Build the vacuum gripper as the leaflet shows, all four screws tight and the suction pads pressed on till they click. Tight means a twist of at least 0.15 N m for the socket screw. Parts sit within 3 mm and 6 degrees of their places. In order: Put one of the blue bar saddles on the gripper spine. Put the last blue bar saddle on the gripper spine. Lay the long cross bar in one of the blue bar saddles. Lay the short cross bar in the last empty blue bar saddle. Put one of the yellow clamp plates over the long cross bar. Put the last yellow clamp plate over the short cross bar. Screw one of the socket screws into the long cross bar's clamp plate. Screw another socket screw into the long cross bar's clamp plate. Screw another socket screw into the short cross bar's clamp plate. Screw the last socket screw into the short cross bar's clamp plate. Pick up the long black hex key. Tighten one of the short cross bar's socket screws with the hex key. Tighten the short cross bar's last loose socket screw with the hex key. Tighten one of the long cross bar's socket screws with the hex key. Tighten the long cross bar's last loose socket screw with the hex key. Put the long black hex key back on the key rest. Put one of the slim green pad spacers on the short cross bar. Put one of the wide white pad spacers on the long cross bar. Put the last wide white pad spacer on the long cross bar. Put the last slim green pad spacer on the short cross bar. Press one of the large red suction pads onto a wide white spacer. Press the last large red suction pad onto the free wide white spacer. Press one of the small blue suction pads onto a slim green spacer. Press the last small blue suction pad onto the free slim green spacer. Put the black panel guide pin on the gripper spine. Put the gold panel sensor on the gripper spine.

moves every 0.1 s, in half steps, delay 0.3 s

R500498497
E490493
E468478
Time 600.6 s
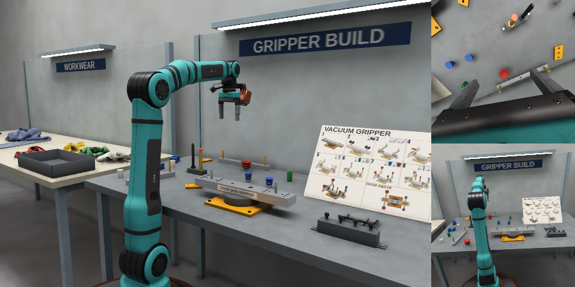C509 R516538652500600500440500580110

E445461
E434454
E447463
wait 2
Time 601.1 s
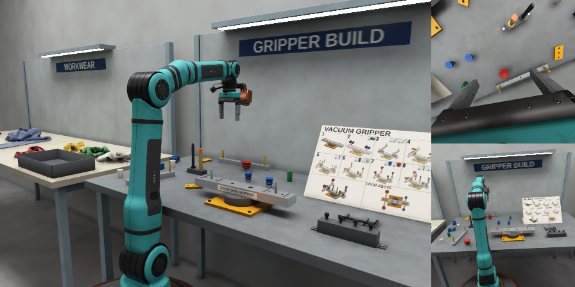C509 R517539652500600500440500580110

hold
hold
hold
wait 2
E511500
E536500
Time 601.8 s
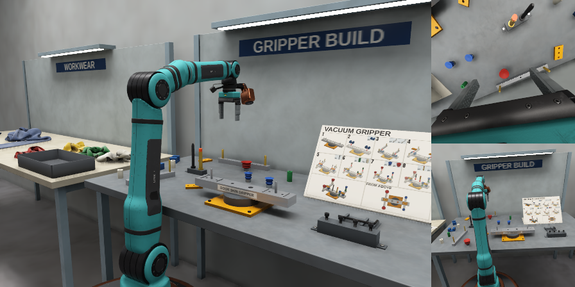C509 R516539652500600500440500580110

E571500
E604500
E626500
E632500
E621500
E594500
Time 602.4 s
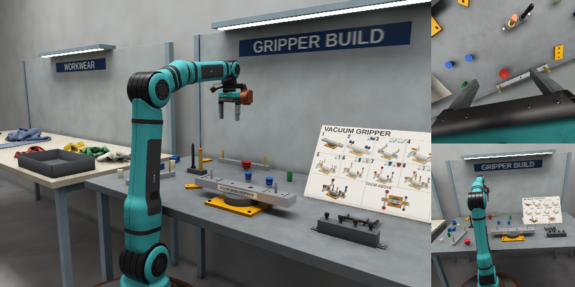C509 R517539652500600500440500580110

E557500
hold
hold
hold
hold
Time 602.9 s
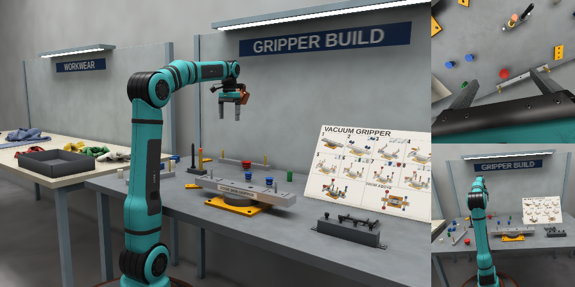C509 R516539652500600500440500580110

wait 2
E497502
E479514
E451533
E423551
E412558
E424550
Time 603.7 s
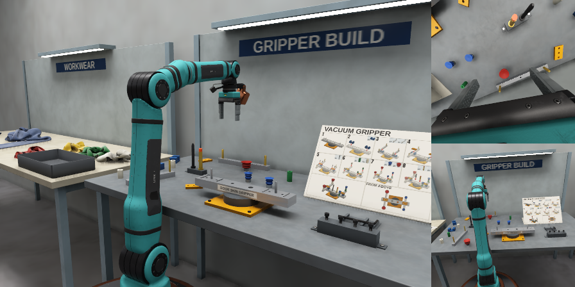C509 R516539652500600500440500580110

hold
hold
hold
hold
hold
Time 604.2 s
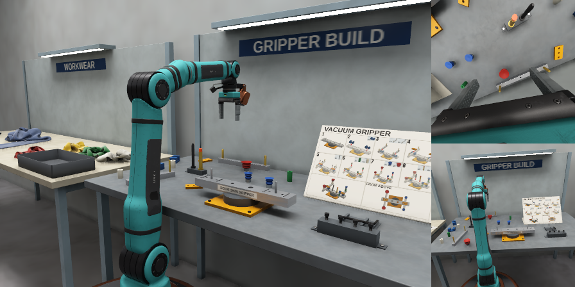C509 R517539652500600500440500580110

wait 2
B498501500
B489503500
B475506500
B461509500
B450512501
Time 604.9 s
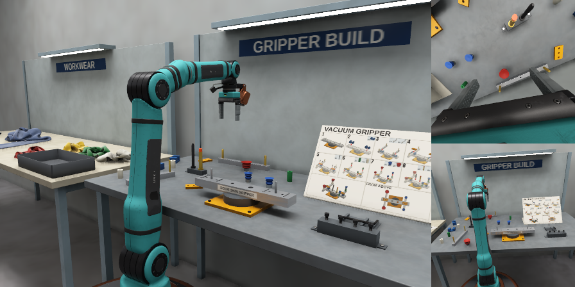C509 R516539652500600500440500580110

B443514501
B440515501
B442514500
B448513500
B457510500
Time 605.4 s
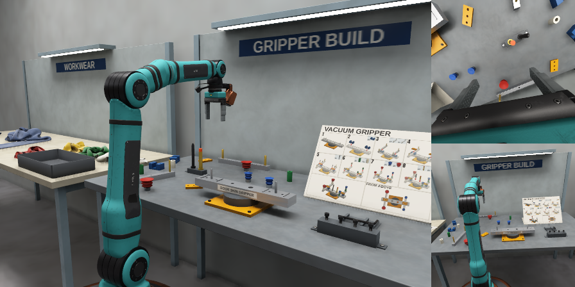C509 R494538643500600500440500580110

B470507501
B485504501
hold
hold
hold
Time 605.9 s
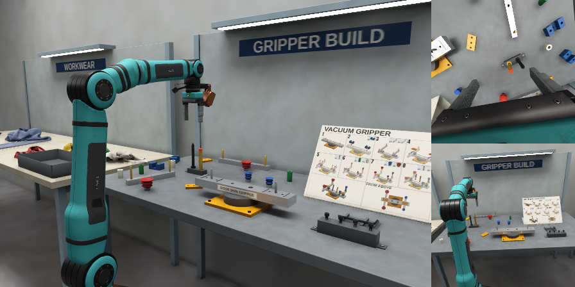C509 R472538634500600500440500580110

hold
hold
hold
R492508517500504500484
R484520538500508500500
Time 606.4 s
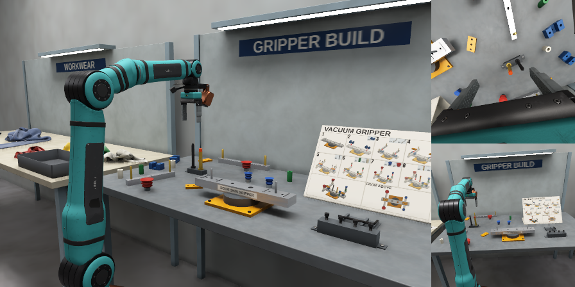C509 R472539634500600500440500580110

R470540570500516500500
R462556596500524500500
R453568616500532500500
R449574631500538500500
R445578637502542501500
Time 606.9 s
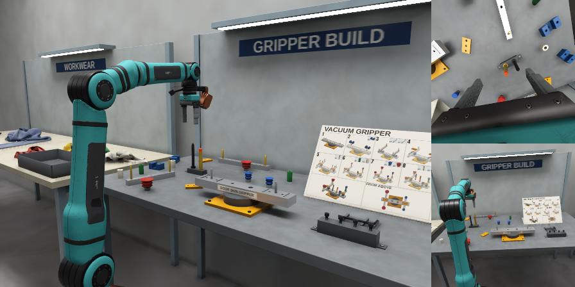C509 R470542641500600500444500583094

R445578638502544501500
R444580637502546501500
R445580637503546499500
R444580638502546499500
R445580639502544500500
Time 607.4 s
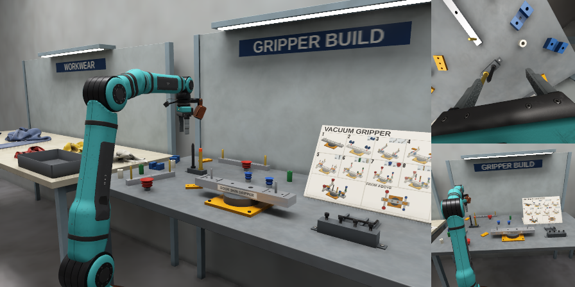C509 R460558667500600499468501595094

R444580639502542500500
R446580637502540500500
R448580628502536500500
R455578614502532500500
R467572584502522502500
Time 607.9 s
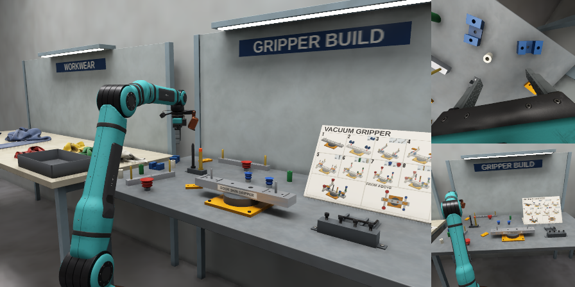C509 R449574695500600500498500600094

R477560553500514502500
R487538524
R495518509
R498506502502500500500
hold
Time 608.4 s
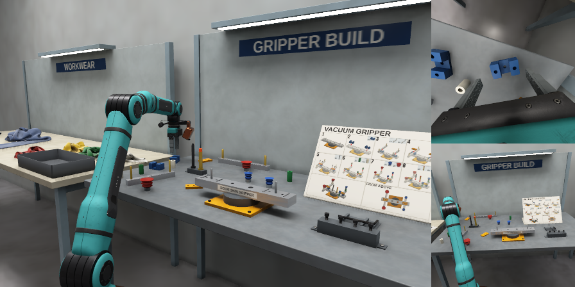C509 R442589714500600500516500599094

R500498498
hold
R501504496
R503516495
R504532497
R504544497
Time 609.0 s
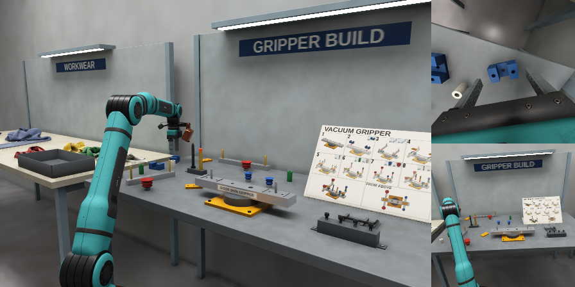C509 R441591715500600500516500599094

R502548498
R500542498
R500528498
hold
hold
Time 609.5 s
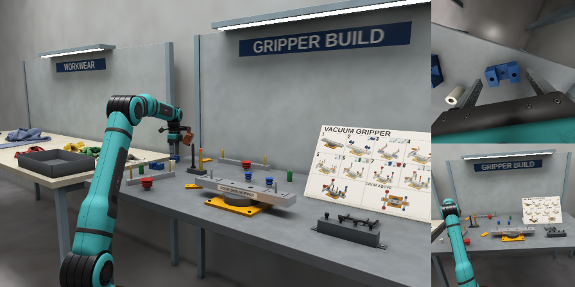C509 R442597715500600500516500599094

hold
R499498496500500500460
R499498496500500500460
R500496498500500500460
R500496498500500500490
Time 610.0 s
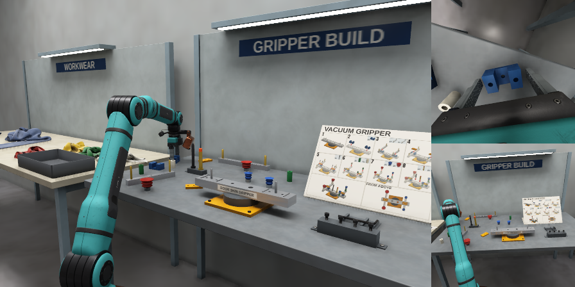C509 R442601715500600500516500599091

R500496498500500500490
R500496498500500500490
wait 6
R499494496
R499492494
hold
hold
hold
R500496498
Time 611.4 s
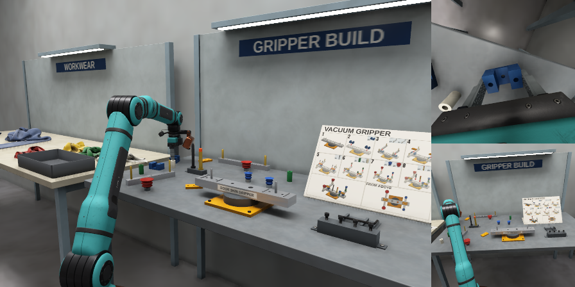C509 R442601715500600500516500599072

hold
R500488498
R500468498
R502444488500498500500
R506418463500492500500
R512412427500486500500
R522424389500480500500
R528446361500476500500
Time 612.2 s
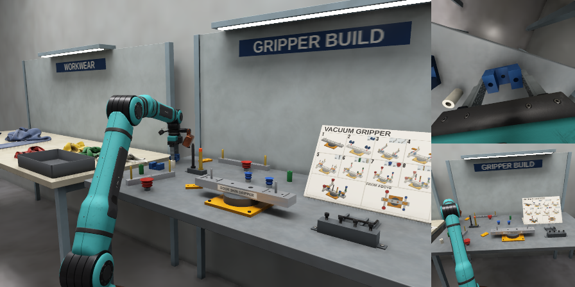C509 R442598714500600500516500599072

R532464344500474500500
R533470337500472500500
R531472335500470498500
R533474336500470498500
R532474335500468498500
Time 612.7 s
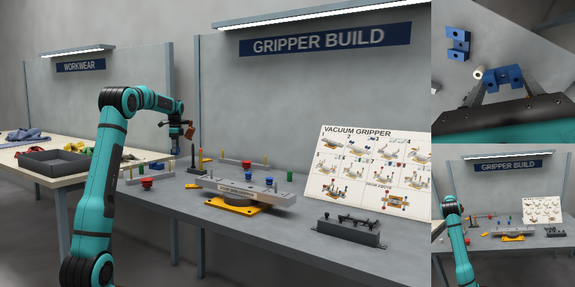C509 R446585694500600500503500600072

R533474336500468500500
R532474335498466500500
R534474335498466500500
R535474336498466500500
R535474335498466499500
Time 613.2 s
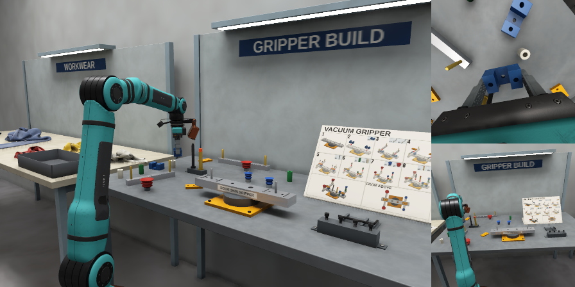C509 R453581662500600501482499598072

R537474337500466500500
R541474338500466500500
R546474339498466499500
R550474340498466499500
R555474343498468499500
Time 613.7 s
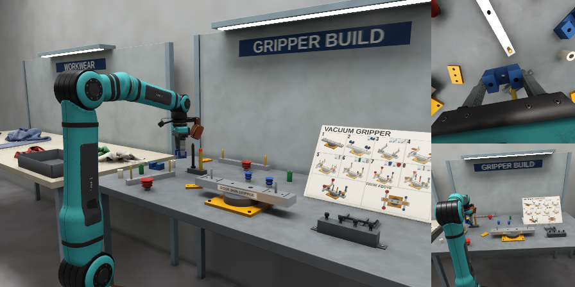C509 R460576630500600500460500592072

R562474346498468499500
R572472351498470499500
R583474355498470499500
R594474362498472499500
R601478373499474499500
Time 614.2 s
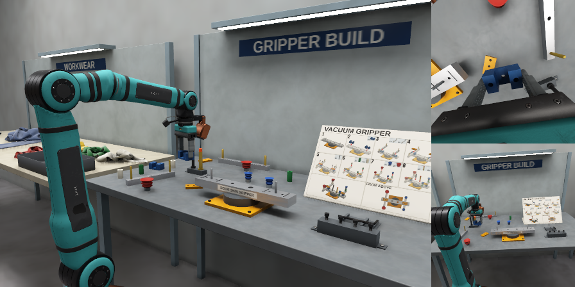C509 R470572599499600501440499580072

R602484385499476499500
R592496399499480499500
R569510427
R542520453
R521516478
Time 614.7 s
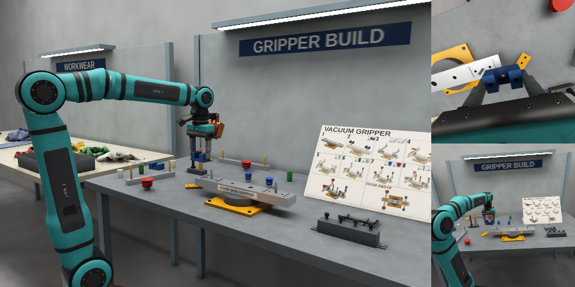C509 R489568571499600501425499566072

hold
hold
hold
hold
hold
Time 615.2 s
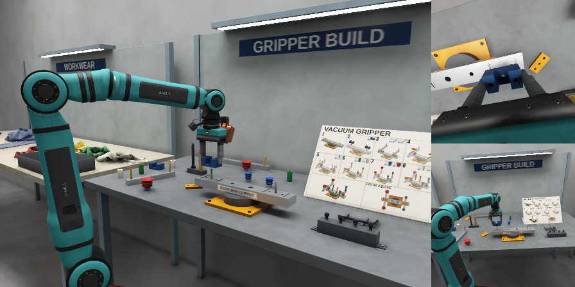C509 R496571563500600500422500563072

hold
hold
R498498501
hold
hold
R499498498
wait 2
R497498500
R497502500
R497506500
R497510500500498500500
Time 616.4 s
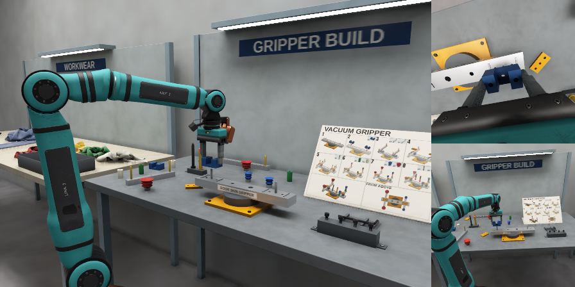C509 R497571564500600500423500563072

R497510500
R497512500
R497512500
R499512498
R499512498
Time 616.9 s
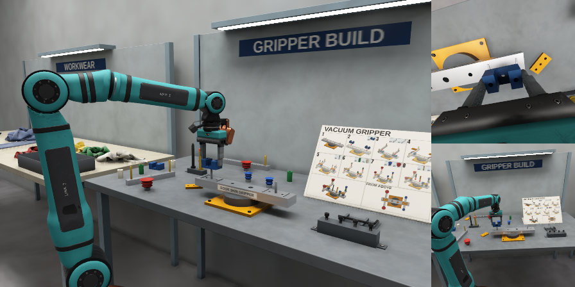C509 R497573564500600500422500563072

R499512498
R499512498
R497512500
R497512500
R497512500
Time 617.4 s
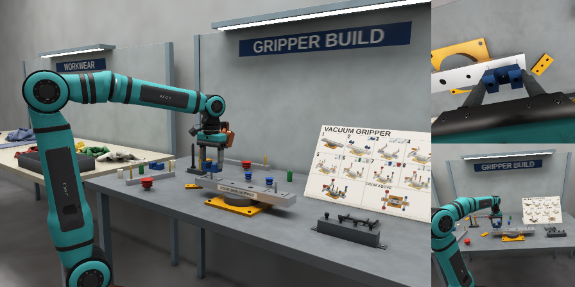C509 R497576564500600500422500563072

R499512498
R499512498
R499512498
R499510498
R499510498
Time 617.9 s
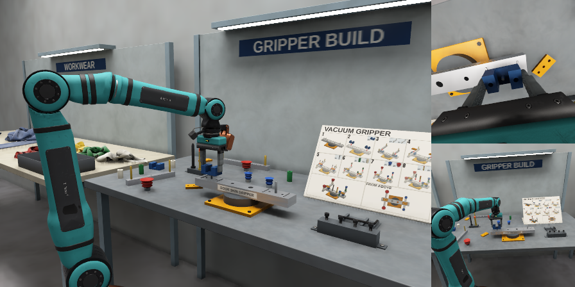C509 R496579564500600500422500563072

R499510498
R497512500
R497512500
R497510500
R499506498
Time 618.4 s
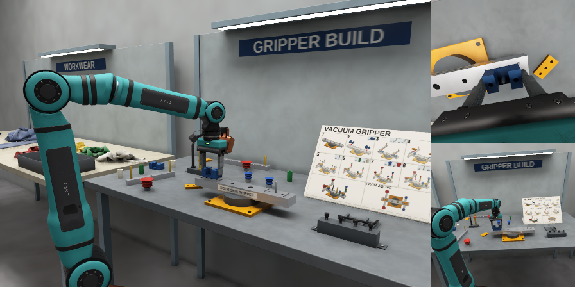C509 R497582564500600500422500563072

hold
hold
hold
R497498500500500500514
hold
hold
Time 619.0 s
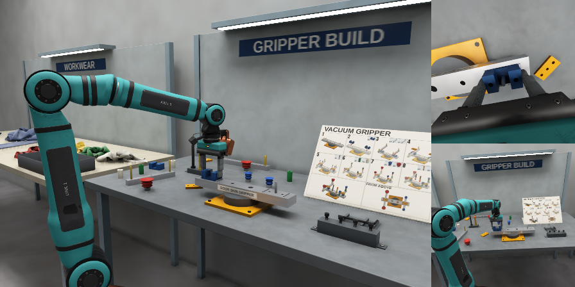C509 R496584564500600500422500563072

hold
R500490500
R500472500
R497442503
R489410512
R475398533502500499509
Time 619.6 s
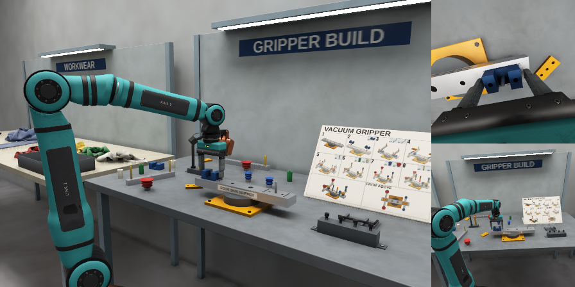C509 R496584564500600500422500563086

R451420570500498500500
R429454603500496500500
R416488626500494500500
R409510633
R406520636501494502500
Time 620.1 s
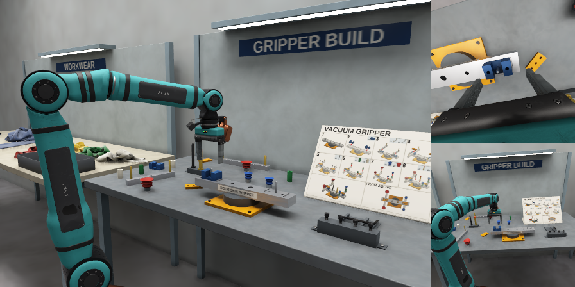C509 R494569568500600500422500562095

R406524637501494502500
R405526640501494502500
R406526639503494500500
R405526638503494500500
R405526639503494500500
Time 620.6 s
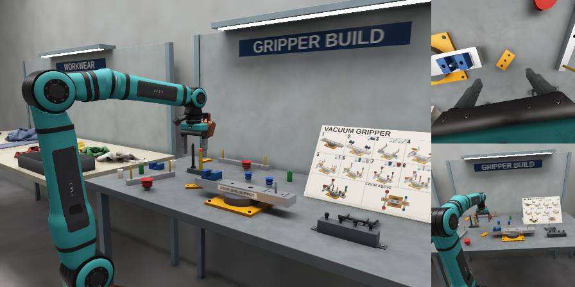C509 R477570594500600499420501560095

R405526640501494502500
R406526638501494502500
R406526639501494502500
R406526637503494501500
R406526638503494501500
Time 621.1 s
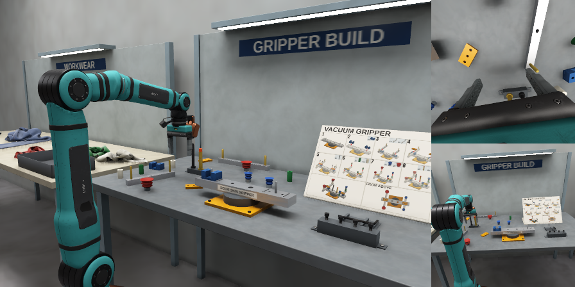C509 R459575621501600500417501556095

R406526639503494501500
R408526639501494502500
R409530634
R415532626501496502500
R427536607
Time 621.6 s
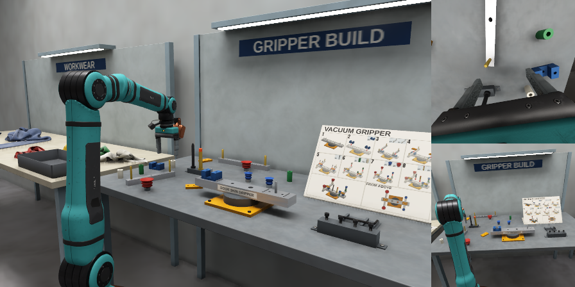C509 R441580649501600500415501553095

R448540577
R467540547
hold
hold
R498502501
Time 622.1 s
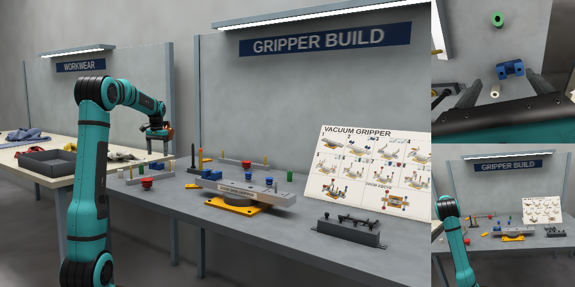C509 R425587672501600499414501550095

hold
hold
hold
hold
hold
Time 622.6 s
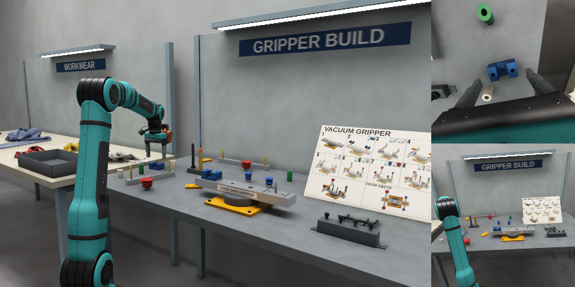C509 R423590675500600500414500550095

R500496496
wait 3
R501510497
R501526497
R502542496
R500550496
R500546496
R498538497
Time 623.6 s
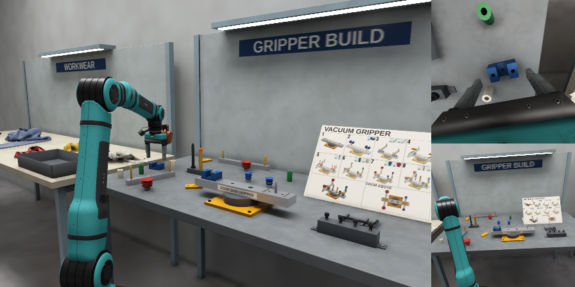C509 R423592675500600500414500550095

R501522497
hold
hold
R499498498
R499498498500498500460
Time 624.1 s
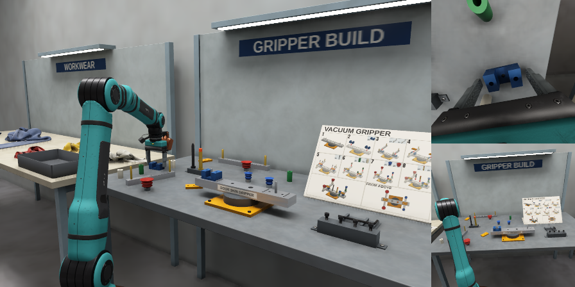C509 R423601675500600500414500550095

R499498498500498500460
R499498498500500500460
R501496497500500500460
R499496498500500500490
R499496498500500500490
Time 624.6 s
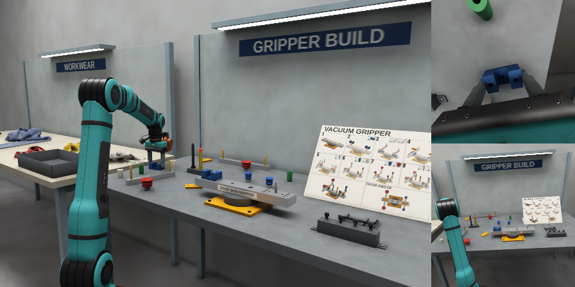C509 R423601675500600500413500550072

R499496498500500500490
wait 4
R500474496
R504448491
R519416473
R540400449502502499500
R566404418
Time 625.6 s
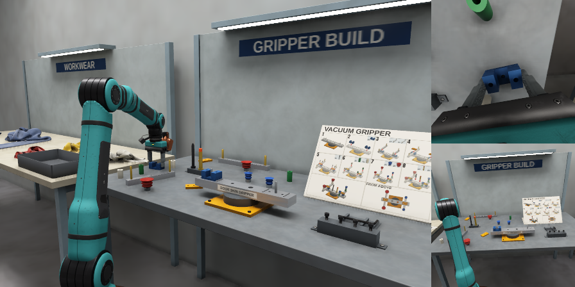C509 R423600675500600500413500550072

R586416393500504500500
R598434378500504500500
R604442369
R606448366500504500500
R607452365499504498500
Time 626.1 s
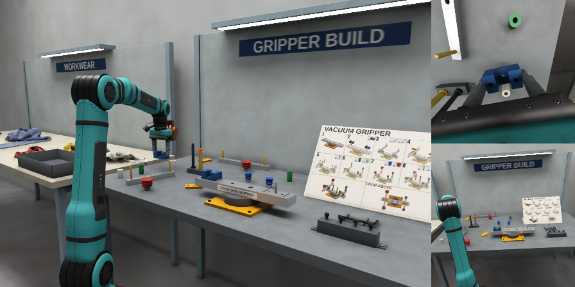C509 R434583662500600500414500551072

R609458363499504498500
R611464363499504498500
R611468362499504498500
R611472361499504498500
R610476360499504498500
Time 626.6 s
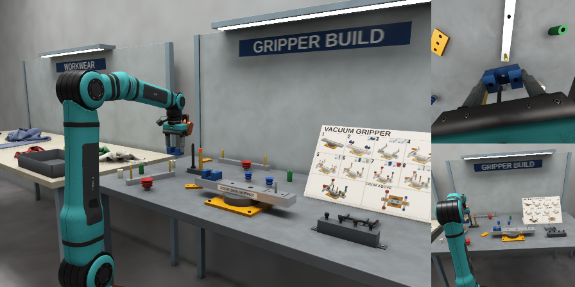C509 R455574637500600501415499553072

R612482360499504498500
R611486360497506499500
R612488361
R611490360497506499500
R612492360499504498500
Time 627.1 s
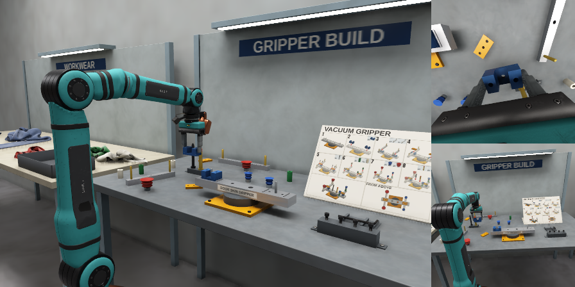C509 R479569607500600501417499556072

R612494361499504498500
R614494360499504498500
R614494360499504498500
R613494359499504498500
R610496360499504498500
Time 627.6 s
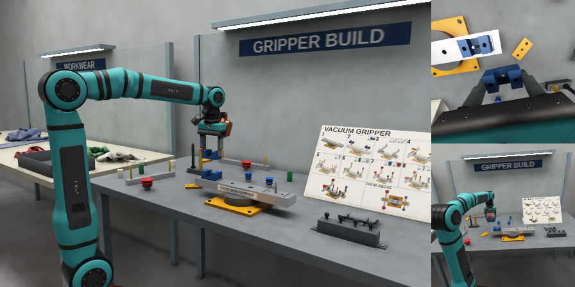C509 R499568583499600501419499558072

R611496361498504497500
R613496360496504498500
R613496361497504500500
R612496361497504500500
R613498362499504498500
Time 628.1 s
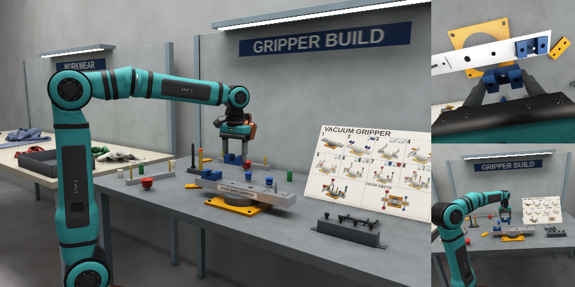C509 R521568556500600501420499561072

R606502366
R597508377499502498500
R574520407
R550528437
R525524467
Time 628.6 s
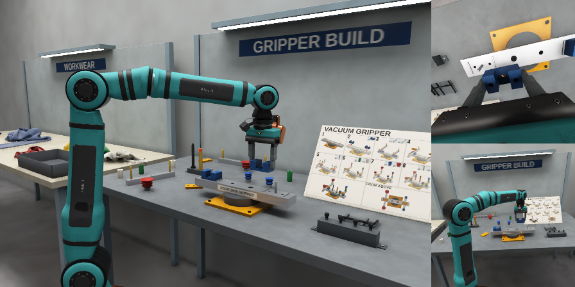C509 R544568527500600501422499563072

hold
R503504495
hold
hold
hold
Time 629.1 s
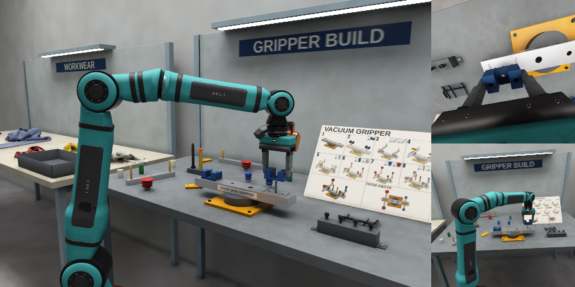C509 R551572519500600500422500563072

hold
R497496503
R495496504
R494496505
hold
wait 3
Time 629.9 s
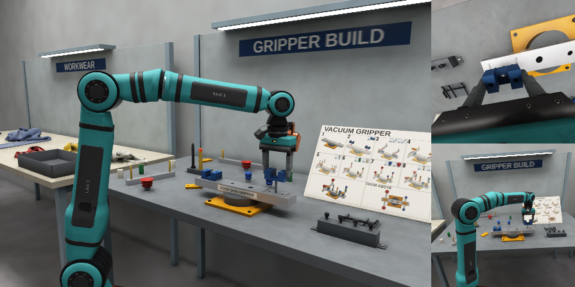C509 R551572519500600500422500563072

R497498500
R497500500
R497504500
R497508500
R497510500
R497510500
R497510500
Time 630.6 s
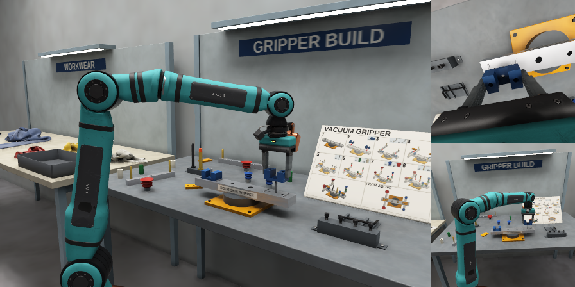C509 R551572519500600500422500563072

R498510501
R498510501
R497510503
R496510501
R496510501
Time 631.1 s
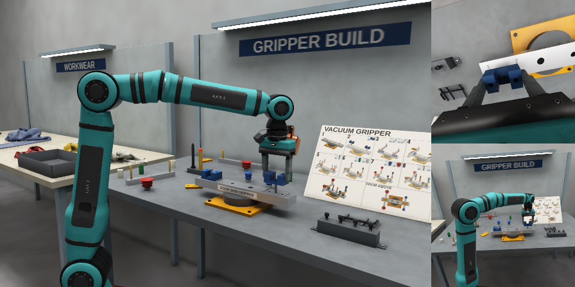C509 R551575519500600500422500563072

R497510500
R497510500
R498510501
R498510501
R498510501
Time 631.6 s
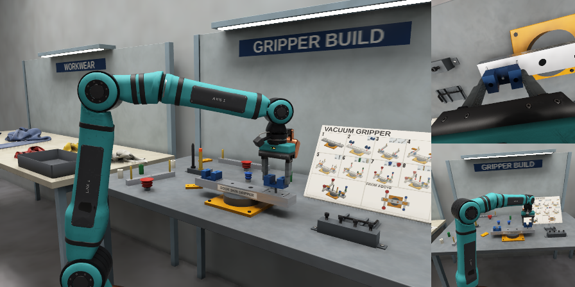C509 R551578519500600500422500563072

R497510500
R497510500
R497510500
R497510500
R497510500
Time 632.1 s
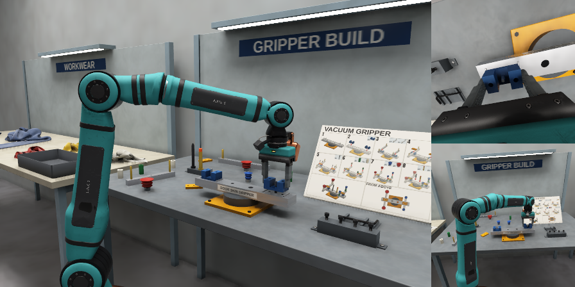C509 R551581519500600500422500563072

R498508501
R498504501
hold
hold
R497500500500500500514
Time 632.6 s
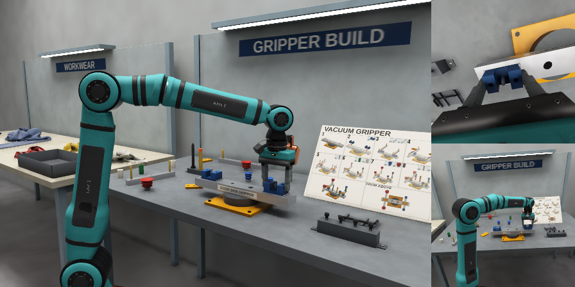C509 R551583519500600500422500563072

hold
hold
hold
R497486500
R498466501
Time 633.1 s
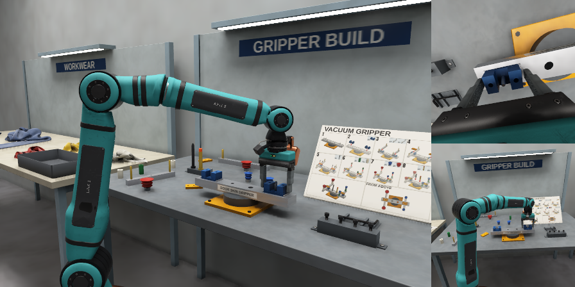C509 R551584519500600500422500563086

R498438507500502500500
R495406519500506500500
R489398547500512500494
R484418588500520500500
R480454625500528500500
R477488650500534500500
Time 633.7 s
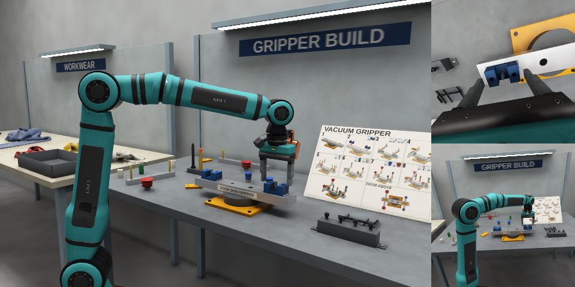C509 R551577520500600500423500564086

R475506661500538500500
R473516664501542499500
R473518666503544500500
R471520666503544500500
R473520666502546501500
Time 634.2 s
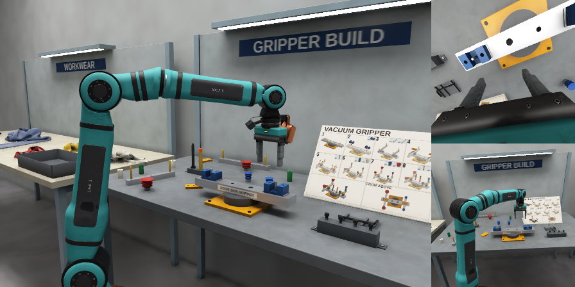C509 R548567543500600499436501577080

R474522667502546501500
R474522666502548501500
R474520667503548499500
R473522666502550501500
R474520667502550501500
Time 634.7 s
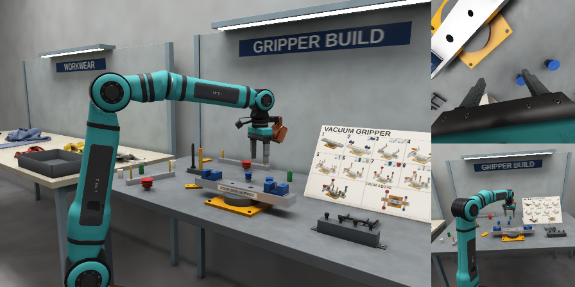C509 R543572575500600499462501592080

R473522666500550500500
R475520664500550500500
R475520665502548500500
R476520664502548500500
R475520665502548500500
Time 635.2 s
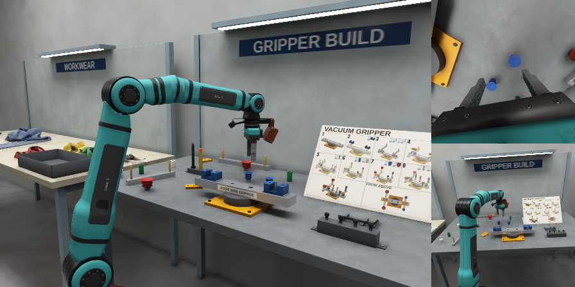C509 R538576608500600500494500600080

R473522664502546500500
R474522665502546500500
R474520663502544499500
R475520664502542499500
R475520662501540502500
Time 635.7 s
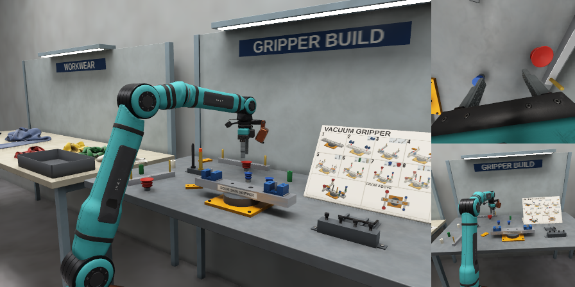C509 R534580640500600499527500596080

R475524657501536502500
R478528648501532502500
R481532623502526499500
R487536587502518499500
R491534552
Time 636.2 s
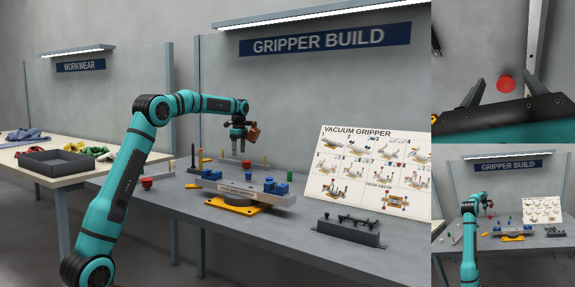C509 R529585673500600499554500584080

hold
R498510507
hold
hold
hold
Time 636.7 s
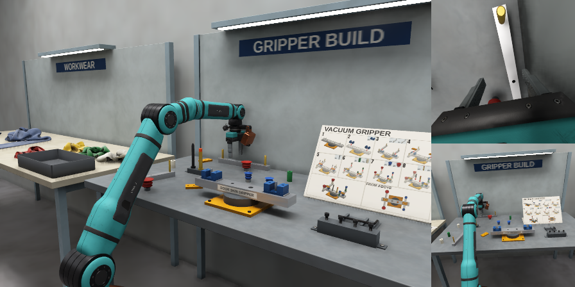C509 R526592691500600500564500577080

hold
hold
R501496494
R502496493
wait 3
R500510497
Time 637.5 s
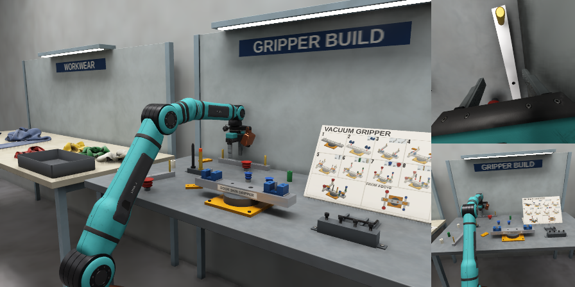C509 R526592691500600500563500577080

R500524497
R500540497
R500546497
R499544496
R499534496
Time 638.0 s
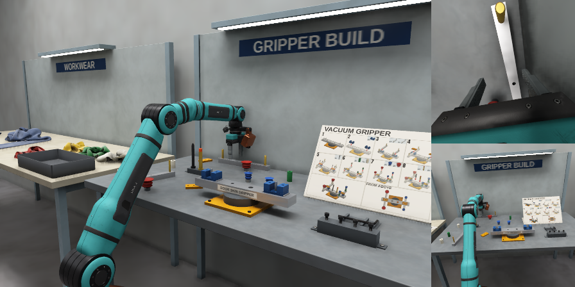C509 R527594690500600500563500577080

R499520498
hold
hold
R500498497
R500496497501500502460
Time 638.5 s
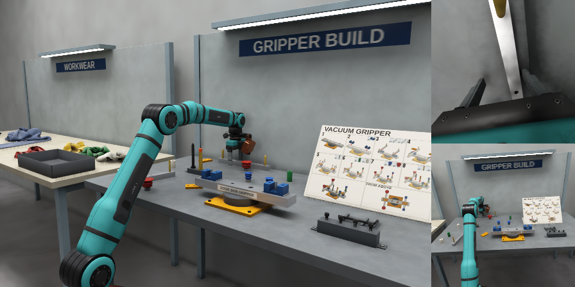C509 R527602690500600500563500577080

R500496497501500502460
R500496497500500500460
R499498496500500500460
R497498497500500500468
hold
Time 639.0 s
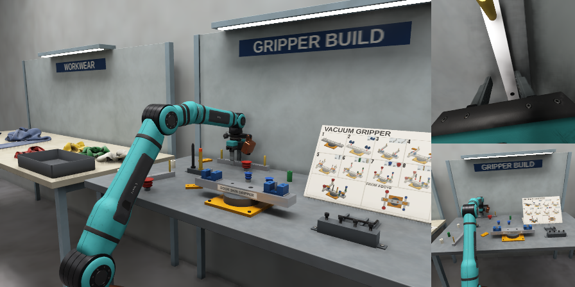C509 R527602690500600500563500577040

hold
hold
R500474497
R501448494500498500500
R504410479500488500500
R509384454499476498500
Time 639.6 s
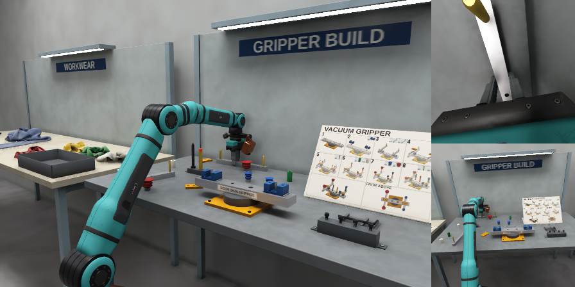C509 R527602690500600500563500578025

R517388415502466499500
R525410378500458500500
R522438349500454500500
R515458334499450498500
R498470329499448498500
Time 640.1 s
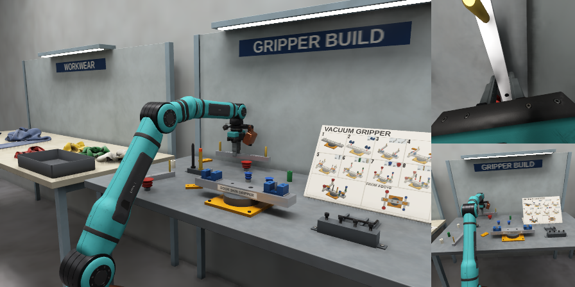C509 R528588685500600500555500583025

R483472326499446498500
R467474328499444498500
R457474329500444498500
R447476332498442498500
R441476334498442498500
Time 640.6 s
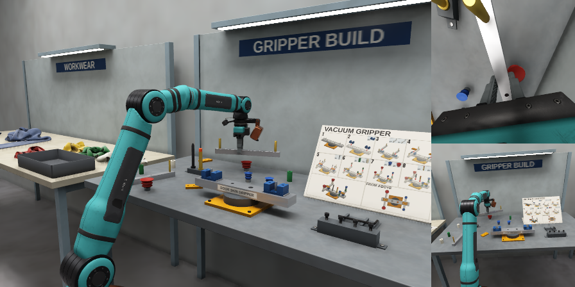C509 R530579654499600501523500597025

R436476336498442498500
R434476338500442498500
R430476338500442500500
R429476340500444500500
R427476342498446499500
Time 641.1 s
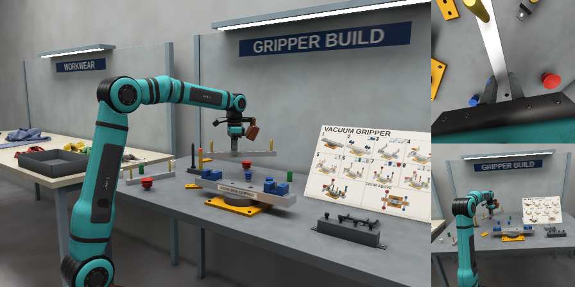C509 R520576621500600500483500599025

R427476342499448497500
R426476341499448497500
R426476343500452500500
R429482349500456500500
R436490362500464500500
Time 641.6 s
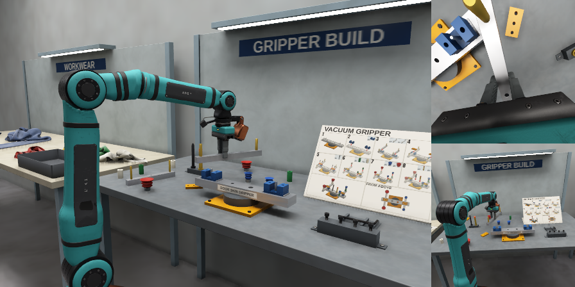C509 R506572590500600500447500585025

R451506395499474499500
R467518430499484499500
R483518462
hold
hold
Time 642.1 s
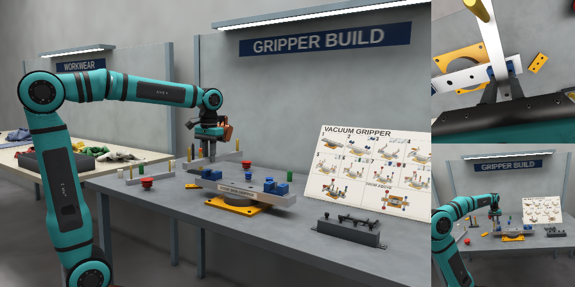C509 R493570561500600500425500566025

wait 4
R498496501
hold
hold
R498498501503500500500
R497500500
R497504500
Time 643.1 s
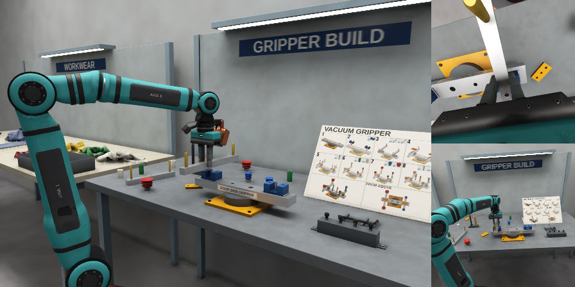C509 R491573557500600499423500563025

R497508500502500499500
R498510501
R498510501
R497510500
R499510498
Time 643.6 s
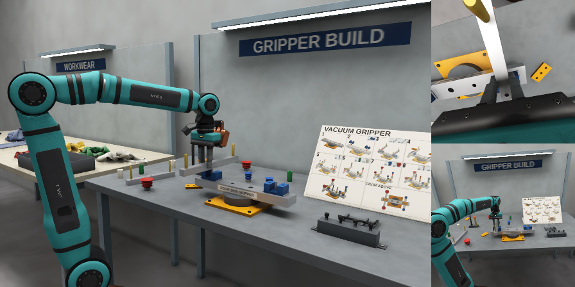C509 R491574557500600500422500563025

R499510498
R499510498
R497510500
R497510500
R497508500
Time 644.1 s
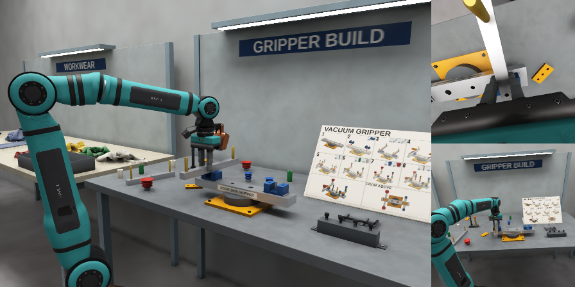C509 R491577557500600500422500563025

R500508500
R500510500
R500510500
R499510498
R497510500
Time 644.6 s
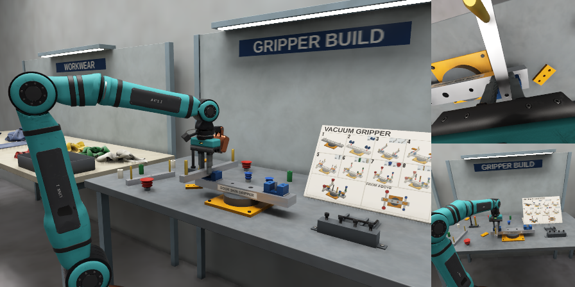C509 R491580557500600500422500563025

R497508500
hold
hold
hold
hold
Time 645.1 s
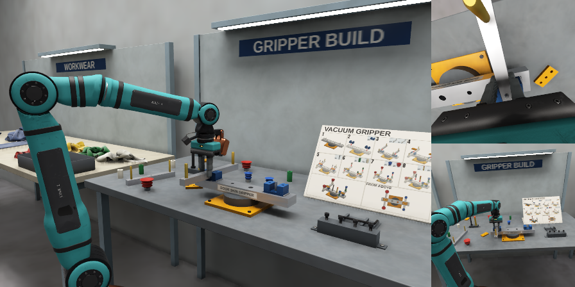C509 R491583557500600500422500563025

R499500498500500500514
hold
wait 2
R499494498
R499478498
R496456501
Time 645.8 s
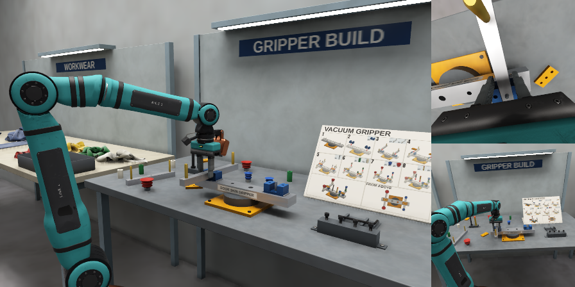C509 R491583557500600500422500563039

R482434512
R462424529500502500508
R432446553500504500500
R406480574500506500500
R387510589500508500500
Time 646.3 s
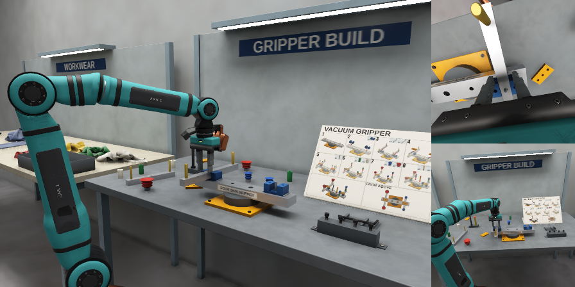C509 R490576558500600500423500563039

R380524596500510500500
R376530599501510502500
R376530599501510501500
R375530598501510501500
R375530598501512501500
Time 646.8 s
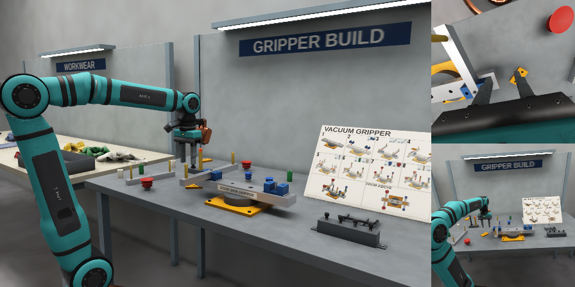C509 R471574573501600499426501567047

R375530598501512501500
R374532597503512503500
R374532598503510503500
R376532597503510503500
R384536591501508501500
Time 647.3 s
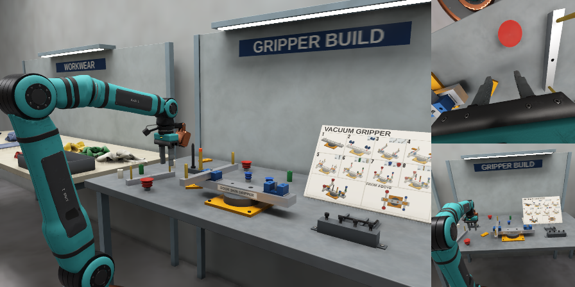C509 R447580593501600499431501572047

R397540579501508501500
R425542559
R450542536
R475530518
hold
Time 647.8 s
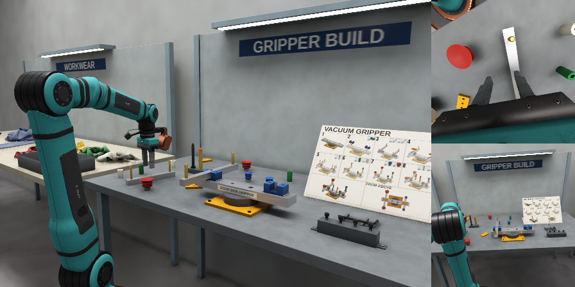C509 R425587611501600499435501576047

R496506502
hold
hold
R498498499
R498504499
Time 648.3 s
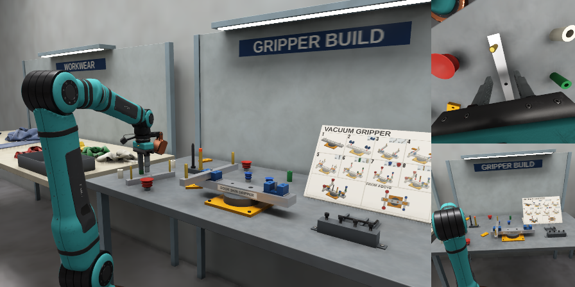C509 R420592614500600500436500577047

R498518499
R500532497
R500546497
R500546497
R500542497
R500528497
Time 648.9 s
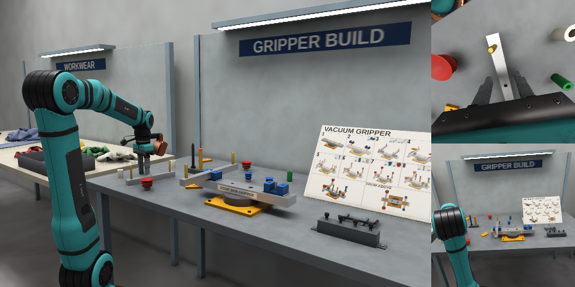C509 R420595614500600500436500577047

hold
R498506499
hold
R498498499500500500460
R500498497500500500460
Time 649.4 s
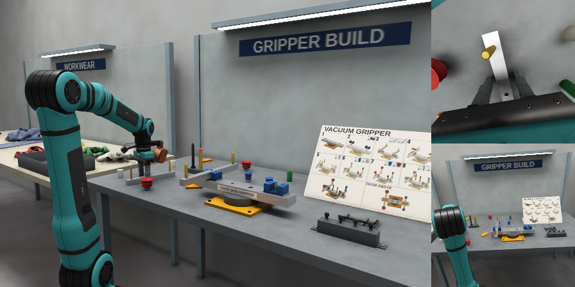C509 R420602614500600500436500577047

R500498497500500500460
R500498497500500500474
hold
hold
hold
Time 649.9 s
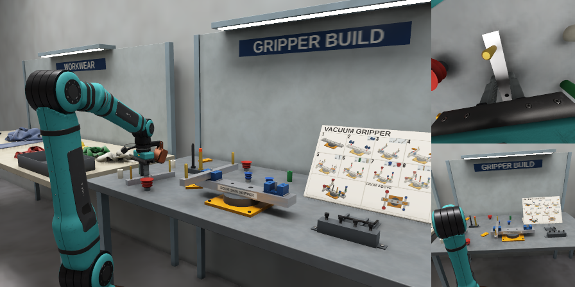C509 R420602614500600500436500577025

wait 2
R498476499
R503450497
R516412487501498498500
R534386471
R559376448501496498500
R582378431500496500500
R597386417500494500500
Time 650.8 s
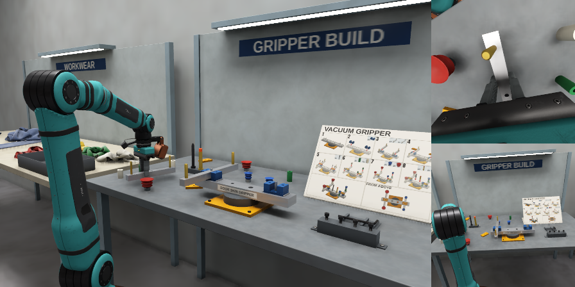C509 R421595614500600500436500576025

R606392411
R610400408500494497500
R615410404500494497500
R621426399500494497500
R626440396500494497500
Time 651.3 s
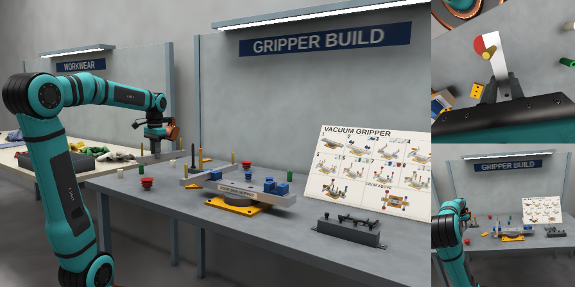C509 R438572600499600501433499575025

R631456392
R633466389499494499500
R635480388499494499500
R634490388497494497500
R634498388497494497500
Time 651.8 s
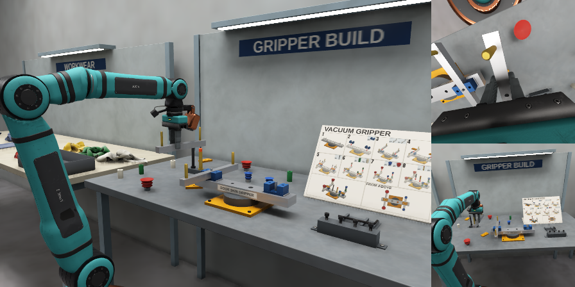C509 R462560580499600501431498572025

R633506387497494497500
R636512387499494499500
R635516387500494497500
R635520386500494497500
R633520387499494499500
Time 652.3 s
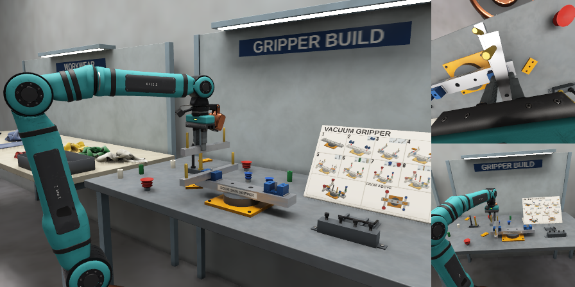C509 R491559557499600501427499569025

R634522388499494499500
R635522389499494499500
R636522388
R632524390499496498500
R625526394499496498500
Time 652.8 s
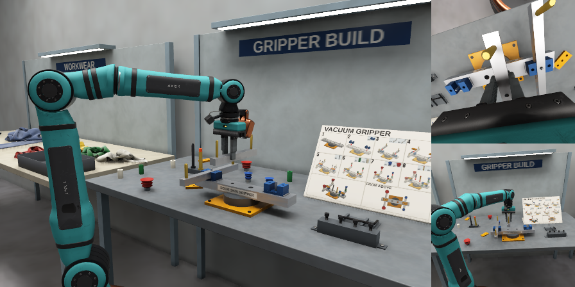C509 R515563537499600501425499566025

R615532404
R587536426499496498500
R555538451
R528528474
hold
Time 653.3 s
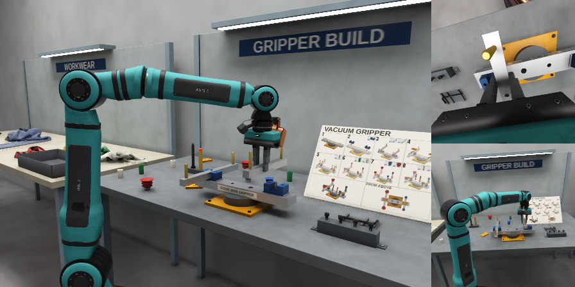C509 R540568517499600501423499564025

R503504497
hold
hold
hold
hold
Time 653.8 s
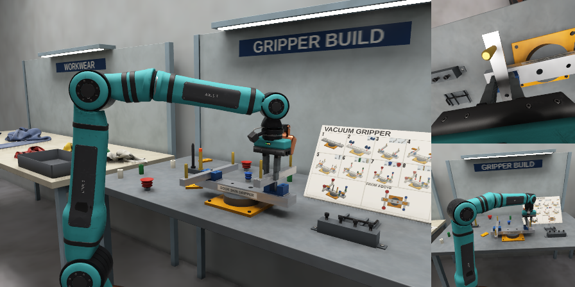C509 R545573512499600500423499563025

hold
R496496501
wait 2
R497496503
R498500501500500497500
R498504501
R497506500
R497508500
R496510501
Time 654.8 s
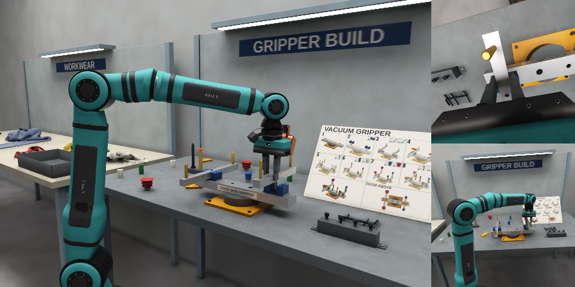C509 R545574513499600500423499563025

R497510503
R498510501
R498510501
R497510500
R497510500
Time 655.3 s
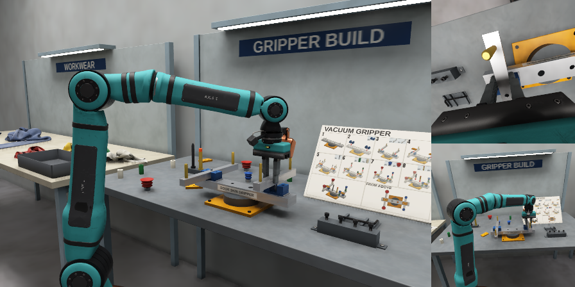C509 R545576513500600500423500563025

R497510500
R497510500
R498510501
R498510501
R498508501
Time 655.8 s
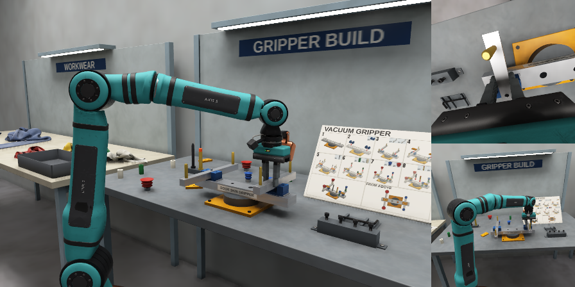C509 R545579513500600500423500563025

R497508500
R496508501
R497508500
hold
hold
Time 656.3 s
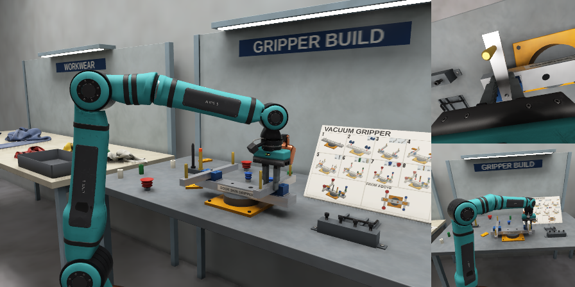C509 R545582513500600500423500563025

hold
R497500500500500500514
hold
hold
hold
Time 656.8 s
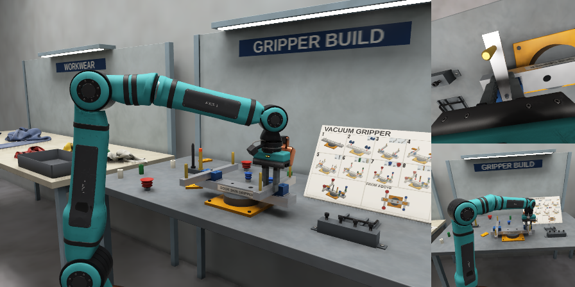C509 R545583513500600500423500563025

R497484503
R497462503
R487436513500502500500
R470416533500506500500
R443422563500512500523
R418446595500522500500
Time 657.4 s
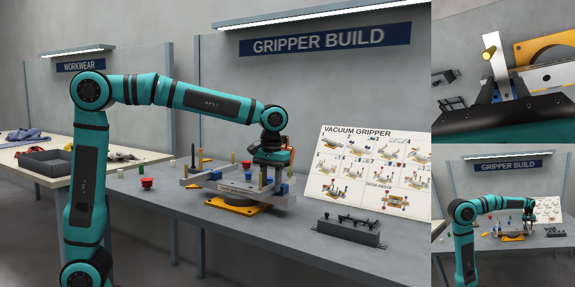C509 R545582513500600500423500563039

R399472616500530500500
R389490628500534500500
R384496633500538500500
R383498634500540500500
R382498634502542501500
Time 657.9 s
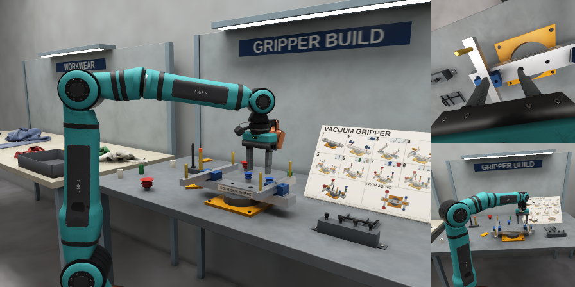C509 R534570525500600500429500571062

R382500634502542501500
R382498633503542499500
R383500636503542499500
R384500634502542501500
R384504635502540501500
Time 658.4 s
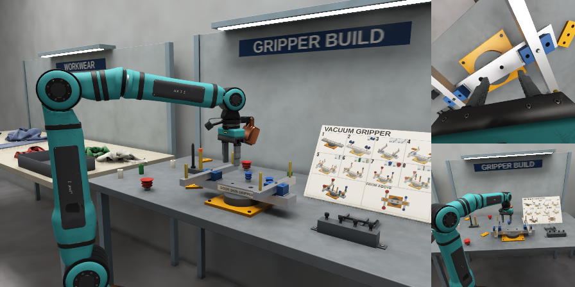C509 R510569554500600499453501588062

R387518631502538501500
R392542624502534501500
R409574603502528500500
R435606573
R461614543
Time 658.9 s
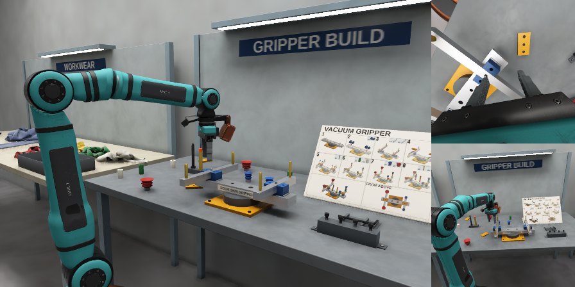C509 R490570578501600499476501597062

R481602520
R493572507
R496540502
hold
R498504498
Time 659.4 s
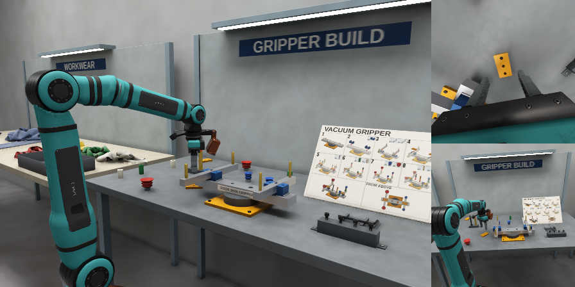C509 R477588592501600499488501599062

hold
hold
hold
hold
R500498498
hold
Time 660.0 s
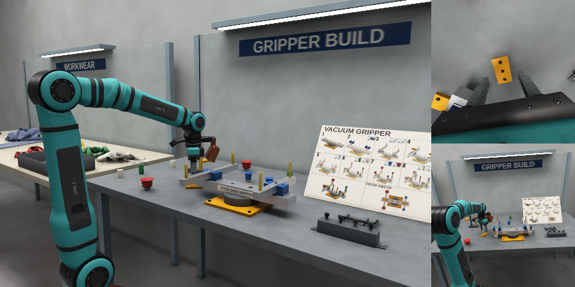C509 R477593593500600500488500599062

hold
R500512498
R500526496
R500544496
R500550496
R498548498
R498538498
R498524498
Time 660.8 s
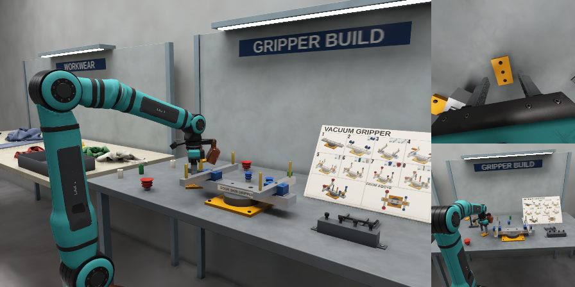C509 R478597592500600500488500599062

hold
hold
hold
R498498500500500500460
R498498500500500500460
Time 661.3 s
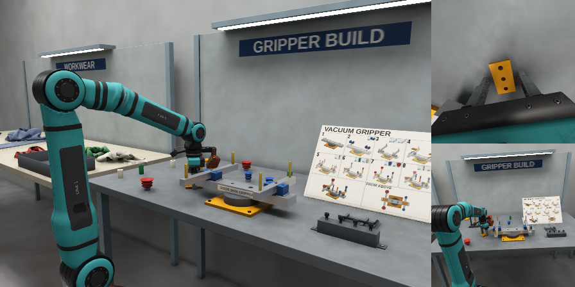C509 R478604592500600500488500599062

R498498500500500500460
R498498498502500500490
R498498498502500500490
R500498498500500500490
hold
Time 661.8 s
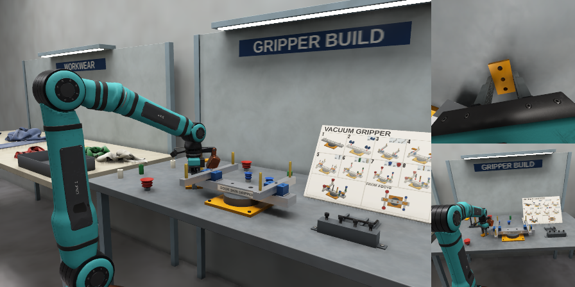C509 R478604592500600500488500599040

hold
hold
hold
hold
hold
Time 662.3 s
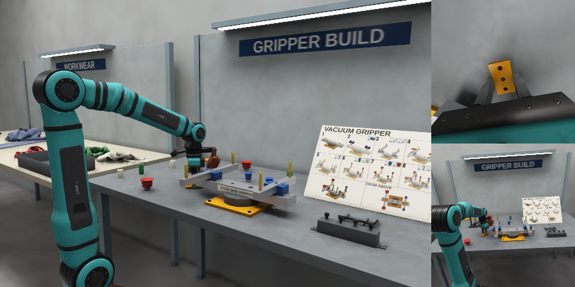C509 R478604592500600500488500599040

R498478500
R498456498502502500500
R498422498502514500500
R500396496500528500500
R505374488500544500500
R513364479500556500500
R528370454500564500500
R545386430500568500500
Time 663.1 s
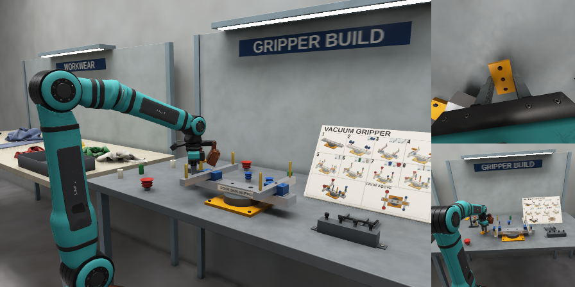C509 R478595592500600501494499600040

R563422404498568500500
R573458389498566501500
R575490386498560501500
R568510396498550501500
R551524421497534499500
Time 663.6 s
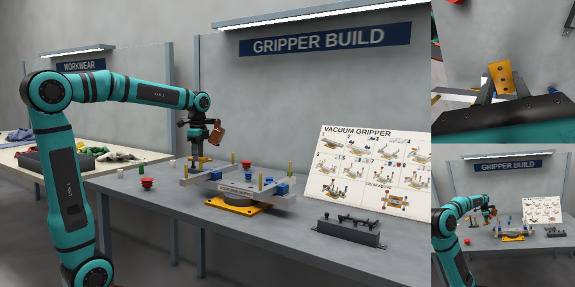C509 R484572583500600501535499594040

R532532448
R515526473
hold
hold
hold
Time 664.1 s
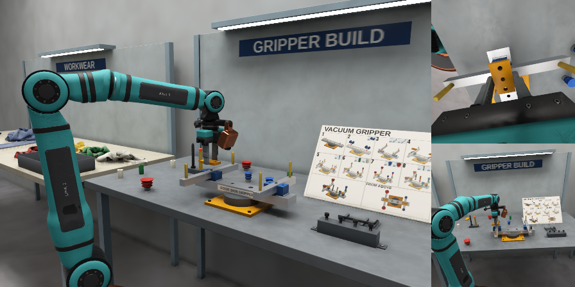C509 R496573565500600500563500578040

hold
hold
R499502498
R499504498
R499508498
R498508501
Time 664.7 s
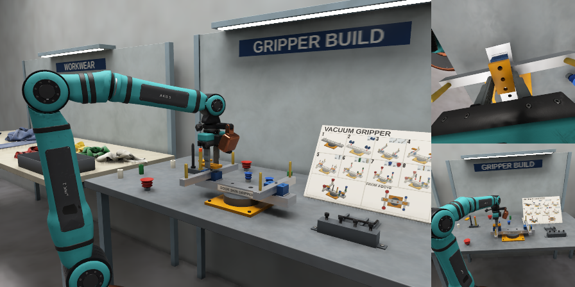C509 R497575563500600499563500578040

R498510501
R497510500
R499510498
R499510498
hold
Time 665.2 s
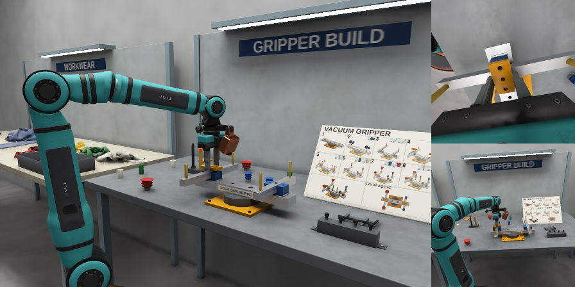C509 R497577564500600499563500578040

hold
hold
R499500498502500499514
hold
hold
hold
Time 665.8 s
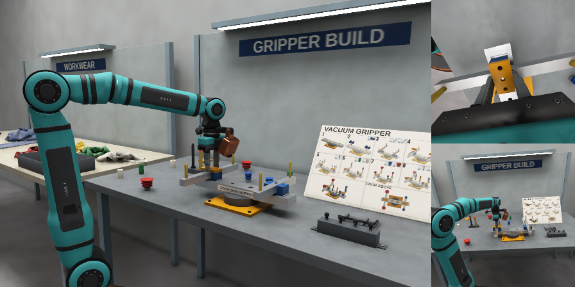C509 R497579564500600500563500578040

R499494498
R497476500
R499456508
R502446540500502500500
R504450581500502500540
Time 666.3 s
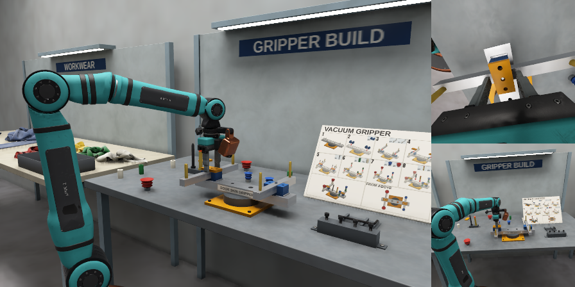C509 R497578563500600500563500578054

R508472623498504501500
R510494650500504500500
R511510663500506500500
R511518668500506500500
R511520670501506502500
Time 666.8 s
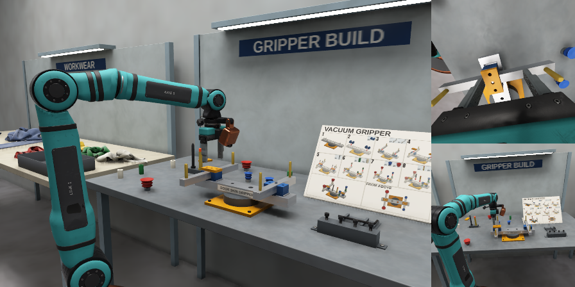C509 R498571576500600500564500577093

R511520671503506500500
R511520672503508500500
R510520672503508500500
R511520672503508500500
R511520671503508500500
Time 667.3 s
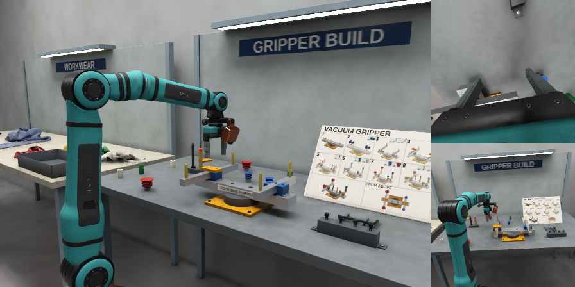C509 R501575613500600499568500574094

R508520670503508500500
R506520671
R502520671501506501500
R498520671501508501500
R492520670
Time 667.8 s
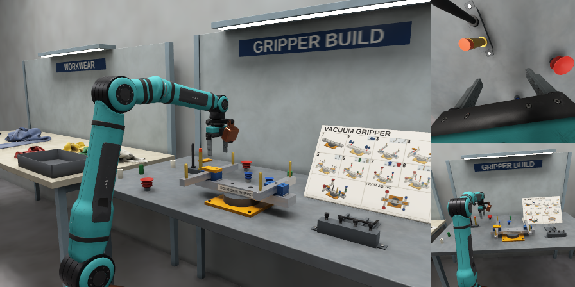C509 R503578643500600499571500570094

R485520667501508499500
R474520667501506499500
R464520665503506500500
R452520660503506500500
R440520654503506500500
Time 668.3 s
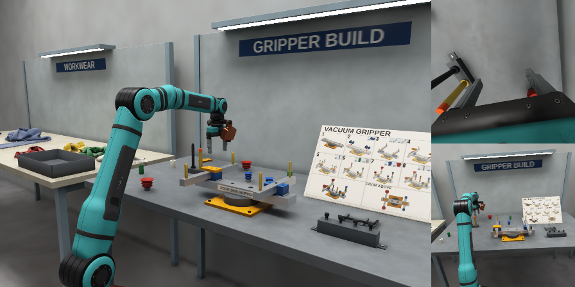C509 R502583677500600499575500567094

R432524644502506501500
R432528628
R448534594502504501500
R463536561
R482526529
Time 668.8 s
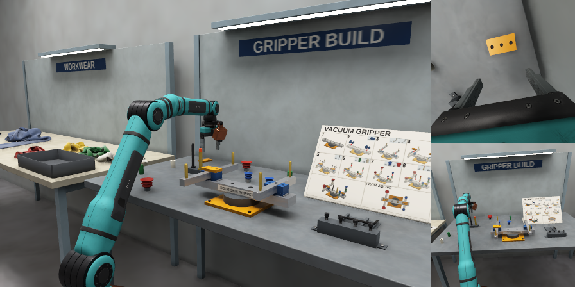C509 R492587708500600499577500563094

R491514511
hold
hold
hold
hold
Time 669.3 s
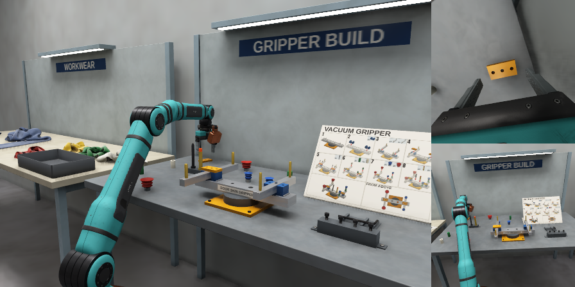C509 R486593719500600500578500562094

hold
hold
R501494496
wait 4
R500510497
R497526498
R497542498
R495550496
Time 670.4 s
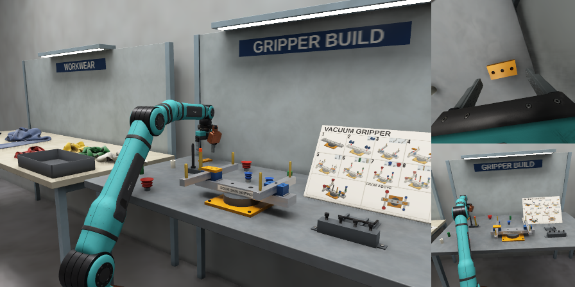C509 R486593719500600500578500562094

R498546496
R498536496
R500520497
R500508497
hold
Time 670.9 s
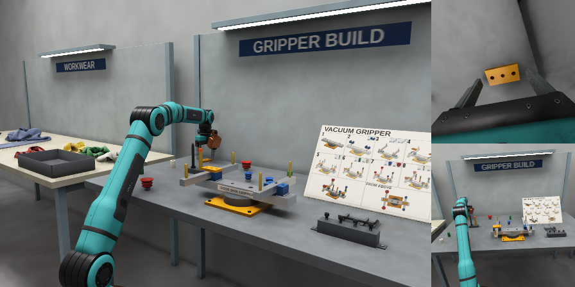C509 R485602719500600500578500562094

hold
R500498497500500500460
R500496497500500500460
R500496497500500500460
R500496497500500500490
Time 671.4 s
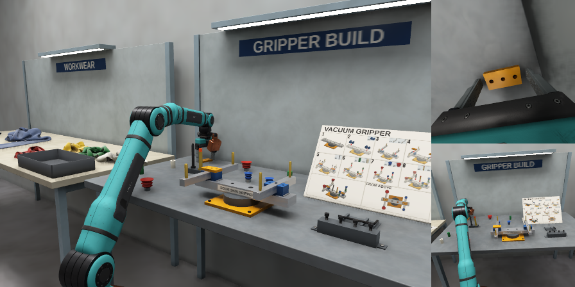C509 R485604719500600500578500562094

R500496497500500500490
R500496497500500500490
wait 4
R501474496
R504454488500498500500
R521440458500490500500
R540442422501482498500
R560452386500474500500
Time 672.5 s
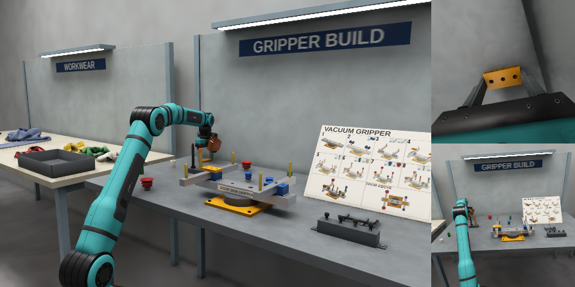C509 R485604719500600500578500562071

R568462363500470500500
R574470353500466500500
R576474349500464500500
R578476347500462500500
R577476347499460498500
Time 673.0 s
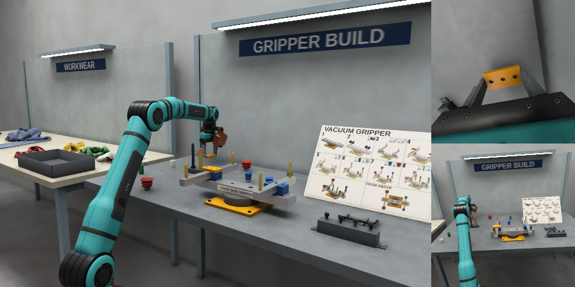C509 R493594704500600500570500571071

R577476348499458498500
R577474346499458498500
R574474346500458500500
R573474344500456500500
R569476343499456498500
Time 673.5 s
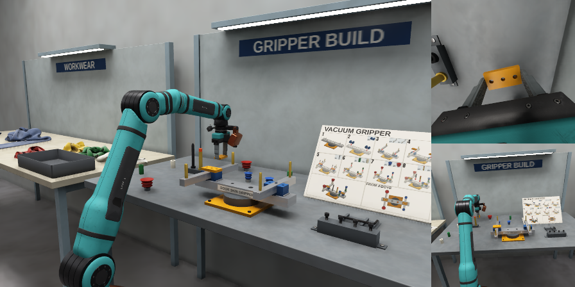C509 R508590675500600500549500587071

R566476343499454498500
R561476341499454498500
R560474340500454500500
R555476338500454500500
R553474337500454498500
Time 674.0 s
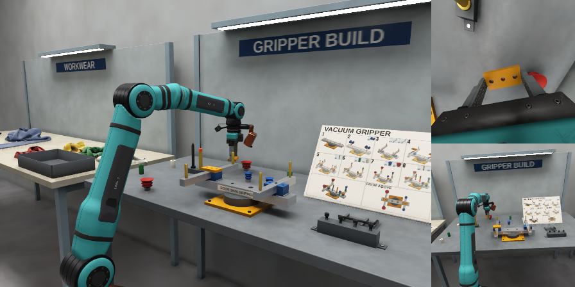C509 R523586644500600500521500598071

R547476337498454498500
R543476336498454498500
R540476335498454500500
R537476334498454500500
R532476333498456500500
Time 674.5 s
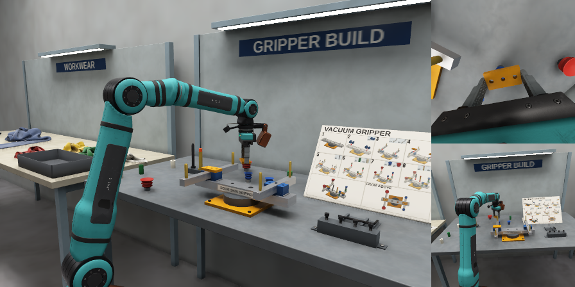C509 R534581613500600501489499599071

R528476333498456499500
R527476333498458499500
R525476331498458499500
R524476332498460499500
R523476332498462499500
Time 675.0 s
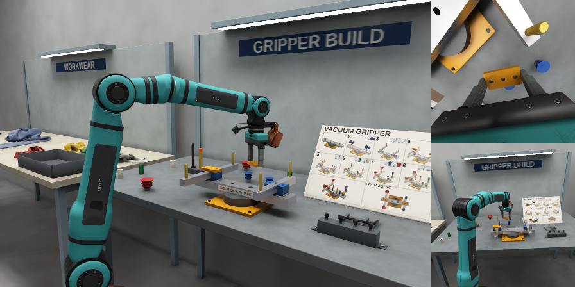C509 R541577580500600500459500591071

R524476333500464500500
R525478334500464500500
R523482342498468499500
R520490355499472499500
R514506388497480500500
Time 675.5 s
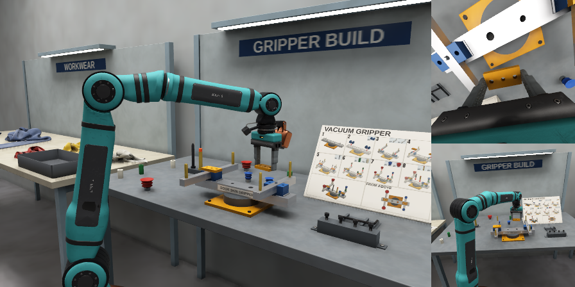C509 R547573544500600501434499575071

R509518427
R504520462
hold
hold
hold
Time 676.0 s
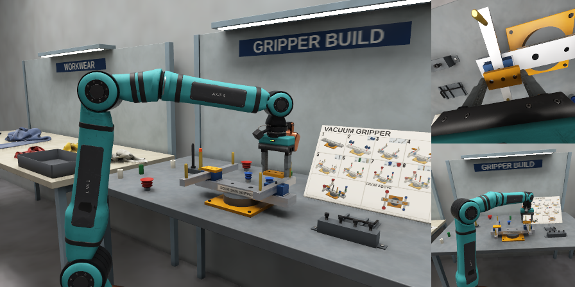C509 R551573521500600501423499564071

hold
hold
hold
R495498504
hold
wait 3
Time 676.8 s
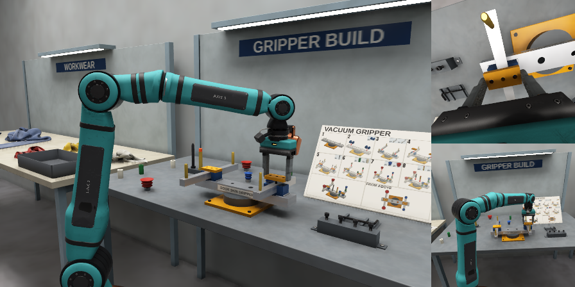C509 R551575519500600500423500564071

hold
R497500503
R497504503
R497508503
R497508500
R497510500
R497510500
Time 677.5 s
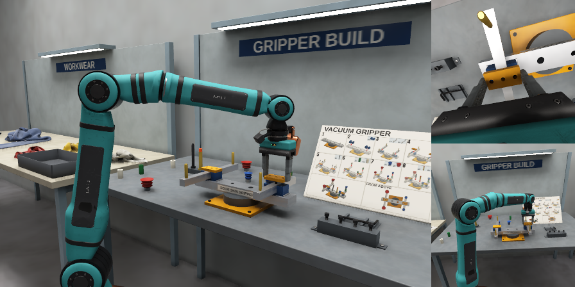C509 R551575520500600500423500564071

R496510501
R496508501
hold
hold
R497498500500498500514
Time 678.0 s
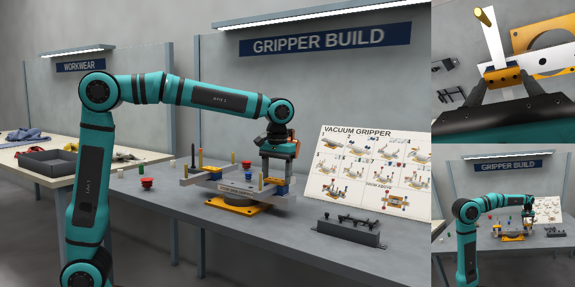C509 R551578520500600500423500564071

hold
hold
hold
R498496501
R498480501
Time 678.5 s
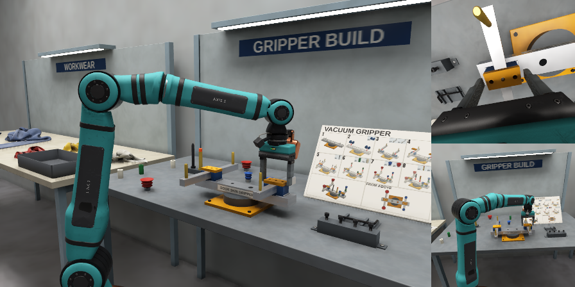C509 R551578520500600500422500563085

R500462497
R515448477500486500500
R533446452500466500460
R558462426500442500460
R573486406500424500460
R583504397500414500475
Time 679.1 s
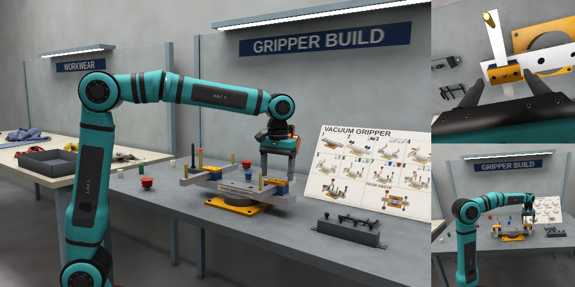C509 R552573518500600500420500561085

R583512394500408500500
R583516393499406498500
R584522393500408498500
R577536402500420498500
R566550415498438500500
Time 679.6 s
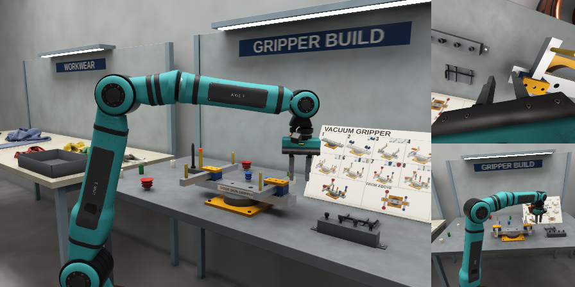C509 R569572498500600500400500505035

R544558441498460500500
R524554467
R506536487
R500518496
hold
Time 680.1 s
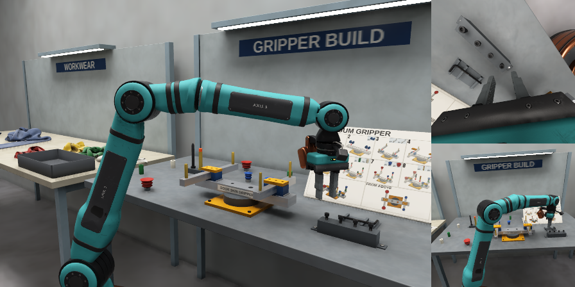C509 R581580483500600500406500466035

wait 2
R497498501
R497502501
R497512501
R496522499
R496532499
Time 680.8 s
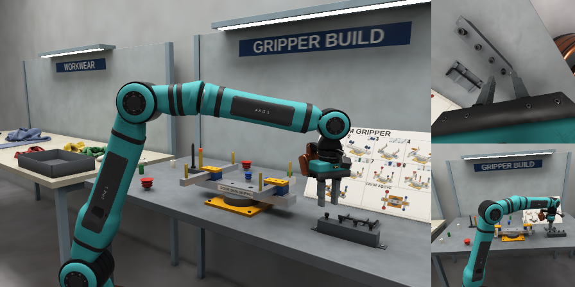C509 R581584482500600500406500465035

R496534499
R497530501
R497522501
hold
hold
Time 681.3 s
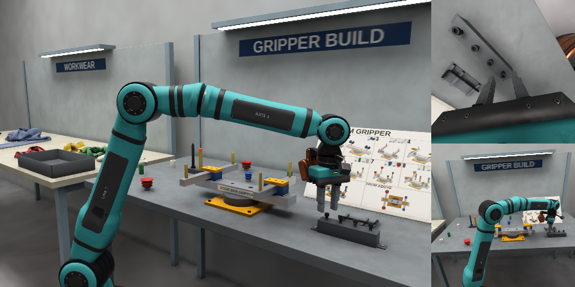C509 R581589482500600500406500465035

hold
R498498499500500500465
hold
hold
R497496501
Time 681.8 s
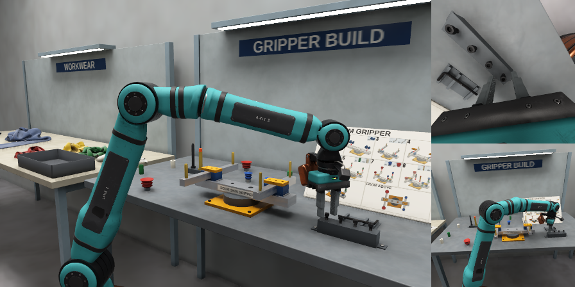C509 R581592482500600500406500465035

hold
hold
R496474500
R496450500
R496410500500498500500
R492380505500494500500
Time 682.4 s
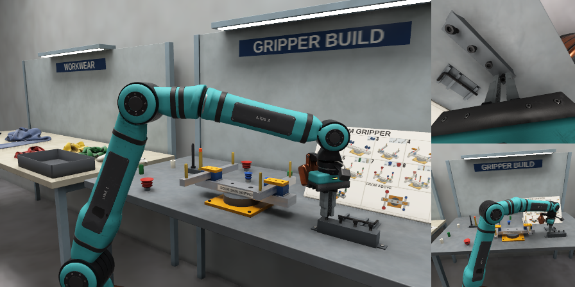C509 R581592482500600500406500465012

R481360516500484500500
R464354533500472500500
R437370558500460500500
R414394581500452500500
R395428600500448500500
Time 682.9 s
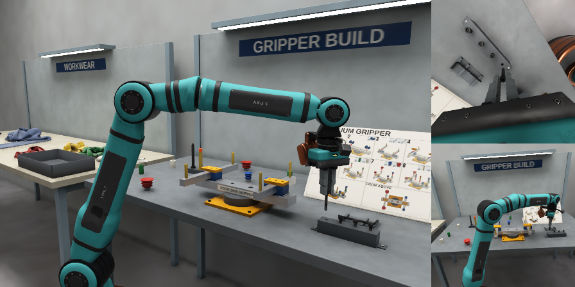C509 R579570484500600500409500458012

R385458610500446500500
R378480614502444501500
R376490615502442501500
R375494615501440501500
R375498618501438502500
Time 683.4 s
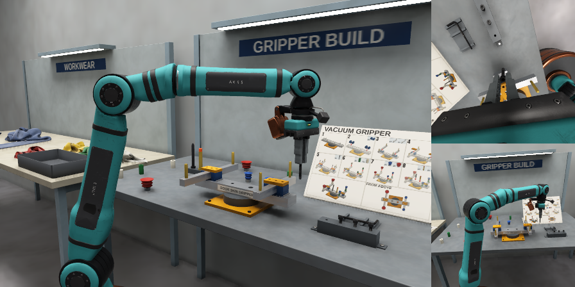C509 R562556500500600499426500432012

R375498618501438502500
R375498618501438502500
R375498617500438500500
R376498617500438500500
R376498618500440500500
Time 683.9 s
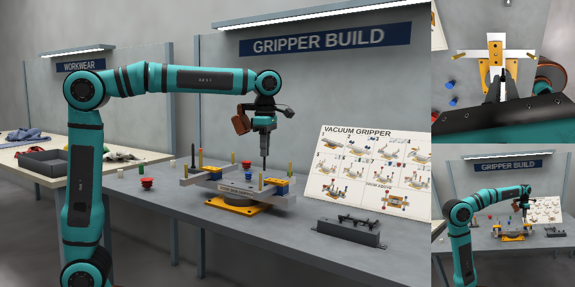C509 R536556525500600499464499407012

R375498617500442502500
R375500618502446502500
R377500617502450502500
R384506610502454502500
R393512600502460502500
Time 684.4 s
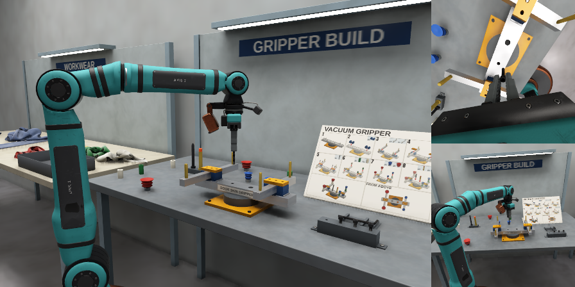C509 R514556546500600499500499400012

R418522576502472500500
R446530549502484500500
R472524526
R488514511
hold
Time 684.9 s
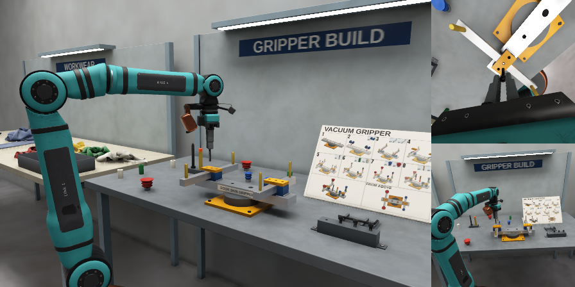C509 R494558565500600499527499404012

R498500501
hold
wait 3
R499498498
hold
hold
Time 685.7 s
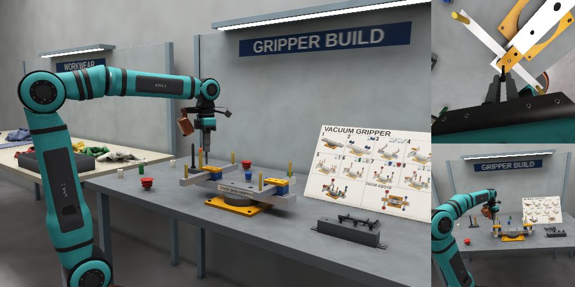C509 R492561568500600500529500404012

R501500498
R501504498502498501500
R501508498
R501510498
R499512498
R499512497
R498512499
R498512499
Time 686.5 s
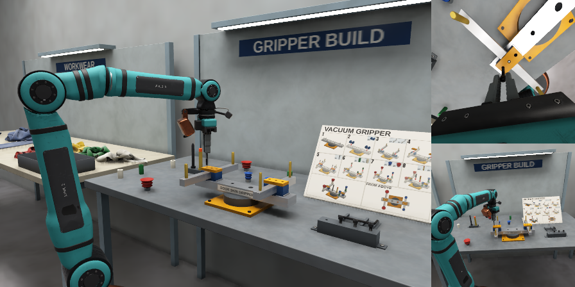C509 R492562568500600500530500404012

R498512499
R496512499
R496512499
R498512499
R498512499
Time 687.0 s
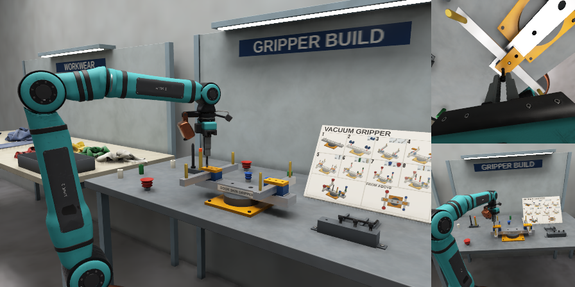C509 R492565567500600500530500404012

R498514499
R499514497
R499512497
R499512497
R498512499
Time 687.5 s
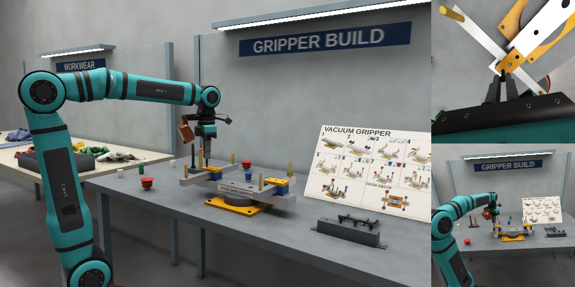C509 R492568568500600500530500404012

R498512499
R498512499
R498512499
R498512499
R498512499
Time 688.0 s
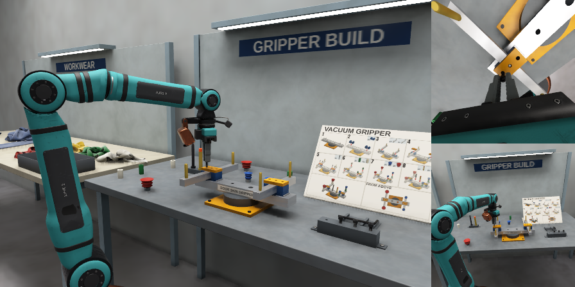C509 R492571567500600500530500404012

R498512499
R498512499
R498512499
R498510499
hold
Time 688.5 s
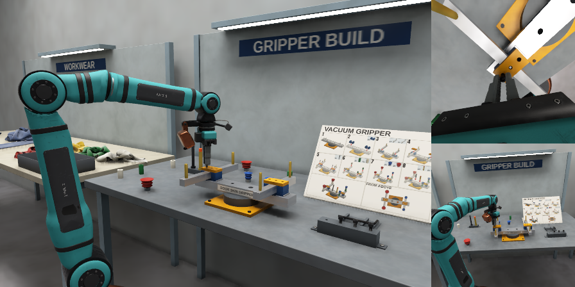C509 R492574567500600500530500404012

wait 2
R499500497
R499496497500508500500
R499496497500546500500
R499496498500588500500
R499496498498624500500
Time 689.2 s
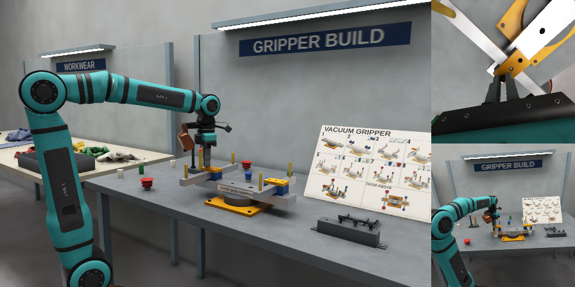C509 R492575568500600500530501404012

R498496498500640500500
R498496498500646500500
R498496499500646500500
R499496498500646500500
R499496498500648500500
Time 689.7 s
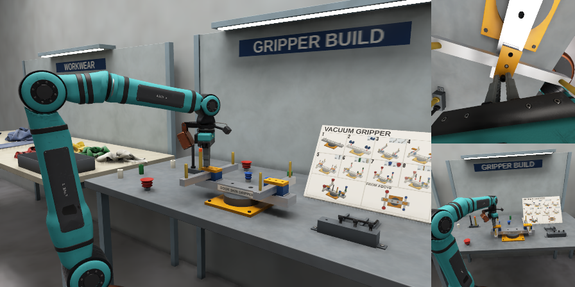C509 R492575568500600500475500403012

R498496499500648500500
R498496499500648500500
R499496497500646500500
R498496498500646500500
R498496498500646500500
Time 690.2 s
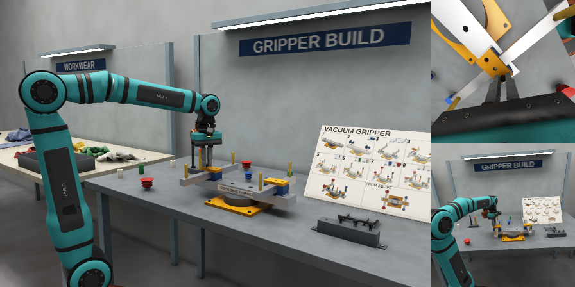C509 R492575568500600500405500470012

R499496498500648500500
R499496498500648500500
R499496498500648500500
R498496499498646499500
R499496497498646499500
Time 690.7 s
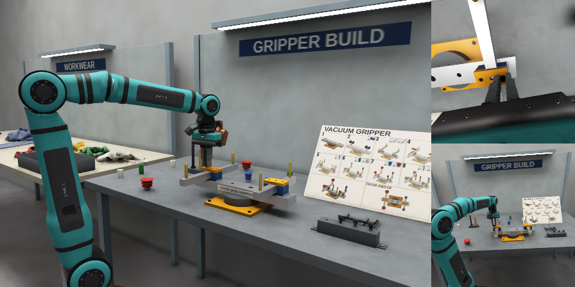C509 R492575568500600501423499564012

R499496498498646499500
R498496498500648500500
R500496498500648500500
R499496498501648502500
R499496498499646503500
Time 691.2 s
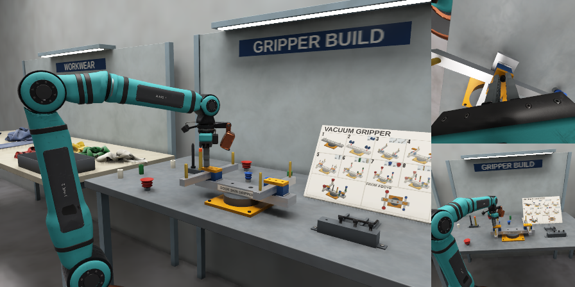C509 R492575568500600500523500597012

R499496499499646501500
R500496497499646502500
R499496497500648500500
R499496498500648500500
R498496498500648500500
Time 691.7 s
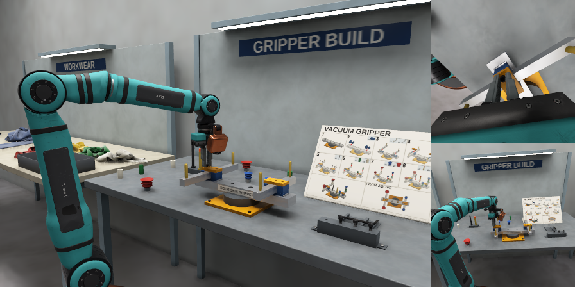C509 R492575568500600501591500541012

R498496498500626502500
R499496498501584502500
hold
R499496498498516501500
hold
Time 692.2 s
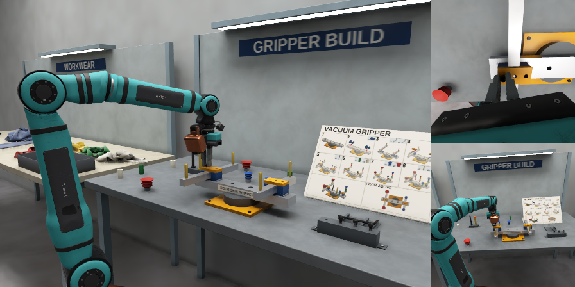C509 R492576568500600500581500441012

hold
R499496499500500500500
R499496499500500500514
R499496499500500500507
hold
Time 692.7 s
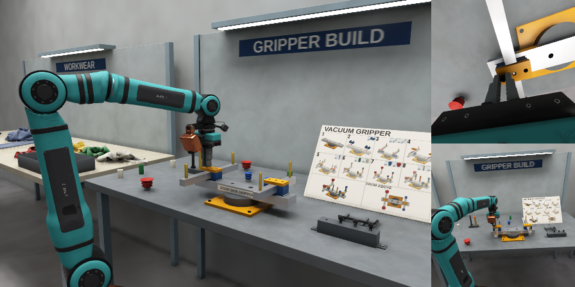C509 R492576568500600500573500432012

R499498499
R499500499500494500500
R499500499501460499500
R499500499501416499500
R499498498500380500500
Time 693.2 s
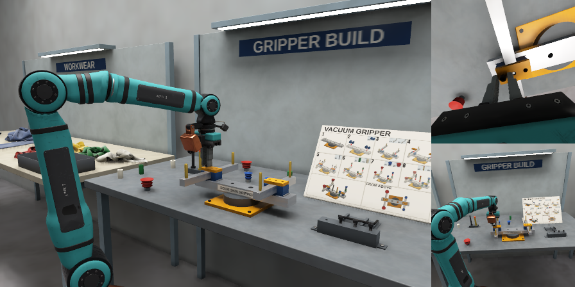C509 R492575568500600500573500431019

R497498499500360500500
R497498499500354500500
R498498498500354498500
R498498498500354498500
R498498500500354498500
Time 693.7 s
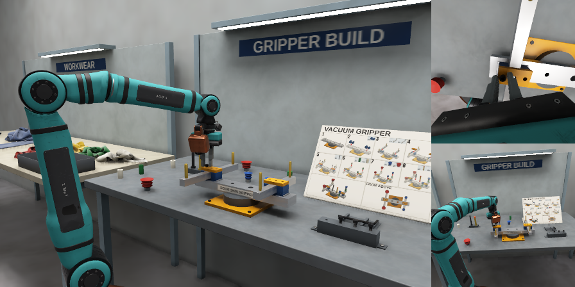C509 R492575567500600500598500478019

R498498499500352500500
R498498499500352500500
R499498499500352500500
R499498498502354499500
R497498499502354499500
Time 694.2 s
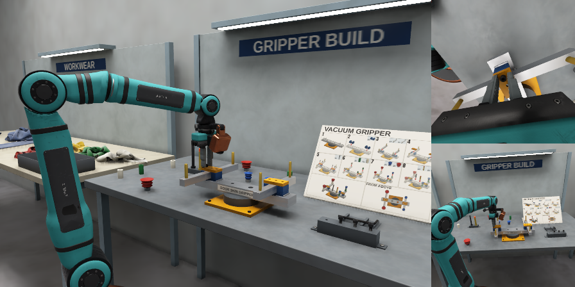C509 R492575568500600500571500571019

R498498498502354500500
R498498500500352500500
R498498500500352500500
R498498499500354500500
R498498499500354500500
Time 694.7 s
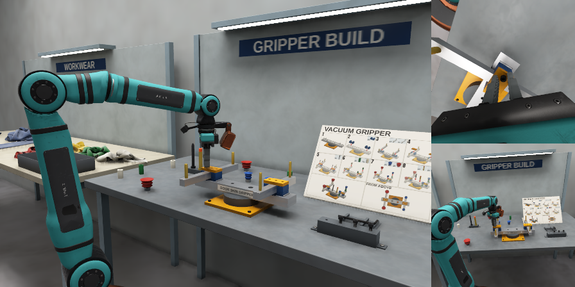C509 R492576567500600500468500595019

R499498499500354500500
R499498498500352500500
R499498498500352500500
R500498498502352500500
R498498500502354500500
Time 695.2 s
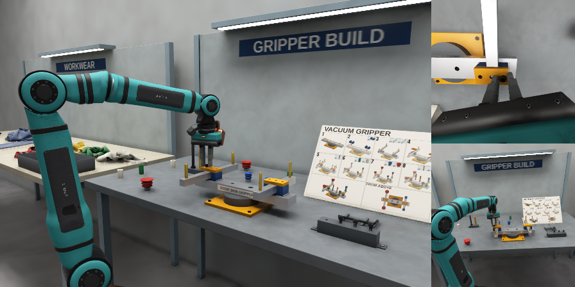C509 R492576568500600500403500524019

R498498499500354500500
R498498499500354500500
R498498499500354500500
R499498498500352500500
R499498498500352500500
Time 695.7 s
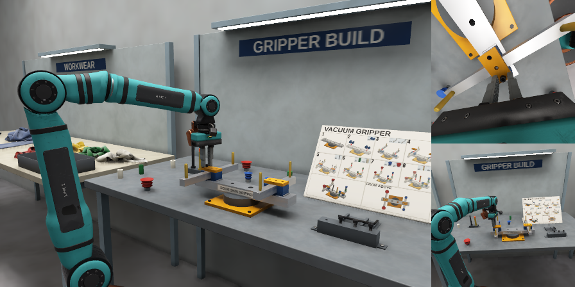C509 R492576567500600500421500438019

R499498498500370500500
R498498500498412500500
R498498500498454500500
hold
hold
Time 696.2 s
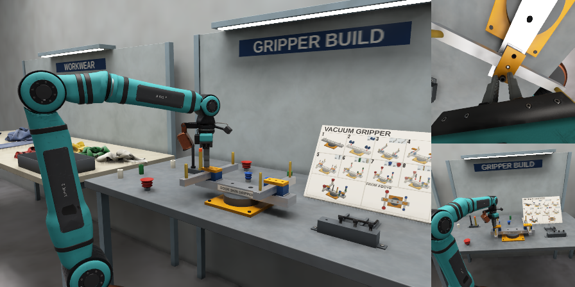C509 R492576567500600501509501400019

hold
R498498499500500500481
hold
hold
hold
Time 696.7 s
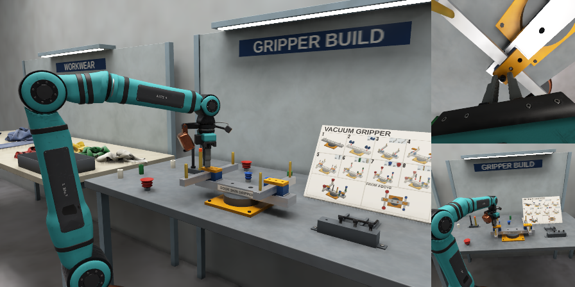C509 R492576567500600500529500404019

R499498498500502500500
R499498498500536500500
R499498498500580500500
R499498498500618500500
R498498498500638500500
R500498498500646500500
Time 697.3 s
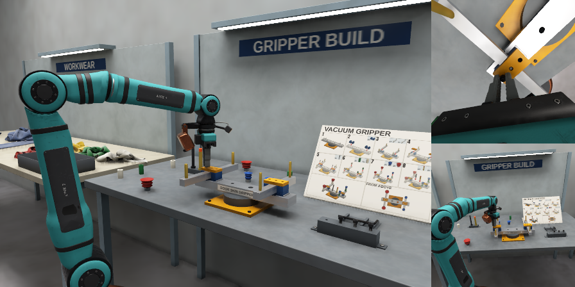C509 R492576568500600500526500403012

R500498498500648500500
R499498498500648500500
R499498498500648500500
R499498499499648499500
R499498497498648499500
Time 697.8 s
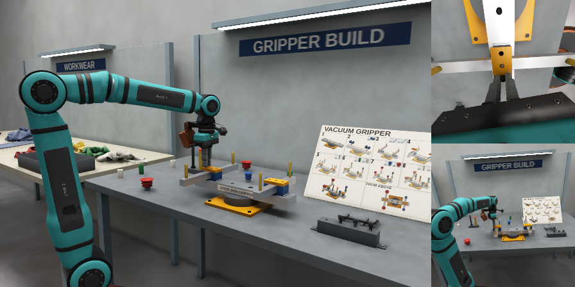C509 R492576568499600500442500418012

R499498497500648500500
R498498498500648500500
R498498498500646500500
R499498498500646500500
R499498498500646500500
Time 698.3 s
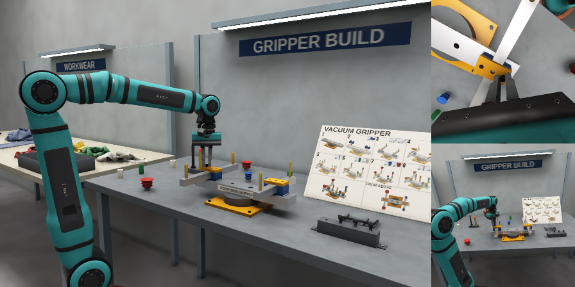C509 R492576568500600500400500506012

R499498498499648498500
R498498499498648499500
R499498497498648499500
R499498497500646500500
R498498498500646500500
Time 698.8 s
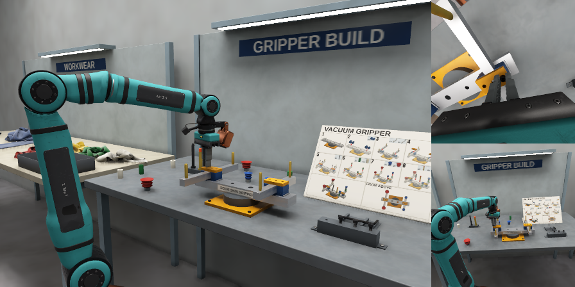C509 R492576568500600501451499587012

R498498498500646500500
R497498499498648501500
R499498498499648503500
R499498498500648503500
R498498499500646500500
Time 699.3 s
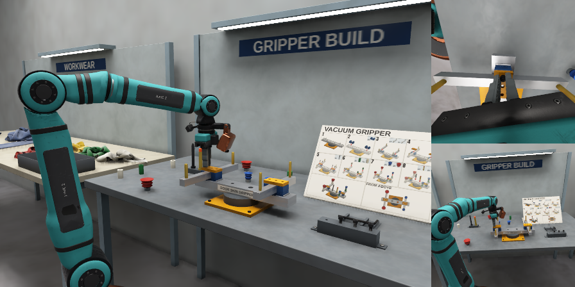C509 R492576568500600501548499588012

R498498499500646500500
R499498498500646500500
R498498498500646502500
R498498498500634502500
R499498498500594500500
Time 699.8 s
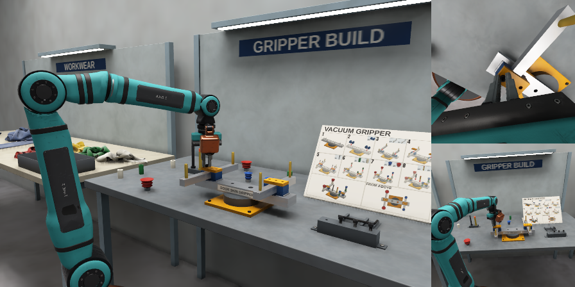C509 R492576568500600500600500506012

R499498498500552500500
hold
hold
hold
R499498499500500500515
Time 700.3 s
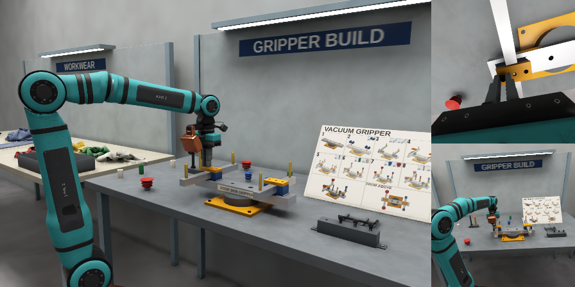C509 R492576568500600500574500432012

R499498499500500500507
R499498499500498500500
R499498499500468500500
R499498499500424500500
R499498499500384500500
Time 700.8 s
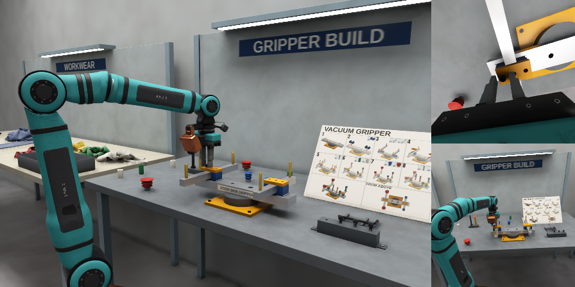C509 R492576567500600500573500432019

R497498500500364500500
R497498499500356500500
R498498501500354500500
R498498500500352498500
R498498500500352498500
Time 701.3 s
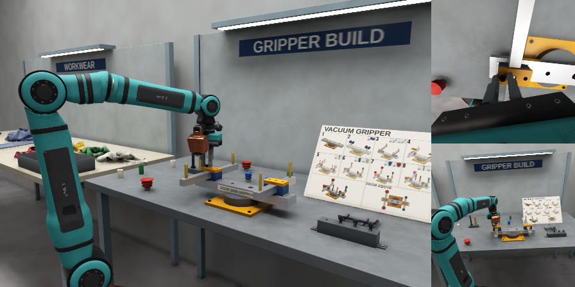C509 R492576567500600500597500475019

R498498499501354498500
R498498499500354500500
R499498499500354500500
R499498498500352500500
R499498498502352499500
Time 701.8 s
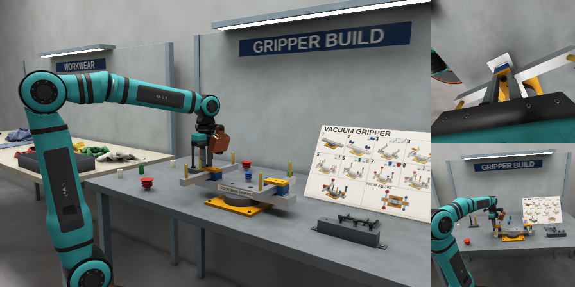C509 R492576568500600500573500568019

R500498498502352500500
R498498498500354500500
R498498500500354500500
R498498499500354500500
R498498499500354500500
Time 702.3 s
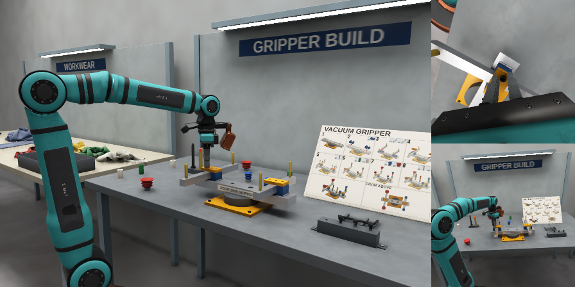C509 R492576568500600500481500598019

R499498499500352500500
R499498498500352500500
R499498498500352500500
R498498498500354500500
R498498498500354500500
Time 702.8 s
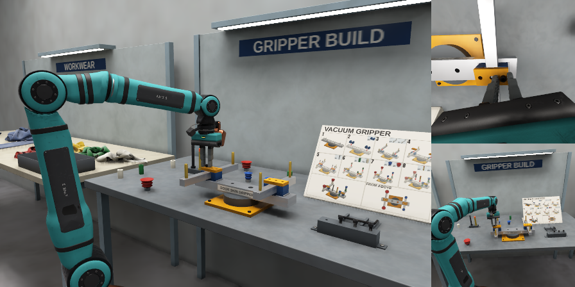C509 R492576568500600500407500537019

R498498500500354500500
R498498499500354500500
R498498499500352500500
R499498499500352500500
R499498498498352501500
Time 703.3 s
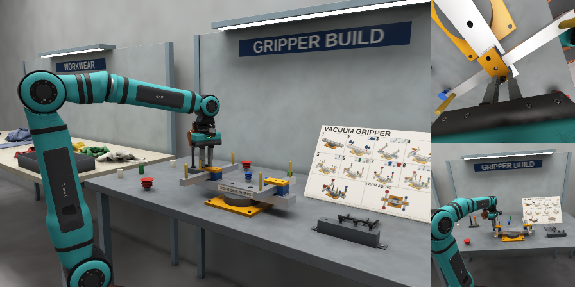C509 R492576567501600500419500441019

R500498500498364501500
R498498500500402500500
R498498500500446500500
hold
hold
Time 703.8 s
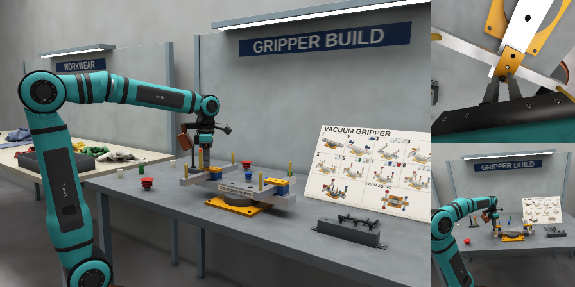C509 R492576567500600500506500400019

hold
R498498499500500500481
hold
hold
hold
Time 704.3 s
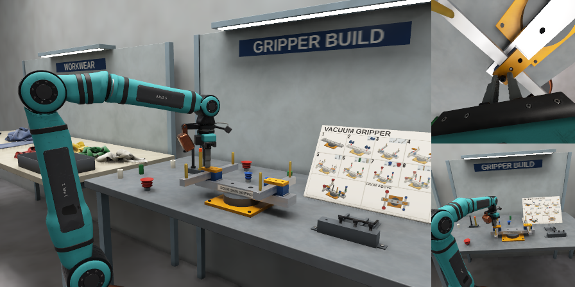C509 R492576567500600500529500404019

hold
R499498498500528500500
R499498498500572500500
R499498498500612500500
R498498498500634500500
R498498498500644500500
R500498498500646500500
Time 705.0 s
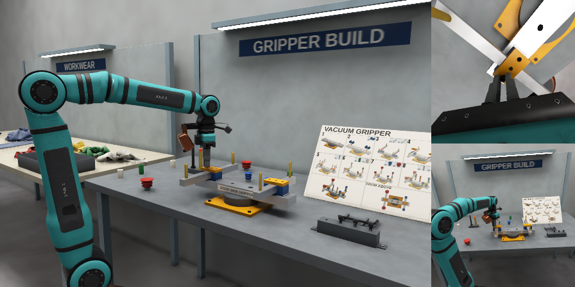C509 R492576568500600500517500401012

R499498498500648500500
R499498498500648500500
R499498499500648500500
R499498497500648500500
R499498497500648500500
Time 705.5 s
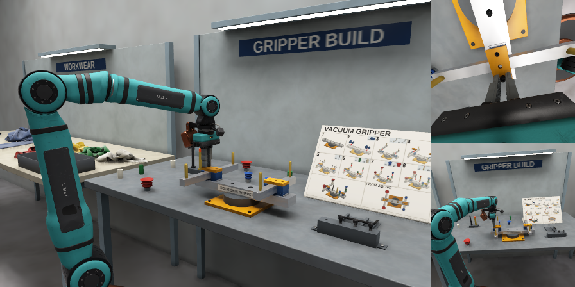C509 R492576568500600500430500429012

R498498498500648500500
R498498498500648500500
R500498498500646500500
R499498498500646500500
R499498498500646500500
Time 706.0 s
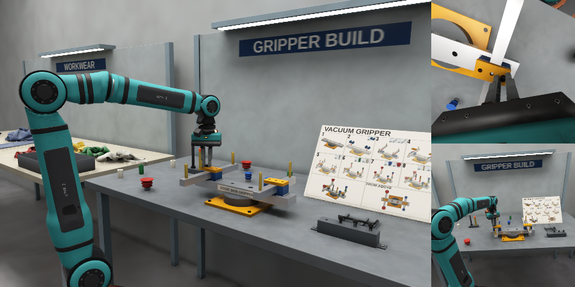C509 R492576568500600500402500522012

R499498499500648500500
R499498497500648500500
R499498497500646500500
R498498498498646500500
R498498498498646500500
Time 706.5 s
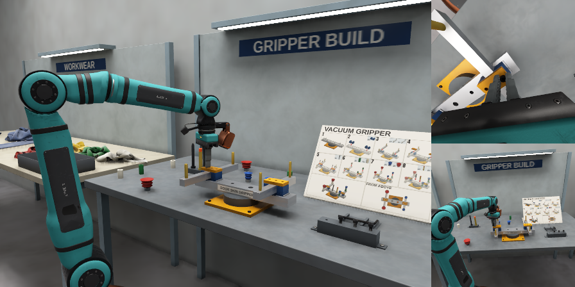C509 R492576568500600500466499594012

R498498499498648501500
R499498498498648501500
R499498498498648501500
R498498499500646500500
R498498499500646500500
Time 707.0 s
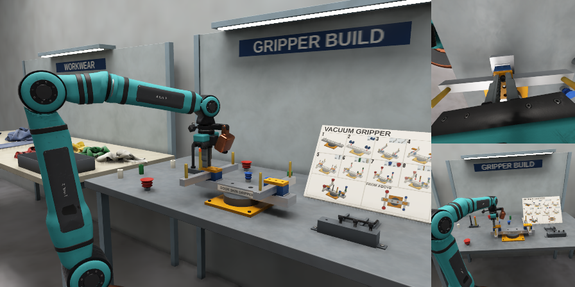C509 R492576568500600500561500579012

R499498497500646500500
R498498498500648500500
R498498498500640500500
R499498498500602500500
R499498498500558500500
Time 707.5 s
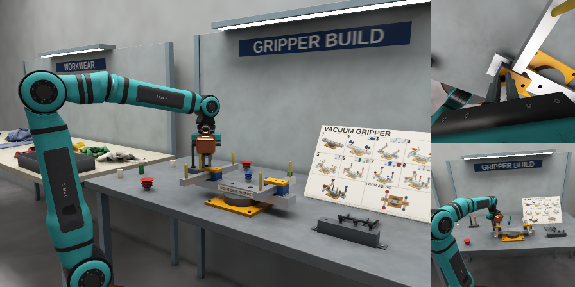C509 R492576568500600500600500490012

hold
hold
hold
hold
R499498499500500500515
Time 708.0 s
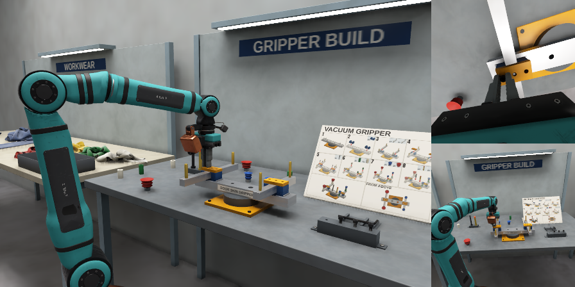C509 R492576568500600500574500432012

R499498499500500500507
hold
hold
R499498499500476500500
R499498499500434500500
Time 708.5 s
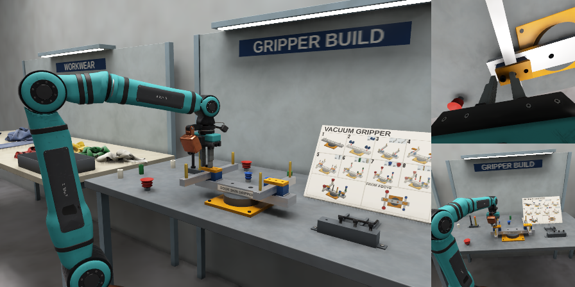C509 R492576567500600500573500432020

R499498499500392500500
R497498500500366500500
R497498499500356500500
R498498499500352500500
R498498498500352500500
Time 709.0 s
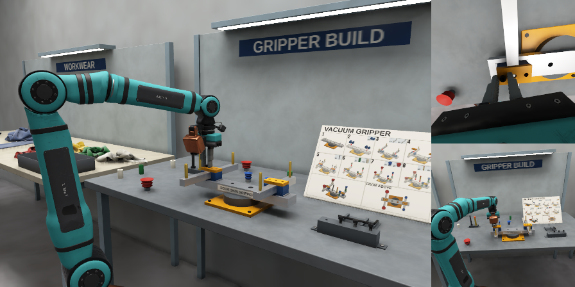C509 R492576567500600500589500454019

R498498500500352500500
R498498499500352500500
R498498499501352498500
R498498499501352498500
R499496498502352499500
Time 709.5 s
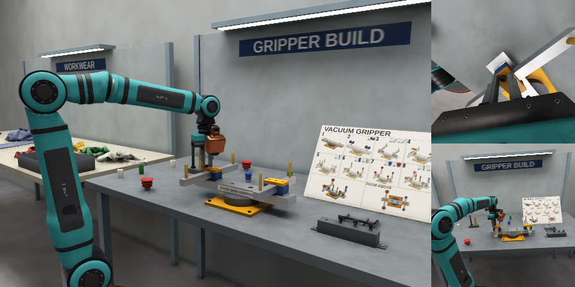C509 R492576567500600500587500549019

R499498498500352500500
R500498498500352500500
R498498500500352500500
R498498500500352500500
R498498499500352500500
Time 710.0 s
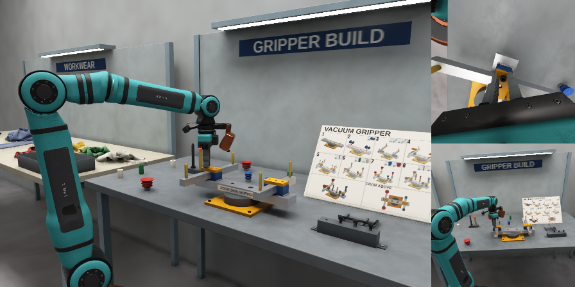C509 R492576567500600500504500600019

R498498499500352500500
R499498499501352501500
R499498498501352502500
R499498498500352500500
R500498498500352500500
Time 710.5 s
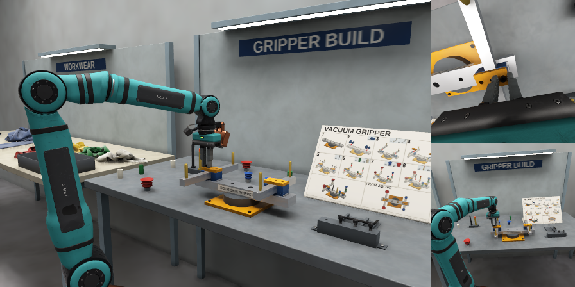C509 R492576568500600500412500548019

R498498500500376500500
R498498500500418500500
hold
hold
hold
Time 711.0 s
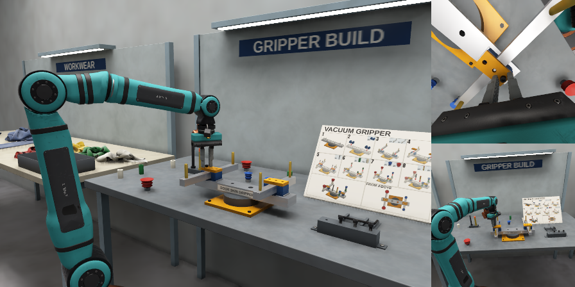C509 R492576567500600500408500461019

hold
R498498499500500500481
hold
hold
hold
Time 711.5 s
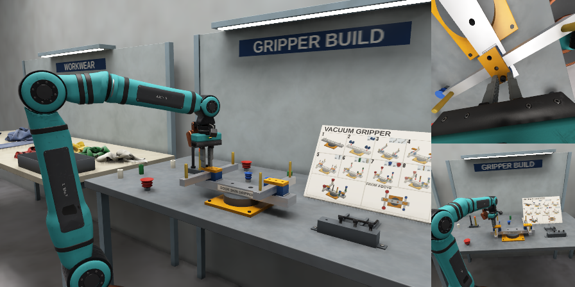C509 R492576568500600500416500446013

R498498499500508500500
R498498499500546500500
R498498499500590500500
R498498499500624500500
R498498499500640500500
R498498500502646500500
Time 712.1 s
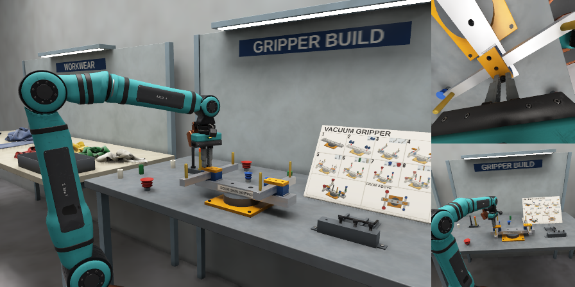C509 R492576568500600500413500450012

R498498498502648500500
R500496498500648500500
R499496498500648500500
R499496498499648498500
R499496499499648499500
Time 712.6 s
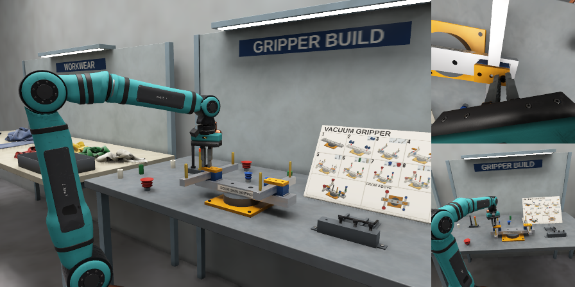C509 R492576568500600500408499538012

R498496499498648499500
R499496497500648500500
R498496498500648500500
R500496498500648500500
R500496498498648500500
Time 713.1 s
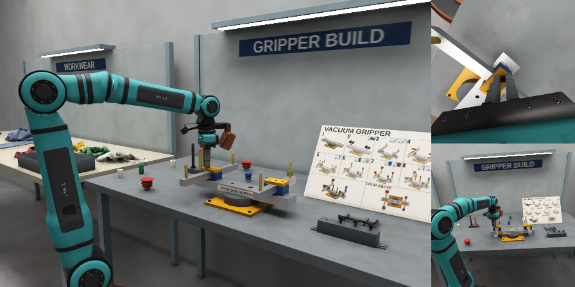C509 R492576568500600500484500599012

R499496498498648501500
R499496498498648501500
R498496499500648500500
R499496497500648500500
R499496497500648500500
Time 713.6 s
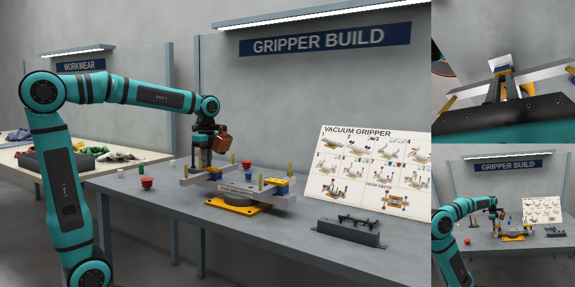C509 R492576568500600500575500566012

R498496498500648502500
R498496498500642502500
R499496498501604502500
R499496498500560500500
hold
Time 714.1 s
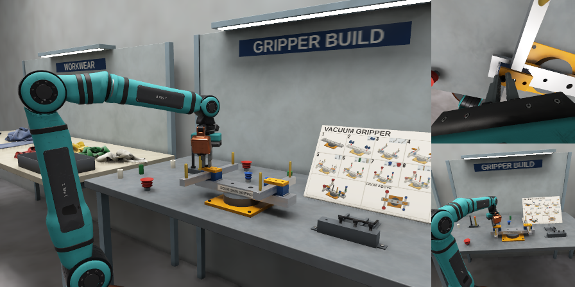C509 R492576568500600500596500471012

hold
hold
hold
R497496497500500500515
hold
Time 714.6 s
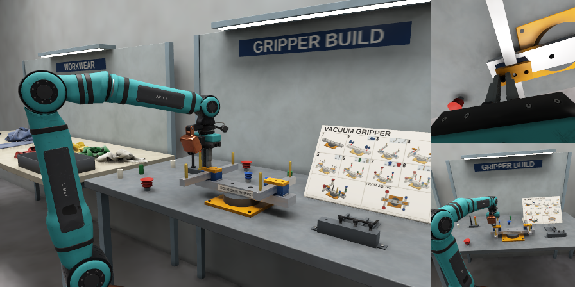C509 R492576568500600500573500432012

hold
hold
R500488500
R500468500
R513450485500492500500
R537440463500480500500
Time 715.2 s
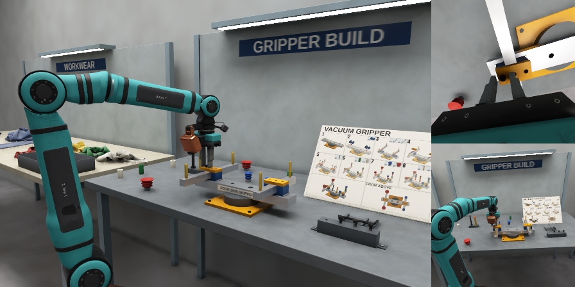C509 R492576567500600500573500432027

R565450435500462500508
R591472413500446500500
R606492396500434500500
R616504389499426498500
R618508386499420498500
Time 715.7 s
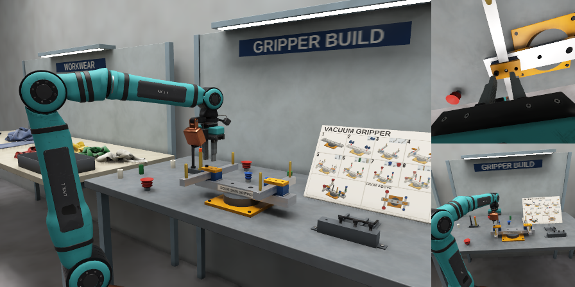C509 R498567562500600500581500441035

R618508383499414498500
R618508384499410498500
R618510385498408498500
R617510385498406498500
R618510385498406498500
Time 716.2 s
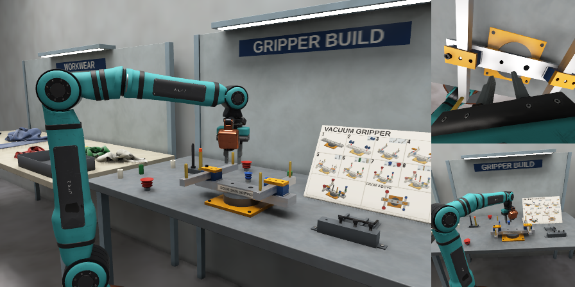C509 R521568540499600501599501489035

R619510384498404498500
R617510384499406497500
R617510384499406497500
R618510384499408497500
R618510385500410497500
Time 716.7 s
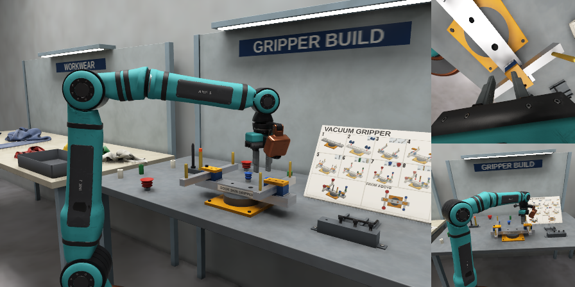C509 R542570520499600501589501545035

R618510386499412498500
R618510386499416498500
R618514388499420498500
R609524393499430498500
R598540405500442498500
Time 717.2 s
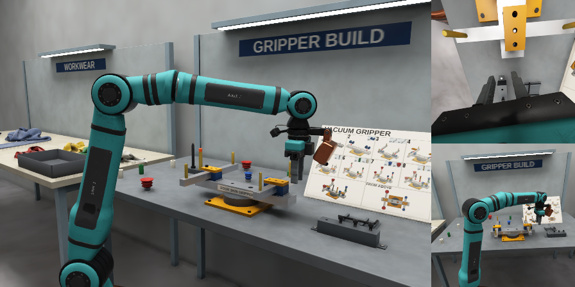C509 R565572498499600501546500589035

R574552426500458498500
R545556455
R520546480
R504526494
hold
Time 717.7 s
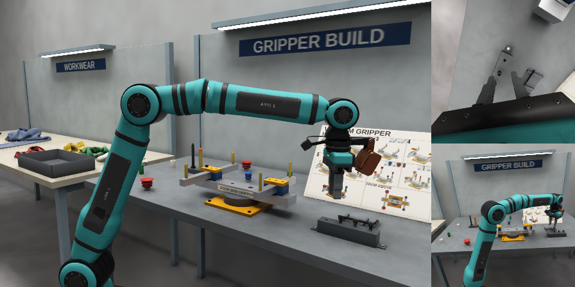C509 R588579477499600501499499600035

hold
hold
R498498500
R498500500
R496508500
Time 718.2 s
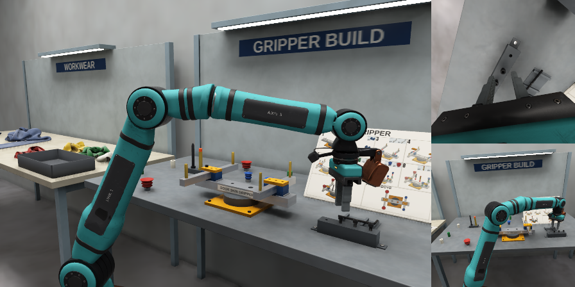C509 R589584475500600501497499600035

R496518500
R494528500
R496534502
R496532502
R496526502
R498514500
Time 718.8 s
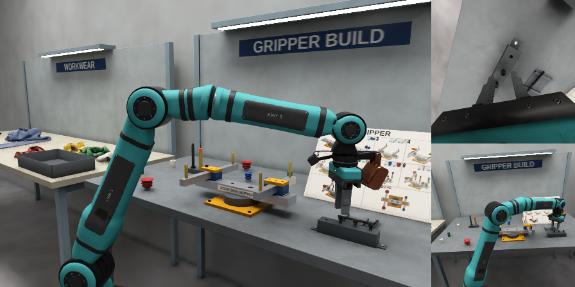C509 R589587475500600501497499600035

hold
hold
R496498500500500500465
hold
hold
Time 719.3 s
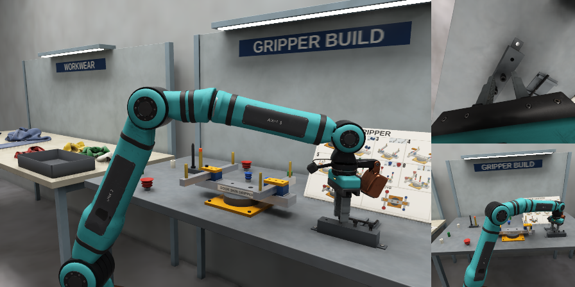C509 R589592475500600501497499600035

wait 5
R498496502
hold
hold
R496474502
R496450500
R496412502500496500500
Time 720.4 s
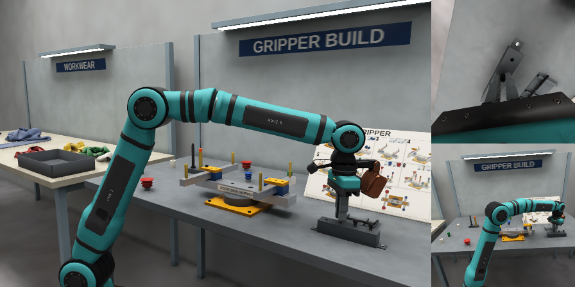C509 R589592475500600501497499600012

R494382506500488500500
R481362515500464500500
R466356530500438500500
R443372551500416500500
R426394570500406500500
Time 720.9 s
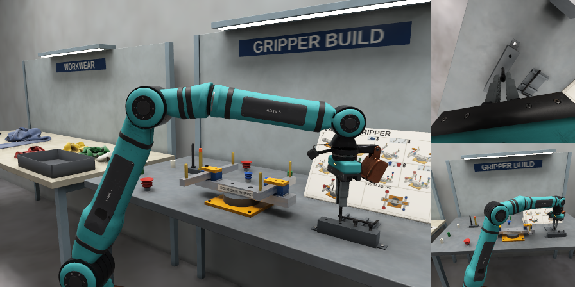C509 R588579476500600500493500600012

R410426585500400500500
R405452590500400500500
R402476592500400500500
R403488590502400501500
R405496588501400502500
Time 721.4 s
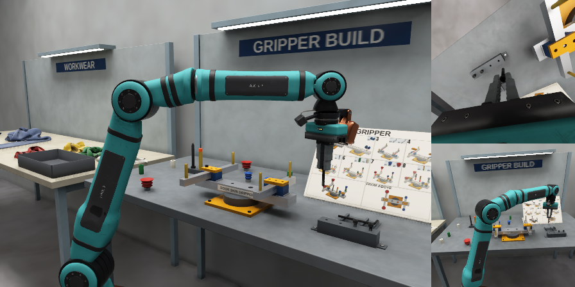C509 R576558487500600500440500580012

R407498587501398502500
R409498587501398502500
R408496587500398500500
R408496586502400500500
R408498586502400500500
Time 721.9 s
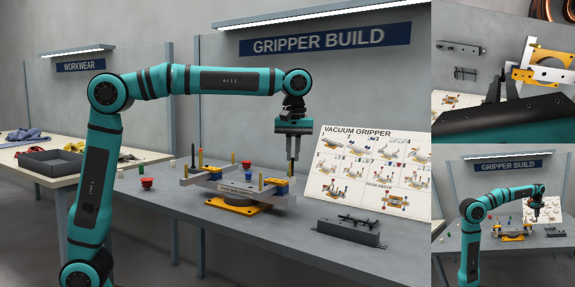C509 R558556505500600499403500523012

R409498586502400502500
R407498585499400502500
R407498587500400500500
R403498589500398500500
R402496591502398501500
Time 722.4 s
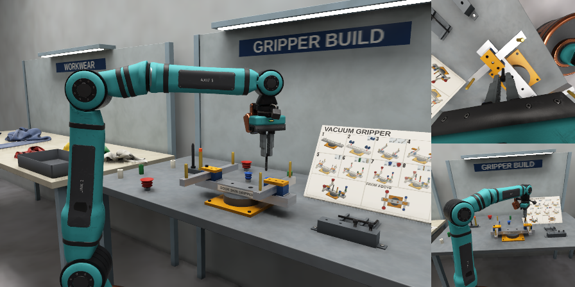C509 R541556522500600500411500455012

R400496595501398501500
R396498599501400502500
R392498604500400500500
R392504602500408500500
R399510594500418500500
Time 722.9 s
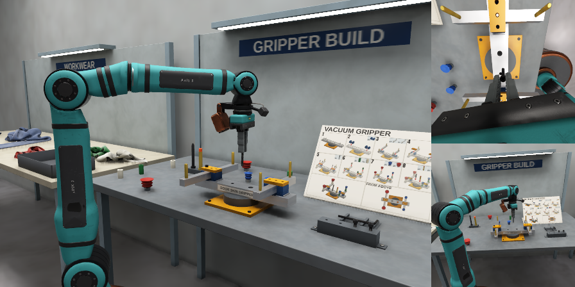C509 R522556540500600499460499408012

R423522572502442502500
R448530548502464502500
R473524525
hold
hold
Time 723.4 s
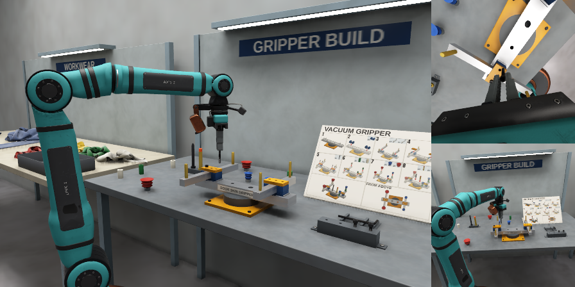C509 R503558558501600499515499401012

R498500500
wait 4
R498498498
hold
hold
R498500498500500498500
R498504498501500496500
R498508498
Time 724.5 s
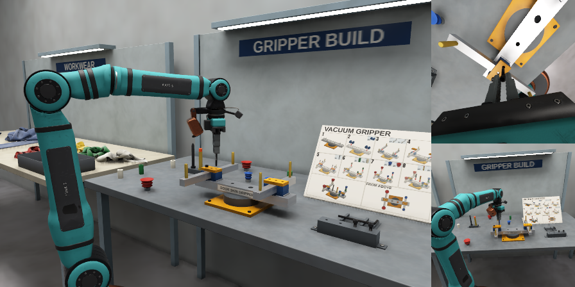C509 R501561560500600500520500402012

R496510497
R498512498
R498512498
R498512500
R498512500
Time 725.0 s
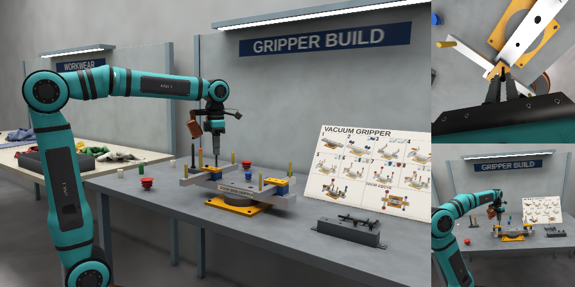C509 R501562559502600500520500402012

R498512502
R498512500
R498512500
R498512500
R498512500
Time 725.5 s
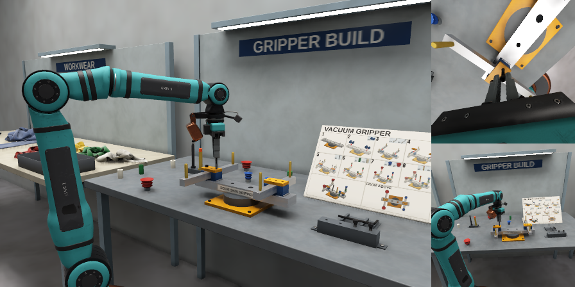C509 R501566560502600500520500402012

R500512500
R500512500
R498512500
R498512500
R498512500
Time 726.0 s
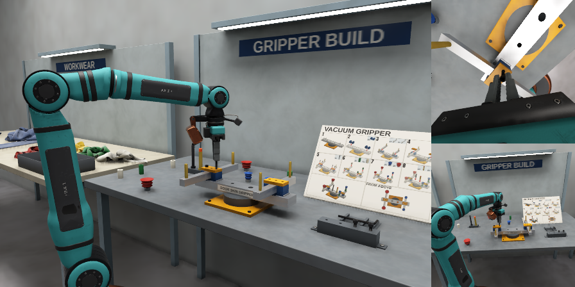C509 R501568560502600500520500402012

R498512498
R498514498
R498514498
R498512500
R498512500
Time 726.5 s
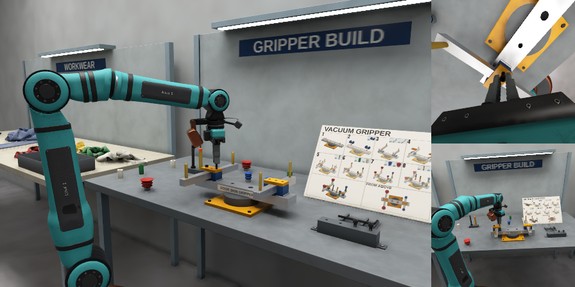C509 R501571560502600500520500402012

R498512500
R498512500
R498512500
R498510500
hold
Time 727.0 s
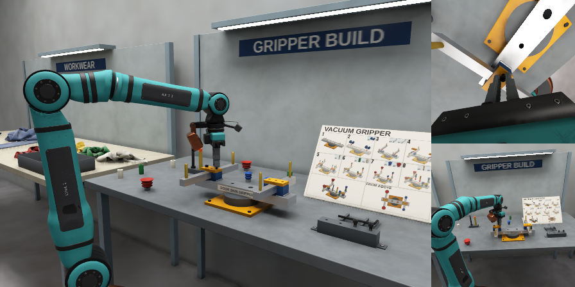C509 R501574560502600500520500402012

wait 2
R498500498500500502500
R498496498499508504500
R498496498501544504500
R498496498502588502500
R498496498500624500500
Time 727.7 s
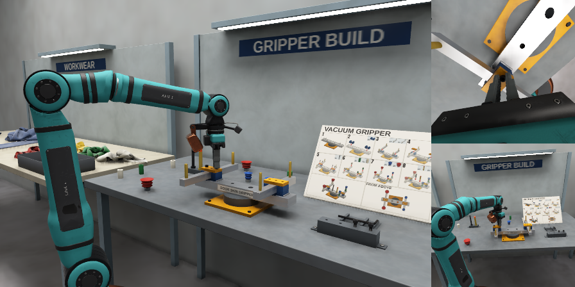C509 R501575560502600500520500402012

R498496498500640500500
R498496498500646500500
R497496499500648500500
R499496498500648500500
R499496499500648500500
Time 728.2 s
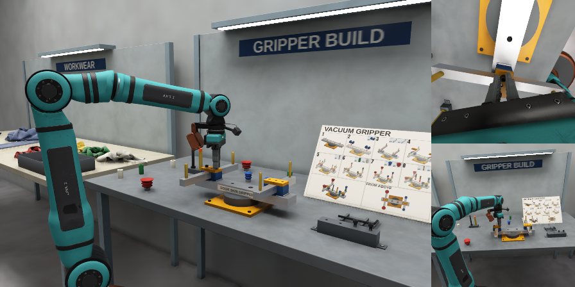C509 R501575560500600500465500406012

R498496499500648500500
R499496497500648500500
R498496498500646500500
R498496498500646500500
R498496498500646498500
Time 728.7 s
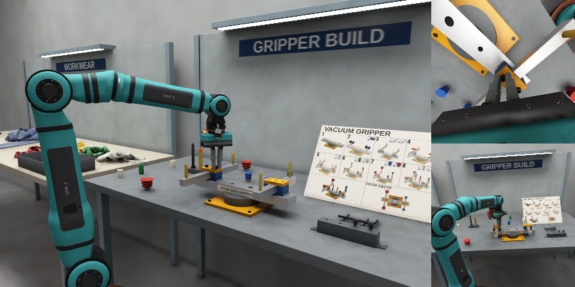C509 R501575560500600500401500490012

R497496499499648498500
R499496498500648500500
R497496497500648500500
R497496498500646500500
R499496497498646499500
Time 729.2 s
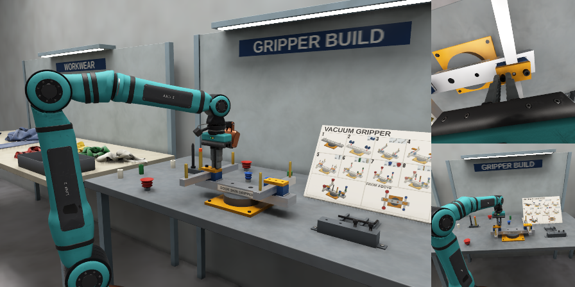C509 R501575560500600500430500572012

R498496498498646502500
R498496498500646502500
R498496499500648500500
R497496499500648500500
R499498498498648501500
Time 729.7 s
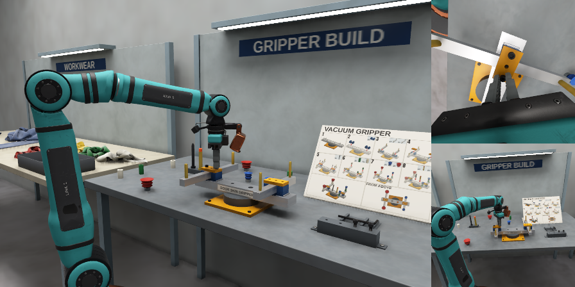C509 R501575560500600500523500597012

R499498499499646501500
R498498499499646502500
R498498499499646502500
R498498498500648500500
R498498498500648500500
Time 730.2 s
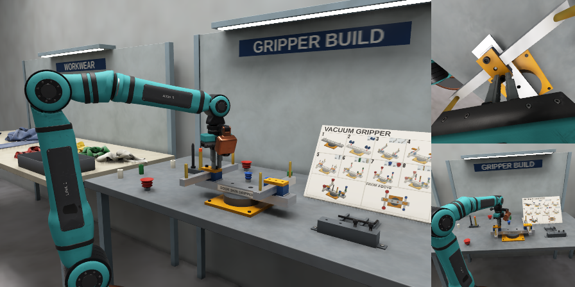C509 R501575560500600500597500523012

R498498499500626500500
R497496499501584502500
hold
hold
R499496499500504500500
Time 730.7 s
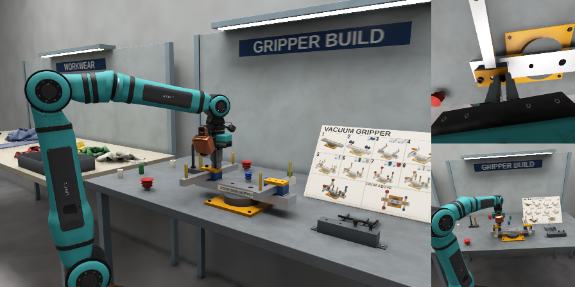C509 R501575560500600500579500438012

hold
hold
R499498499500500500514
R499498499500500500507
hold
R499498499
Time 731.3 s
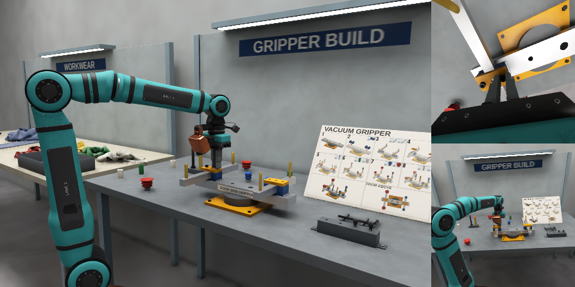C509 R501575560500600500566500425012

R499498499500496500500
R499498499500460500500
R499498499500416500500
R497498500500380500500
R497498500500362500500
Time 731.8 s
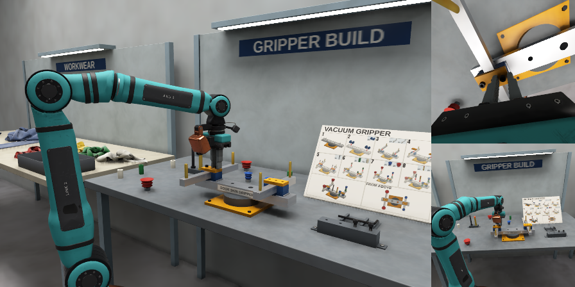C509 R501575560500600500567500426019

R497498499500356500500
R497498499499354498500
R498498498500352498500
R498498500500352498500
R498498499500352500500
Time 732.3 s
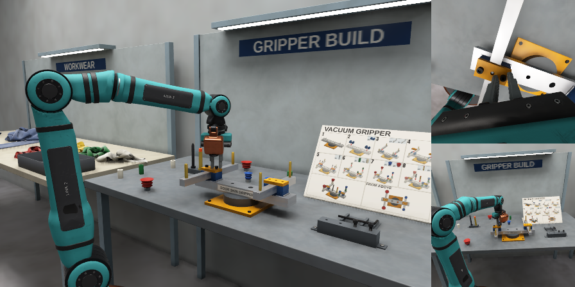C509 R501575560499600500600501498019

R498498499500354500500
R498498499500354500500
R499498498502354499500
R499498498502352499500
R498498499502352499500
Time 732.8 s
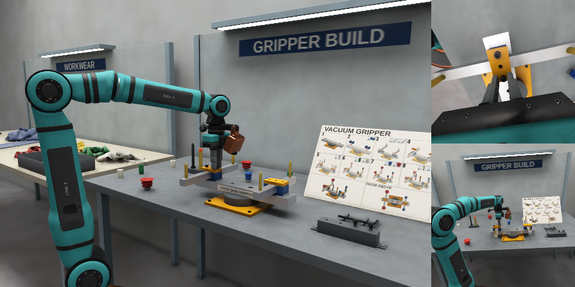C509 R501576560500600500546501589019

R498498500500352500500
R498498500500354500500
R498498499500354500500
R498498499500354500500
R499498499500354500500
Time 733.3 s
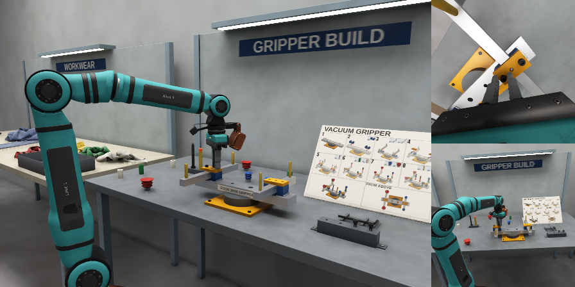C509 R501576560500600500458500591019

R499498498500352500500
R499498498500352500500
R498498499500352500500
R498498500500354500500
R498498500500354500500
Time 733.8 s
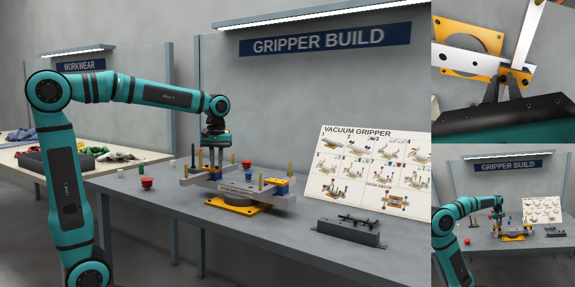C509 R501576560500600500401500513019

R498498499500354500500
R498498499500354500500
R499496499500352500500
R500496500500352500500
R500498500500370500500
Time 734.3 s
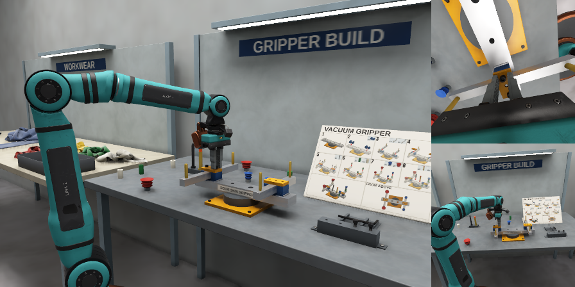C509 R501576560500600500436500424019

R498498500498412500500
R498498500498454500500
hold
hold
hold
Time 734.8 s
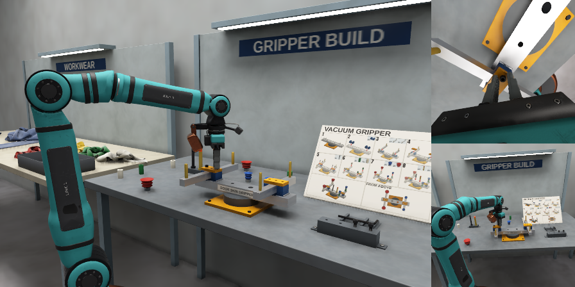C509 R501575560500600500515500401019

R498498498500500500481
hold
hold
hold
R498498498500502500500
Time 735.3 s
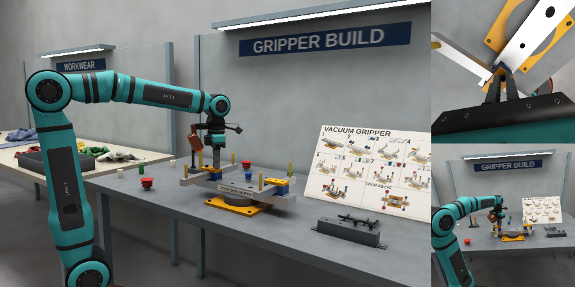C509 R501575560500600500520500402012

R498498498500536500500
R498498498500580500500
R498498498500618500500
R498498498500638500500
R498498498500646500500
R497498499500648500500
R499498498500648500500
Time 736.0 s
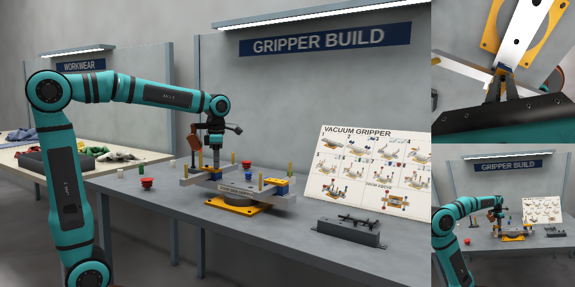C509 R501575560500600500488500401012

R499498498500648500500
R498498499500648500500
R498498499501648498500
R499498498500648498500
R498498498500646498500
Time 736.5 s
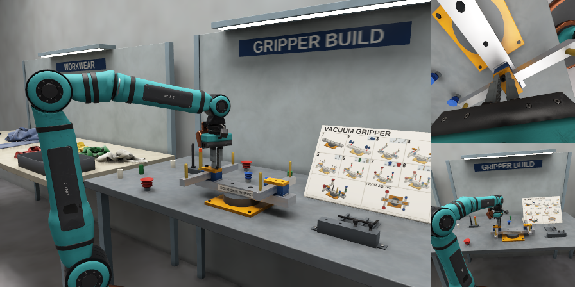C509 R501575560500600500410500456012

R498498498500646500500
R497498499500646500500
R499498498500648500500
R499498499500648500500
R498498499500648500500
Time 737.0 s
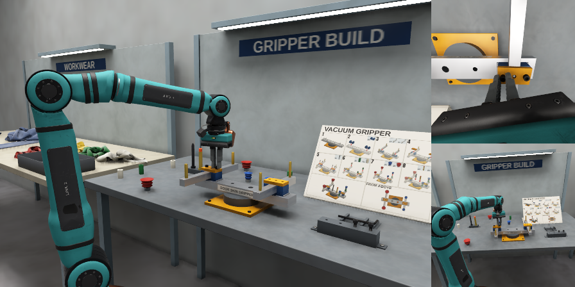C509 R501576560500600500415500553012

R498498499500646500500
R498498498500646500500
R498498498498646500500
R498498498498648500500
R497498499498648501500
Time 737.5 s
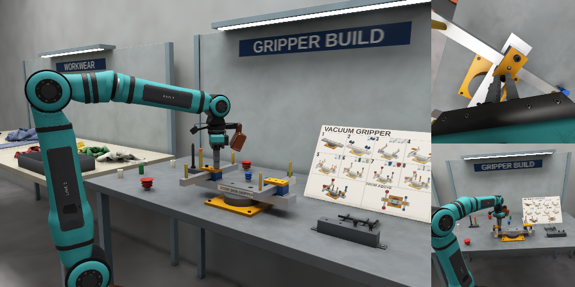C509 R501576560500600501499499600012

R499498498500648500500
R499498499500646500500
R498498499502646501500
R499498497499646502500
R498498498500648502500
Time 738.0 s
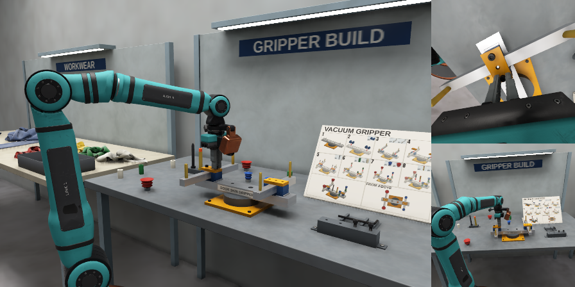C509 R501576560501600500584500554012

R498498498500648502500
R498498499500634500500
R497498499500594500500
hold
hold
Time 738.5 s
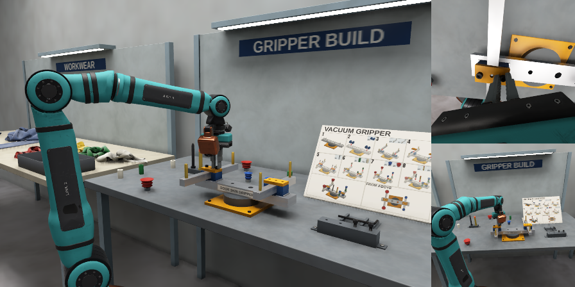C509 R501576560500600500586500449012

hold
hold
R499498499500500500515
R498498499500500500507
R498498499500498500500
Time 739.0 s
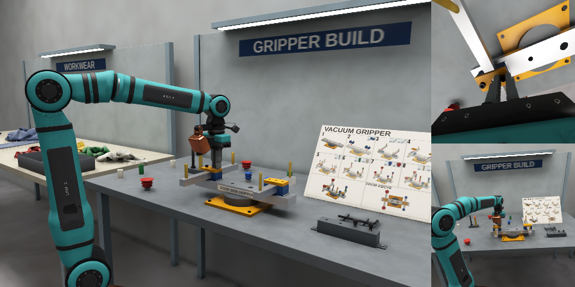C509 R501576560500600500566500425012

R498498499500468500500
R499498499500424500500
R499498499500386500500
R499498498500364500500
R497498499500356500500
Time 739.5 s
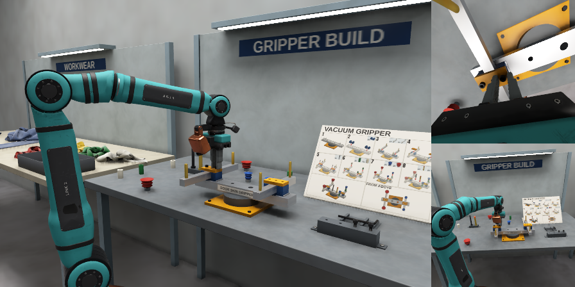C509 R501576560500600500568500427019

R497498499500354500500
R498498500500354500500
R498498500500354500500
R498498500500352498500
R498498499501352498500
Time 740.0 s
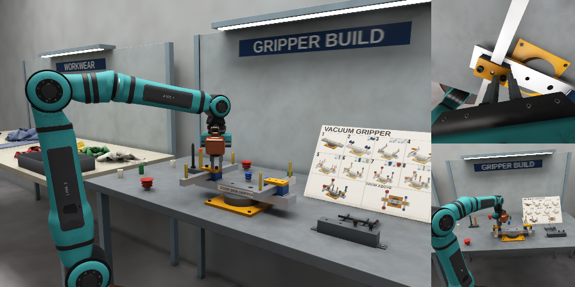C509 R501576560500600500600500505019

R498498499501352498500
R499498498500354500500
R497498499500354500500
R497498499500354500500
R498498498500352500500
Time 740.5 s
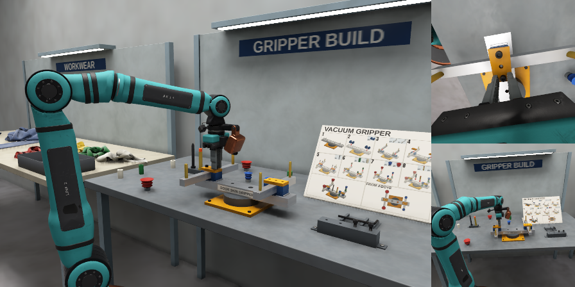C509 R501576560500600500540500592019

R498498498502352500500
R498498499502352501500
R498498499500354500500
R498498499500354500500
R499498498500354500500
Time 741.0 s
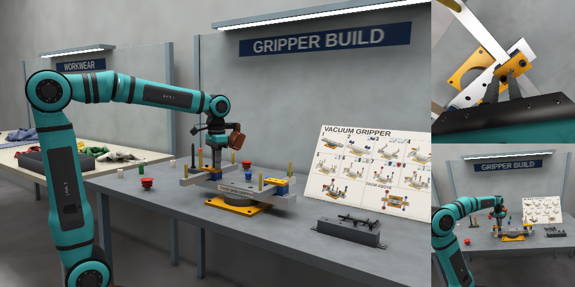C509 R501576560500600500453500588019

R499498498500352500500
R498498501500352500500
R498498500500352500500
R498498500500354500500
R498498499500354500500
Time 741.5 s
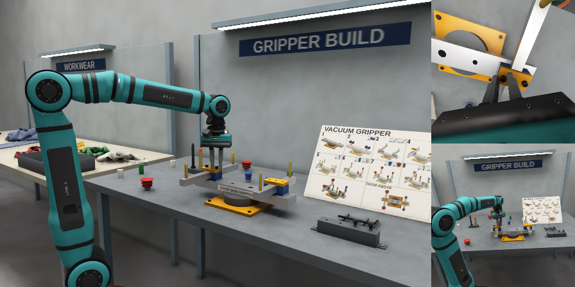C509 R501576560500600500400500507019

R498498499500354500500
R499498499500354500500
R499498498500354500500
R499498498500362500500
R498498500500402500500
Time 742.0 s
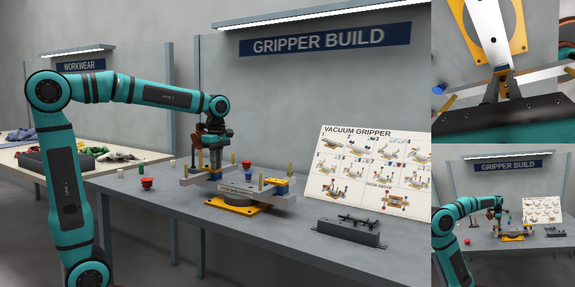C509 R501576560500600500440500420019

R498498500500444500500
hold
hold
hold
R498498500500500500481
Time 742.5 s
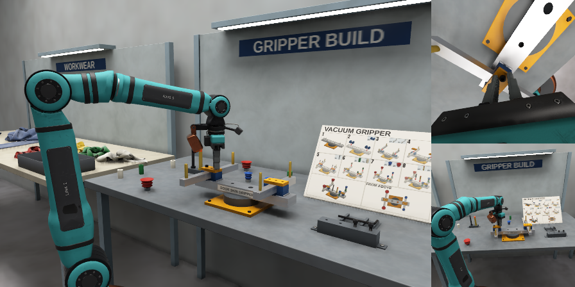C509 R501576560500600501517501401019

hold
hold
hold
hold
R498498498500528500500
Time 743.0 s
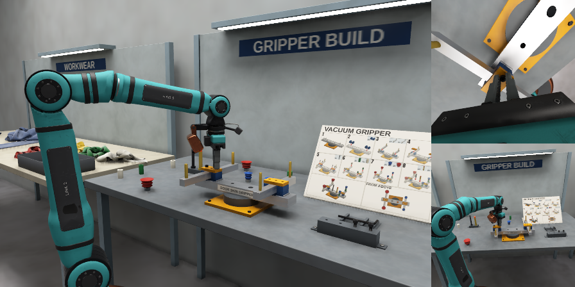C509 R501576560500600500520500402012

R498498498500572500500
R498498498500612500500
R498498498500636500500
R500498498500644500500
R499498498500648500500
R499498498500648500500
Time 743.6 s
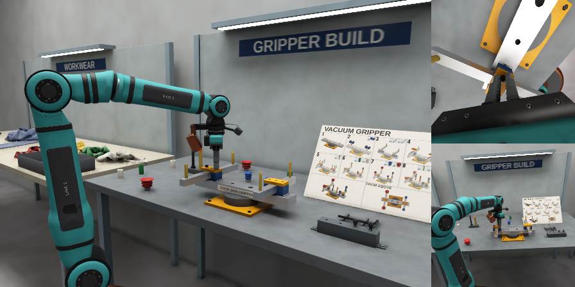C509 R501576560500600500492500400012

R499498498500648500500
R498498499500648500500
R499498497500648500500
R499498498500648500500
R498498498500648500500
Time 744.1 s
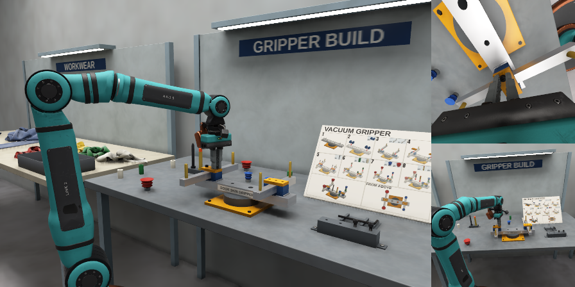C509 R501576560500600500408500462012

R498498496500648500500
R497498497500648500500
R498498497500648500500
R497498497500648500500
R497498498500648500500
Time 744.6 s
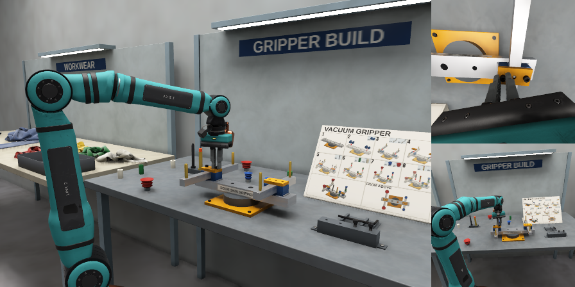C509 R501576560500600500413500549012

R496498498500648500500
R497498497500648500500
R496498498500648500500
R498498498500648500500
R497498499499648503500
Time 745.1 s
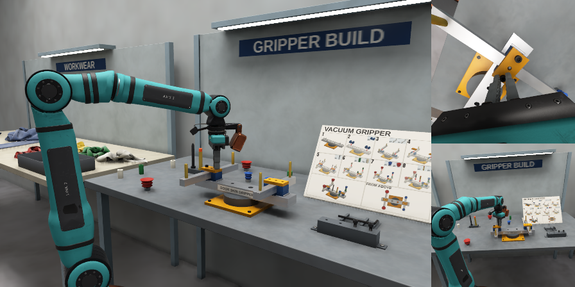C509 R501576560500600501505499600012

R497498499499648503500
R497498500499648501500
R498498499499646502500
R498498499500646500500
R498498500500646500500
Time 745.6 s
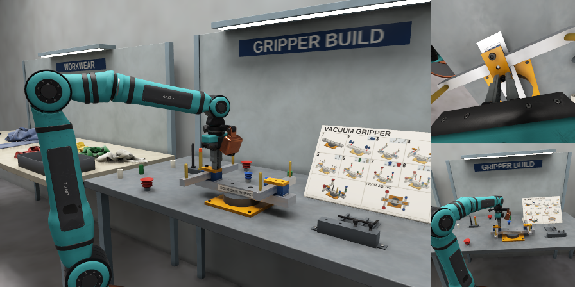C509 R501576560500600500587500549012

R498498498500648500500
R498498498500640500500
R497498499500602500500
R499498498500558500500
hold
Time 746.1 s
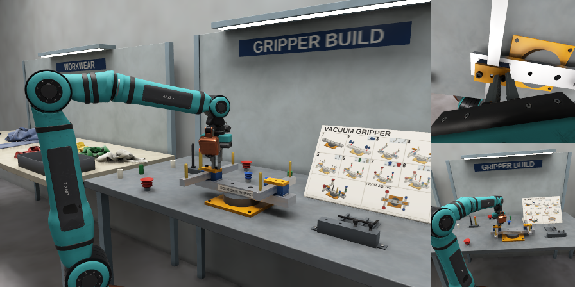C509 R501576560500600500592500462012

R499498499
hold
hold
R499498499500500500514
R499498499500500500507
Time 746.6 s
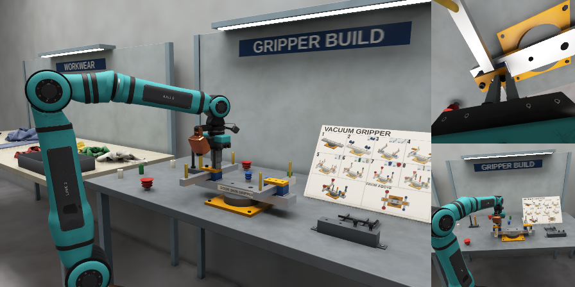C509 R501576560500600500566500425012

hold
hold
R499498499500476500500
R499498499500434500500
R499498499500392500500
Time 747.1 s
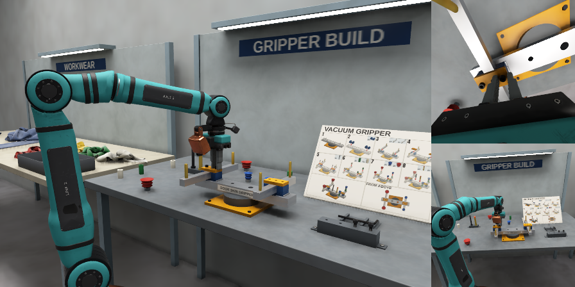C509 R501576560500600500566500425019

R497498500500368500500
R497498499500358500500
R498498501500354500500
R498498500500352500500
R498498500500352500500
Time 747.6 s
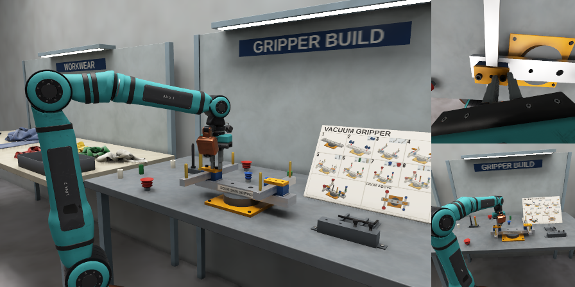C509 R501576560500600500596500471019

R498498500500354500500
R498496499501354498500
R498496499501354498500
R499498499501352499500
R499498498500352500500
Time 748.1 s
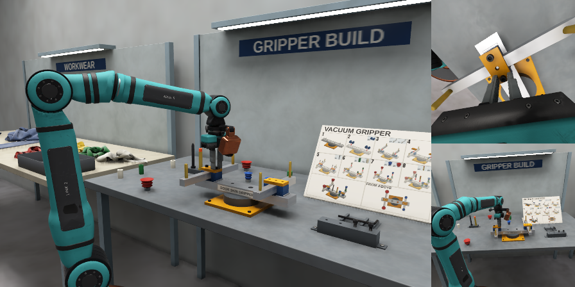C509 R501576560500600500576501565019

R497498499500352500500
R498498498500354500500
R498498498500354500500
R498498500500354500500
R498498499500354500500
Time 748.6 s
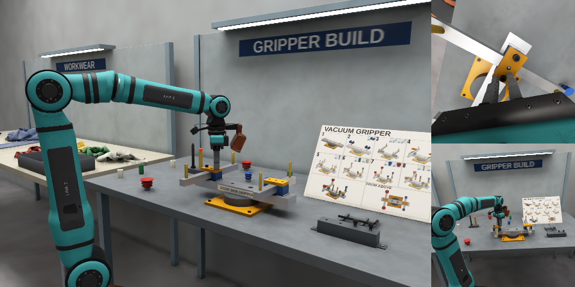C509 R501576560500600500485500599019

R498498499502352501500
R499498498501352502500
R499498498500352500500
R498498501500354500500
R498498500500354500500
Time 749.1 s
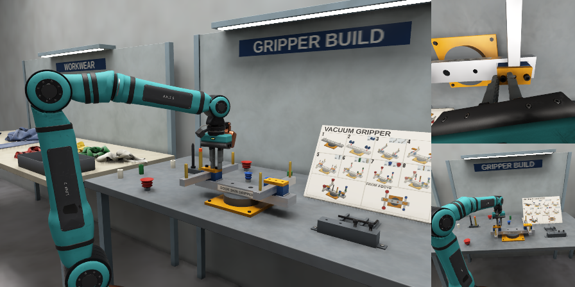C509 R501576560500600500409500540019

R498498500500354500500
R498498499500352500500
R498498499500352500500
R498498499500352500500
R499498498500354500500
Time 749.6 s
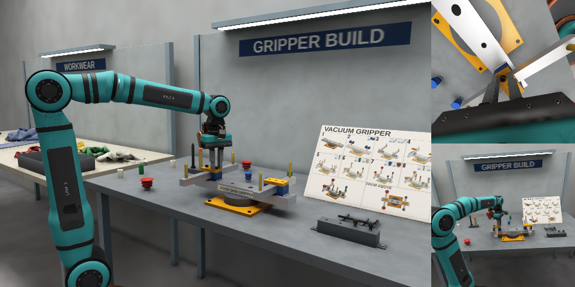C509 R501576560500600500417500444019

R499498498500358500500
R498498499500394500500
R498498500500438500500
hold
hold
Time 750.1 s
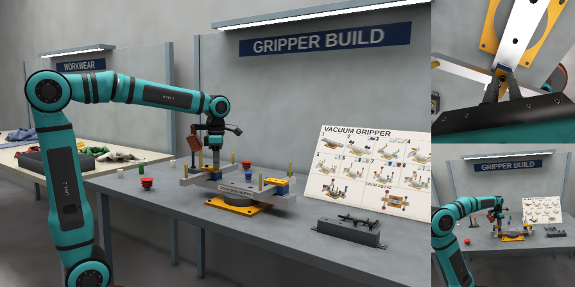C509 R501576560500600500501500400019

hold
hold
R498498498500500500481
hold
hold
hold
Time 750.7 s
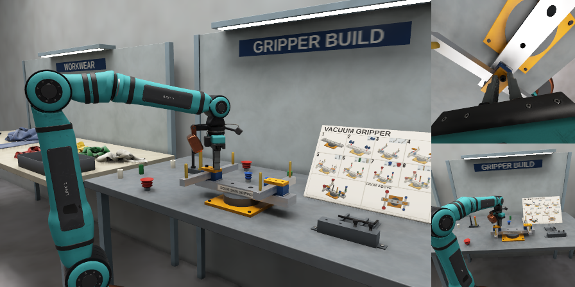C509 R501576560500600500519500402019

R498498498500520500500
R498498498500562500500
R498498498500604500500
R498498498500632500500
R498496498500644500500
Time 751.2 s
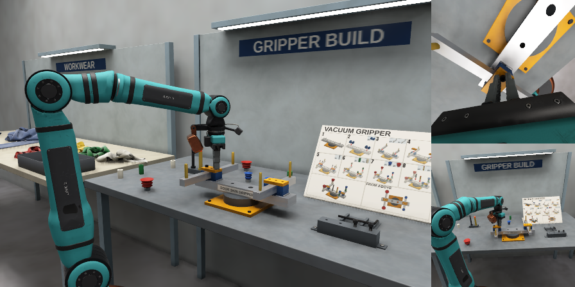C509 R501576560500600500515500401012

R500496498500646500500
R499496498500648500500
R499496498500648500500
R499496499500648500500
R499496497500648500500
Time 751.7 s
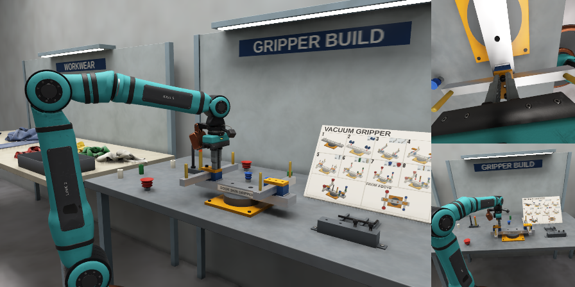C509 R501576560500600500433500426012

R499496497500648500500
R498496498500648500500
R498496498500648500500
R497496497500648500500
R498496496500648500500
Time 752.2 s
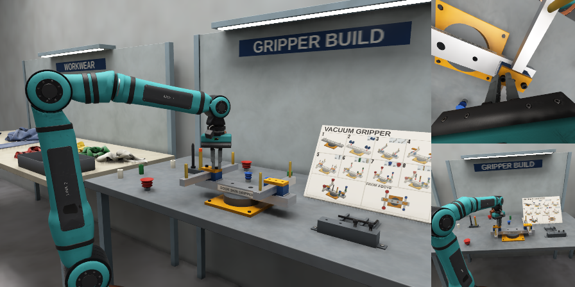C509 R501576560500600500401500517012

R498496497500648500500
R497496497500648500500
R496496498499648502500
R497496497499648502500
R496496498500648502500
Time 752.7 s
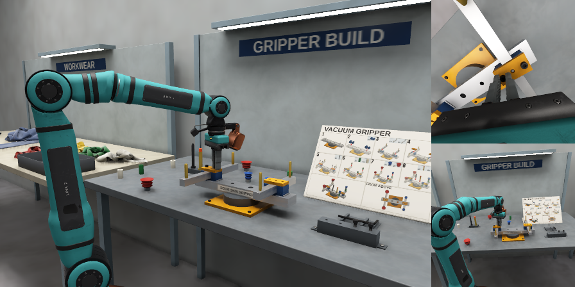C509 R501576560500600501462499592012

R498496498498648500500
R497496499498648501500
R497496499498648501500
R497496500500648500500
R498496499500648500500
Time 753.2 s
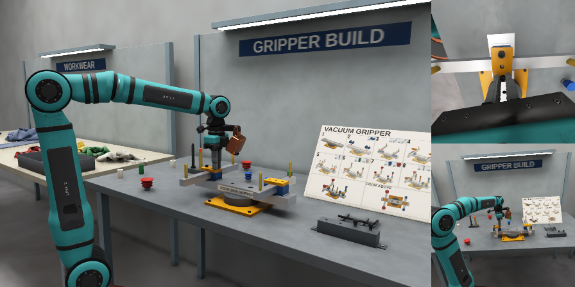C509 R501576560500600501558500582012

R498496499500646500500
R498496500500646502500
R498496500500646502500
R498496498500644502500
R497496499500612500500
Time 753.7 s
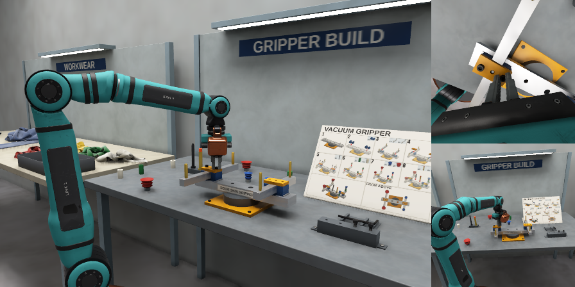C509 R501576560500600500600500495012

R499496498500568500500
hold
hold
hold
hold
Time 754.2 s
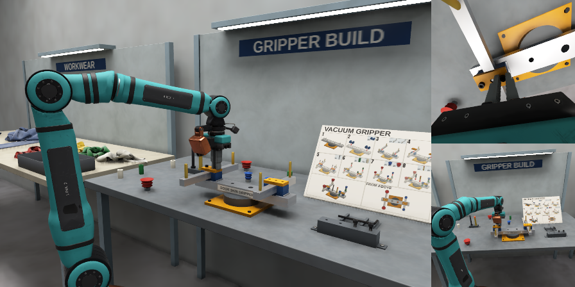C509 R501576560500600500568500426012

R498496499500500500515
hold
hold
hold
R498490499
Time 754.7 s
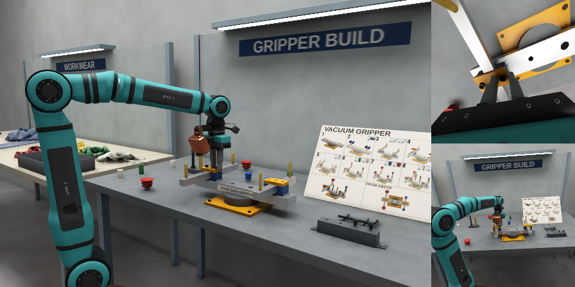C509 R501576560500600500566500425027

R498468499
R511448488501494498500
R539440462501478498500
R570450434500460500508
R598472405500442500500
R613492390500428500500
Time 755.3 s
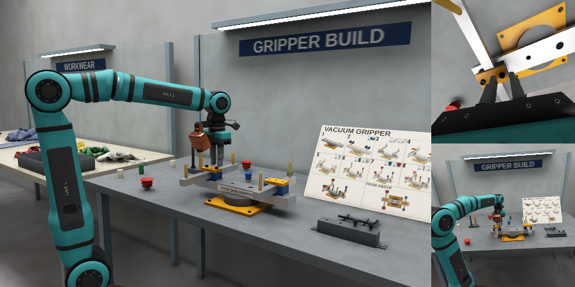C509 R502571559500600500567500426027

R622504381500416500500
R625508377499410498500
R626510377499406498500
R626510375499402496500
R625510375498398498500
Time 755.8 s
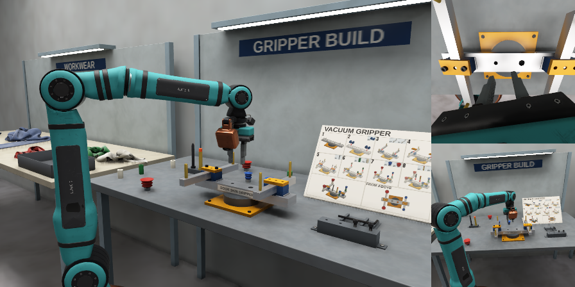C509 R524568538499600501594501467035

R627510376498396498500
R626510376498396498500
R626512377498398498500
R625510377499398497500
R626510379499400497500
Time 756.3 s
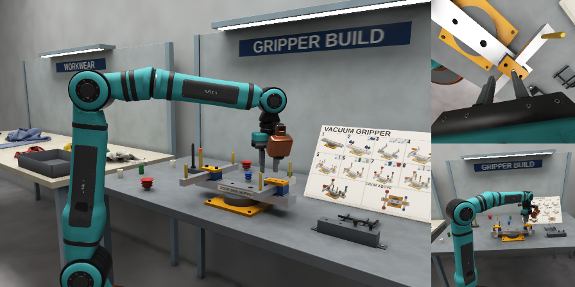C509 R547569517499600501596501527035

R625510378500402497500
R626512377499406499500
R625514377499410498500
R622522382499418498500
R611536391499430498500
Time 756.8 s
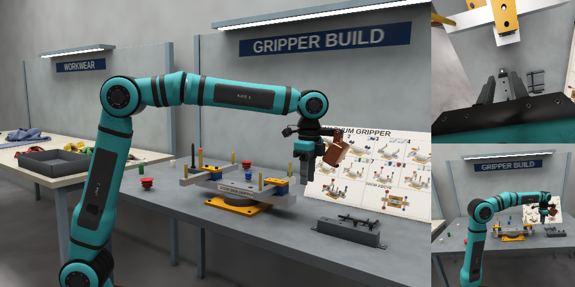C509 R574572490499600501552500586035

R591548410499446498500
R559558442
R530552470500484498500
R509534489
hold
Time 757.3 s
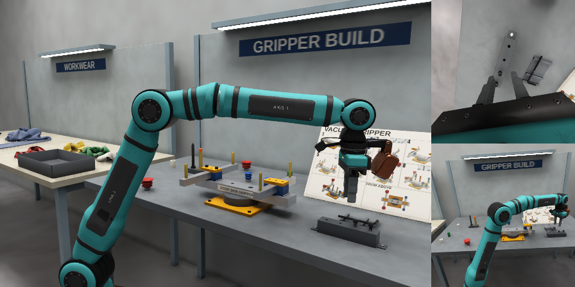C509 R594578471499600500510500599035

hold
hold
hold
hold
hold
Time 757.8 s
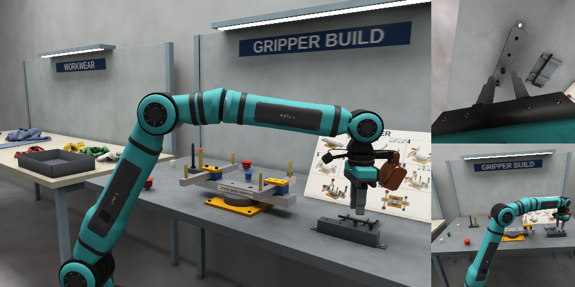C509 R597584469500600500506500600035

R496496502
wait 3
R496506500
R496516500
R496528500
R496534500
R496534500
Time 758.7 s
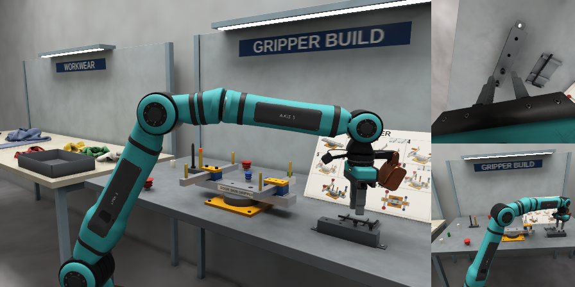C509 R597585469500600500506500600035

R496526500
R498514500
hold
hold
R496498502
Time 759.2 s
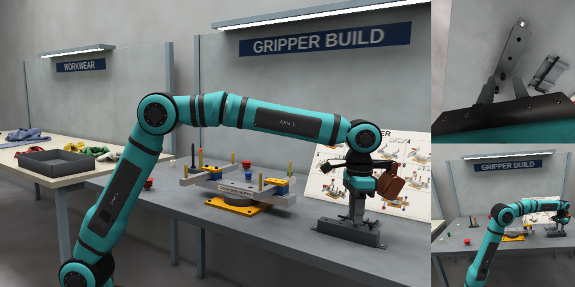C509 R597591469500600500506500600035

R496498502500500500465
hold
hold
hold
hold
hold
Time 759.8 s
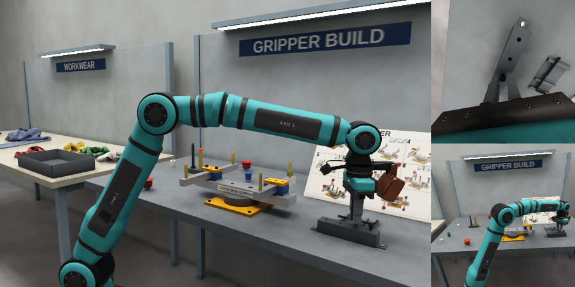C509 R596592469500600500506500600013

R498476500
R498450500
R498412500500496500500
R496384502500486500500
R490370507500460500500
R485370513500432500500
R476380522500412500500
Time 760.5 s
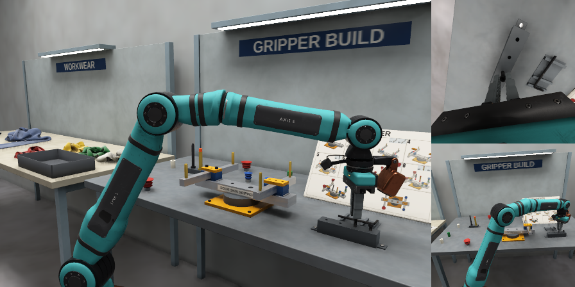C509 R597586469500600500506500600012

R469392531500402500500
R459408542500400500500
R453420548500398500500
R445436557500398500500
R442450559500398500500
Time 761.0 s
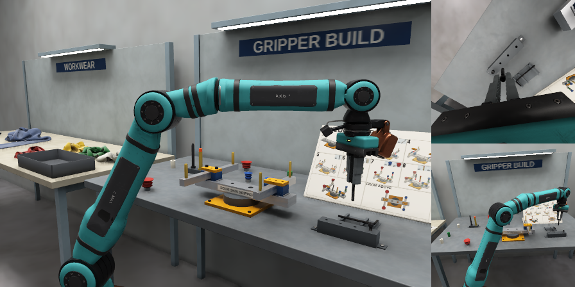C509 R594563472500600500464500593012

R437464565500398500500
R436474565501398502500
R435482565501398502500
R435488567501398502500
R435494568500398500500
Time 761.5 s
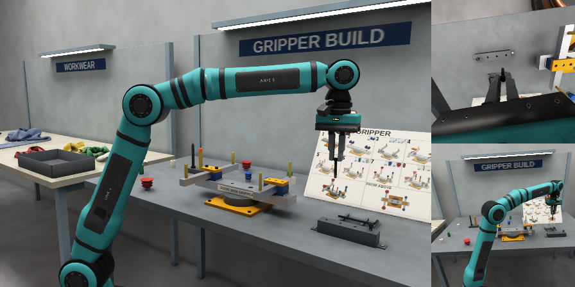C509 R583550484500600499409500542012

R433498567500398500500
R434500568500398500500
R433500568500398500500
R429502572502398501500
R428502573502398501500
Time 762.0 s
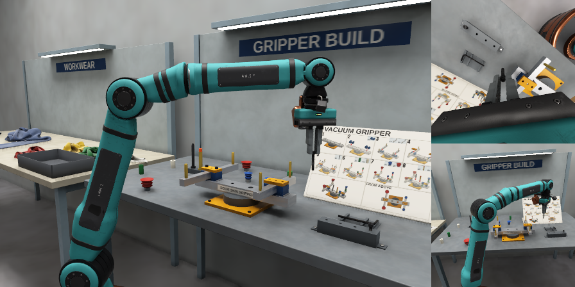C509 R572549496500600499402500480012

R424506578500398500500
R424512579500400500500
R423526580500408500500
R428540574500420500500
R447550555500446500500
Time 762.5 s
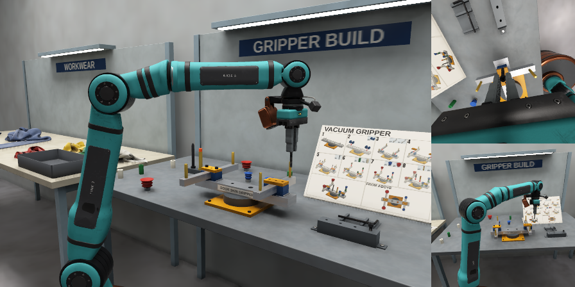C509 R558550510500600500438500421012

R466552533
R484538513
hold
hold
hold
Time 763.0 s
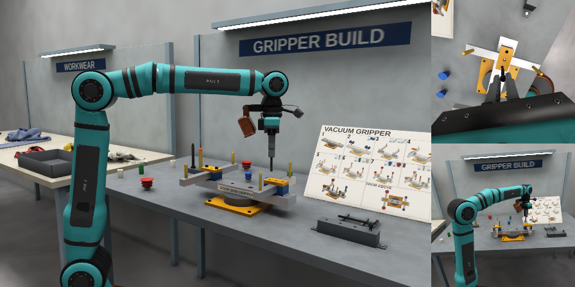C509 R547558523501600499483499401012

hold
R498500500
R498504500498500500500
R498508500496500501500
R496510503
R496510501
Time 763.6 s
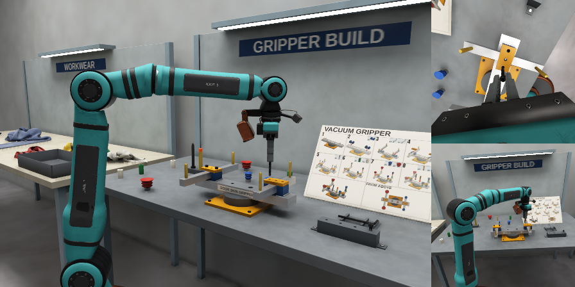C509 R546561523500600499484500401012

R496510501
R498510498
R498512500
R498512500
R496512501
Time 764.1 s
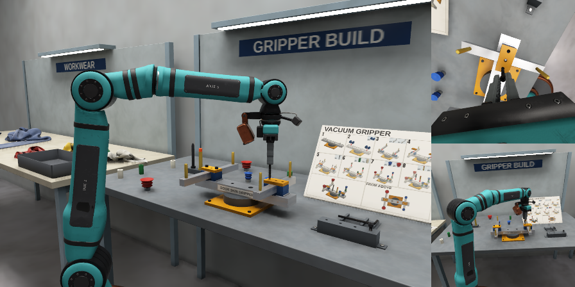C509 R546563523500600498484498401012

R496510501
R498510500
R498512500
R498512500
R496512499
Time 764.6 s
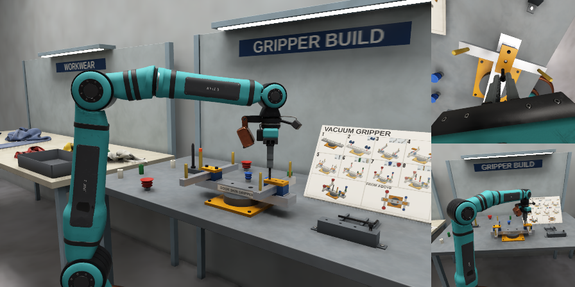C509 R546566523500600498484498401012

R496512499
R498512500
R498512500
R498510500
R496510501
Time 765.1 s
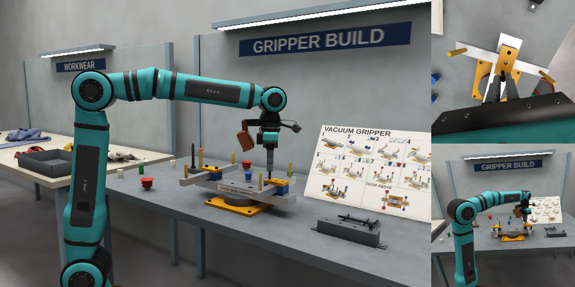C509 R546569523500600498484498401012

R496510501
R496512501
R498512500
R498512500
R498512500
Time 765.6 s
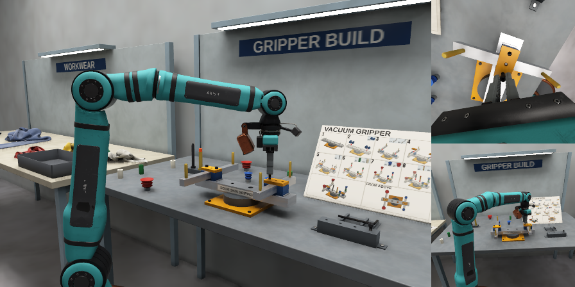C509 R546572523500600498484498401012

R498512500
R498508500
R498504500
hold
hold
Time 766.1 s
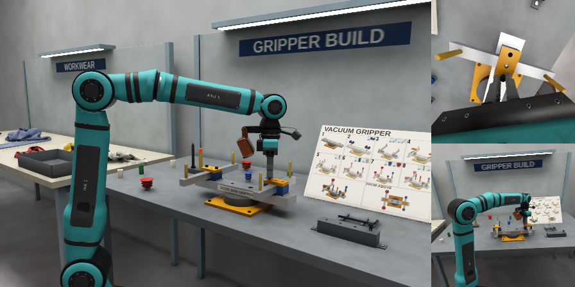C509 R546575523500600498484498401012

R496500501502500500500
R496498501504506499500
R496498501504544499500
R496498501504588499500
R496498501502624500500
R496498501502640499500
R497498502502644499500
R497498503502646499500
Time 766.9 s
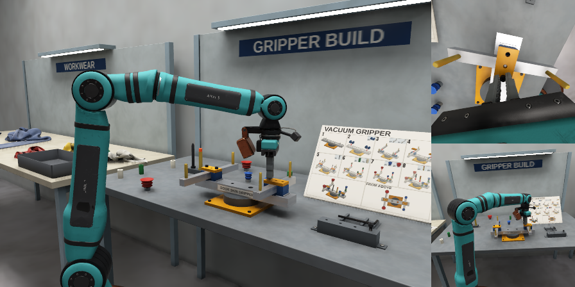C509 R546575523500600499467499406012

R496498502501646498500
R497498501500646500500
R498498501500646500500
R498498502500648500500
R498498502500648498500
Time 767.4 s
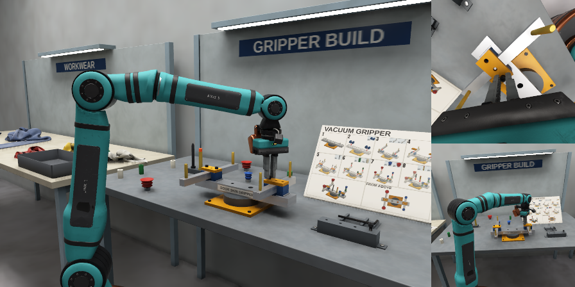C509 R546575523500600500403500475012

R498498501501648497500
R498498501501646497500
R499498501501646499500
R499498502500646500500
R497498501500648500500
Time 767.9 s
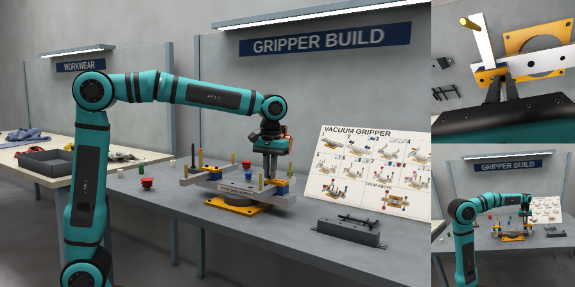C509 R546575523500600500434500575012

R498498502500648500500
R498498502498648500500
R498498500498646500500
R498498501500646500500
R498498501500646500500
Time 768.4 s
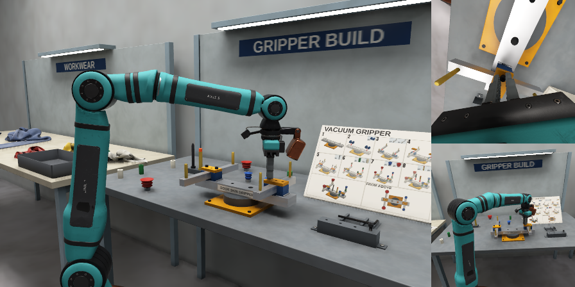C509 R546575523500600501519500598012

R497498500500646500500
R497498501500648500500
R497498501500648500500
R498498502500648500500
R498498500500646500500
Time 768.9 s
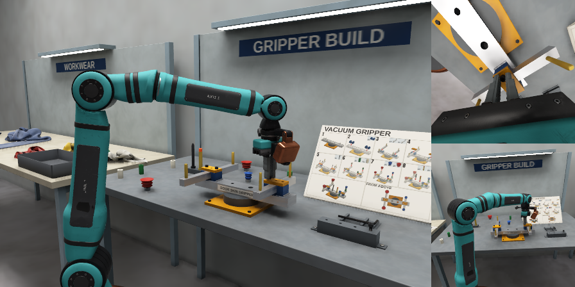C509 R546575523500600500593500537012

R498498500500646500500
R498498501500646500500
R497498500500626500500
R497498500500584500500
R497498501500544500500
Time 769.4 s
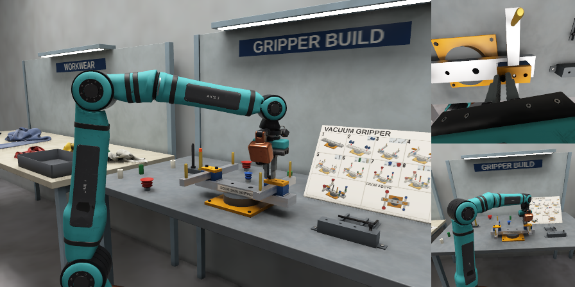C509 R546575523500600500581500441012

hold
hold
hold
hold
R497498501500500500515
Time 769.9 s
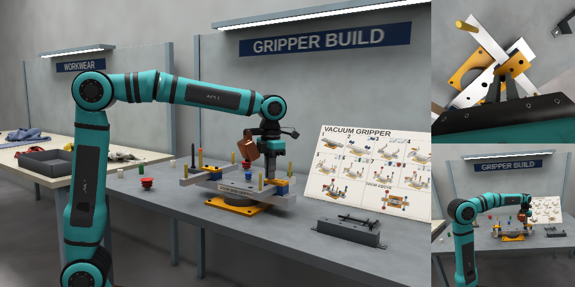C509 R546575523500600500536500407012

R497498501500500500507
hold
hold
R496496500500494500500
R497496501500458500500
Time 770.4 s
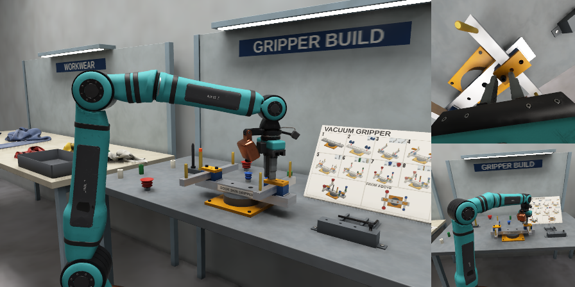C509 R546575523500600500536500407019

R497498501500416500500
R498498499500380500500
R497498501500362500500
R497498500500356500500
R497498500500354500500
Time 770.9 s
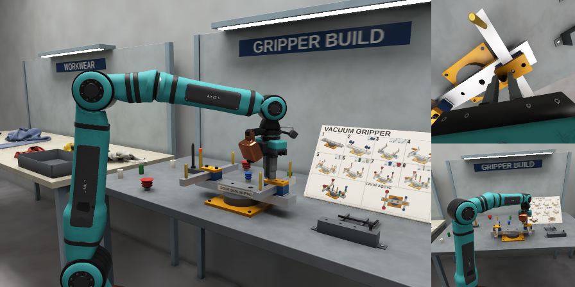C509 R546575524500600500558500419019

R497498499500352500500
R498496501500352500500
R496496500500352498500
R498496502500354498500
R496498501501354498500
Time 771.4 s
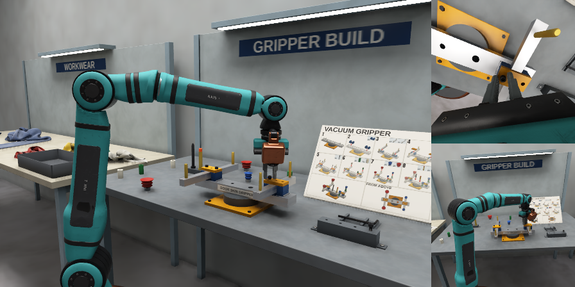C509 R546576523499600500600501504019

R497498501500354500500
R497498500500352500500
R497496500500352500500
R497496499502352499500
R498496500502354500500
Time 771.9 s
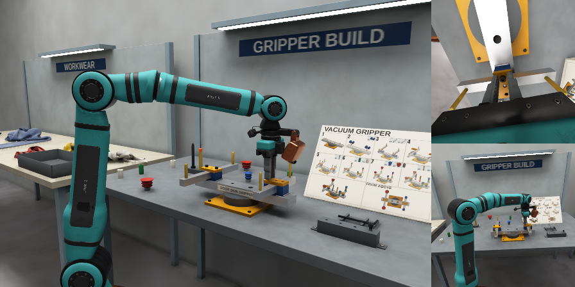C509 R546576523500600500542500591019

R498498500500354500500
R498498502500354500500
R497498501500352500500
R497498501500352500500
R497496500501354499500
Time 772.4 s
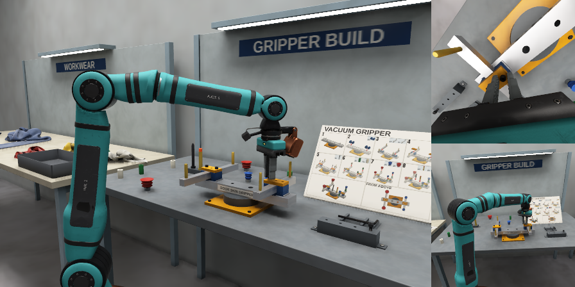C509 R546575523500600500454500589019

R497496499502354499500
R497496499500354500500
R498498500500352500500
R498498500500352500500
R498498502500352500500
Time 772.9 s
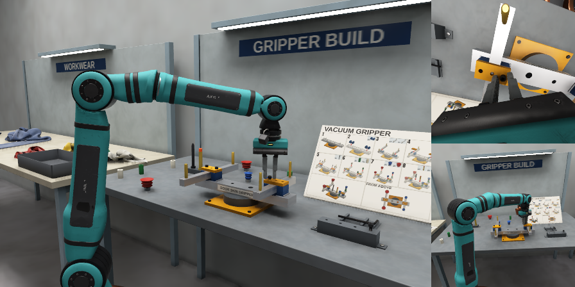C509 R546575523500600500400500509019

R496498500500354500500
R497498500500354500500
R497498500500370500500
R497496499500410500500
hold
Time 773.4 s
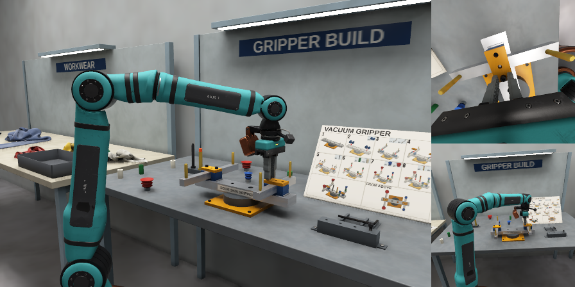C509 R546576523500600500440500420019

hold
hold
R498498500
R498498500498500500481
hold
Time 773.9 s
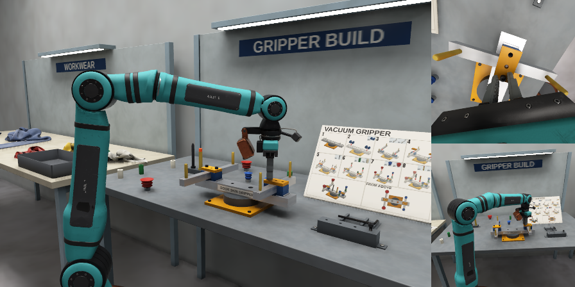C509 R546575523500600501485501401019

hold
hold
R498498500500504500500
R498498500500536500500
R498498500500580498500
R498498500500618498500
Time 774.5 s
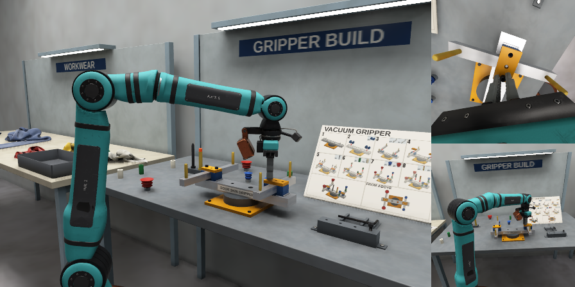C509 R546575523500600500485500401012

R498498501500638500500
R498498501500644500500
R498498501500646500500
R497498500501646498500
R497498501501646498500
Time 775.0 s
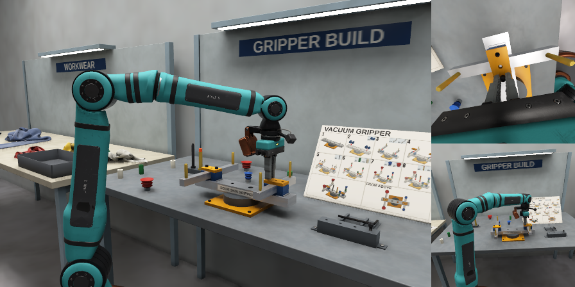C509 R546575523500600500430500428012

R498498501501646498500
R498498502500648500500
R498498500500648500500
R498498501500648500500
R498498501499646498500
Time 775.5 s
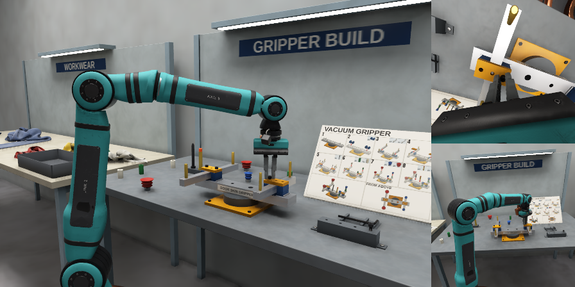C509 R546576523500600500402500520012

R498498501499646498500
R497498500498646499500
R497498501500648500500
R498498501500648500500
R498498502500648500500
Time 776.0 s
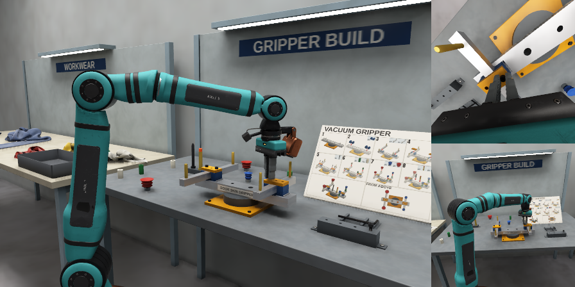C509 R546576523500600500465500594012

R498498500500646500500
R498498501500646500500
R498498501500646500500
R497498500500648500500
R497498500500648500500
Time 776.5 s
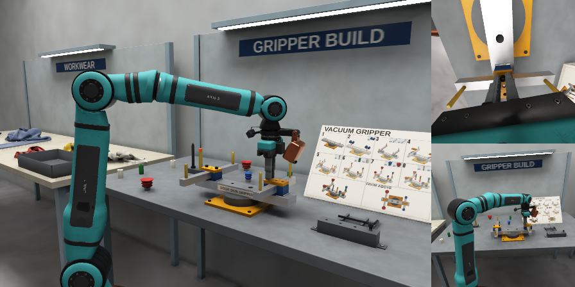C509 R546576523500600500568500573012

R497498501500648500500
R498498502500646502500
R498498502500646502500
R498498500500646500500
R498498501500646500500
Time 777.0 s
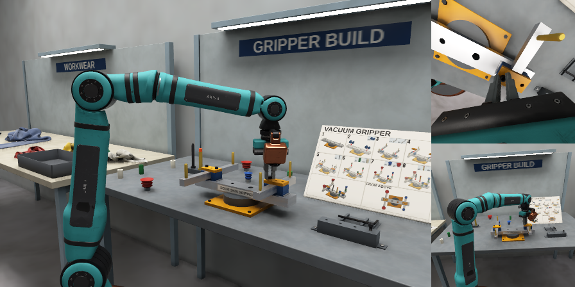C509 R546576523500600500600500491012

R498498501500634500500
R499498501500594500500
hold
R497498501
hold
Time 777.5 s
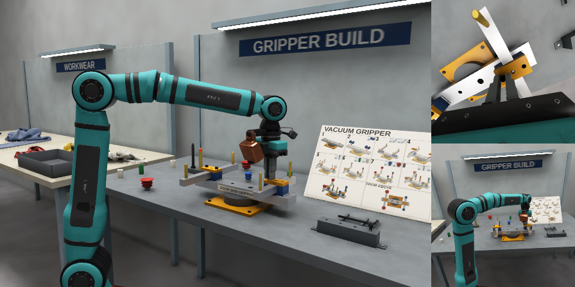C509 R546576523500600500549500413012

hold
R497498501501500498514
R497498501501500498507
hold
R497496501500500500500
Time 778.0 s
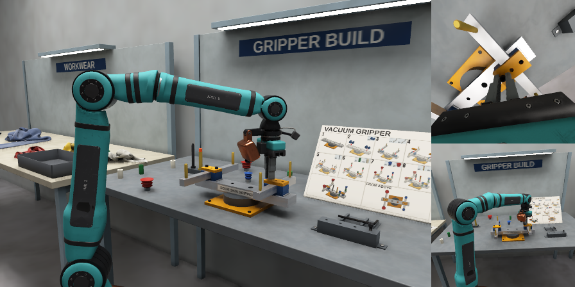C509 R546576523500600500536500407012

hold
R497496501500468500500
R498498499500424500500
R496498498500384500500
R497498501500364500500
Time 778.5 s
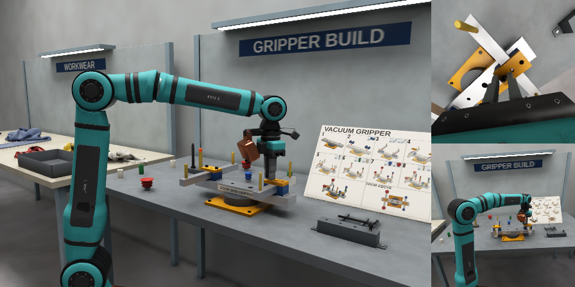C509 R546576523500600500536500407019

R497496500500356500500
R497496500500354500500
R497496499500354500500
R496498501500354500500
R496498502500352498500
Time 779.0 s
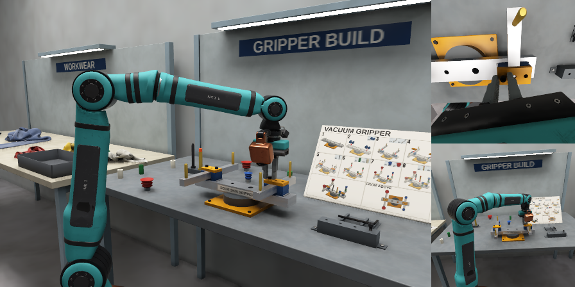C509 R546576523500600500592500460019

R498498502500352498500
R498496499501352498500
R498496499500354500500
R497498500500354500500
R497498500500354500500
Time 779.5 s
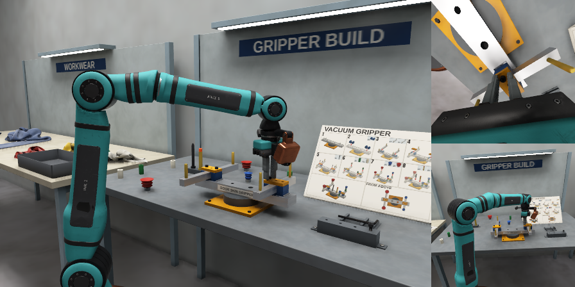C509 R546576523500600500576500565019

R496498500502352499500
R496496501502352499500
R498496500500352500500
R498496500500354500500
R498498499500354500500
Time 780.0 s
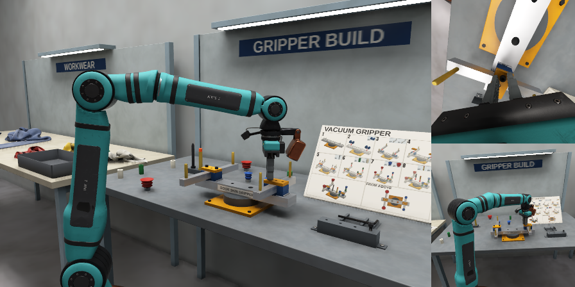C509 R546576523500600500496500600019

R497498501501354498500
R497498500501354499500
R497498500500352500500
R498498501500352500500
R498498500500352500500
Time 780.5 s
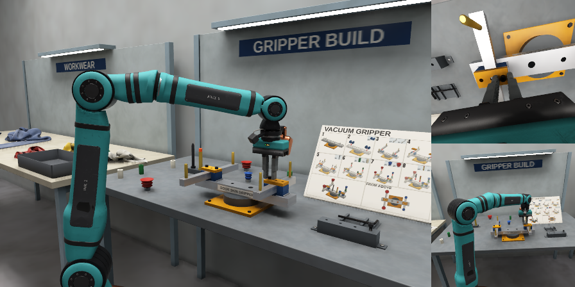C509 R546576523500600500414500551019

R498496502500354500500
R496496499500354500500
R497496501500354500500
R497498501500354500500
R497498500500362500500
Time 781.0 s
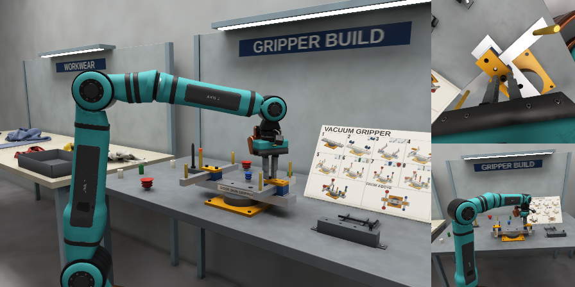C509 R546576523500600500411500454019

R497498499500402500500
hold
R498496500498480500500
hold
hold
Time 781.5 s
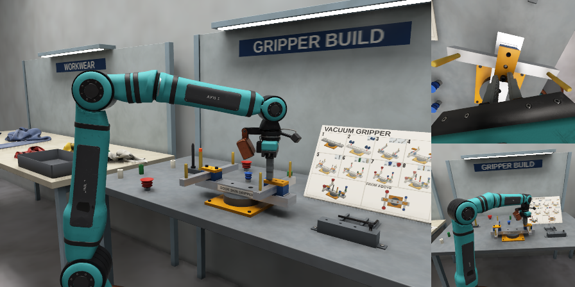C509 R546576523500600501479501402019

R496498501500500500481
hold
hold
hold
hold
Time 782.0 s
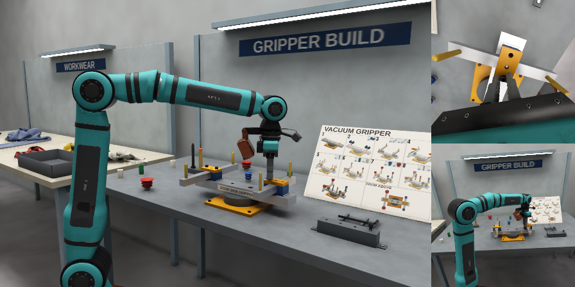C509 R546576523500600500484500401013

R498498500500528500500
R498498500500570500500
R498498500500612500500
R496498501500634500500
R496498502500644500500
R497498502500646500500
R497498500500646500500
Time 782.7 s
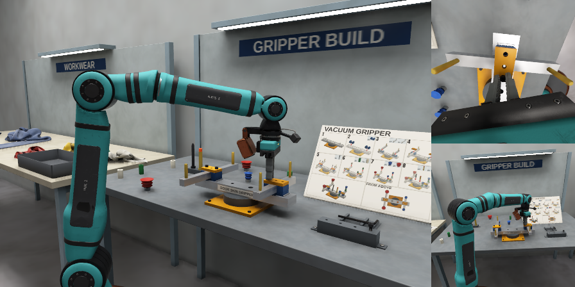C509 R546576523500600500457500410012

R497498501501646498500
R497498501501646498500
R498498502500648498500
R498498502500648500500
R498498501500648500500
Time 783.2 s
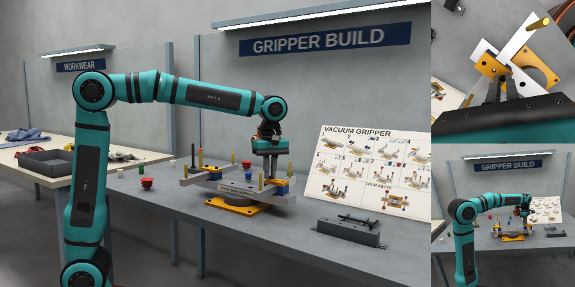C509 R546576523499600500401499486012

R498498501500646500500
R498498501499646498500
R499498502498646499500
R497498501498646499500
R498498501500648500500
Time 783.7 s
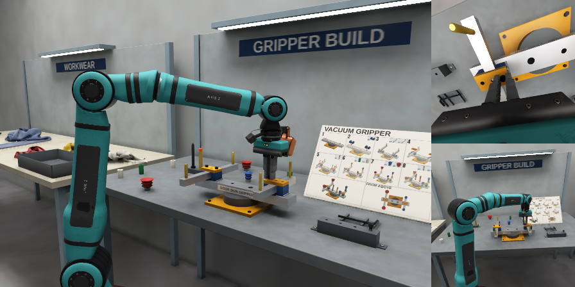C509 R546576523499600500444499583012

R498498502500648500500
R498498500500648500500
R498498501500646500500
R498498501500646500500
R498498501500646500500
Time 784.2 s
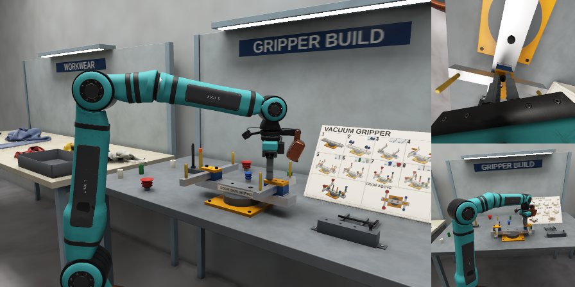C509 R546576523500600500530500595012

R497498500500648500500
R497498501500648500500
R498498501499648502500
R498498502500646502500
R498498500500646502500
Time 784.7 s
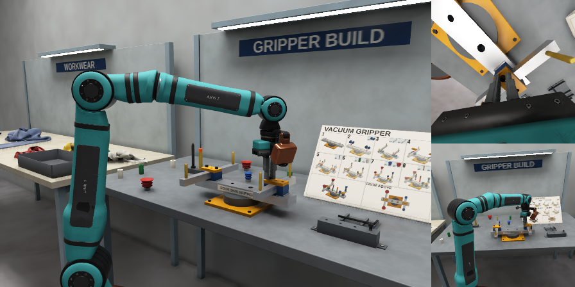C509 R546576523500600500597500526012

R498498501500646500500
R498498501500640500500
R497498500500602500500
R497498500500558500500
R497498501500524500500
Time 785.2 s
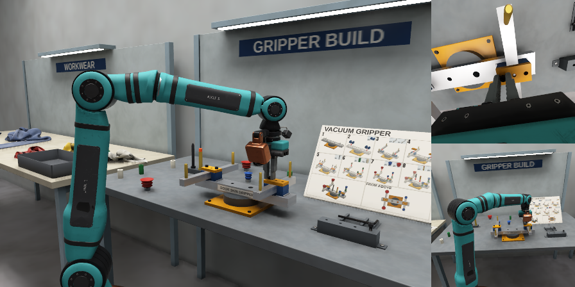C509 R546576523500600500566500425012

hold
hold
hold
hold
R497498501500500500515
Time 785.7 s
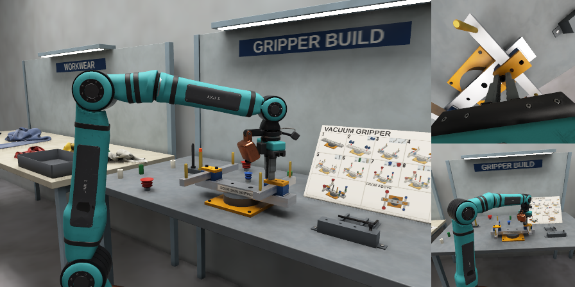C509 R546576523500600500536500407012

R497498501500500500507
hold
hold
hold
hold
R497496501500474500500
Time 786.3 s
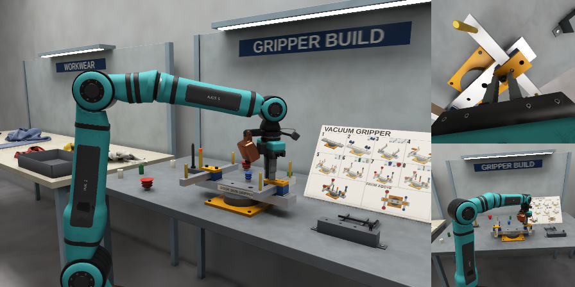C509 R546576523500600500536500407019

R497496501500430500500
R497498501500388500500
R497498501500364500500
R497498500501354498500
R497498500501350499500
R497496499500348500500
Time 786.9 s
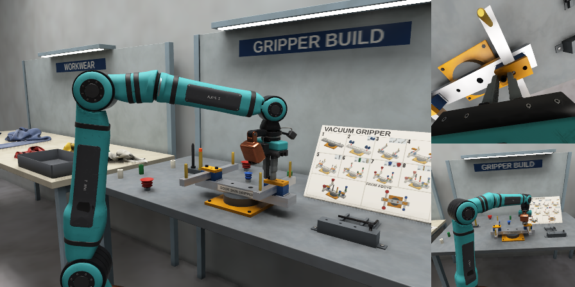C509 R546576523500600500574500433019

R497496499499348498500
R498496500500348498500
R496498500500350498500
R496498501500350500500
R497498501500350500500
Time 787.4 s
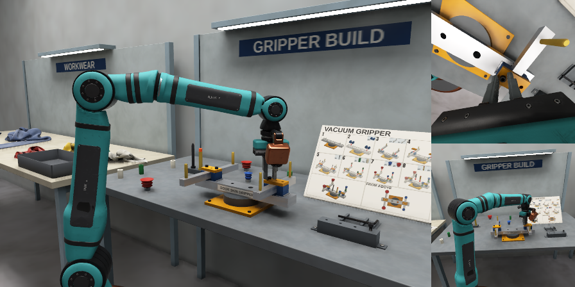C509 R546576523500600500598500520019

R497498500500348500500
R497496500502348499500
R497496499502348499500
R498496500502348500500
R498498500500348498500
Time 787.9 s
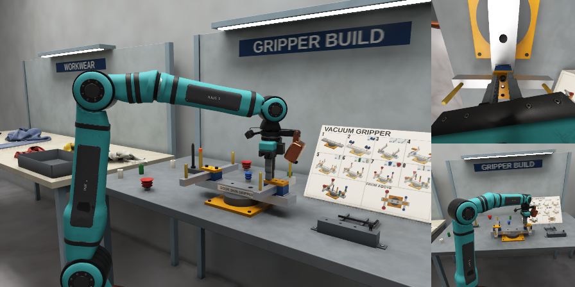C509 R546576523499600500533500594019

R498498502500348498500
R497498501501350498500
R497496501500350500500
R497498500500350500500
R497498499500348500500
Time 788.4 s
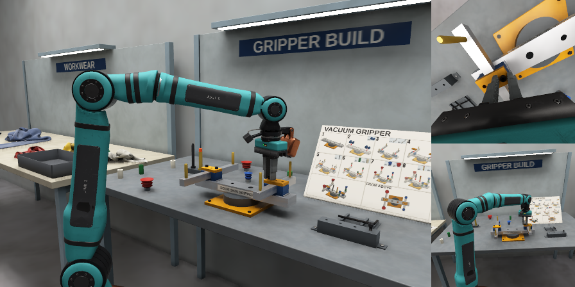C509 R546576523500600500436500576019

R498498501500348500500
R498496500500370500500
R498496500500414500500
R498496501500456500500
hold
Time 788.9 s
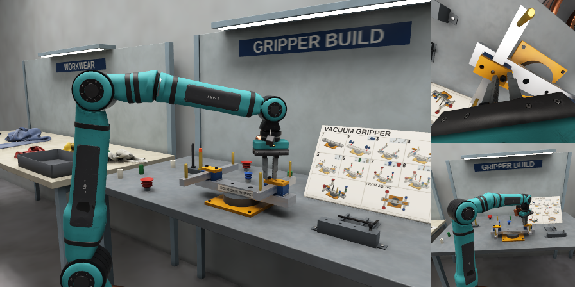C509 R546576523500600500401500484019

R497498501
hold
hold
R496498500500500500481
hold
hold
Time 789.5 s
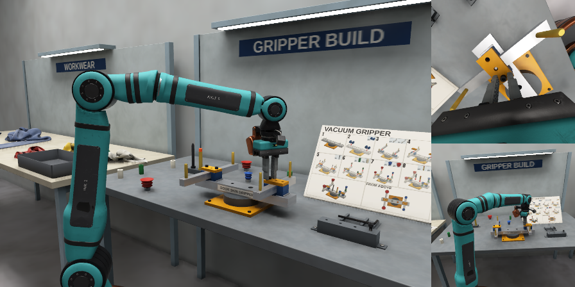C509 R546576523500600500410500457019

R497496501
R497496501500506500500
R497496501500542500500
R497496501500586500500
R497496501500624500500
R498496499500642500500
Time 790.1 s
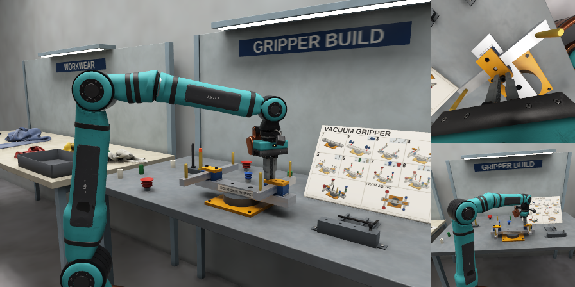C509 R546576523500600500408500461012

R498496500500648500500
R498496500500650500500
R498496501500652500500
R497496499500652500500
R497496500500652500500
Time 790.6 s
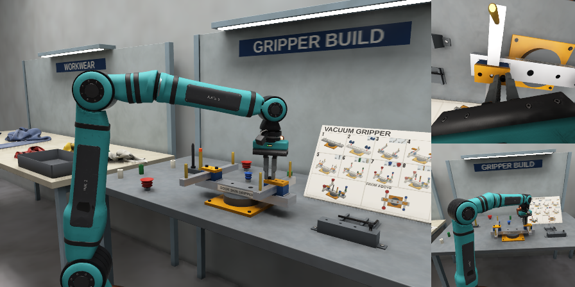C509 R546576523500600500409500540012

R497496500498650499500
R497496501498650499500
R496496501498652500500
R496496502500652500500
R496496501500652500500
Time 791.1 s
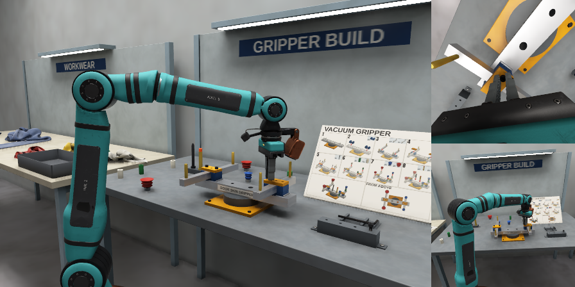C509 R546576523500600500488500599012

R496496502500650500500
R497496502500650500500
R496496502500652500500
R496496502500652500500
R497496501500652500500
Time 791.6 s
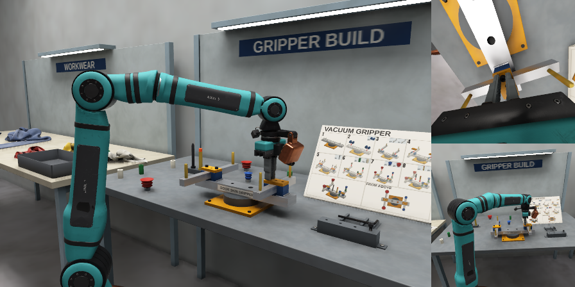C509 R546576523500600500579500561012

R498496502502650500500
R498496502502650500500
R499496502502652499500
R498496501500648500500
R498496501500614500500
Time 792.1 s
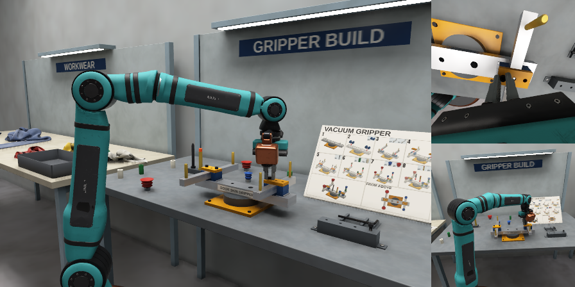C509 R546576523500600500593500463012

R499496502502568501500
R499496502502530501500
hold
hold
hold
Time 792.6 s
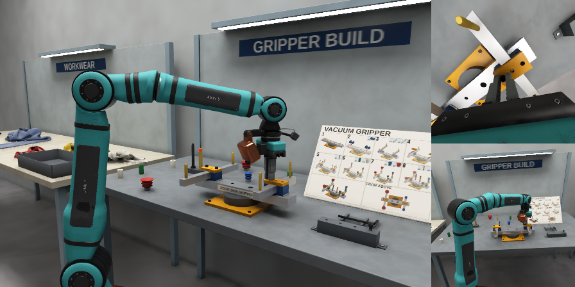C509 R546576523500600500538500408012

hold
R497498501
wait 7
R497498501500500500515
hold
hold
hold
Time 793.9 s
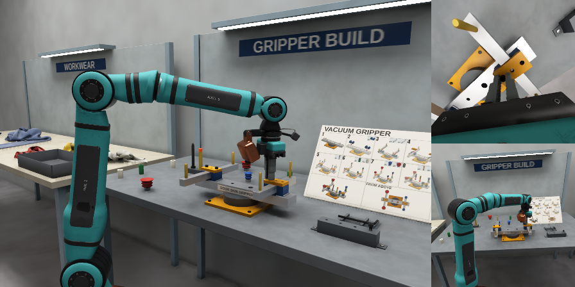C509 R546576523500600500536500407012

R498494499
R498478499
R501456496501498498500
R522444476501482498500
R547446450501460498508
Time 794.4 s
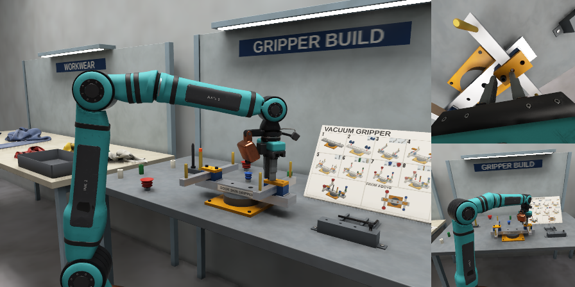C509 R546576523499600500536500407027

R572468424500434500500
R589492407500416500500
R592510404498406499500
R590516403498402499500
R586518405499400499500
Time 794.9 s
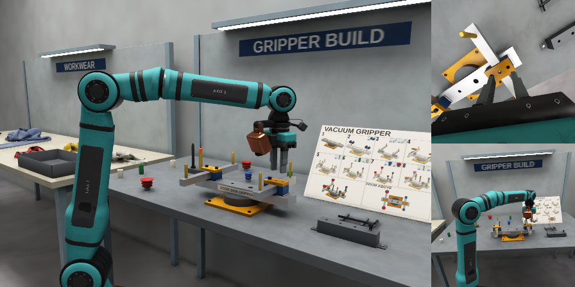C509 R555568514500600501561501421035

R586518408499398498500
R585518411499398498500
R585518411499398498500
R584518410500398498500
R586518408500398498500
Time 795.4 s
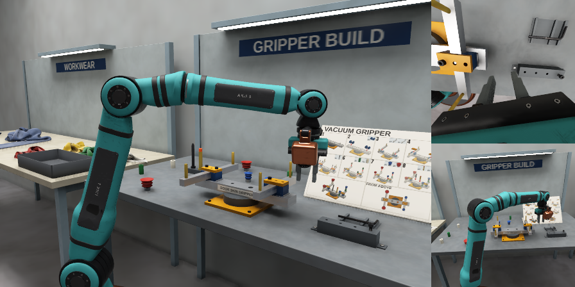C509 R572571497499600501595501470035

R589520404498398498500
R592522404498400498500
R591526402499406497500
R587530407501414498500
R568536425500436500500
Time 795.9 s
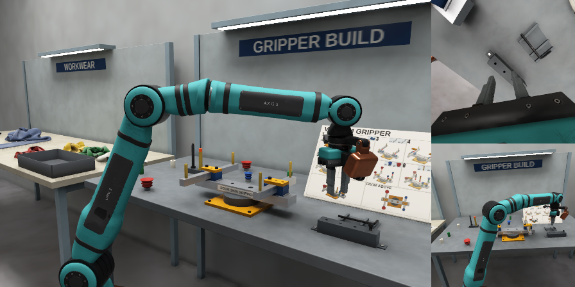C509 R589575479499600500592500539035

R545538452498460499500
R522530474
hold
hold
hold
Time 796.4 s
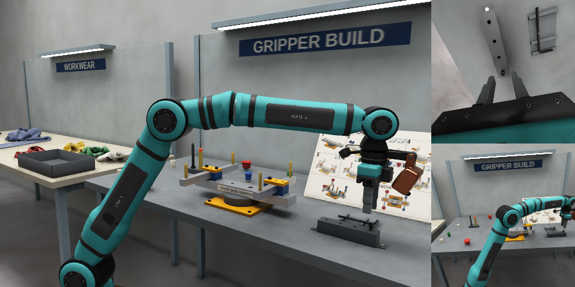C509 R604583463500600500563500577035

hold
R496508501
R496518501
R496530501
R497534500
R497532500
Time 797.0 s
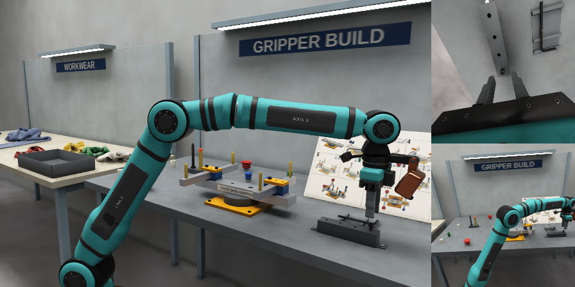C509 R605584463500600500563500578035

R497526500
hold
hold
hold
R497498500500500500465
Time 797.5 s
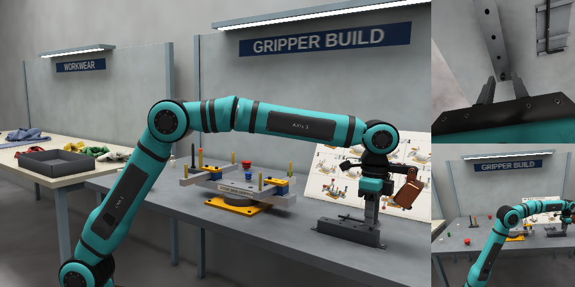C509 R604591463500600500563500578035

hold
hold
hold
hold
hold
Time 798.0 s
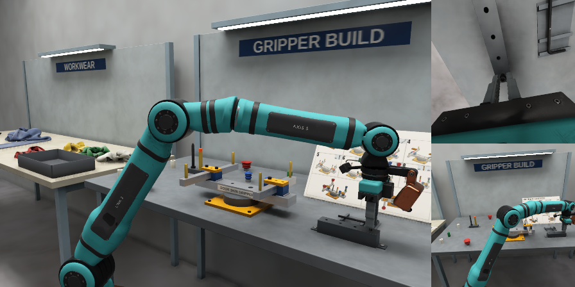C509 R604592463500600500563500578012

R497476500
R497450500
R497412503500496500500
R497386503500486500500
R492378506500460500500
R489382509500432500500
R483394514500412500500
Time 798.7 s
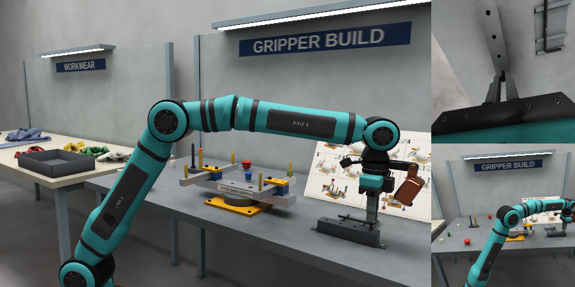C509 R604586463500600500563500578012

R478404522500402500500
R471416529500400500500
R464426536500398500500
R458436541500398500500
R455444545500398500500
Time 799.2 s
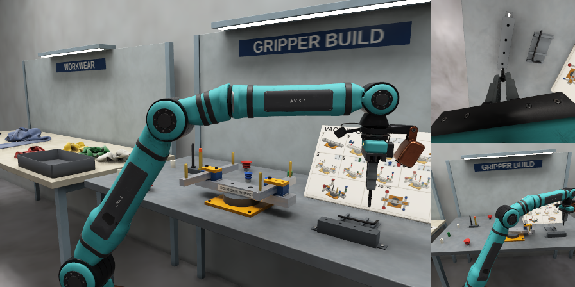C509 R603565465500600500524500597012

R453456549502398500500
R452466552502398501500
R449474555502398501500
R447478553500398500500
R445484555500398500500
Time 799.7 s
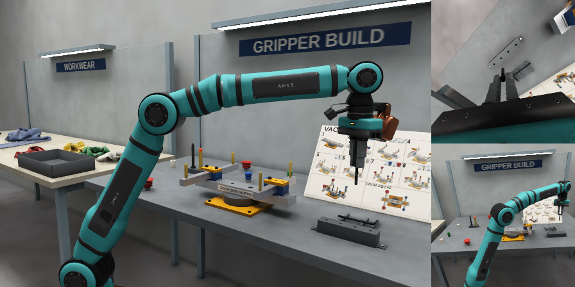C509 R595553473500600499456501590012

R445488556500398500500
R445494555500400500500
R446496556500400500500
R445498557500398500500
R445500558500398500500
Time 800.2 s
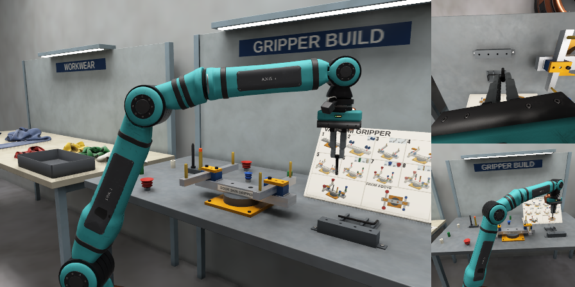C509 R585549483500600500408500540012

R444500558500398500500
R443502560500398500500
R441502560500398500500
R439502562500398500500
R437506566500398500500
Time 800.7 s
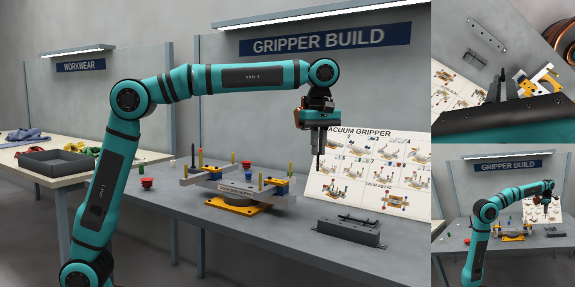C509 R575549494501600500404501472012

R434510568500400500500
R433526570500408500500
R437538564501420502500
R452550548501444502500
R472552527
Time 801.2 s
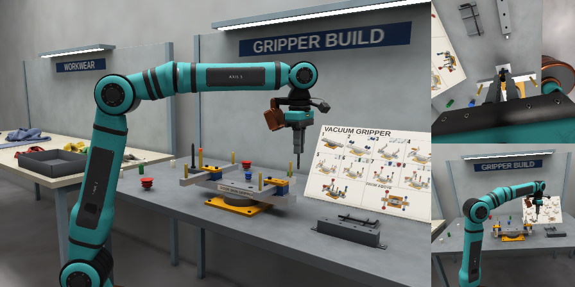C509 R562551508501600500450500413012

R487538512
hold
hold
hold
hold
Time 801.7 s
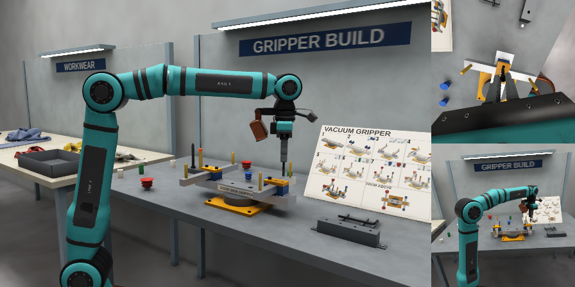C509 R556560516500600500479500402012

R498498500
R496502499498500500500
R496506499
R496510499
R498512498
R498512500
R498512500
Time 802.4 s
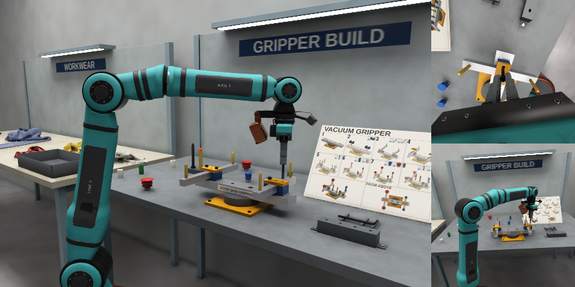C509 R555562516500600500479500402012

R496512501
R496512501
R496510501
R498510500
R498510500
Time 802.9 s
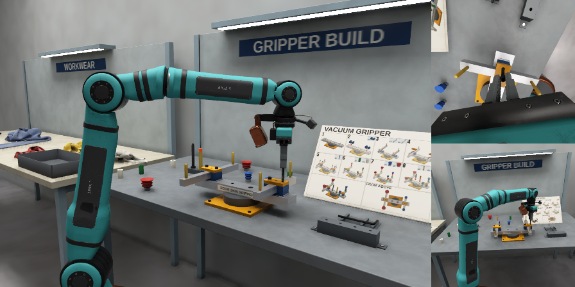C509 R555564515500600500479500402012

R498512500
R498512500
R498512500
R496512501
R496512501
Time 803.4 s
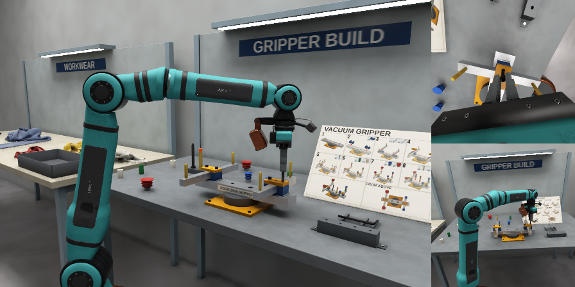C509 R555567515500600500479500402012

R496510501
R498510500
R498510500
R498512500
R498512500
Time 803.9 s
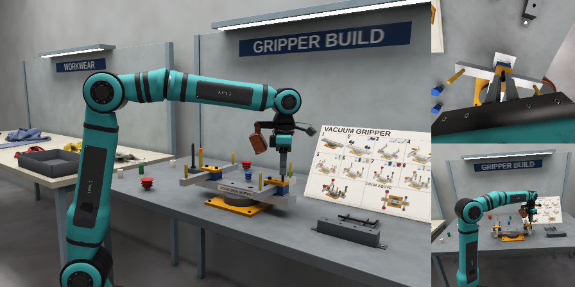C509 R555570516500600500479500402012

R498512500
R496512501
R496512501
R496510501
R498508500
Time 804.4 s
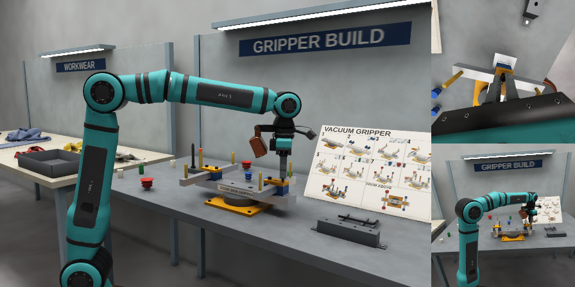C509 R555573516500600500479500402012

hold
R498502500
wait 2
R498500500
R498498500502506500500
R498498500502544500500
R498498500500588500500
R498498501499624498500
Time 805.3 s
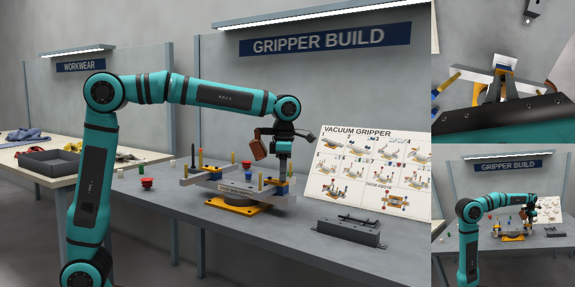C509 R555575516500600500479500402012

R498498501499640498500
R498498501499644498500
R497498500500646500500
R497498501501646498500
R497498501501648498500
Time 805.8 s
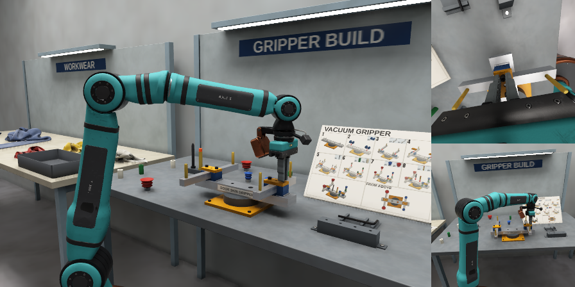C509 R555575516500600500431500428012

R498498500500648498500
R498498500500648500500
R498498500500646500500
R497498499500646500500
R497498499500646500500
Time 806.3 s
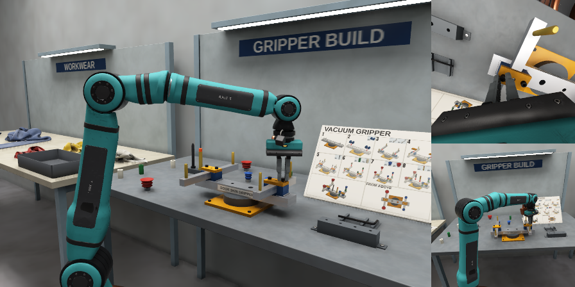C509 R555575516500600500402500520012

R497498500500646500500
R497498501500646500500
R496498500500648500500
R496498501500648500500
R496498500500648500500
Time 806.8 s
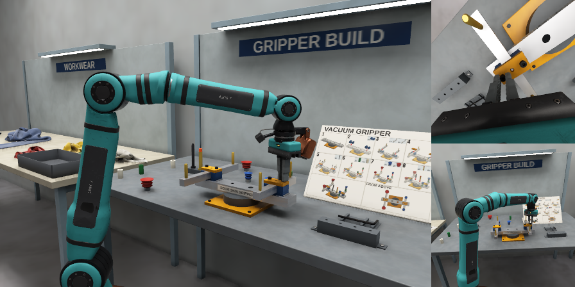C509 R555575516500600500464500593012

R496498501500646500500
R496498502500646500500
R496498501498646501500
R496498502499648501500
R497498501500648500500
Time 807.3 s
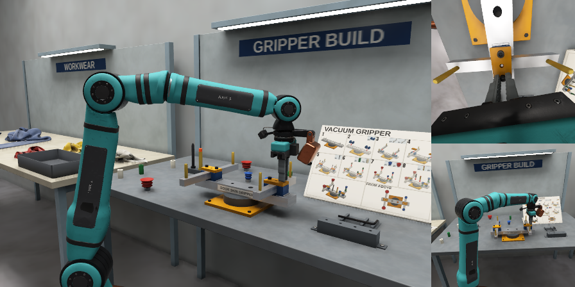C509 R555575515500600500568499574012

R497498501500648500500
R498498502502646500500
R496498502502646500500
R496498501502646499500
R496498502501648502500
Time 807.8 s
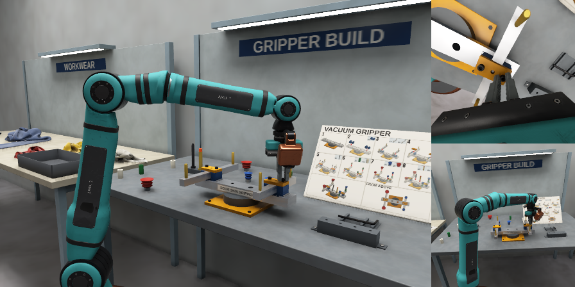C509 R555575515500600500598500482012

R498498501501626502500
R497498500502584501500
R497498501
R497498501500516500500
hold
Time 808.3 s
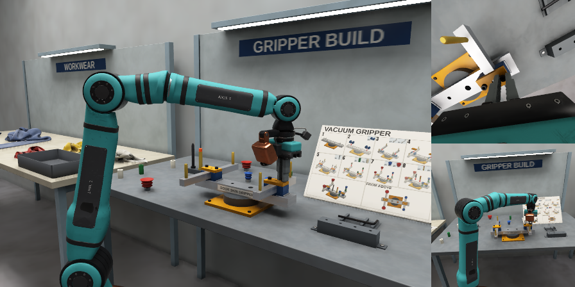C509 R555575515500600500542500409012

hold
hold
R497498501500500500515
R497498501500500500507
hold
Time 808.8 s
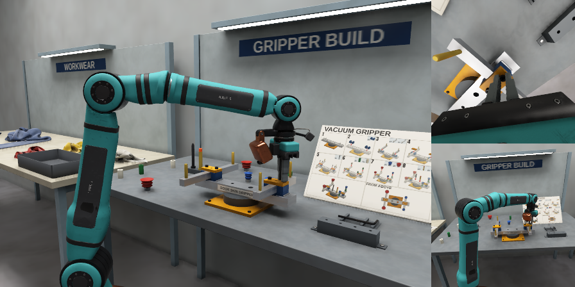C509 R555575515500600500531500405012

hold
R498496499501494498500
R498496499501460498500
R497498501500416500500
R497498501500380500500
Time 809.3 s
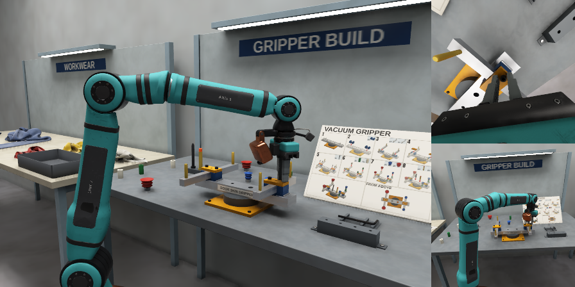C509 R555576516500600500531500405019

R497498501500362500500
R497496500500356500500
R497496500500354500500
R497496499499352498500
R498498501499352498500
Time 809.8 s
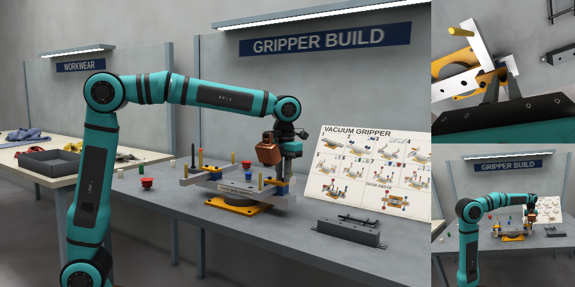C509 R555576516500600500575500434019

R496498500500352498500
R496498502500352500500
R496498501500354500500
R497496501500354500500
R497496500501354498500
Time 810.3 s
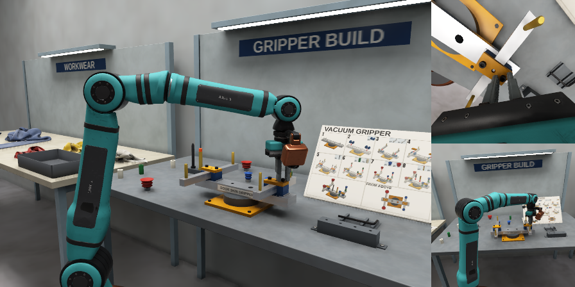C509 R555576516500600500596500528019

R497496500502352499500
R497498499500352500500
R498498499500352500500
R498498500500354500500
R498496500500354500500
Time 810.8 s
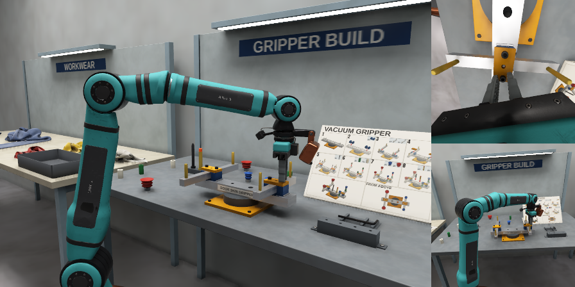C509 R555576516500600500528500596019

R497496501501354498500
R497496501501354498500
R497498500500352500500
R497498500500352500500
R498498501500352500500
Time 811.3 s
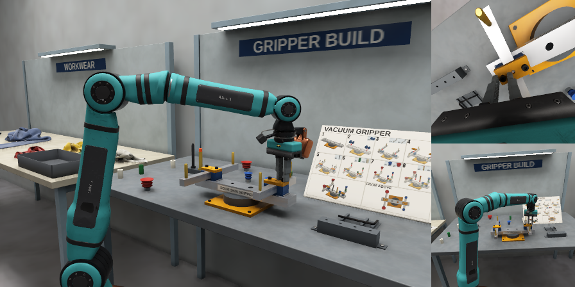C509 R555576516500600500434500575019

R498498500500354500500
R498496500500354500500
R498496500500354500500
R497496501500354500500
R497498501500352500500
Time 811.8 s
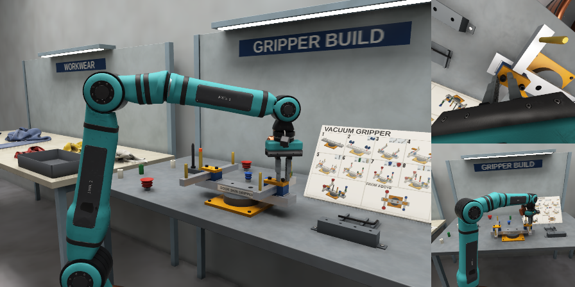C509 R555576516500600500401501484019

R497498500500370500500
R497498499498410501500
hold
hold
hold
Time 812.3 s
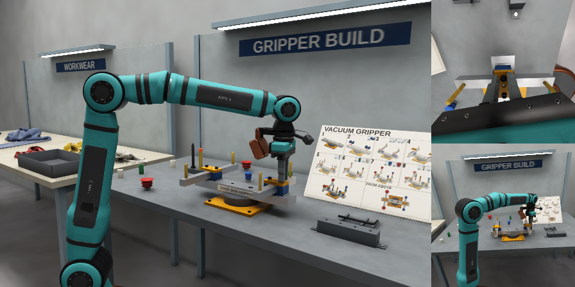C509 R555576516500600501460501408019

hold
R498496500500500498481
hold
hold
hold
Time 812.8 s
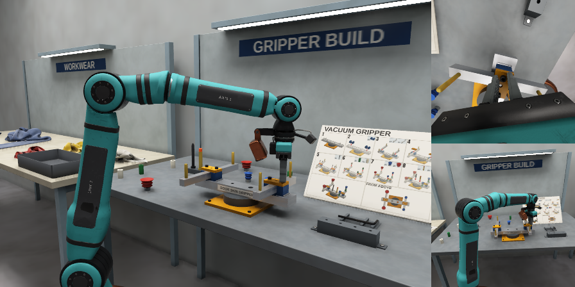C509 R555576516500600500479500402019

R496496501500504500500
R496496501500536500500
R496496501500580500500
R496496501500618500500
R496496501500638500500
R497496502500644500500
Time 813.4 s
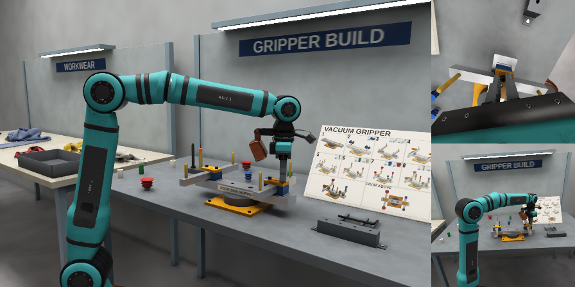C509 R555576516500600500475500403012

R497496500501646499500
R497496500501646498500
R497496501501646498500
R498498501500646500500
R498498502500646500500
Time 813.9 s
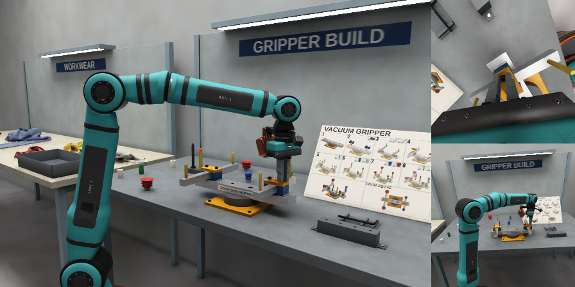C509 R555576516500600500410500457012

R496498501500648500500
R496498501499648498500
R498498501500648500500
R497498500500646500500
R497498501500646500500
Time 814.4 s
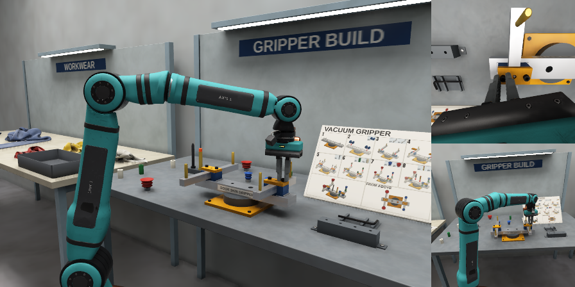C509 R555576516500600500415500553012

R497498501500646500500
R498498502500648500500
R498498500500648500500
R498498500500648500500
R498498501500646500500
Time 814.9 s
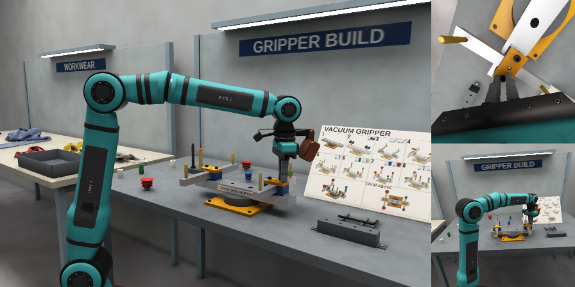C509 R555576516500600500510500600012

R498498501498646501500
R497498500499646501500
R497498501500646500500
R497498501500648500500
R498498502500648500500
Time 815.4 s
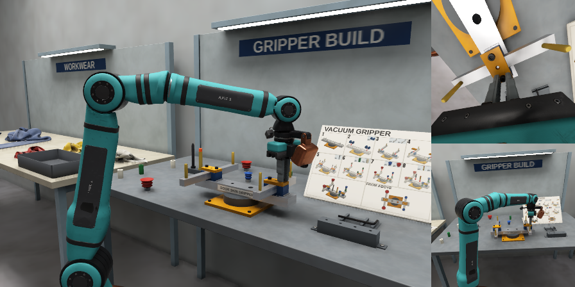C509 R555576516500600501584500554012

R496498500500648500500
R496498501500646500500
R496498502500646500500
R497498500501634502500
R497498500501594501500
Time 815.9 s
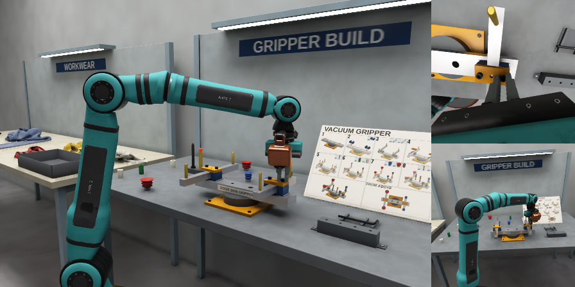C509 R555576516500600500590500457012

hold
hold
R497496501500506500500
hold
hold
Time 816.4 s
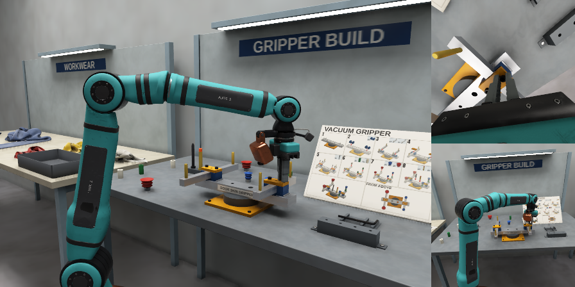C509 R555576516500600500532500405012

R497496501500500500514
R497496501500500500507
hold
hold
R496498499500498500500
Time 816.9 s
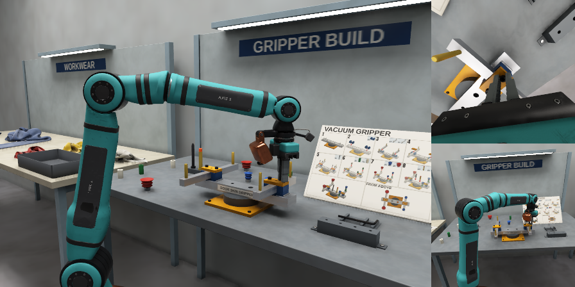C509 R555576516500600500531500405015

R496498499500468500500
R498498499500424500500
R497498501500384500500
R497498501500364500500
R497496500500356500500
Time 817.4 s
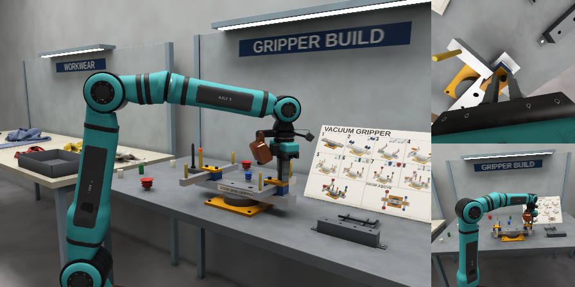C509 R555576516500600500534500406019

R497496500499354499500
R498496501499354498500
R496496501499354498500
R496498501500352500500
R496498500500352500500
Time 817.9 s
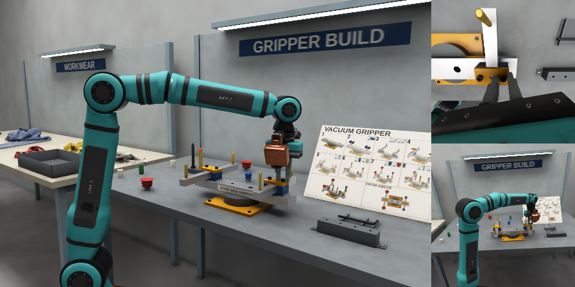C509 R555576516499600500594501465019

R498498500500352500500
R498496499501354498500
R497496500501354498500
R497496500502354499500
R498498501500352500500
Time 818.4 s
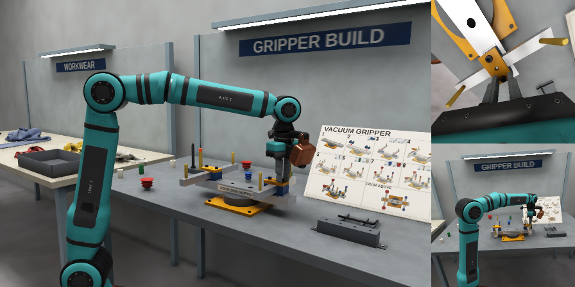C509 R555576516500600500580501560019

R498498501500352500500
R498498500500352500500
R496496500500354500500
R496496499500354500500
R497496501500354500500
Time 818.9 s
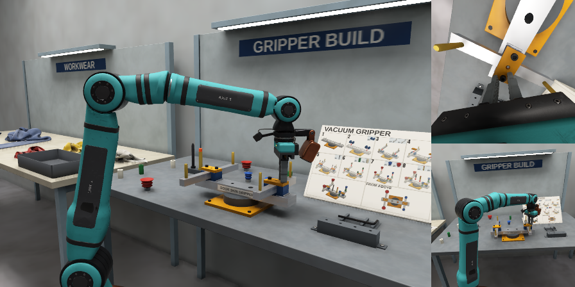C509 R555576516500600500491500600019

R497498500500354500500
R498498501500354500500
R497498499500352500500
R498498501500352500500
R498496500500352500500
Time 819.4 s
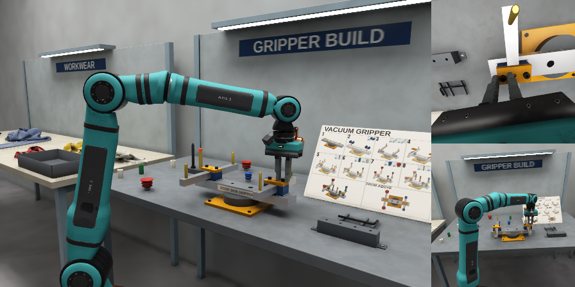C509 R555576516500600500407500537019

R498496502500354500500
R497496501500354500500
R497498501500354500500
R497498500500362500500
R497498500498402501500
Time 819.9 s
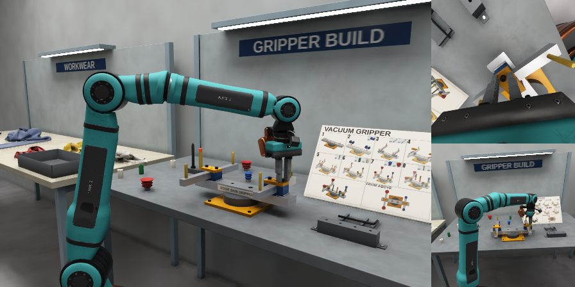C509 R555576516501600500419500441019

hold
R498496501500480500500
R498496500500494500500
hold
hold
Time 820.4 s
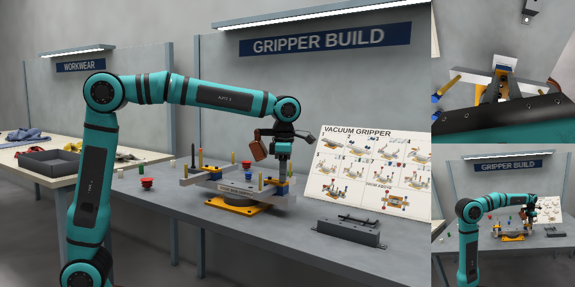C509 R555576516500600500477500403019

R496498501500500500481
hold
hold
hold
hold
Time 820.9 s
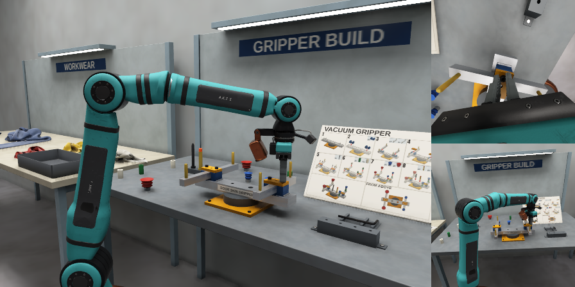C509 R555576516500600500479500402012

R496498501500528500500
R496498501500572500500
R496498501500612500500
R496498501500636500500
R496498502500644500500
R496498501500648500500
R497498500500648500500
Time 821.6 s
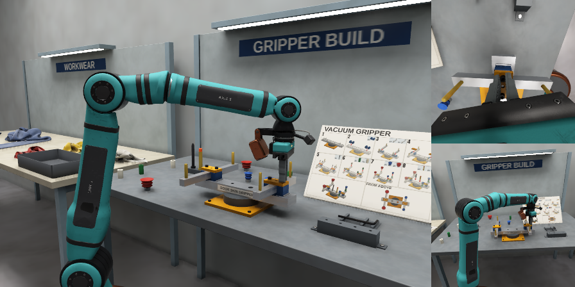C509 R555576515500600500453500412012

R497498501500648500500
R498498501500648500500
R498498502500648498500
R496498500500646498500
R496498501501646497500
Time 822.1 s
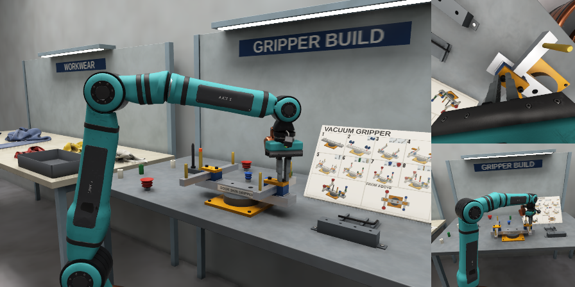C509 R555576515500600500400500492012

R497498502502646499500
R498498501500648500500
R497498500500648500500
R497498501500648500500
R498498501500646500500
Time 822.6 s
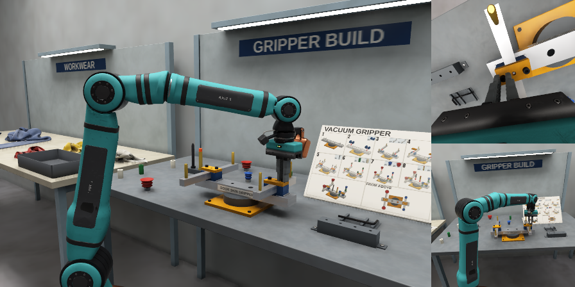C509 R555576515500600500440500580012

R498498502500646500500
R498498500500646500500
R498498501500648500500
R498498501500648500500
R497498500500648500500
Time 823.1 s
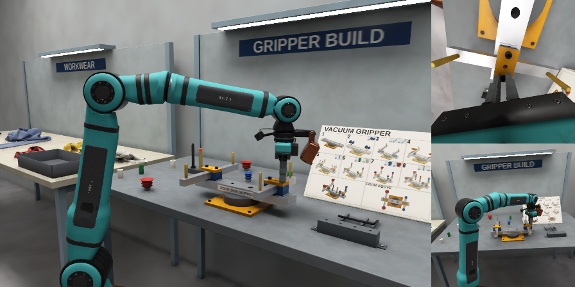C509 R555576516500600500535500594012

R497498501500646500500
R497498501500646500500
R498498502500646500500
R496498500500648500500
R496498501500648502500
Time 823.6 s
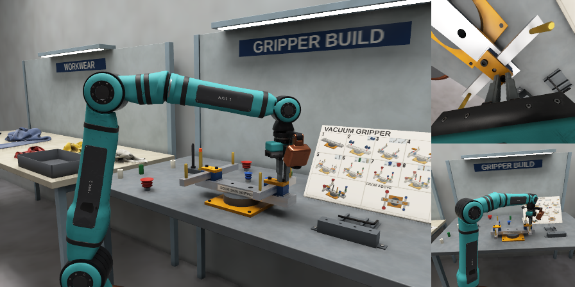C509 R555576516500600500598500520012

R496498502501648502500
R497498499501640502500
R497498500501602501500
hold
hold
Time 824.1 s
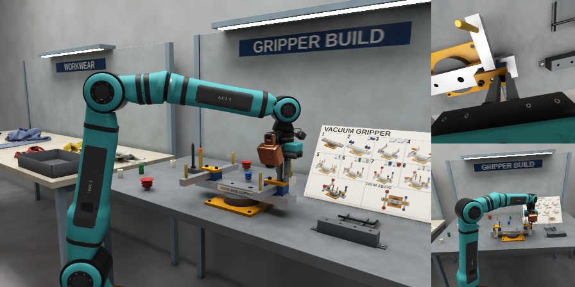C509 R555576516500600500569500428012

hold
R497498501500502500500
hold
hold
hold
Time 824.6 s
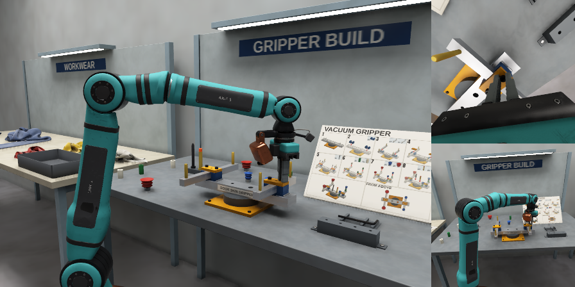C509 R555576516500600500531500405012

R497498501500500500515
R496498501500500500507
hold
hold
hold
hold
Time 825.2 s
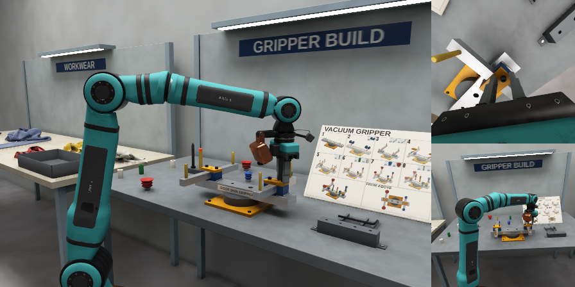C509 R555576516500600500531500405026

R498496499500476500500
R498496499500432500500
R498498499500390500500
R497498501501364498500
R497498501499354497500
R499496501499350499500
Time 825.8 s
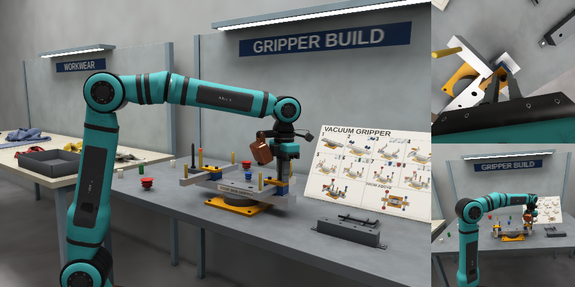C509 R555576516500600500541500409019

R498496501499350498500
R498496501500350500500
R496498501500350500500
R496498500500350500500
R496498501500348498500
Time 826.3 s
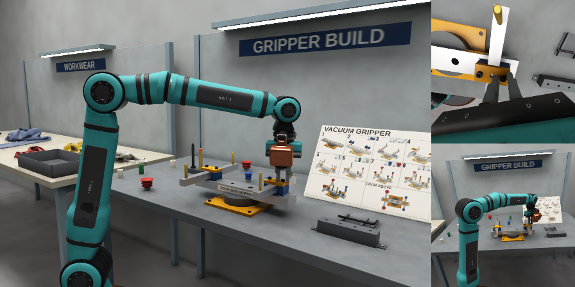C509 R555576516500600500598500483019

R497496501501348498500
R497496500501350498500
R497496500500350500500
R497498499500350500500
R498498501500350500500
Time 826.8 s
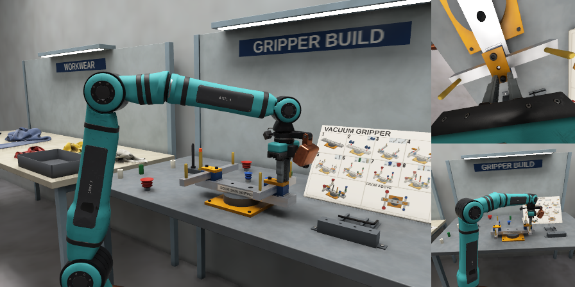C509 R555576516500600500565500576019

R498498500500350498500
R498496500500350498500
R498496499501350498500
R497496501500350500500
R497498500500350500500
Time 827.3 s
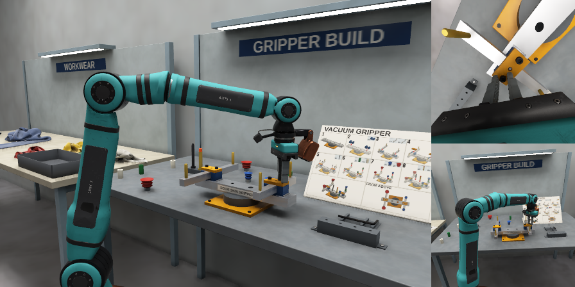C509 R555576516500600500469500595019

R497498500500350500500
R497498499500350500500
R498496500500348500500
R498496500500348500500
R498498502500350500500
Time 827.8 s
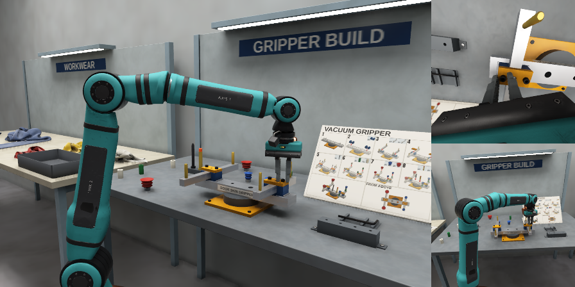C509 R555576516501600500401500513019

R497498501500350500500
R497498501499364502500
R497496500499404501500
hold
R496496502499480498500
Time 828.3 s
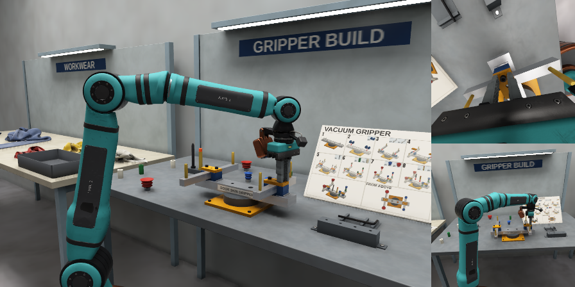C509 R555576516500600501431501428019

hold
hold
R497498499
R497498499500500500481
hold
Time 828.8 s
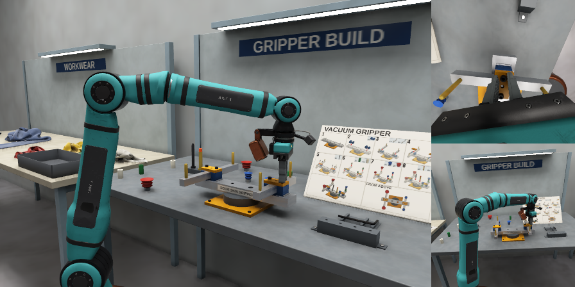C509 R555576516500600500467500406019

hold
hold
R498498501500502500500
R498498501500534500500
R498498501500578500500
R498498501500618500500
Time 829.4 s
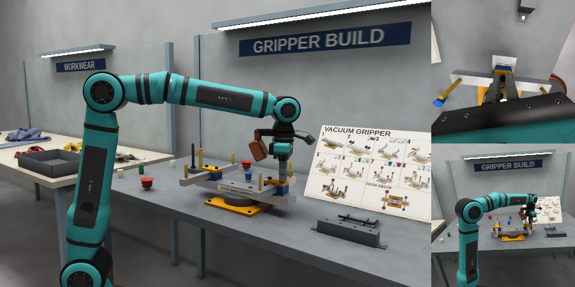C509 R555576516500600500467500406012

R498498501500638500500
R497498500500646500500
R497498500501650498500
R497496501501650498500
R497496501501650498500
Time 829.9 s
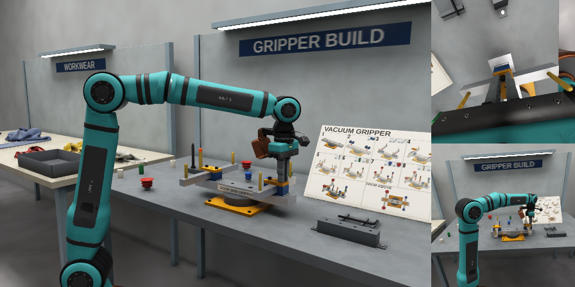C509 R555576516500600500419500442012

R498496500500650500500
R496496500500650500500
R496496501500650500500
R497496499500650500500
R497496500500650500500
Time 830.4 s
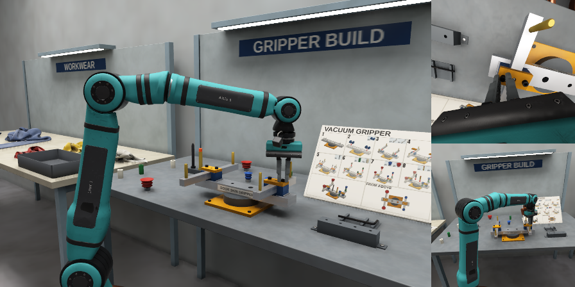C509 R555576516500600500405500530012

R497496500500652500500
R497496501498652499500
R496496501498650500500
R496496500498650500500
R496496501500650500500
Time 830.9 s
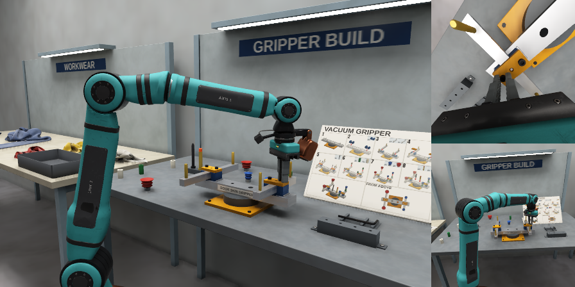C509 R555576516500600501477499597012

R496496501500650500500
R496496501500650500500
R497496500500650500500
R497496501500650500500
R497496501500650500500
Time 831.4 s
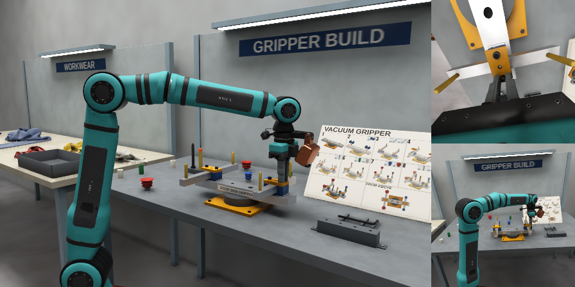C509 R555576515500600500571500570012

R498496502500650500500
R496496502500652500500
R496496501502652501500
R496496502503652501500
R498496501501630502500
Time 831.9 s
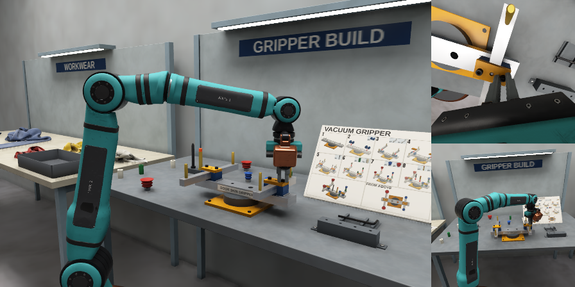C509 R555576515500600500594499465012

R497496500500586500500
hold
hold
hold
hold
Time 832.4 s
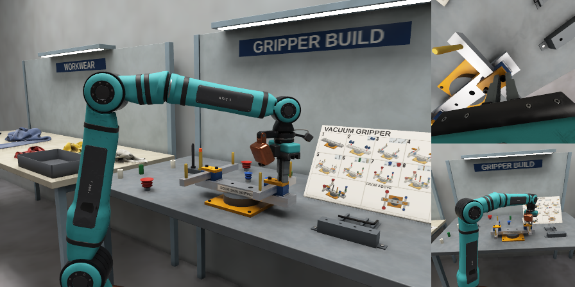C509 R555576515500600500537500407012

R497496501500500500515
hold
hold
hold
R498496499
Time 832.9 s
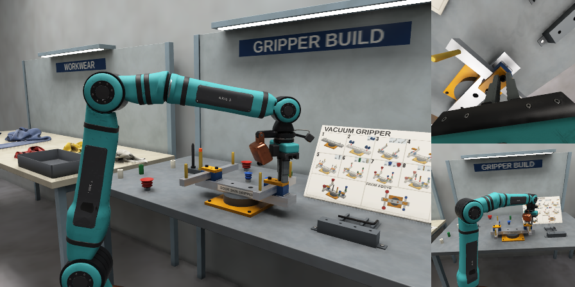C509 R555576516500600500531500405027

R498482499
R497466501
R497446501
R497432501
R496432499
R498442499
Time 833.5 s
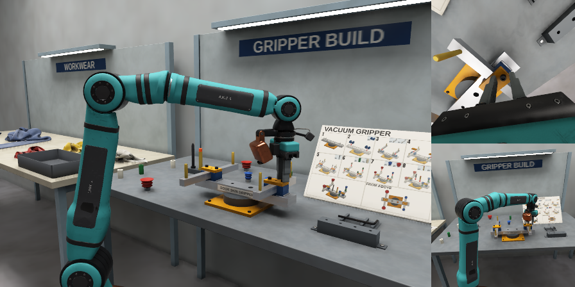C509 R555575516500600500531500405027

R496460499
R497478501
hold
hold
hold
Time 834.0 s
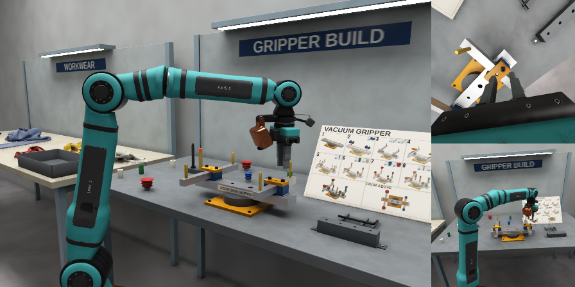C509 R555563516500600500531500405027

B500497500
B501488500
B502474501
B502460501
B503448501
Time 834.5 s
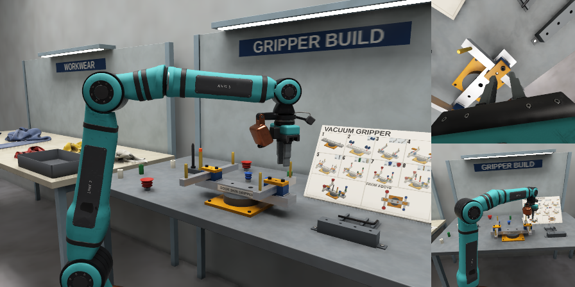C509 R556562515500600500531500405027

B504441501
B504437502
B504438502
B503443501
B503452501
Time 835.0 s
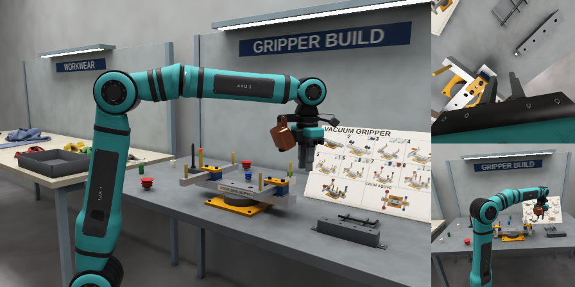C509 R571562497500600500532500405027

B502464501
B501478500
hold
hold
hold
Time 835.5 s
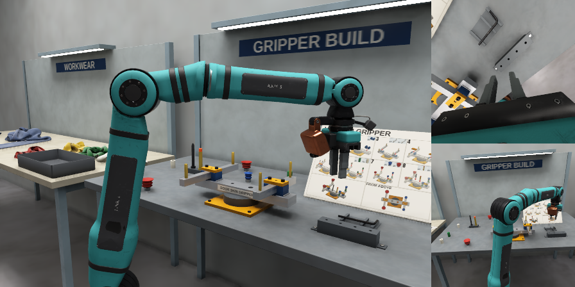C509 R588563479500600500532500405027

hold
hold
hold
hold
R506506502499468504503
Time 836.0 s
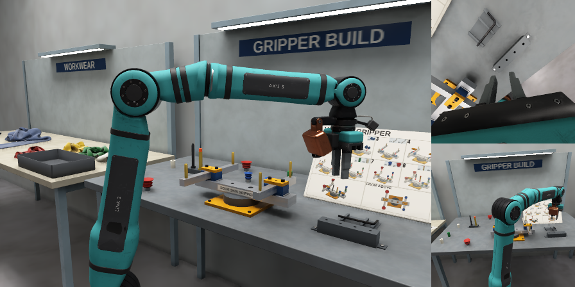C509 R588562479500600500532500405027

R511514504495436509500
R519520505491410512497
R520520505490400511500
R519520503489396509500
R519520503486394509500
R521518503485394507500
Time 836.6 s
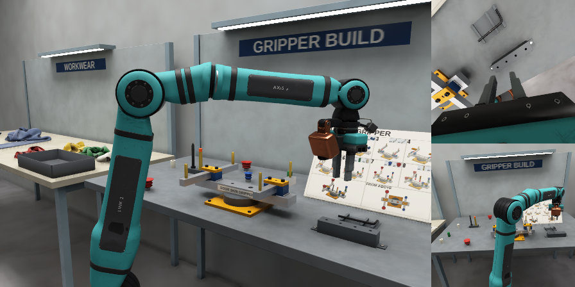C509 R590564479497600497555500416026

R521518503484394505500
R522518501484396503500
R521516502484396500500
R523514503484396498500
R524514504484394496500
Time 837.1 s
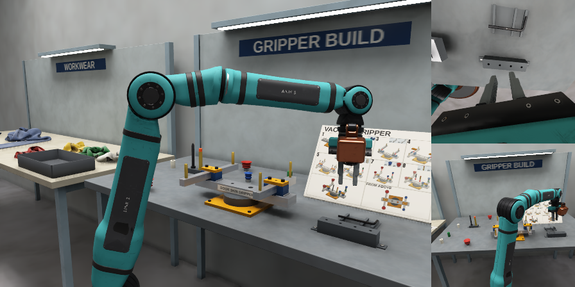C509 R594569479496599486596500474026

R523514506485394493500
R525514508486394491500
R524514510487396489500
R525514510490396486500
R523514510492394485500
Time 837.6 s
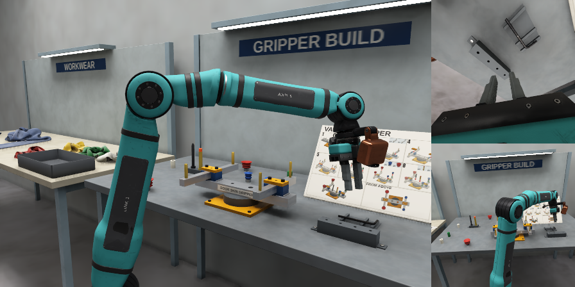C509 R599573480511597477590500544026

R523512512495394484500
R523512514497394483500
R521512515499396481500
R520512516500398482500
R518512516502398482500
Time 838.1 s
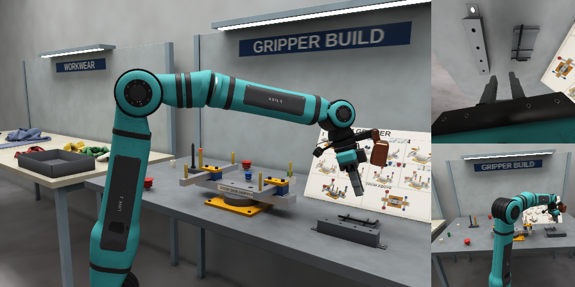C509 R605576482532594486538500592026

R515510517505400484500
R515510517509400485500
R513512517511398487500
R512512517513396486500
R509512518515394488500
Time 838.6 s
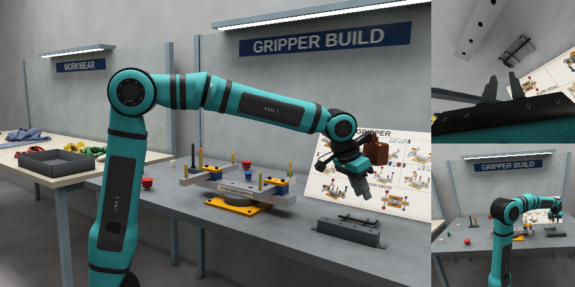C509 R609579485542590513469501595026

R508512518515394489500
R507514518518394493500
R505514516518394496500
R504514514519394498500
R503516510519394501500
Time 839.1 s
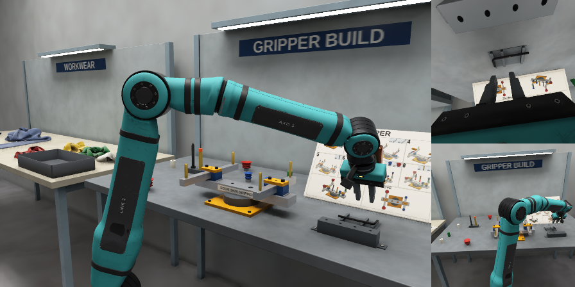C509 R611582489528585545415500552026

R501516506519394504500
R500518504518394507500
R500520502517394509500
R502522501515396511500
R503530499511414510500
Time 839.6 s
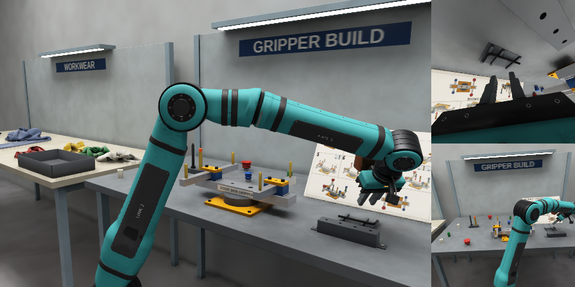C509 R613587491485578561403500476026

R504536501507440507500
R503528500503466505500
R500516500
hold
hold
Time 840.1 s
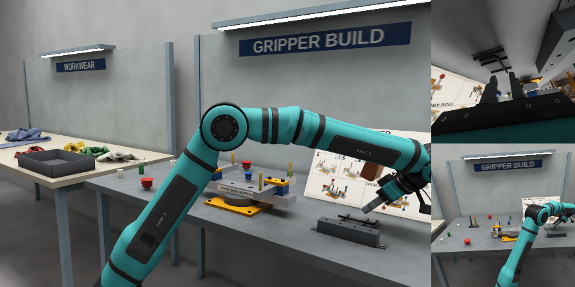C509 R614593491448572547433500426026

hold
hold
hold
R497508500
R497518500
R497528500
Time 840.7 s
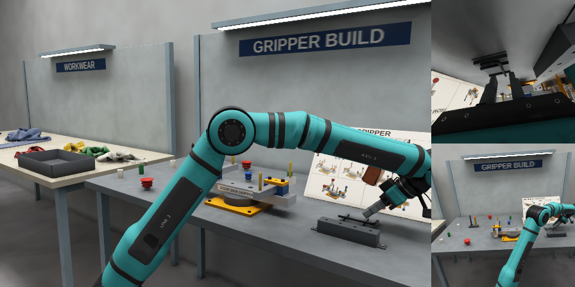C509 R614595491446571545436500423026

R498532501500498500500
R498530501
R498524501
hold
hold
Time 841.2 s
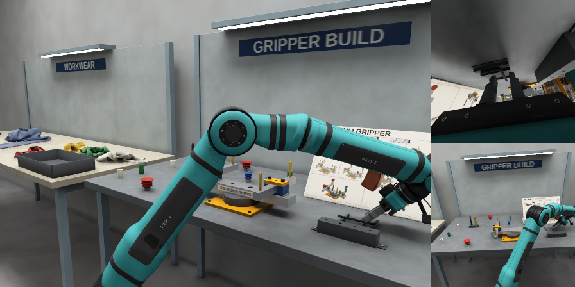C509 R614599491445571545437500423026

hold
R497498500500500500474
hold
hold
hold
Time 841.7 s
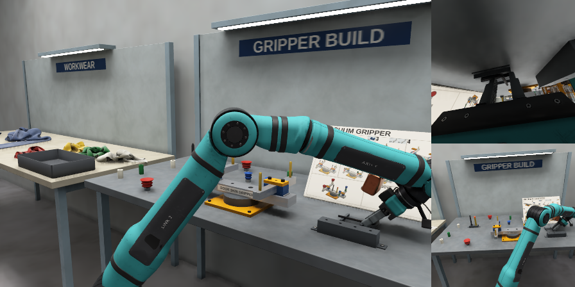C509 R614602491445571544437500422026

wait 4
R497498500
hold
hold
R497474500
R497450500497500497500
R498420491488500482500
R500406482475500466500
R498406466461500452500
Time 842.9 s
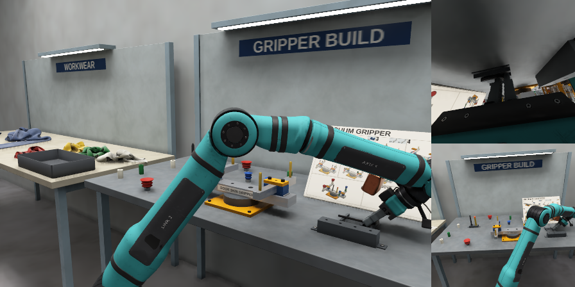C509 R614601491445571544437499422006

R497414451453500443500
R495428434450500438500
R494440423447500435500
R493450413447500435500
R491458407447500435500
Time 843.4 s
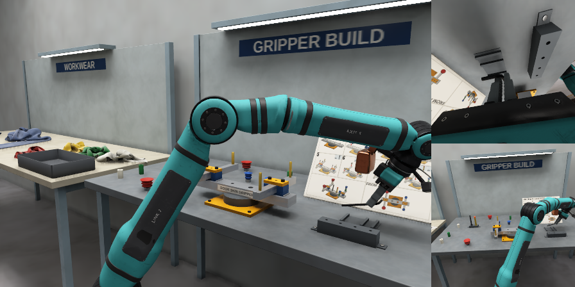C509 R614585486465590528437500422006

R487462399447500435500
R486464398448500437500
R485476409457500447500
R486488429469500463500
R490500456482500478500
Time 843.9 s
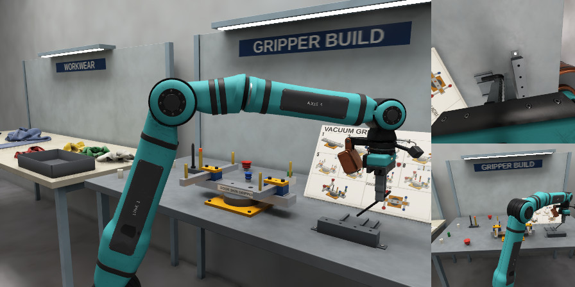C509 R613576468507600494436500423006

R494502477
hold
hold
hold
R497500500
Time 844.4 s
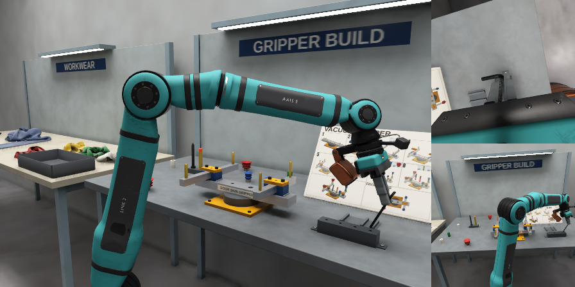C509 R611575457528593477437500423006

R498504501498500501500
R498508501
R498508501
R497506500499500498500
R496502501497500497500
R491500505494500492500
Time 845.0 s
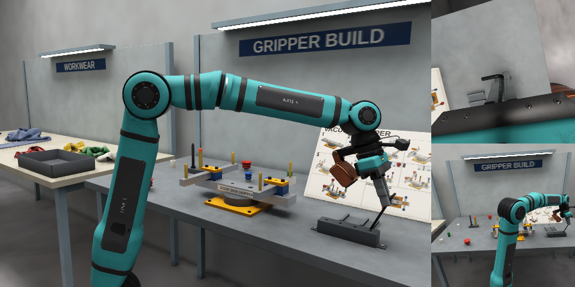C509 R611576457527593477436499423006

R488498507489500486500
R483496514482498478500
R477494516476498471500
R474494519473500468500
R472496520472500466500
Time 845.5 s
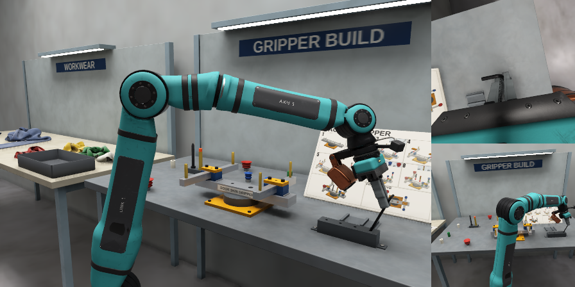C509 R610577458531591473436499423006

R474500519475500469500
R478502518477498472500
R485502513485498482500
R491498508
hold
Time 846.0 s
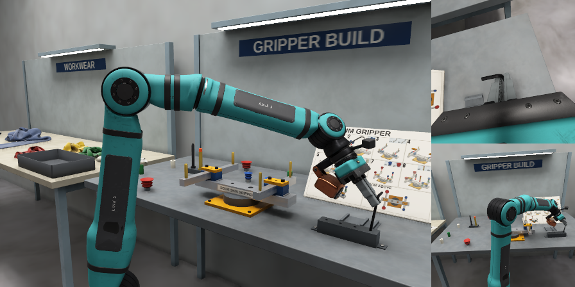C509 R606577461550576458436499423006

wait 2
R497506500
R497516500
R497528500
R497532500
R497530500
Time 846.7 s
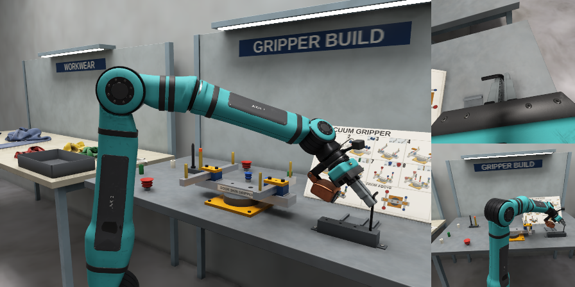C509 R605577462554571455437499422006

R497522500
R497512500
R497506500500502500518
hold
hold
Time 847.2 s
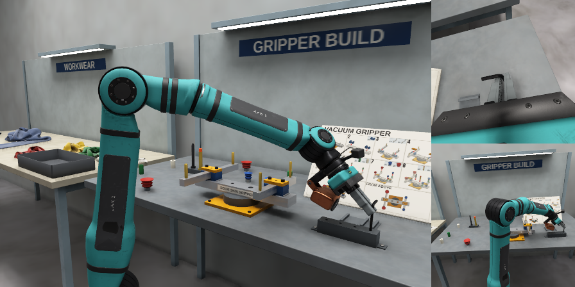C509 R605583462554571455437499422006

hold
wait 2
R483482511
R471470521500502500500
R462456526508522506500
R463454521517544514500
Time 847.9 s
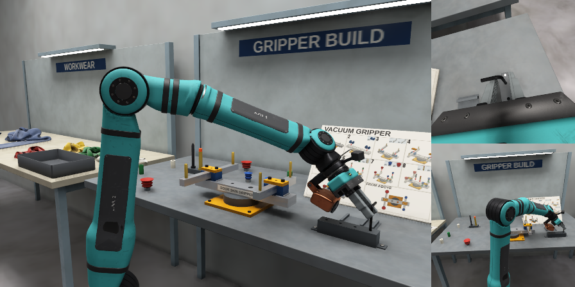C509 R605584462554571455436499423024

R474460512525566520500
R482468504532578524500
R487472502537584521500
R493476500540588520500
R496478498543588513500
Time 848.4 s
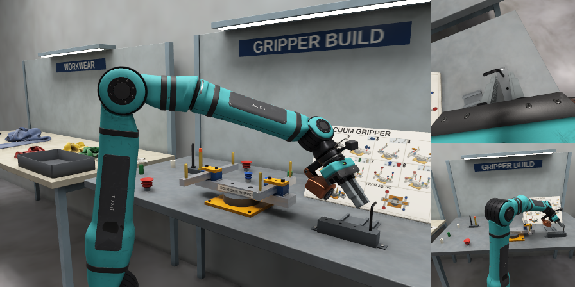C509 R599578465542577451424500435024

R503480497543588510500
R509486496545588503500
R515490496544588499500
R520496494544588492500
R523502493541586489500
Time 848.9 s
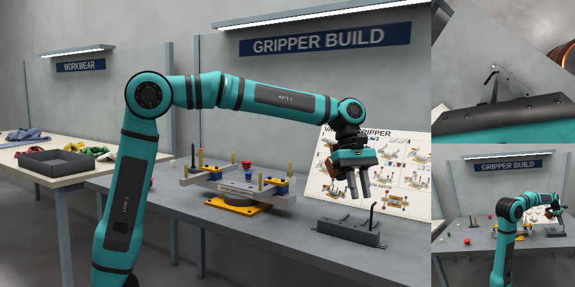C509 R598573466505592461401501488024

R527506491537580485500
R526508490530568484500
R520506492520546487500
hold
hold
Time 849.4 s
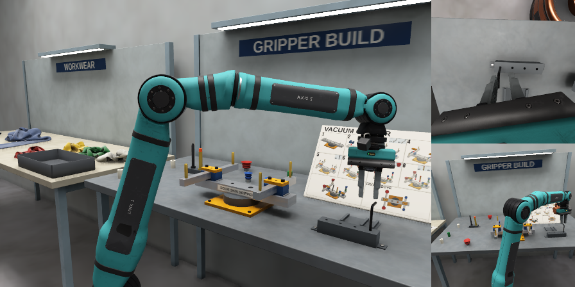C509 R602573464495599491411500546024

hold
hold
R496512501
R495526504499502498500
R495542504
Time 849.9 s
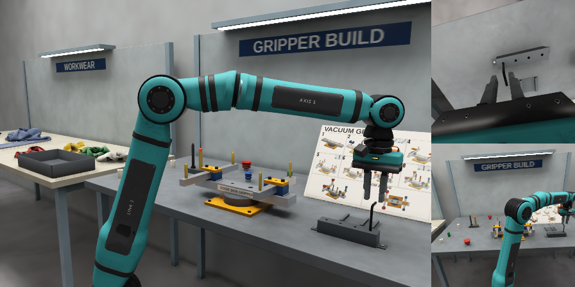C509 R605574463500600500422500563024

R495548504
R496544501
R496536501
R497520500
R497510500
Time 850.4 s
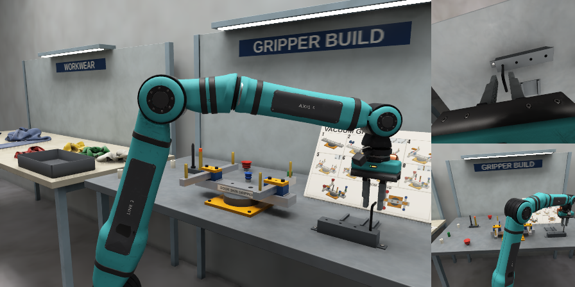C509 R605581464500600499423500564024

hold
hold
R497496500500500500476
hold
hold
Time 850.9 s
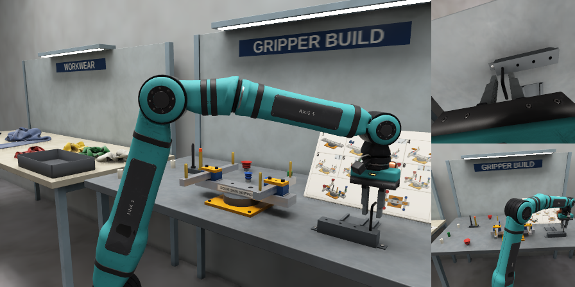C509 R605585464500600499423501564024

hold
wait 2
R498476501
R498452501
R497416503
R492388506500492500500
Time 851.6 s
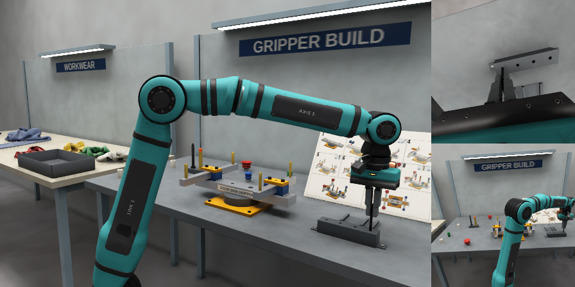C509 R605585464500600500423500564006

R477370519500466500500
R459368536500438500500
R439388555500416500500
R424416572500406500500
R418446579500402500500
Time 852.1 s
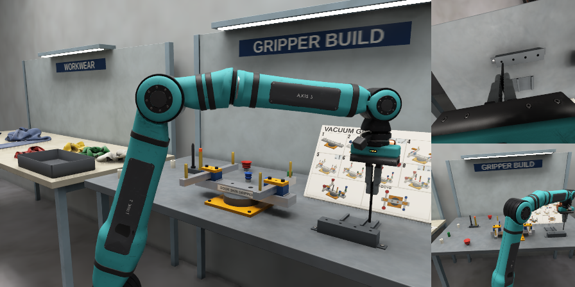C509 R604567465500600499417500556006

R414466583501402502500
R414476583500402502500
R414484582500400502500
R415484581502400500500
R416486580502400500500
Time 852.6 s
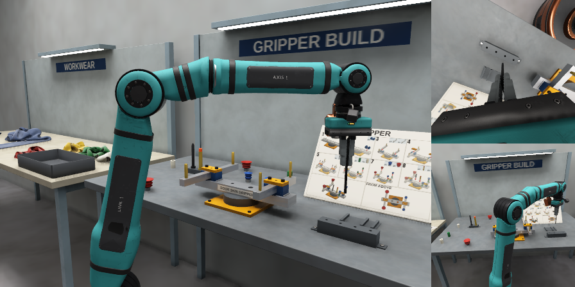C509 R589553479501600499400501496006

R416486580502402501500
R416486581501402503500
R413486582499402502500
R410484585499400501500
R407484589501400502500
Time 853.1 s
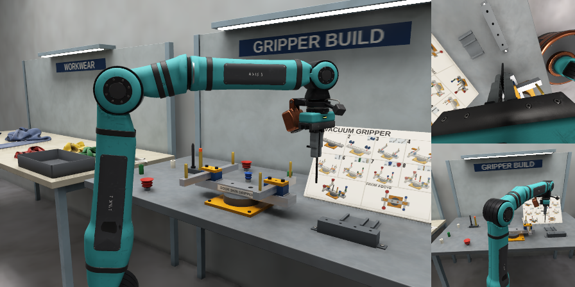C509 R573551495501600500425500434006

R403486593501402502500
R403496593501408502500
R407506587500420502500
R430522565500444502500
R456532539
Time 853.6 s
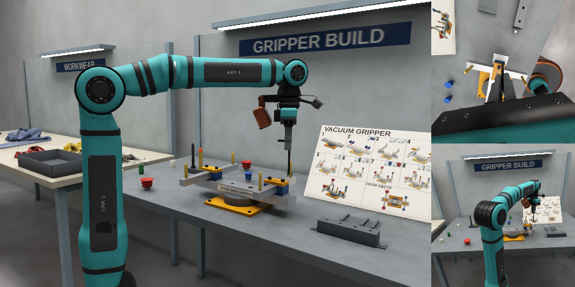C509 R556549512500600499484499401006

R480532518502488500500
R491522507
R496510501
R496504499500500500500
hold
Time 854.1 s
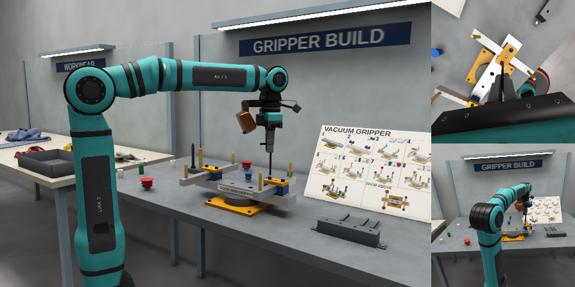C509 R545554523500600500515500401006

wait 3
R500498500
hold
R500498500500502498500
R500498500500508498500
R498500500500516498500
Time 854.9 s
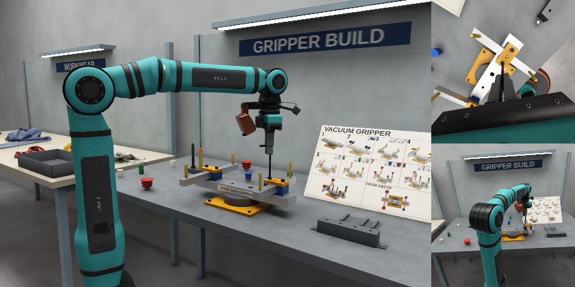C509 R545555523500600500515500401006

R498500500500530498500
R498500502500544500500
R498502502500558500500
R498502502500568500500
R498502502502574500500
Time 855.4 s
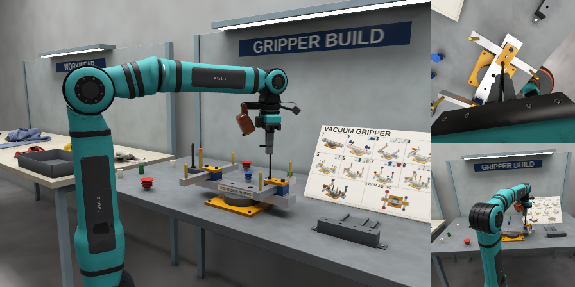C509 R545555523500600500505500400006

R500502502502576500500
R501502502502576499500
R501504502500576500500
R501504502500574500500
R500504500502572499500
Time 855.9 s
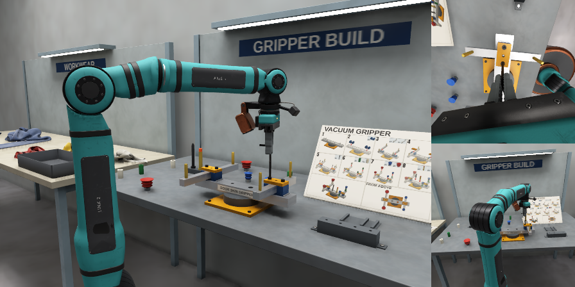C509 R545555524500600500459500409006

R500504500502566499500
R500504500501556499500
R500506500500530500500
R498506499500506500500
R498506499
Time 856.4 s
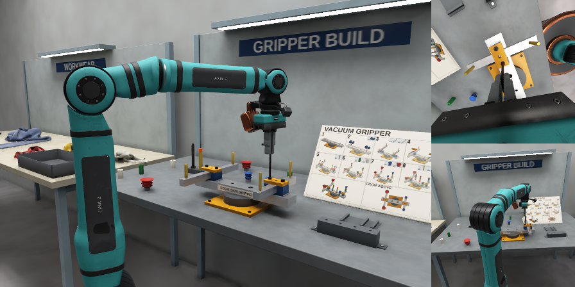C509 R545555524500600500419500441006

R498506499500502500500
R500506500500524500500
R500506500502546501500
R502506501502570501500
R503506499502588501500
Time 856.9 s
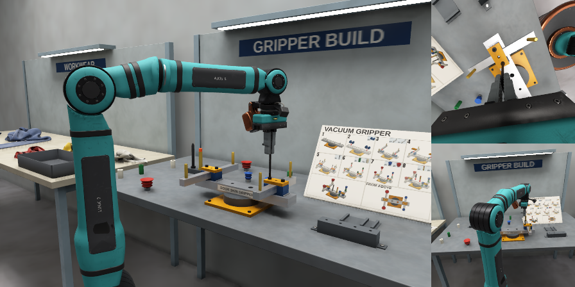C509 R545555524501600500417500445006

R503506499500606500500
R502506499500620500500
R502506498500628498500
R504508498500632498500
R504508497500634500500
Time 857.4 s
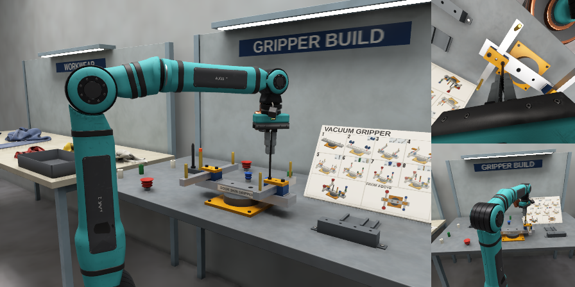C509 R546555524500600500400500495006

R503508497500632500500
R502506496500618500500
R502506496501596499500
R500506497501562498500
R499506497500534500500
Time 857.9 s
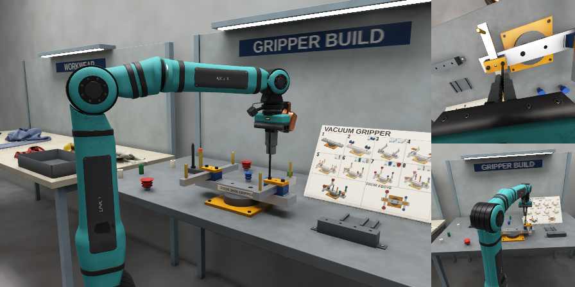C509 R547555524500600500439500579006

hold
hold
hold
hold
R498506499500516500500
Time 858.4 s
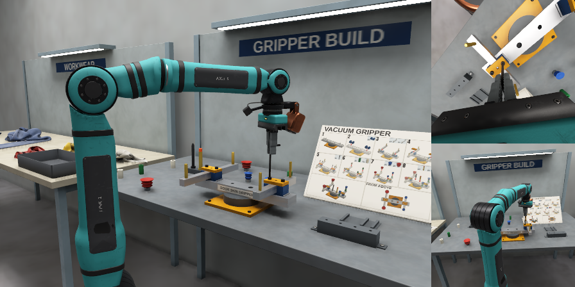C509 R547555524500600500463500593006

R498506499500534500500
R499506497500548500500
R499506497500552500500
R499506498500554500500
R498506498500554500500
R498506498500554500500
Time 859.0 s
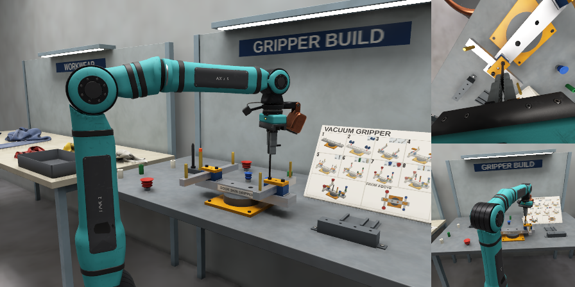C509 R547555523500600500476500597006

R498506498500554500500
R498506498500554500500
R498506498500554500500
R498506498500554500500
R498506499500554500500
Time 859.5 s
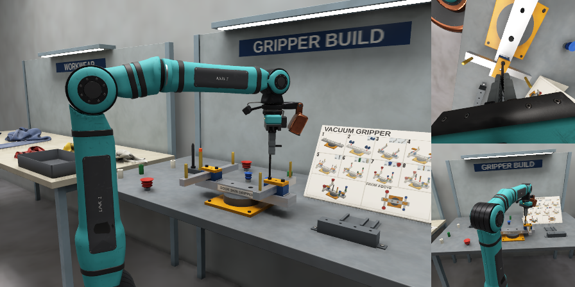C509 R547555523500600500516500599006

R497500497500548500500
R497500497500540500500
hold
R497500499
hold
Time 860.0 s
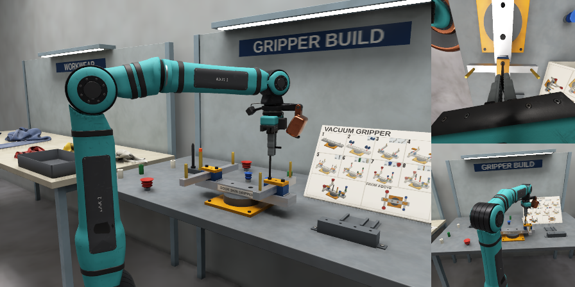C509 R547556523501600500547500589006

R497500499500502500500
hold
hold
R497500499500516500500
R497500499500532500500
R497500500500548500500
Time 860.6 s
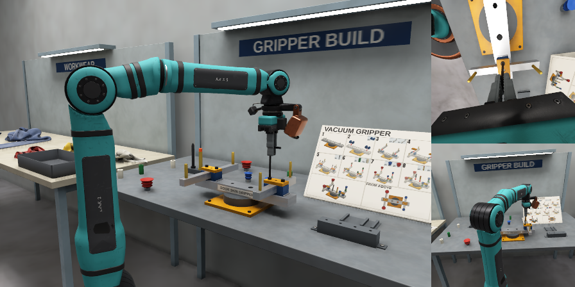C509 R547556523501600500556500583006

R496500498500552500500
R496500498500554500500
R496500499500554500500
R496500499502554501500
R496500499502554501500
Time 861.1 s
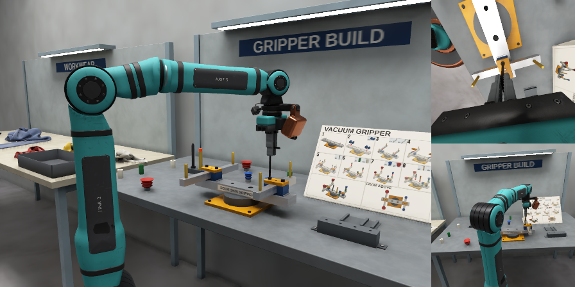C509 R547556522501600500574500567006

R496500500502556501500
R496498500500556500500
R496498500500556500500
R496498499500554500500
R496498499502548501500
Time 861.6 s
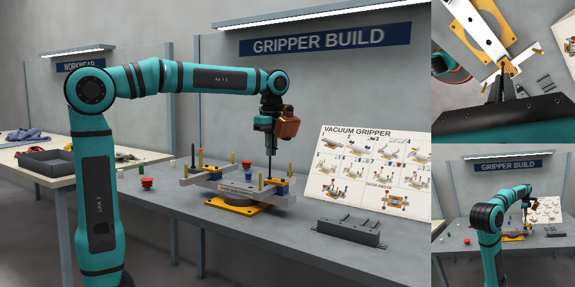C509 R546556522500600500592500539006

R498498500502538500500
R498498500500526500500
hold
hold
hold
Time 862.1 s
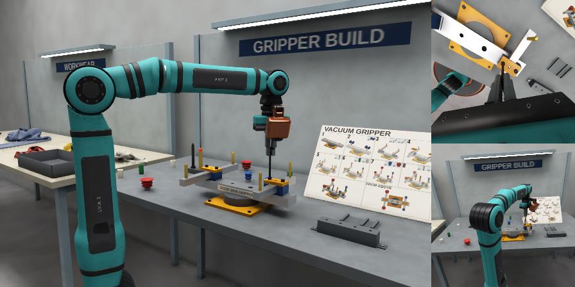C509 R546556522500600500600500506006

hold
R498498500502518498500
R496498500500534498500
R496498500500548498500
R496498500500554498500
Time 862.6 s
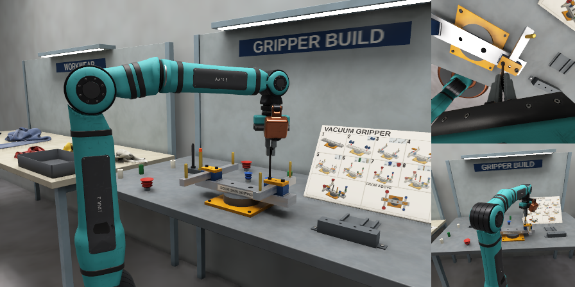C509 R546556522500600499600500500006

R496498500502554500500
R496498501502556500500
R498498501502556499500
R498498501502554499500
R497498499500540500500
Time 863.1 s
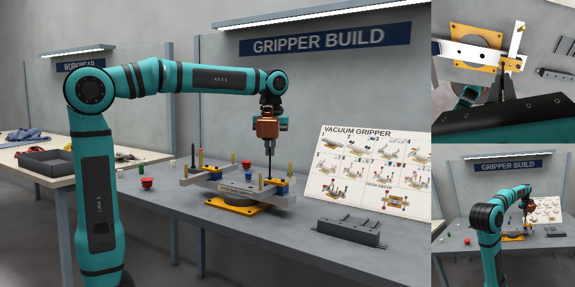C509 R545556522500600500594500467006

hold
R497498499499512498500
hold
hold
hold
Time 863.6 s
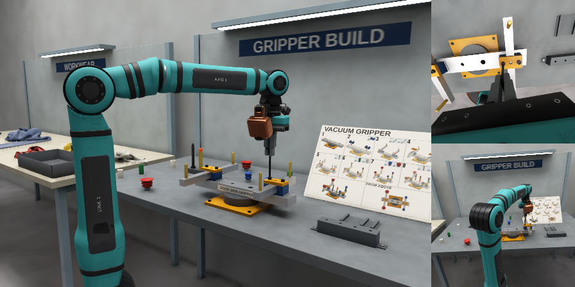C509 R545556523499600500584501446006

R499498498501488497500
R499496498499474498500
R501478497499472498500
R501458497500476500500
R503452496500458500500
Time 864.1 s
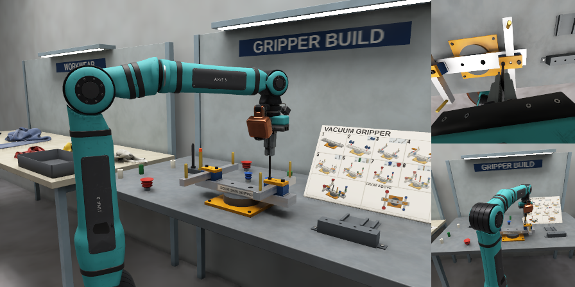C509 R545556523500600500585500447006

R502464495500432500500
R503478497500410500500
R503486495500400500500
R503488495500398498500
R504490496500396498500
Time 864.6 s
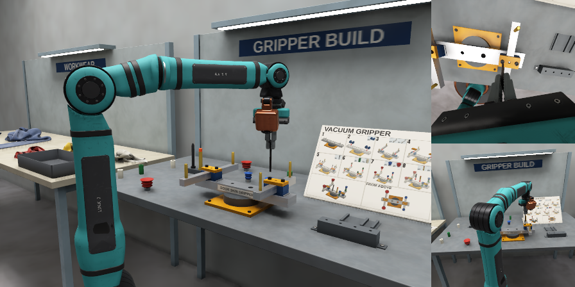C509 R546550522500600500597500475006

R504490496500396498500
R503492495500396500500
R504492495500396500500
R504494493500396500500
R505494494500394500500
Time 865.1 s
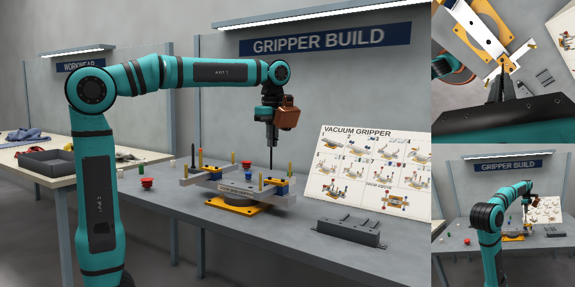C509 R547548521501600500590500544006

R504494493500394500500
R504496495500394500500
R504496496502396499500
R505496496502396499500
R505496495500396498500
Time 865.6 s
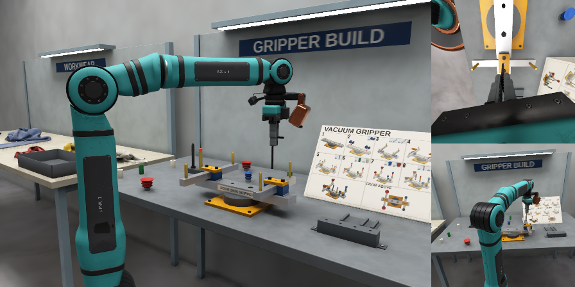C509 R548547520500600500538500592006

R506496494500394498500
R505498494500394498500
R503498495500394500500
R504498495500396500500
R504498493500396500500
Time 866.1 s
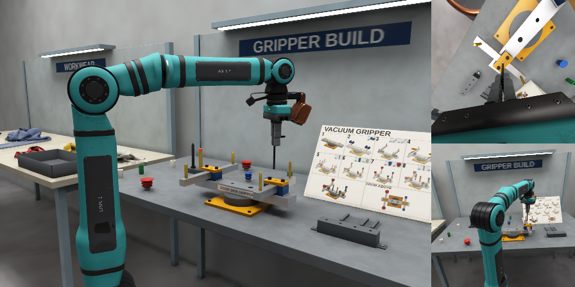C509 R550547519501600500461500592006

R505498494500396500500
R505498493500394500500
R505498494500394500500
R505498493500394500500
R505500494500396500500
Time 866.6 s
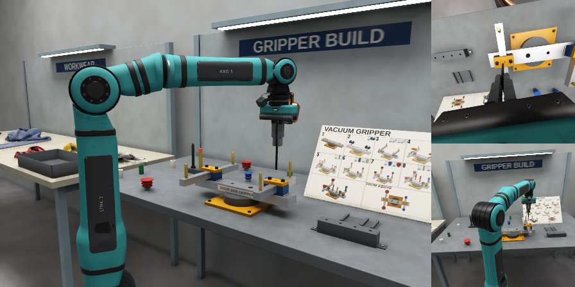C509 R551547518500600501413500550006

R505500495500396500500
R504502496500396500500
R505502495500394500500
R505504495500394500500
R505506493500394500500
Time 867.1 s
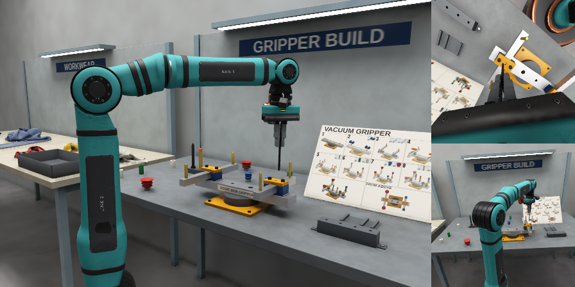C509 R552547517500600501402500480006

R506510494500400500500
R505522494498426499500
R503534495
R502534496499482498500
R499524498
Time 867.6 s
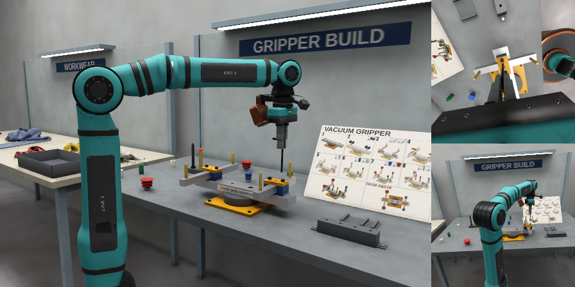C509 R554550516500600500443500418006

hold
R497504499
hold
hold
hold
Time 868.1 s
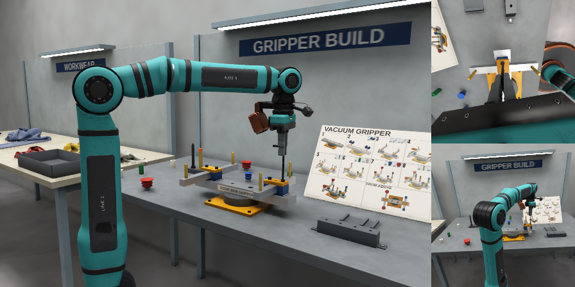C509 R554554516500600500449500414006

hold
R497498502499500498500
R497498502498500497500
R498498504
hold
R498500501501506497500
R498500501502516499500
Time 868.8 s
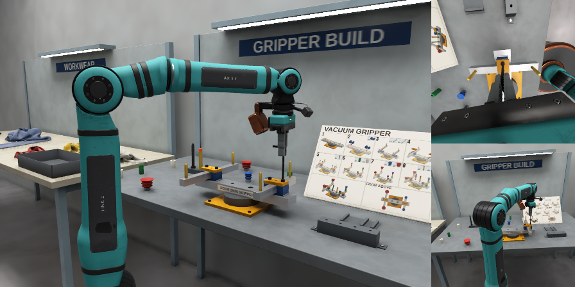C509 R554555516501600499449500414006

R498500501502530499500
R498500501502544499500
R498502501502558499500
R498502501502568499500
R500502500501574499500
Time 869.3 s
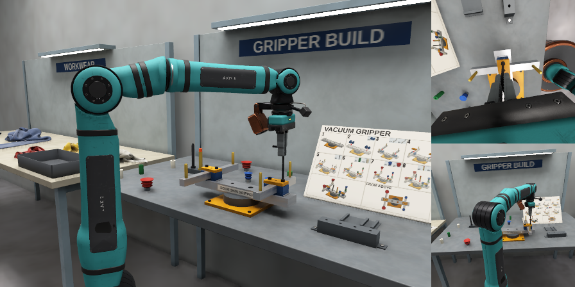C509 R554555516502600499441500419006

R500502500501576499500
R500502500501576498500
R500498500501576498500
R500498500501574498500
R500498500501572498500
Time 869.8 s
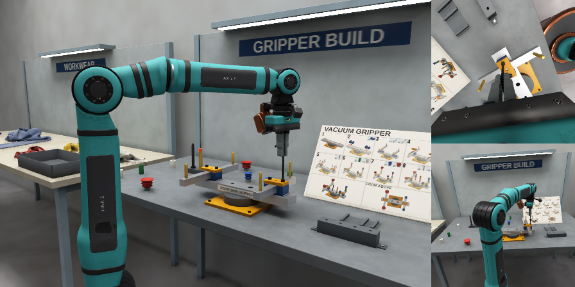C509 R555555517502600499413501450006

R500500500500564498500
R500500500500554498500
R500500500500528500500
R498502500500504500500
R498502500500496500500
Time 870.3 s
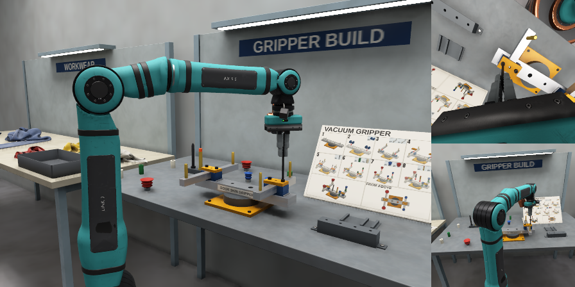C509 R555555517502600498400502501006

R498502498500502500500
R498502498500524500500
R500500498502544500500
R500500498502556500500
R500500500500556500500
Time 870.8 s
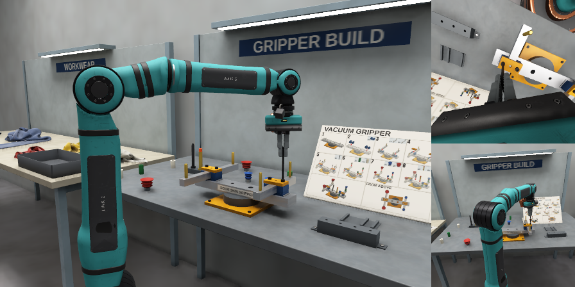C509 R555556517502600498400502508006

R500500500499540498500
hold
R497500499
hold
hold
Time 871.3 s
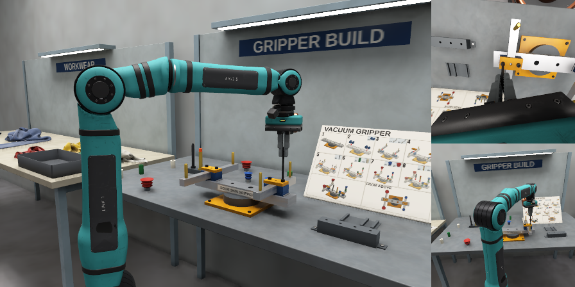C509 R556556517502600498409502540006

R497500499500518500500
R499500498500534500500
R499500498500548500500
R499500498502552499500
R499500498502554499500
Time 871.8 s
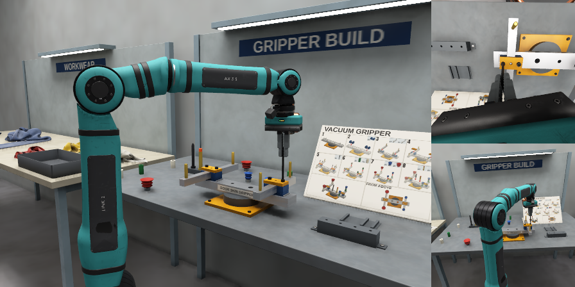C509 R556556517502600498410503543006

R499500498502554499500
R499500498500554500500
R499500499500556500500
R498500499500556500500
R498500499501556498500
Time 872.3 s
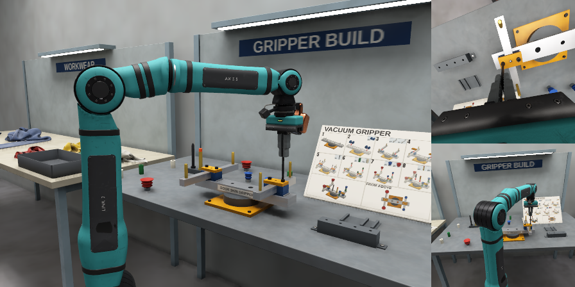C509 R556556516502600498430502571006

R498500499501554498500
R498500499501554498500
R498500499500554500500
R499500497500556500500
R499500498500556500500
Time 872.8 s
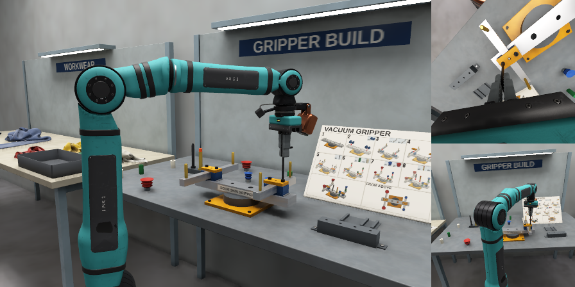C509 R556556516501600498460502592006

R496500497502554498500
R496500498502554498500
R496500498500550498500
R498500500500538500500
R498500500
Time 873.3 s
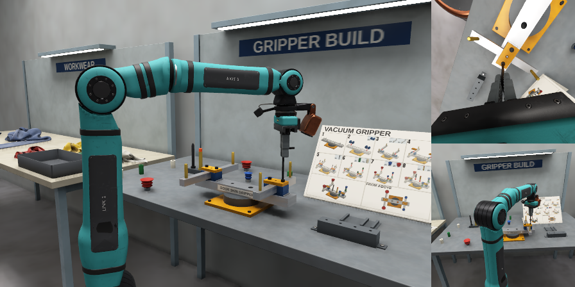C509 R556556516501600498500502600006

hold
hold
hold
R498500500502518500500
R498500498502534500500
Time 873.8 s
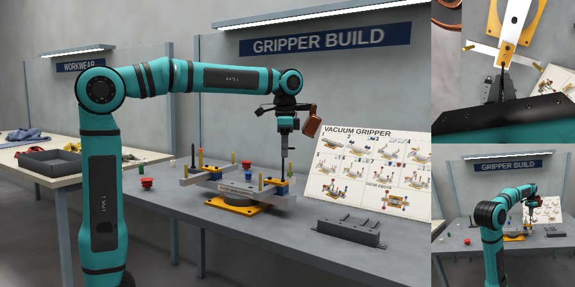C509 R556556516501600498519502598006

R498500498502548500500
R498500499502554499500
R497500499502556499500
R497500499502556499500
R497500499502556499500
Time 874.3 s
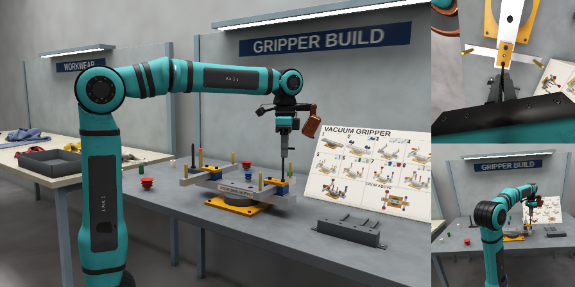C509 R556556515501600498532501595006

R496500498502554499500
R496500498502548499500
R497500500502538499500
R497500500
hold
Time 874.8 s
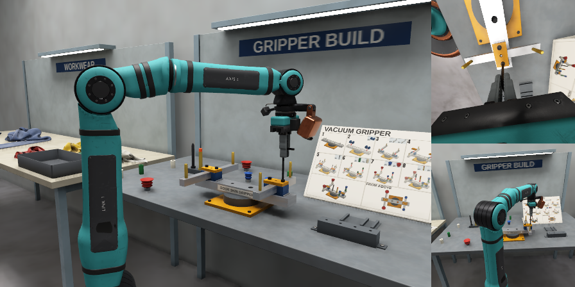C509 R556556515501600498567501575006

R497500500500506500500
hold
hold
hold
R499500502501494498500
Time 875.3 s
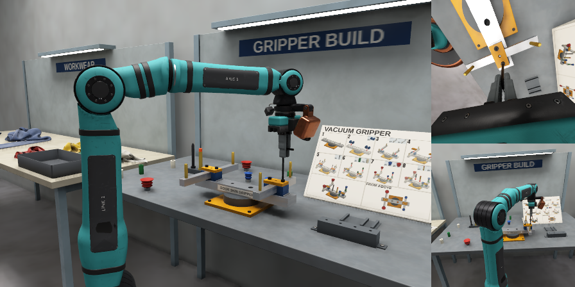C509 R556556515501600498575501566007

R499500502501486498500
R499500502501478498500
R499496501501476499500
R497478503500482500500
R493458504500484500500
R478442514500464500500
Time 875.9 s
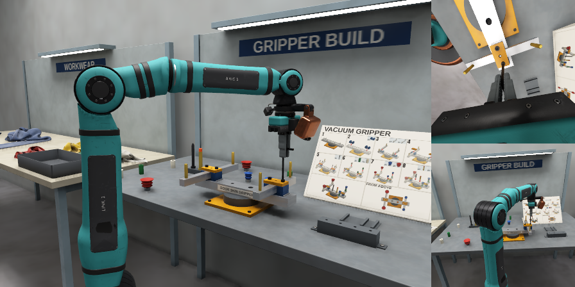C509 R556556515501600498571501570006

R463442527502436499500
R449464539500412500500
R445480544501400502500
R442490544501398502500
R442496542501396502500
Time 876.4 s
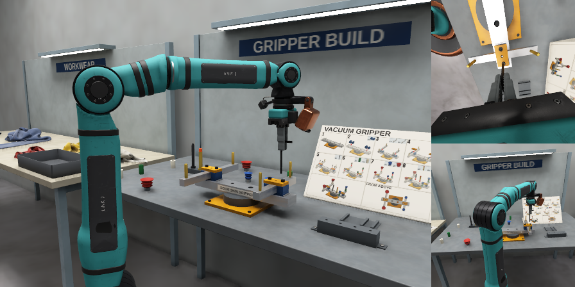C509 R554549517501600498555501583006

R444498542500396500500
R447498540500396500500
R449496539500396500500
R451498537499396502500
R452498536499396502500
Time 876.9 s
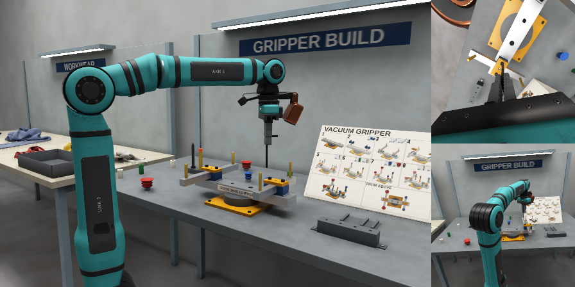C509 R542547526502600499482501598006

R451498536499398502500
R451498535502398501500
R452498536501398501500
R453498535501396502500
R455498536500396500500
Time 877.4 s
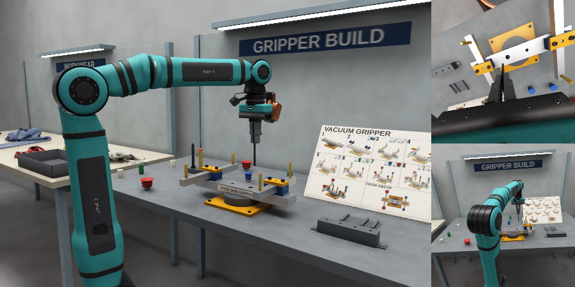C509 R534547533502600499426502568006

R454498534500396500500
R453498535500396500500
R453498533500396502500
R452496535500396502500
R454496535499396502500
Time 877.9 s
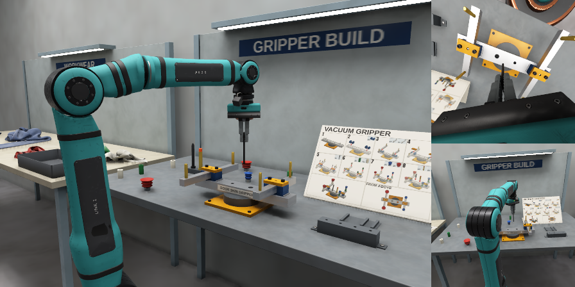C509 R525547540502600500400502503006

R452498536500396500500
R453498535500396500500
R452498536500398500500
R450498537499398501500
R450498537498398501500
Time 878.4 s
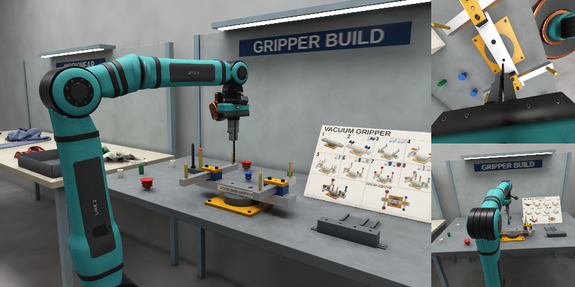C509 R516547547501600500423501437006

R448500539498396501500
R446500539500396500500
R444502540500396500500
R443504542500396500500
R441510546500396500500
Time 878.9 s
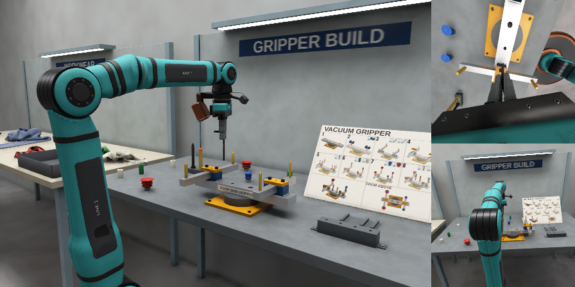C509 R506547555501600500482500402006

R441516545500402500500
R450528536500430500500
R465536524500460500500
R482532511
R492522504
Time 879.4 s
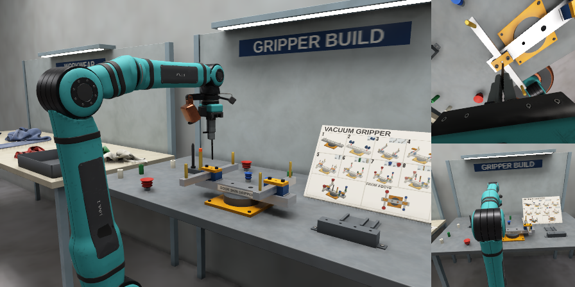C509 R495549564501600500551500414006

R497512500502498501500
hold
R498502499
hold
hold
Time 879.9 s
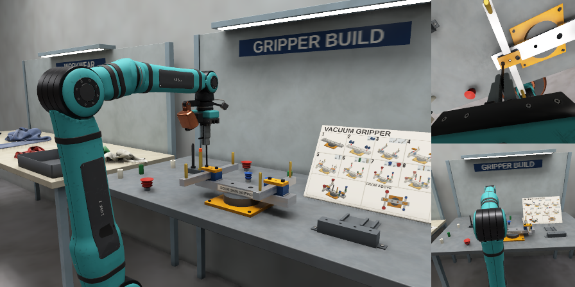C509 R491555567501600500565500424006

R497500500498500499500
hold
R499500502
R499502502500502497500
R500502500501508498500
R500502500501518498500
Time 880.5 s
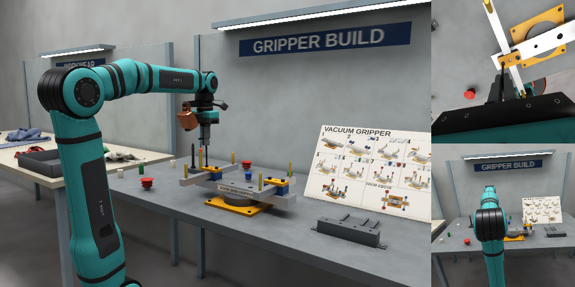C509 R491555567501600500566499425006

R498504499501532498500
R497504500501544498500
R497504500501558498500
R499504502503568499500
R499504502502574501500
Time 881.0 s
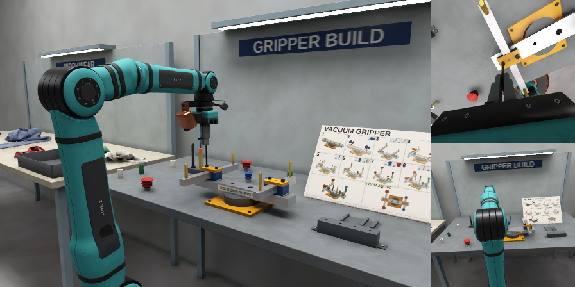C509 R491555567502600499557498418006

R499506502502576501500
R499506502503576499500
R500506500502576498500
R500506500502576498500
R500506500502574500500
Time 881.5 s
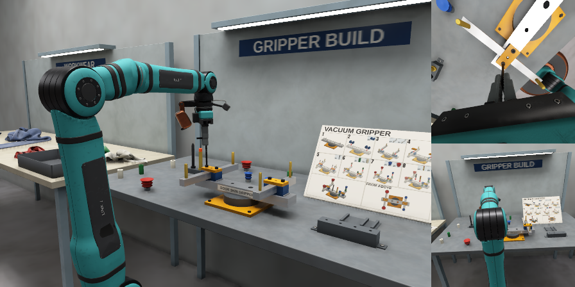C509 R491555568502600499510499400006

R500506500500566500500
R500506500500556500500
R500508500500530500500
R499510498500506500500
R499510498500496500500
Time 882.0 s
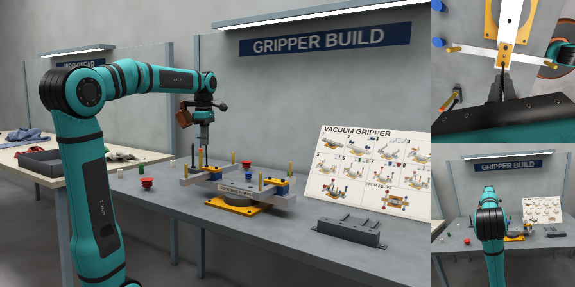C509 R491555568502600499467499406006

R499510498500502500500
R500510500500524500500
R500510500500546500500
R500510500502570499500
R501510502502588499500
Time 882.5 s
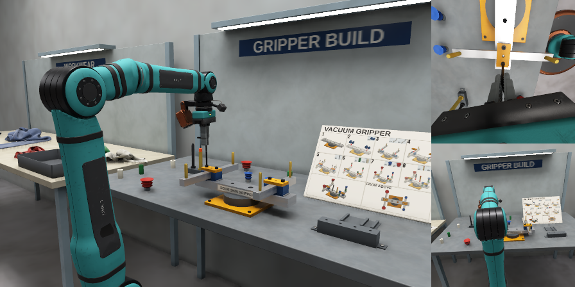C509 R491555568502600498459500409006

R503510501502608499500
R503510500502620499500
R503510500501630498500
R503510499502634497500
R503510499501634496500
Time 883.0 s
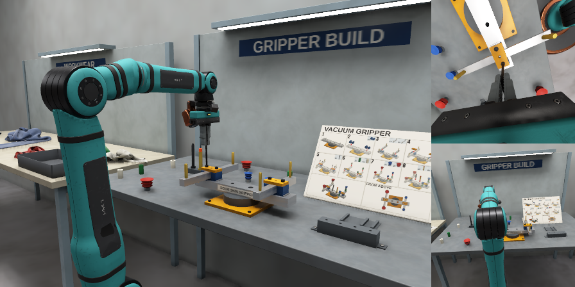C509 R491555569502600498419500442006

R502510498502634498500
R502510496502636498500
R503510495502634498500
R502510495501620497500
R502510496502598499500
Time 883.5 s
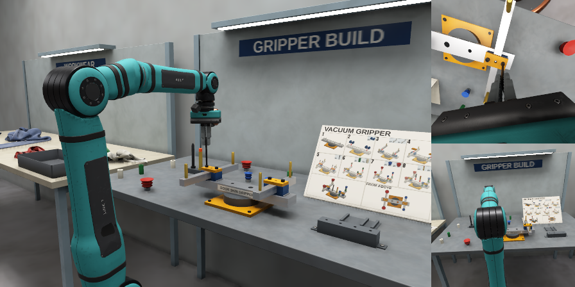C509 R492555569501600497404502527006

R500510497500566500500
hold
hold
hold
hold
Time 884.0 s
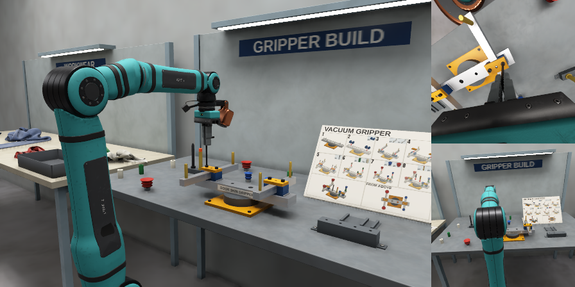C509 R492555569500600498445502583006

hold
R499510497500518500500
R498510496500534500500
R498510496501548498500
R497510496501552498500
R499510497500554500500
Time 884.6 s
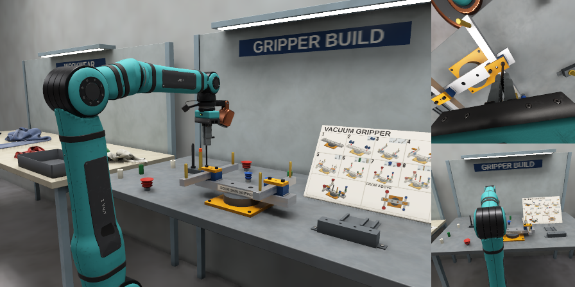C509 R492555569500600498448502585006

R499510497500554500500
R499510498500556500500
R499510496500556500500
R499508496500556500500
R498508496500554500500
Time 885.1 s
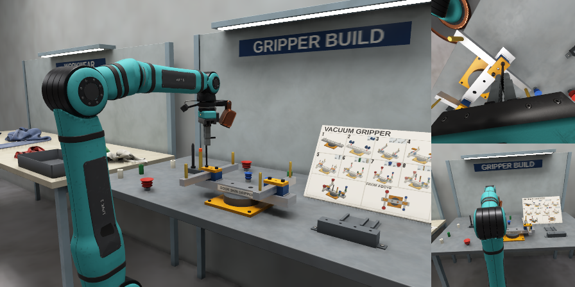C509 R492555568500600498479502598006

R498500496502554500500
R498500496502554500500
R497500496502548500500
R498500499500540500500
R498500499500526500500
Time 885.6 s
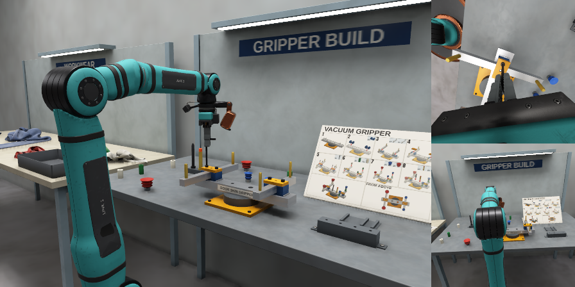C509 R492556568500600498515502599006

hold
hold
hold
hold
R499500498500518500500
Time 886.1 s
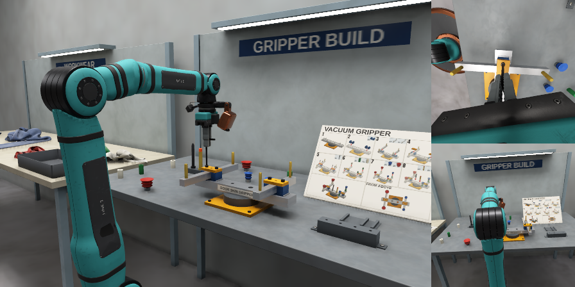C509 R492556568500600499539501592006

R499500498500534500500
R497500499500548500500
R496500497502554499500
R496500498502556499500
R498500497502556499500
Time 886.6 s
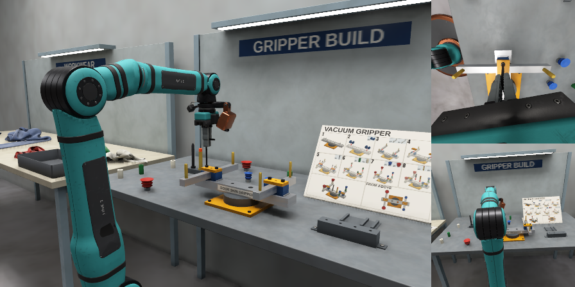C509 R492556567500600499551501586006

R497500497500556500500
R497500497500556500500
R497500497501556499500
R497500498501556498500
R497500498501556498500
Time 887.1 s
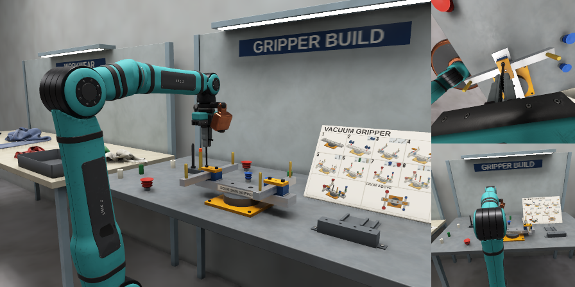C509 R492556567500600499576501565006

R498500499500554500500
R498500499500544500500
R498500499500532500500
R498500499503520499500
hold
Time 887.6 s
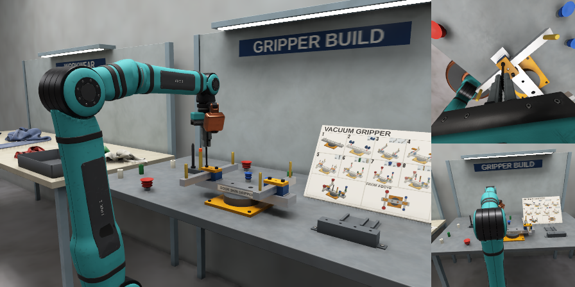C509 R492556567500600499594500534006

hold
hold
hold
R498500500500518500500
R498500500500532500500
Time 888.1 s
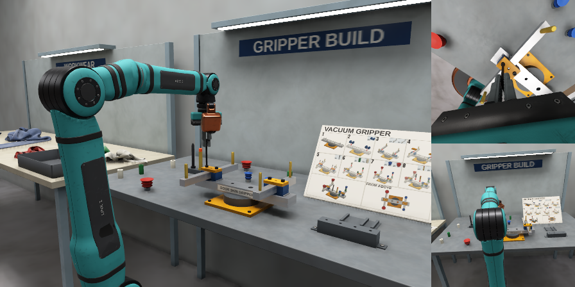C509 R492556567500600500597500523006

R498500500500538500500
R498500500500532498500
hold
hold
R498500498502506498500
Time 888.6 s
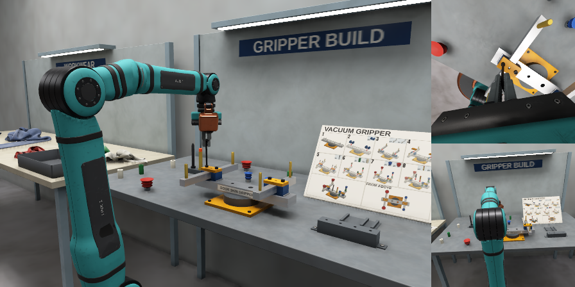C509 R492556567500600499599500510007

hold
hold
hold
R498500500500494500500
R498500500500486500500
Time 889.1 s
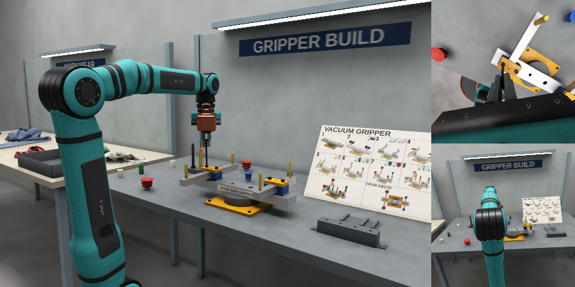C509 R492556567500600500600500504007

R500500498500478500500
R500496498500476498500
R500478498500480498500
R501460496500482500500
R503452496500462500500
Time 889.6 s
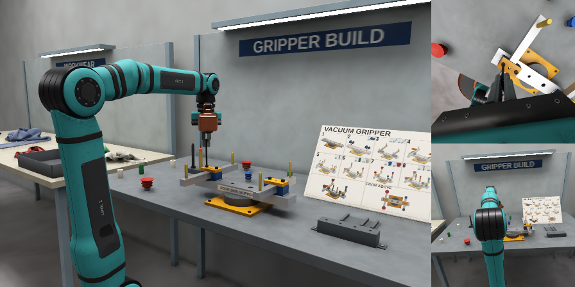C509 R492556567500600500599500512006

R503458494500434500500
R503478495500410500500
R504486495500400500500
R503488495500398500500
R505490493500396500500
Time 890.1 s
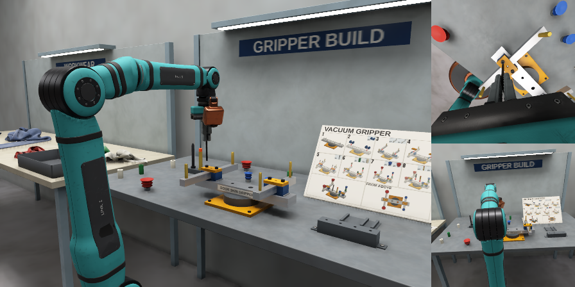C509 R492550567500600500592500538006

R504490493500396500500
R505492493500396500500
R503492493500396500500
R504494494498394501500
R504494493499394502500
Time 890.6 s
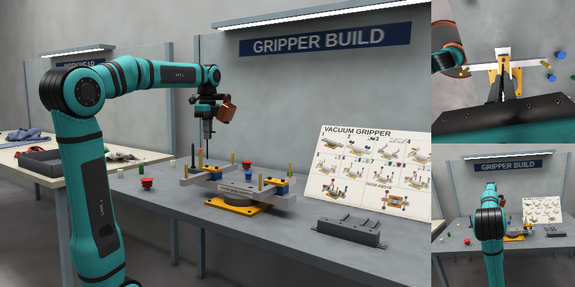C509 R493548566500600499545500589006

R505494493500394502500
R504494492500394502500
R505494493500394500500
R505496491500394500500
R506496492500396500500
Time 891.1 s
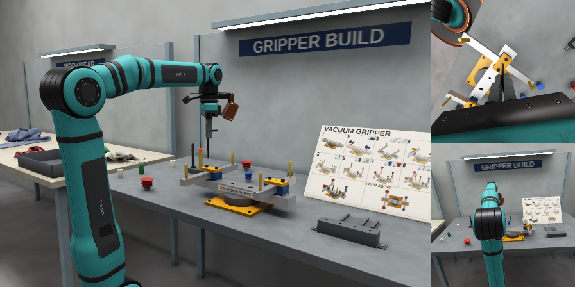C509 R494548565500600499475501597006

R506496492499396502500
R505496491499396501500
R507498492498394501500
R505498493500394500500
R506498493500394500500
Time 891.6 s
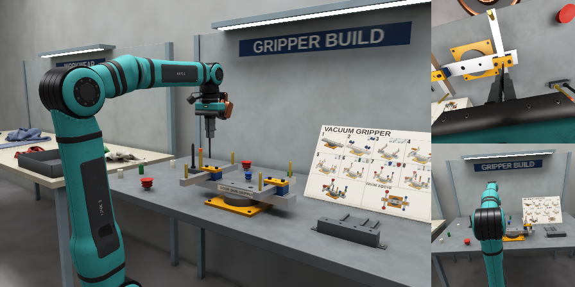C509 R495547564500600498417501556006

R506498492500394502500
R505498492500394502500
R506498492500396502500
R506500493500396500500
R506500494500396500500
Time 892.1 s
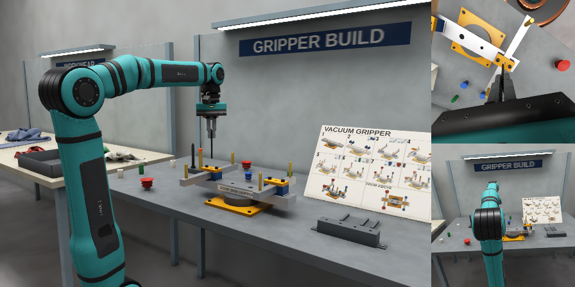C509 R497547563501600498401501487006

R506500492500394500500
R506500492500394500500
R506502491499394501500
R505504494498394501500
R506506494498394501500
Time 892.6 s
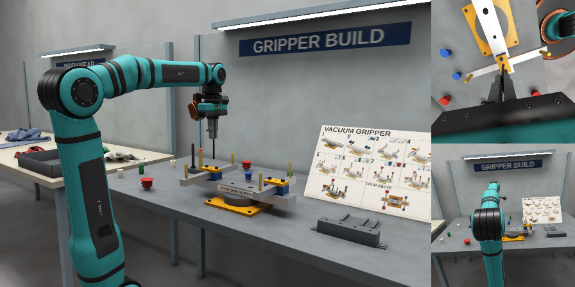C509 R498547561501600499440500420006

R506510493500400500500
R505524493500426500500
R503534492500456500500
R502534494
R500522496
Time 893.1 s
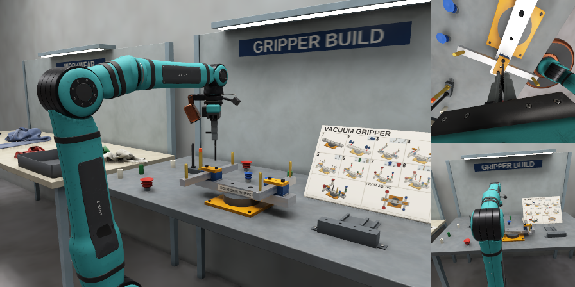C509 R500550560501600500504500400006

R500512498500498498500
hold
hold
hold
hold
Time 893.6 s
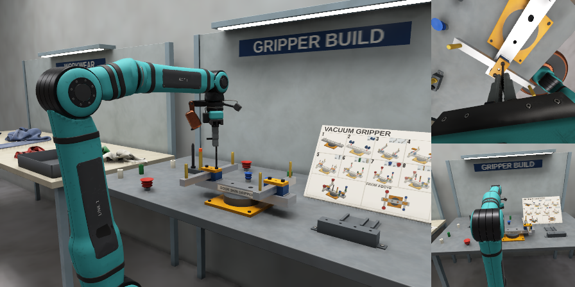C509 R500554560501600499513499401006

hold
hold
R500498498
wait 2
R498498498
R496498499498500498500
R496500501
hold
R498500500500506498500
R498500500500516498500
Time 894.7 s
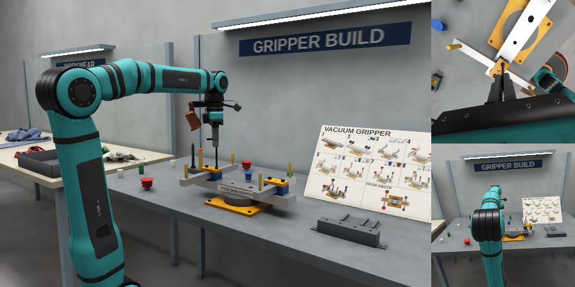C509 R500555560502600499513499401006

R498502500500532498500
R498502500500544498500
R500502500502558500500
R500502498502568500500
R500502498502574500500
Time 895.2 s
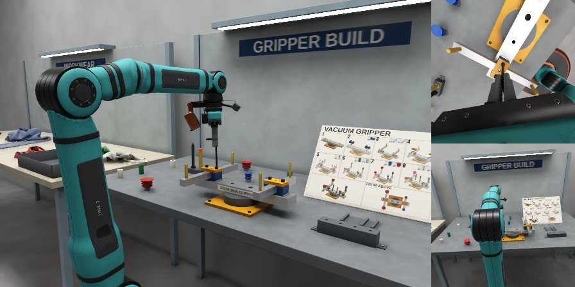C509 R500555560504600498499498400006

R500504500502576498500
R500504500501576498500
R500504500502576499500
R502504499502574499500
R502504499502572499500
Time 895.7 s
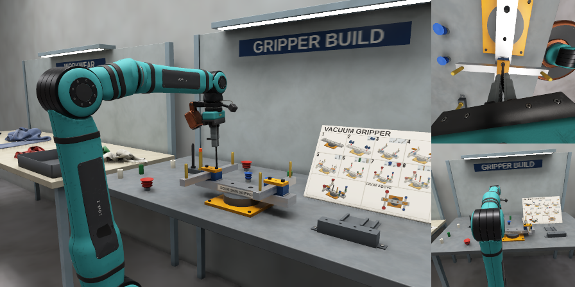C509 R500555560504600498458500409006

R502504499500566500500
R501506499500556500500
R498506499500530500500
R498508499500506500500
R499508497500496500500
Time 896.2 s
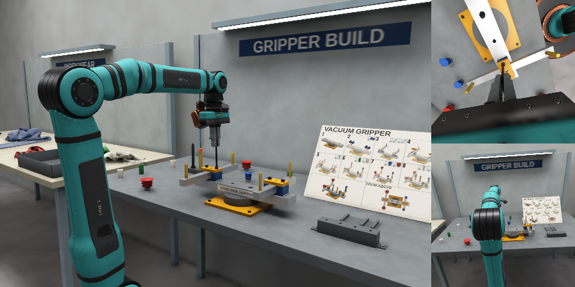C509 R501555561503600497420501439006

R499508497500502500500
R501508498500524500500
R501508498500546500500
R501508498500570500500
R501508498501580498500
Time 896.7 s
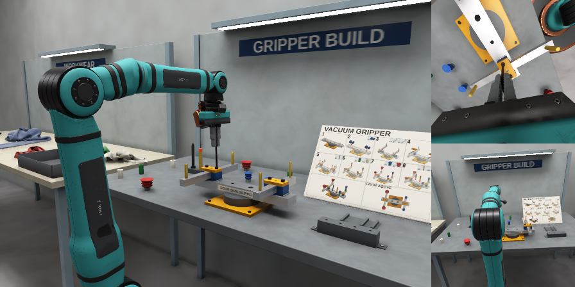C509 R501555561503600497416501446006

R501508498501566498500
hold
hold
hold
hold
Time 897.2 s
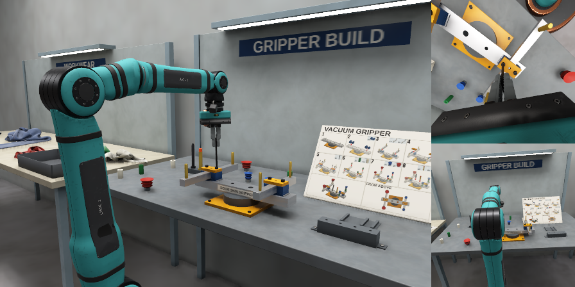C509 R501555561503600497401502486006

hold
R500508498500518500500
R500508498500534500500
R502508498500548500500
R502508498500552500500
R502508498500554500500
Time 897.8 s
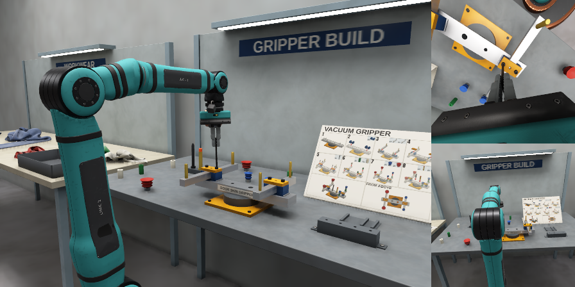C509 R501555561503600497400502491006

R502508498502554500500
R500508498502556500500
R500508498501556498500
R499508498499556498500
R501508497500554500500
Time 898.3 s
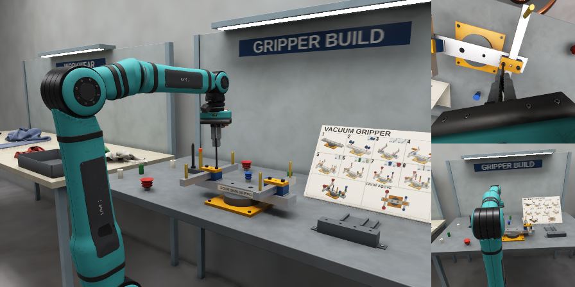C509 R501555561502600496403502525006

R501508497500554500500
R500508496500554500500
R499508496502554499500
R499508496502554499500
R500508497500554500500
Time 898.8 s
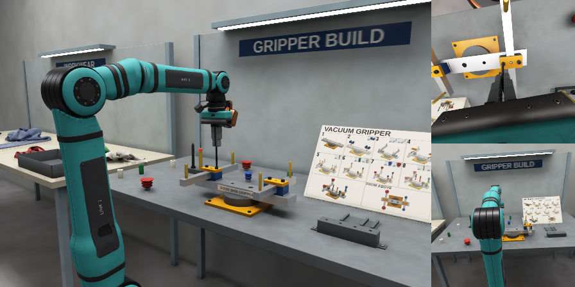C509 R502555561501600497421503561006

R500508497500556500500
R500508497500556500500
R499508497500554500500
R499508497500544500500
R499508497500534500500
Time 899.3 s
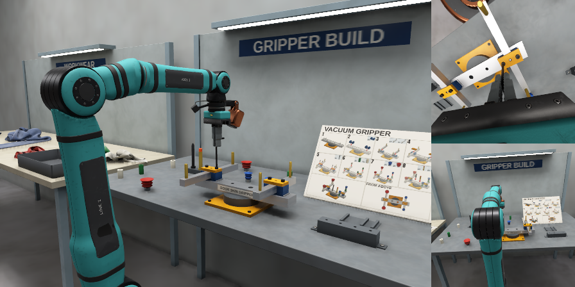C509 R502555561500600497445503584006

R499508497500522500500
hold
hold
hold
hold
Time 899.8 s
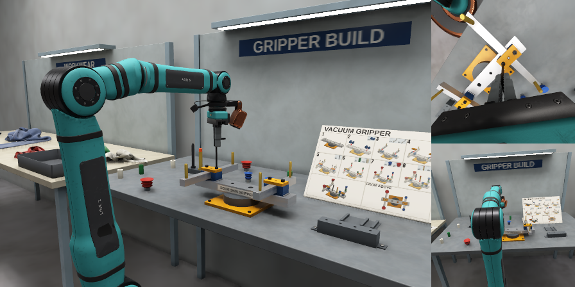C509 R502555560500600497471502596006

R499508498500516500500
R499508498500534500500
R499508496500548500500
R499508496500552500500
R499508496500554500500
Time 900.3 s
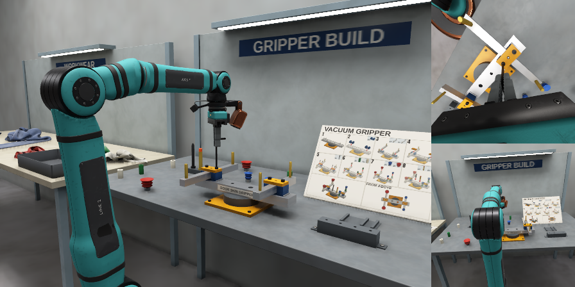C509 R502555560500600498477502597006

R498508496500554498500
R500508496500554500500
R500508496500554500500
R499508496500556500500
R499508496500556498500
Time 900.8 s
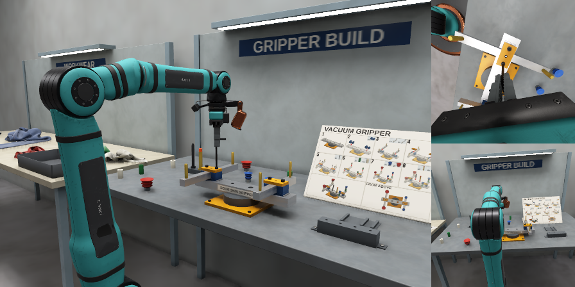C509 R502555560500600498512502599006

R499508496499556498500
R499508496500554500500
R498508496500554500500
R498508497500554500500
R498508497500556500500
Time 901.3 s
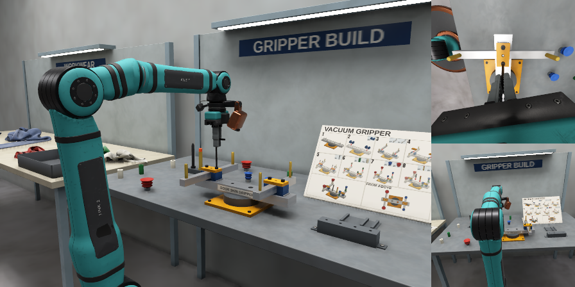C509 R502555560500600499547501588006

R498508497500556500500
R497508497500556500500
R499508499499552499500
R498508499498544499500
R498508499498534499500
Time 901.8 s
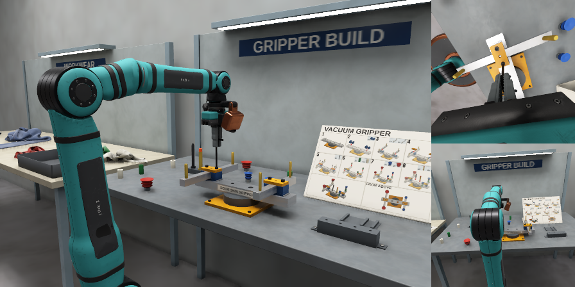C509 R502555559500600500576500565006

R499508497500522500500
hold
hold
hold
hold
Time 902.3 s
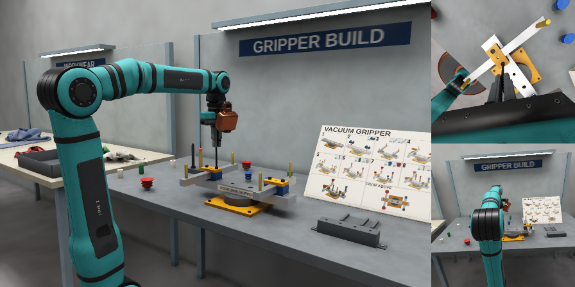C509 R501555559500600500590500544006

R499506497498496499500
R499504497498492499500
R499486497
R498468499500488500500
R498462499500464500500
R498468499500436500500
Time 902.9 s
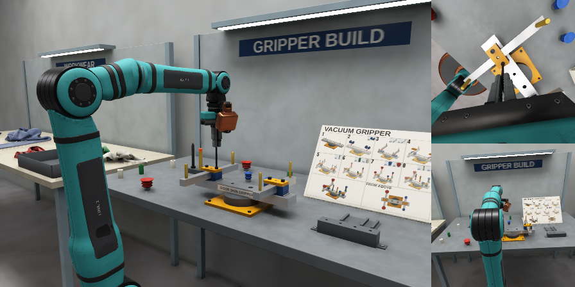C509 R501555559500600500590500544006

R498480499500412500500
R498488499500402500500
R499490499501400501500
R499492498501400502500
R499492498501398502500
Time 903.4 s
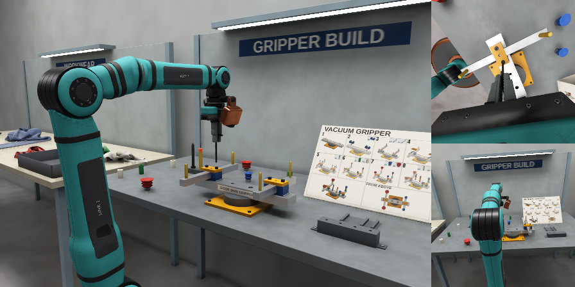C509 R501550559500600499569500572006

R499494498500398500500
R498494499500398500500
R498494498500398500500
R498492498500398500500
R498492498500398502500
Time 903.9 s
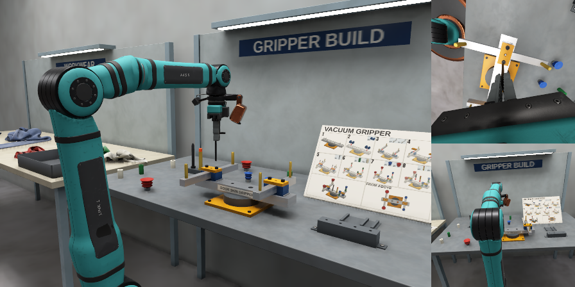C509 R501549559500600500513500599006

R498494499499398502500
R498494499499398502500
R498494499500398500500
R498494499500398500500
R497494500500398500500
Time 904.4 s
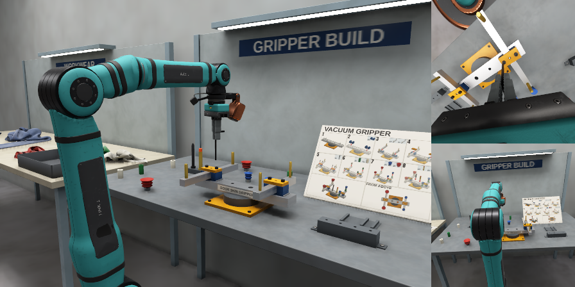C509 R501548559500600499446501584006

R497496499500398500500
R496498500498398501500
R496500499498396501500
R496502499498396500500
R498502500500398502500
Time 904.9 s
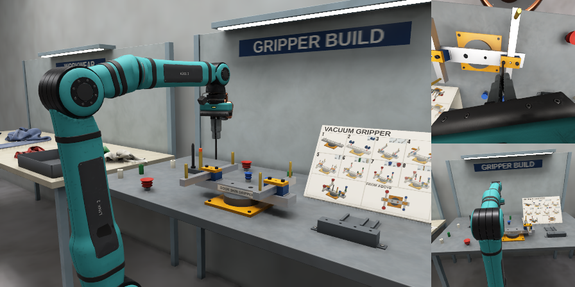C509 R501547560500600499404501530006

R498502500500398502500
R498502499499398502500
R498504499500398500500
R498504499500398500500
R498504499500398500500
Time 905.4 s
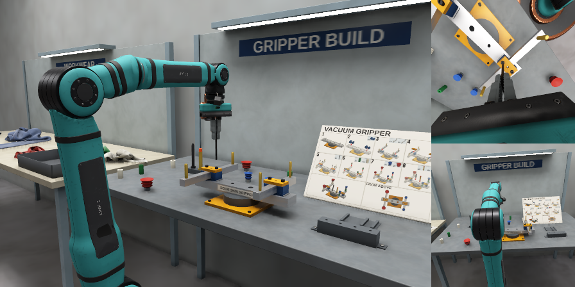C509 R501548560501600498408500461006

R499506499500402500500
R499520498500428500500
R499534498
R499534498
R499524498
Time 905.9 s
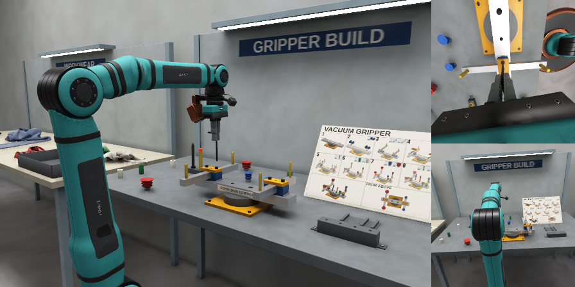C509 R501549560502600499455500411006

hold
R498504499
hold
hold
hold
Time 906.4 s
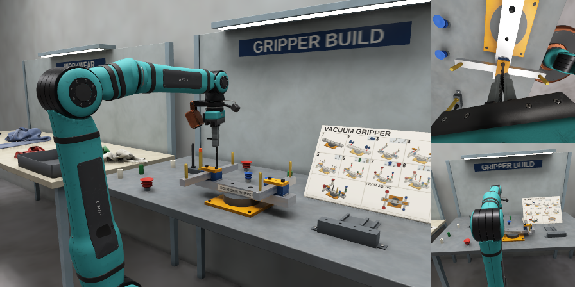C509 R501555560502600499472500404006

R498500501
R496500501
R496500501498498501500
R496500501500500500500
R496502501500506500500
R498502501501518502500
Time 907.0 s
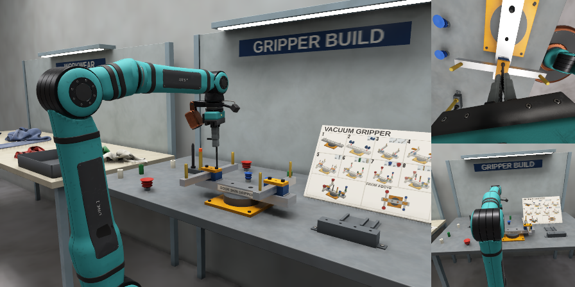C509 R501555560502600499471500404006

R498502501501532502500
R500504500501544502500
R500504500502558499500
R500504500502568499500
R500504500501574497500
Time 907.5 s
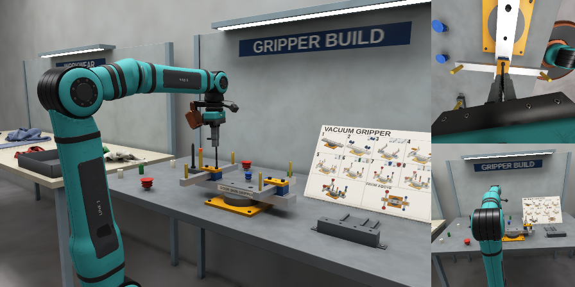C509 R500555561501600498462499407006

R500500500501576497500
R500500500502576499500
R501500499501576499500
R501500498501574498500
R501500498501572498500
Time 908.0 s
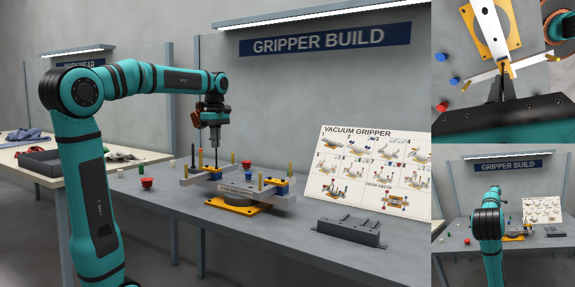C509 R501556561501600498425500434006

R501500498501566498500
R501500498501554498500
R500502500501528498500
R500502500500504500500
R500504500500496500500
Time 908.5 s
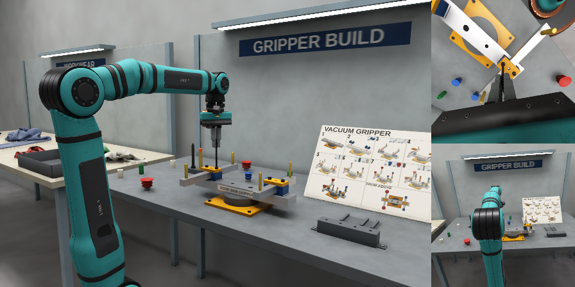C509 R501556561501600498403501477006

R500504498500500500500
R498502498500508498500
R498502498500512498500
R498502498500510498500
hold
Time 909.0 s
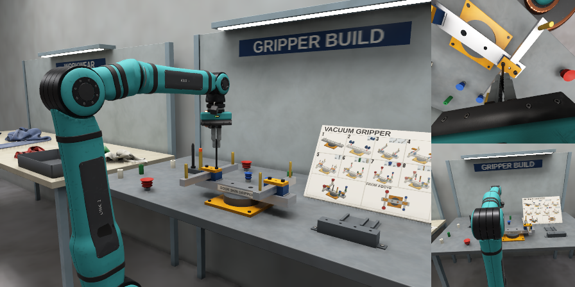C509 R501556561501600498401500485006

hold
hold
R500502500500518500500
R500502500500532500500
R500502500500538500500
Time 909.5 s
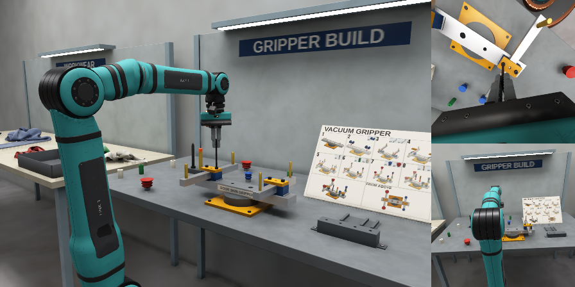C509 R501556561501600499401501490006

R500502498500532500500
R500502498500520500500
hold
hold
hold
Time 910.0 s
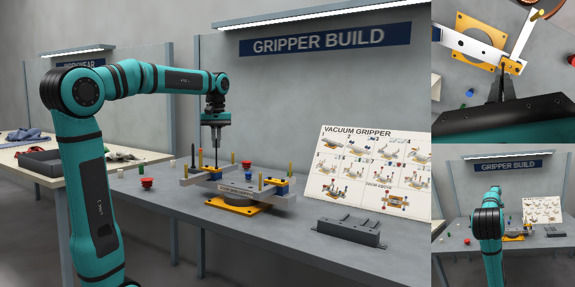C509 R501556561501600498400501508006

hold
R500500498500518498500
R500500498500534498500
R500500498500548498500
R500500498500552498500
R500500498500554498500
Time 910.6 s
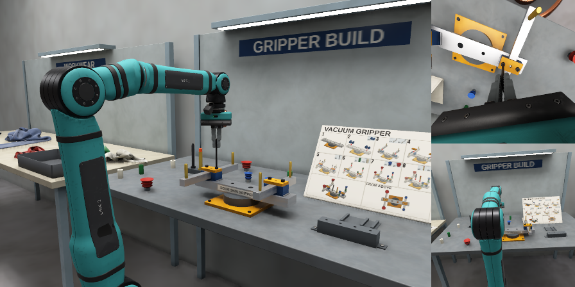C509 R501556561501600498401501513006

R501500497501554497500
R501500497502554499500
R501500497502554499500
R501500497502554499500
R500500497500554500500
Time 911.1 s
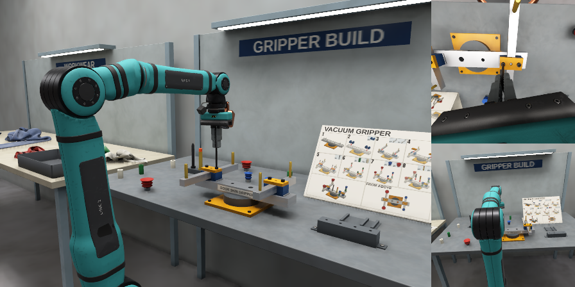C509 R502556561501600498411502545006

R500500497500556500500
R500500497500556500500
R500500497500556497500
R500500497501554498500
R499500497501554498500
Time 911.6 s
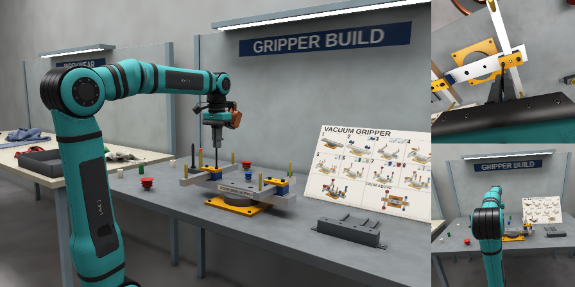C509 R502556561500600498433501574006

R500500496501554498500
R499500497500546500500
R499500497500536500500
R499500497500522500500
hold
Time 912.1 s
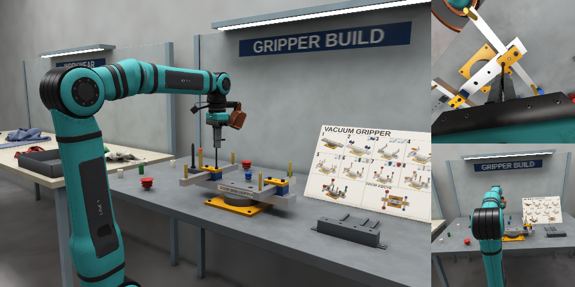C509 R502556560500600498464502593006

hold
hold
hold
R500500498500518500500
R498500498500536500500
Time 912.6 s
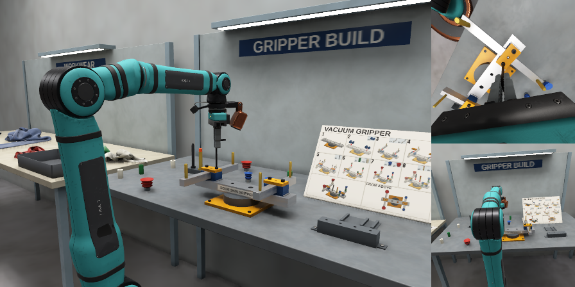C509 R502556560500600498479502598006

R498500498500550500500
R498500498500552498500
R498500498502546498500
R498500498502538500500
R500500498
R500500498500514500500
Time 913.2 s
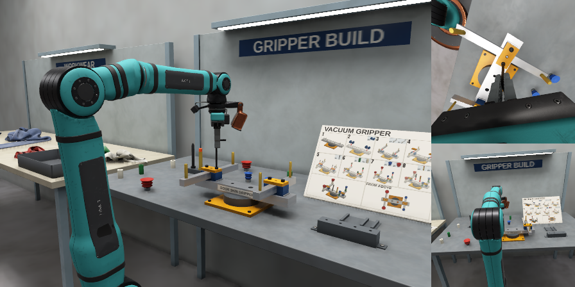C509 R502556560500600498500502600006

hold
hold
hold
hold
R500500498502490500500
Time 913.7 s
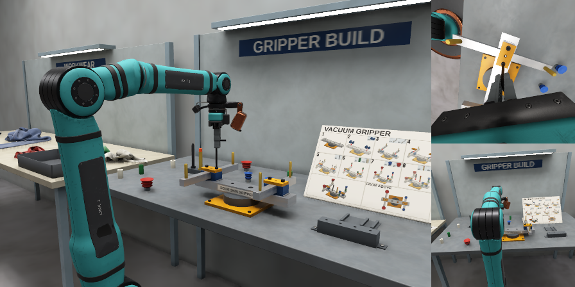C509 R502556560500600498516502599006

R500496500502478500500
R500478498502478500500
R507458491500484500500
R531444465498486500500
R562446434494484500500
R593472407490478501500
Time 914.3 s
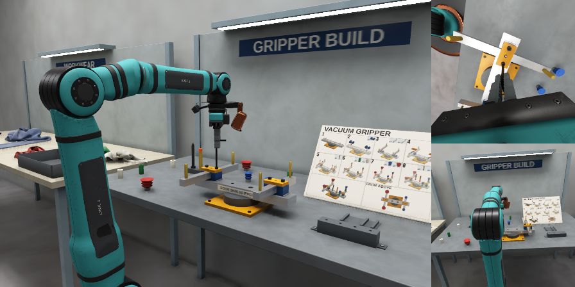C509 R502556560500600498508502600006

R613490391486472498500
R620502380484468498500
R623506377484466497500
R625508374484464497500
R628508374482462496500
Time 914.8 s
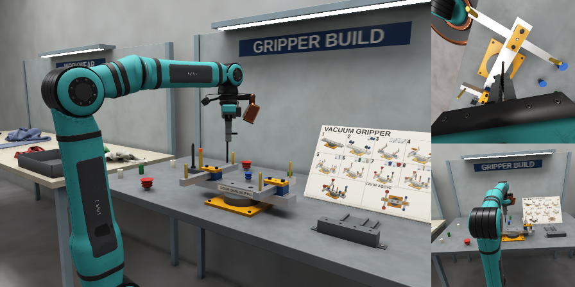C509 R514548548500600495496505600006

R626510374483460495500
R626512375481460493500
R626514374481460492500
R629518376482460491500
R628522378482460491500
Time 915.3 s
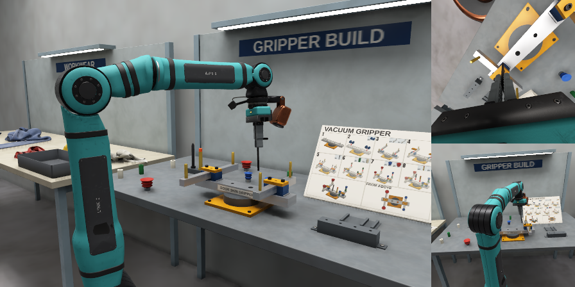C509 R539550524504599485472515595006

R627528379483460490500
R625534379483460489500
R625542382486462489500
R621554385486464488500
R618564389489466489500
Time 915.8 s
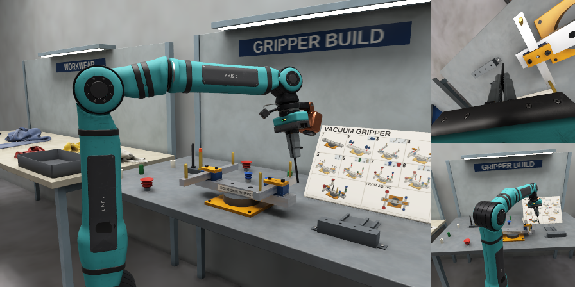C509 R565554500514596477449527582006

R611570397489468488500
R599568409491472489500
R574562430493480493500
R550552451495486494500
R526534475
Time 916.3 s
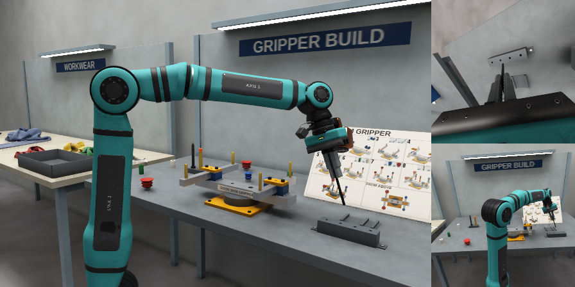C509 R589565478526593474434536565006

hold
hold
R499500498
hold
hold
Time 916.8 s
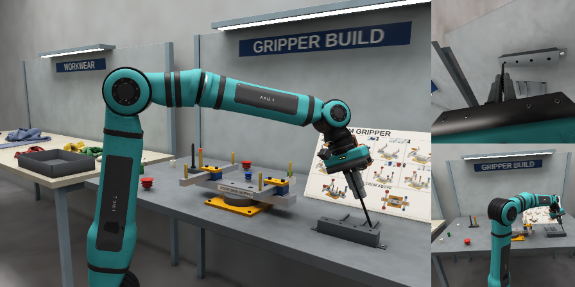C509 R599574468531591474429541557006

R496504501502500499500
R494510499503500497500
R494512499
R494510499
R497506500501498502500
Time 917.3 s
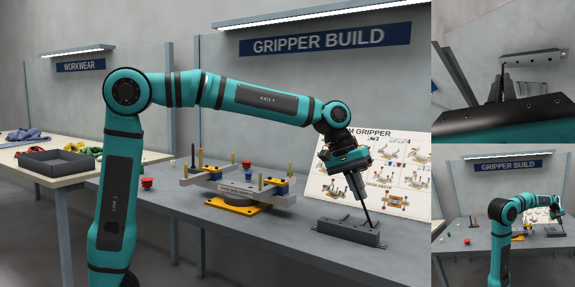C509 R599575468532591474429541557006

R499502498503498503500
R502500496506500508500
R505498493511500514500
R512498490518500522500
R517498486523500528500
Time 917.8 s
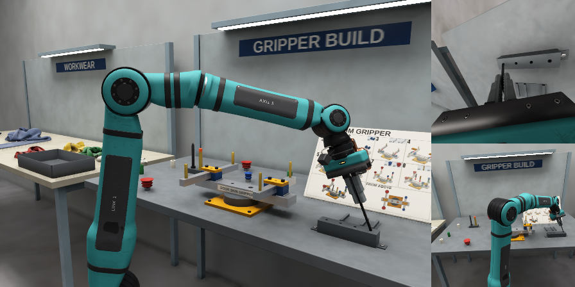C509 R599577468532592476429540558006

R519498482526500533500
R521498481526500533500
R519500482525500531500
R517502486521500526500
R510502490515500519500
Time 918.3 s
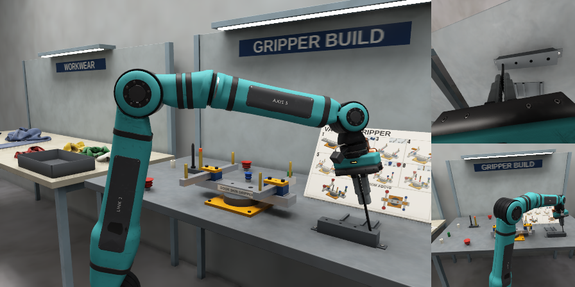C509 R602578465516598488424520562006

hold
hold
R497496500
hold
hold
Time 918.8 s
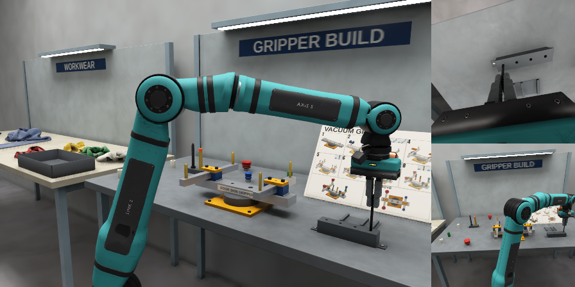C509 R605578463501600501422500563006

hold
hold
R497496503
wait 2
R496506501
R497516500
R497526500
R497532500
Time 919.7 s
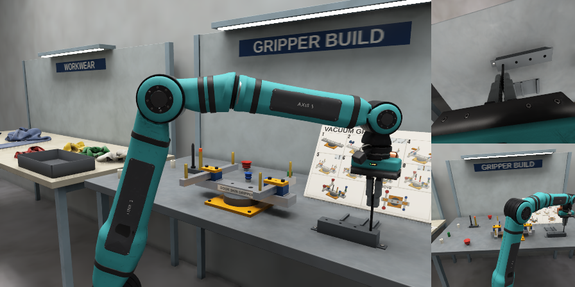C509 R605578463501600500422501563006

R498528501
R498524501
hold
R497506500500500500518
hold
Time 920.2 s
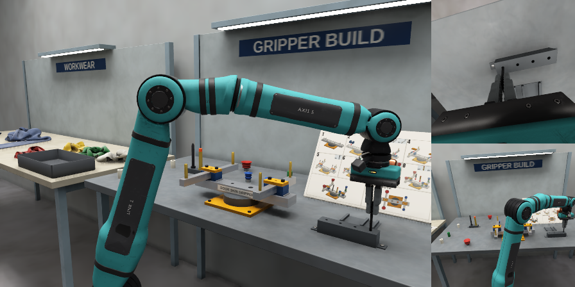C509 R605584463501600500422500563006

hold
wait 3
R498476501
R496454501500498500500
R490432503496488501500
R484426505489476506500
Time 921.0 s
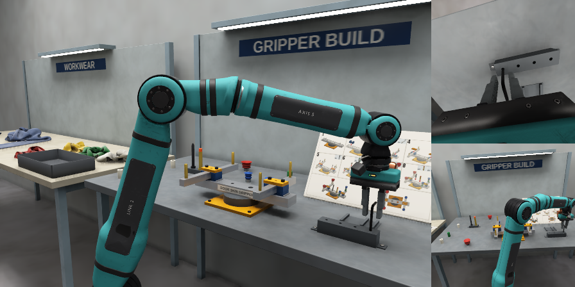C509 R605585463501600500422500563024

R478436507480454510500
R476456508472438516500
R474474507465424516500
R474486507460418514500
R476496505459416510500
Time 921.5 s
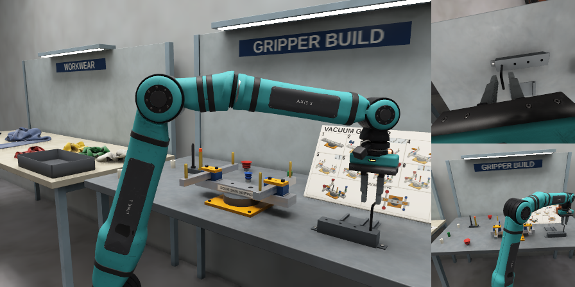C509 R603575464499600496416501554024

R481502505458416505500
R484508504457416498500
R490510504458416493500
R494512503459416488500
R497516505461416483500
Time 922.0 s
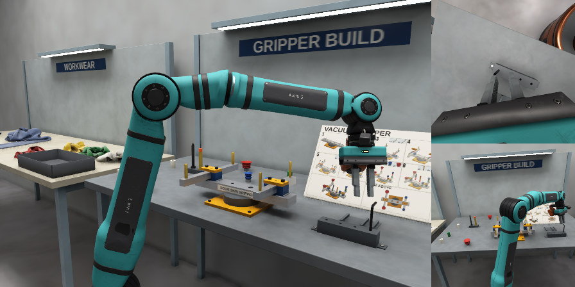C509 R599572465500595469400501502024

R499518508463416479500
R502520510465418475500
R506524506472432478500
R509526502481448482500
R508520500490468487500
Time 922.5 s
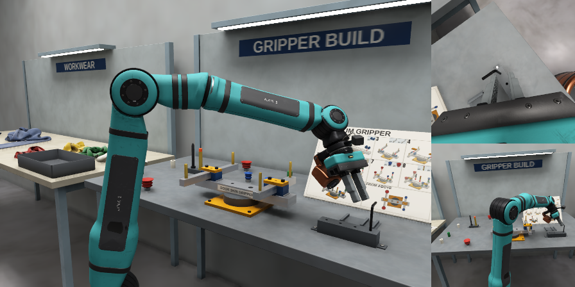C509 R598576465530583452415501447024

hold
hold
hold
hold
R508506491
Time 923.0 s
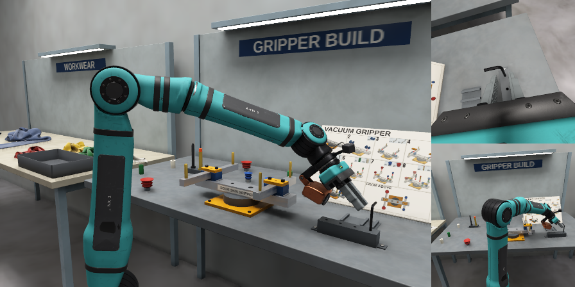C509 R600580466555571457438500421024

R518514484
R526520478
R524520479
R515512486
hold
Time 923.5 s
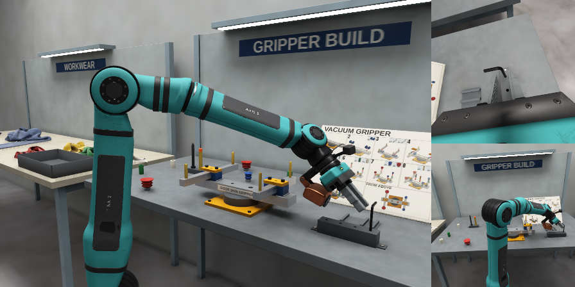C509 R601581465556571457439500421024

hold
hold
R497498500500500500476
hold
hold
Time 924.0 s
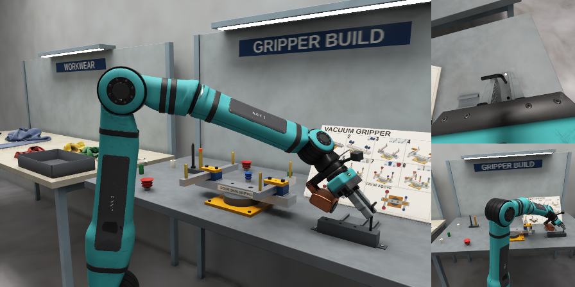C509 R605584462556571457439500421024

hold
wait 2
R497476500
R497450500
R498412501501500502500
R499392506505500506500
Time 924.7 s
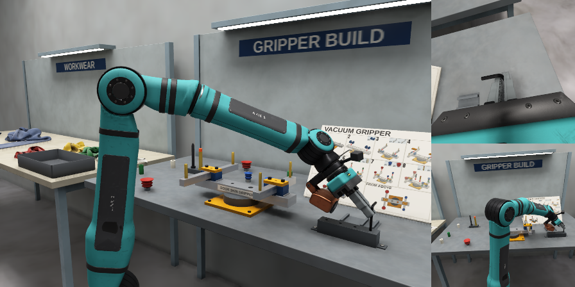C509 R605584462556571457439500421006

R508400519517502522500
R514430537531502539500
R520478551542500553500
R520520558547500559500
R516546559550500562500
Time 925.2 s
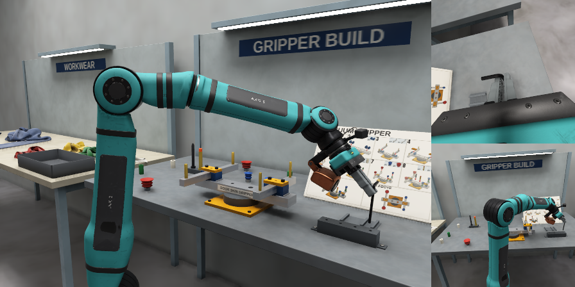C509 R605568463551576460438500422006

R514556556550500563500
R511558552551500564500
R509558549553500563500
R508556548553500563500
R508556548552500561500
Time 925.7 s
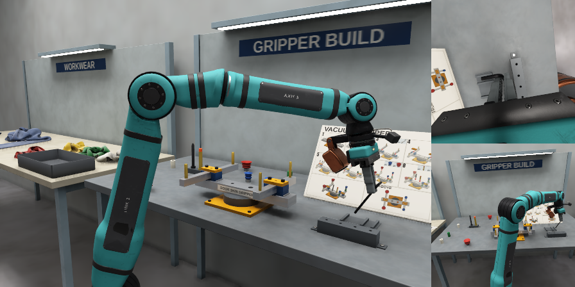C509 R609574475511599491438500422006

R510556548550502562500
R510556548550502562500
R513560548551502564500
R512562547549500561500
R512562537538500546500
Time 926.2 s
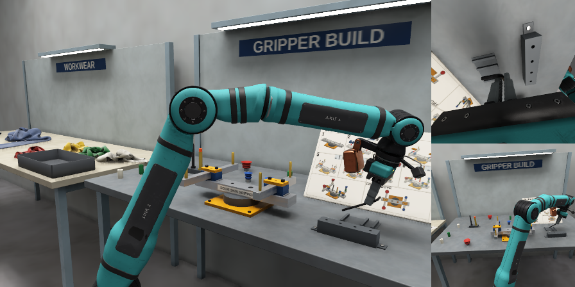C509 R611584483474594521437500422006

R507558525525500531500
R503538513
R499520506
hold
hold
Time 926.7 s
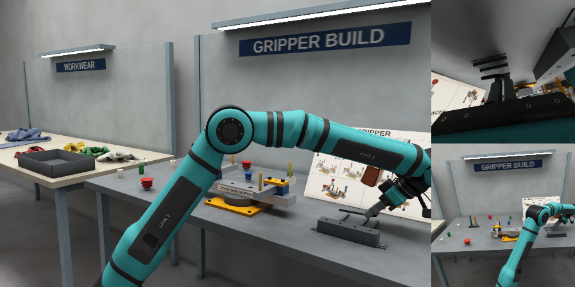C509 R614597491446572544437500423006

hold
hold
R497500500
R496504501
R496508501503500500500
R498510501
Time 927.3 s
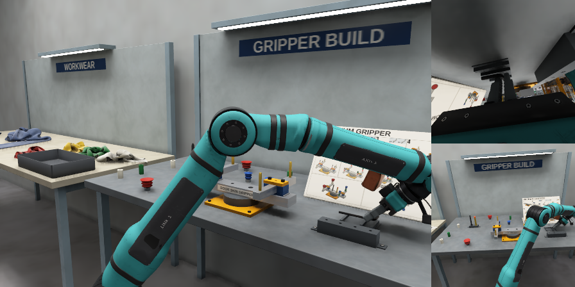C509 R614598491445571545437500423006

R498512501504498499500
R498512501
R497510500
hold
R497500500
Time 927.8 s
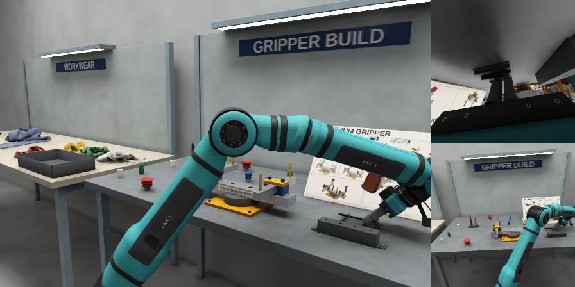C509 R614600491445570546437501423006

R497496500
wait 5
R497498500500500500515
R497498500500500500512
hold
hold
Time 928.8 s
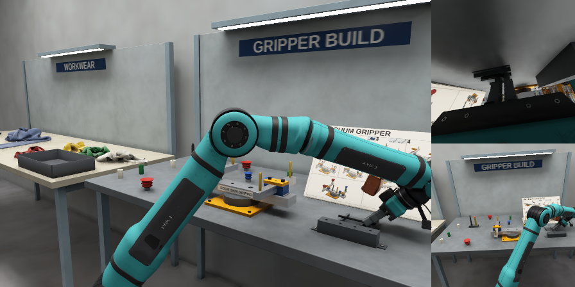C509 R614602491445570546437502422006

R498492501
R498472501
R497444503
R492410512496500495500
R484388531494500492527
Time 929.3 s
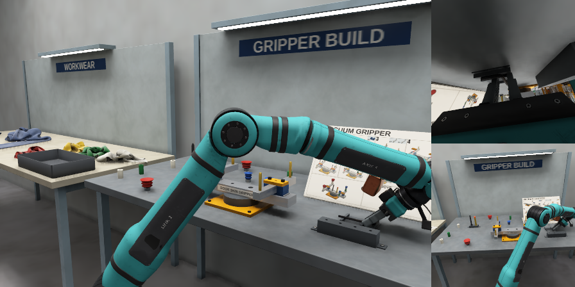C509 R614602491445570546437502422018

R467390568490500488500
R453410602487500484500
R439442628485500481500
R433468643484500480500
R429486649483500478500
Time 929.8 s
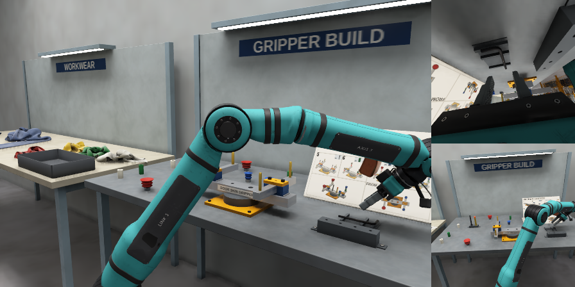C509 R612586495447573544437502422045

R429492651481500477500
R429494651481500477500
R430494653480500475500
R432494653480500475500
R434494652480500475500
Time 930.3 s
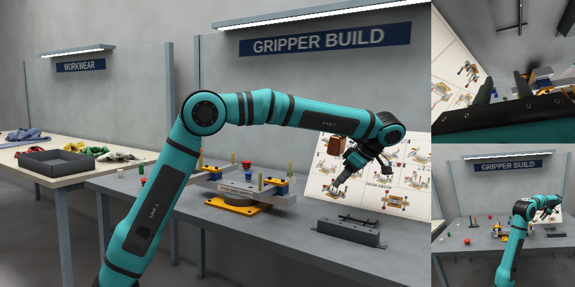C509 R600580522458584535438501422045

R438492654482500474500
R442492655482500474500
R447492659483500475500
R454492661481500476500
R463492664483498478500
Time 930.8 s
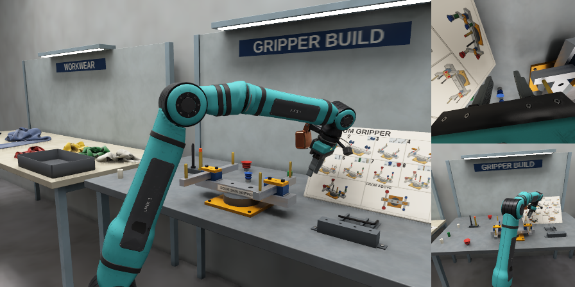C509 R587579552472594522438500422045

R477494665483498478500
R498494666486498478500
R515500663487500480500
R525516650487500483500
R526534629489500486500
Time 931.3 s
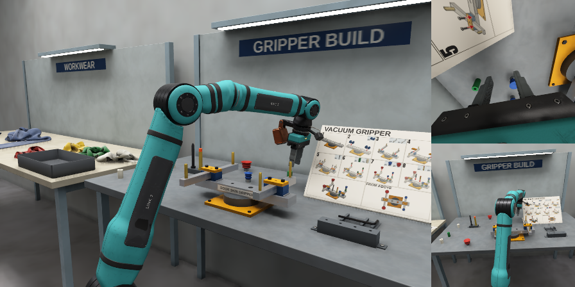C509 R579578584488599509439500421045

R520548588
R511550547
R503536518
hold
hold
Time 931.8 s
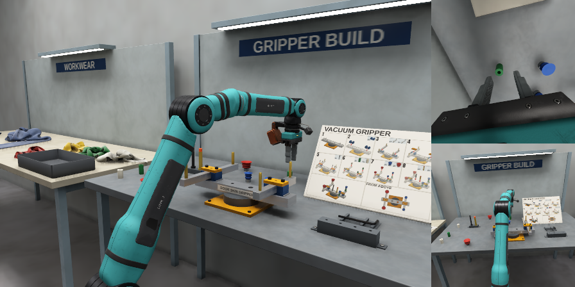C509 R584583614499600499439499421045

hold
hold
hold
hold
R499496496
R501496494
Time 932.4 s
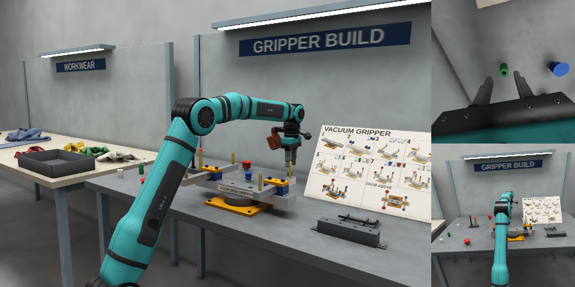C509 R584587615500600500439500421045

hold
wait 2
R499500498
R497512500
R494526499
R493542501
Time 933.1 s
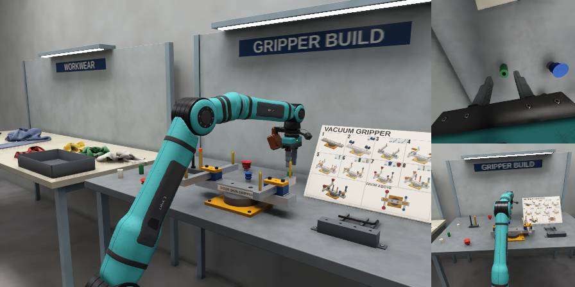C509 R584587615500600500439500421045

R494552499
R497548500
R498540497
R499524498
hold
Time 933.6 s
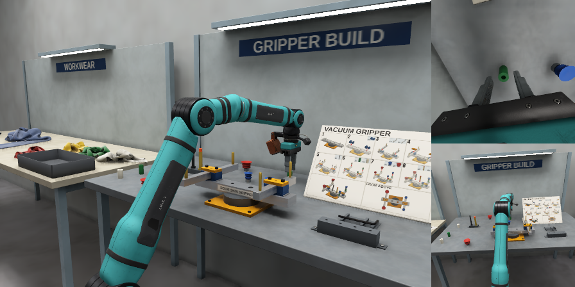C509 R583594615500600500439500421045

hold
hold
R499496498502500499460
R499496498502500499460
R499496498500500500460
R499498498500500500475
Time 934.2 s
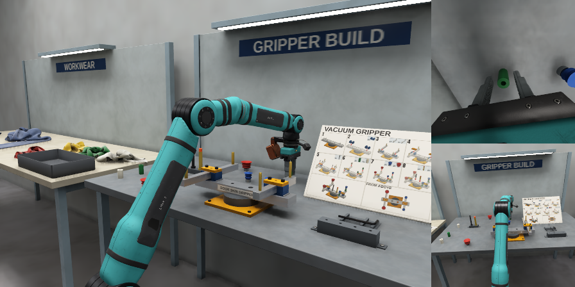C509 R583598615500600500439500421045

hold
hold
hold
hold
R499476496
R497454490
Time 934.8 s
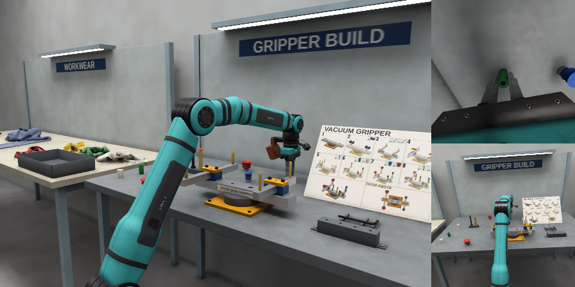C509 R583598615500600500439500421022

R492430463
R483420432
R477418399
R472420375
R469422362
R468424358
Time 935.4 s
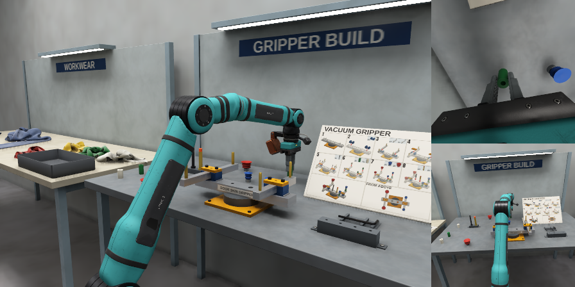C509 R582589609500600500439500421022

R467426356
R467426356
R468426353
R467424356
R466426354
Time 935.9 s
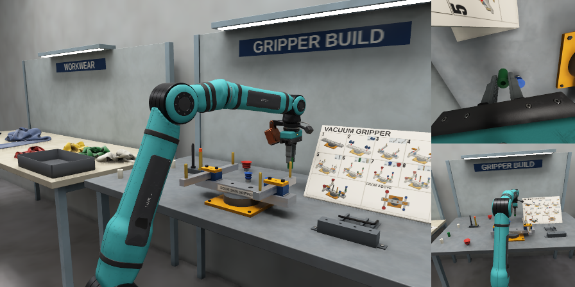C509 R577575585500600501439501421022

R467428356
R469436362
R471446374
R477472402
R484494434
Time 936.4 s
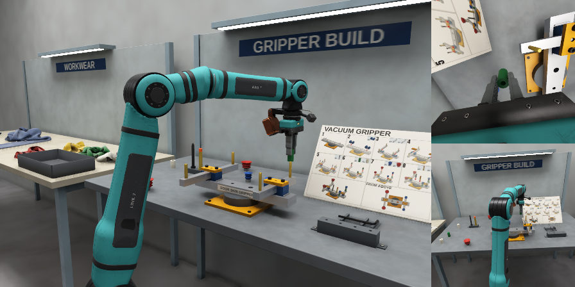C509 R570560554500600501439501421022

R490508465
hold
hold
hold
hold
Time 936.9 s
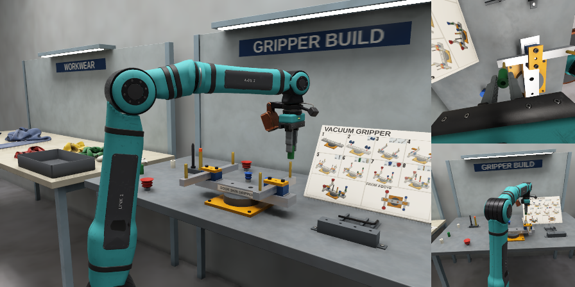C509 R566556538500600500439500421022

hold
hold
R498498501
R497498502
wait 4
R499500498
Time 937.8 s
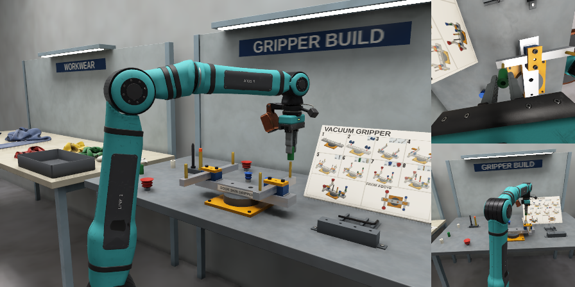C509 R566557538500600500439500421022

R499502498
R499506498
R498510501
R498512501
R498512501
R497512500
R497512500
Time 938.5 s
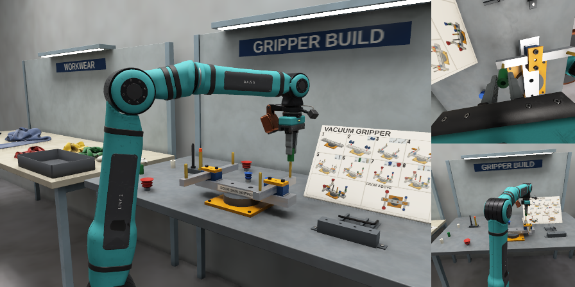C509 R566558538500600500439500421022

R497512500
R497512500
R499512498
R499512498
R499512498
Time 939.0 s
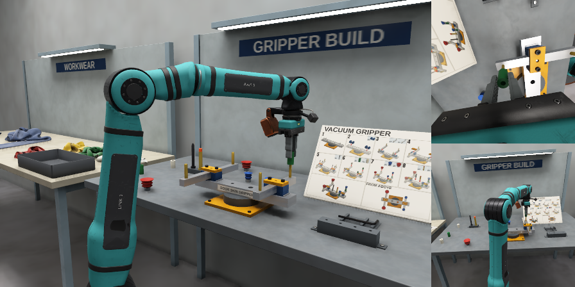C509 R566561538500600500439500421022

R497512500
R497512500
R497512500
R497512500
R497514500
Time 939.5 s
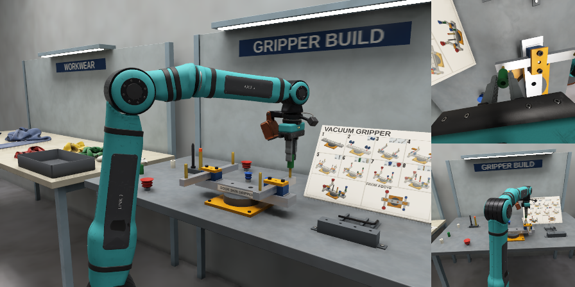C509 R566564538500600500439500421022

R497514500
R497514500
R499512498
R499512498
R499512498
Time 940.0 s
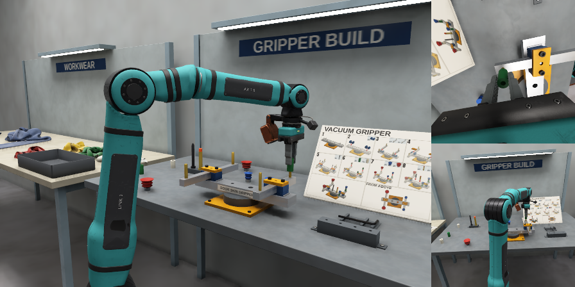C509 R566567538500600500439500421022

R498512501
R498512501
R498512501
R497514500
R497512500
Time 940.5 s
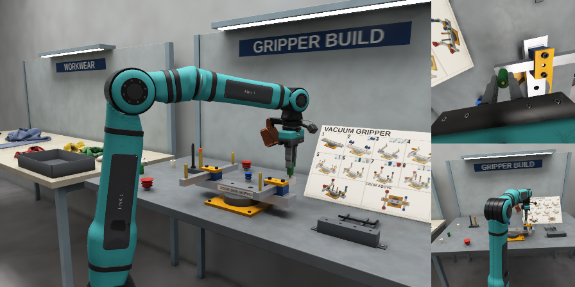C509 R566570538500600500439500421022

R497510500
hold
hold
hold
R499500498500500500515
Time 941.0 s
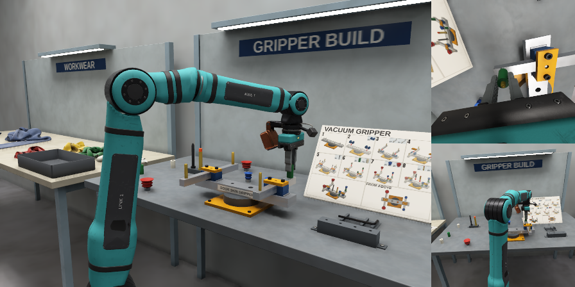C509 R566573538500600500439500421022

R499500498500500500514
hold
R497498500
R497486500
R497464500
R492432506
R480402520
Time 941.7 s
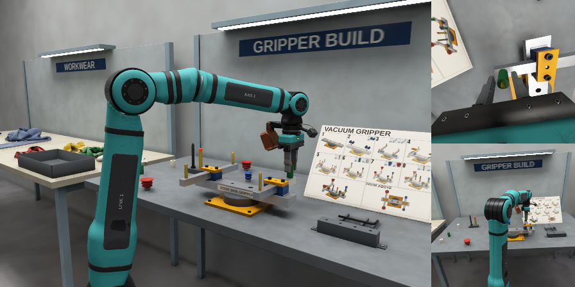C509 R566573538500600500439500421036

R457402549500500500512
R428424581
R405452609
R390472623
R385478629
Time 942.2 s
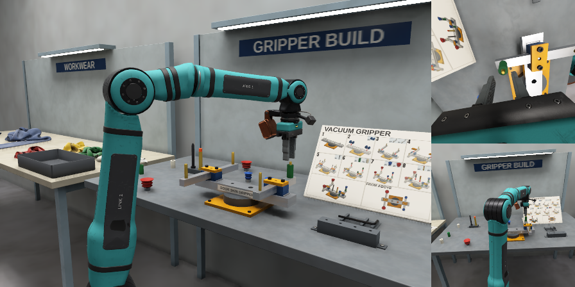C509 R564561541500600500439500421041

R384482631
R383484633
R383484633
R383484634
R384484631
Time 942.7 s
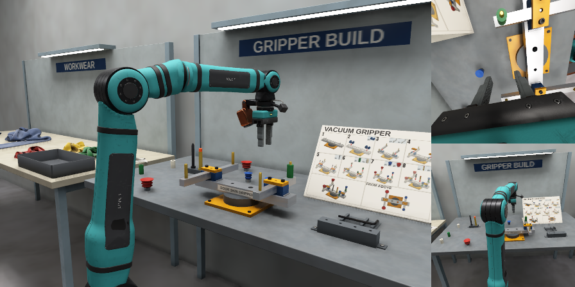C509 R544554564500600499439500421048

R384484631
R384484631
R383486634
R383490634
R385494632
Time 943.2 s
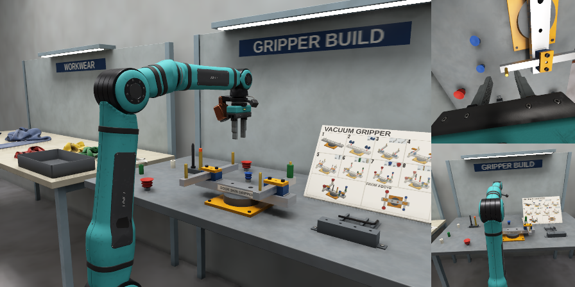C509 R522551590500600499439500421048

R385500632
R385506632
R384516631
R385524629
R387534628
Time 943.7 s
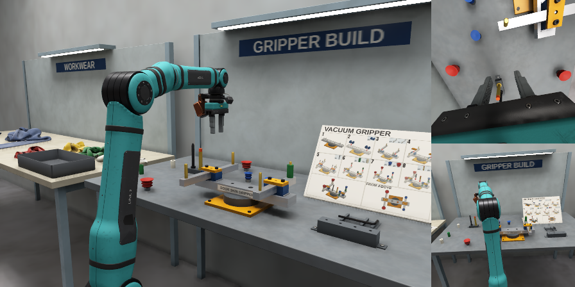C509 R500549616500600499439500421048

R390544626
R392556625
R393568620
R398580617
R400588613
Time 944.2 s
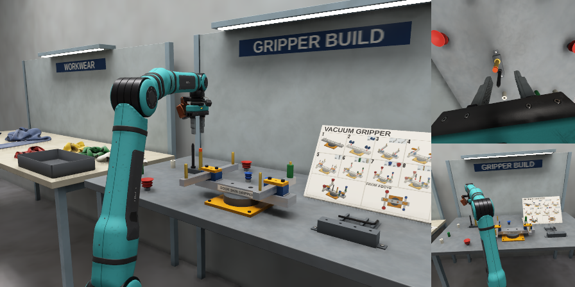C509 R477554642500600499439500421048

R403594610
R408598604
R415596599
R430590579
R452578555
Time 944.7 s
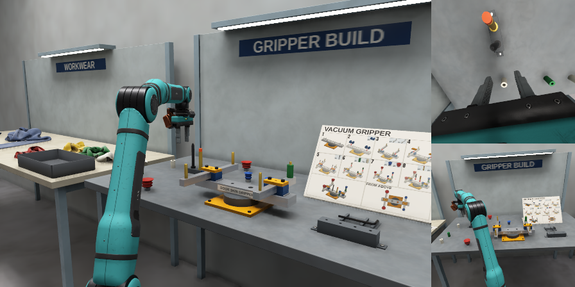C509 R457570665500600499439500421048

R472556529
hold
hold
hold
hold
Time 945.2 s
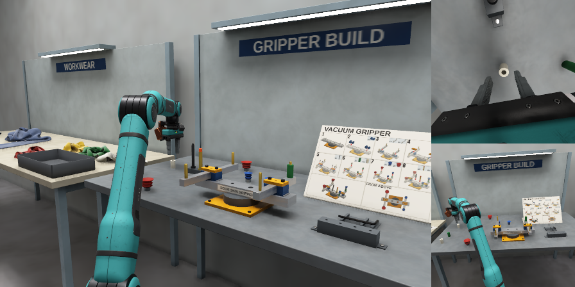C509 R444587681500600499439500421048

hold
hold
hold
hold
R502496496
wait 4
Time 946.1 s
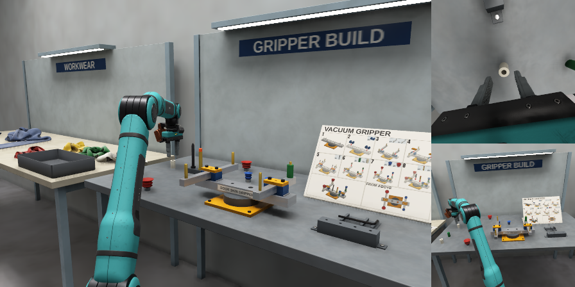C509 R444589681500600500439500421048

R498510497
R496524495
R495540494
R498548494
R499544496
R499536496
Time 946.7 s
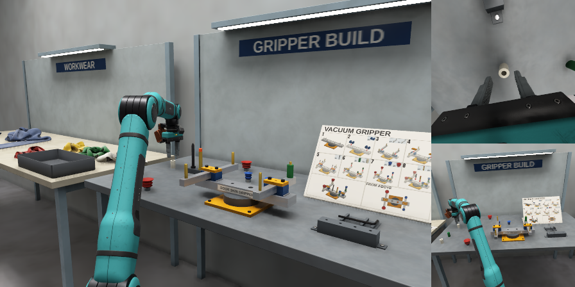C509 R444591681500600500439500421048

R499520498
hold
R499502498
hold
R500498497500500500460
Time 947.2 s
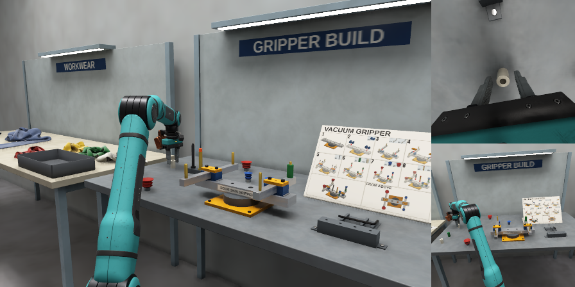C509 R444599680500600500439500421048

R500496497500500500460
R500496497500500500465
hold
hold
hold
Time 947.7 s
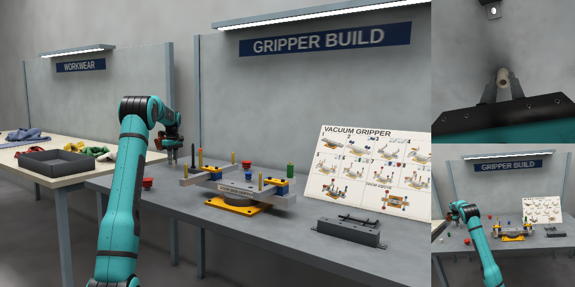C509 R444599681500600500439500421024

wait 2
R499476496
R503456490
R513436462
R529430430
R543432396
R553438373
R556444360
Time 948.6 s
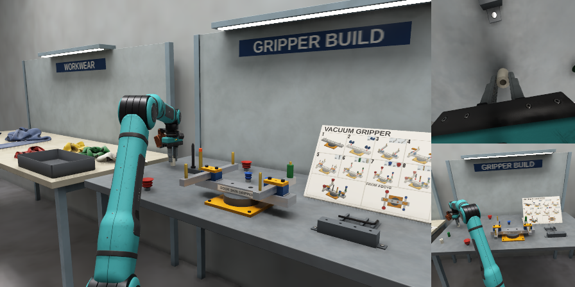C509 R444595679500600500439500421024

R560448355
R564448354
R569450358
R576448363
R584448367
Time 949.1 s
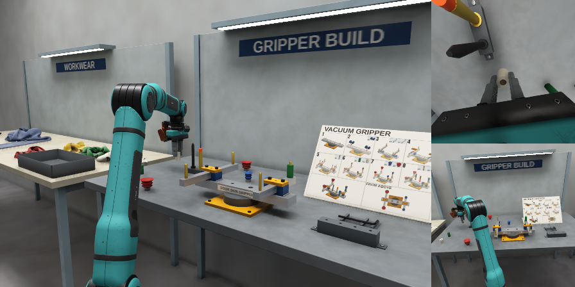C509 R454583656500600500439500421024

R591448372
R597448377
R605448384
R613448390
R620448397
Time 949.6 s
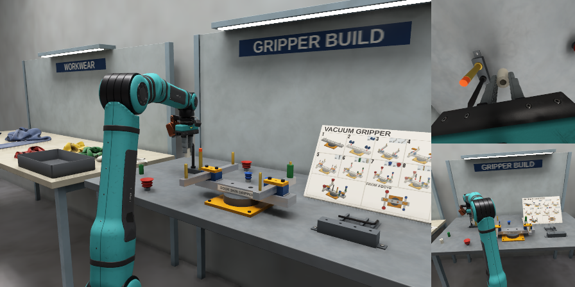C509 R469574630499600500439500421024

R624448402
R627450407
R630452410
R625458413
R614468422
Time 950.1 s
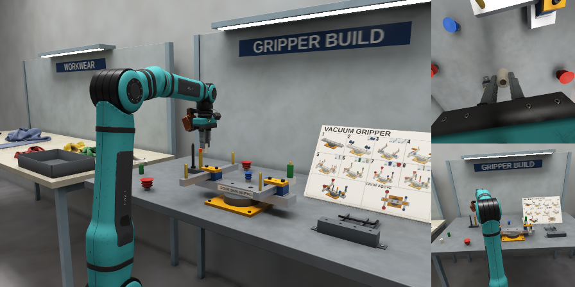C509 R491564608499600500439500421024

R588488440
R558508460
R531514478
hold
hold
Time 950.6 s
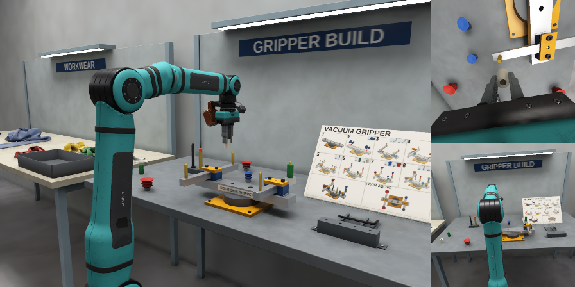C509 R514557592499600500439500421024

hold
hold
R500500500
R500504500
R500508500
R499510498
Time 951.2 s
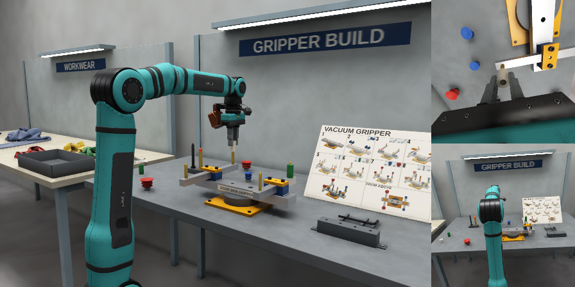C509 R518559590500600500439500421024

R499510498
R499512498
R499512498
R499512498
R499512498
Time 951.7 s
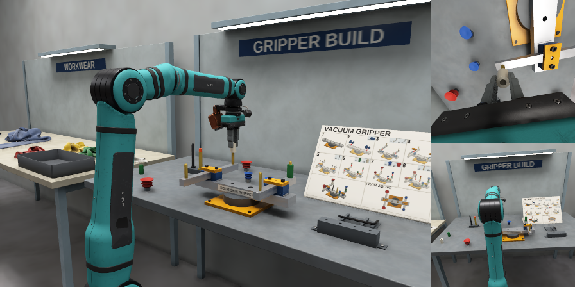C509 R518561590500600500439500421024

R499512498
R500512497
R500512497
R500512497
R499512498
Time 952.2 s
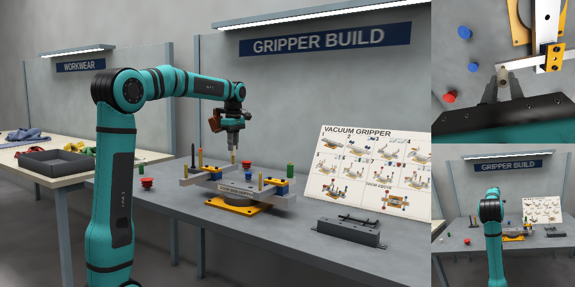C509 R518564590500600500439500421024

R499512498
R499512498
R498512497
R498512497
R500512497
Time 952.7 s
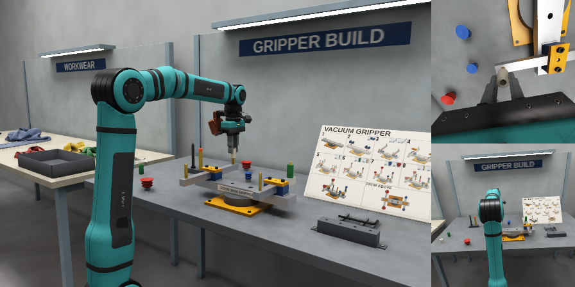C509 R518567590500600500439500421024

R500512497
R500512497
R499512498
R499512498
R499514498
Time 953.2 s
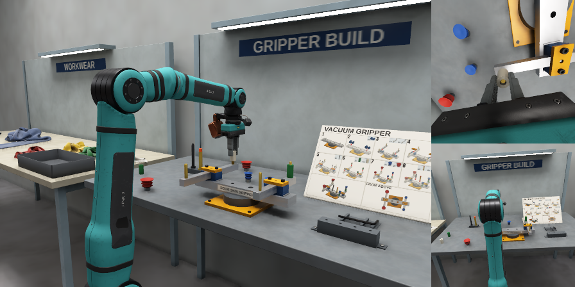C509 R518570590500600500439500421024

R500514497
R500512497
R500508497
hold
R499502498
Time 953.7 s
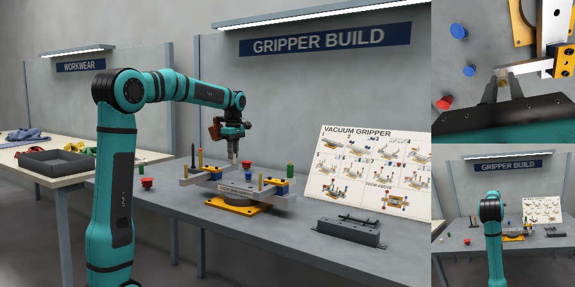C509 R518573590500600500439500421024

hold
hold
R499498498
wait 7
R499498498500500500515
R499498498500500500514
hold
hold
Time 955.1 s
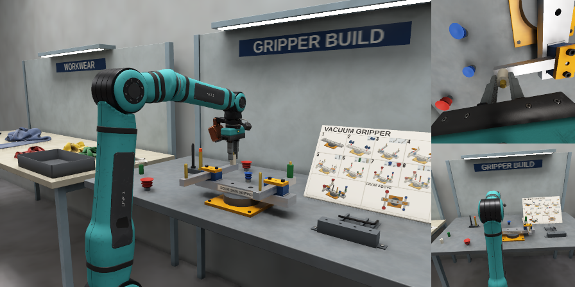C509 R518574590500600500439500421024

R500492497
R500474497
R494452499
R475424504
R450414514500500500511
R410436527
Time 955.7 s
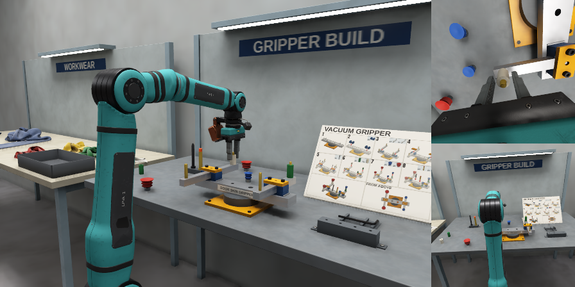C509 R518573590500600500439500421038

R375474538
R350504545
R340518548
R337522548
R336524549
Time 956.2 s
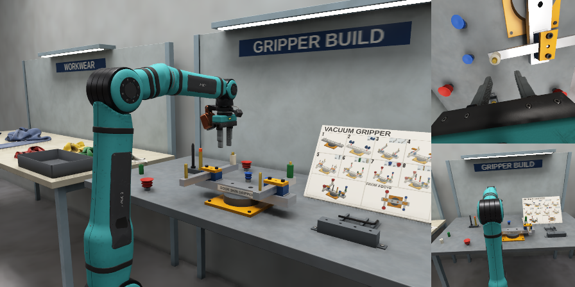C509 R507561594500600499439500421049

R336524549
R336524549
R336522549
R336524549
R336524549
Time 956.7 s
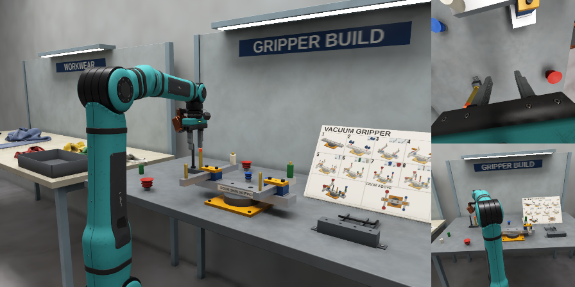C509 R476565604501600499439500421049

R336524549
R336524549
R336524549
R336524549
R336526549
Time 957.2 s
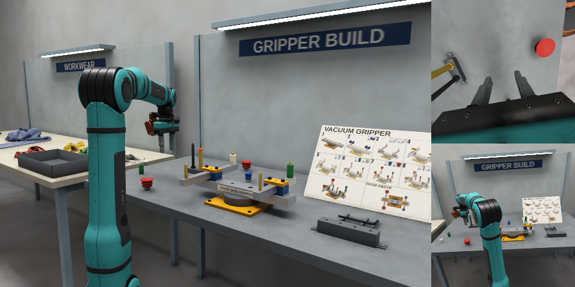C509 R444570614501600499439500421049

R337528551
R340532548
R353546543
R376558536
R417564524
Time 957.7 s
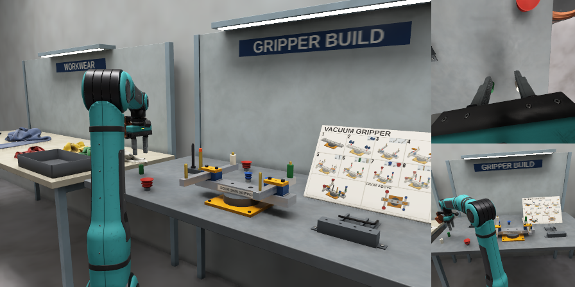C509 R412575624501600499439500421049

R454560513
R481540505
R494520499
hold
hold
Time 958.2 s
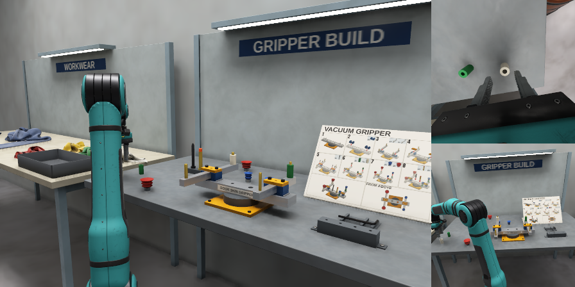C509 R389586631501600499439500421049

hold
R499500498
R499512498
R499526496
R499540496
R499548496
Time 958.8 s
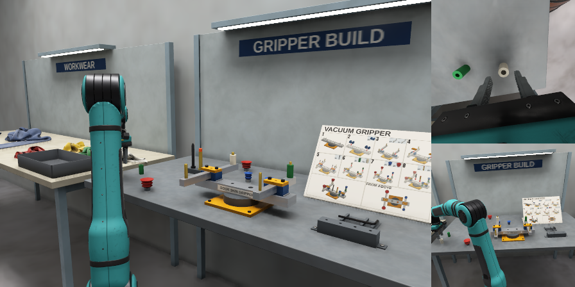C509 R389589632500600500439500421049

R499544496
R500538497
R500522497
hold
hold
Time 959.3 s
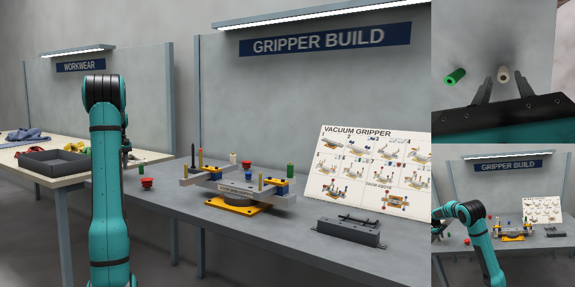C509 R389596631500600499439500421049

hold
R499498498502500499460
R499498498502500499460
R498498497500500500460
hold
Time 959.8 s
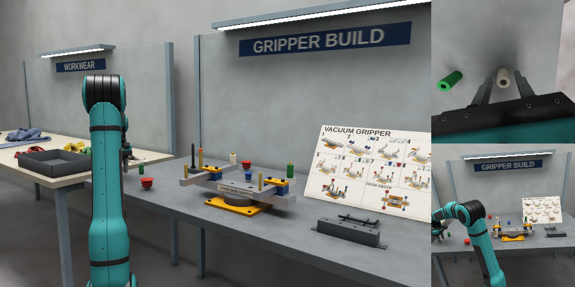C509 R389599631500600500439500421049

R500496497
hold
hold
hold
R502476496
R507454489
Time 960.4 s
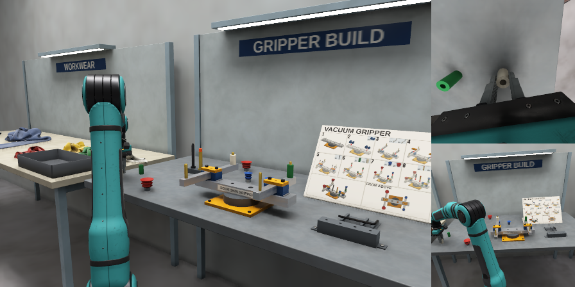C509 R389599631500600500439500421025

R529434465
R555430437
R580434408
R595440391
R603446382
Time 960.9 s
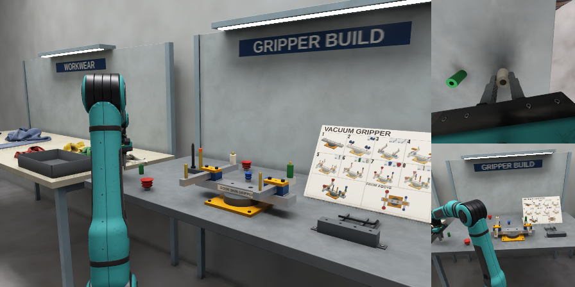C509 R392592628500600500439500421025

R608450378
R610450377
R611450376
R608450376
R609452376
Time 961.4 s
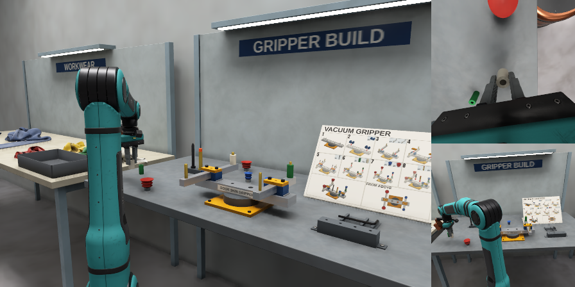C509 R410582608499600500439500421025

R609452376
R610450377
R611450376
R611450376
R610450374
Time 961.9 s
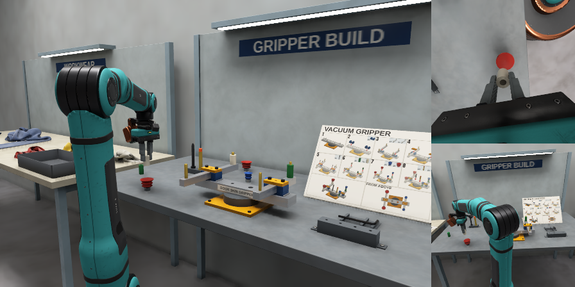C509 R431573584499600500439500421025

R610452374
R609452376
R610452377
R605458384
R597468393
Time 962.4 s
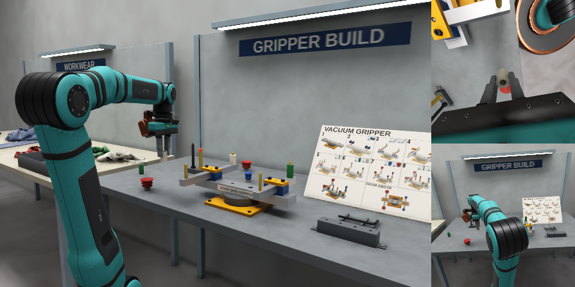C509 R455563558499600500439500421025

R574490415
R550508441
R527514469
hold
hold
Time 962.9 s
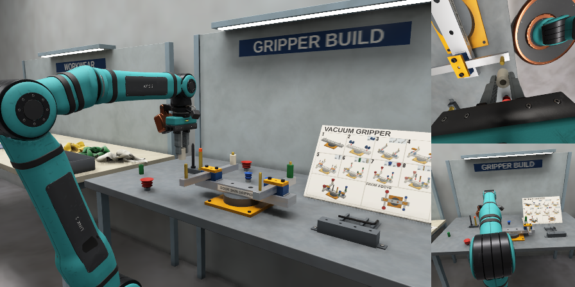C509 R472558539499600500439500421025

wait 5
R497500500
hold
hold
hold
R500498500
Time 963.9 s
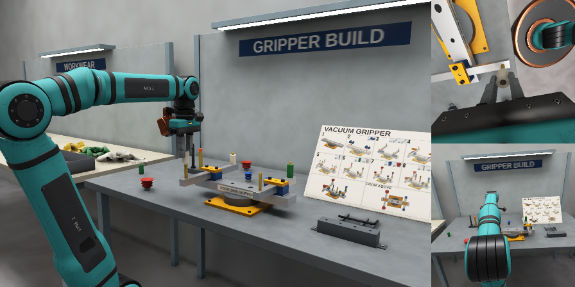C509 R474560537500600500439500421025

R500500500
R500504500
R500508500
R500510500
R500512500
R499512498
R499512498
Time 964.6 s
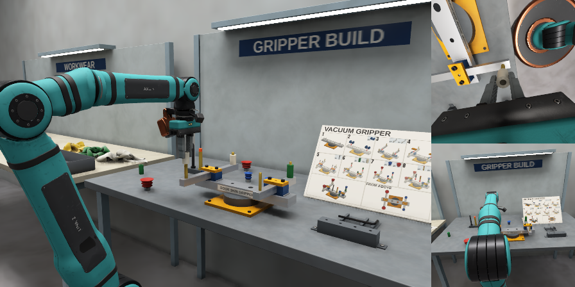C509 R474561537500600500439500421025

R499514498
R497514500
R497514500
R499512498
R499512498
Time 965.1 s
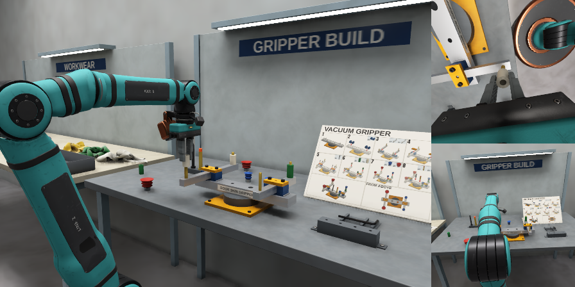C509 R475563537500600500439500421025

R500512500
R500512500
R499514498
R499514498
R499514498
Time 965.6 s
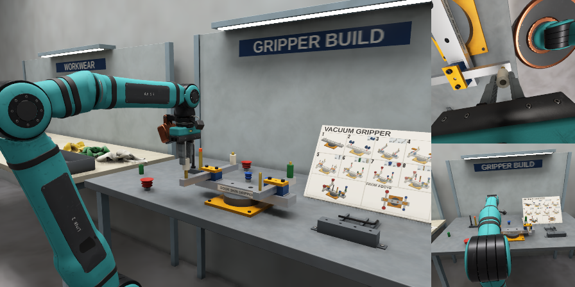C509 R474567537500600500439500421025

R499512498
R497512500
R497512500
R498514501
R500514500
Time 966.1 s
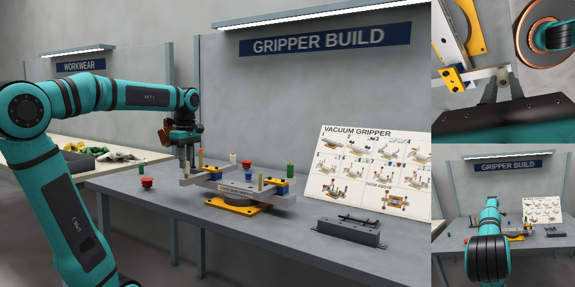C509 R475569537500600499439500421025

R499514498
R499514498
R499512498
R499512498
hold
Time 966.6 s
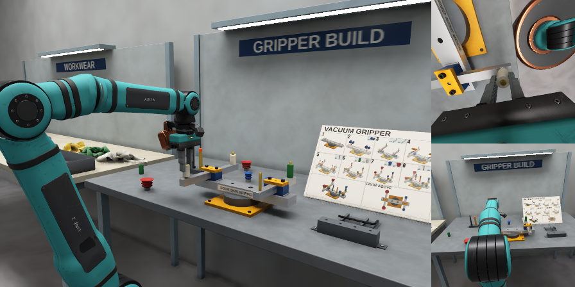C509 R474573537500600500439500421025

hold
hold
R499498498
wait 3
R500498500500500500515
R500498500500500500514
hold
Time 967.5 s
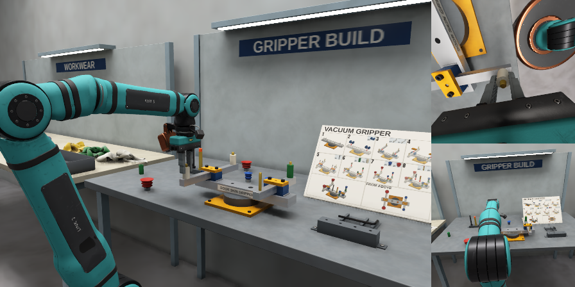C509 R474574537500600500439500421025

hold
R497490500
R497472500
R493446508
R484422525
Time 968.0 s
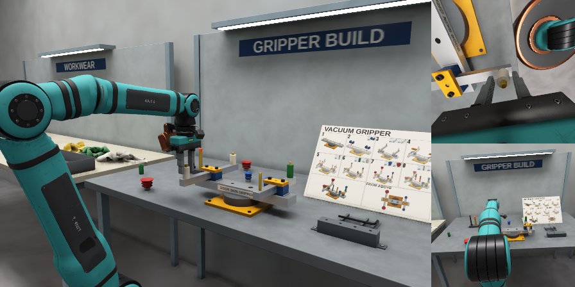C509 R475574537500600500439500421039

R466420554500500500506
R444450591
R427488622
R417516641
R413528649
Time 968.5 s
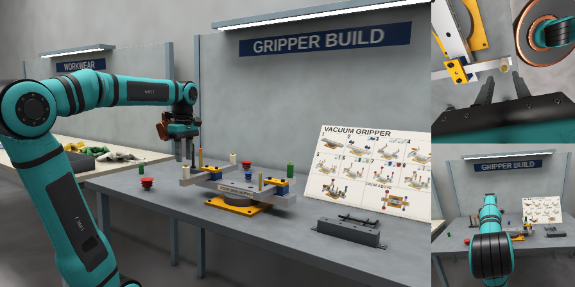C509 R472562542500600500439500421045

R410530651
R408532652
R408532652
R407532651
R410532651
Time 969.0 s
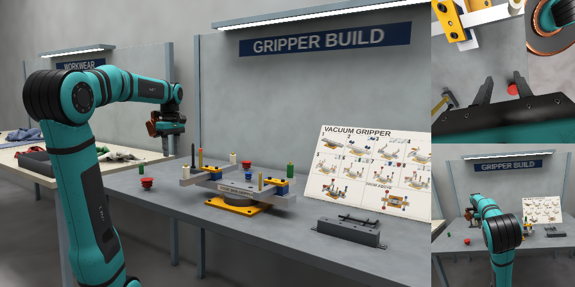C509 R456565570501600499439499421045

R410534651
R410534651
R410532651
R411532650
R411532650
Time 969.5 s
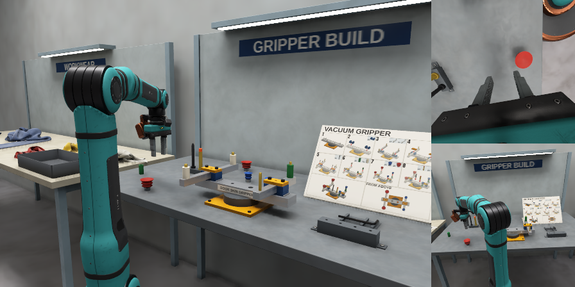C509 R437572603501600499439499421045

R411532650
R412534647
R417538641
R429542621
R448546586
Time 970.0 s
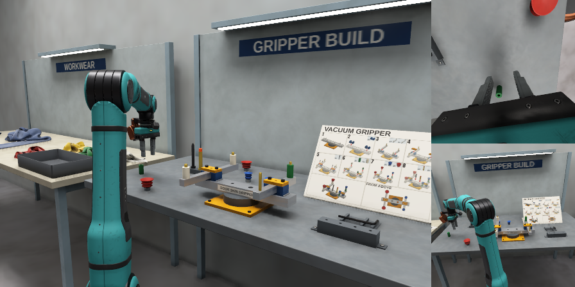C509 R421578629500600499439499421045

R468542553
hold
R495512509
hold
hold
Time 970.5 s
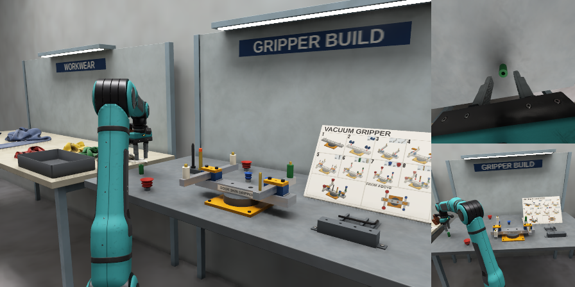C509 R410586649500600499439499421045

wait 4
R500496497
hold
hold
R498510494
R499526493
R498542491
R498550494
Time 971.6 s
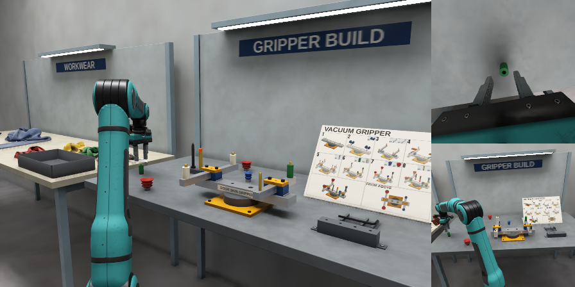C509 R409587650500600500439500421045

R499546496
R500538497
R500524497
hold
hold
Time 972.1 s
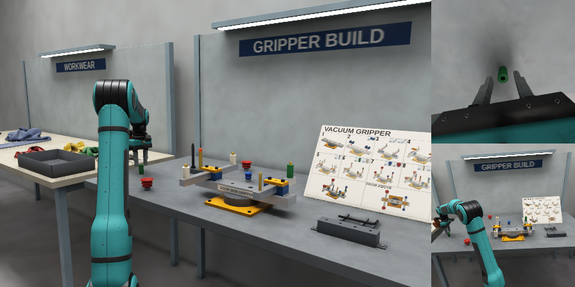C509 R409595649500600499439500421045

hold
R500496497502500499460
R500496497502500499460
R499496498500500500463
hold
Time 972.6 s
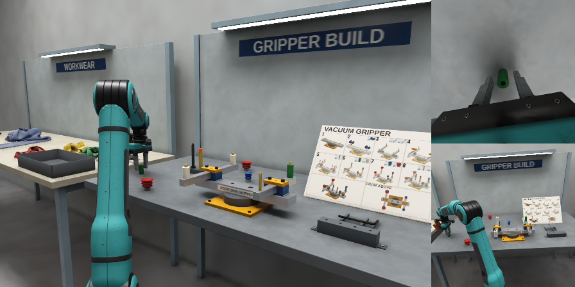C509 R409598649500600499439500421045

hold
hold
hold
R500474497
R504450492
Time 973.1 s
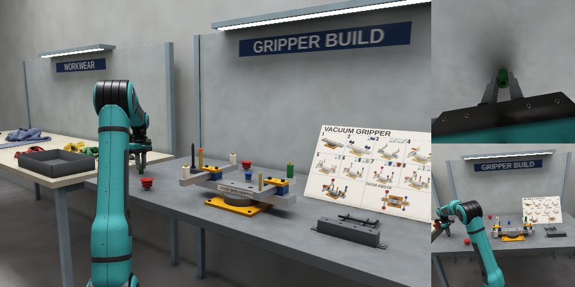C509 R409598649500600499439500421022

R520422474
R539410449
R566420419
R586436393
R601454379
R608464371
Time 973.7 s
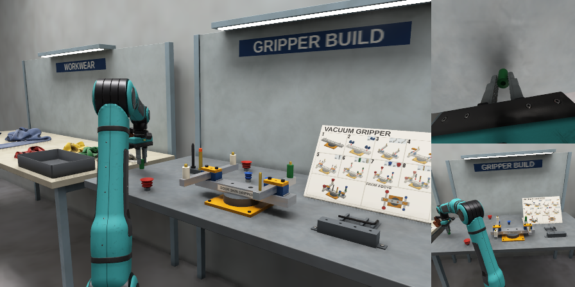C509 R411589647500600500439500421022

R608468368
R608470368
R608468368
R608468368
R610468367
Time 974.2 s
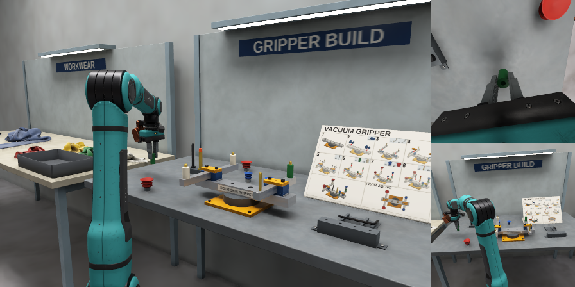C509 R430580624499600500439500421022

R610468367
R610470367
R610470367
R608468368
R610468367
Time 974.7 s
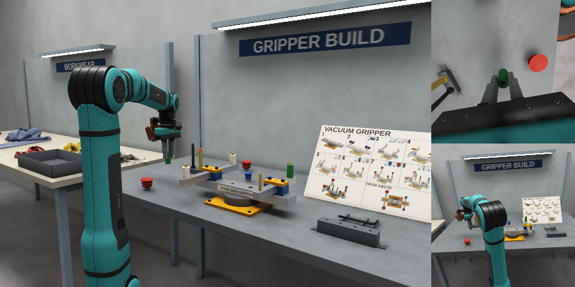C509 R452574599499600500439500421022

R608468368
R611470369
R608470368
R611468369
R608468368
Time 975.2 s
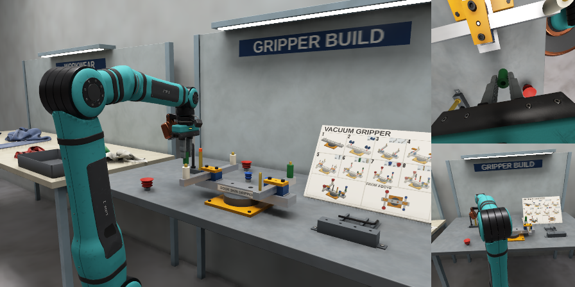C509 R473568573499600500439500421022

R611470369
R609470370
R611470369
R610468367
R610468367
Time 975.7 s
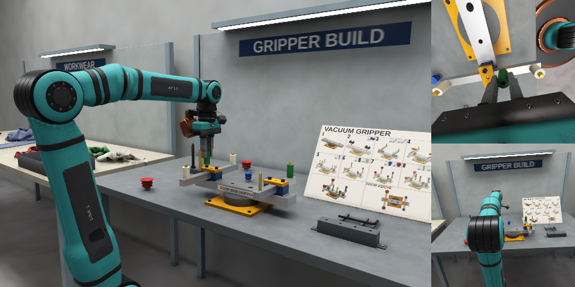C509 R495562548499600501439500421022

R610470367
R609472370
R606476375
R596484385
R574502410
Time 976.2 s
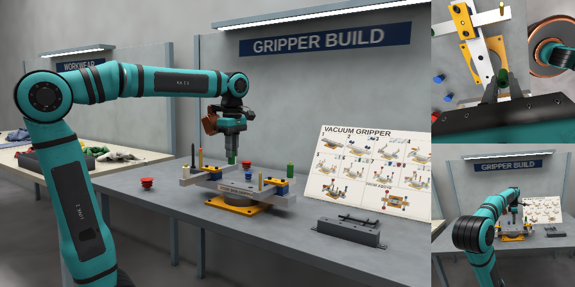C509 R518556520499600501439500421022

R551516438
R527518466
hold
hold
hold
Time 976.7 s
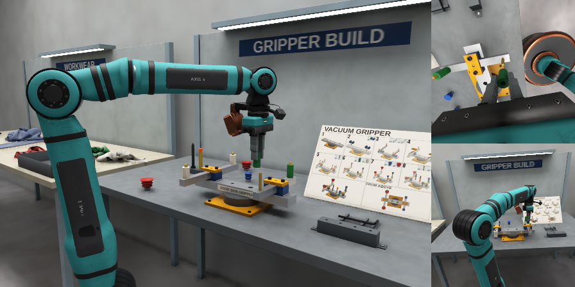C509 R533555502499600500439500421022

hold
hold
hold
R497500500
R497500502
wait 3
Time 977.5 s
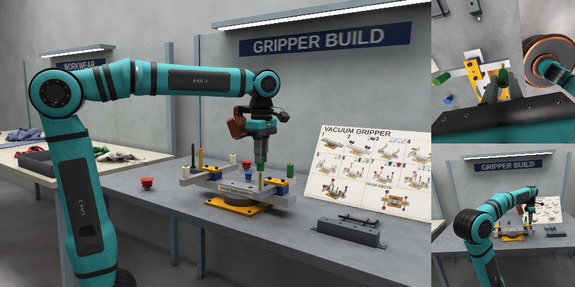C509 R535557500500600499439500421022

hold
R499500498
R498502497502500499500
R499506496
R498508497
R499510498
R499512498
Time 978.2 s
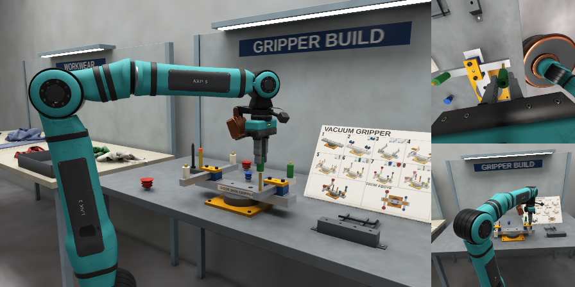C509 R535557501500600500439500421022

R499512498
R497512500
R497512500
R497514500
R499514498
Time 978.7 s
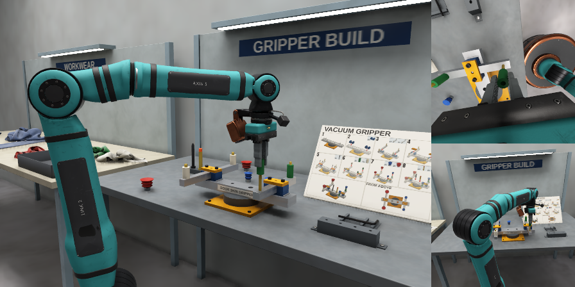C509 R535560500500600500439500421022

R499514498
R499512498
R497512500
R497512500
R498512501
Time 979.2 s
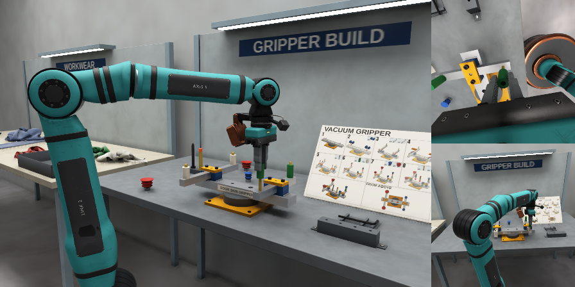C509 R535563500500600500439500421022

R498512501
R500514500
R499514498
R499514498
R497512500
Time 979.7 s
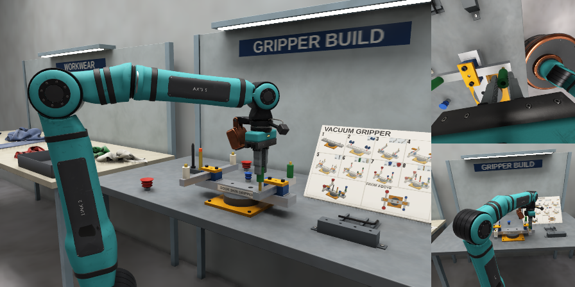C509 R535566500500600500439500421022

R497512500
R497512500
R499512498
R499514498
R499514498
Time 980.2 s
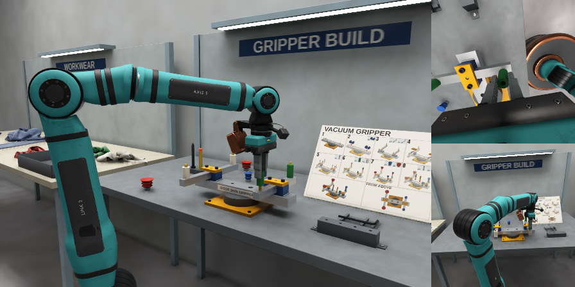C509 R535569500500600500439500421022

R497514500
R497512500
R497510500
hold
hold
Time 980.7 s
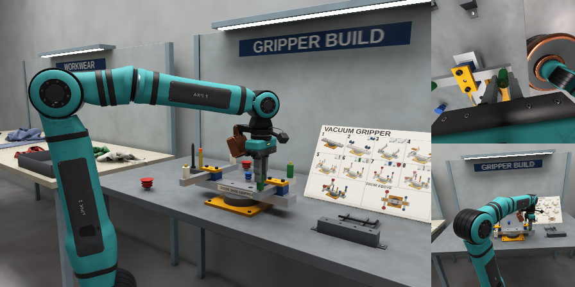C509 R535572500500600500439500421022

hold
R499498498
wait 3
R497498500500500500515
R497498500500500500514
hold
hold
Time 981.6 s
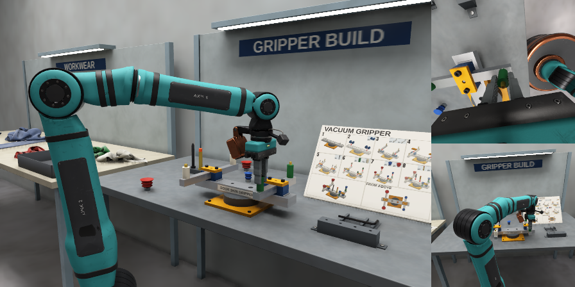C509 R535573500500600500439500421022

R499490498
R499472498
R494446505
R479414516
R454406536500500500540
R418428561500500500540
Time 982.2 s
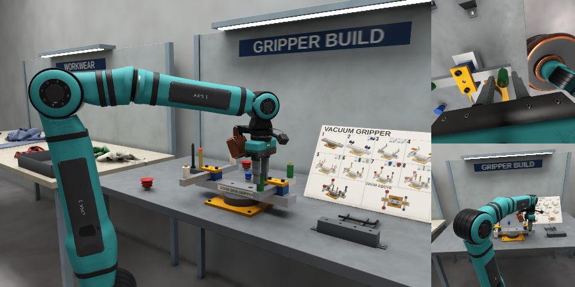C509 R535572500500600500439500421036

R388460584500500500539
R372486599
R364496605
R363502607
R360502606
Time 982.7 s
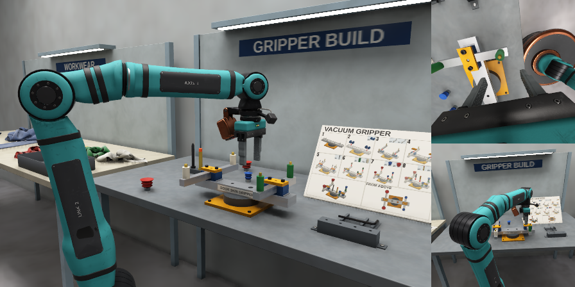C509 R525558508500600500439500421078

R361504605
R365504603
R367508603
R367508603
R366512604
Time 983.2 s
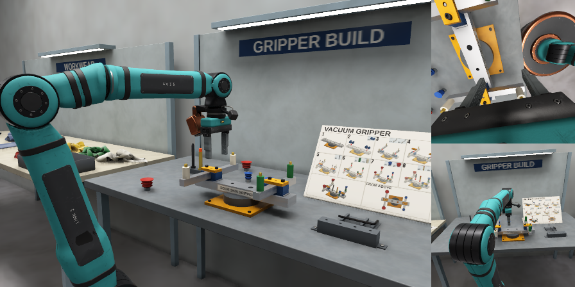C509 R499558529501600499439500421078

R363516604
R361524605
R361530605
R361540605
R366550604
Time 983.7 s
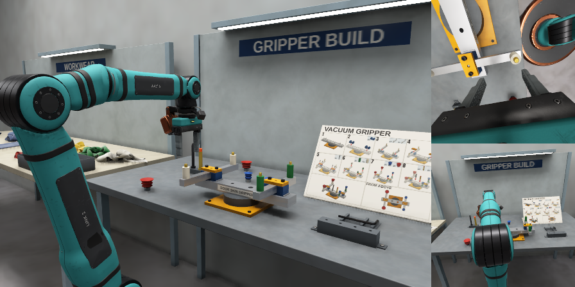C509 R473560550501600499439500421078

R368560600
R375572597
R387584586
R407592570
R437588546
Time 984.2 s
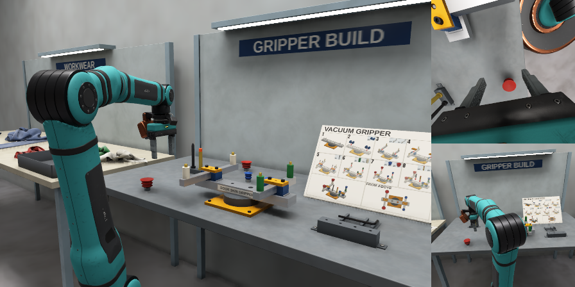C509 R447567570501600499439500421078

R466572524
R485548509
hold
hold
hold
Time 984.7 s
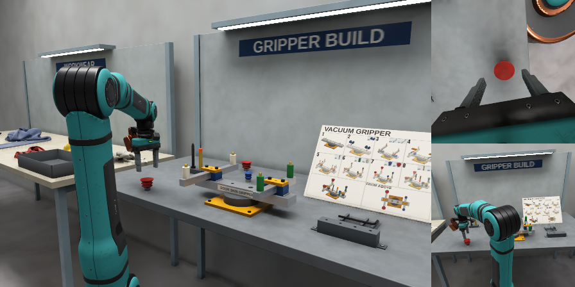C509 R430584583501600499439500421078

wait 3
R500498497
hold
hold
R500498497
hold
hold
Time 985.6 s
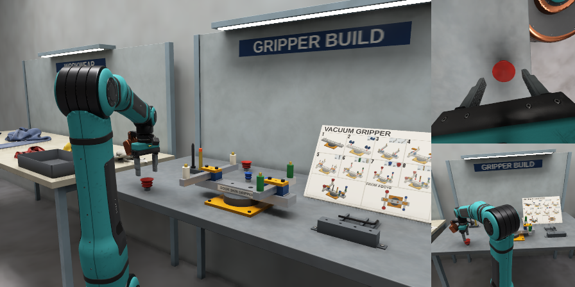C509 R430587584500600500439500421078

R499514496
R498532494
R498552494
R499562496
R499560496
R500550497
R499530496
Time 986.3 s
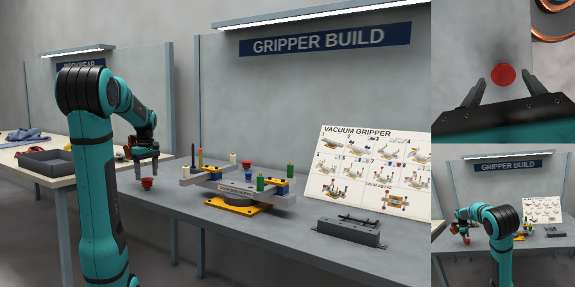C509 R430592583500600500439500421078

R500514497
hold
hold
hold
R499498498500500500460
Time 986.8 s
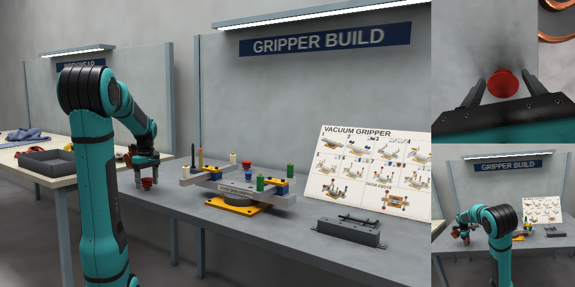C509 R430601583500600500439500421078

R499498498500500500460
R499498498500500500460
R499498498500500500460
R500498497500500500490
R500498497500500500490
R500498497500500500490
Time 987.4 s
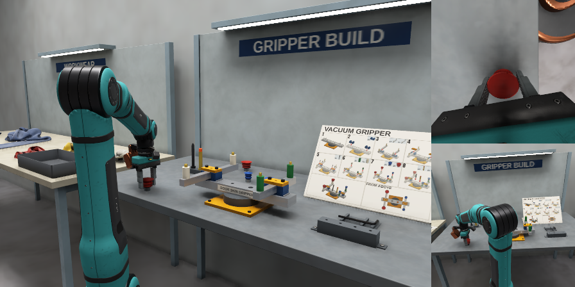C509 R430601583500600500439500421055

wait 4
R500476497
R504456492
R522430476
R543416454
R566412429
R583412411
R593416401
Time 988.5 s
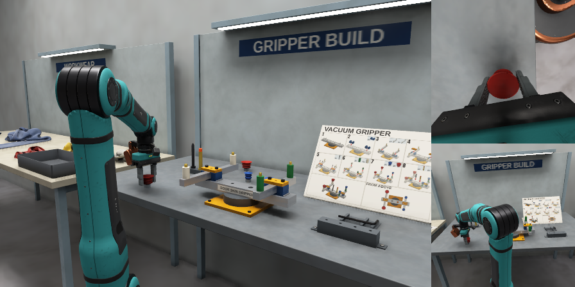C509 R431596582500600500439500421055

R596416398
R597416397
R597416397
R599418396
R597420397
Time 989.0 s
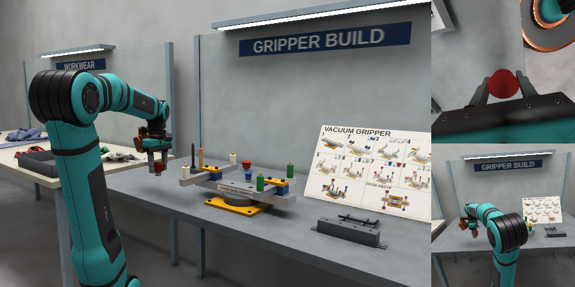C509 R446579566499600500439500421055

R594426402
R584440410
R566466429
R545492450
R525506473
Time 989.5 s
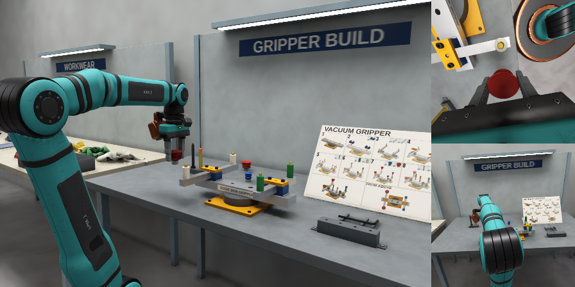C509 R465563547499600501439500421055

hold
hold
hold
hold
R499500498
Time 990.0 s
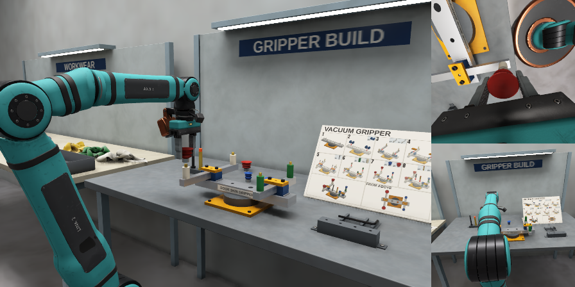C509 R475560537500600500439500421055

R499502498
R499506498501500502500
R499510498
R499512498
R499514498
R499514498
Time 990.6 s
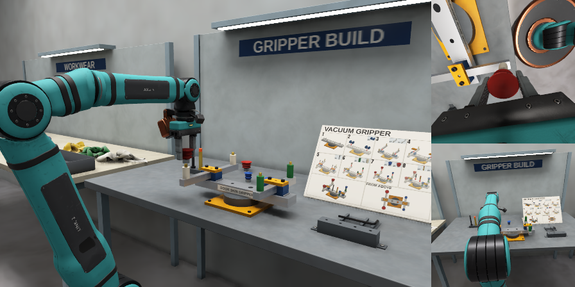C509 R475561537500600500439500421055

R499514498
R500514500
R500512500
R500510500
hold
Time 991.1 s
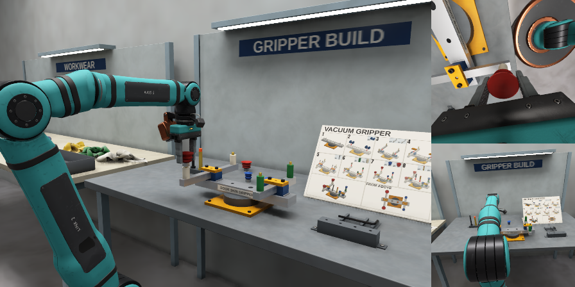C509 R475564537499600500439500421055

hold
R500502500
R500496500
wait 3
R499498498
hold
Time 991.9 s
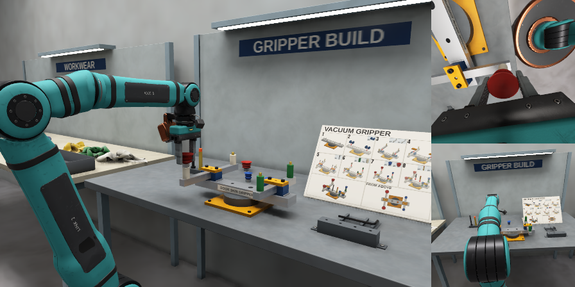C509 R475565537500600500439500421055

hold
hold
R499498498500500500514
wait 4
R500482500
R500462500
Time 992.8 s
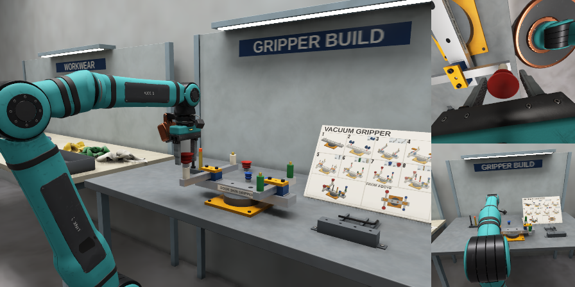C509 R475565537500600500439500421069

R502430503
R505406506500500500510
R525400529
R547410557
R572442586
R586472605
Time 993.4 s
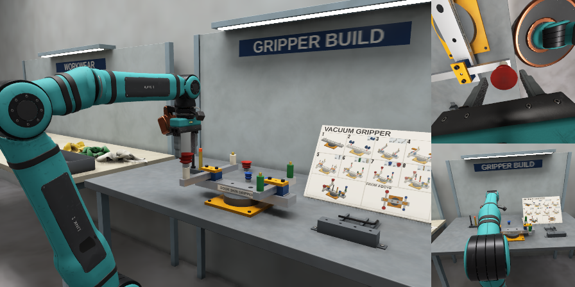C509 R475554538500600500439500421079

R594496615
R595506616
R591510611
R583510600
R566508583
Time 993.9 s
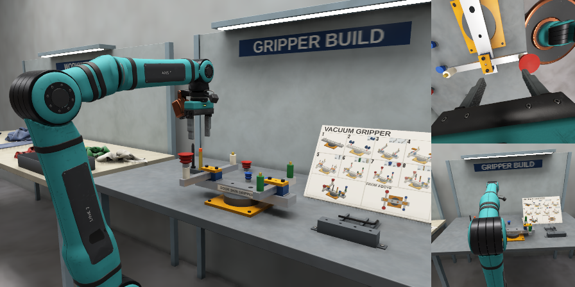C509 R488545553499600500439500421079

R549506560
R531502537
R516500518
hold
hold
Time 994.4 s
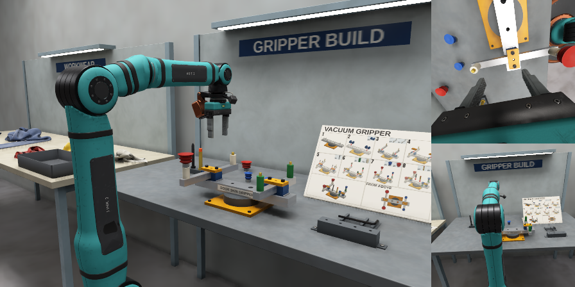C509 R504547572499600500439499421079

hold
hold
B499503500
B497513500
B493528500
B489542500
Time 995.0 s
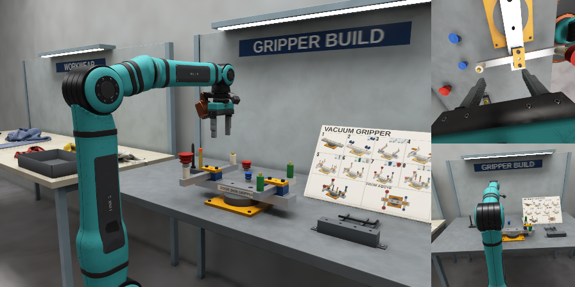C509 R506547575500600500439500421079

B487550500
B487551500
B489544500
B492532500
B496516500
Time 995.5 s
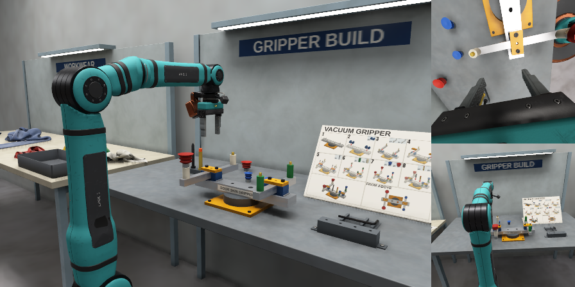C509 R491547586500600500439500421079

hold
hold
hold
hold
hold
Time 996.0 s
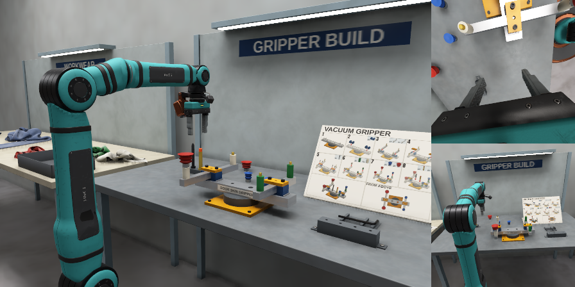C509 R482547593500600500439500421079

hold
R511506514
R527514532
R549530560
R568540584
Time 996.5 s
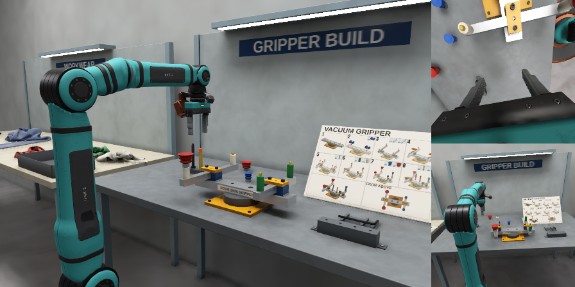C509 R482547593500600500439500421079

R581548602
R591554614
R596558618
R597558619
R597558619
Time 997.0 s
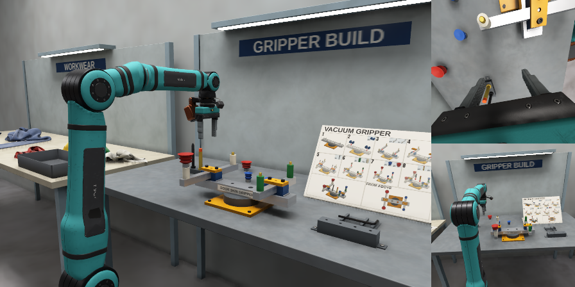C509 R495555610499600500439499421079

R599558621502498499500
R599558621
R599560621
R597560620
R595560618
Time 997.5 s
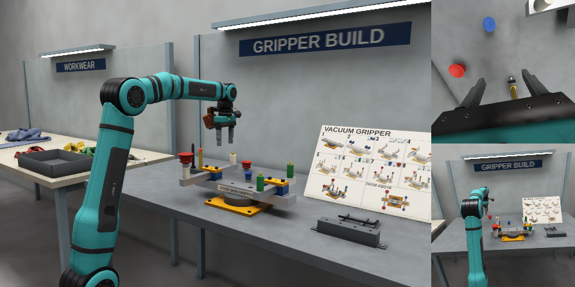C509 R513566632499600500439499421079

R592562611
R582562598
R560560572
R538552547
R519534521
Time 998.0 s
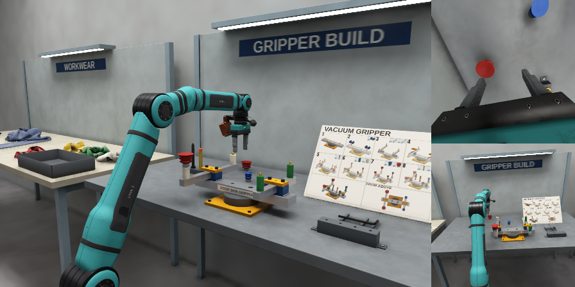C509 R532578655499600500439499420079

hold
R503504500
hold
hold
R500514497
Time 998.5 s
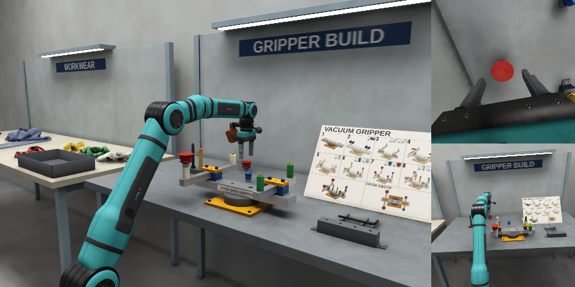C509 R538587663500600500439500420079

R502532496
R502552496499500498500
R502562496
R500558497
R500548497
R500528497
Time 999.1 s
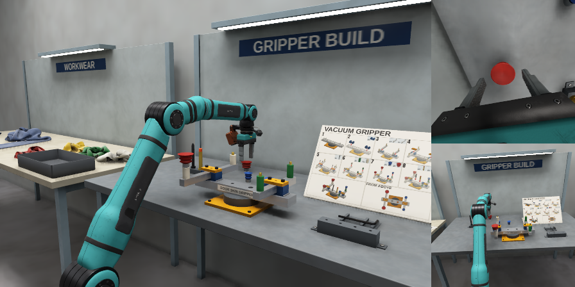C509 R539591663500600500439500420079

hold
hold
R499498498
R499498498500502500460
R499498498500502500460
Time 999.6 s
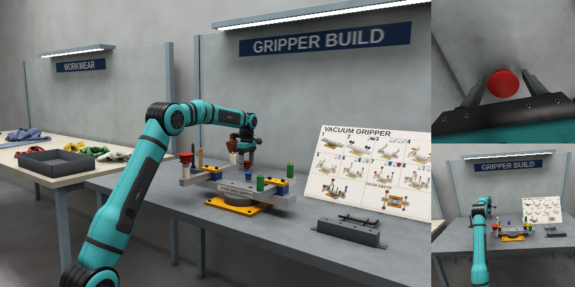C509 R539600663500600499439500420079

R500496497500500500460
R500496497500500500460
R499496496500500500490
R499496496500500500490
R499496498500500500490
hold
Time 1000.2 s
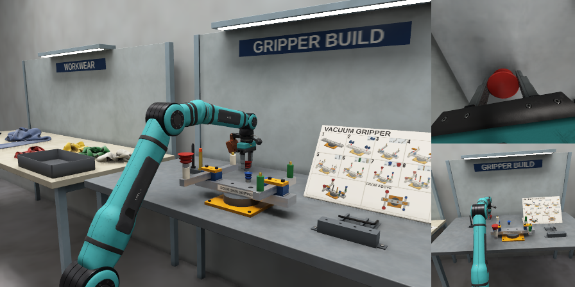C509 R539601663500600499439500421054

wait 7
R499496496
hold
hold
hold
R500496497
hold
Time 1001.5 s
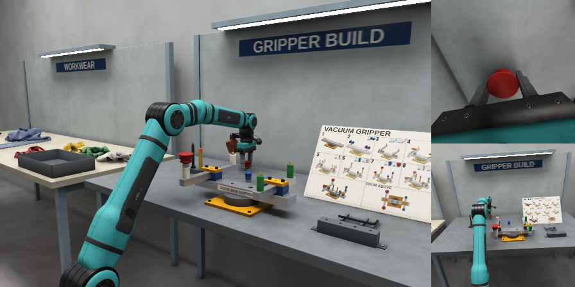C509 R539601663500600499439500421054

hold
R499476496
R498456491
R490432467
R482420438
R472418405
R467420382
R462424368
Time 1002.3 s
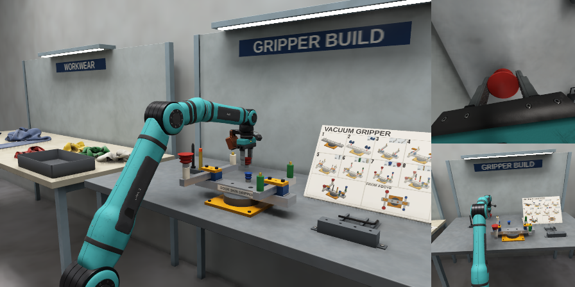C509 R538594661500600499439500421054

R459426362
R460426359
R460428359
R461428361
R461428361
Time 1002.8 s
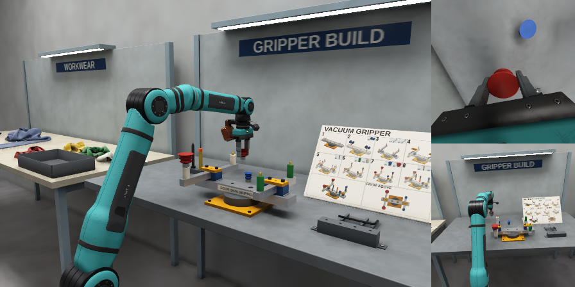C509 R531578635501600500439500421054

R460428362
R460428362
R462436368
R465448378
R472474408
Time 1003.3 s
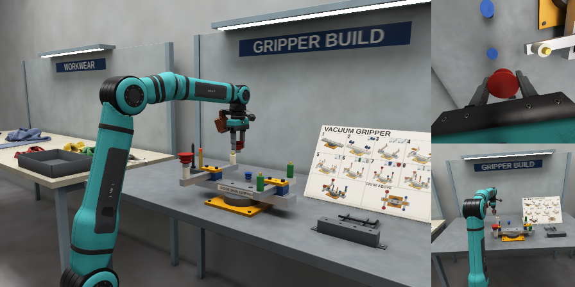C509 R524566611500600500439500421054

R482498438
R490508467
R496508485
hold
hold
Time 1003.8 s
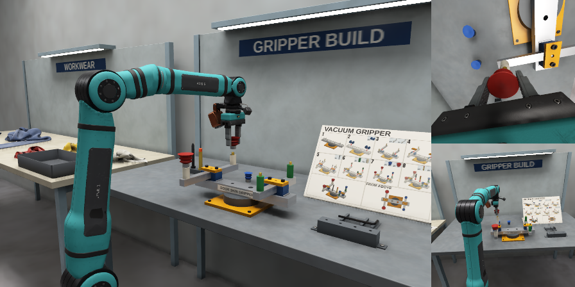C509 R518559591500600500439500421054

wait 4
R497498500
hold
hold
R497500500
R498502501502500499500
R498506501
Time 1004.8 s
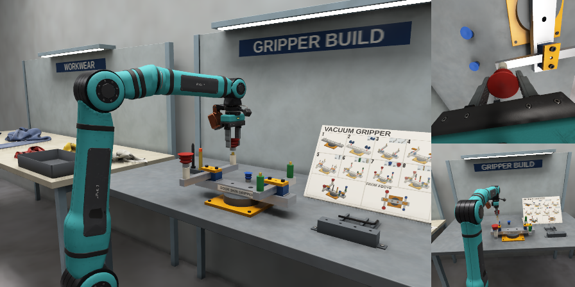C509 R518560590500600499439500421054

R498510501
R499512498
R499512498
R499512498
R499512498
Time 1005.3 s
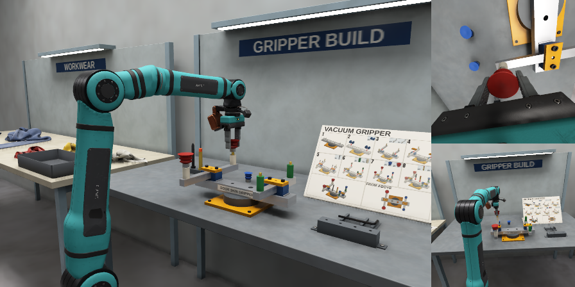C509 R518562591501600500439500421054

R499512498501500502500
R499512498
R499510498
hold
hold
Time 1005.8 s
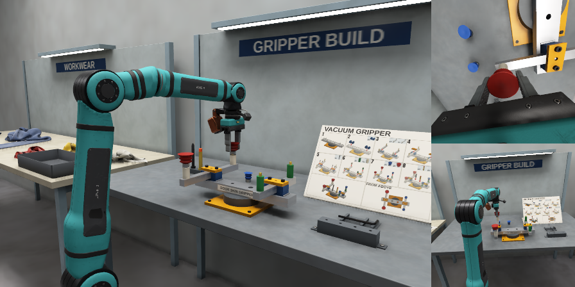C509 R518565591500600500439500421054

hold
R497500500
R497494500
hold
hold
hold
R499494498500500500514
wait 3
R499488498
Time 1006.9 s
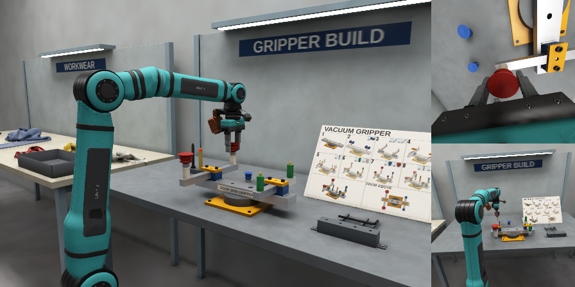C509 R518565591500600501439501421068

R498468497
R497438500
R500406503
R515396519500500500492
R538406546
R559448573
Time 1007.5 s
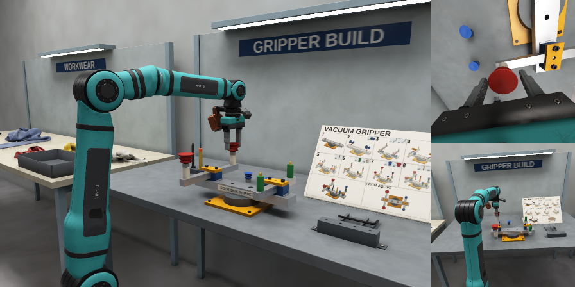C509 R518561591500600501439501421068

R572504591
R574558592
R566598583
R553622565
R537638548
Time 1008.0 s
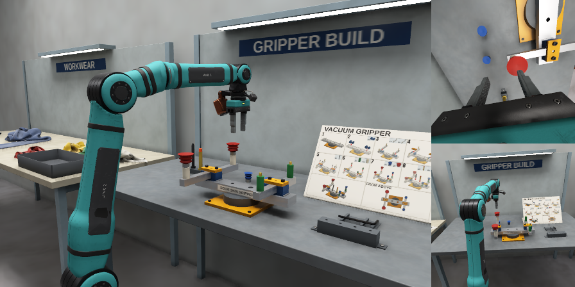C509 R526546600500600501439501421060

R522642529
R511638514
R504618505500500500500
R500592500
R499560498
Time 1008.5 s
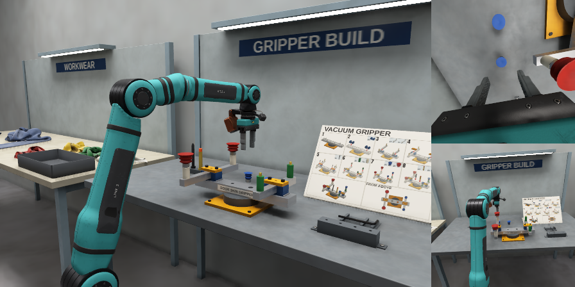C509 R536570613500600500439500421060

R499532498
hold
hold
hold
hold
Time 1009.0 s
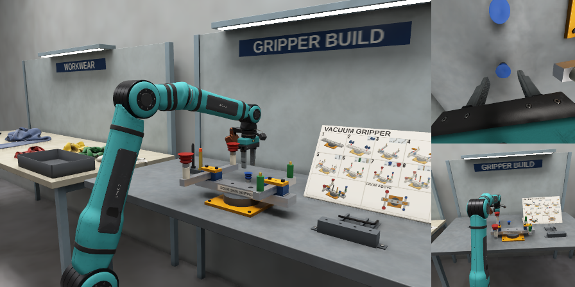C509 R536588614500600500439500421060

R500512497
R500530497
R500548497
R500558497
R498554497
R499544498
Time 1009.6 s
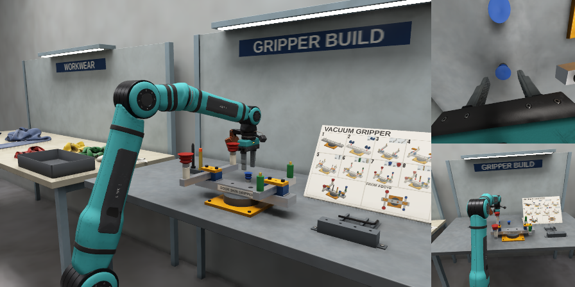C509 R537590614500600500439500421060

R499526498
R499512498
hold
hold
R499498498500500500460
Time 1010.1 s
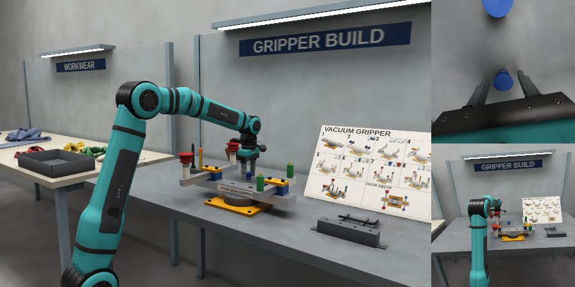C509 R537600614500600500439500421060

R499498498500500500460
R499498498500500500460
R499498498500500500463
hold
hold
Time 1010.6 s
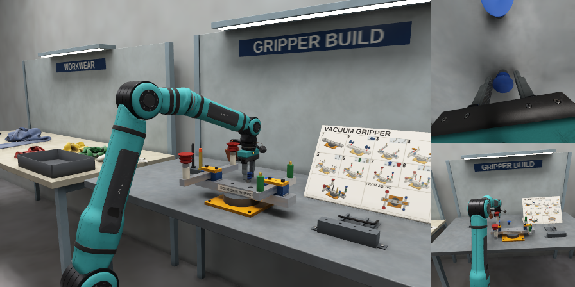C509 R537601613500600500439500421037

R499478498
R500454497
R501418494
R505390486
R512376463
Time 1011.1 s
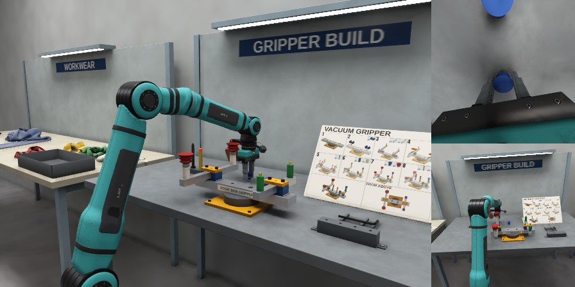C509 R537600614500600500439500421036

R522372437
R533386409
R542404387
R548426369
R552442361
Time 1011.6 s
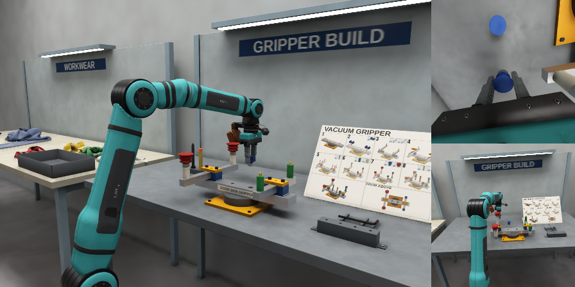C509 R539579608500600500439500421036

R554454357499500498500
R555458355
R556460353
R556460353
R556460353
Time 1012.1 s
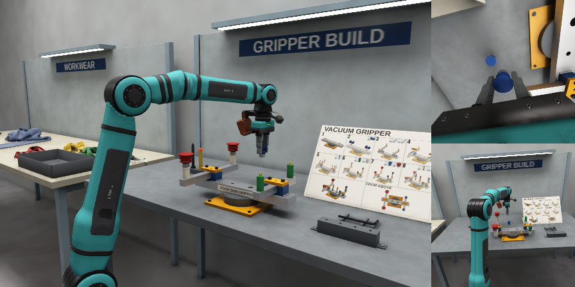C509 R550565580500600501439500421036

R555462355
R551468363
R546478376
R534496406
R522514437
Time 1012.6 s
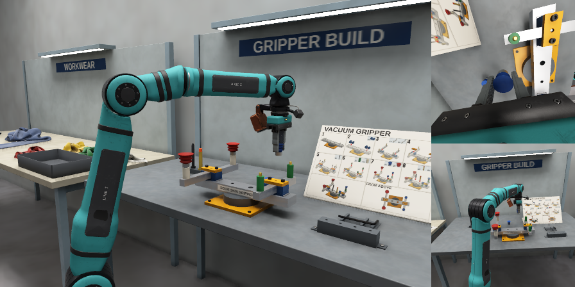C509 R560558554500600501439501421036

R511518469
hold
hold
R497498500
hold
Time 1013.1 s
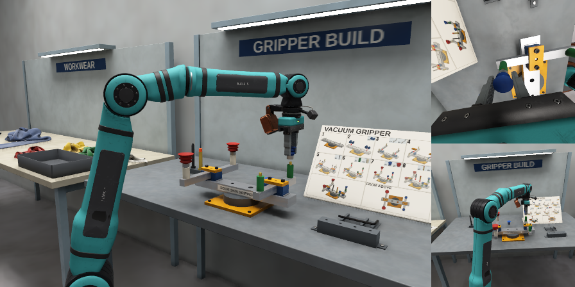C509 R566559538500600500439500421036

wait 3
R497496502
hold
hold
R496498501
R497502500500500503500
R497506500
R497510500
R497512500
R497512500
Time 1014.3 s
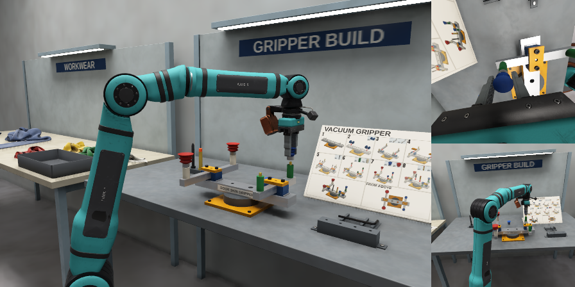C509 R566559538500600500439500421036

R497512500
R497512500
R496512501
R496512501
R496508501
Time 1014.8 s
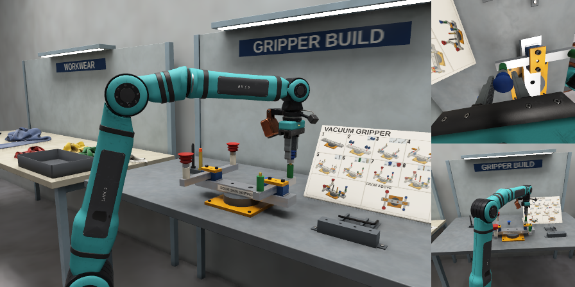C509 R566562538499600500439499421036

hold
hold
R496498501
R496494501
R496492501
hold
hold
R497496500
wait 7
R497496500500500500514
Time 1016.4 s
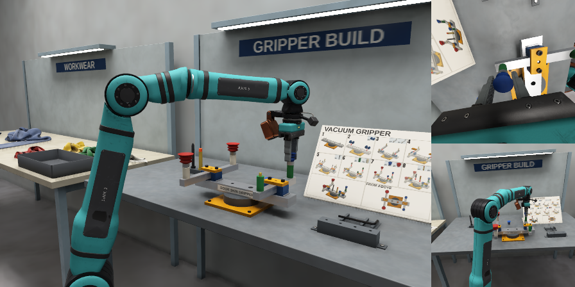C509 R566563538499600500439499421036

hold
hold
R498484501
R497462502
R494430512
R491406525500500497510
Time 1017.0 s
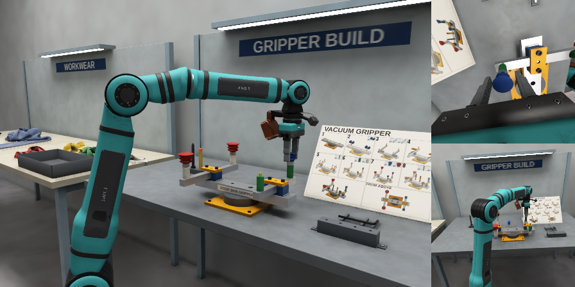C509 R566563538499600500439499421050

R485424557
R479472591
R477528621
R475564635
R473580639
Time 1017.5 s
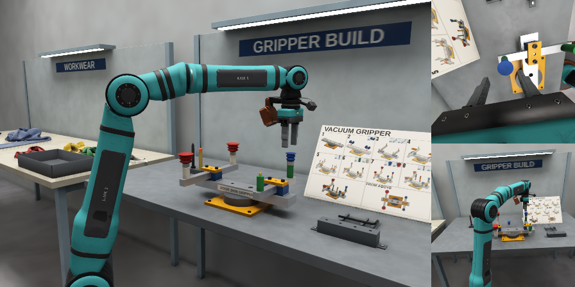C509 R565551543500600500439500421060

R472586638
R471590636
R473592635502500499500
R476596622
R479602604
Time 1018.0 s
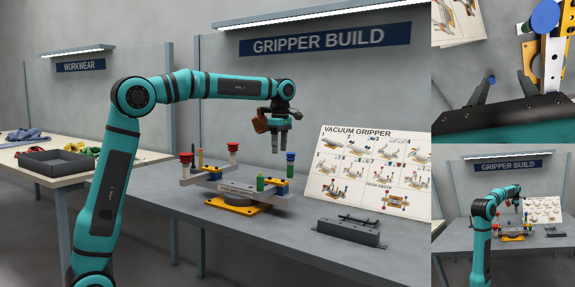C509 R561563569500600499439499421060

R485594575
R490582543
R495556519
R496530505
hold
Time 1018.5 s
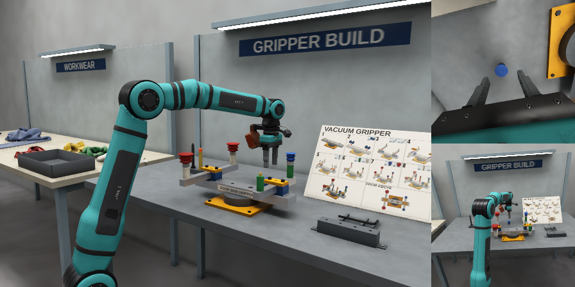C509 R557583590500600499439499421060

hold
hold
hold
hold
hold
R499498496
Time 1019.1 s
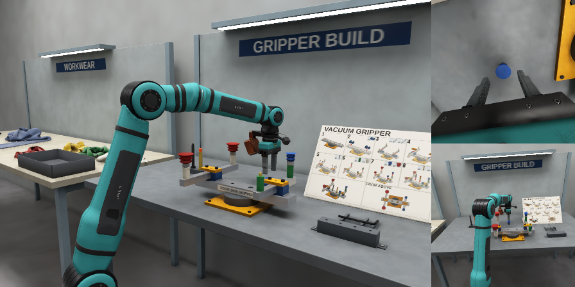C509 R557588592500600500439500421060

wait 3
R498500501
R498512501
R500528500
R499546498
R499558498
R499554498
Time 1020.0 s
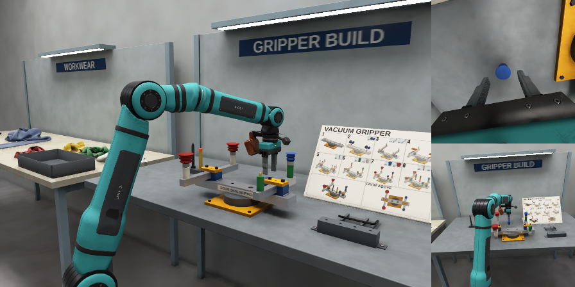C509 R557589592500600500439500421060

R499544498
R497526500
R497512500
hold
hold
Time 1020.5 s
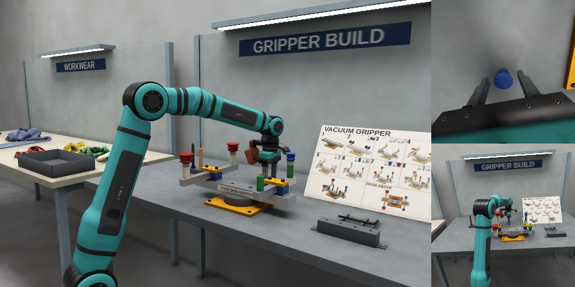C509 R557600592500600500439500421060

R499498498500500500460
R499498498500500500460
R499498498500500500460
R499498498500500500490
R499498498500500500490
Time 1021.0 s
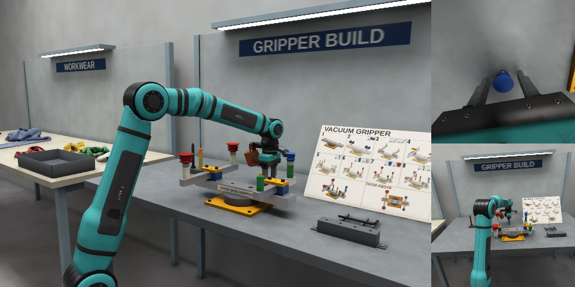C509 R557601592500600500439500421048

R499498498500500500490
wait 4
R497474500
R499448498
R497406492
R494378479
R485366448
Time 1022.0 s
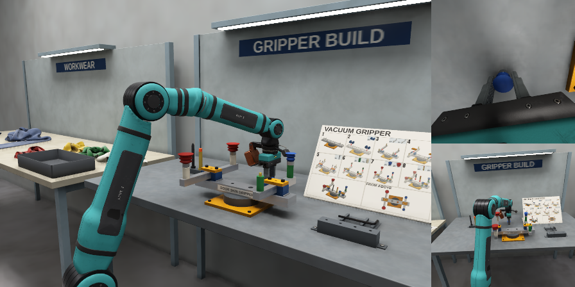C509 R557598591500600500439500421036

R477370414
R469390380
R466414357
R461436344
R460452336
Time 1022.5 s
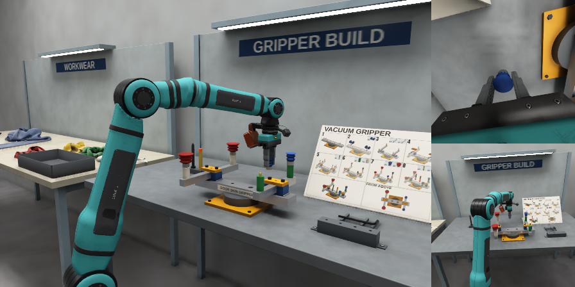C509 R554575581500600500439500421036

R458458333
R458462330
R458462330
R458462330
R457462332
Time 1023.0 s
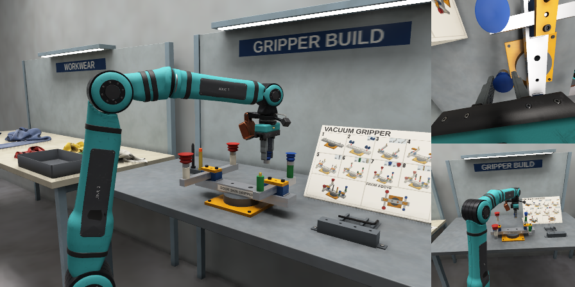C509 R547565552500600501439500421036

R458464333
R460470339
R462478352
R470498385
R477514421
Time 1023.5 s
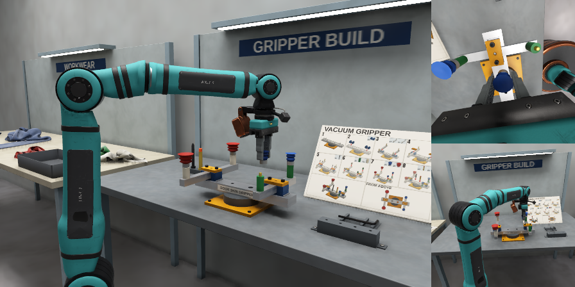C509 R540558519500600501439501421036

R488518459
hold
hold
hold
hold
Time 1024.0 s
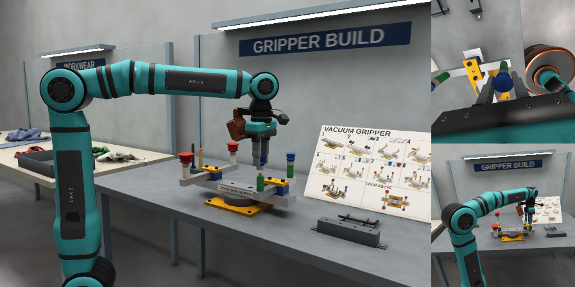C509 R535559501500600500439500421036

R497500500
R497502500502500499500
R499506498
R499508498
R497512500
R497512500
R497512500
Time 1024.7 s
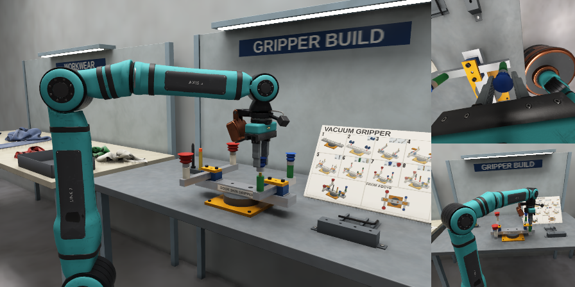C509 R535560500500600500439500421036

R497512500
R497514500
R497514500
R497510500
hold
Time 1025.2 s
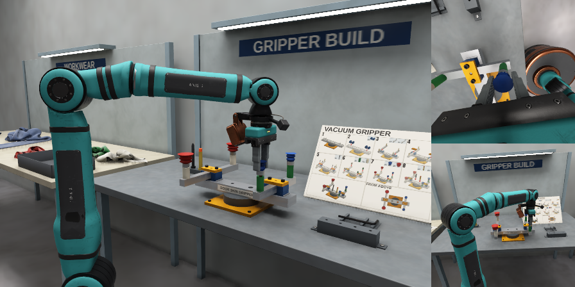C509 R535562500500600501439501421036

hold
R499500498
R499494498
hold
hold
hold
R497498500
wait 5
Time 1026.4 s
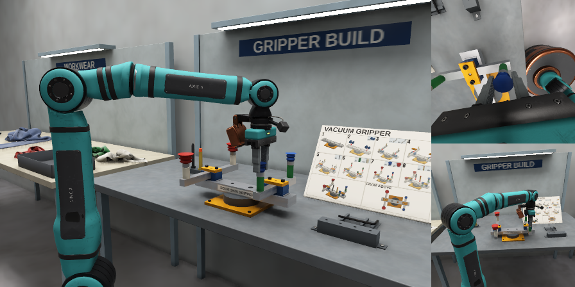C509 R535563500500600500439500421036

hold
hold
R497498500500500500514
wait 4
R497482500
R497460500
R493432513
R484412535500500500486
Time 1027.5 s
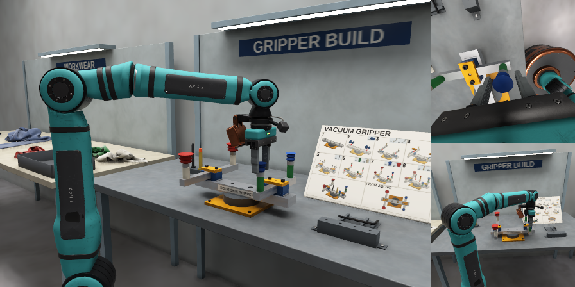C509 R535563500500600500439500421050

R469422572
R455450608
R441482636
R435500651
R433508655
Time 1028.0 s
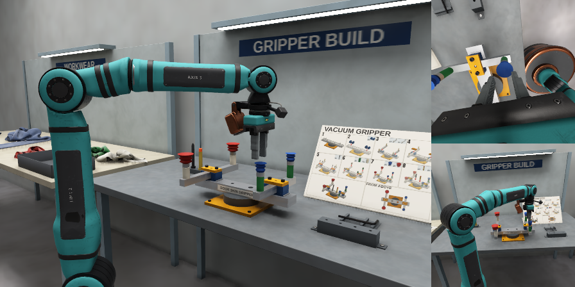C509 R533551507500600500439500421036

R431508657
R433510658
R433510658
R433512658
R433512658
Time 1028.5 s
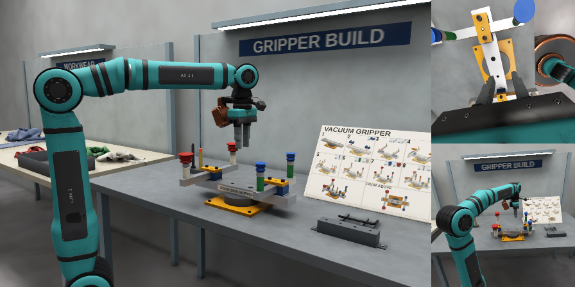C509 R522551533500600499439500421036

R433512658
R433510658
R433510658
R433510658
R433510658
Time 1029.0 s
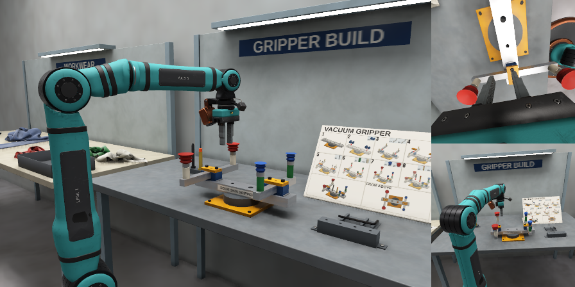C509 R509553564500600499439500421036

R433510658
R433510658
R434512657
R434512657
R434512657
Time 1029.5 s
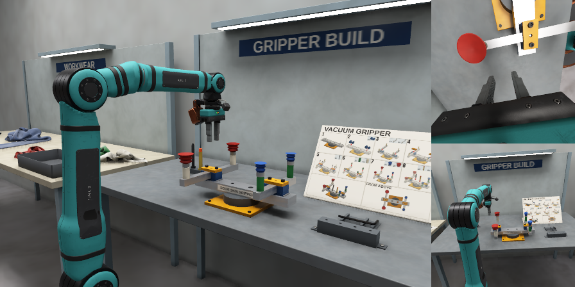C509 R496555595501600499439500421036

R434512657
R434510657
R436514653
R440518642
R452528615
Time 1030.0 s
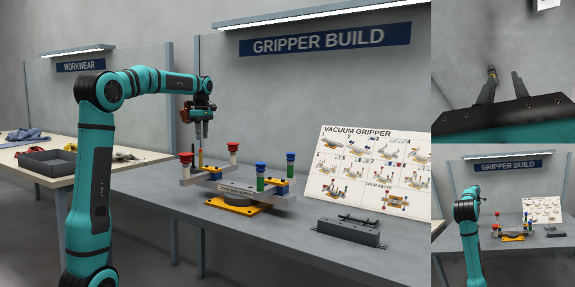C509 R484558626500600499439500421036

R465534580
R481532545
hold
R496508505
hold
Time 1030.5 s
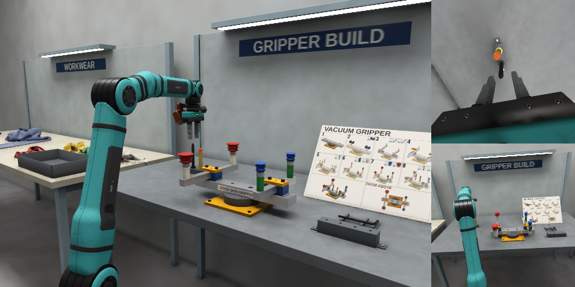C509 R473562652500600499439500421036

hold
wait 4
R502496496
hold
hold
hold
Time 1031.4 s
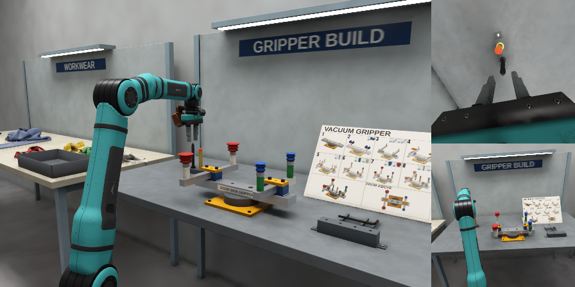C509 R472565655500600500439500421036

R498500497
R499510496
R499524496
R502540496
R500550497
R500556497
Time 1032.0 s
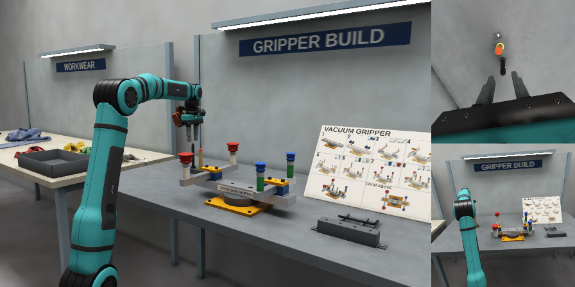C509 R472565655500600500439500421036

R500556497
R500546497
R500536497
hold
hold
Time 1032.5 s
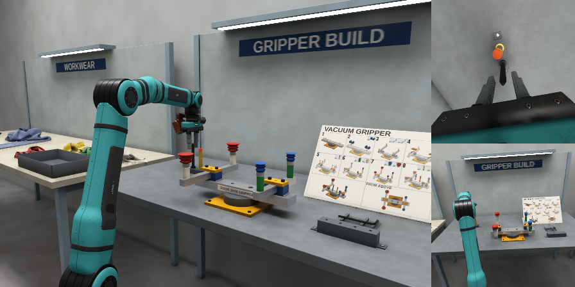C509 R472576655500600500439500421036

R499500498
hold
R499498498500500500464
hold
hold
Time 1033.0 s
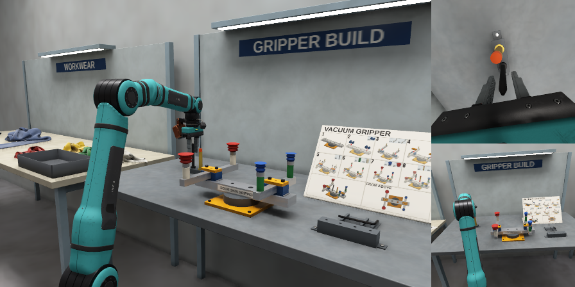C509 R472580655500600500439500421036

hold
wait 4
R500476497
R501450494
R501414484
R502390466
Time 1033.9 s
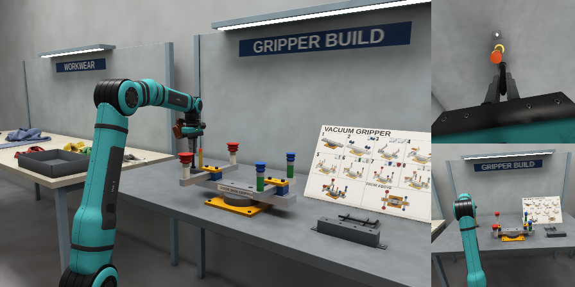C509 R472580655500600500439500421014

R506390430
R508406393
R512428362
R514446343
R516458337
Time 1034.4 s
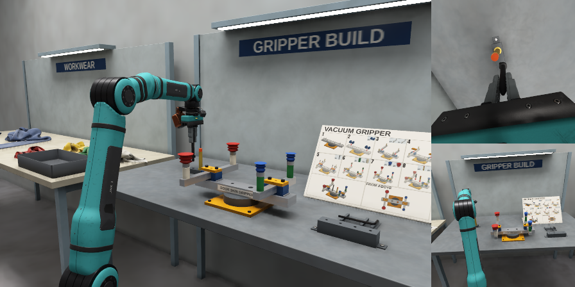C509 R473564649500600500439500421014

R520464336
R526466337
R534466338
R544466340
R553464343
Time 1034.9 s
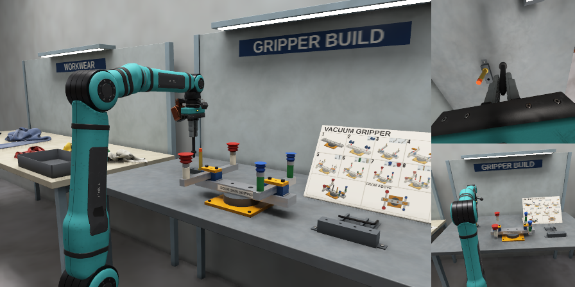C509 R477553616500600501439500421014

R566464349
R575466352
R584466357
R592466361
R599468366
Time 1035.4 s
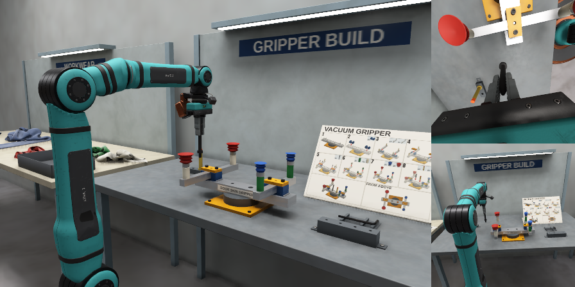C509 R487547585500600501439500421014

R601474369
R601500375
R592532384
R569574412
R545598443
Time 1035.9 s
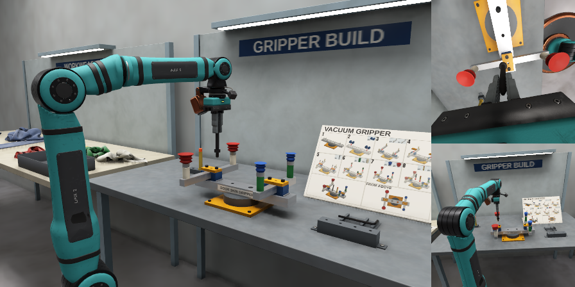C509 R504542562499600501439500421014

R521598471
R509580488
R502550496
hold
hold
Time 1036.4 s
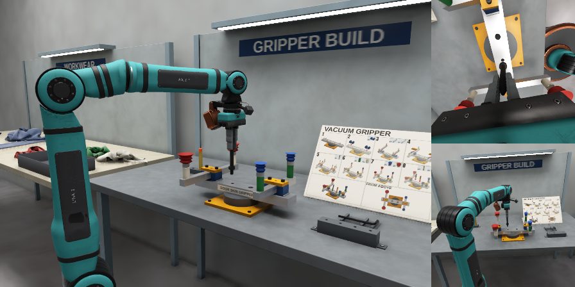C509 R515557548500600500439500421014

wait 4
R497498500
R497498502
hold
hold
hold
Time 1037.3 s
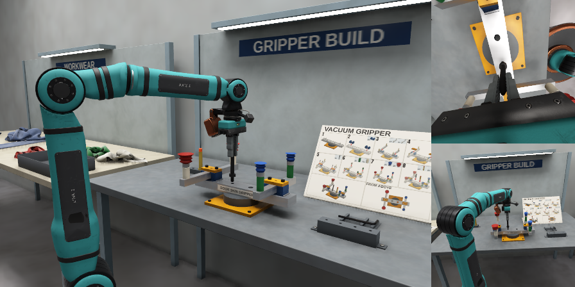C509 R516562548500600500439500421014

hold
R499498498
R499500498
R499504498499500498500
R499508498
R499512498
R499512498
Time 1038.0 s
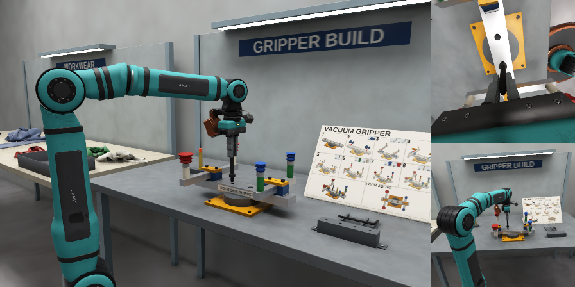C509 R516562548500600500439500421014

R499512498
R497512500
R497514500
R497514500
R499512498
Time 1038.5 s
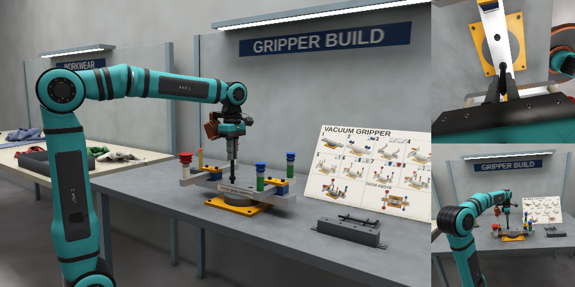C509 R516565548501600499439500421014

R499512498
R499510498
hold
hold
hold
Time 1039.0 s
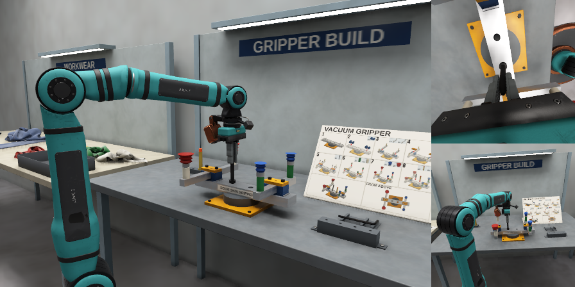C509 R516568548501600500439500421014

R497500500500500500515
R497500500500500500514
hold
hold
R499486498
R499464498
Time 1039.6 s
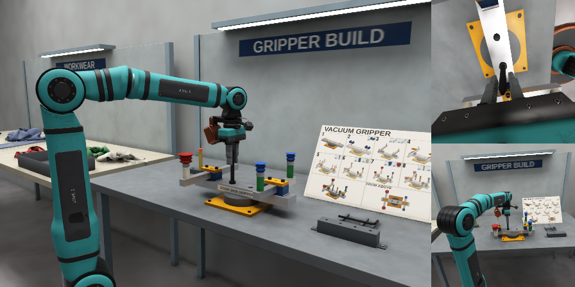C509 R516569548501600500439500421028

R498430501
R496394505
R487390533
R473414574
R458452616500500500513
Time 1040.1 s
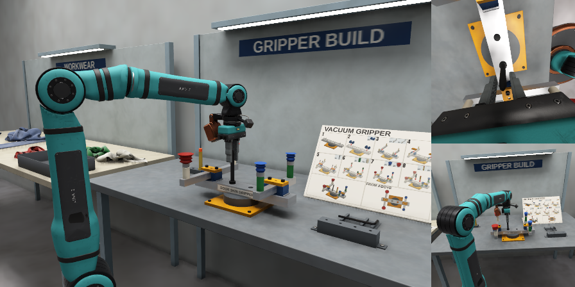C509 R516565548501600500439500421028

R448484646
R444502657
R442514661
R442516664
R442518664
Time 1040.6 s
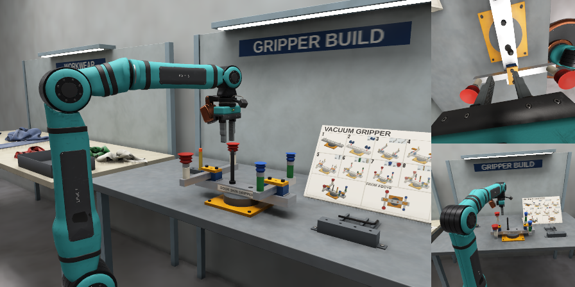C509 R510550566501600499439500421041

R440518665
R441518662
R441518662
R441518662
R442518664
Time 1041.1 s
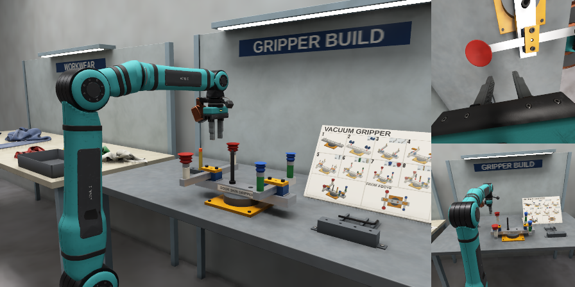C509 R500553594501600499439500421041

R441522662502500503500
R445530654
R451546639
R462556608
R476562567
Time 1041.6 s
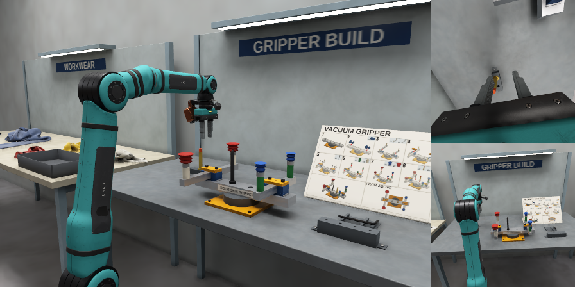C509 R489557627501600499439500421041

R486552531
hold
R498512501
hold
hold
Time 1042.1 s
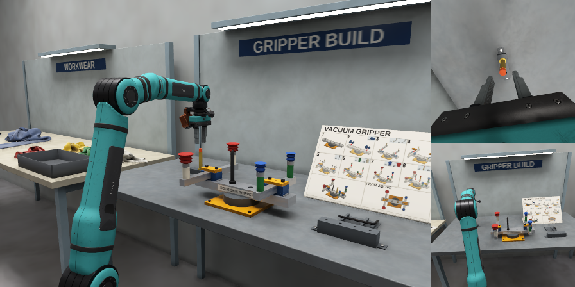C509 R482568647500600499439499421041

hold
hold
hold
hold
R501498494
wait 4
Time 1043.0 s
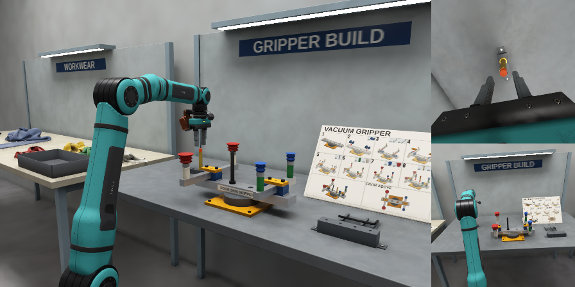C509 R482569647500600500439500421041

R500514497
R502532496
R502552496
R502562496
R499558496
R499548496
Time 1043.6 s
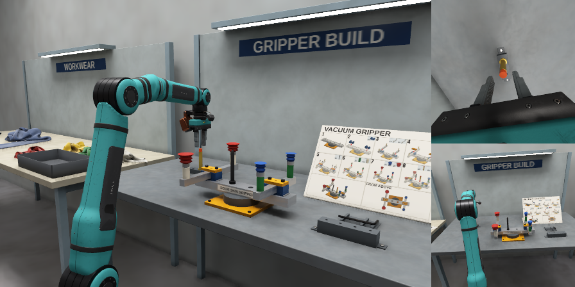C509 R482572647500600500439500421041

R499530496
hold
hold
hold
R499498498502500499460
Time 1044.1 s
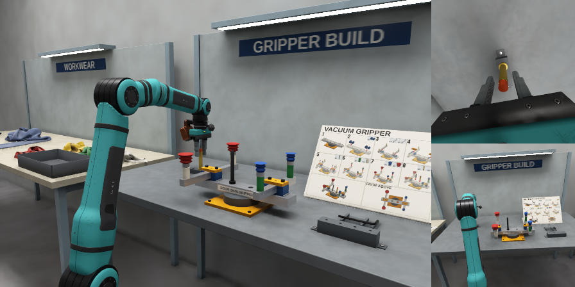C509 R482582647500600500439500421041

hold
hold
hold
hold
hold
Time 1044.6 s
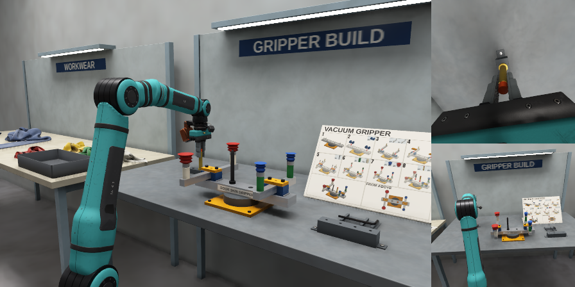C509 R482583647500600500439500421018

R500476497
R500450497
R505412494
R515384486
R543376467
R571384448
R601412428
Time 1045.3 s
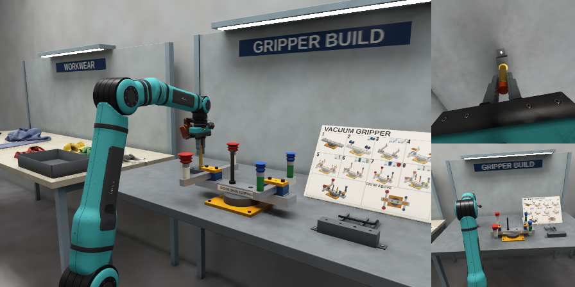C509 R482577647500600500439500421017

R619442416
R630466407
R634478402
R635482396
R630484390
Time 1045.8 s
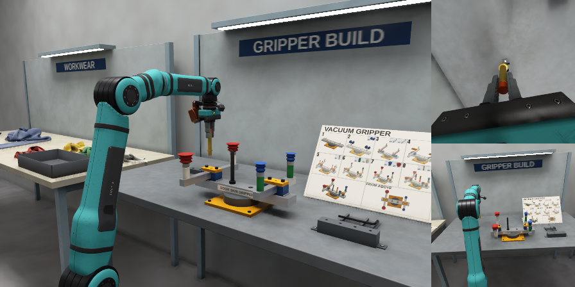C509 R496557637500600501439501421017

R620486380
R607486370
R587486357
R570484348
R549486341
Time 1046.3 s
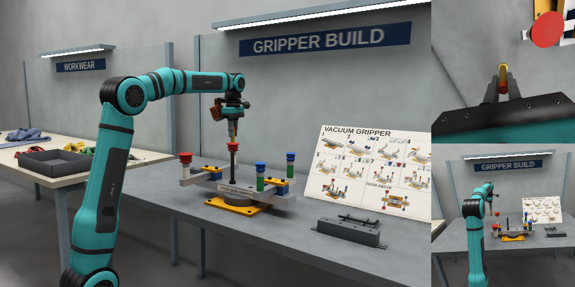C509 R522554617500600501439500421017

R531484334
R513486333
R496486331
R486486331
R479490332
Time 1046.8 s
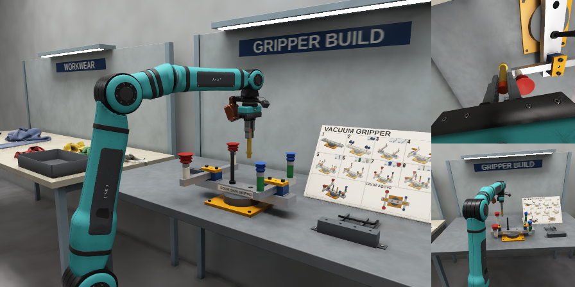C509 R536551585500600501439501421017

R477498333
R475512340
R478542363
R482570395
R488580436
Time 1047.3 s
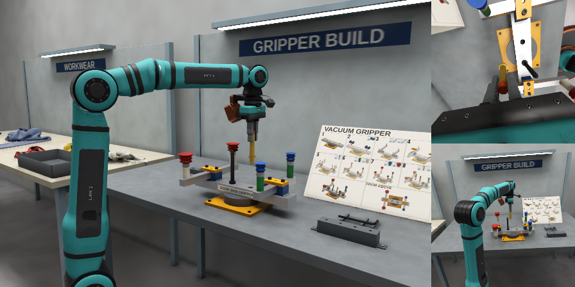C509 R534550555500600501439501421017

R493572468
R494546489
hold
R497506500
hold
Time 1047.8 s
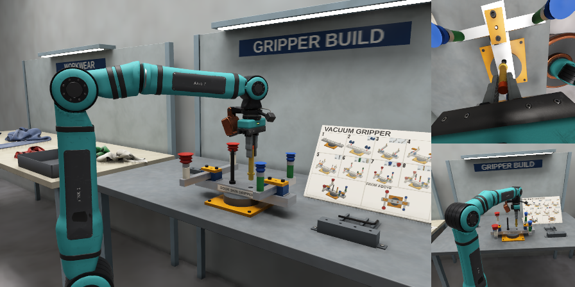C509 R532561536500600501439501421017

hold
hold
hold
R497498500
R496498501
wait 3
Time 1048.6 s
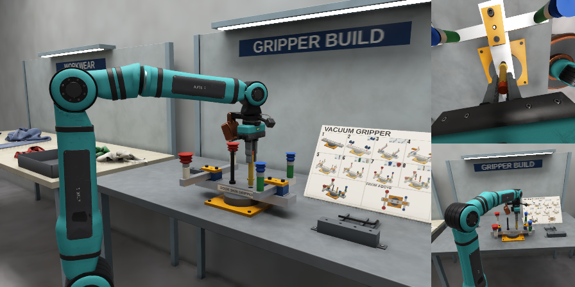C509 R531564535500600500439500421017

hold
R497498500
R499502498
R499506498
R499510498
R499512498
R499512498
R497512500
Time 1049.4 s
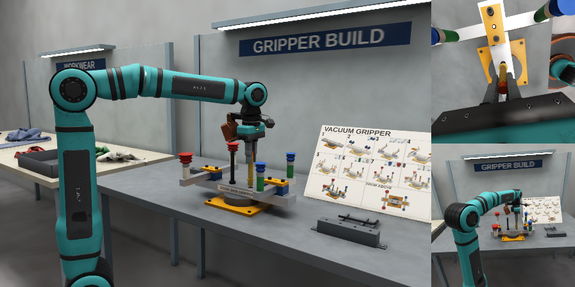C509 R531565535500600500439500421017

R497512500
R497512500
R497512500
R498514501
R498514501
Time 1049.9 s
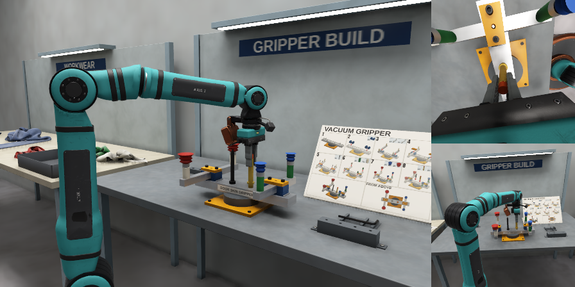C509 R531568535500600500439500421017

R497510500
hold
R497500500
hold
hold
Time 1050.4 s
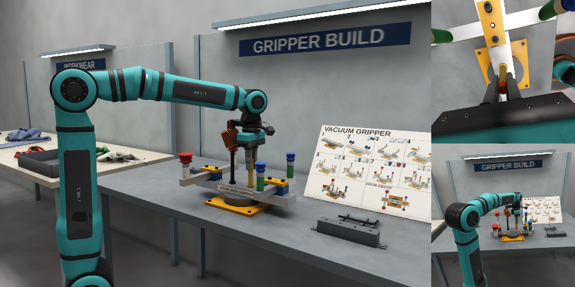C509 R531571535500600500439500421017

R498500501500500500514
hold
hold
hold
R497488500
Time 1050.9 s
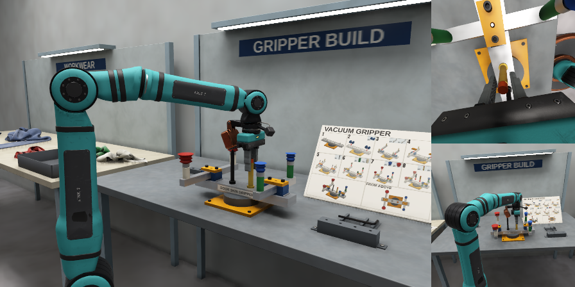C509 R531571535500600500439500421031

R497468500
R497440500
R499412498
R499390498
R499376498
R497368500500500500540
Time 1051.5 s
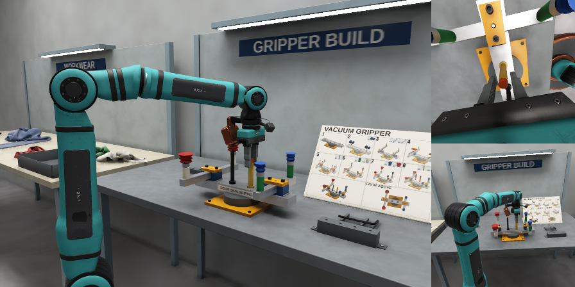C509 R531566535500600500439501421031

R496364498500500500540
R496366498500500500540
R497372500500500500540
R497388500498500501537
R497410500
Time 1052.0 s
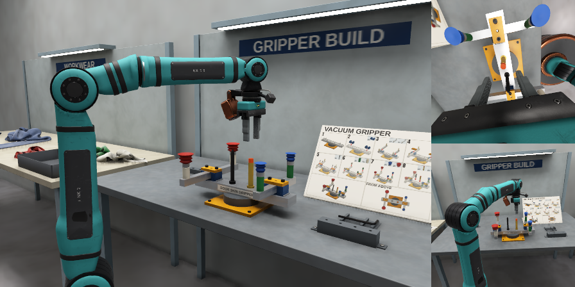C509 R531539535500600501439501421073

R497438500
R497464500500500500500
hold
hold
hold
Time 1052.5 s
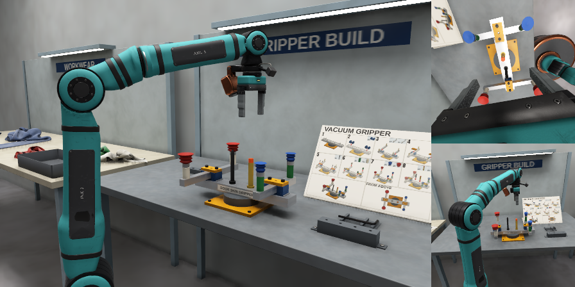C509 R531523535500600500439500421110

hold
hold
hold
hold
hold
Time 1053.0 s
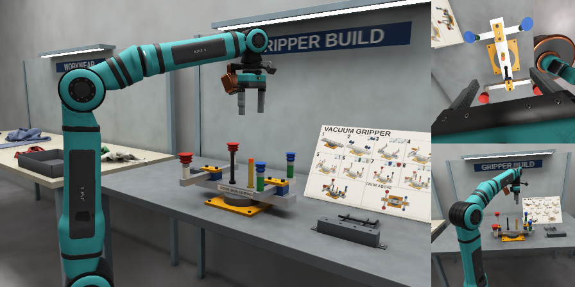C509 R531522535500600500439500421110

hold
hold
hold
hold
hold
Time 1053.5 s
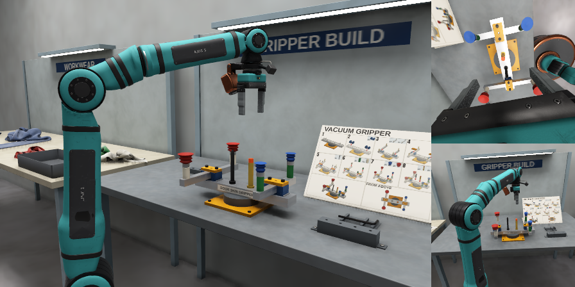C509 R531522535500600500439500421110

done
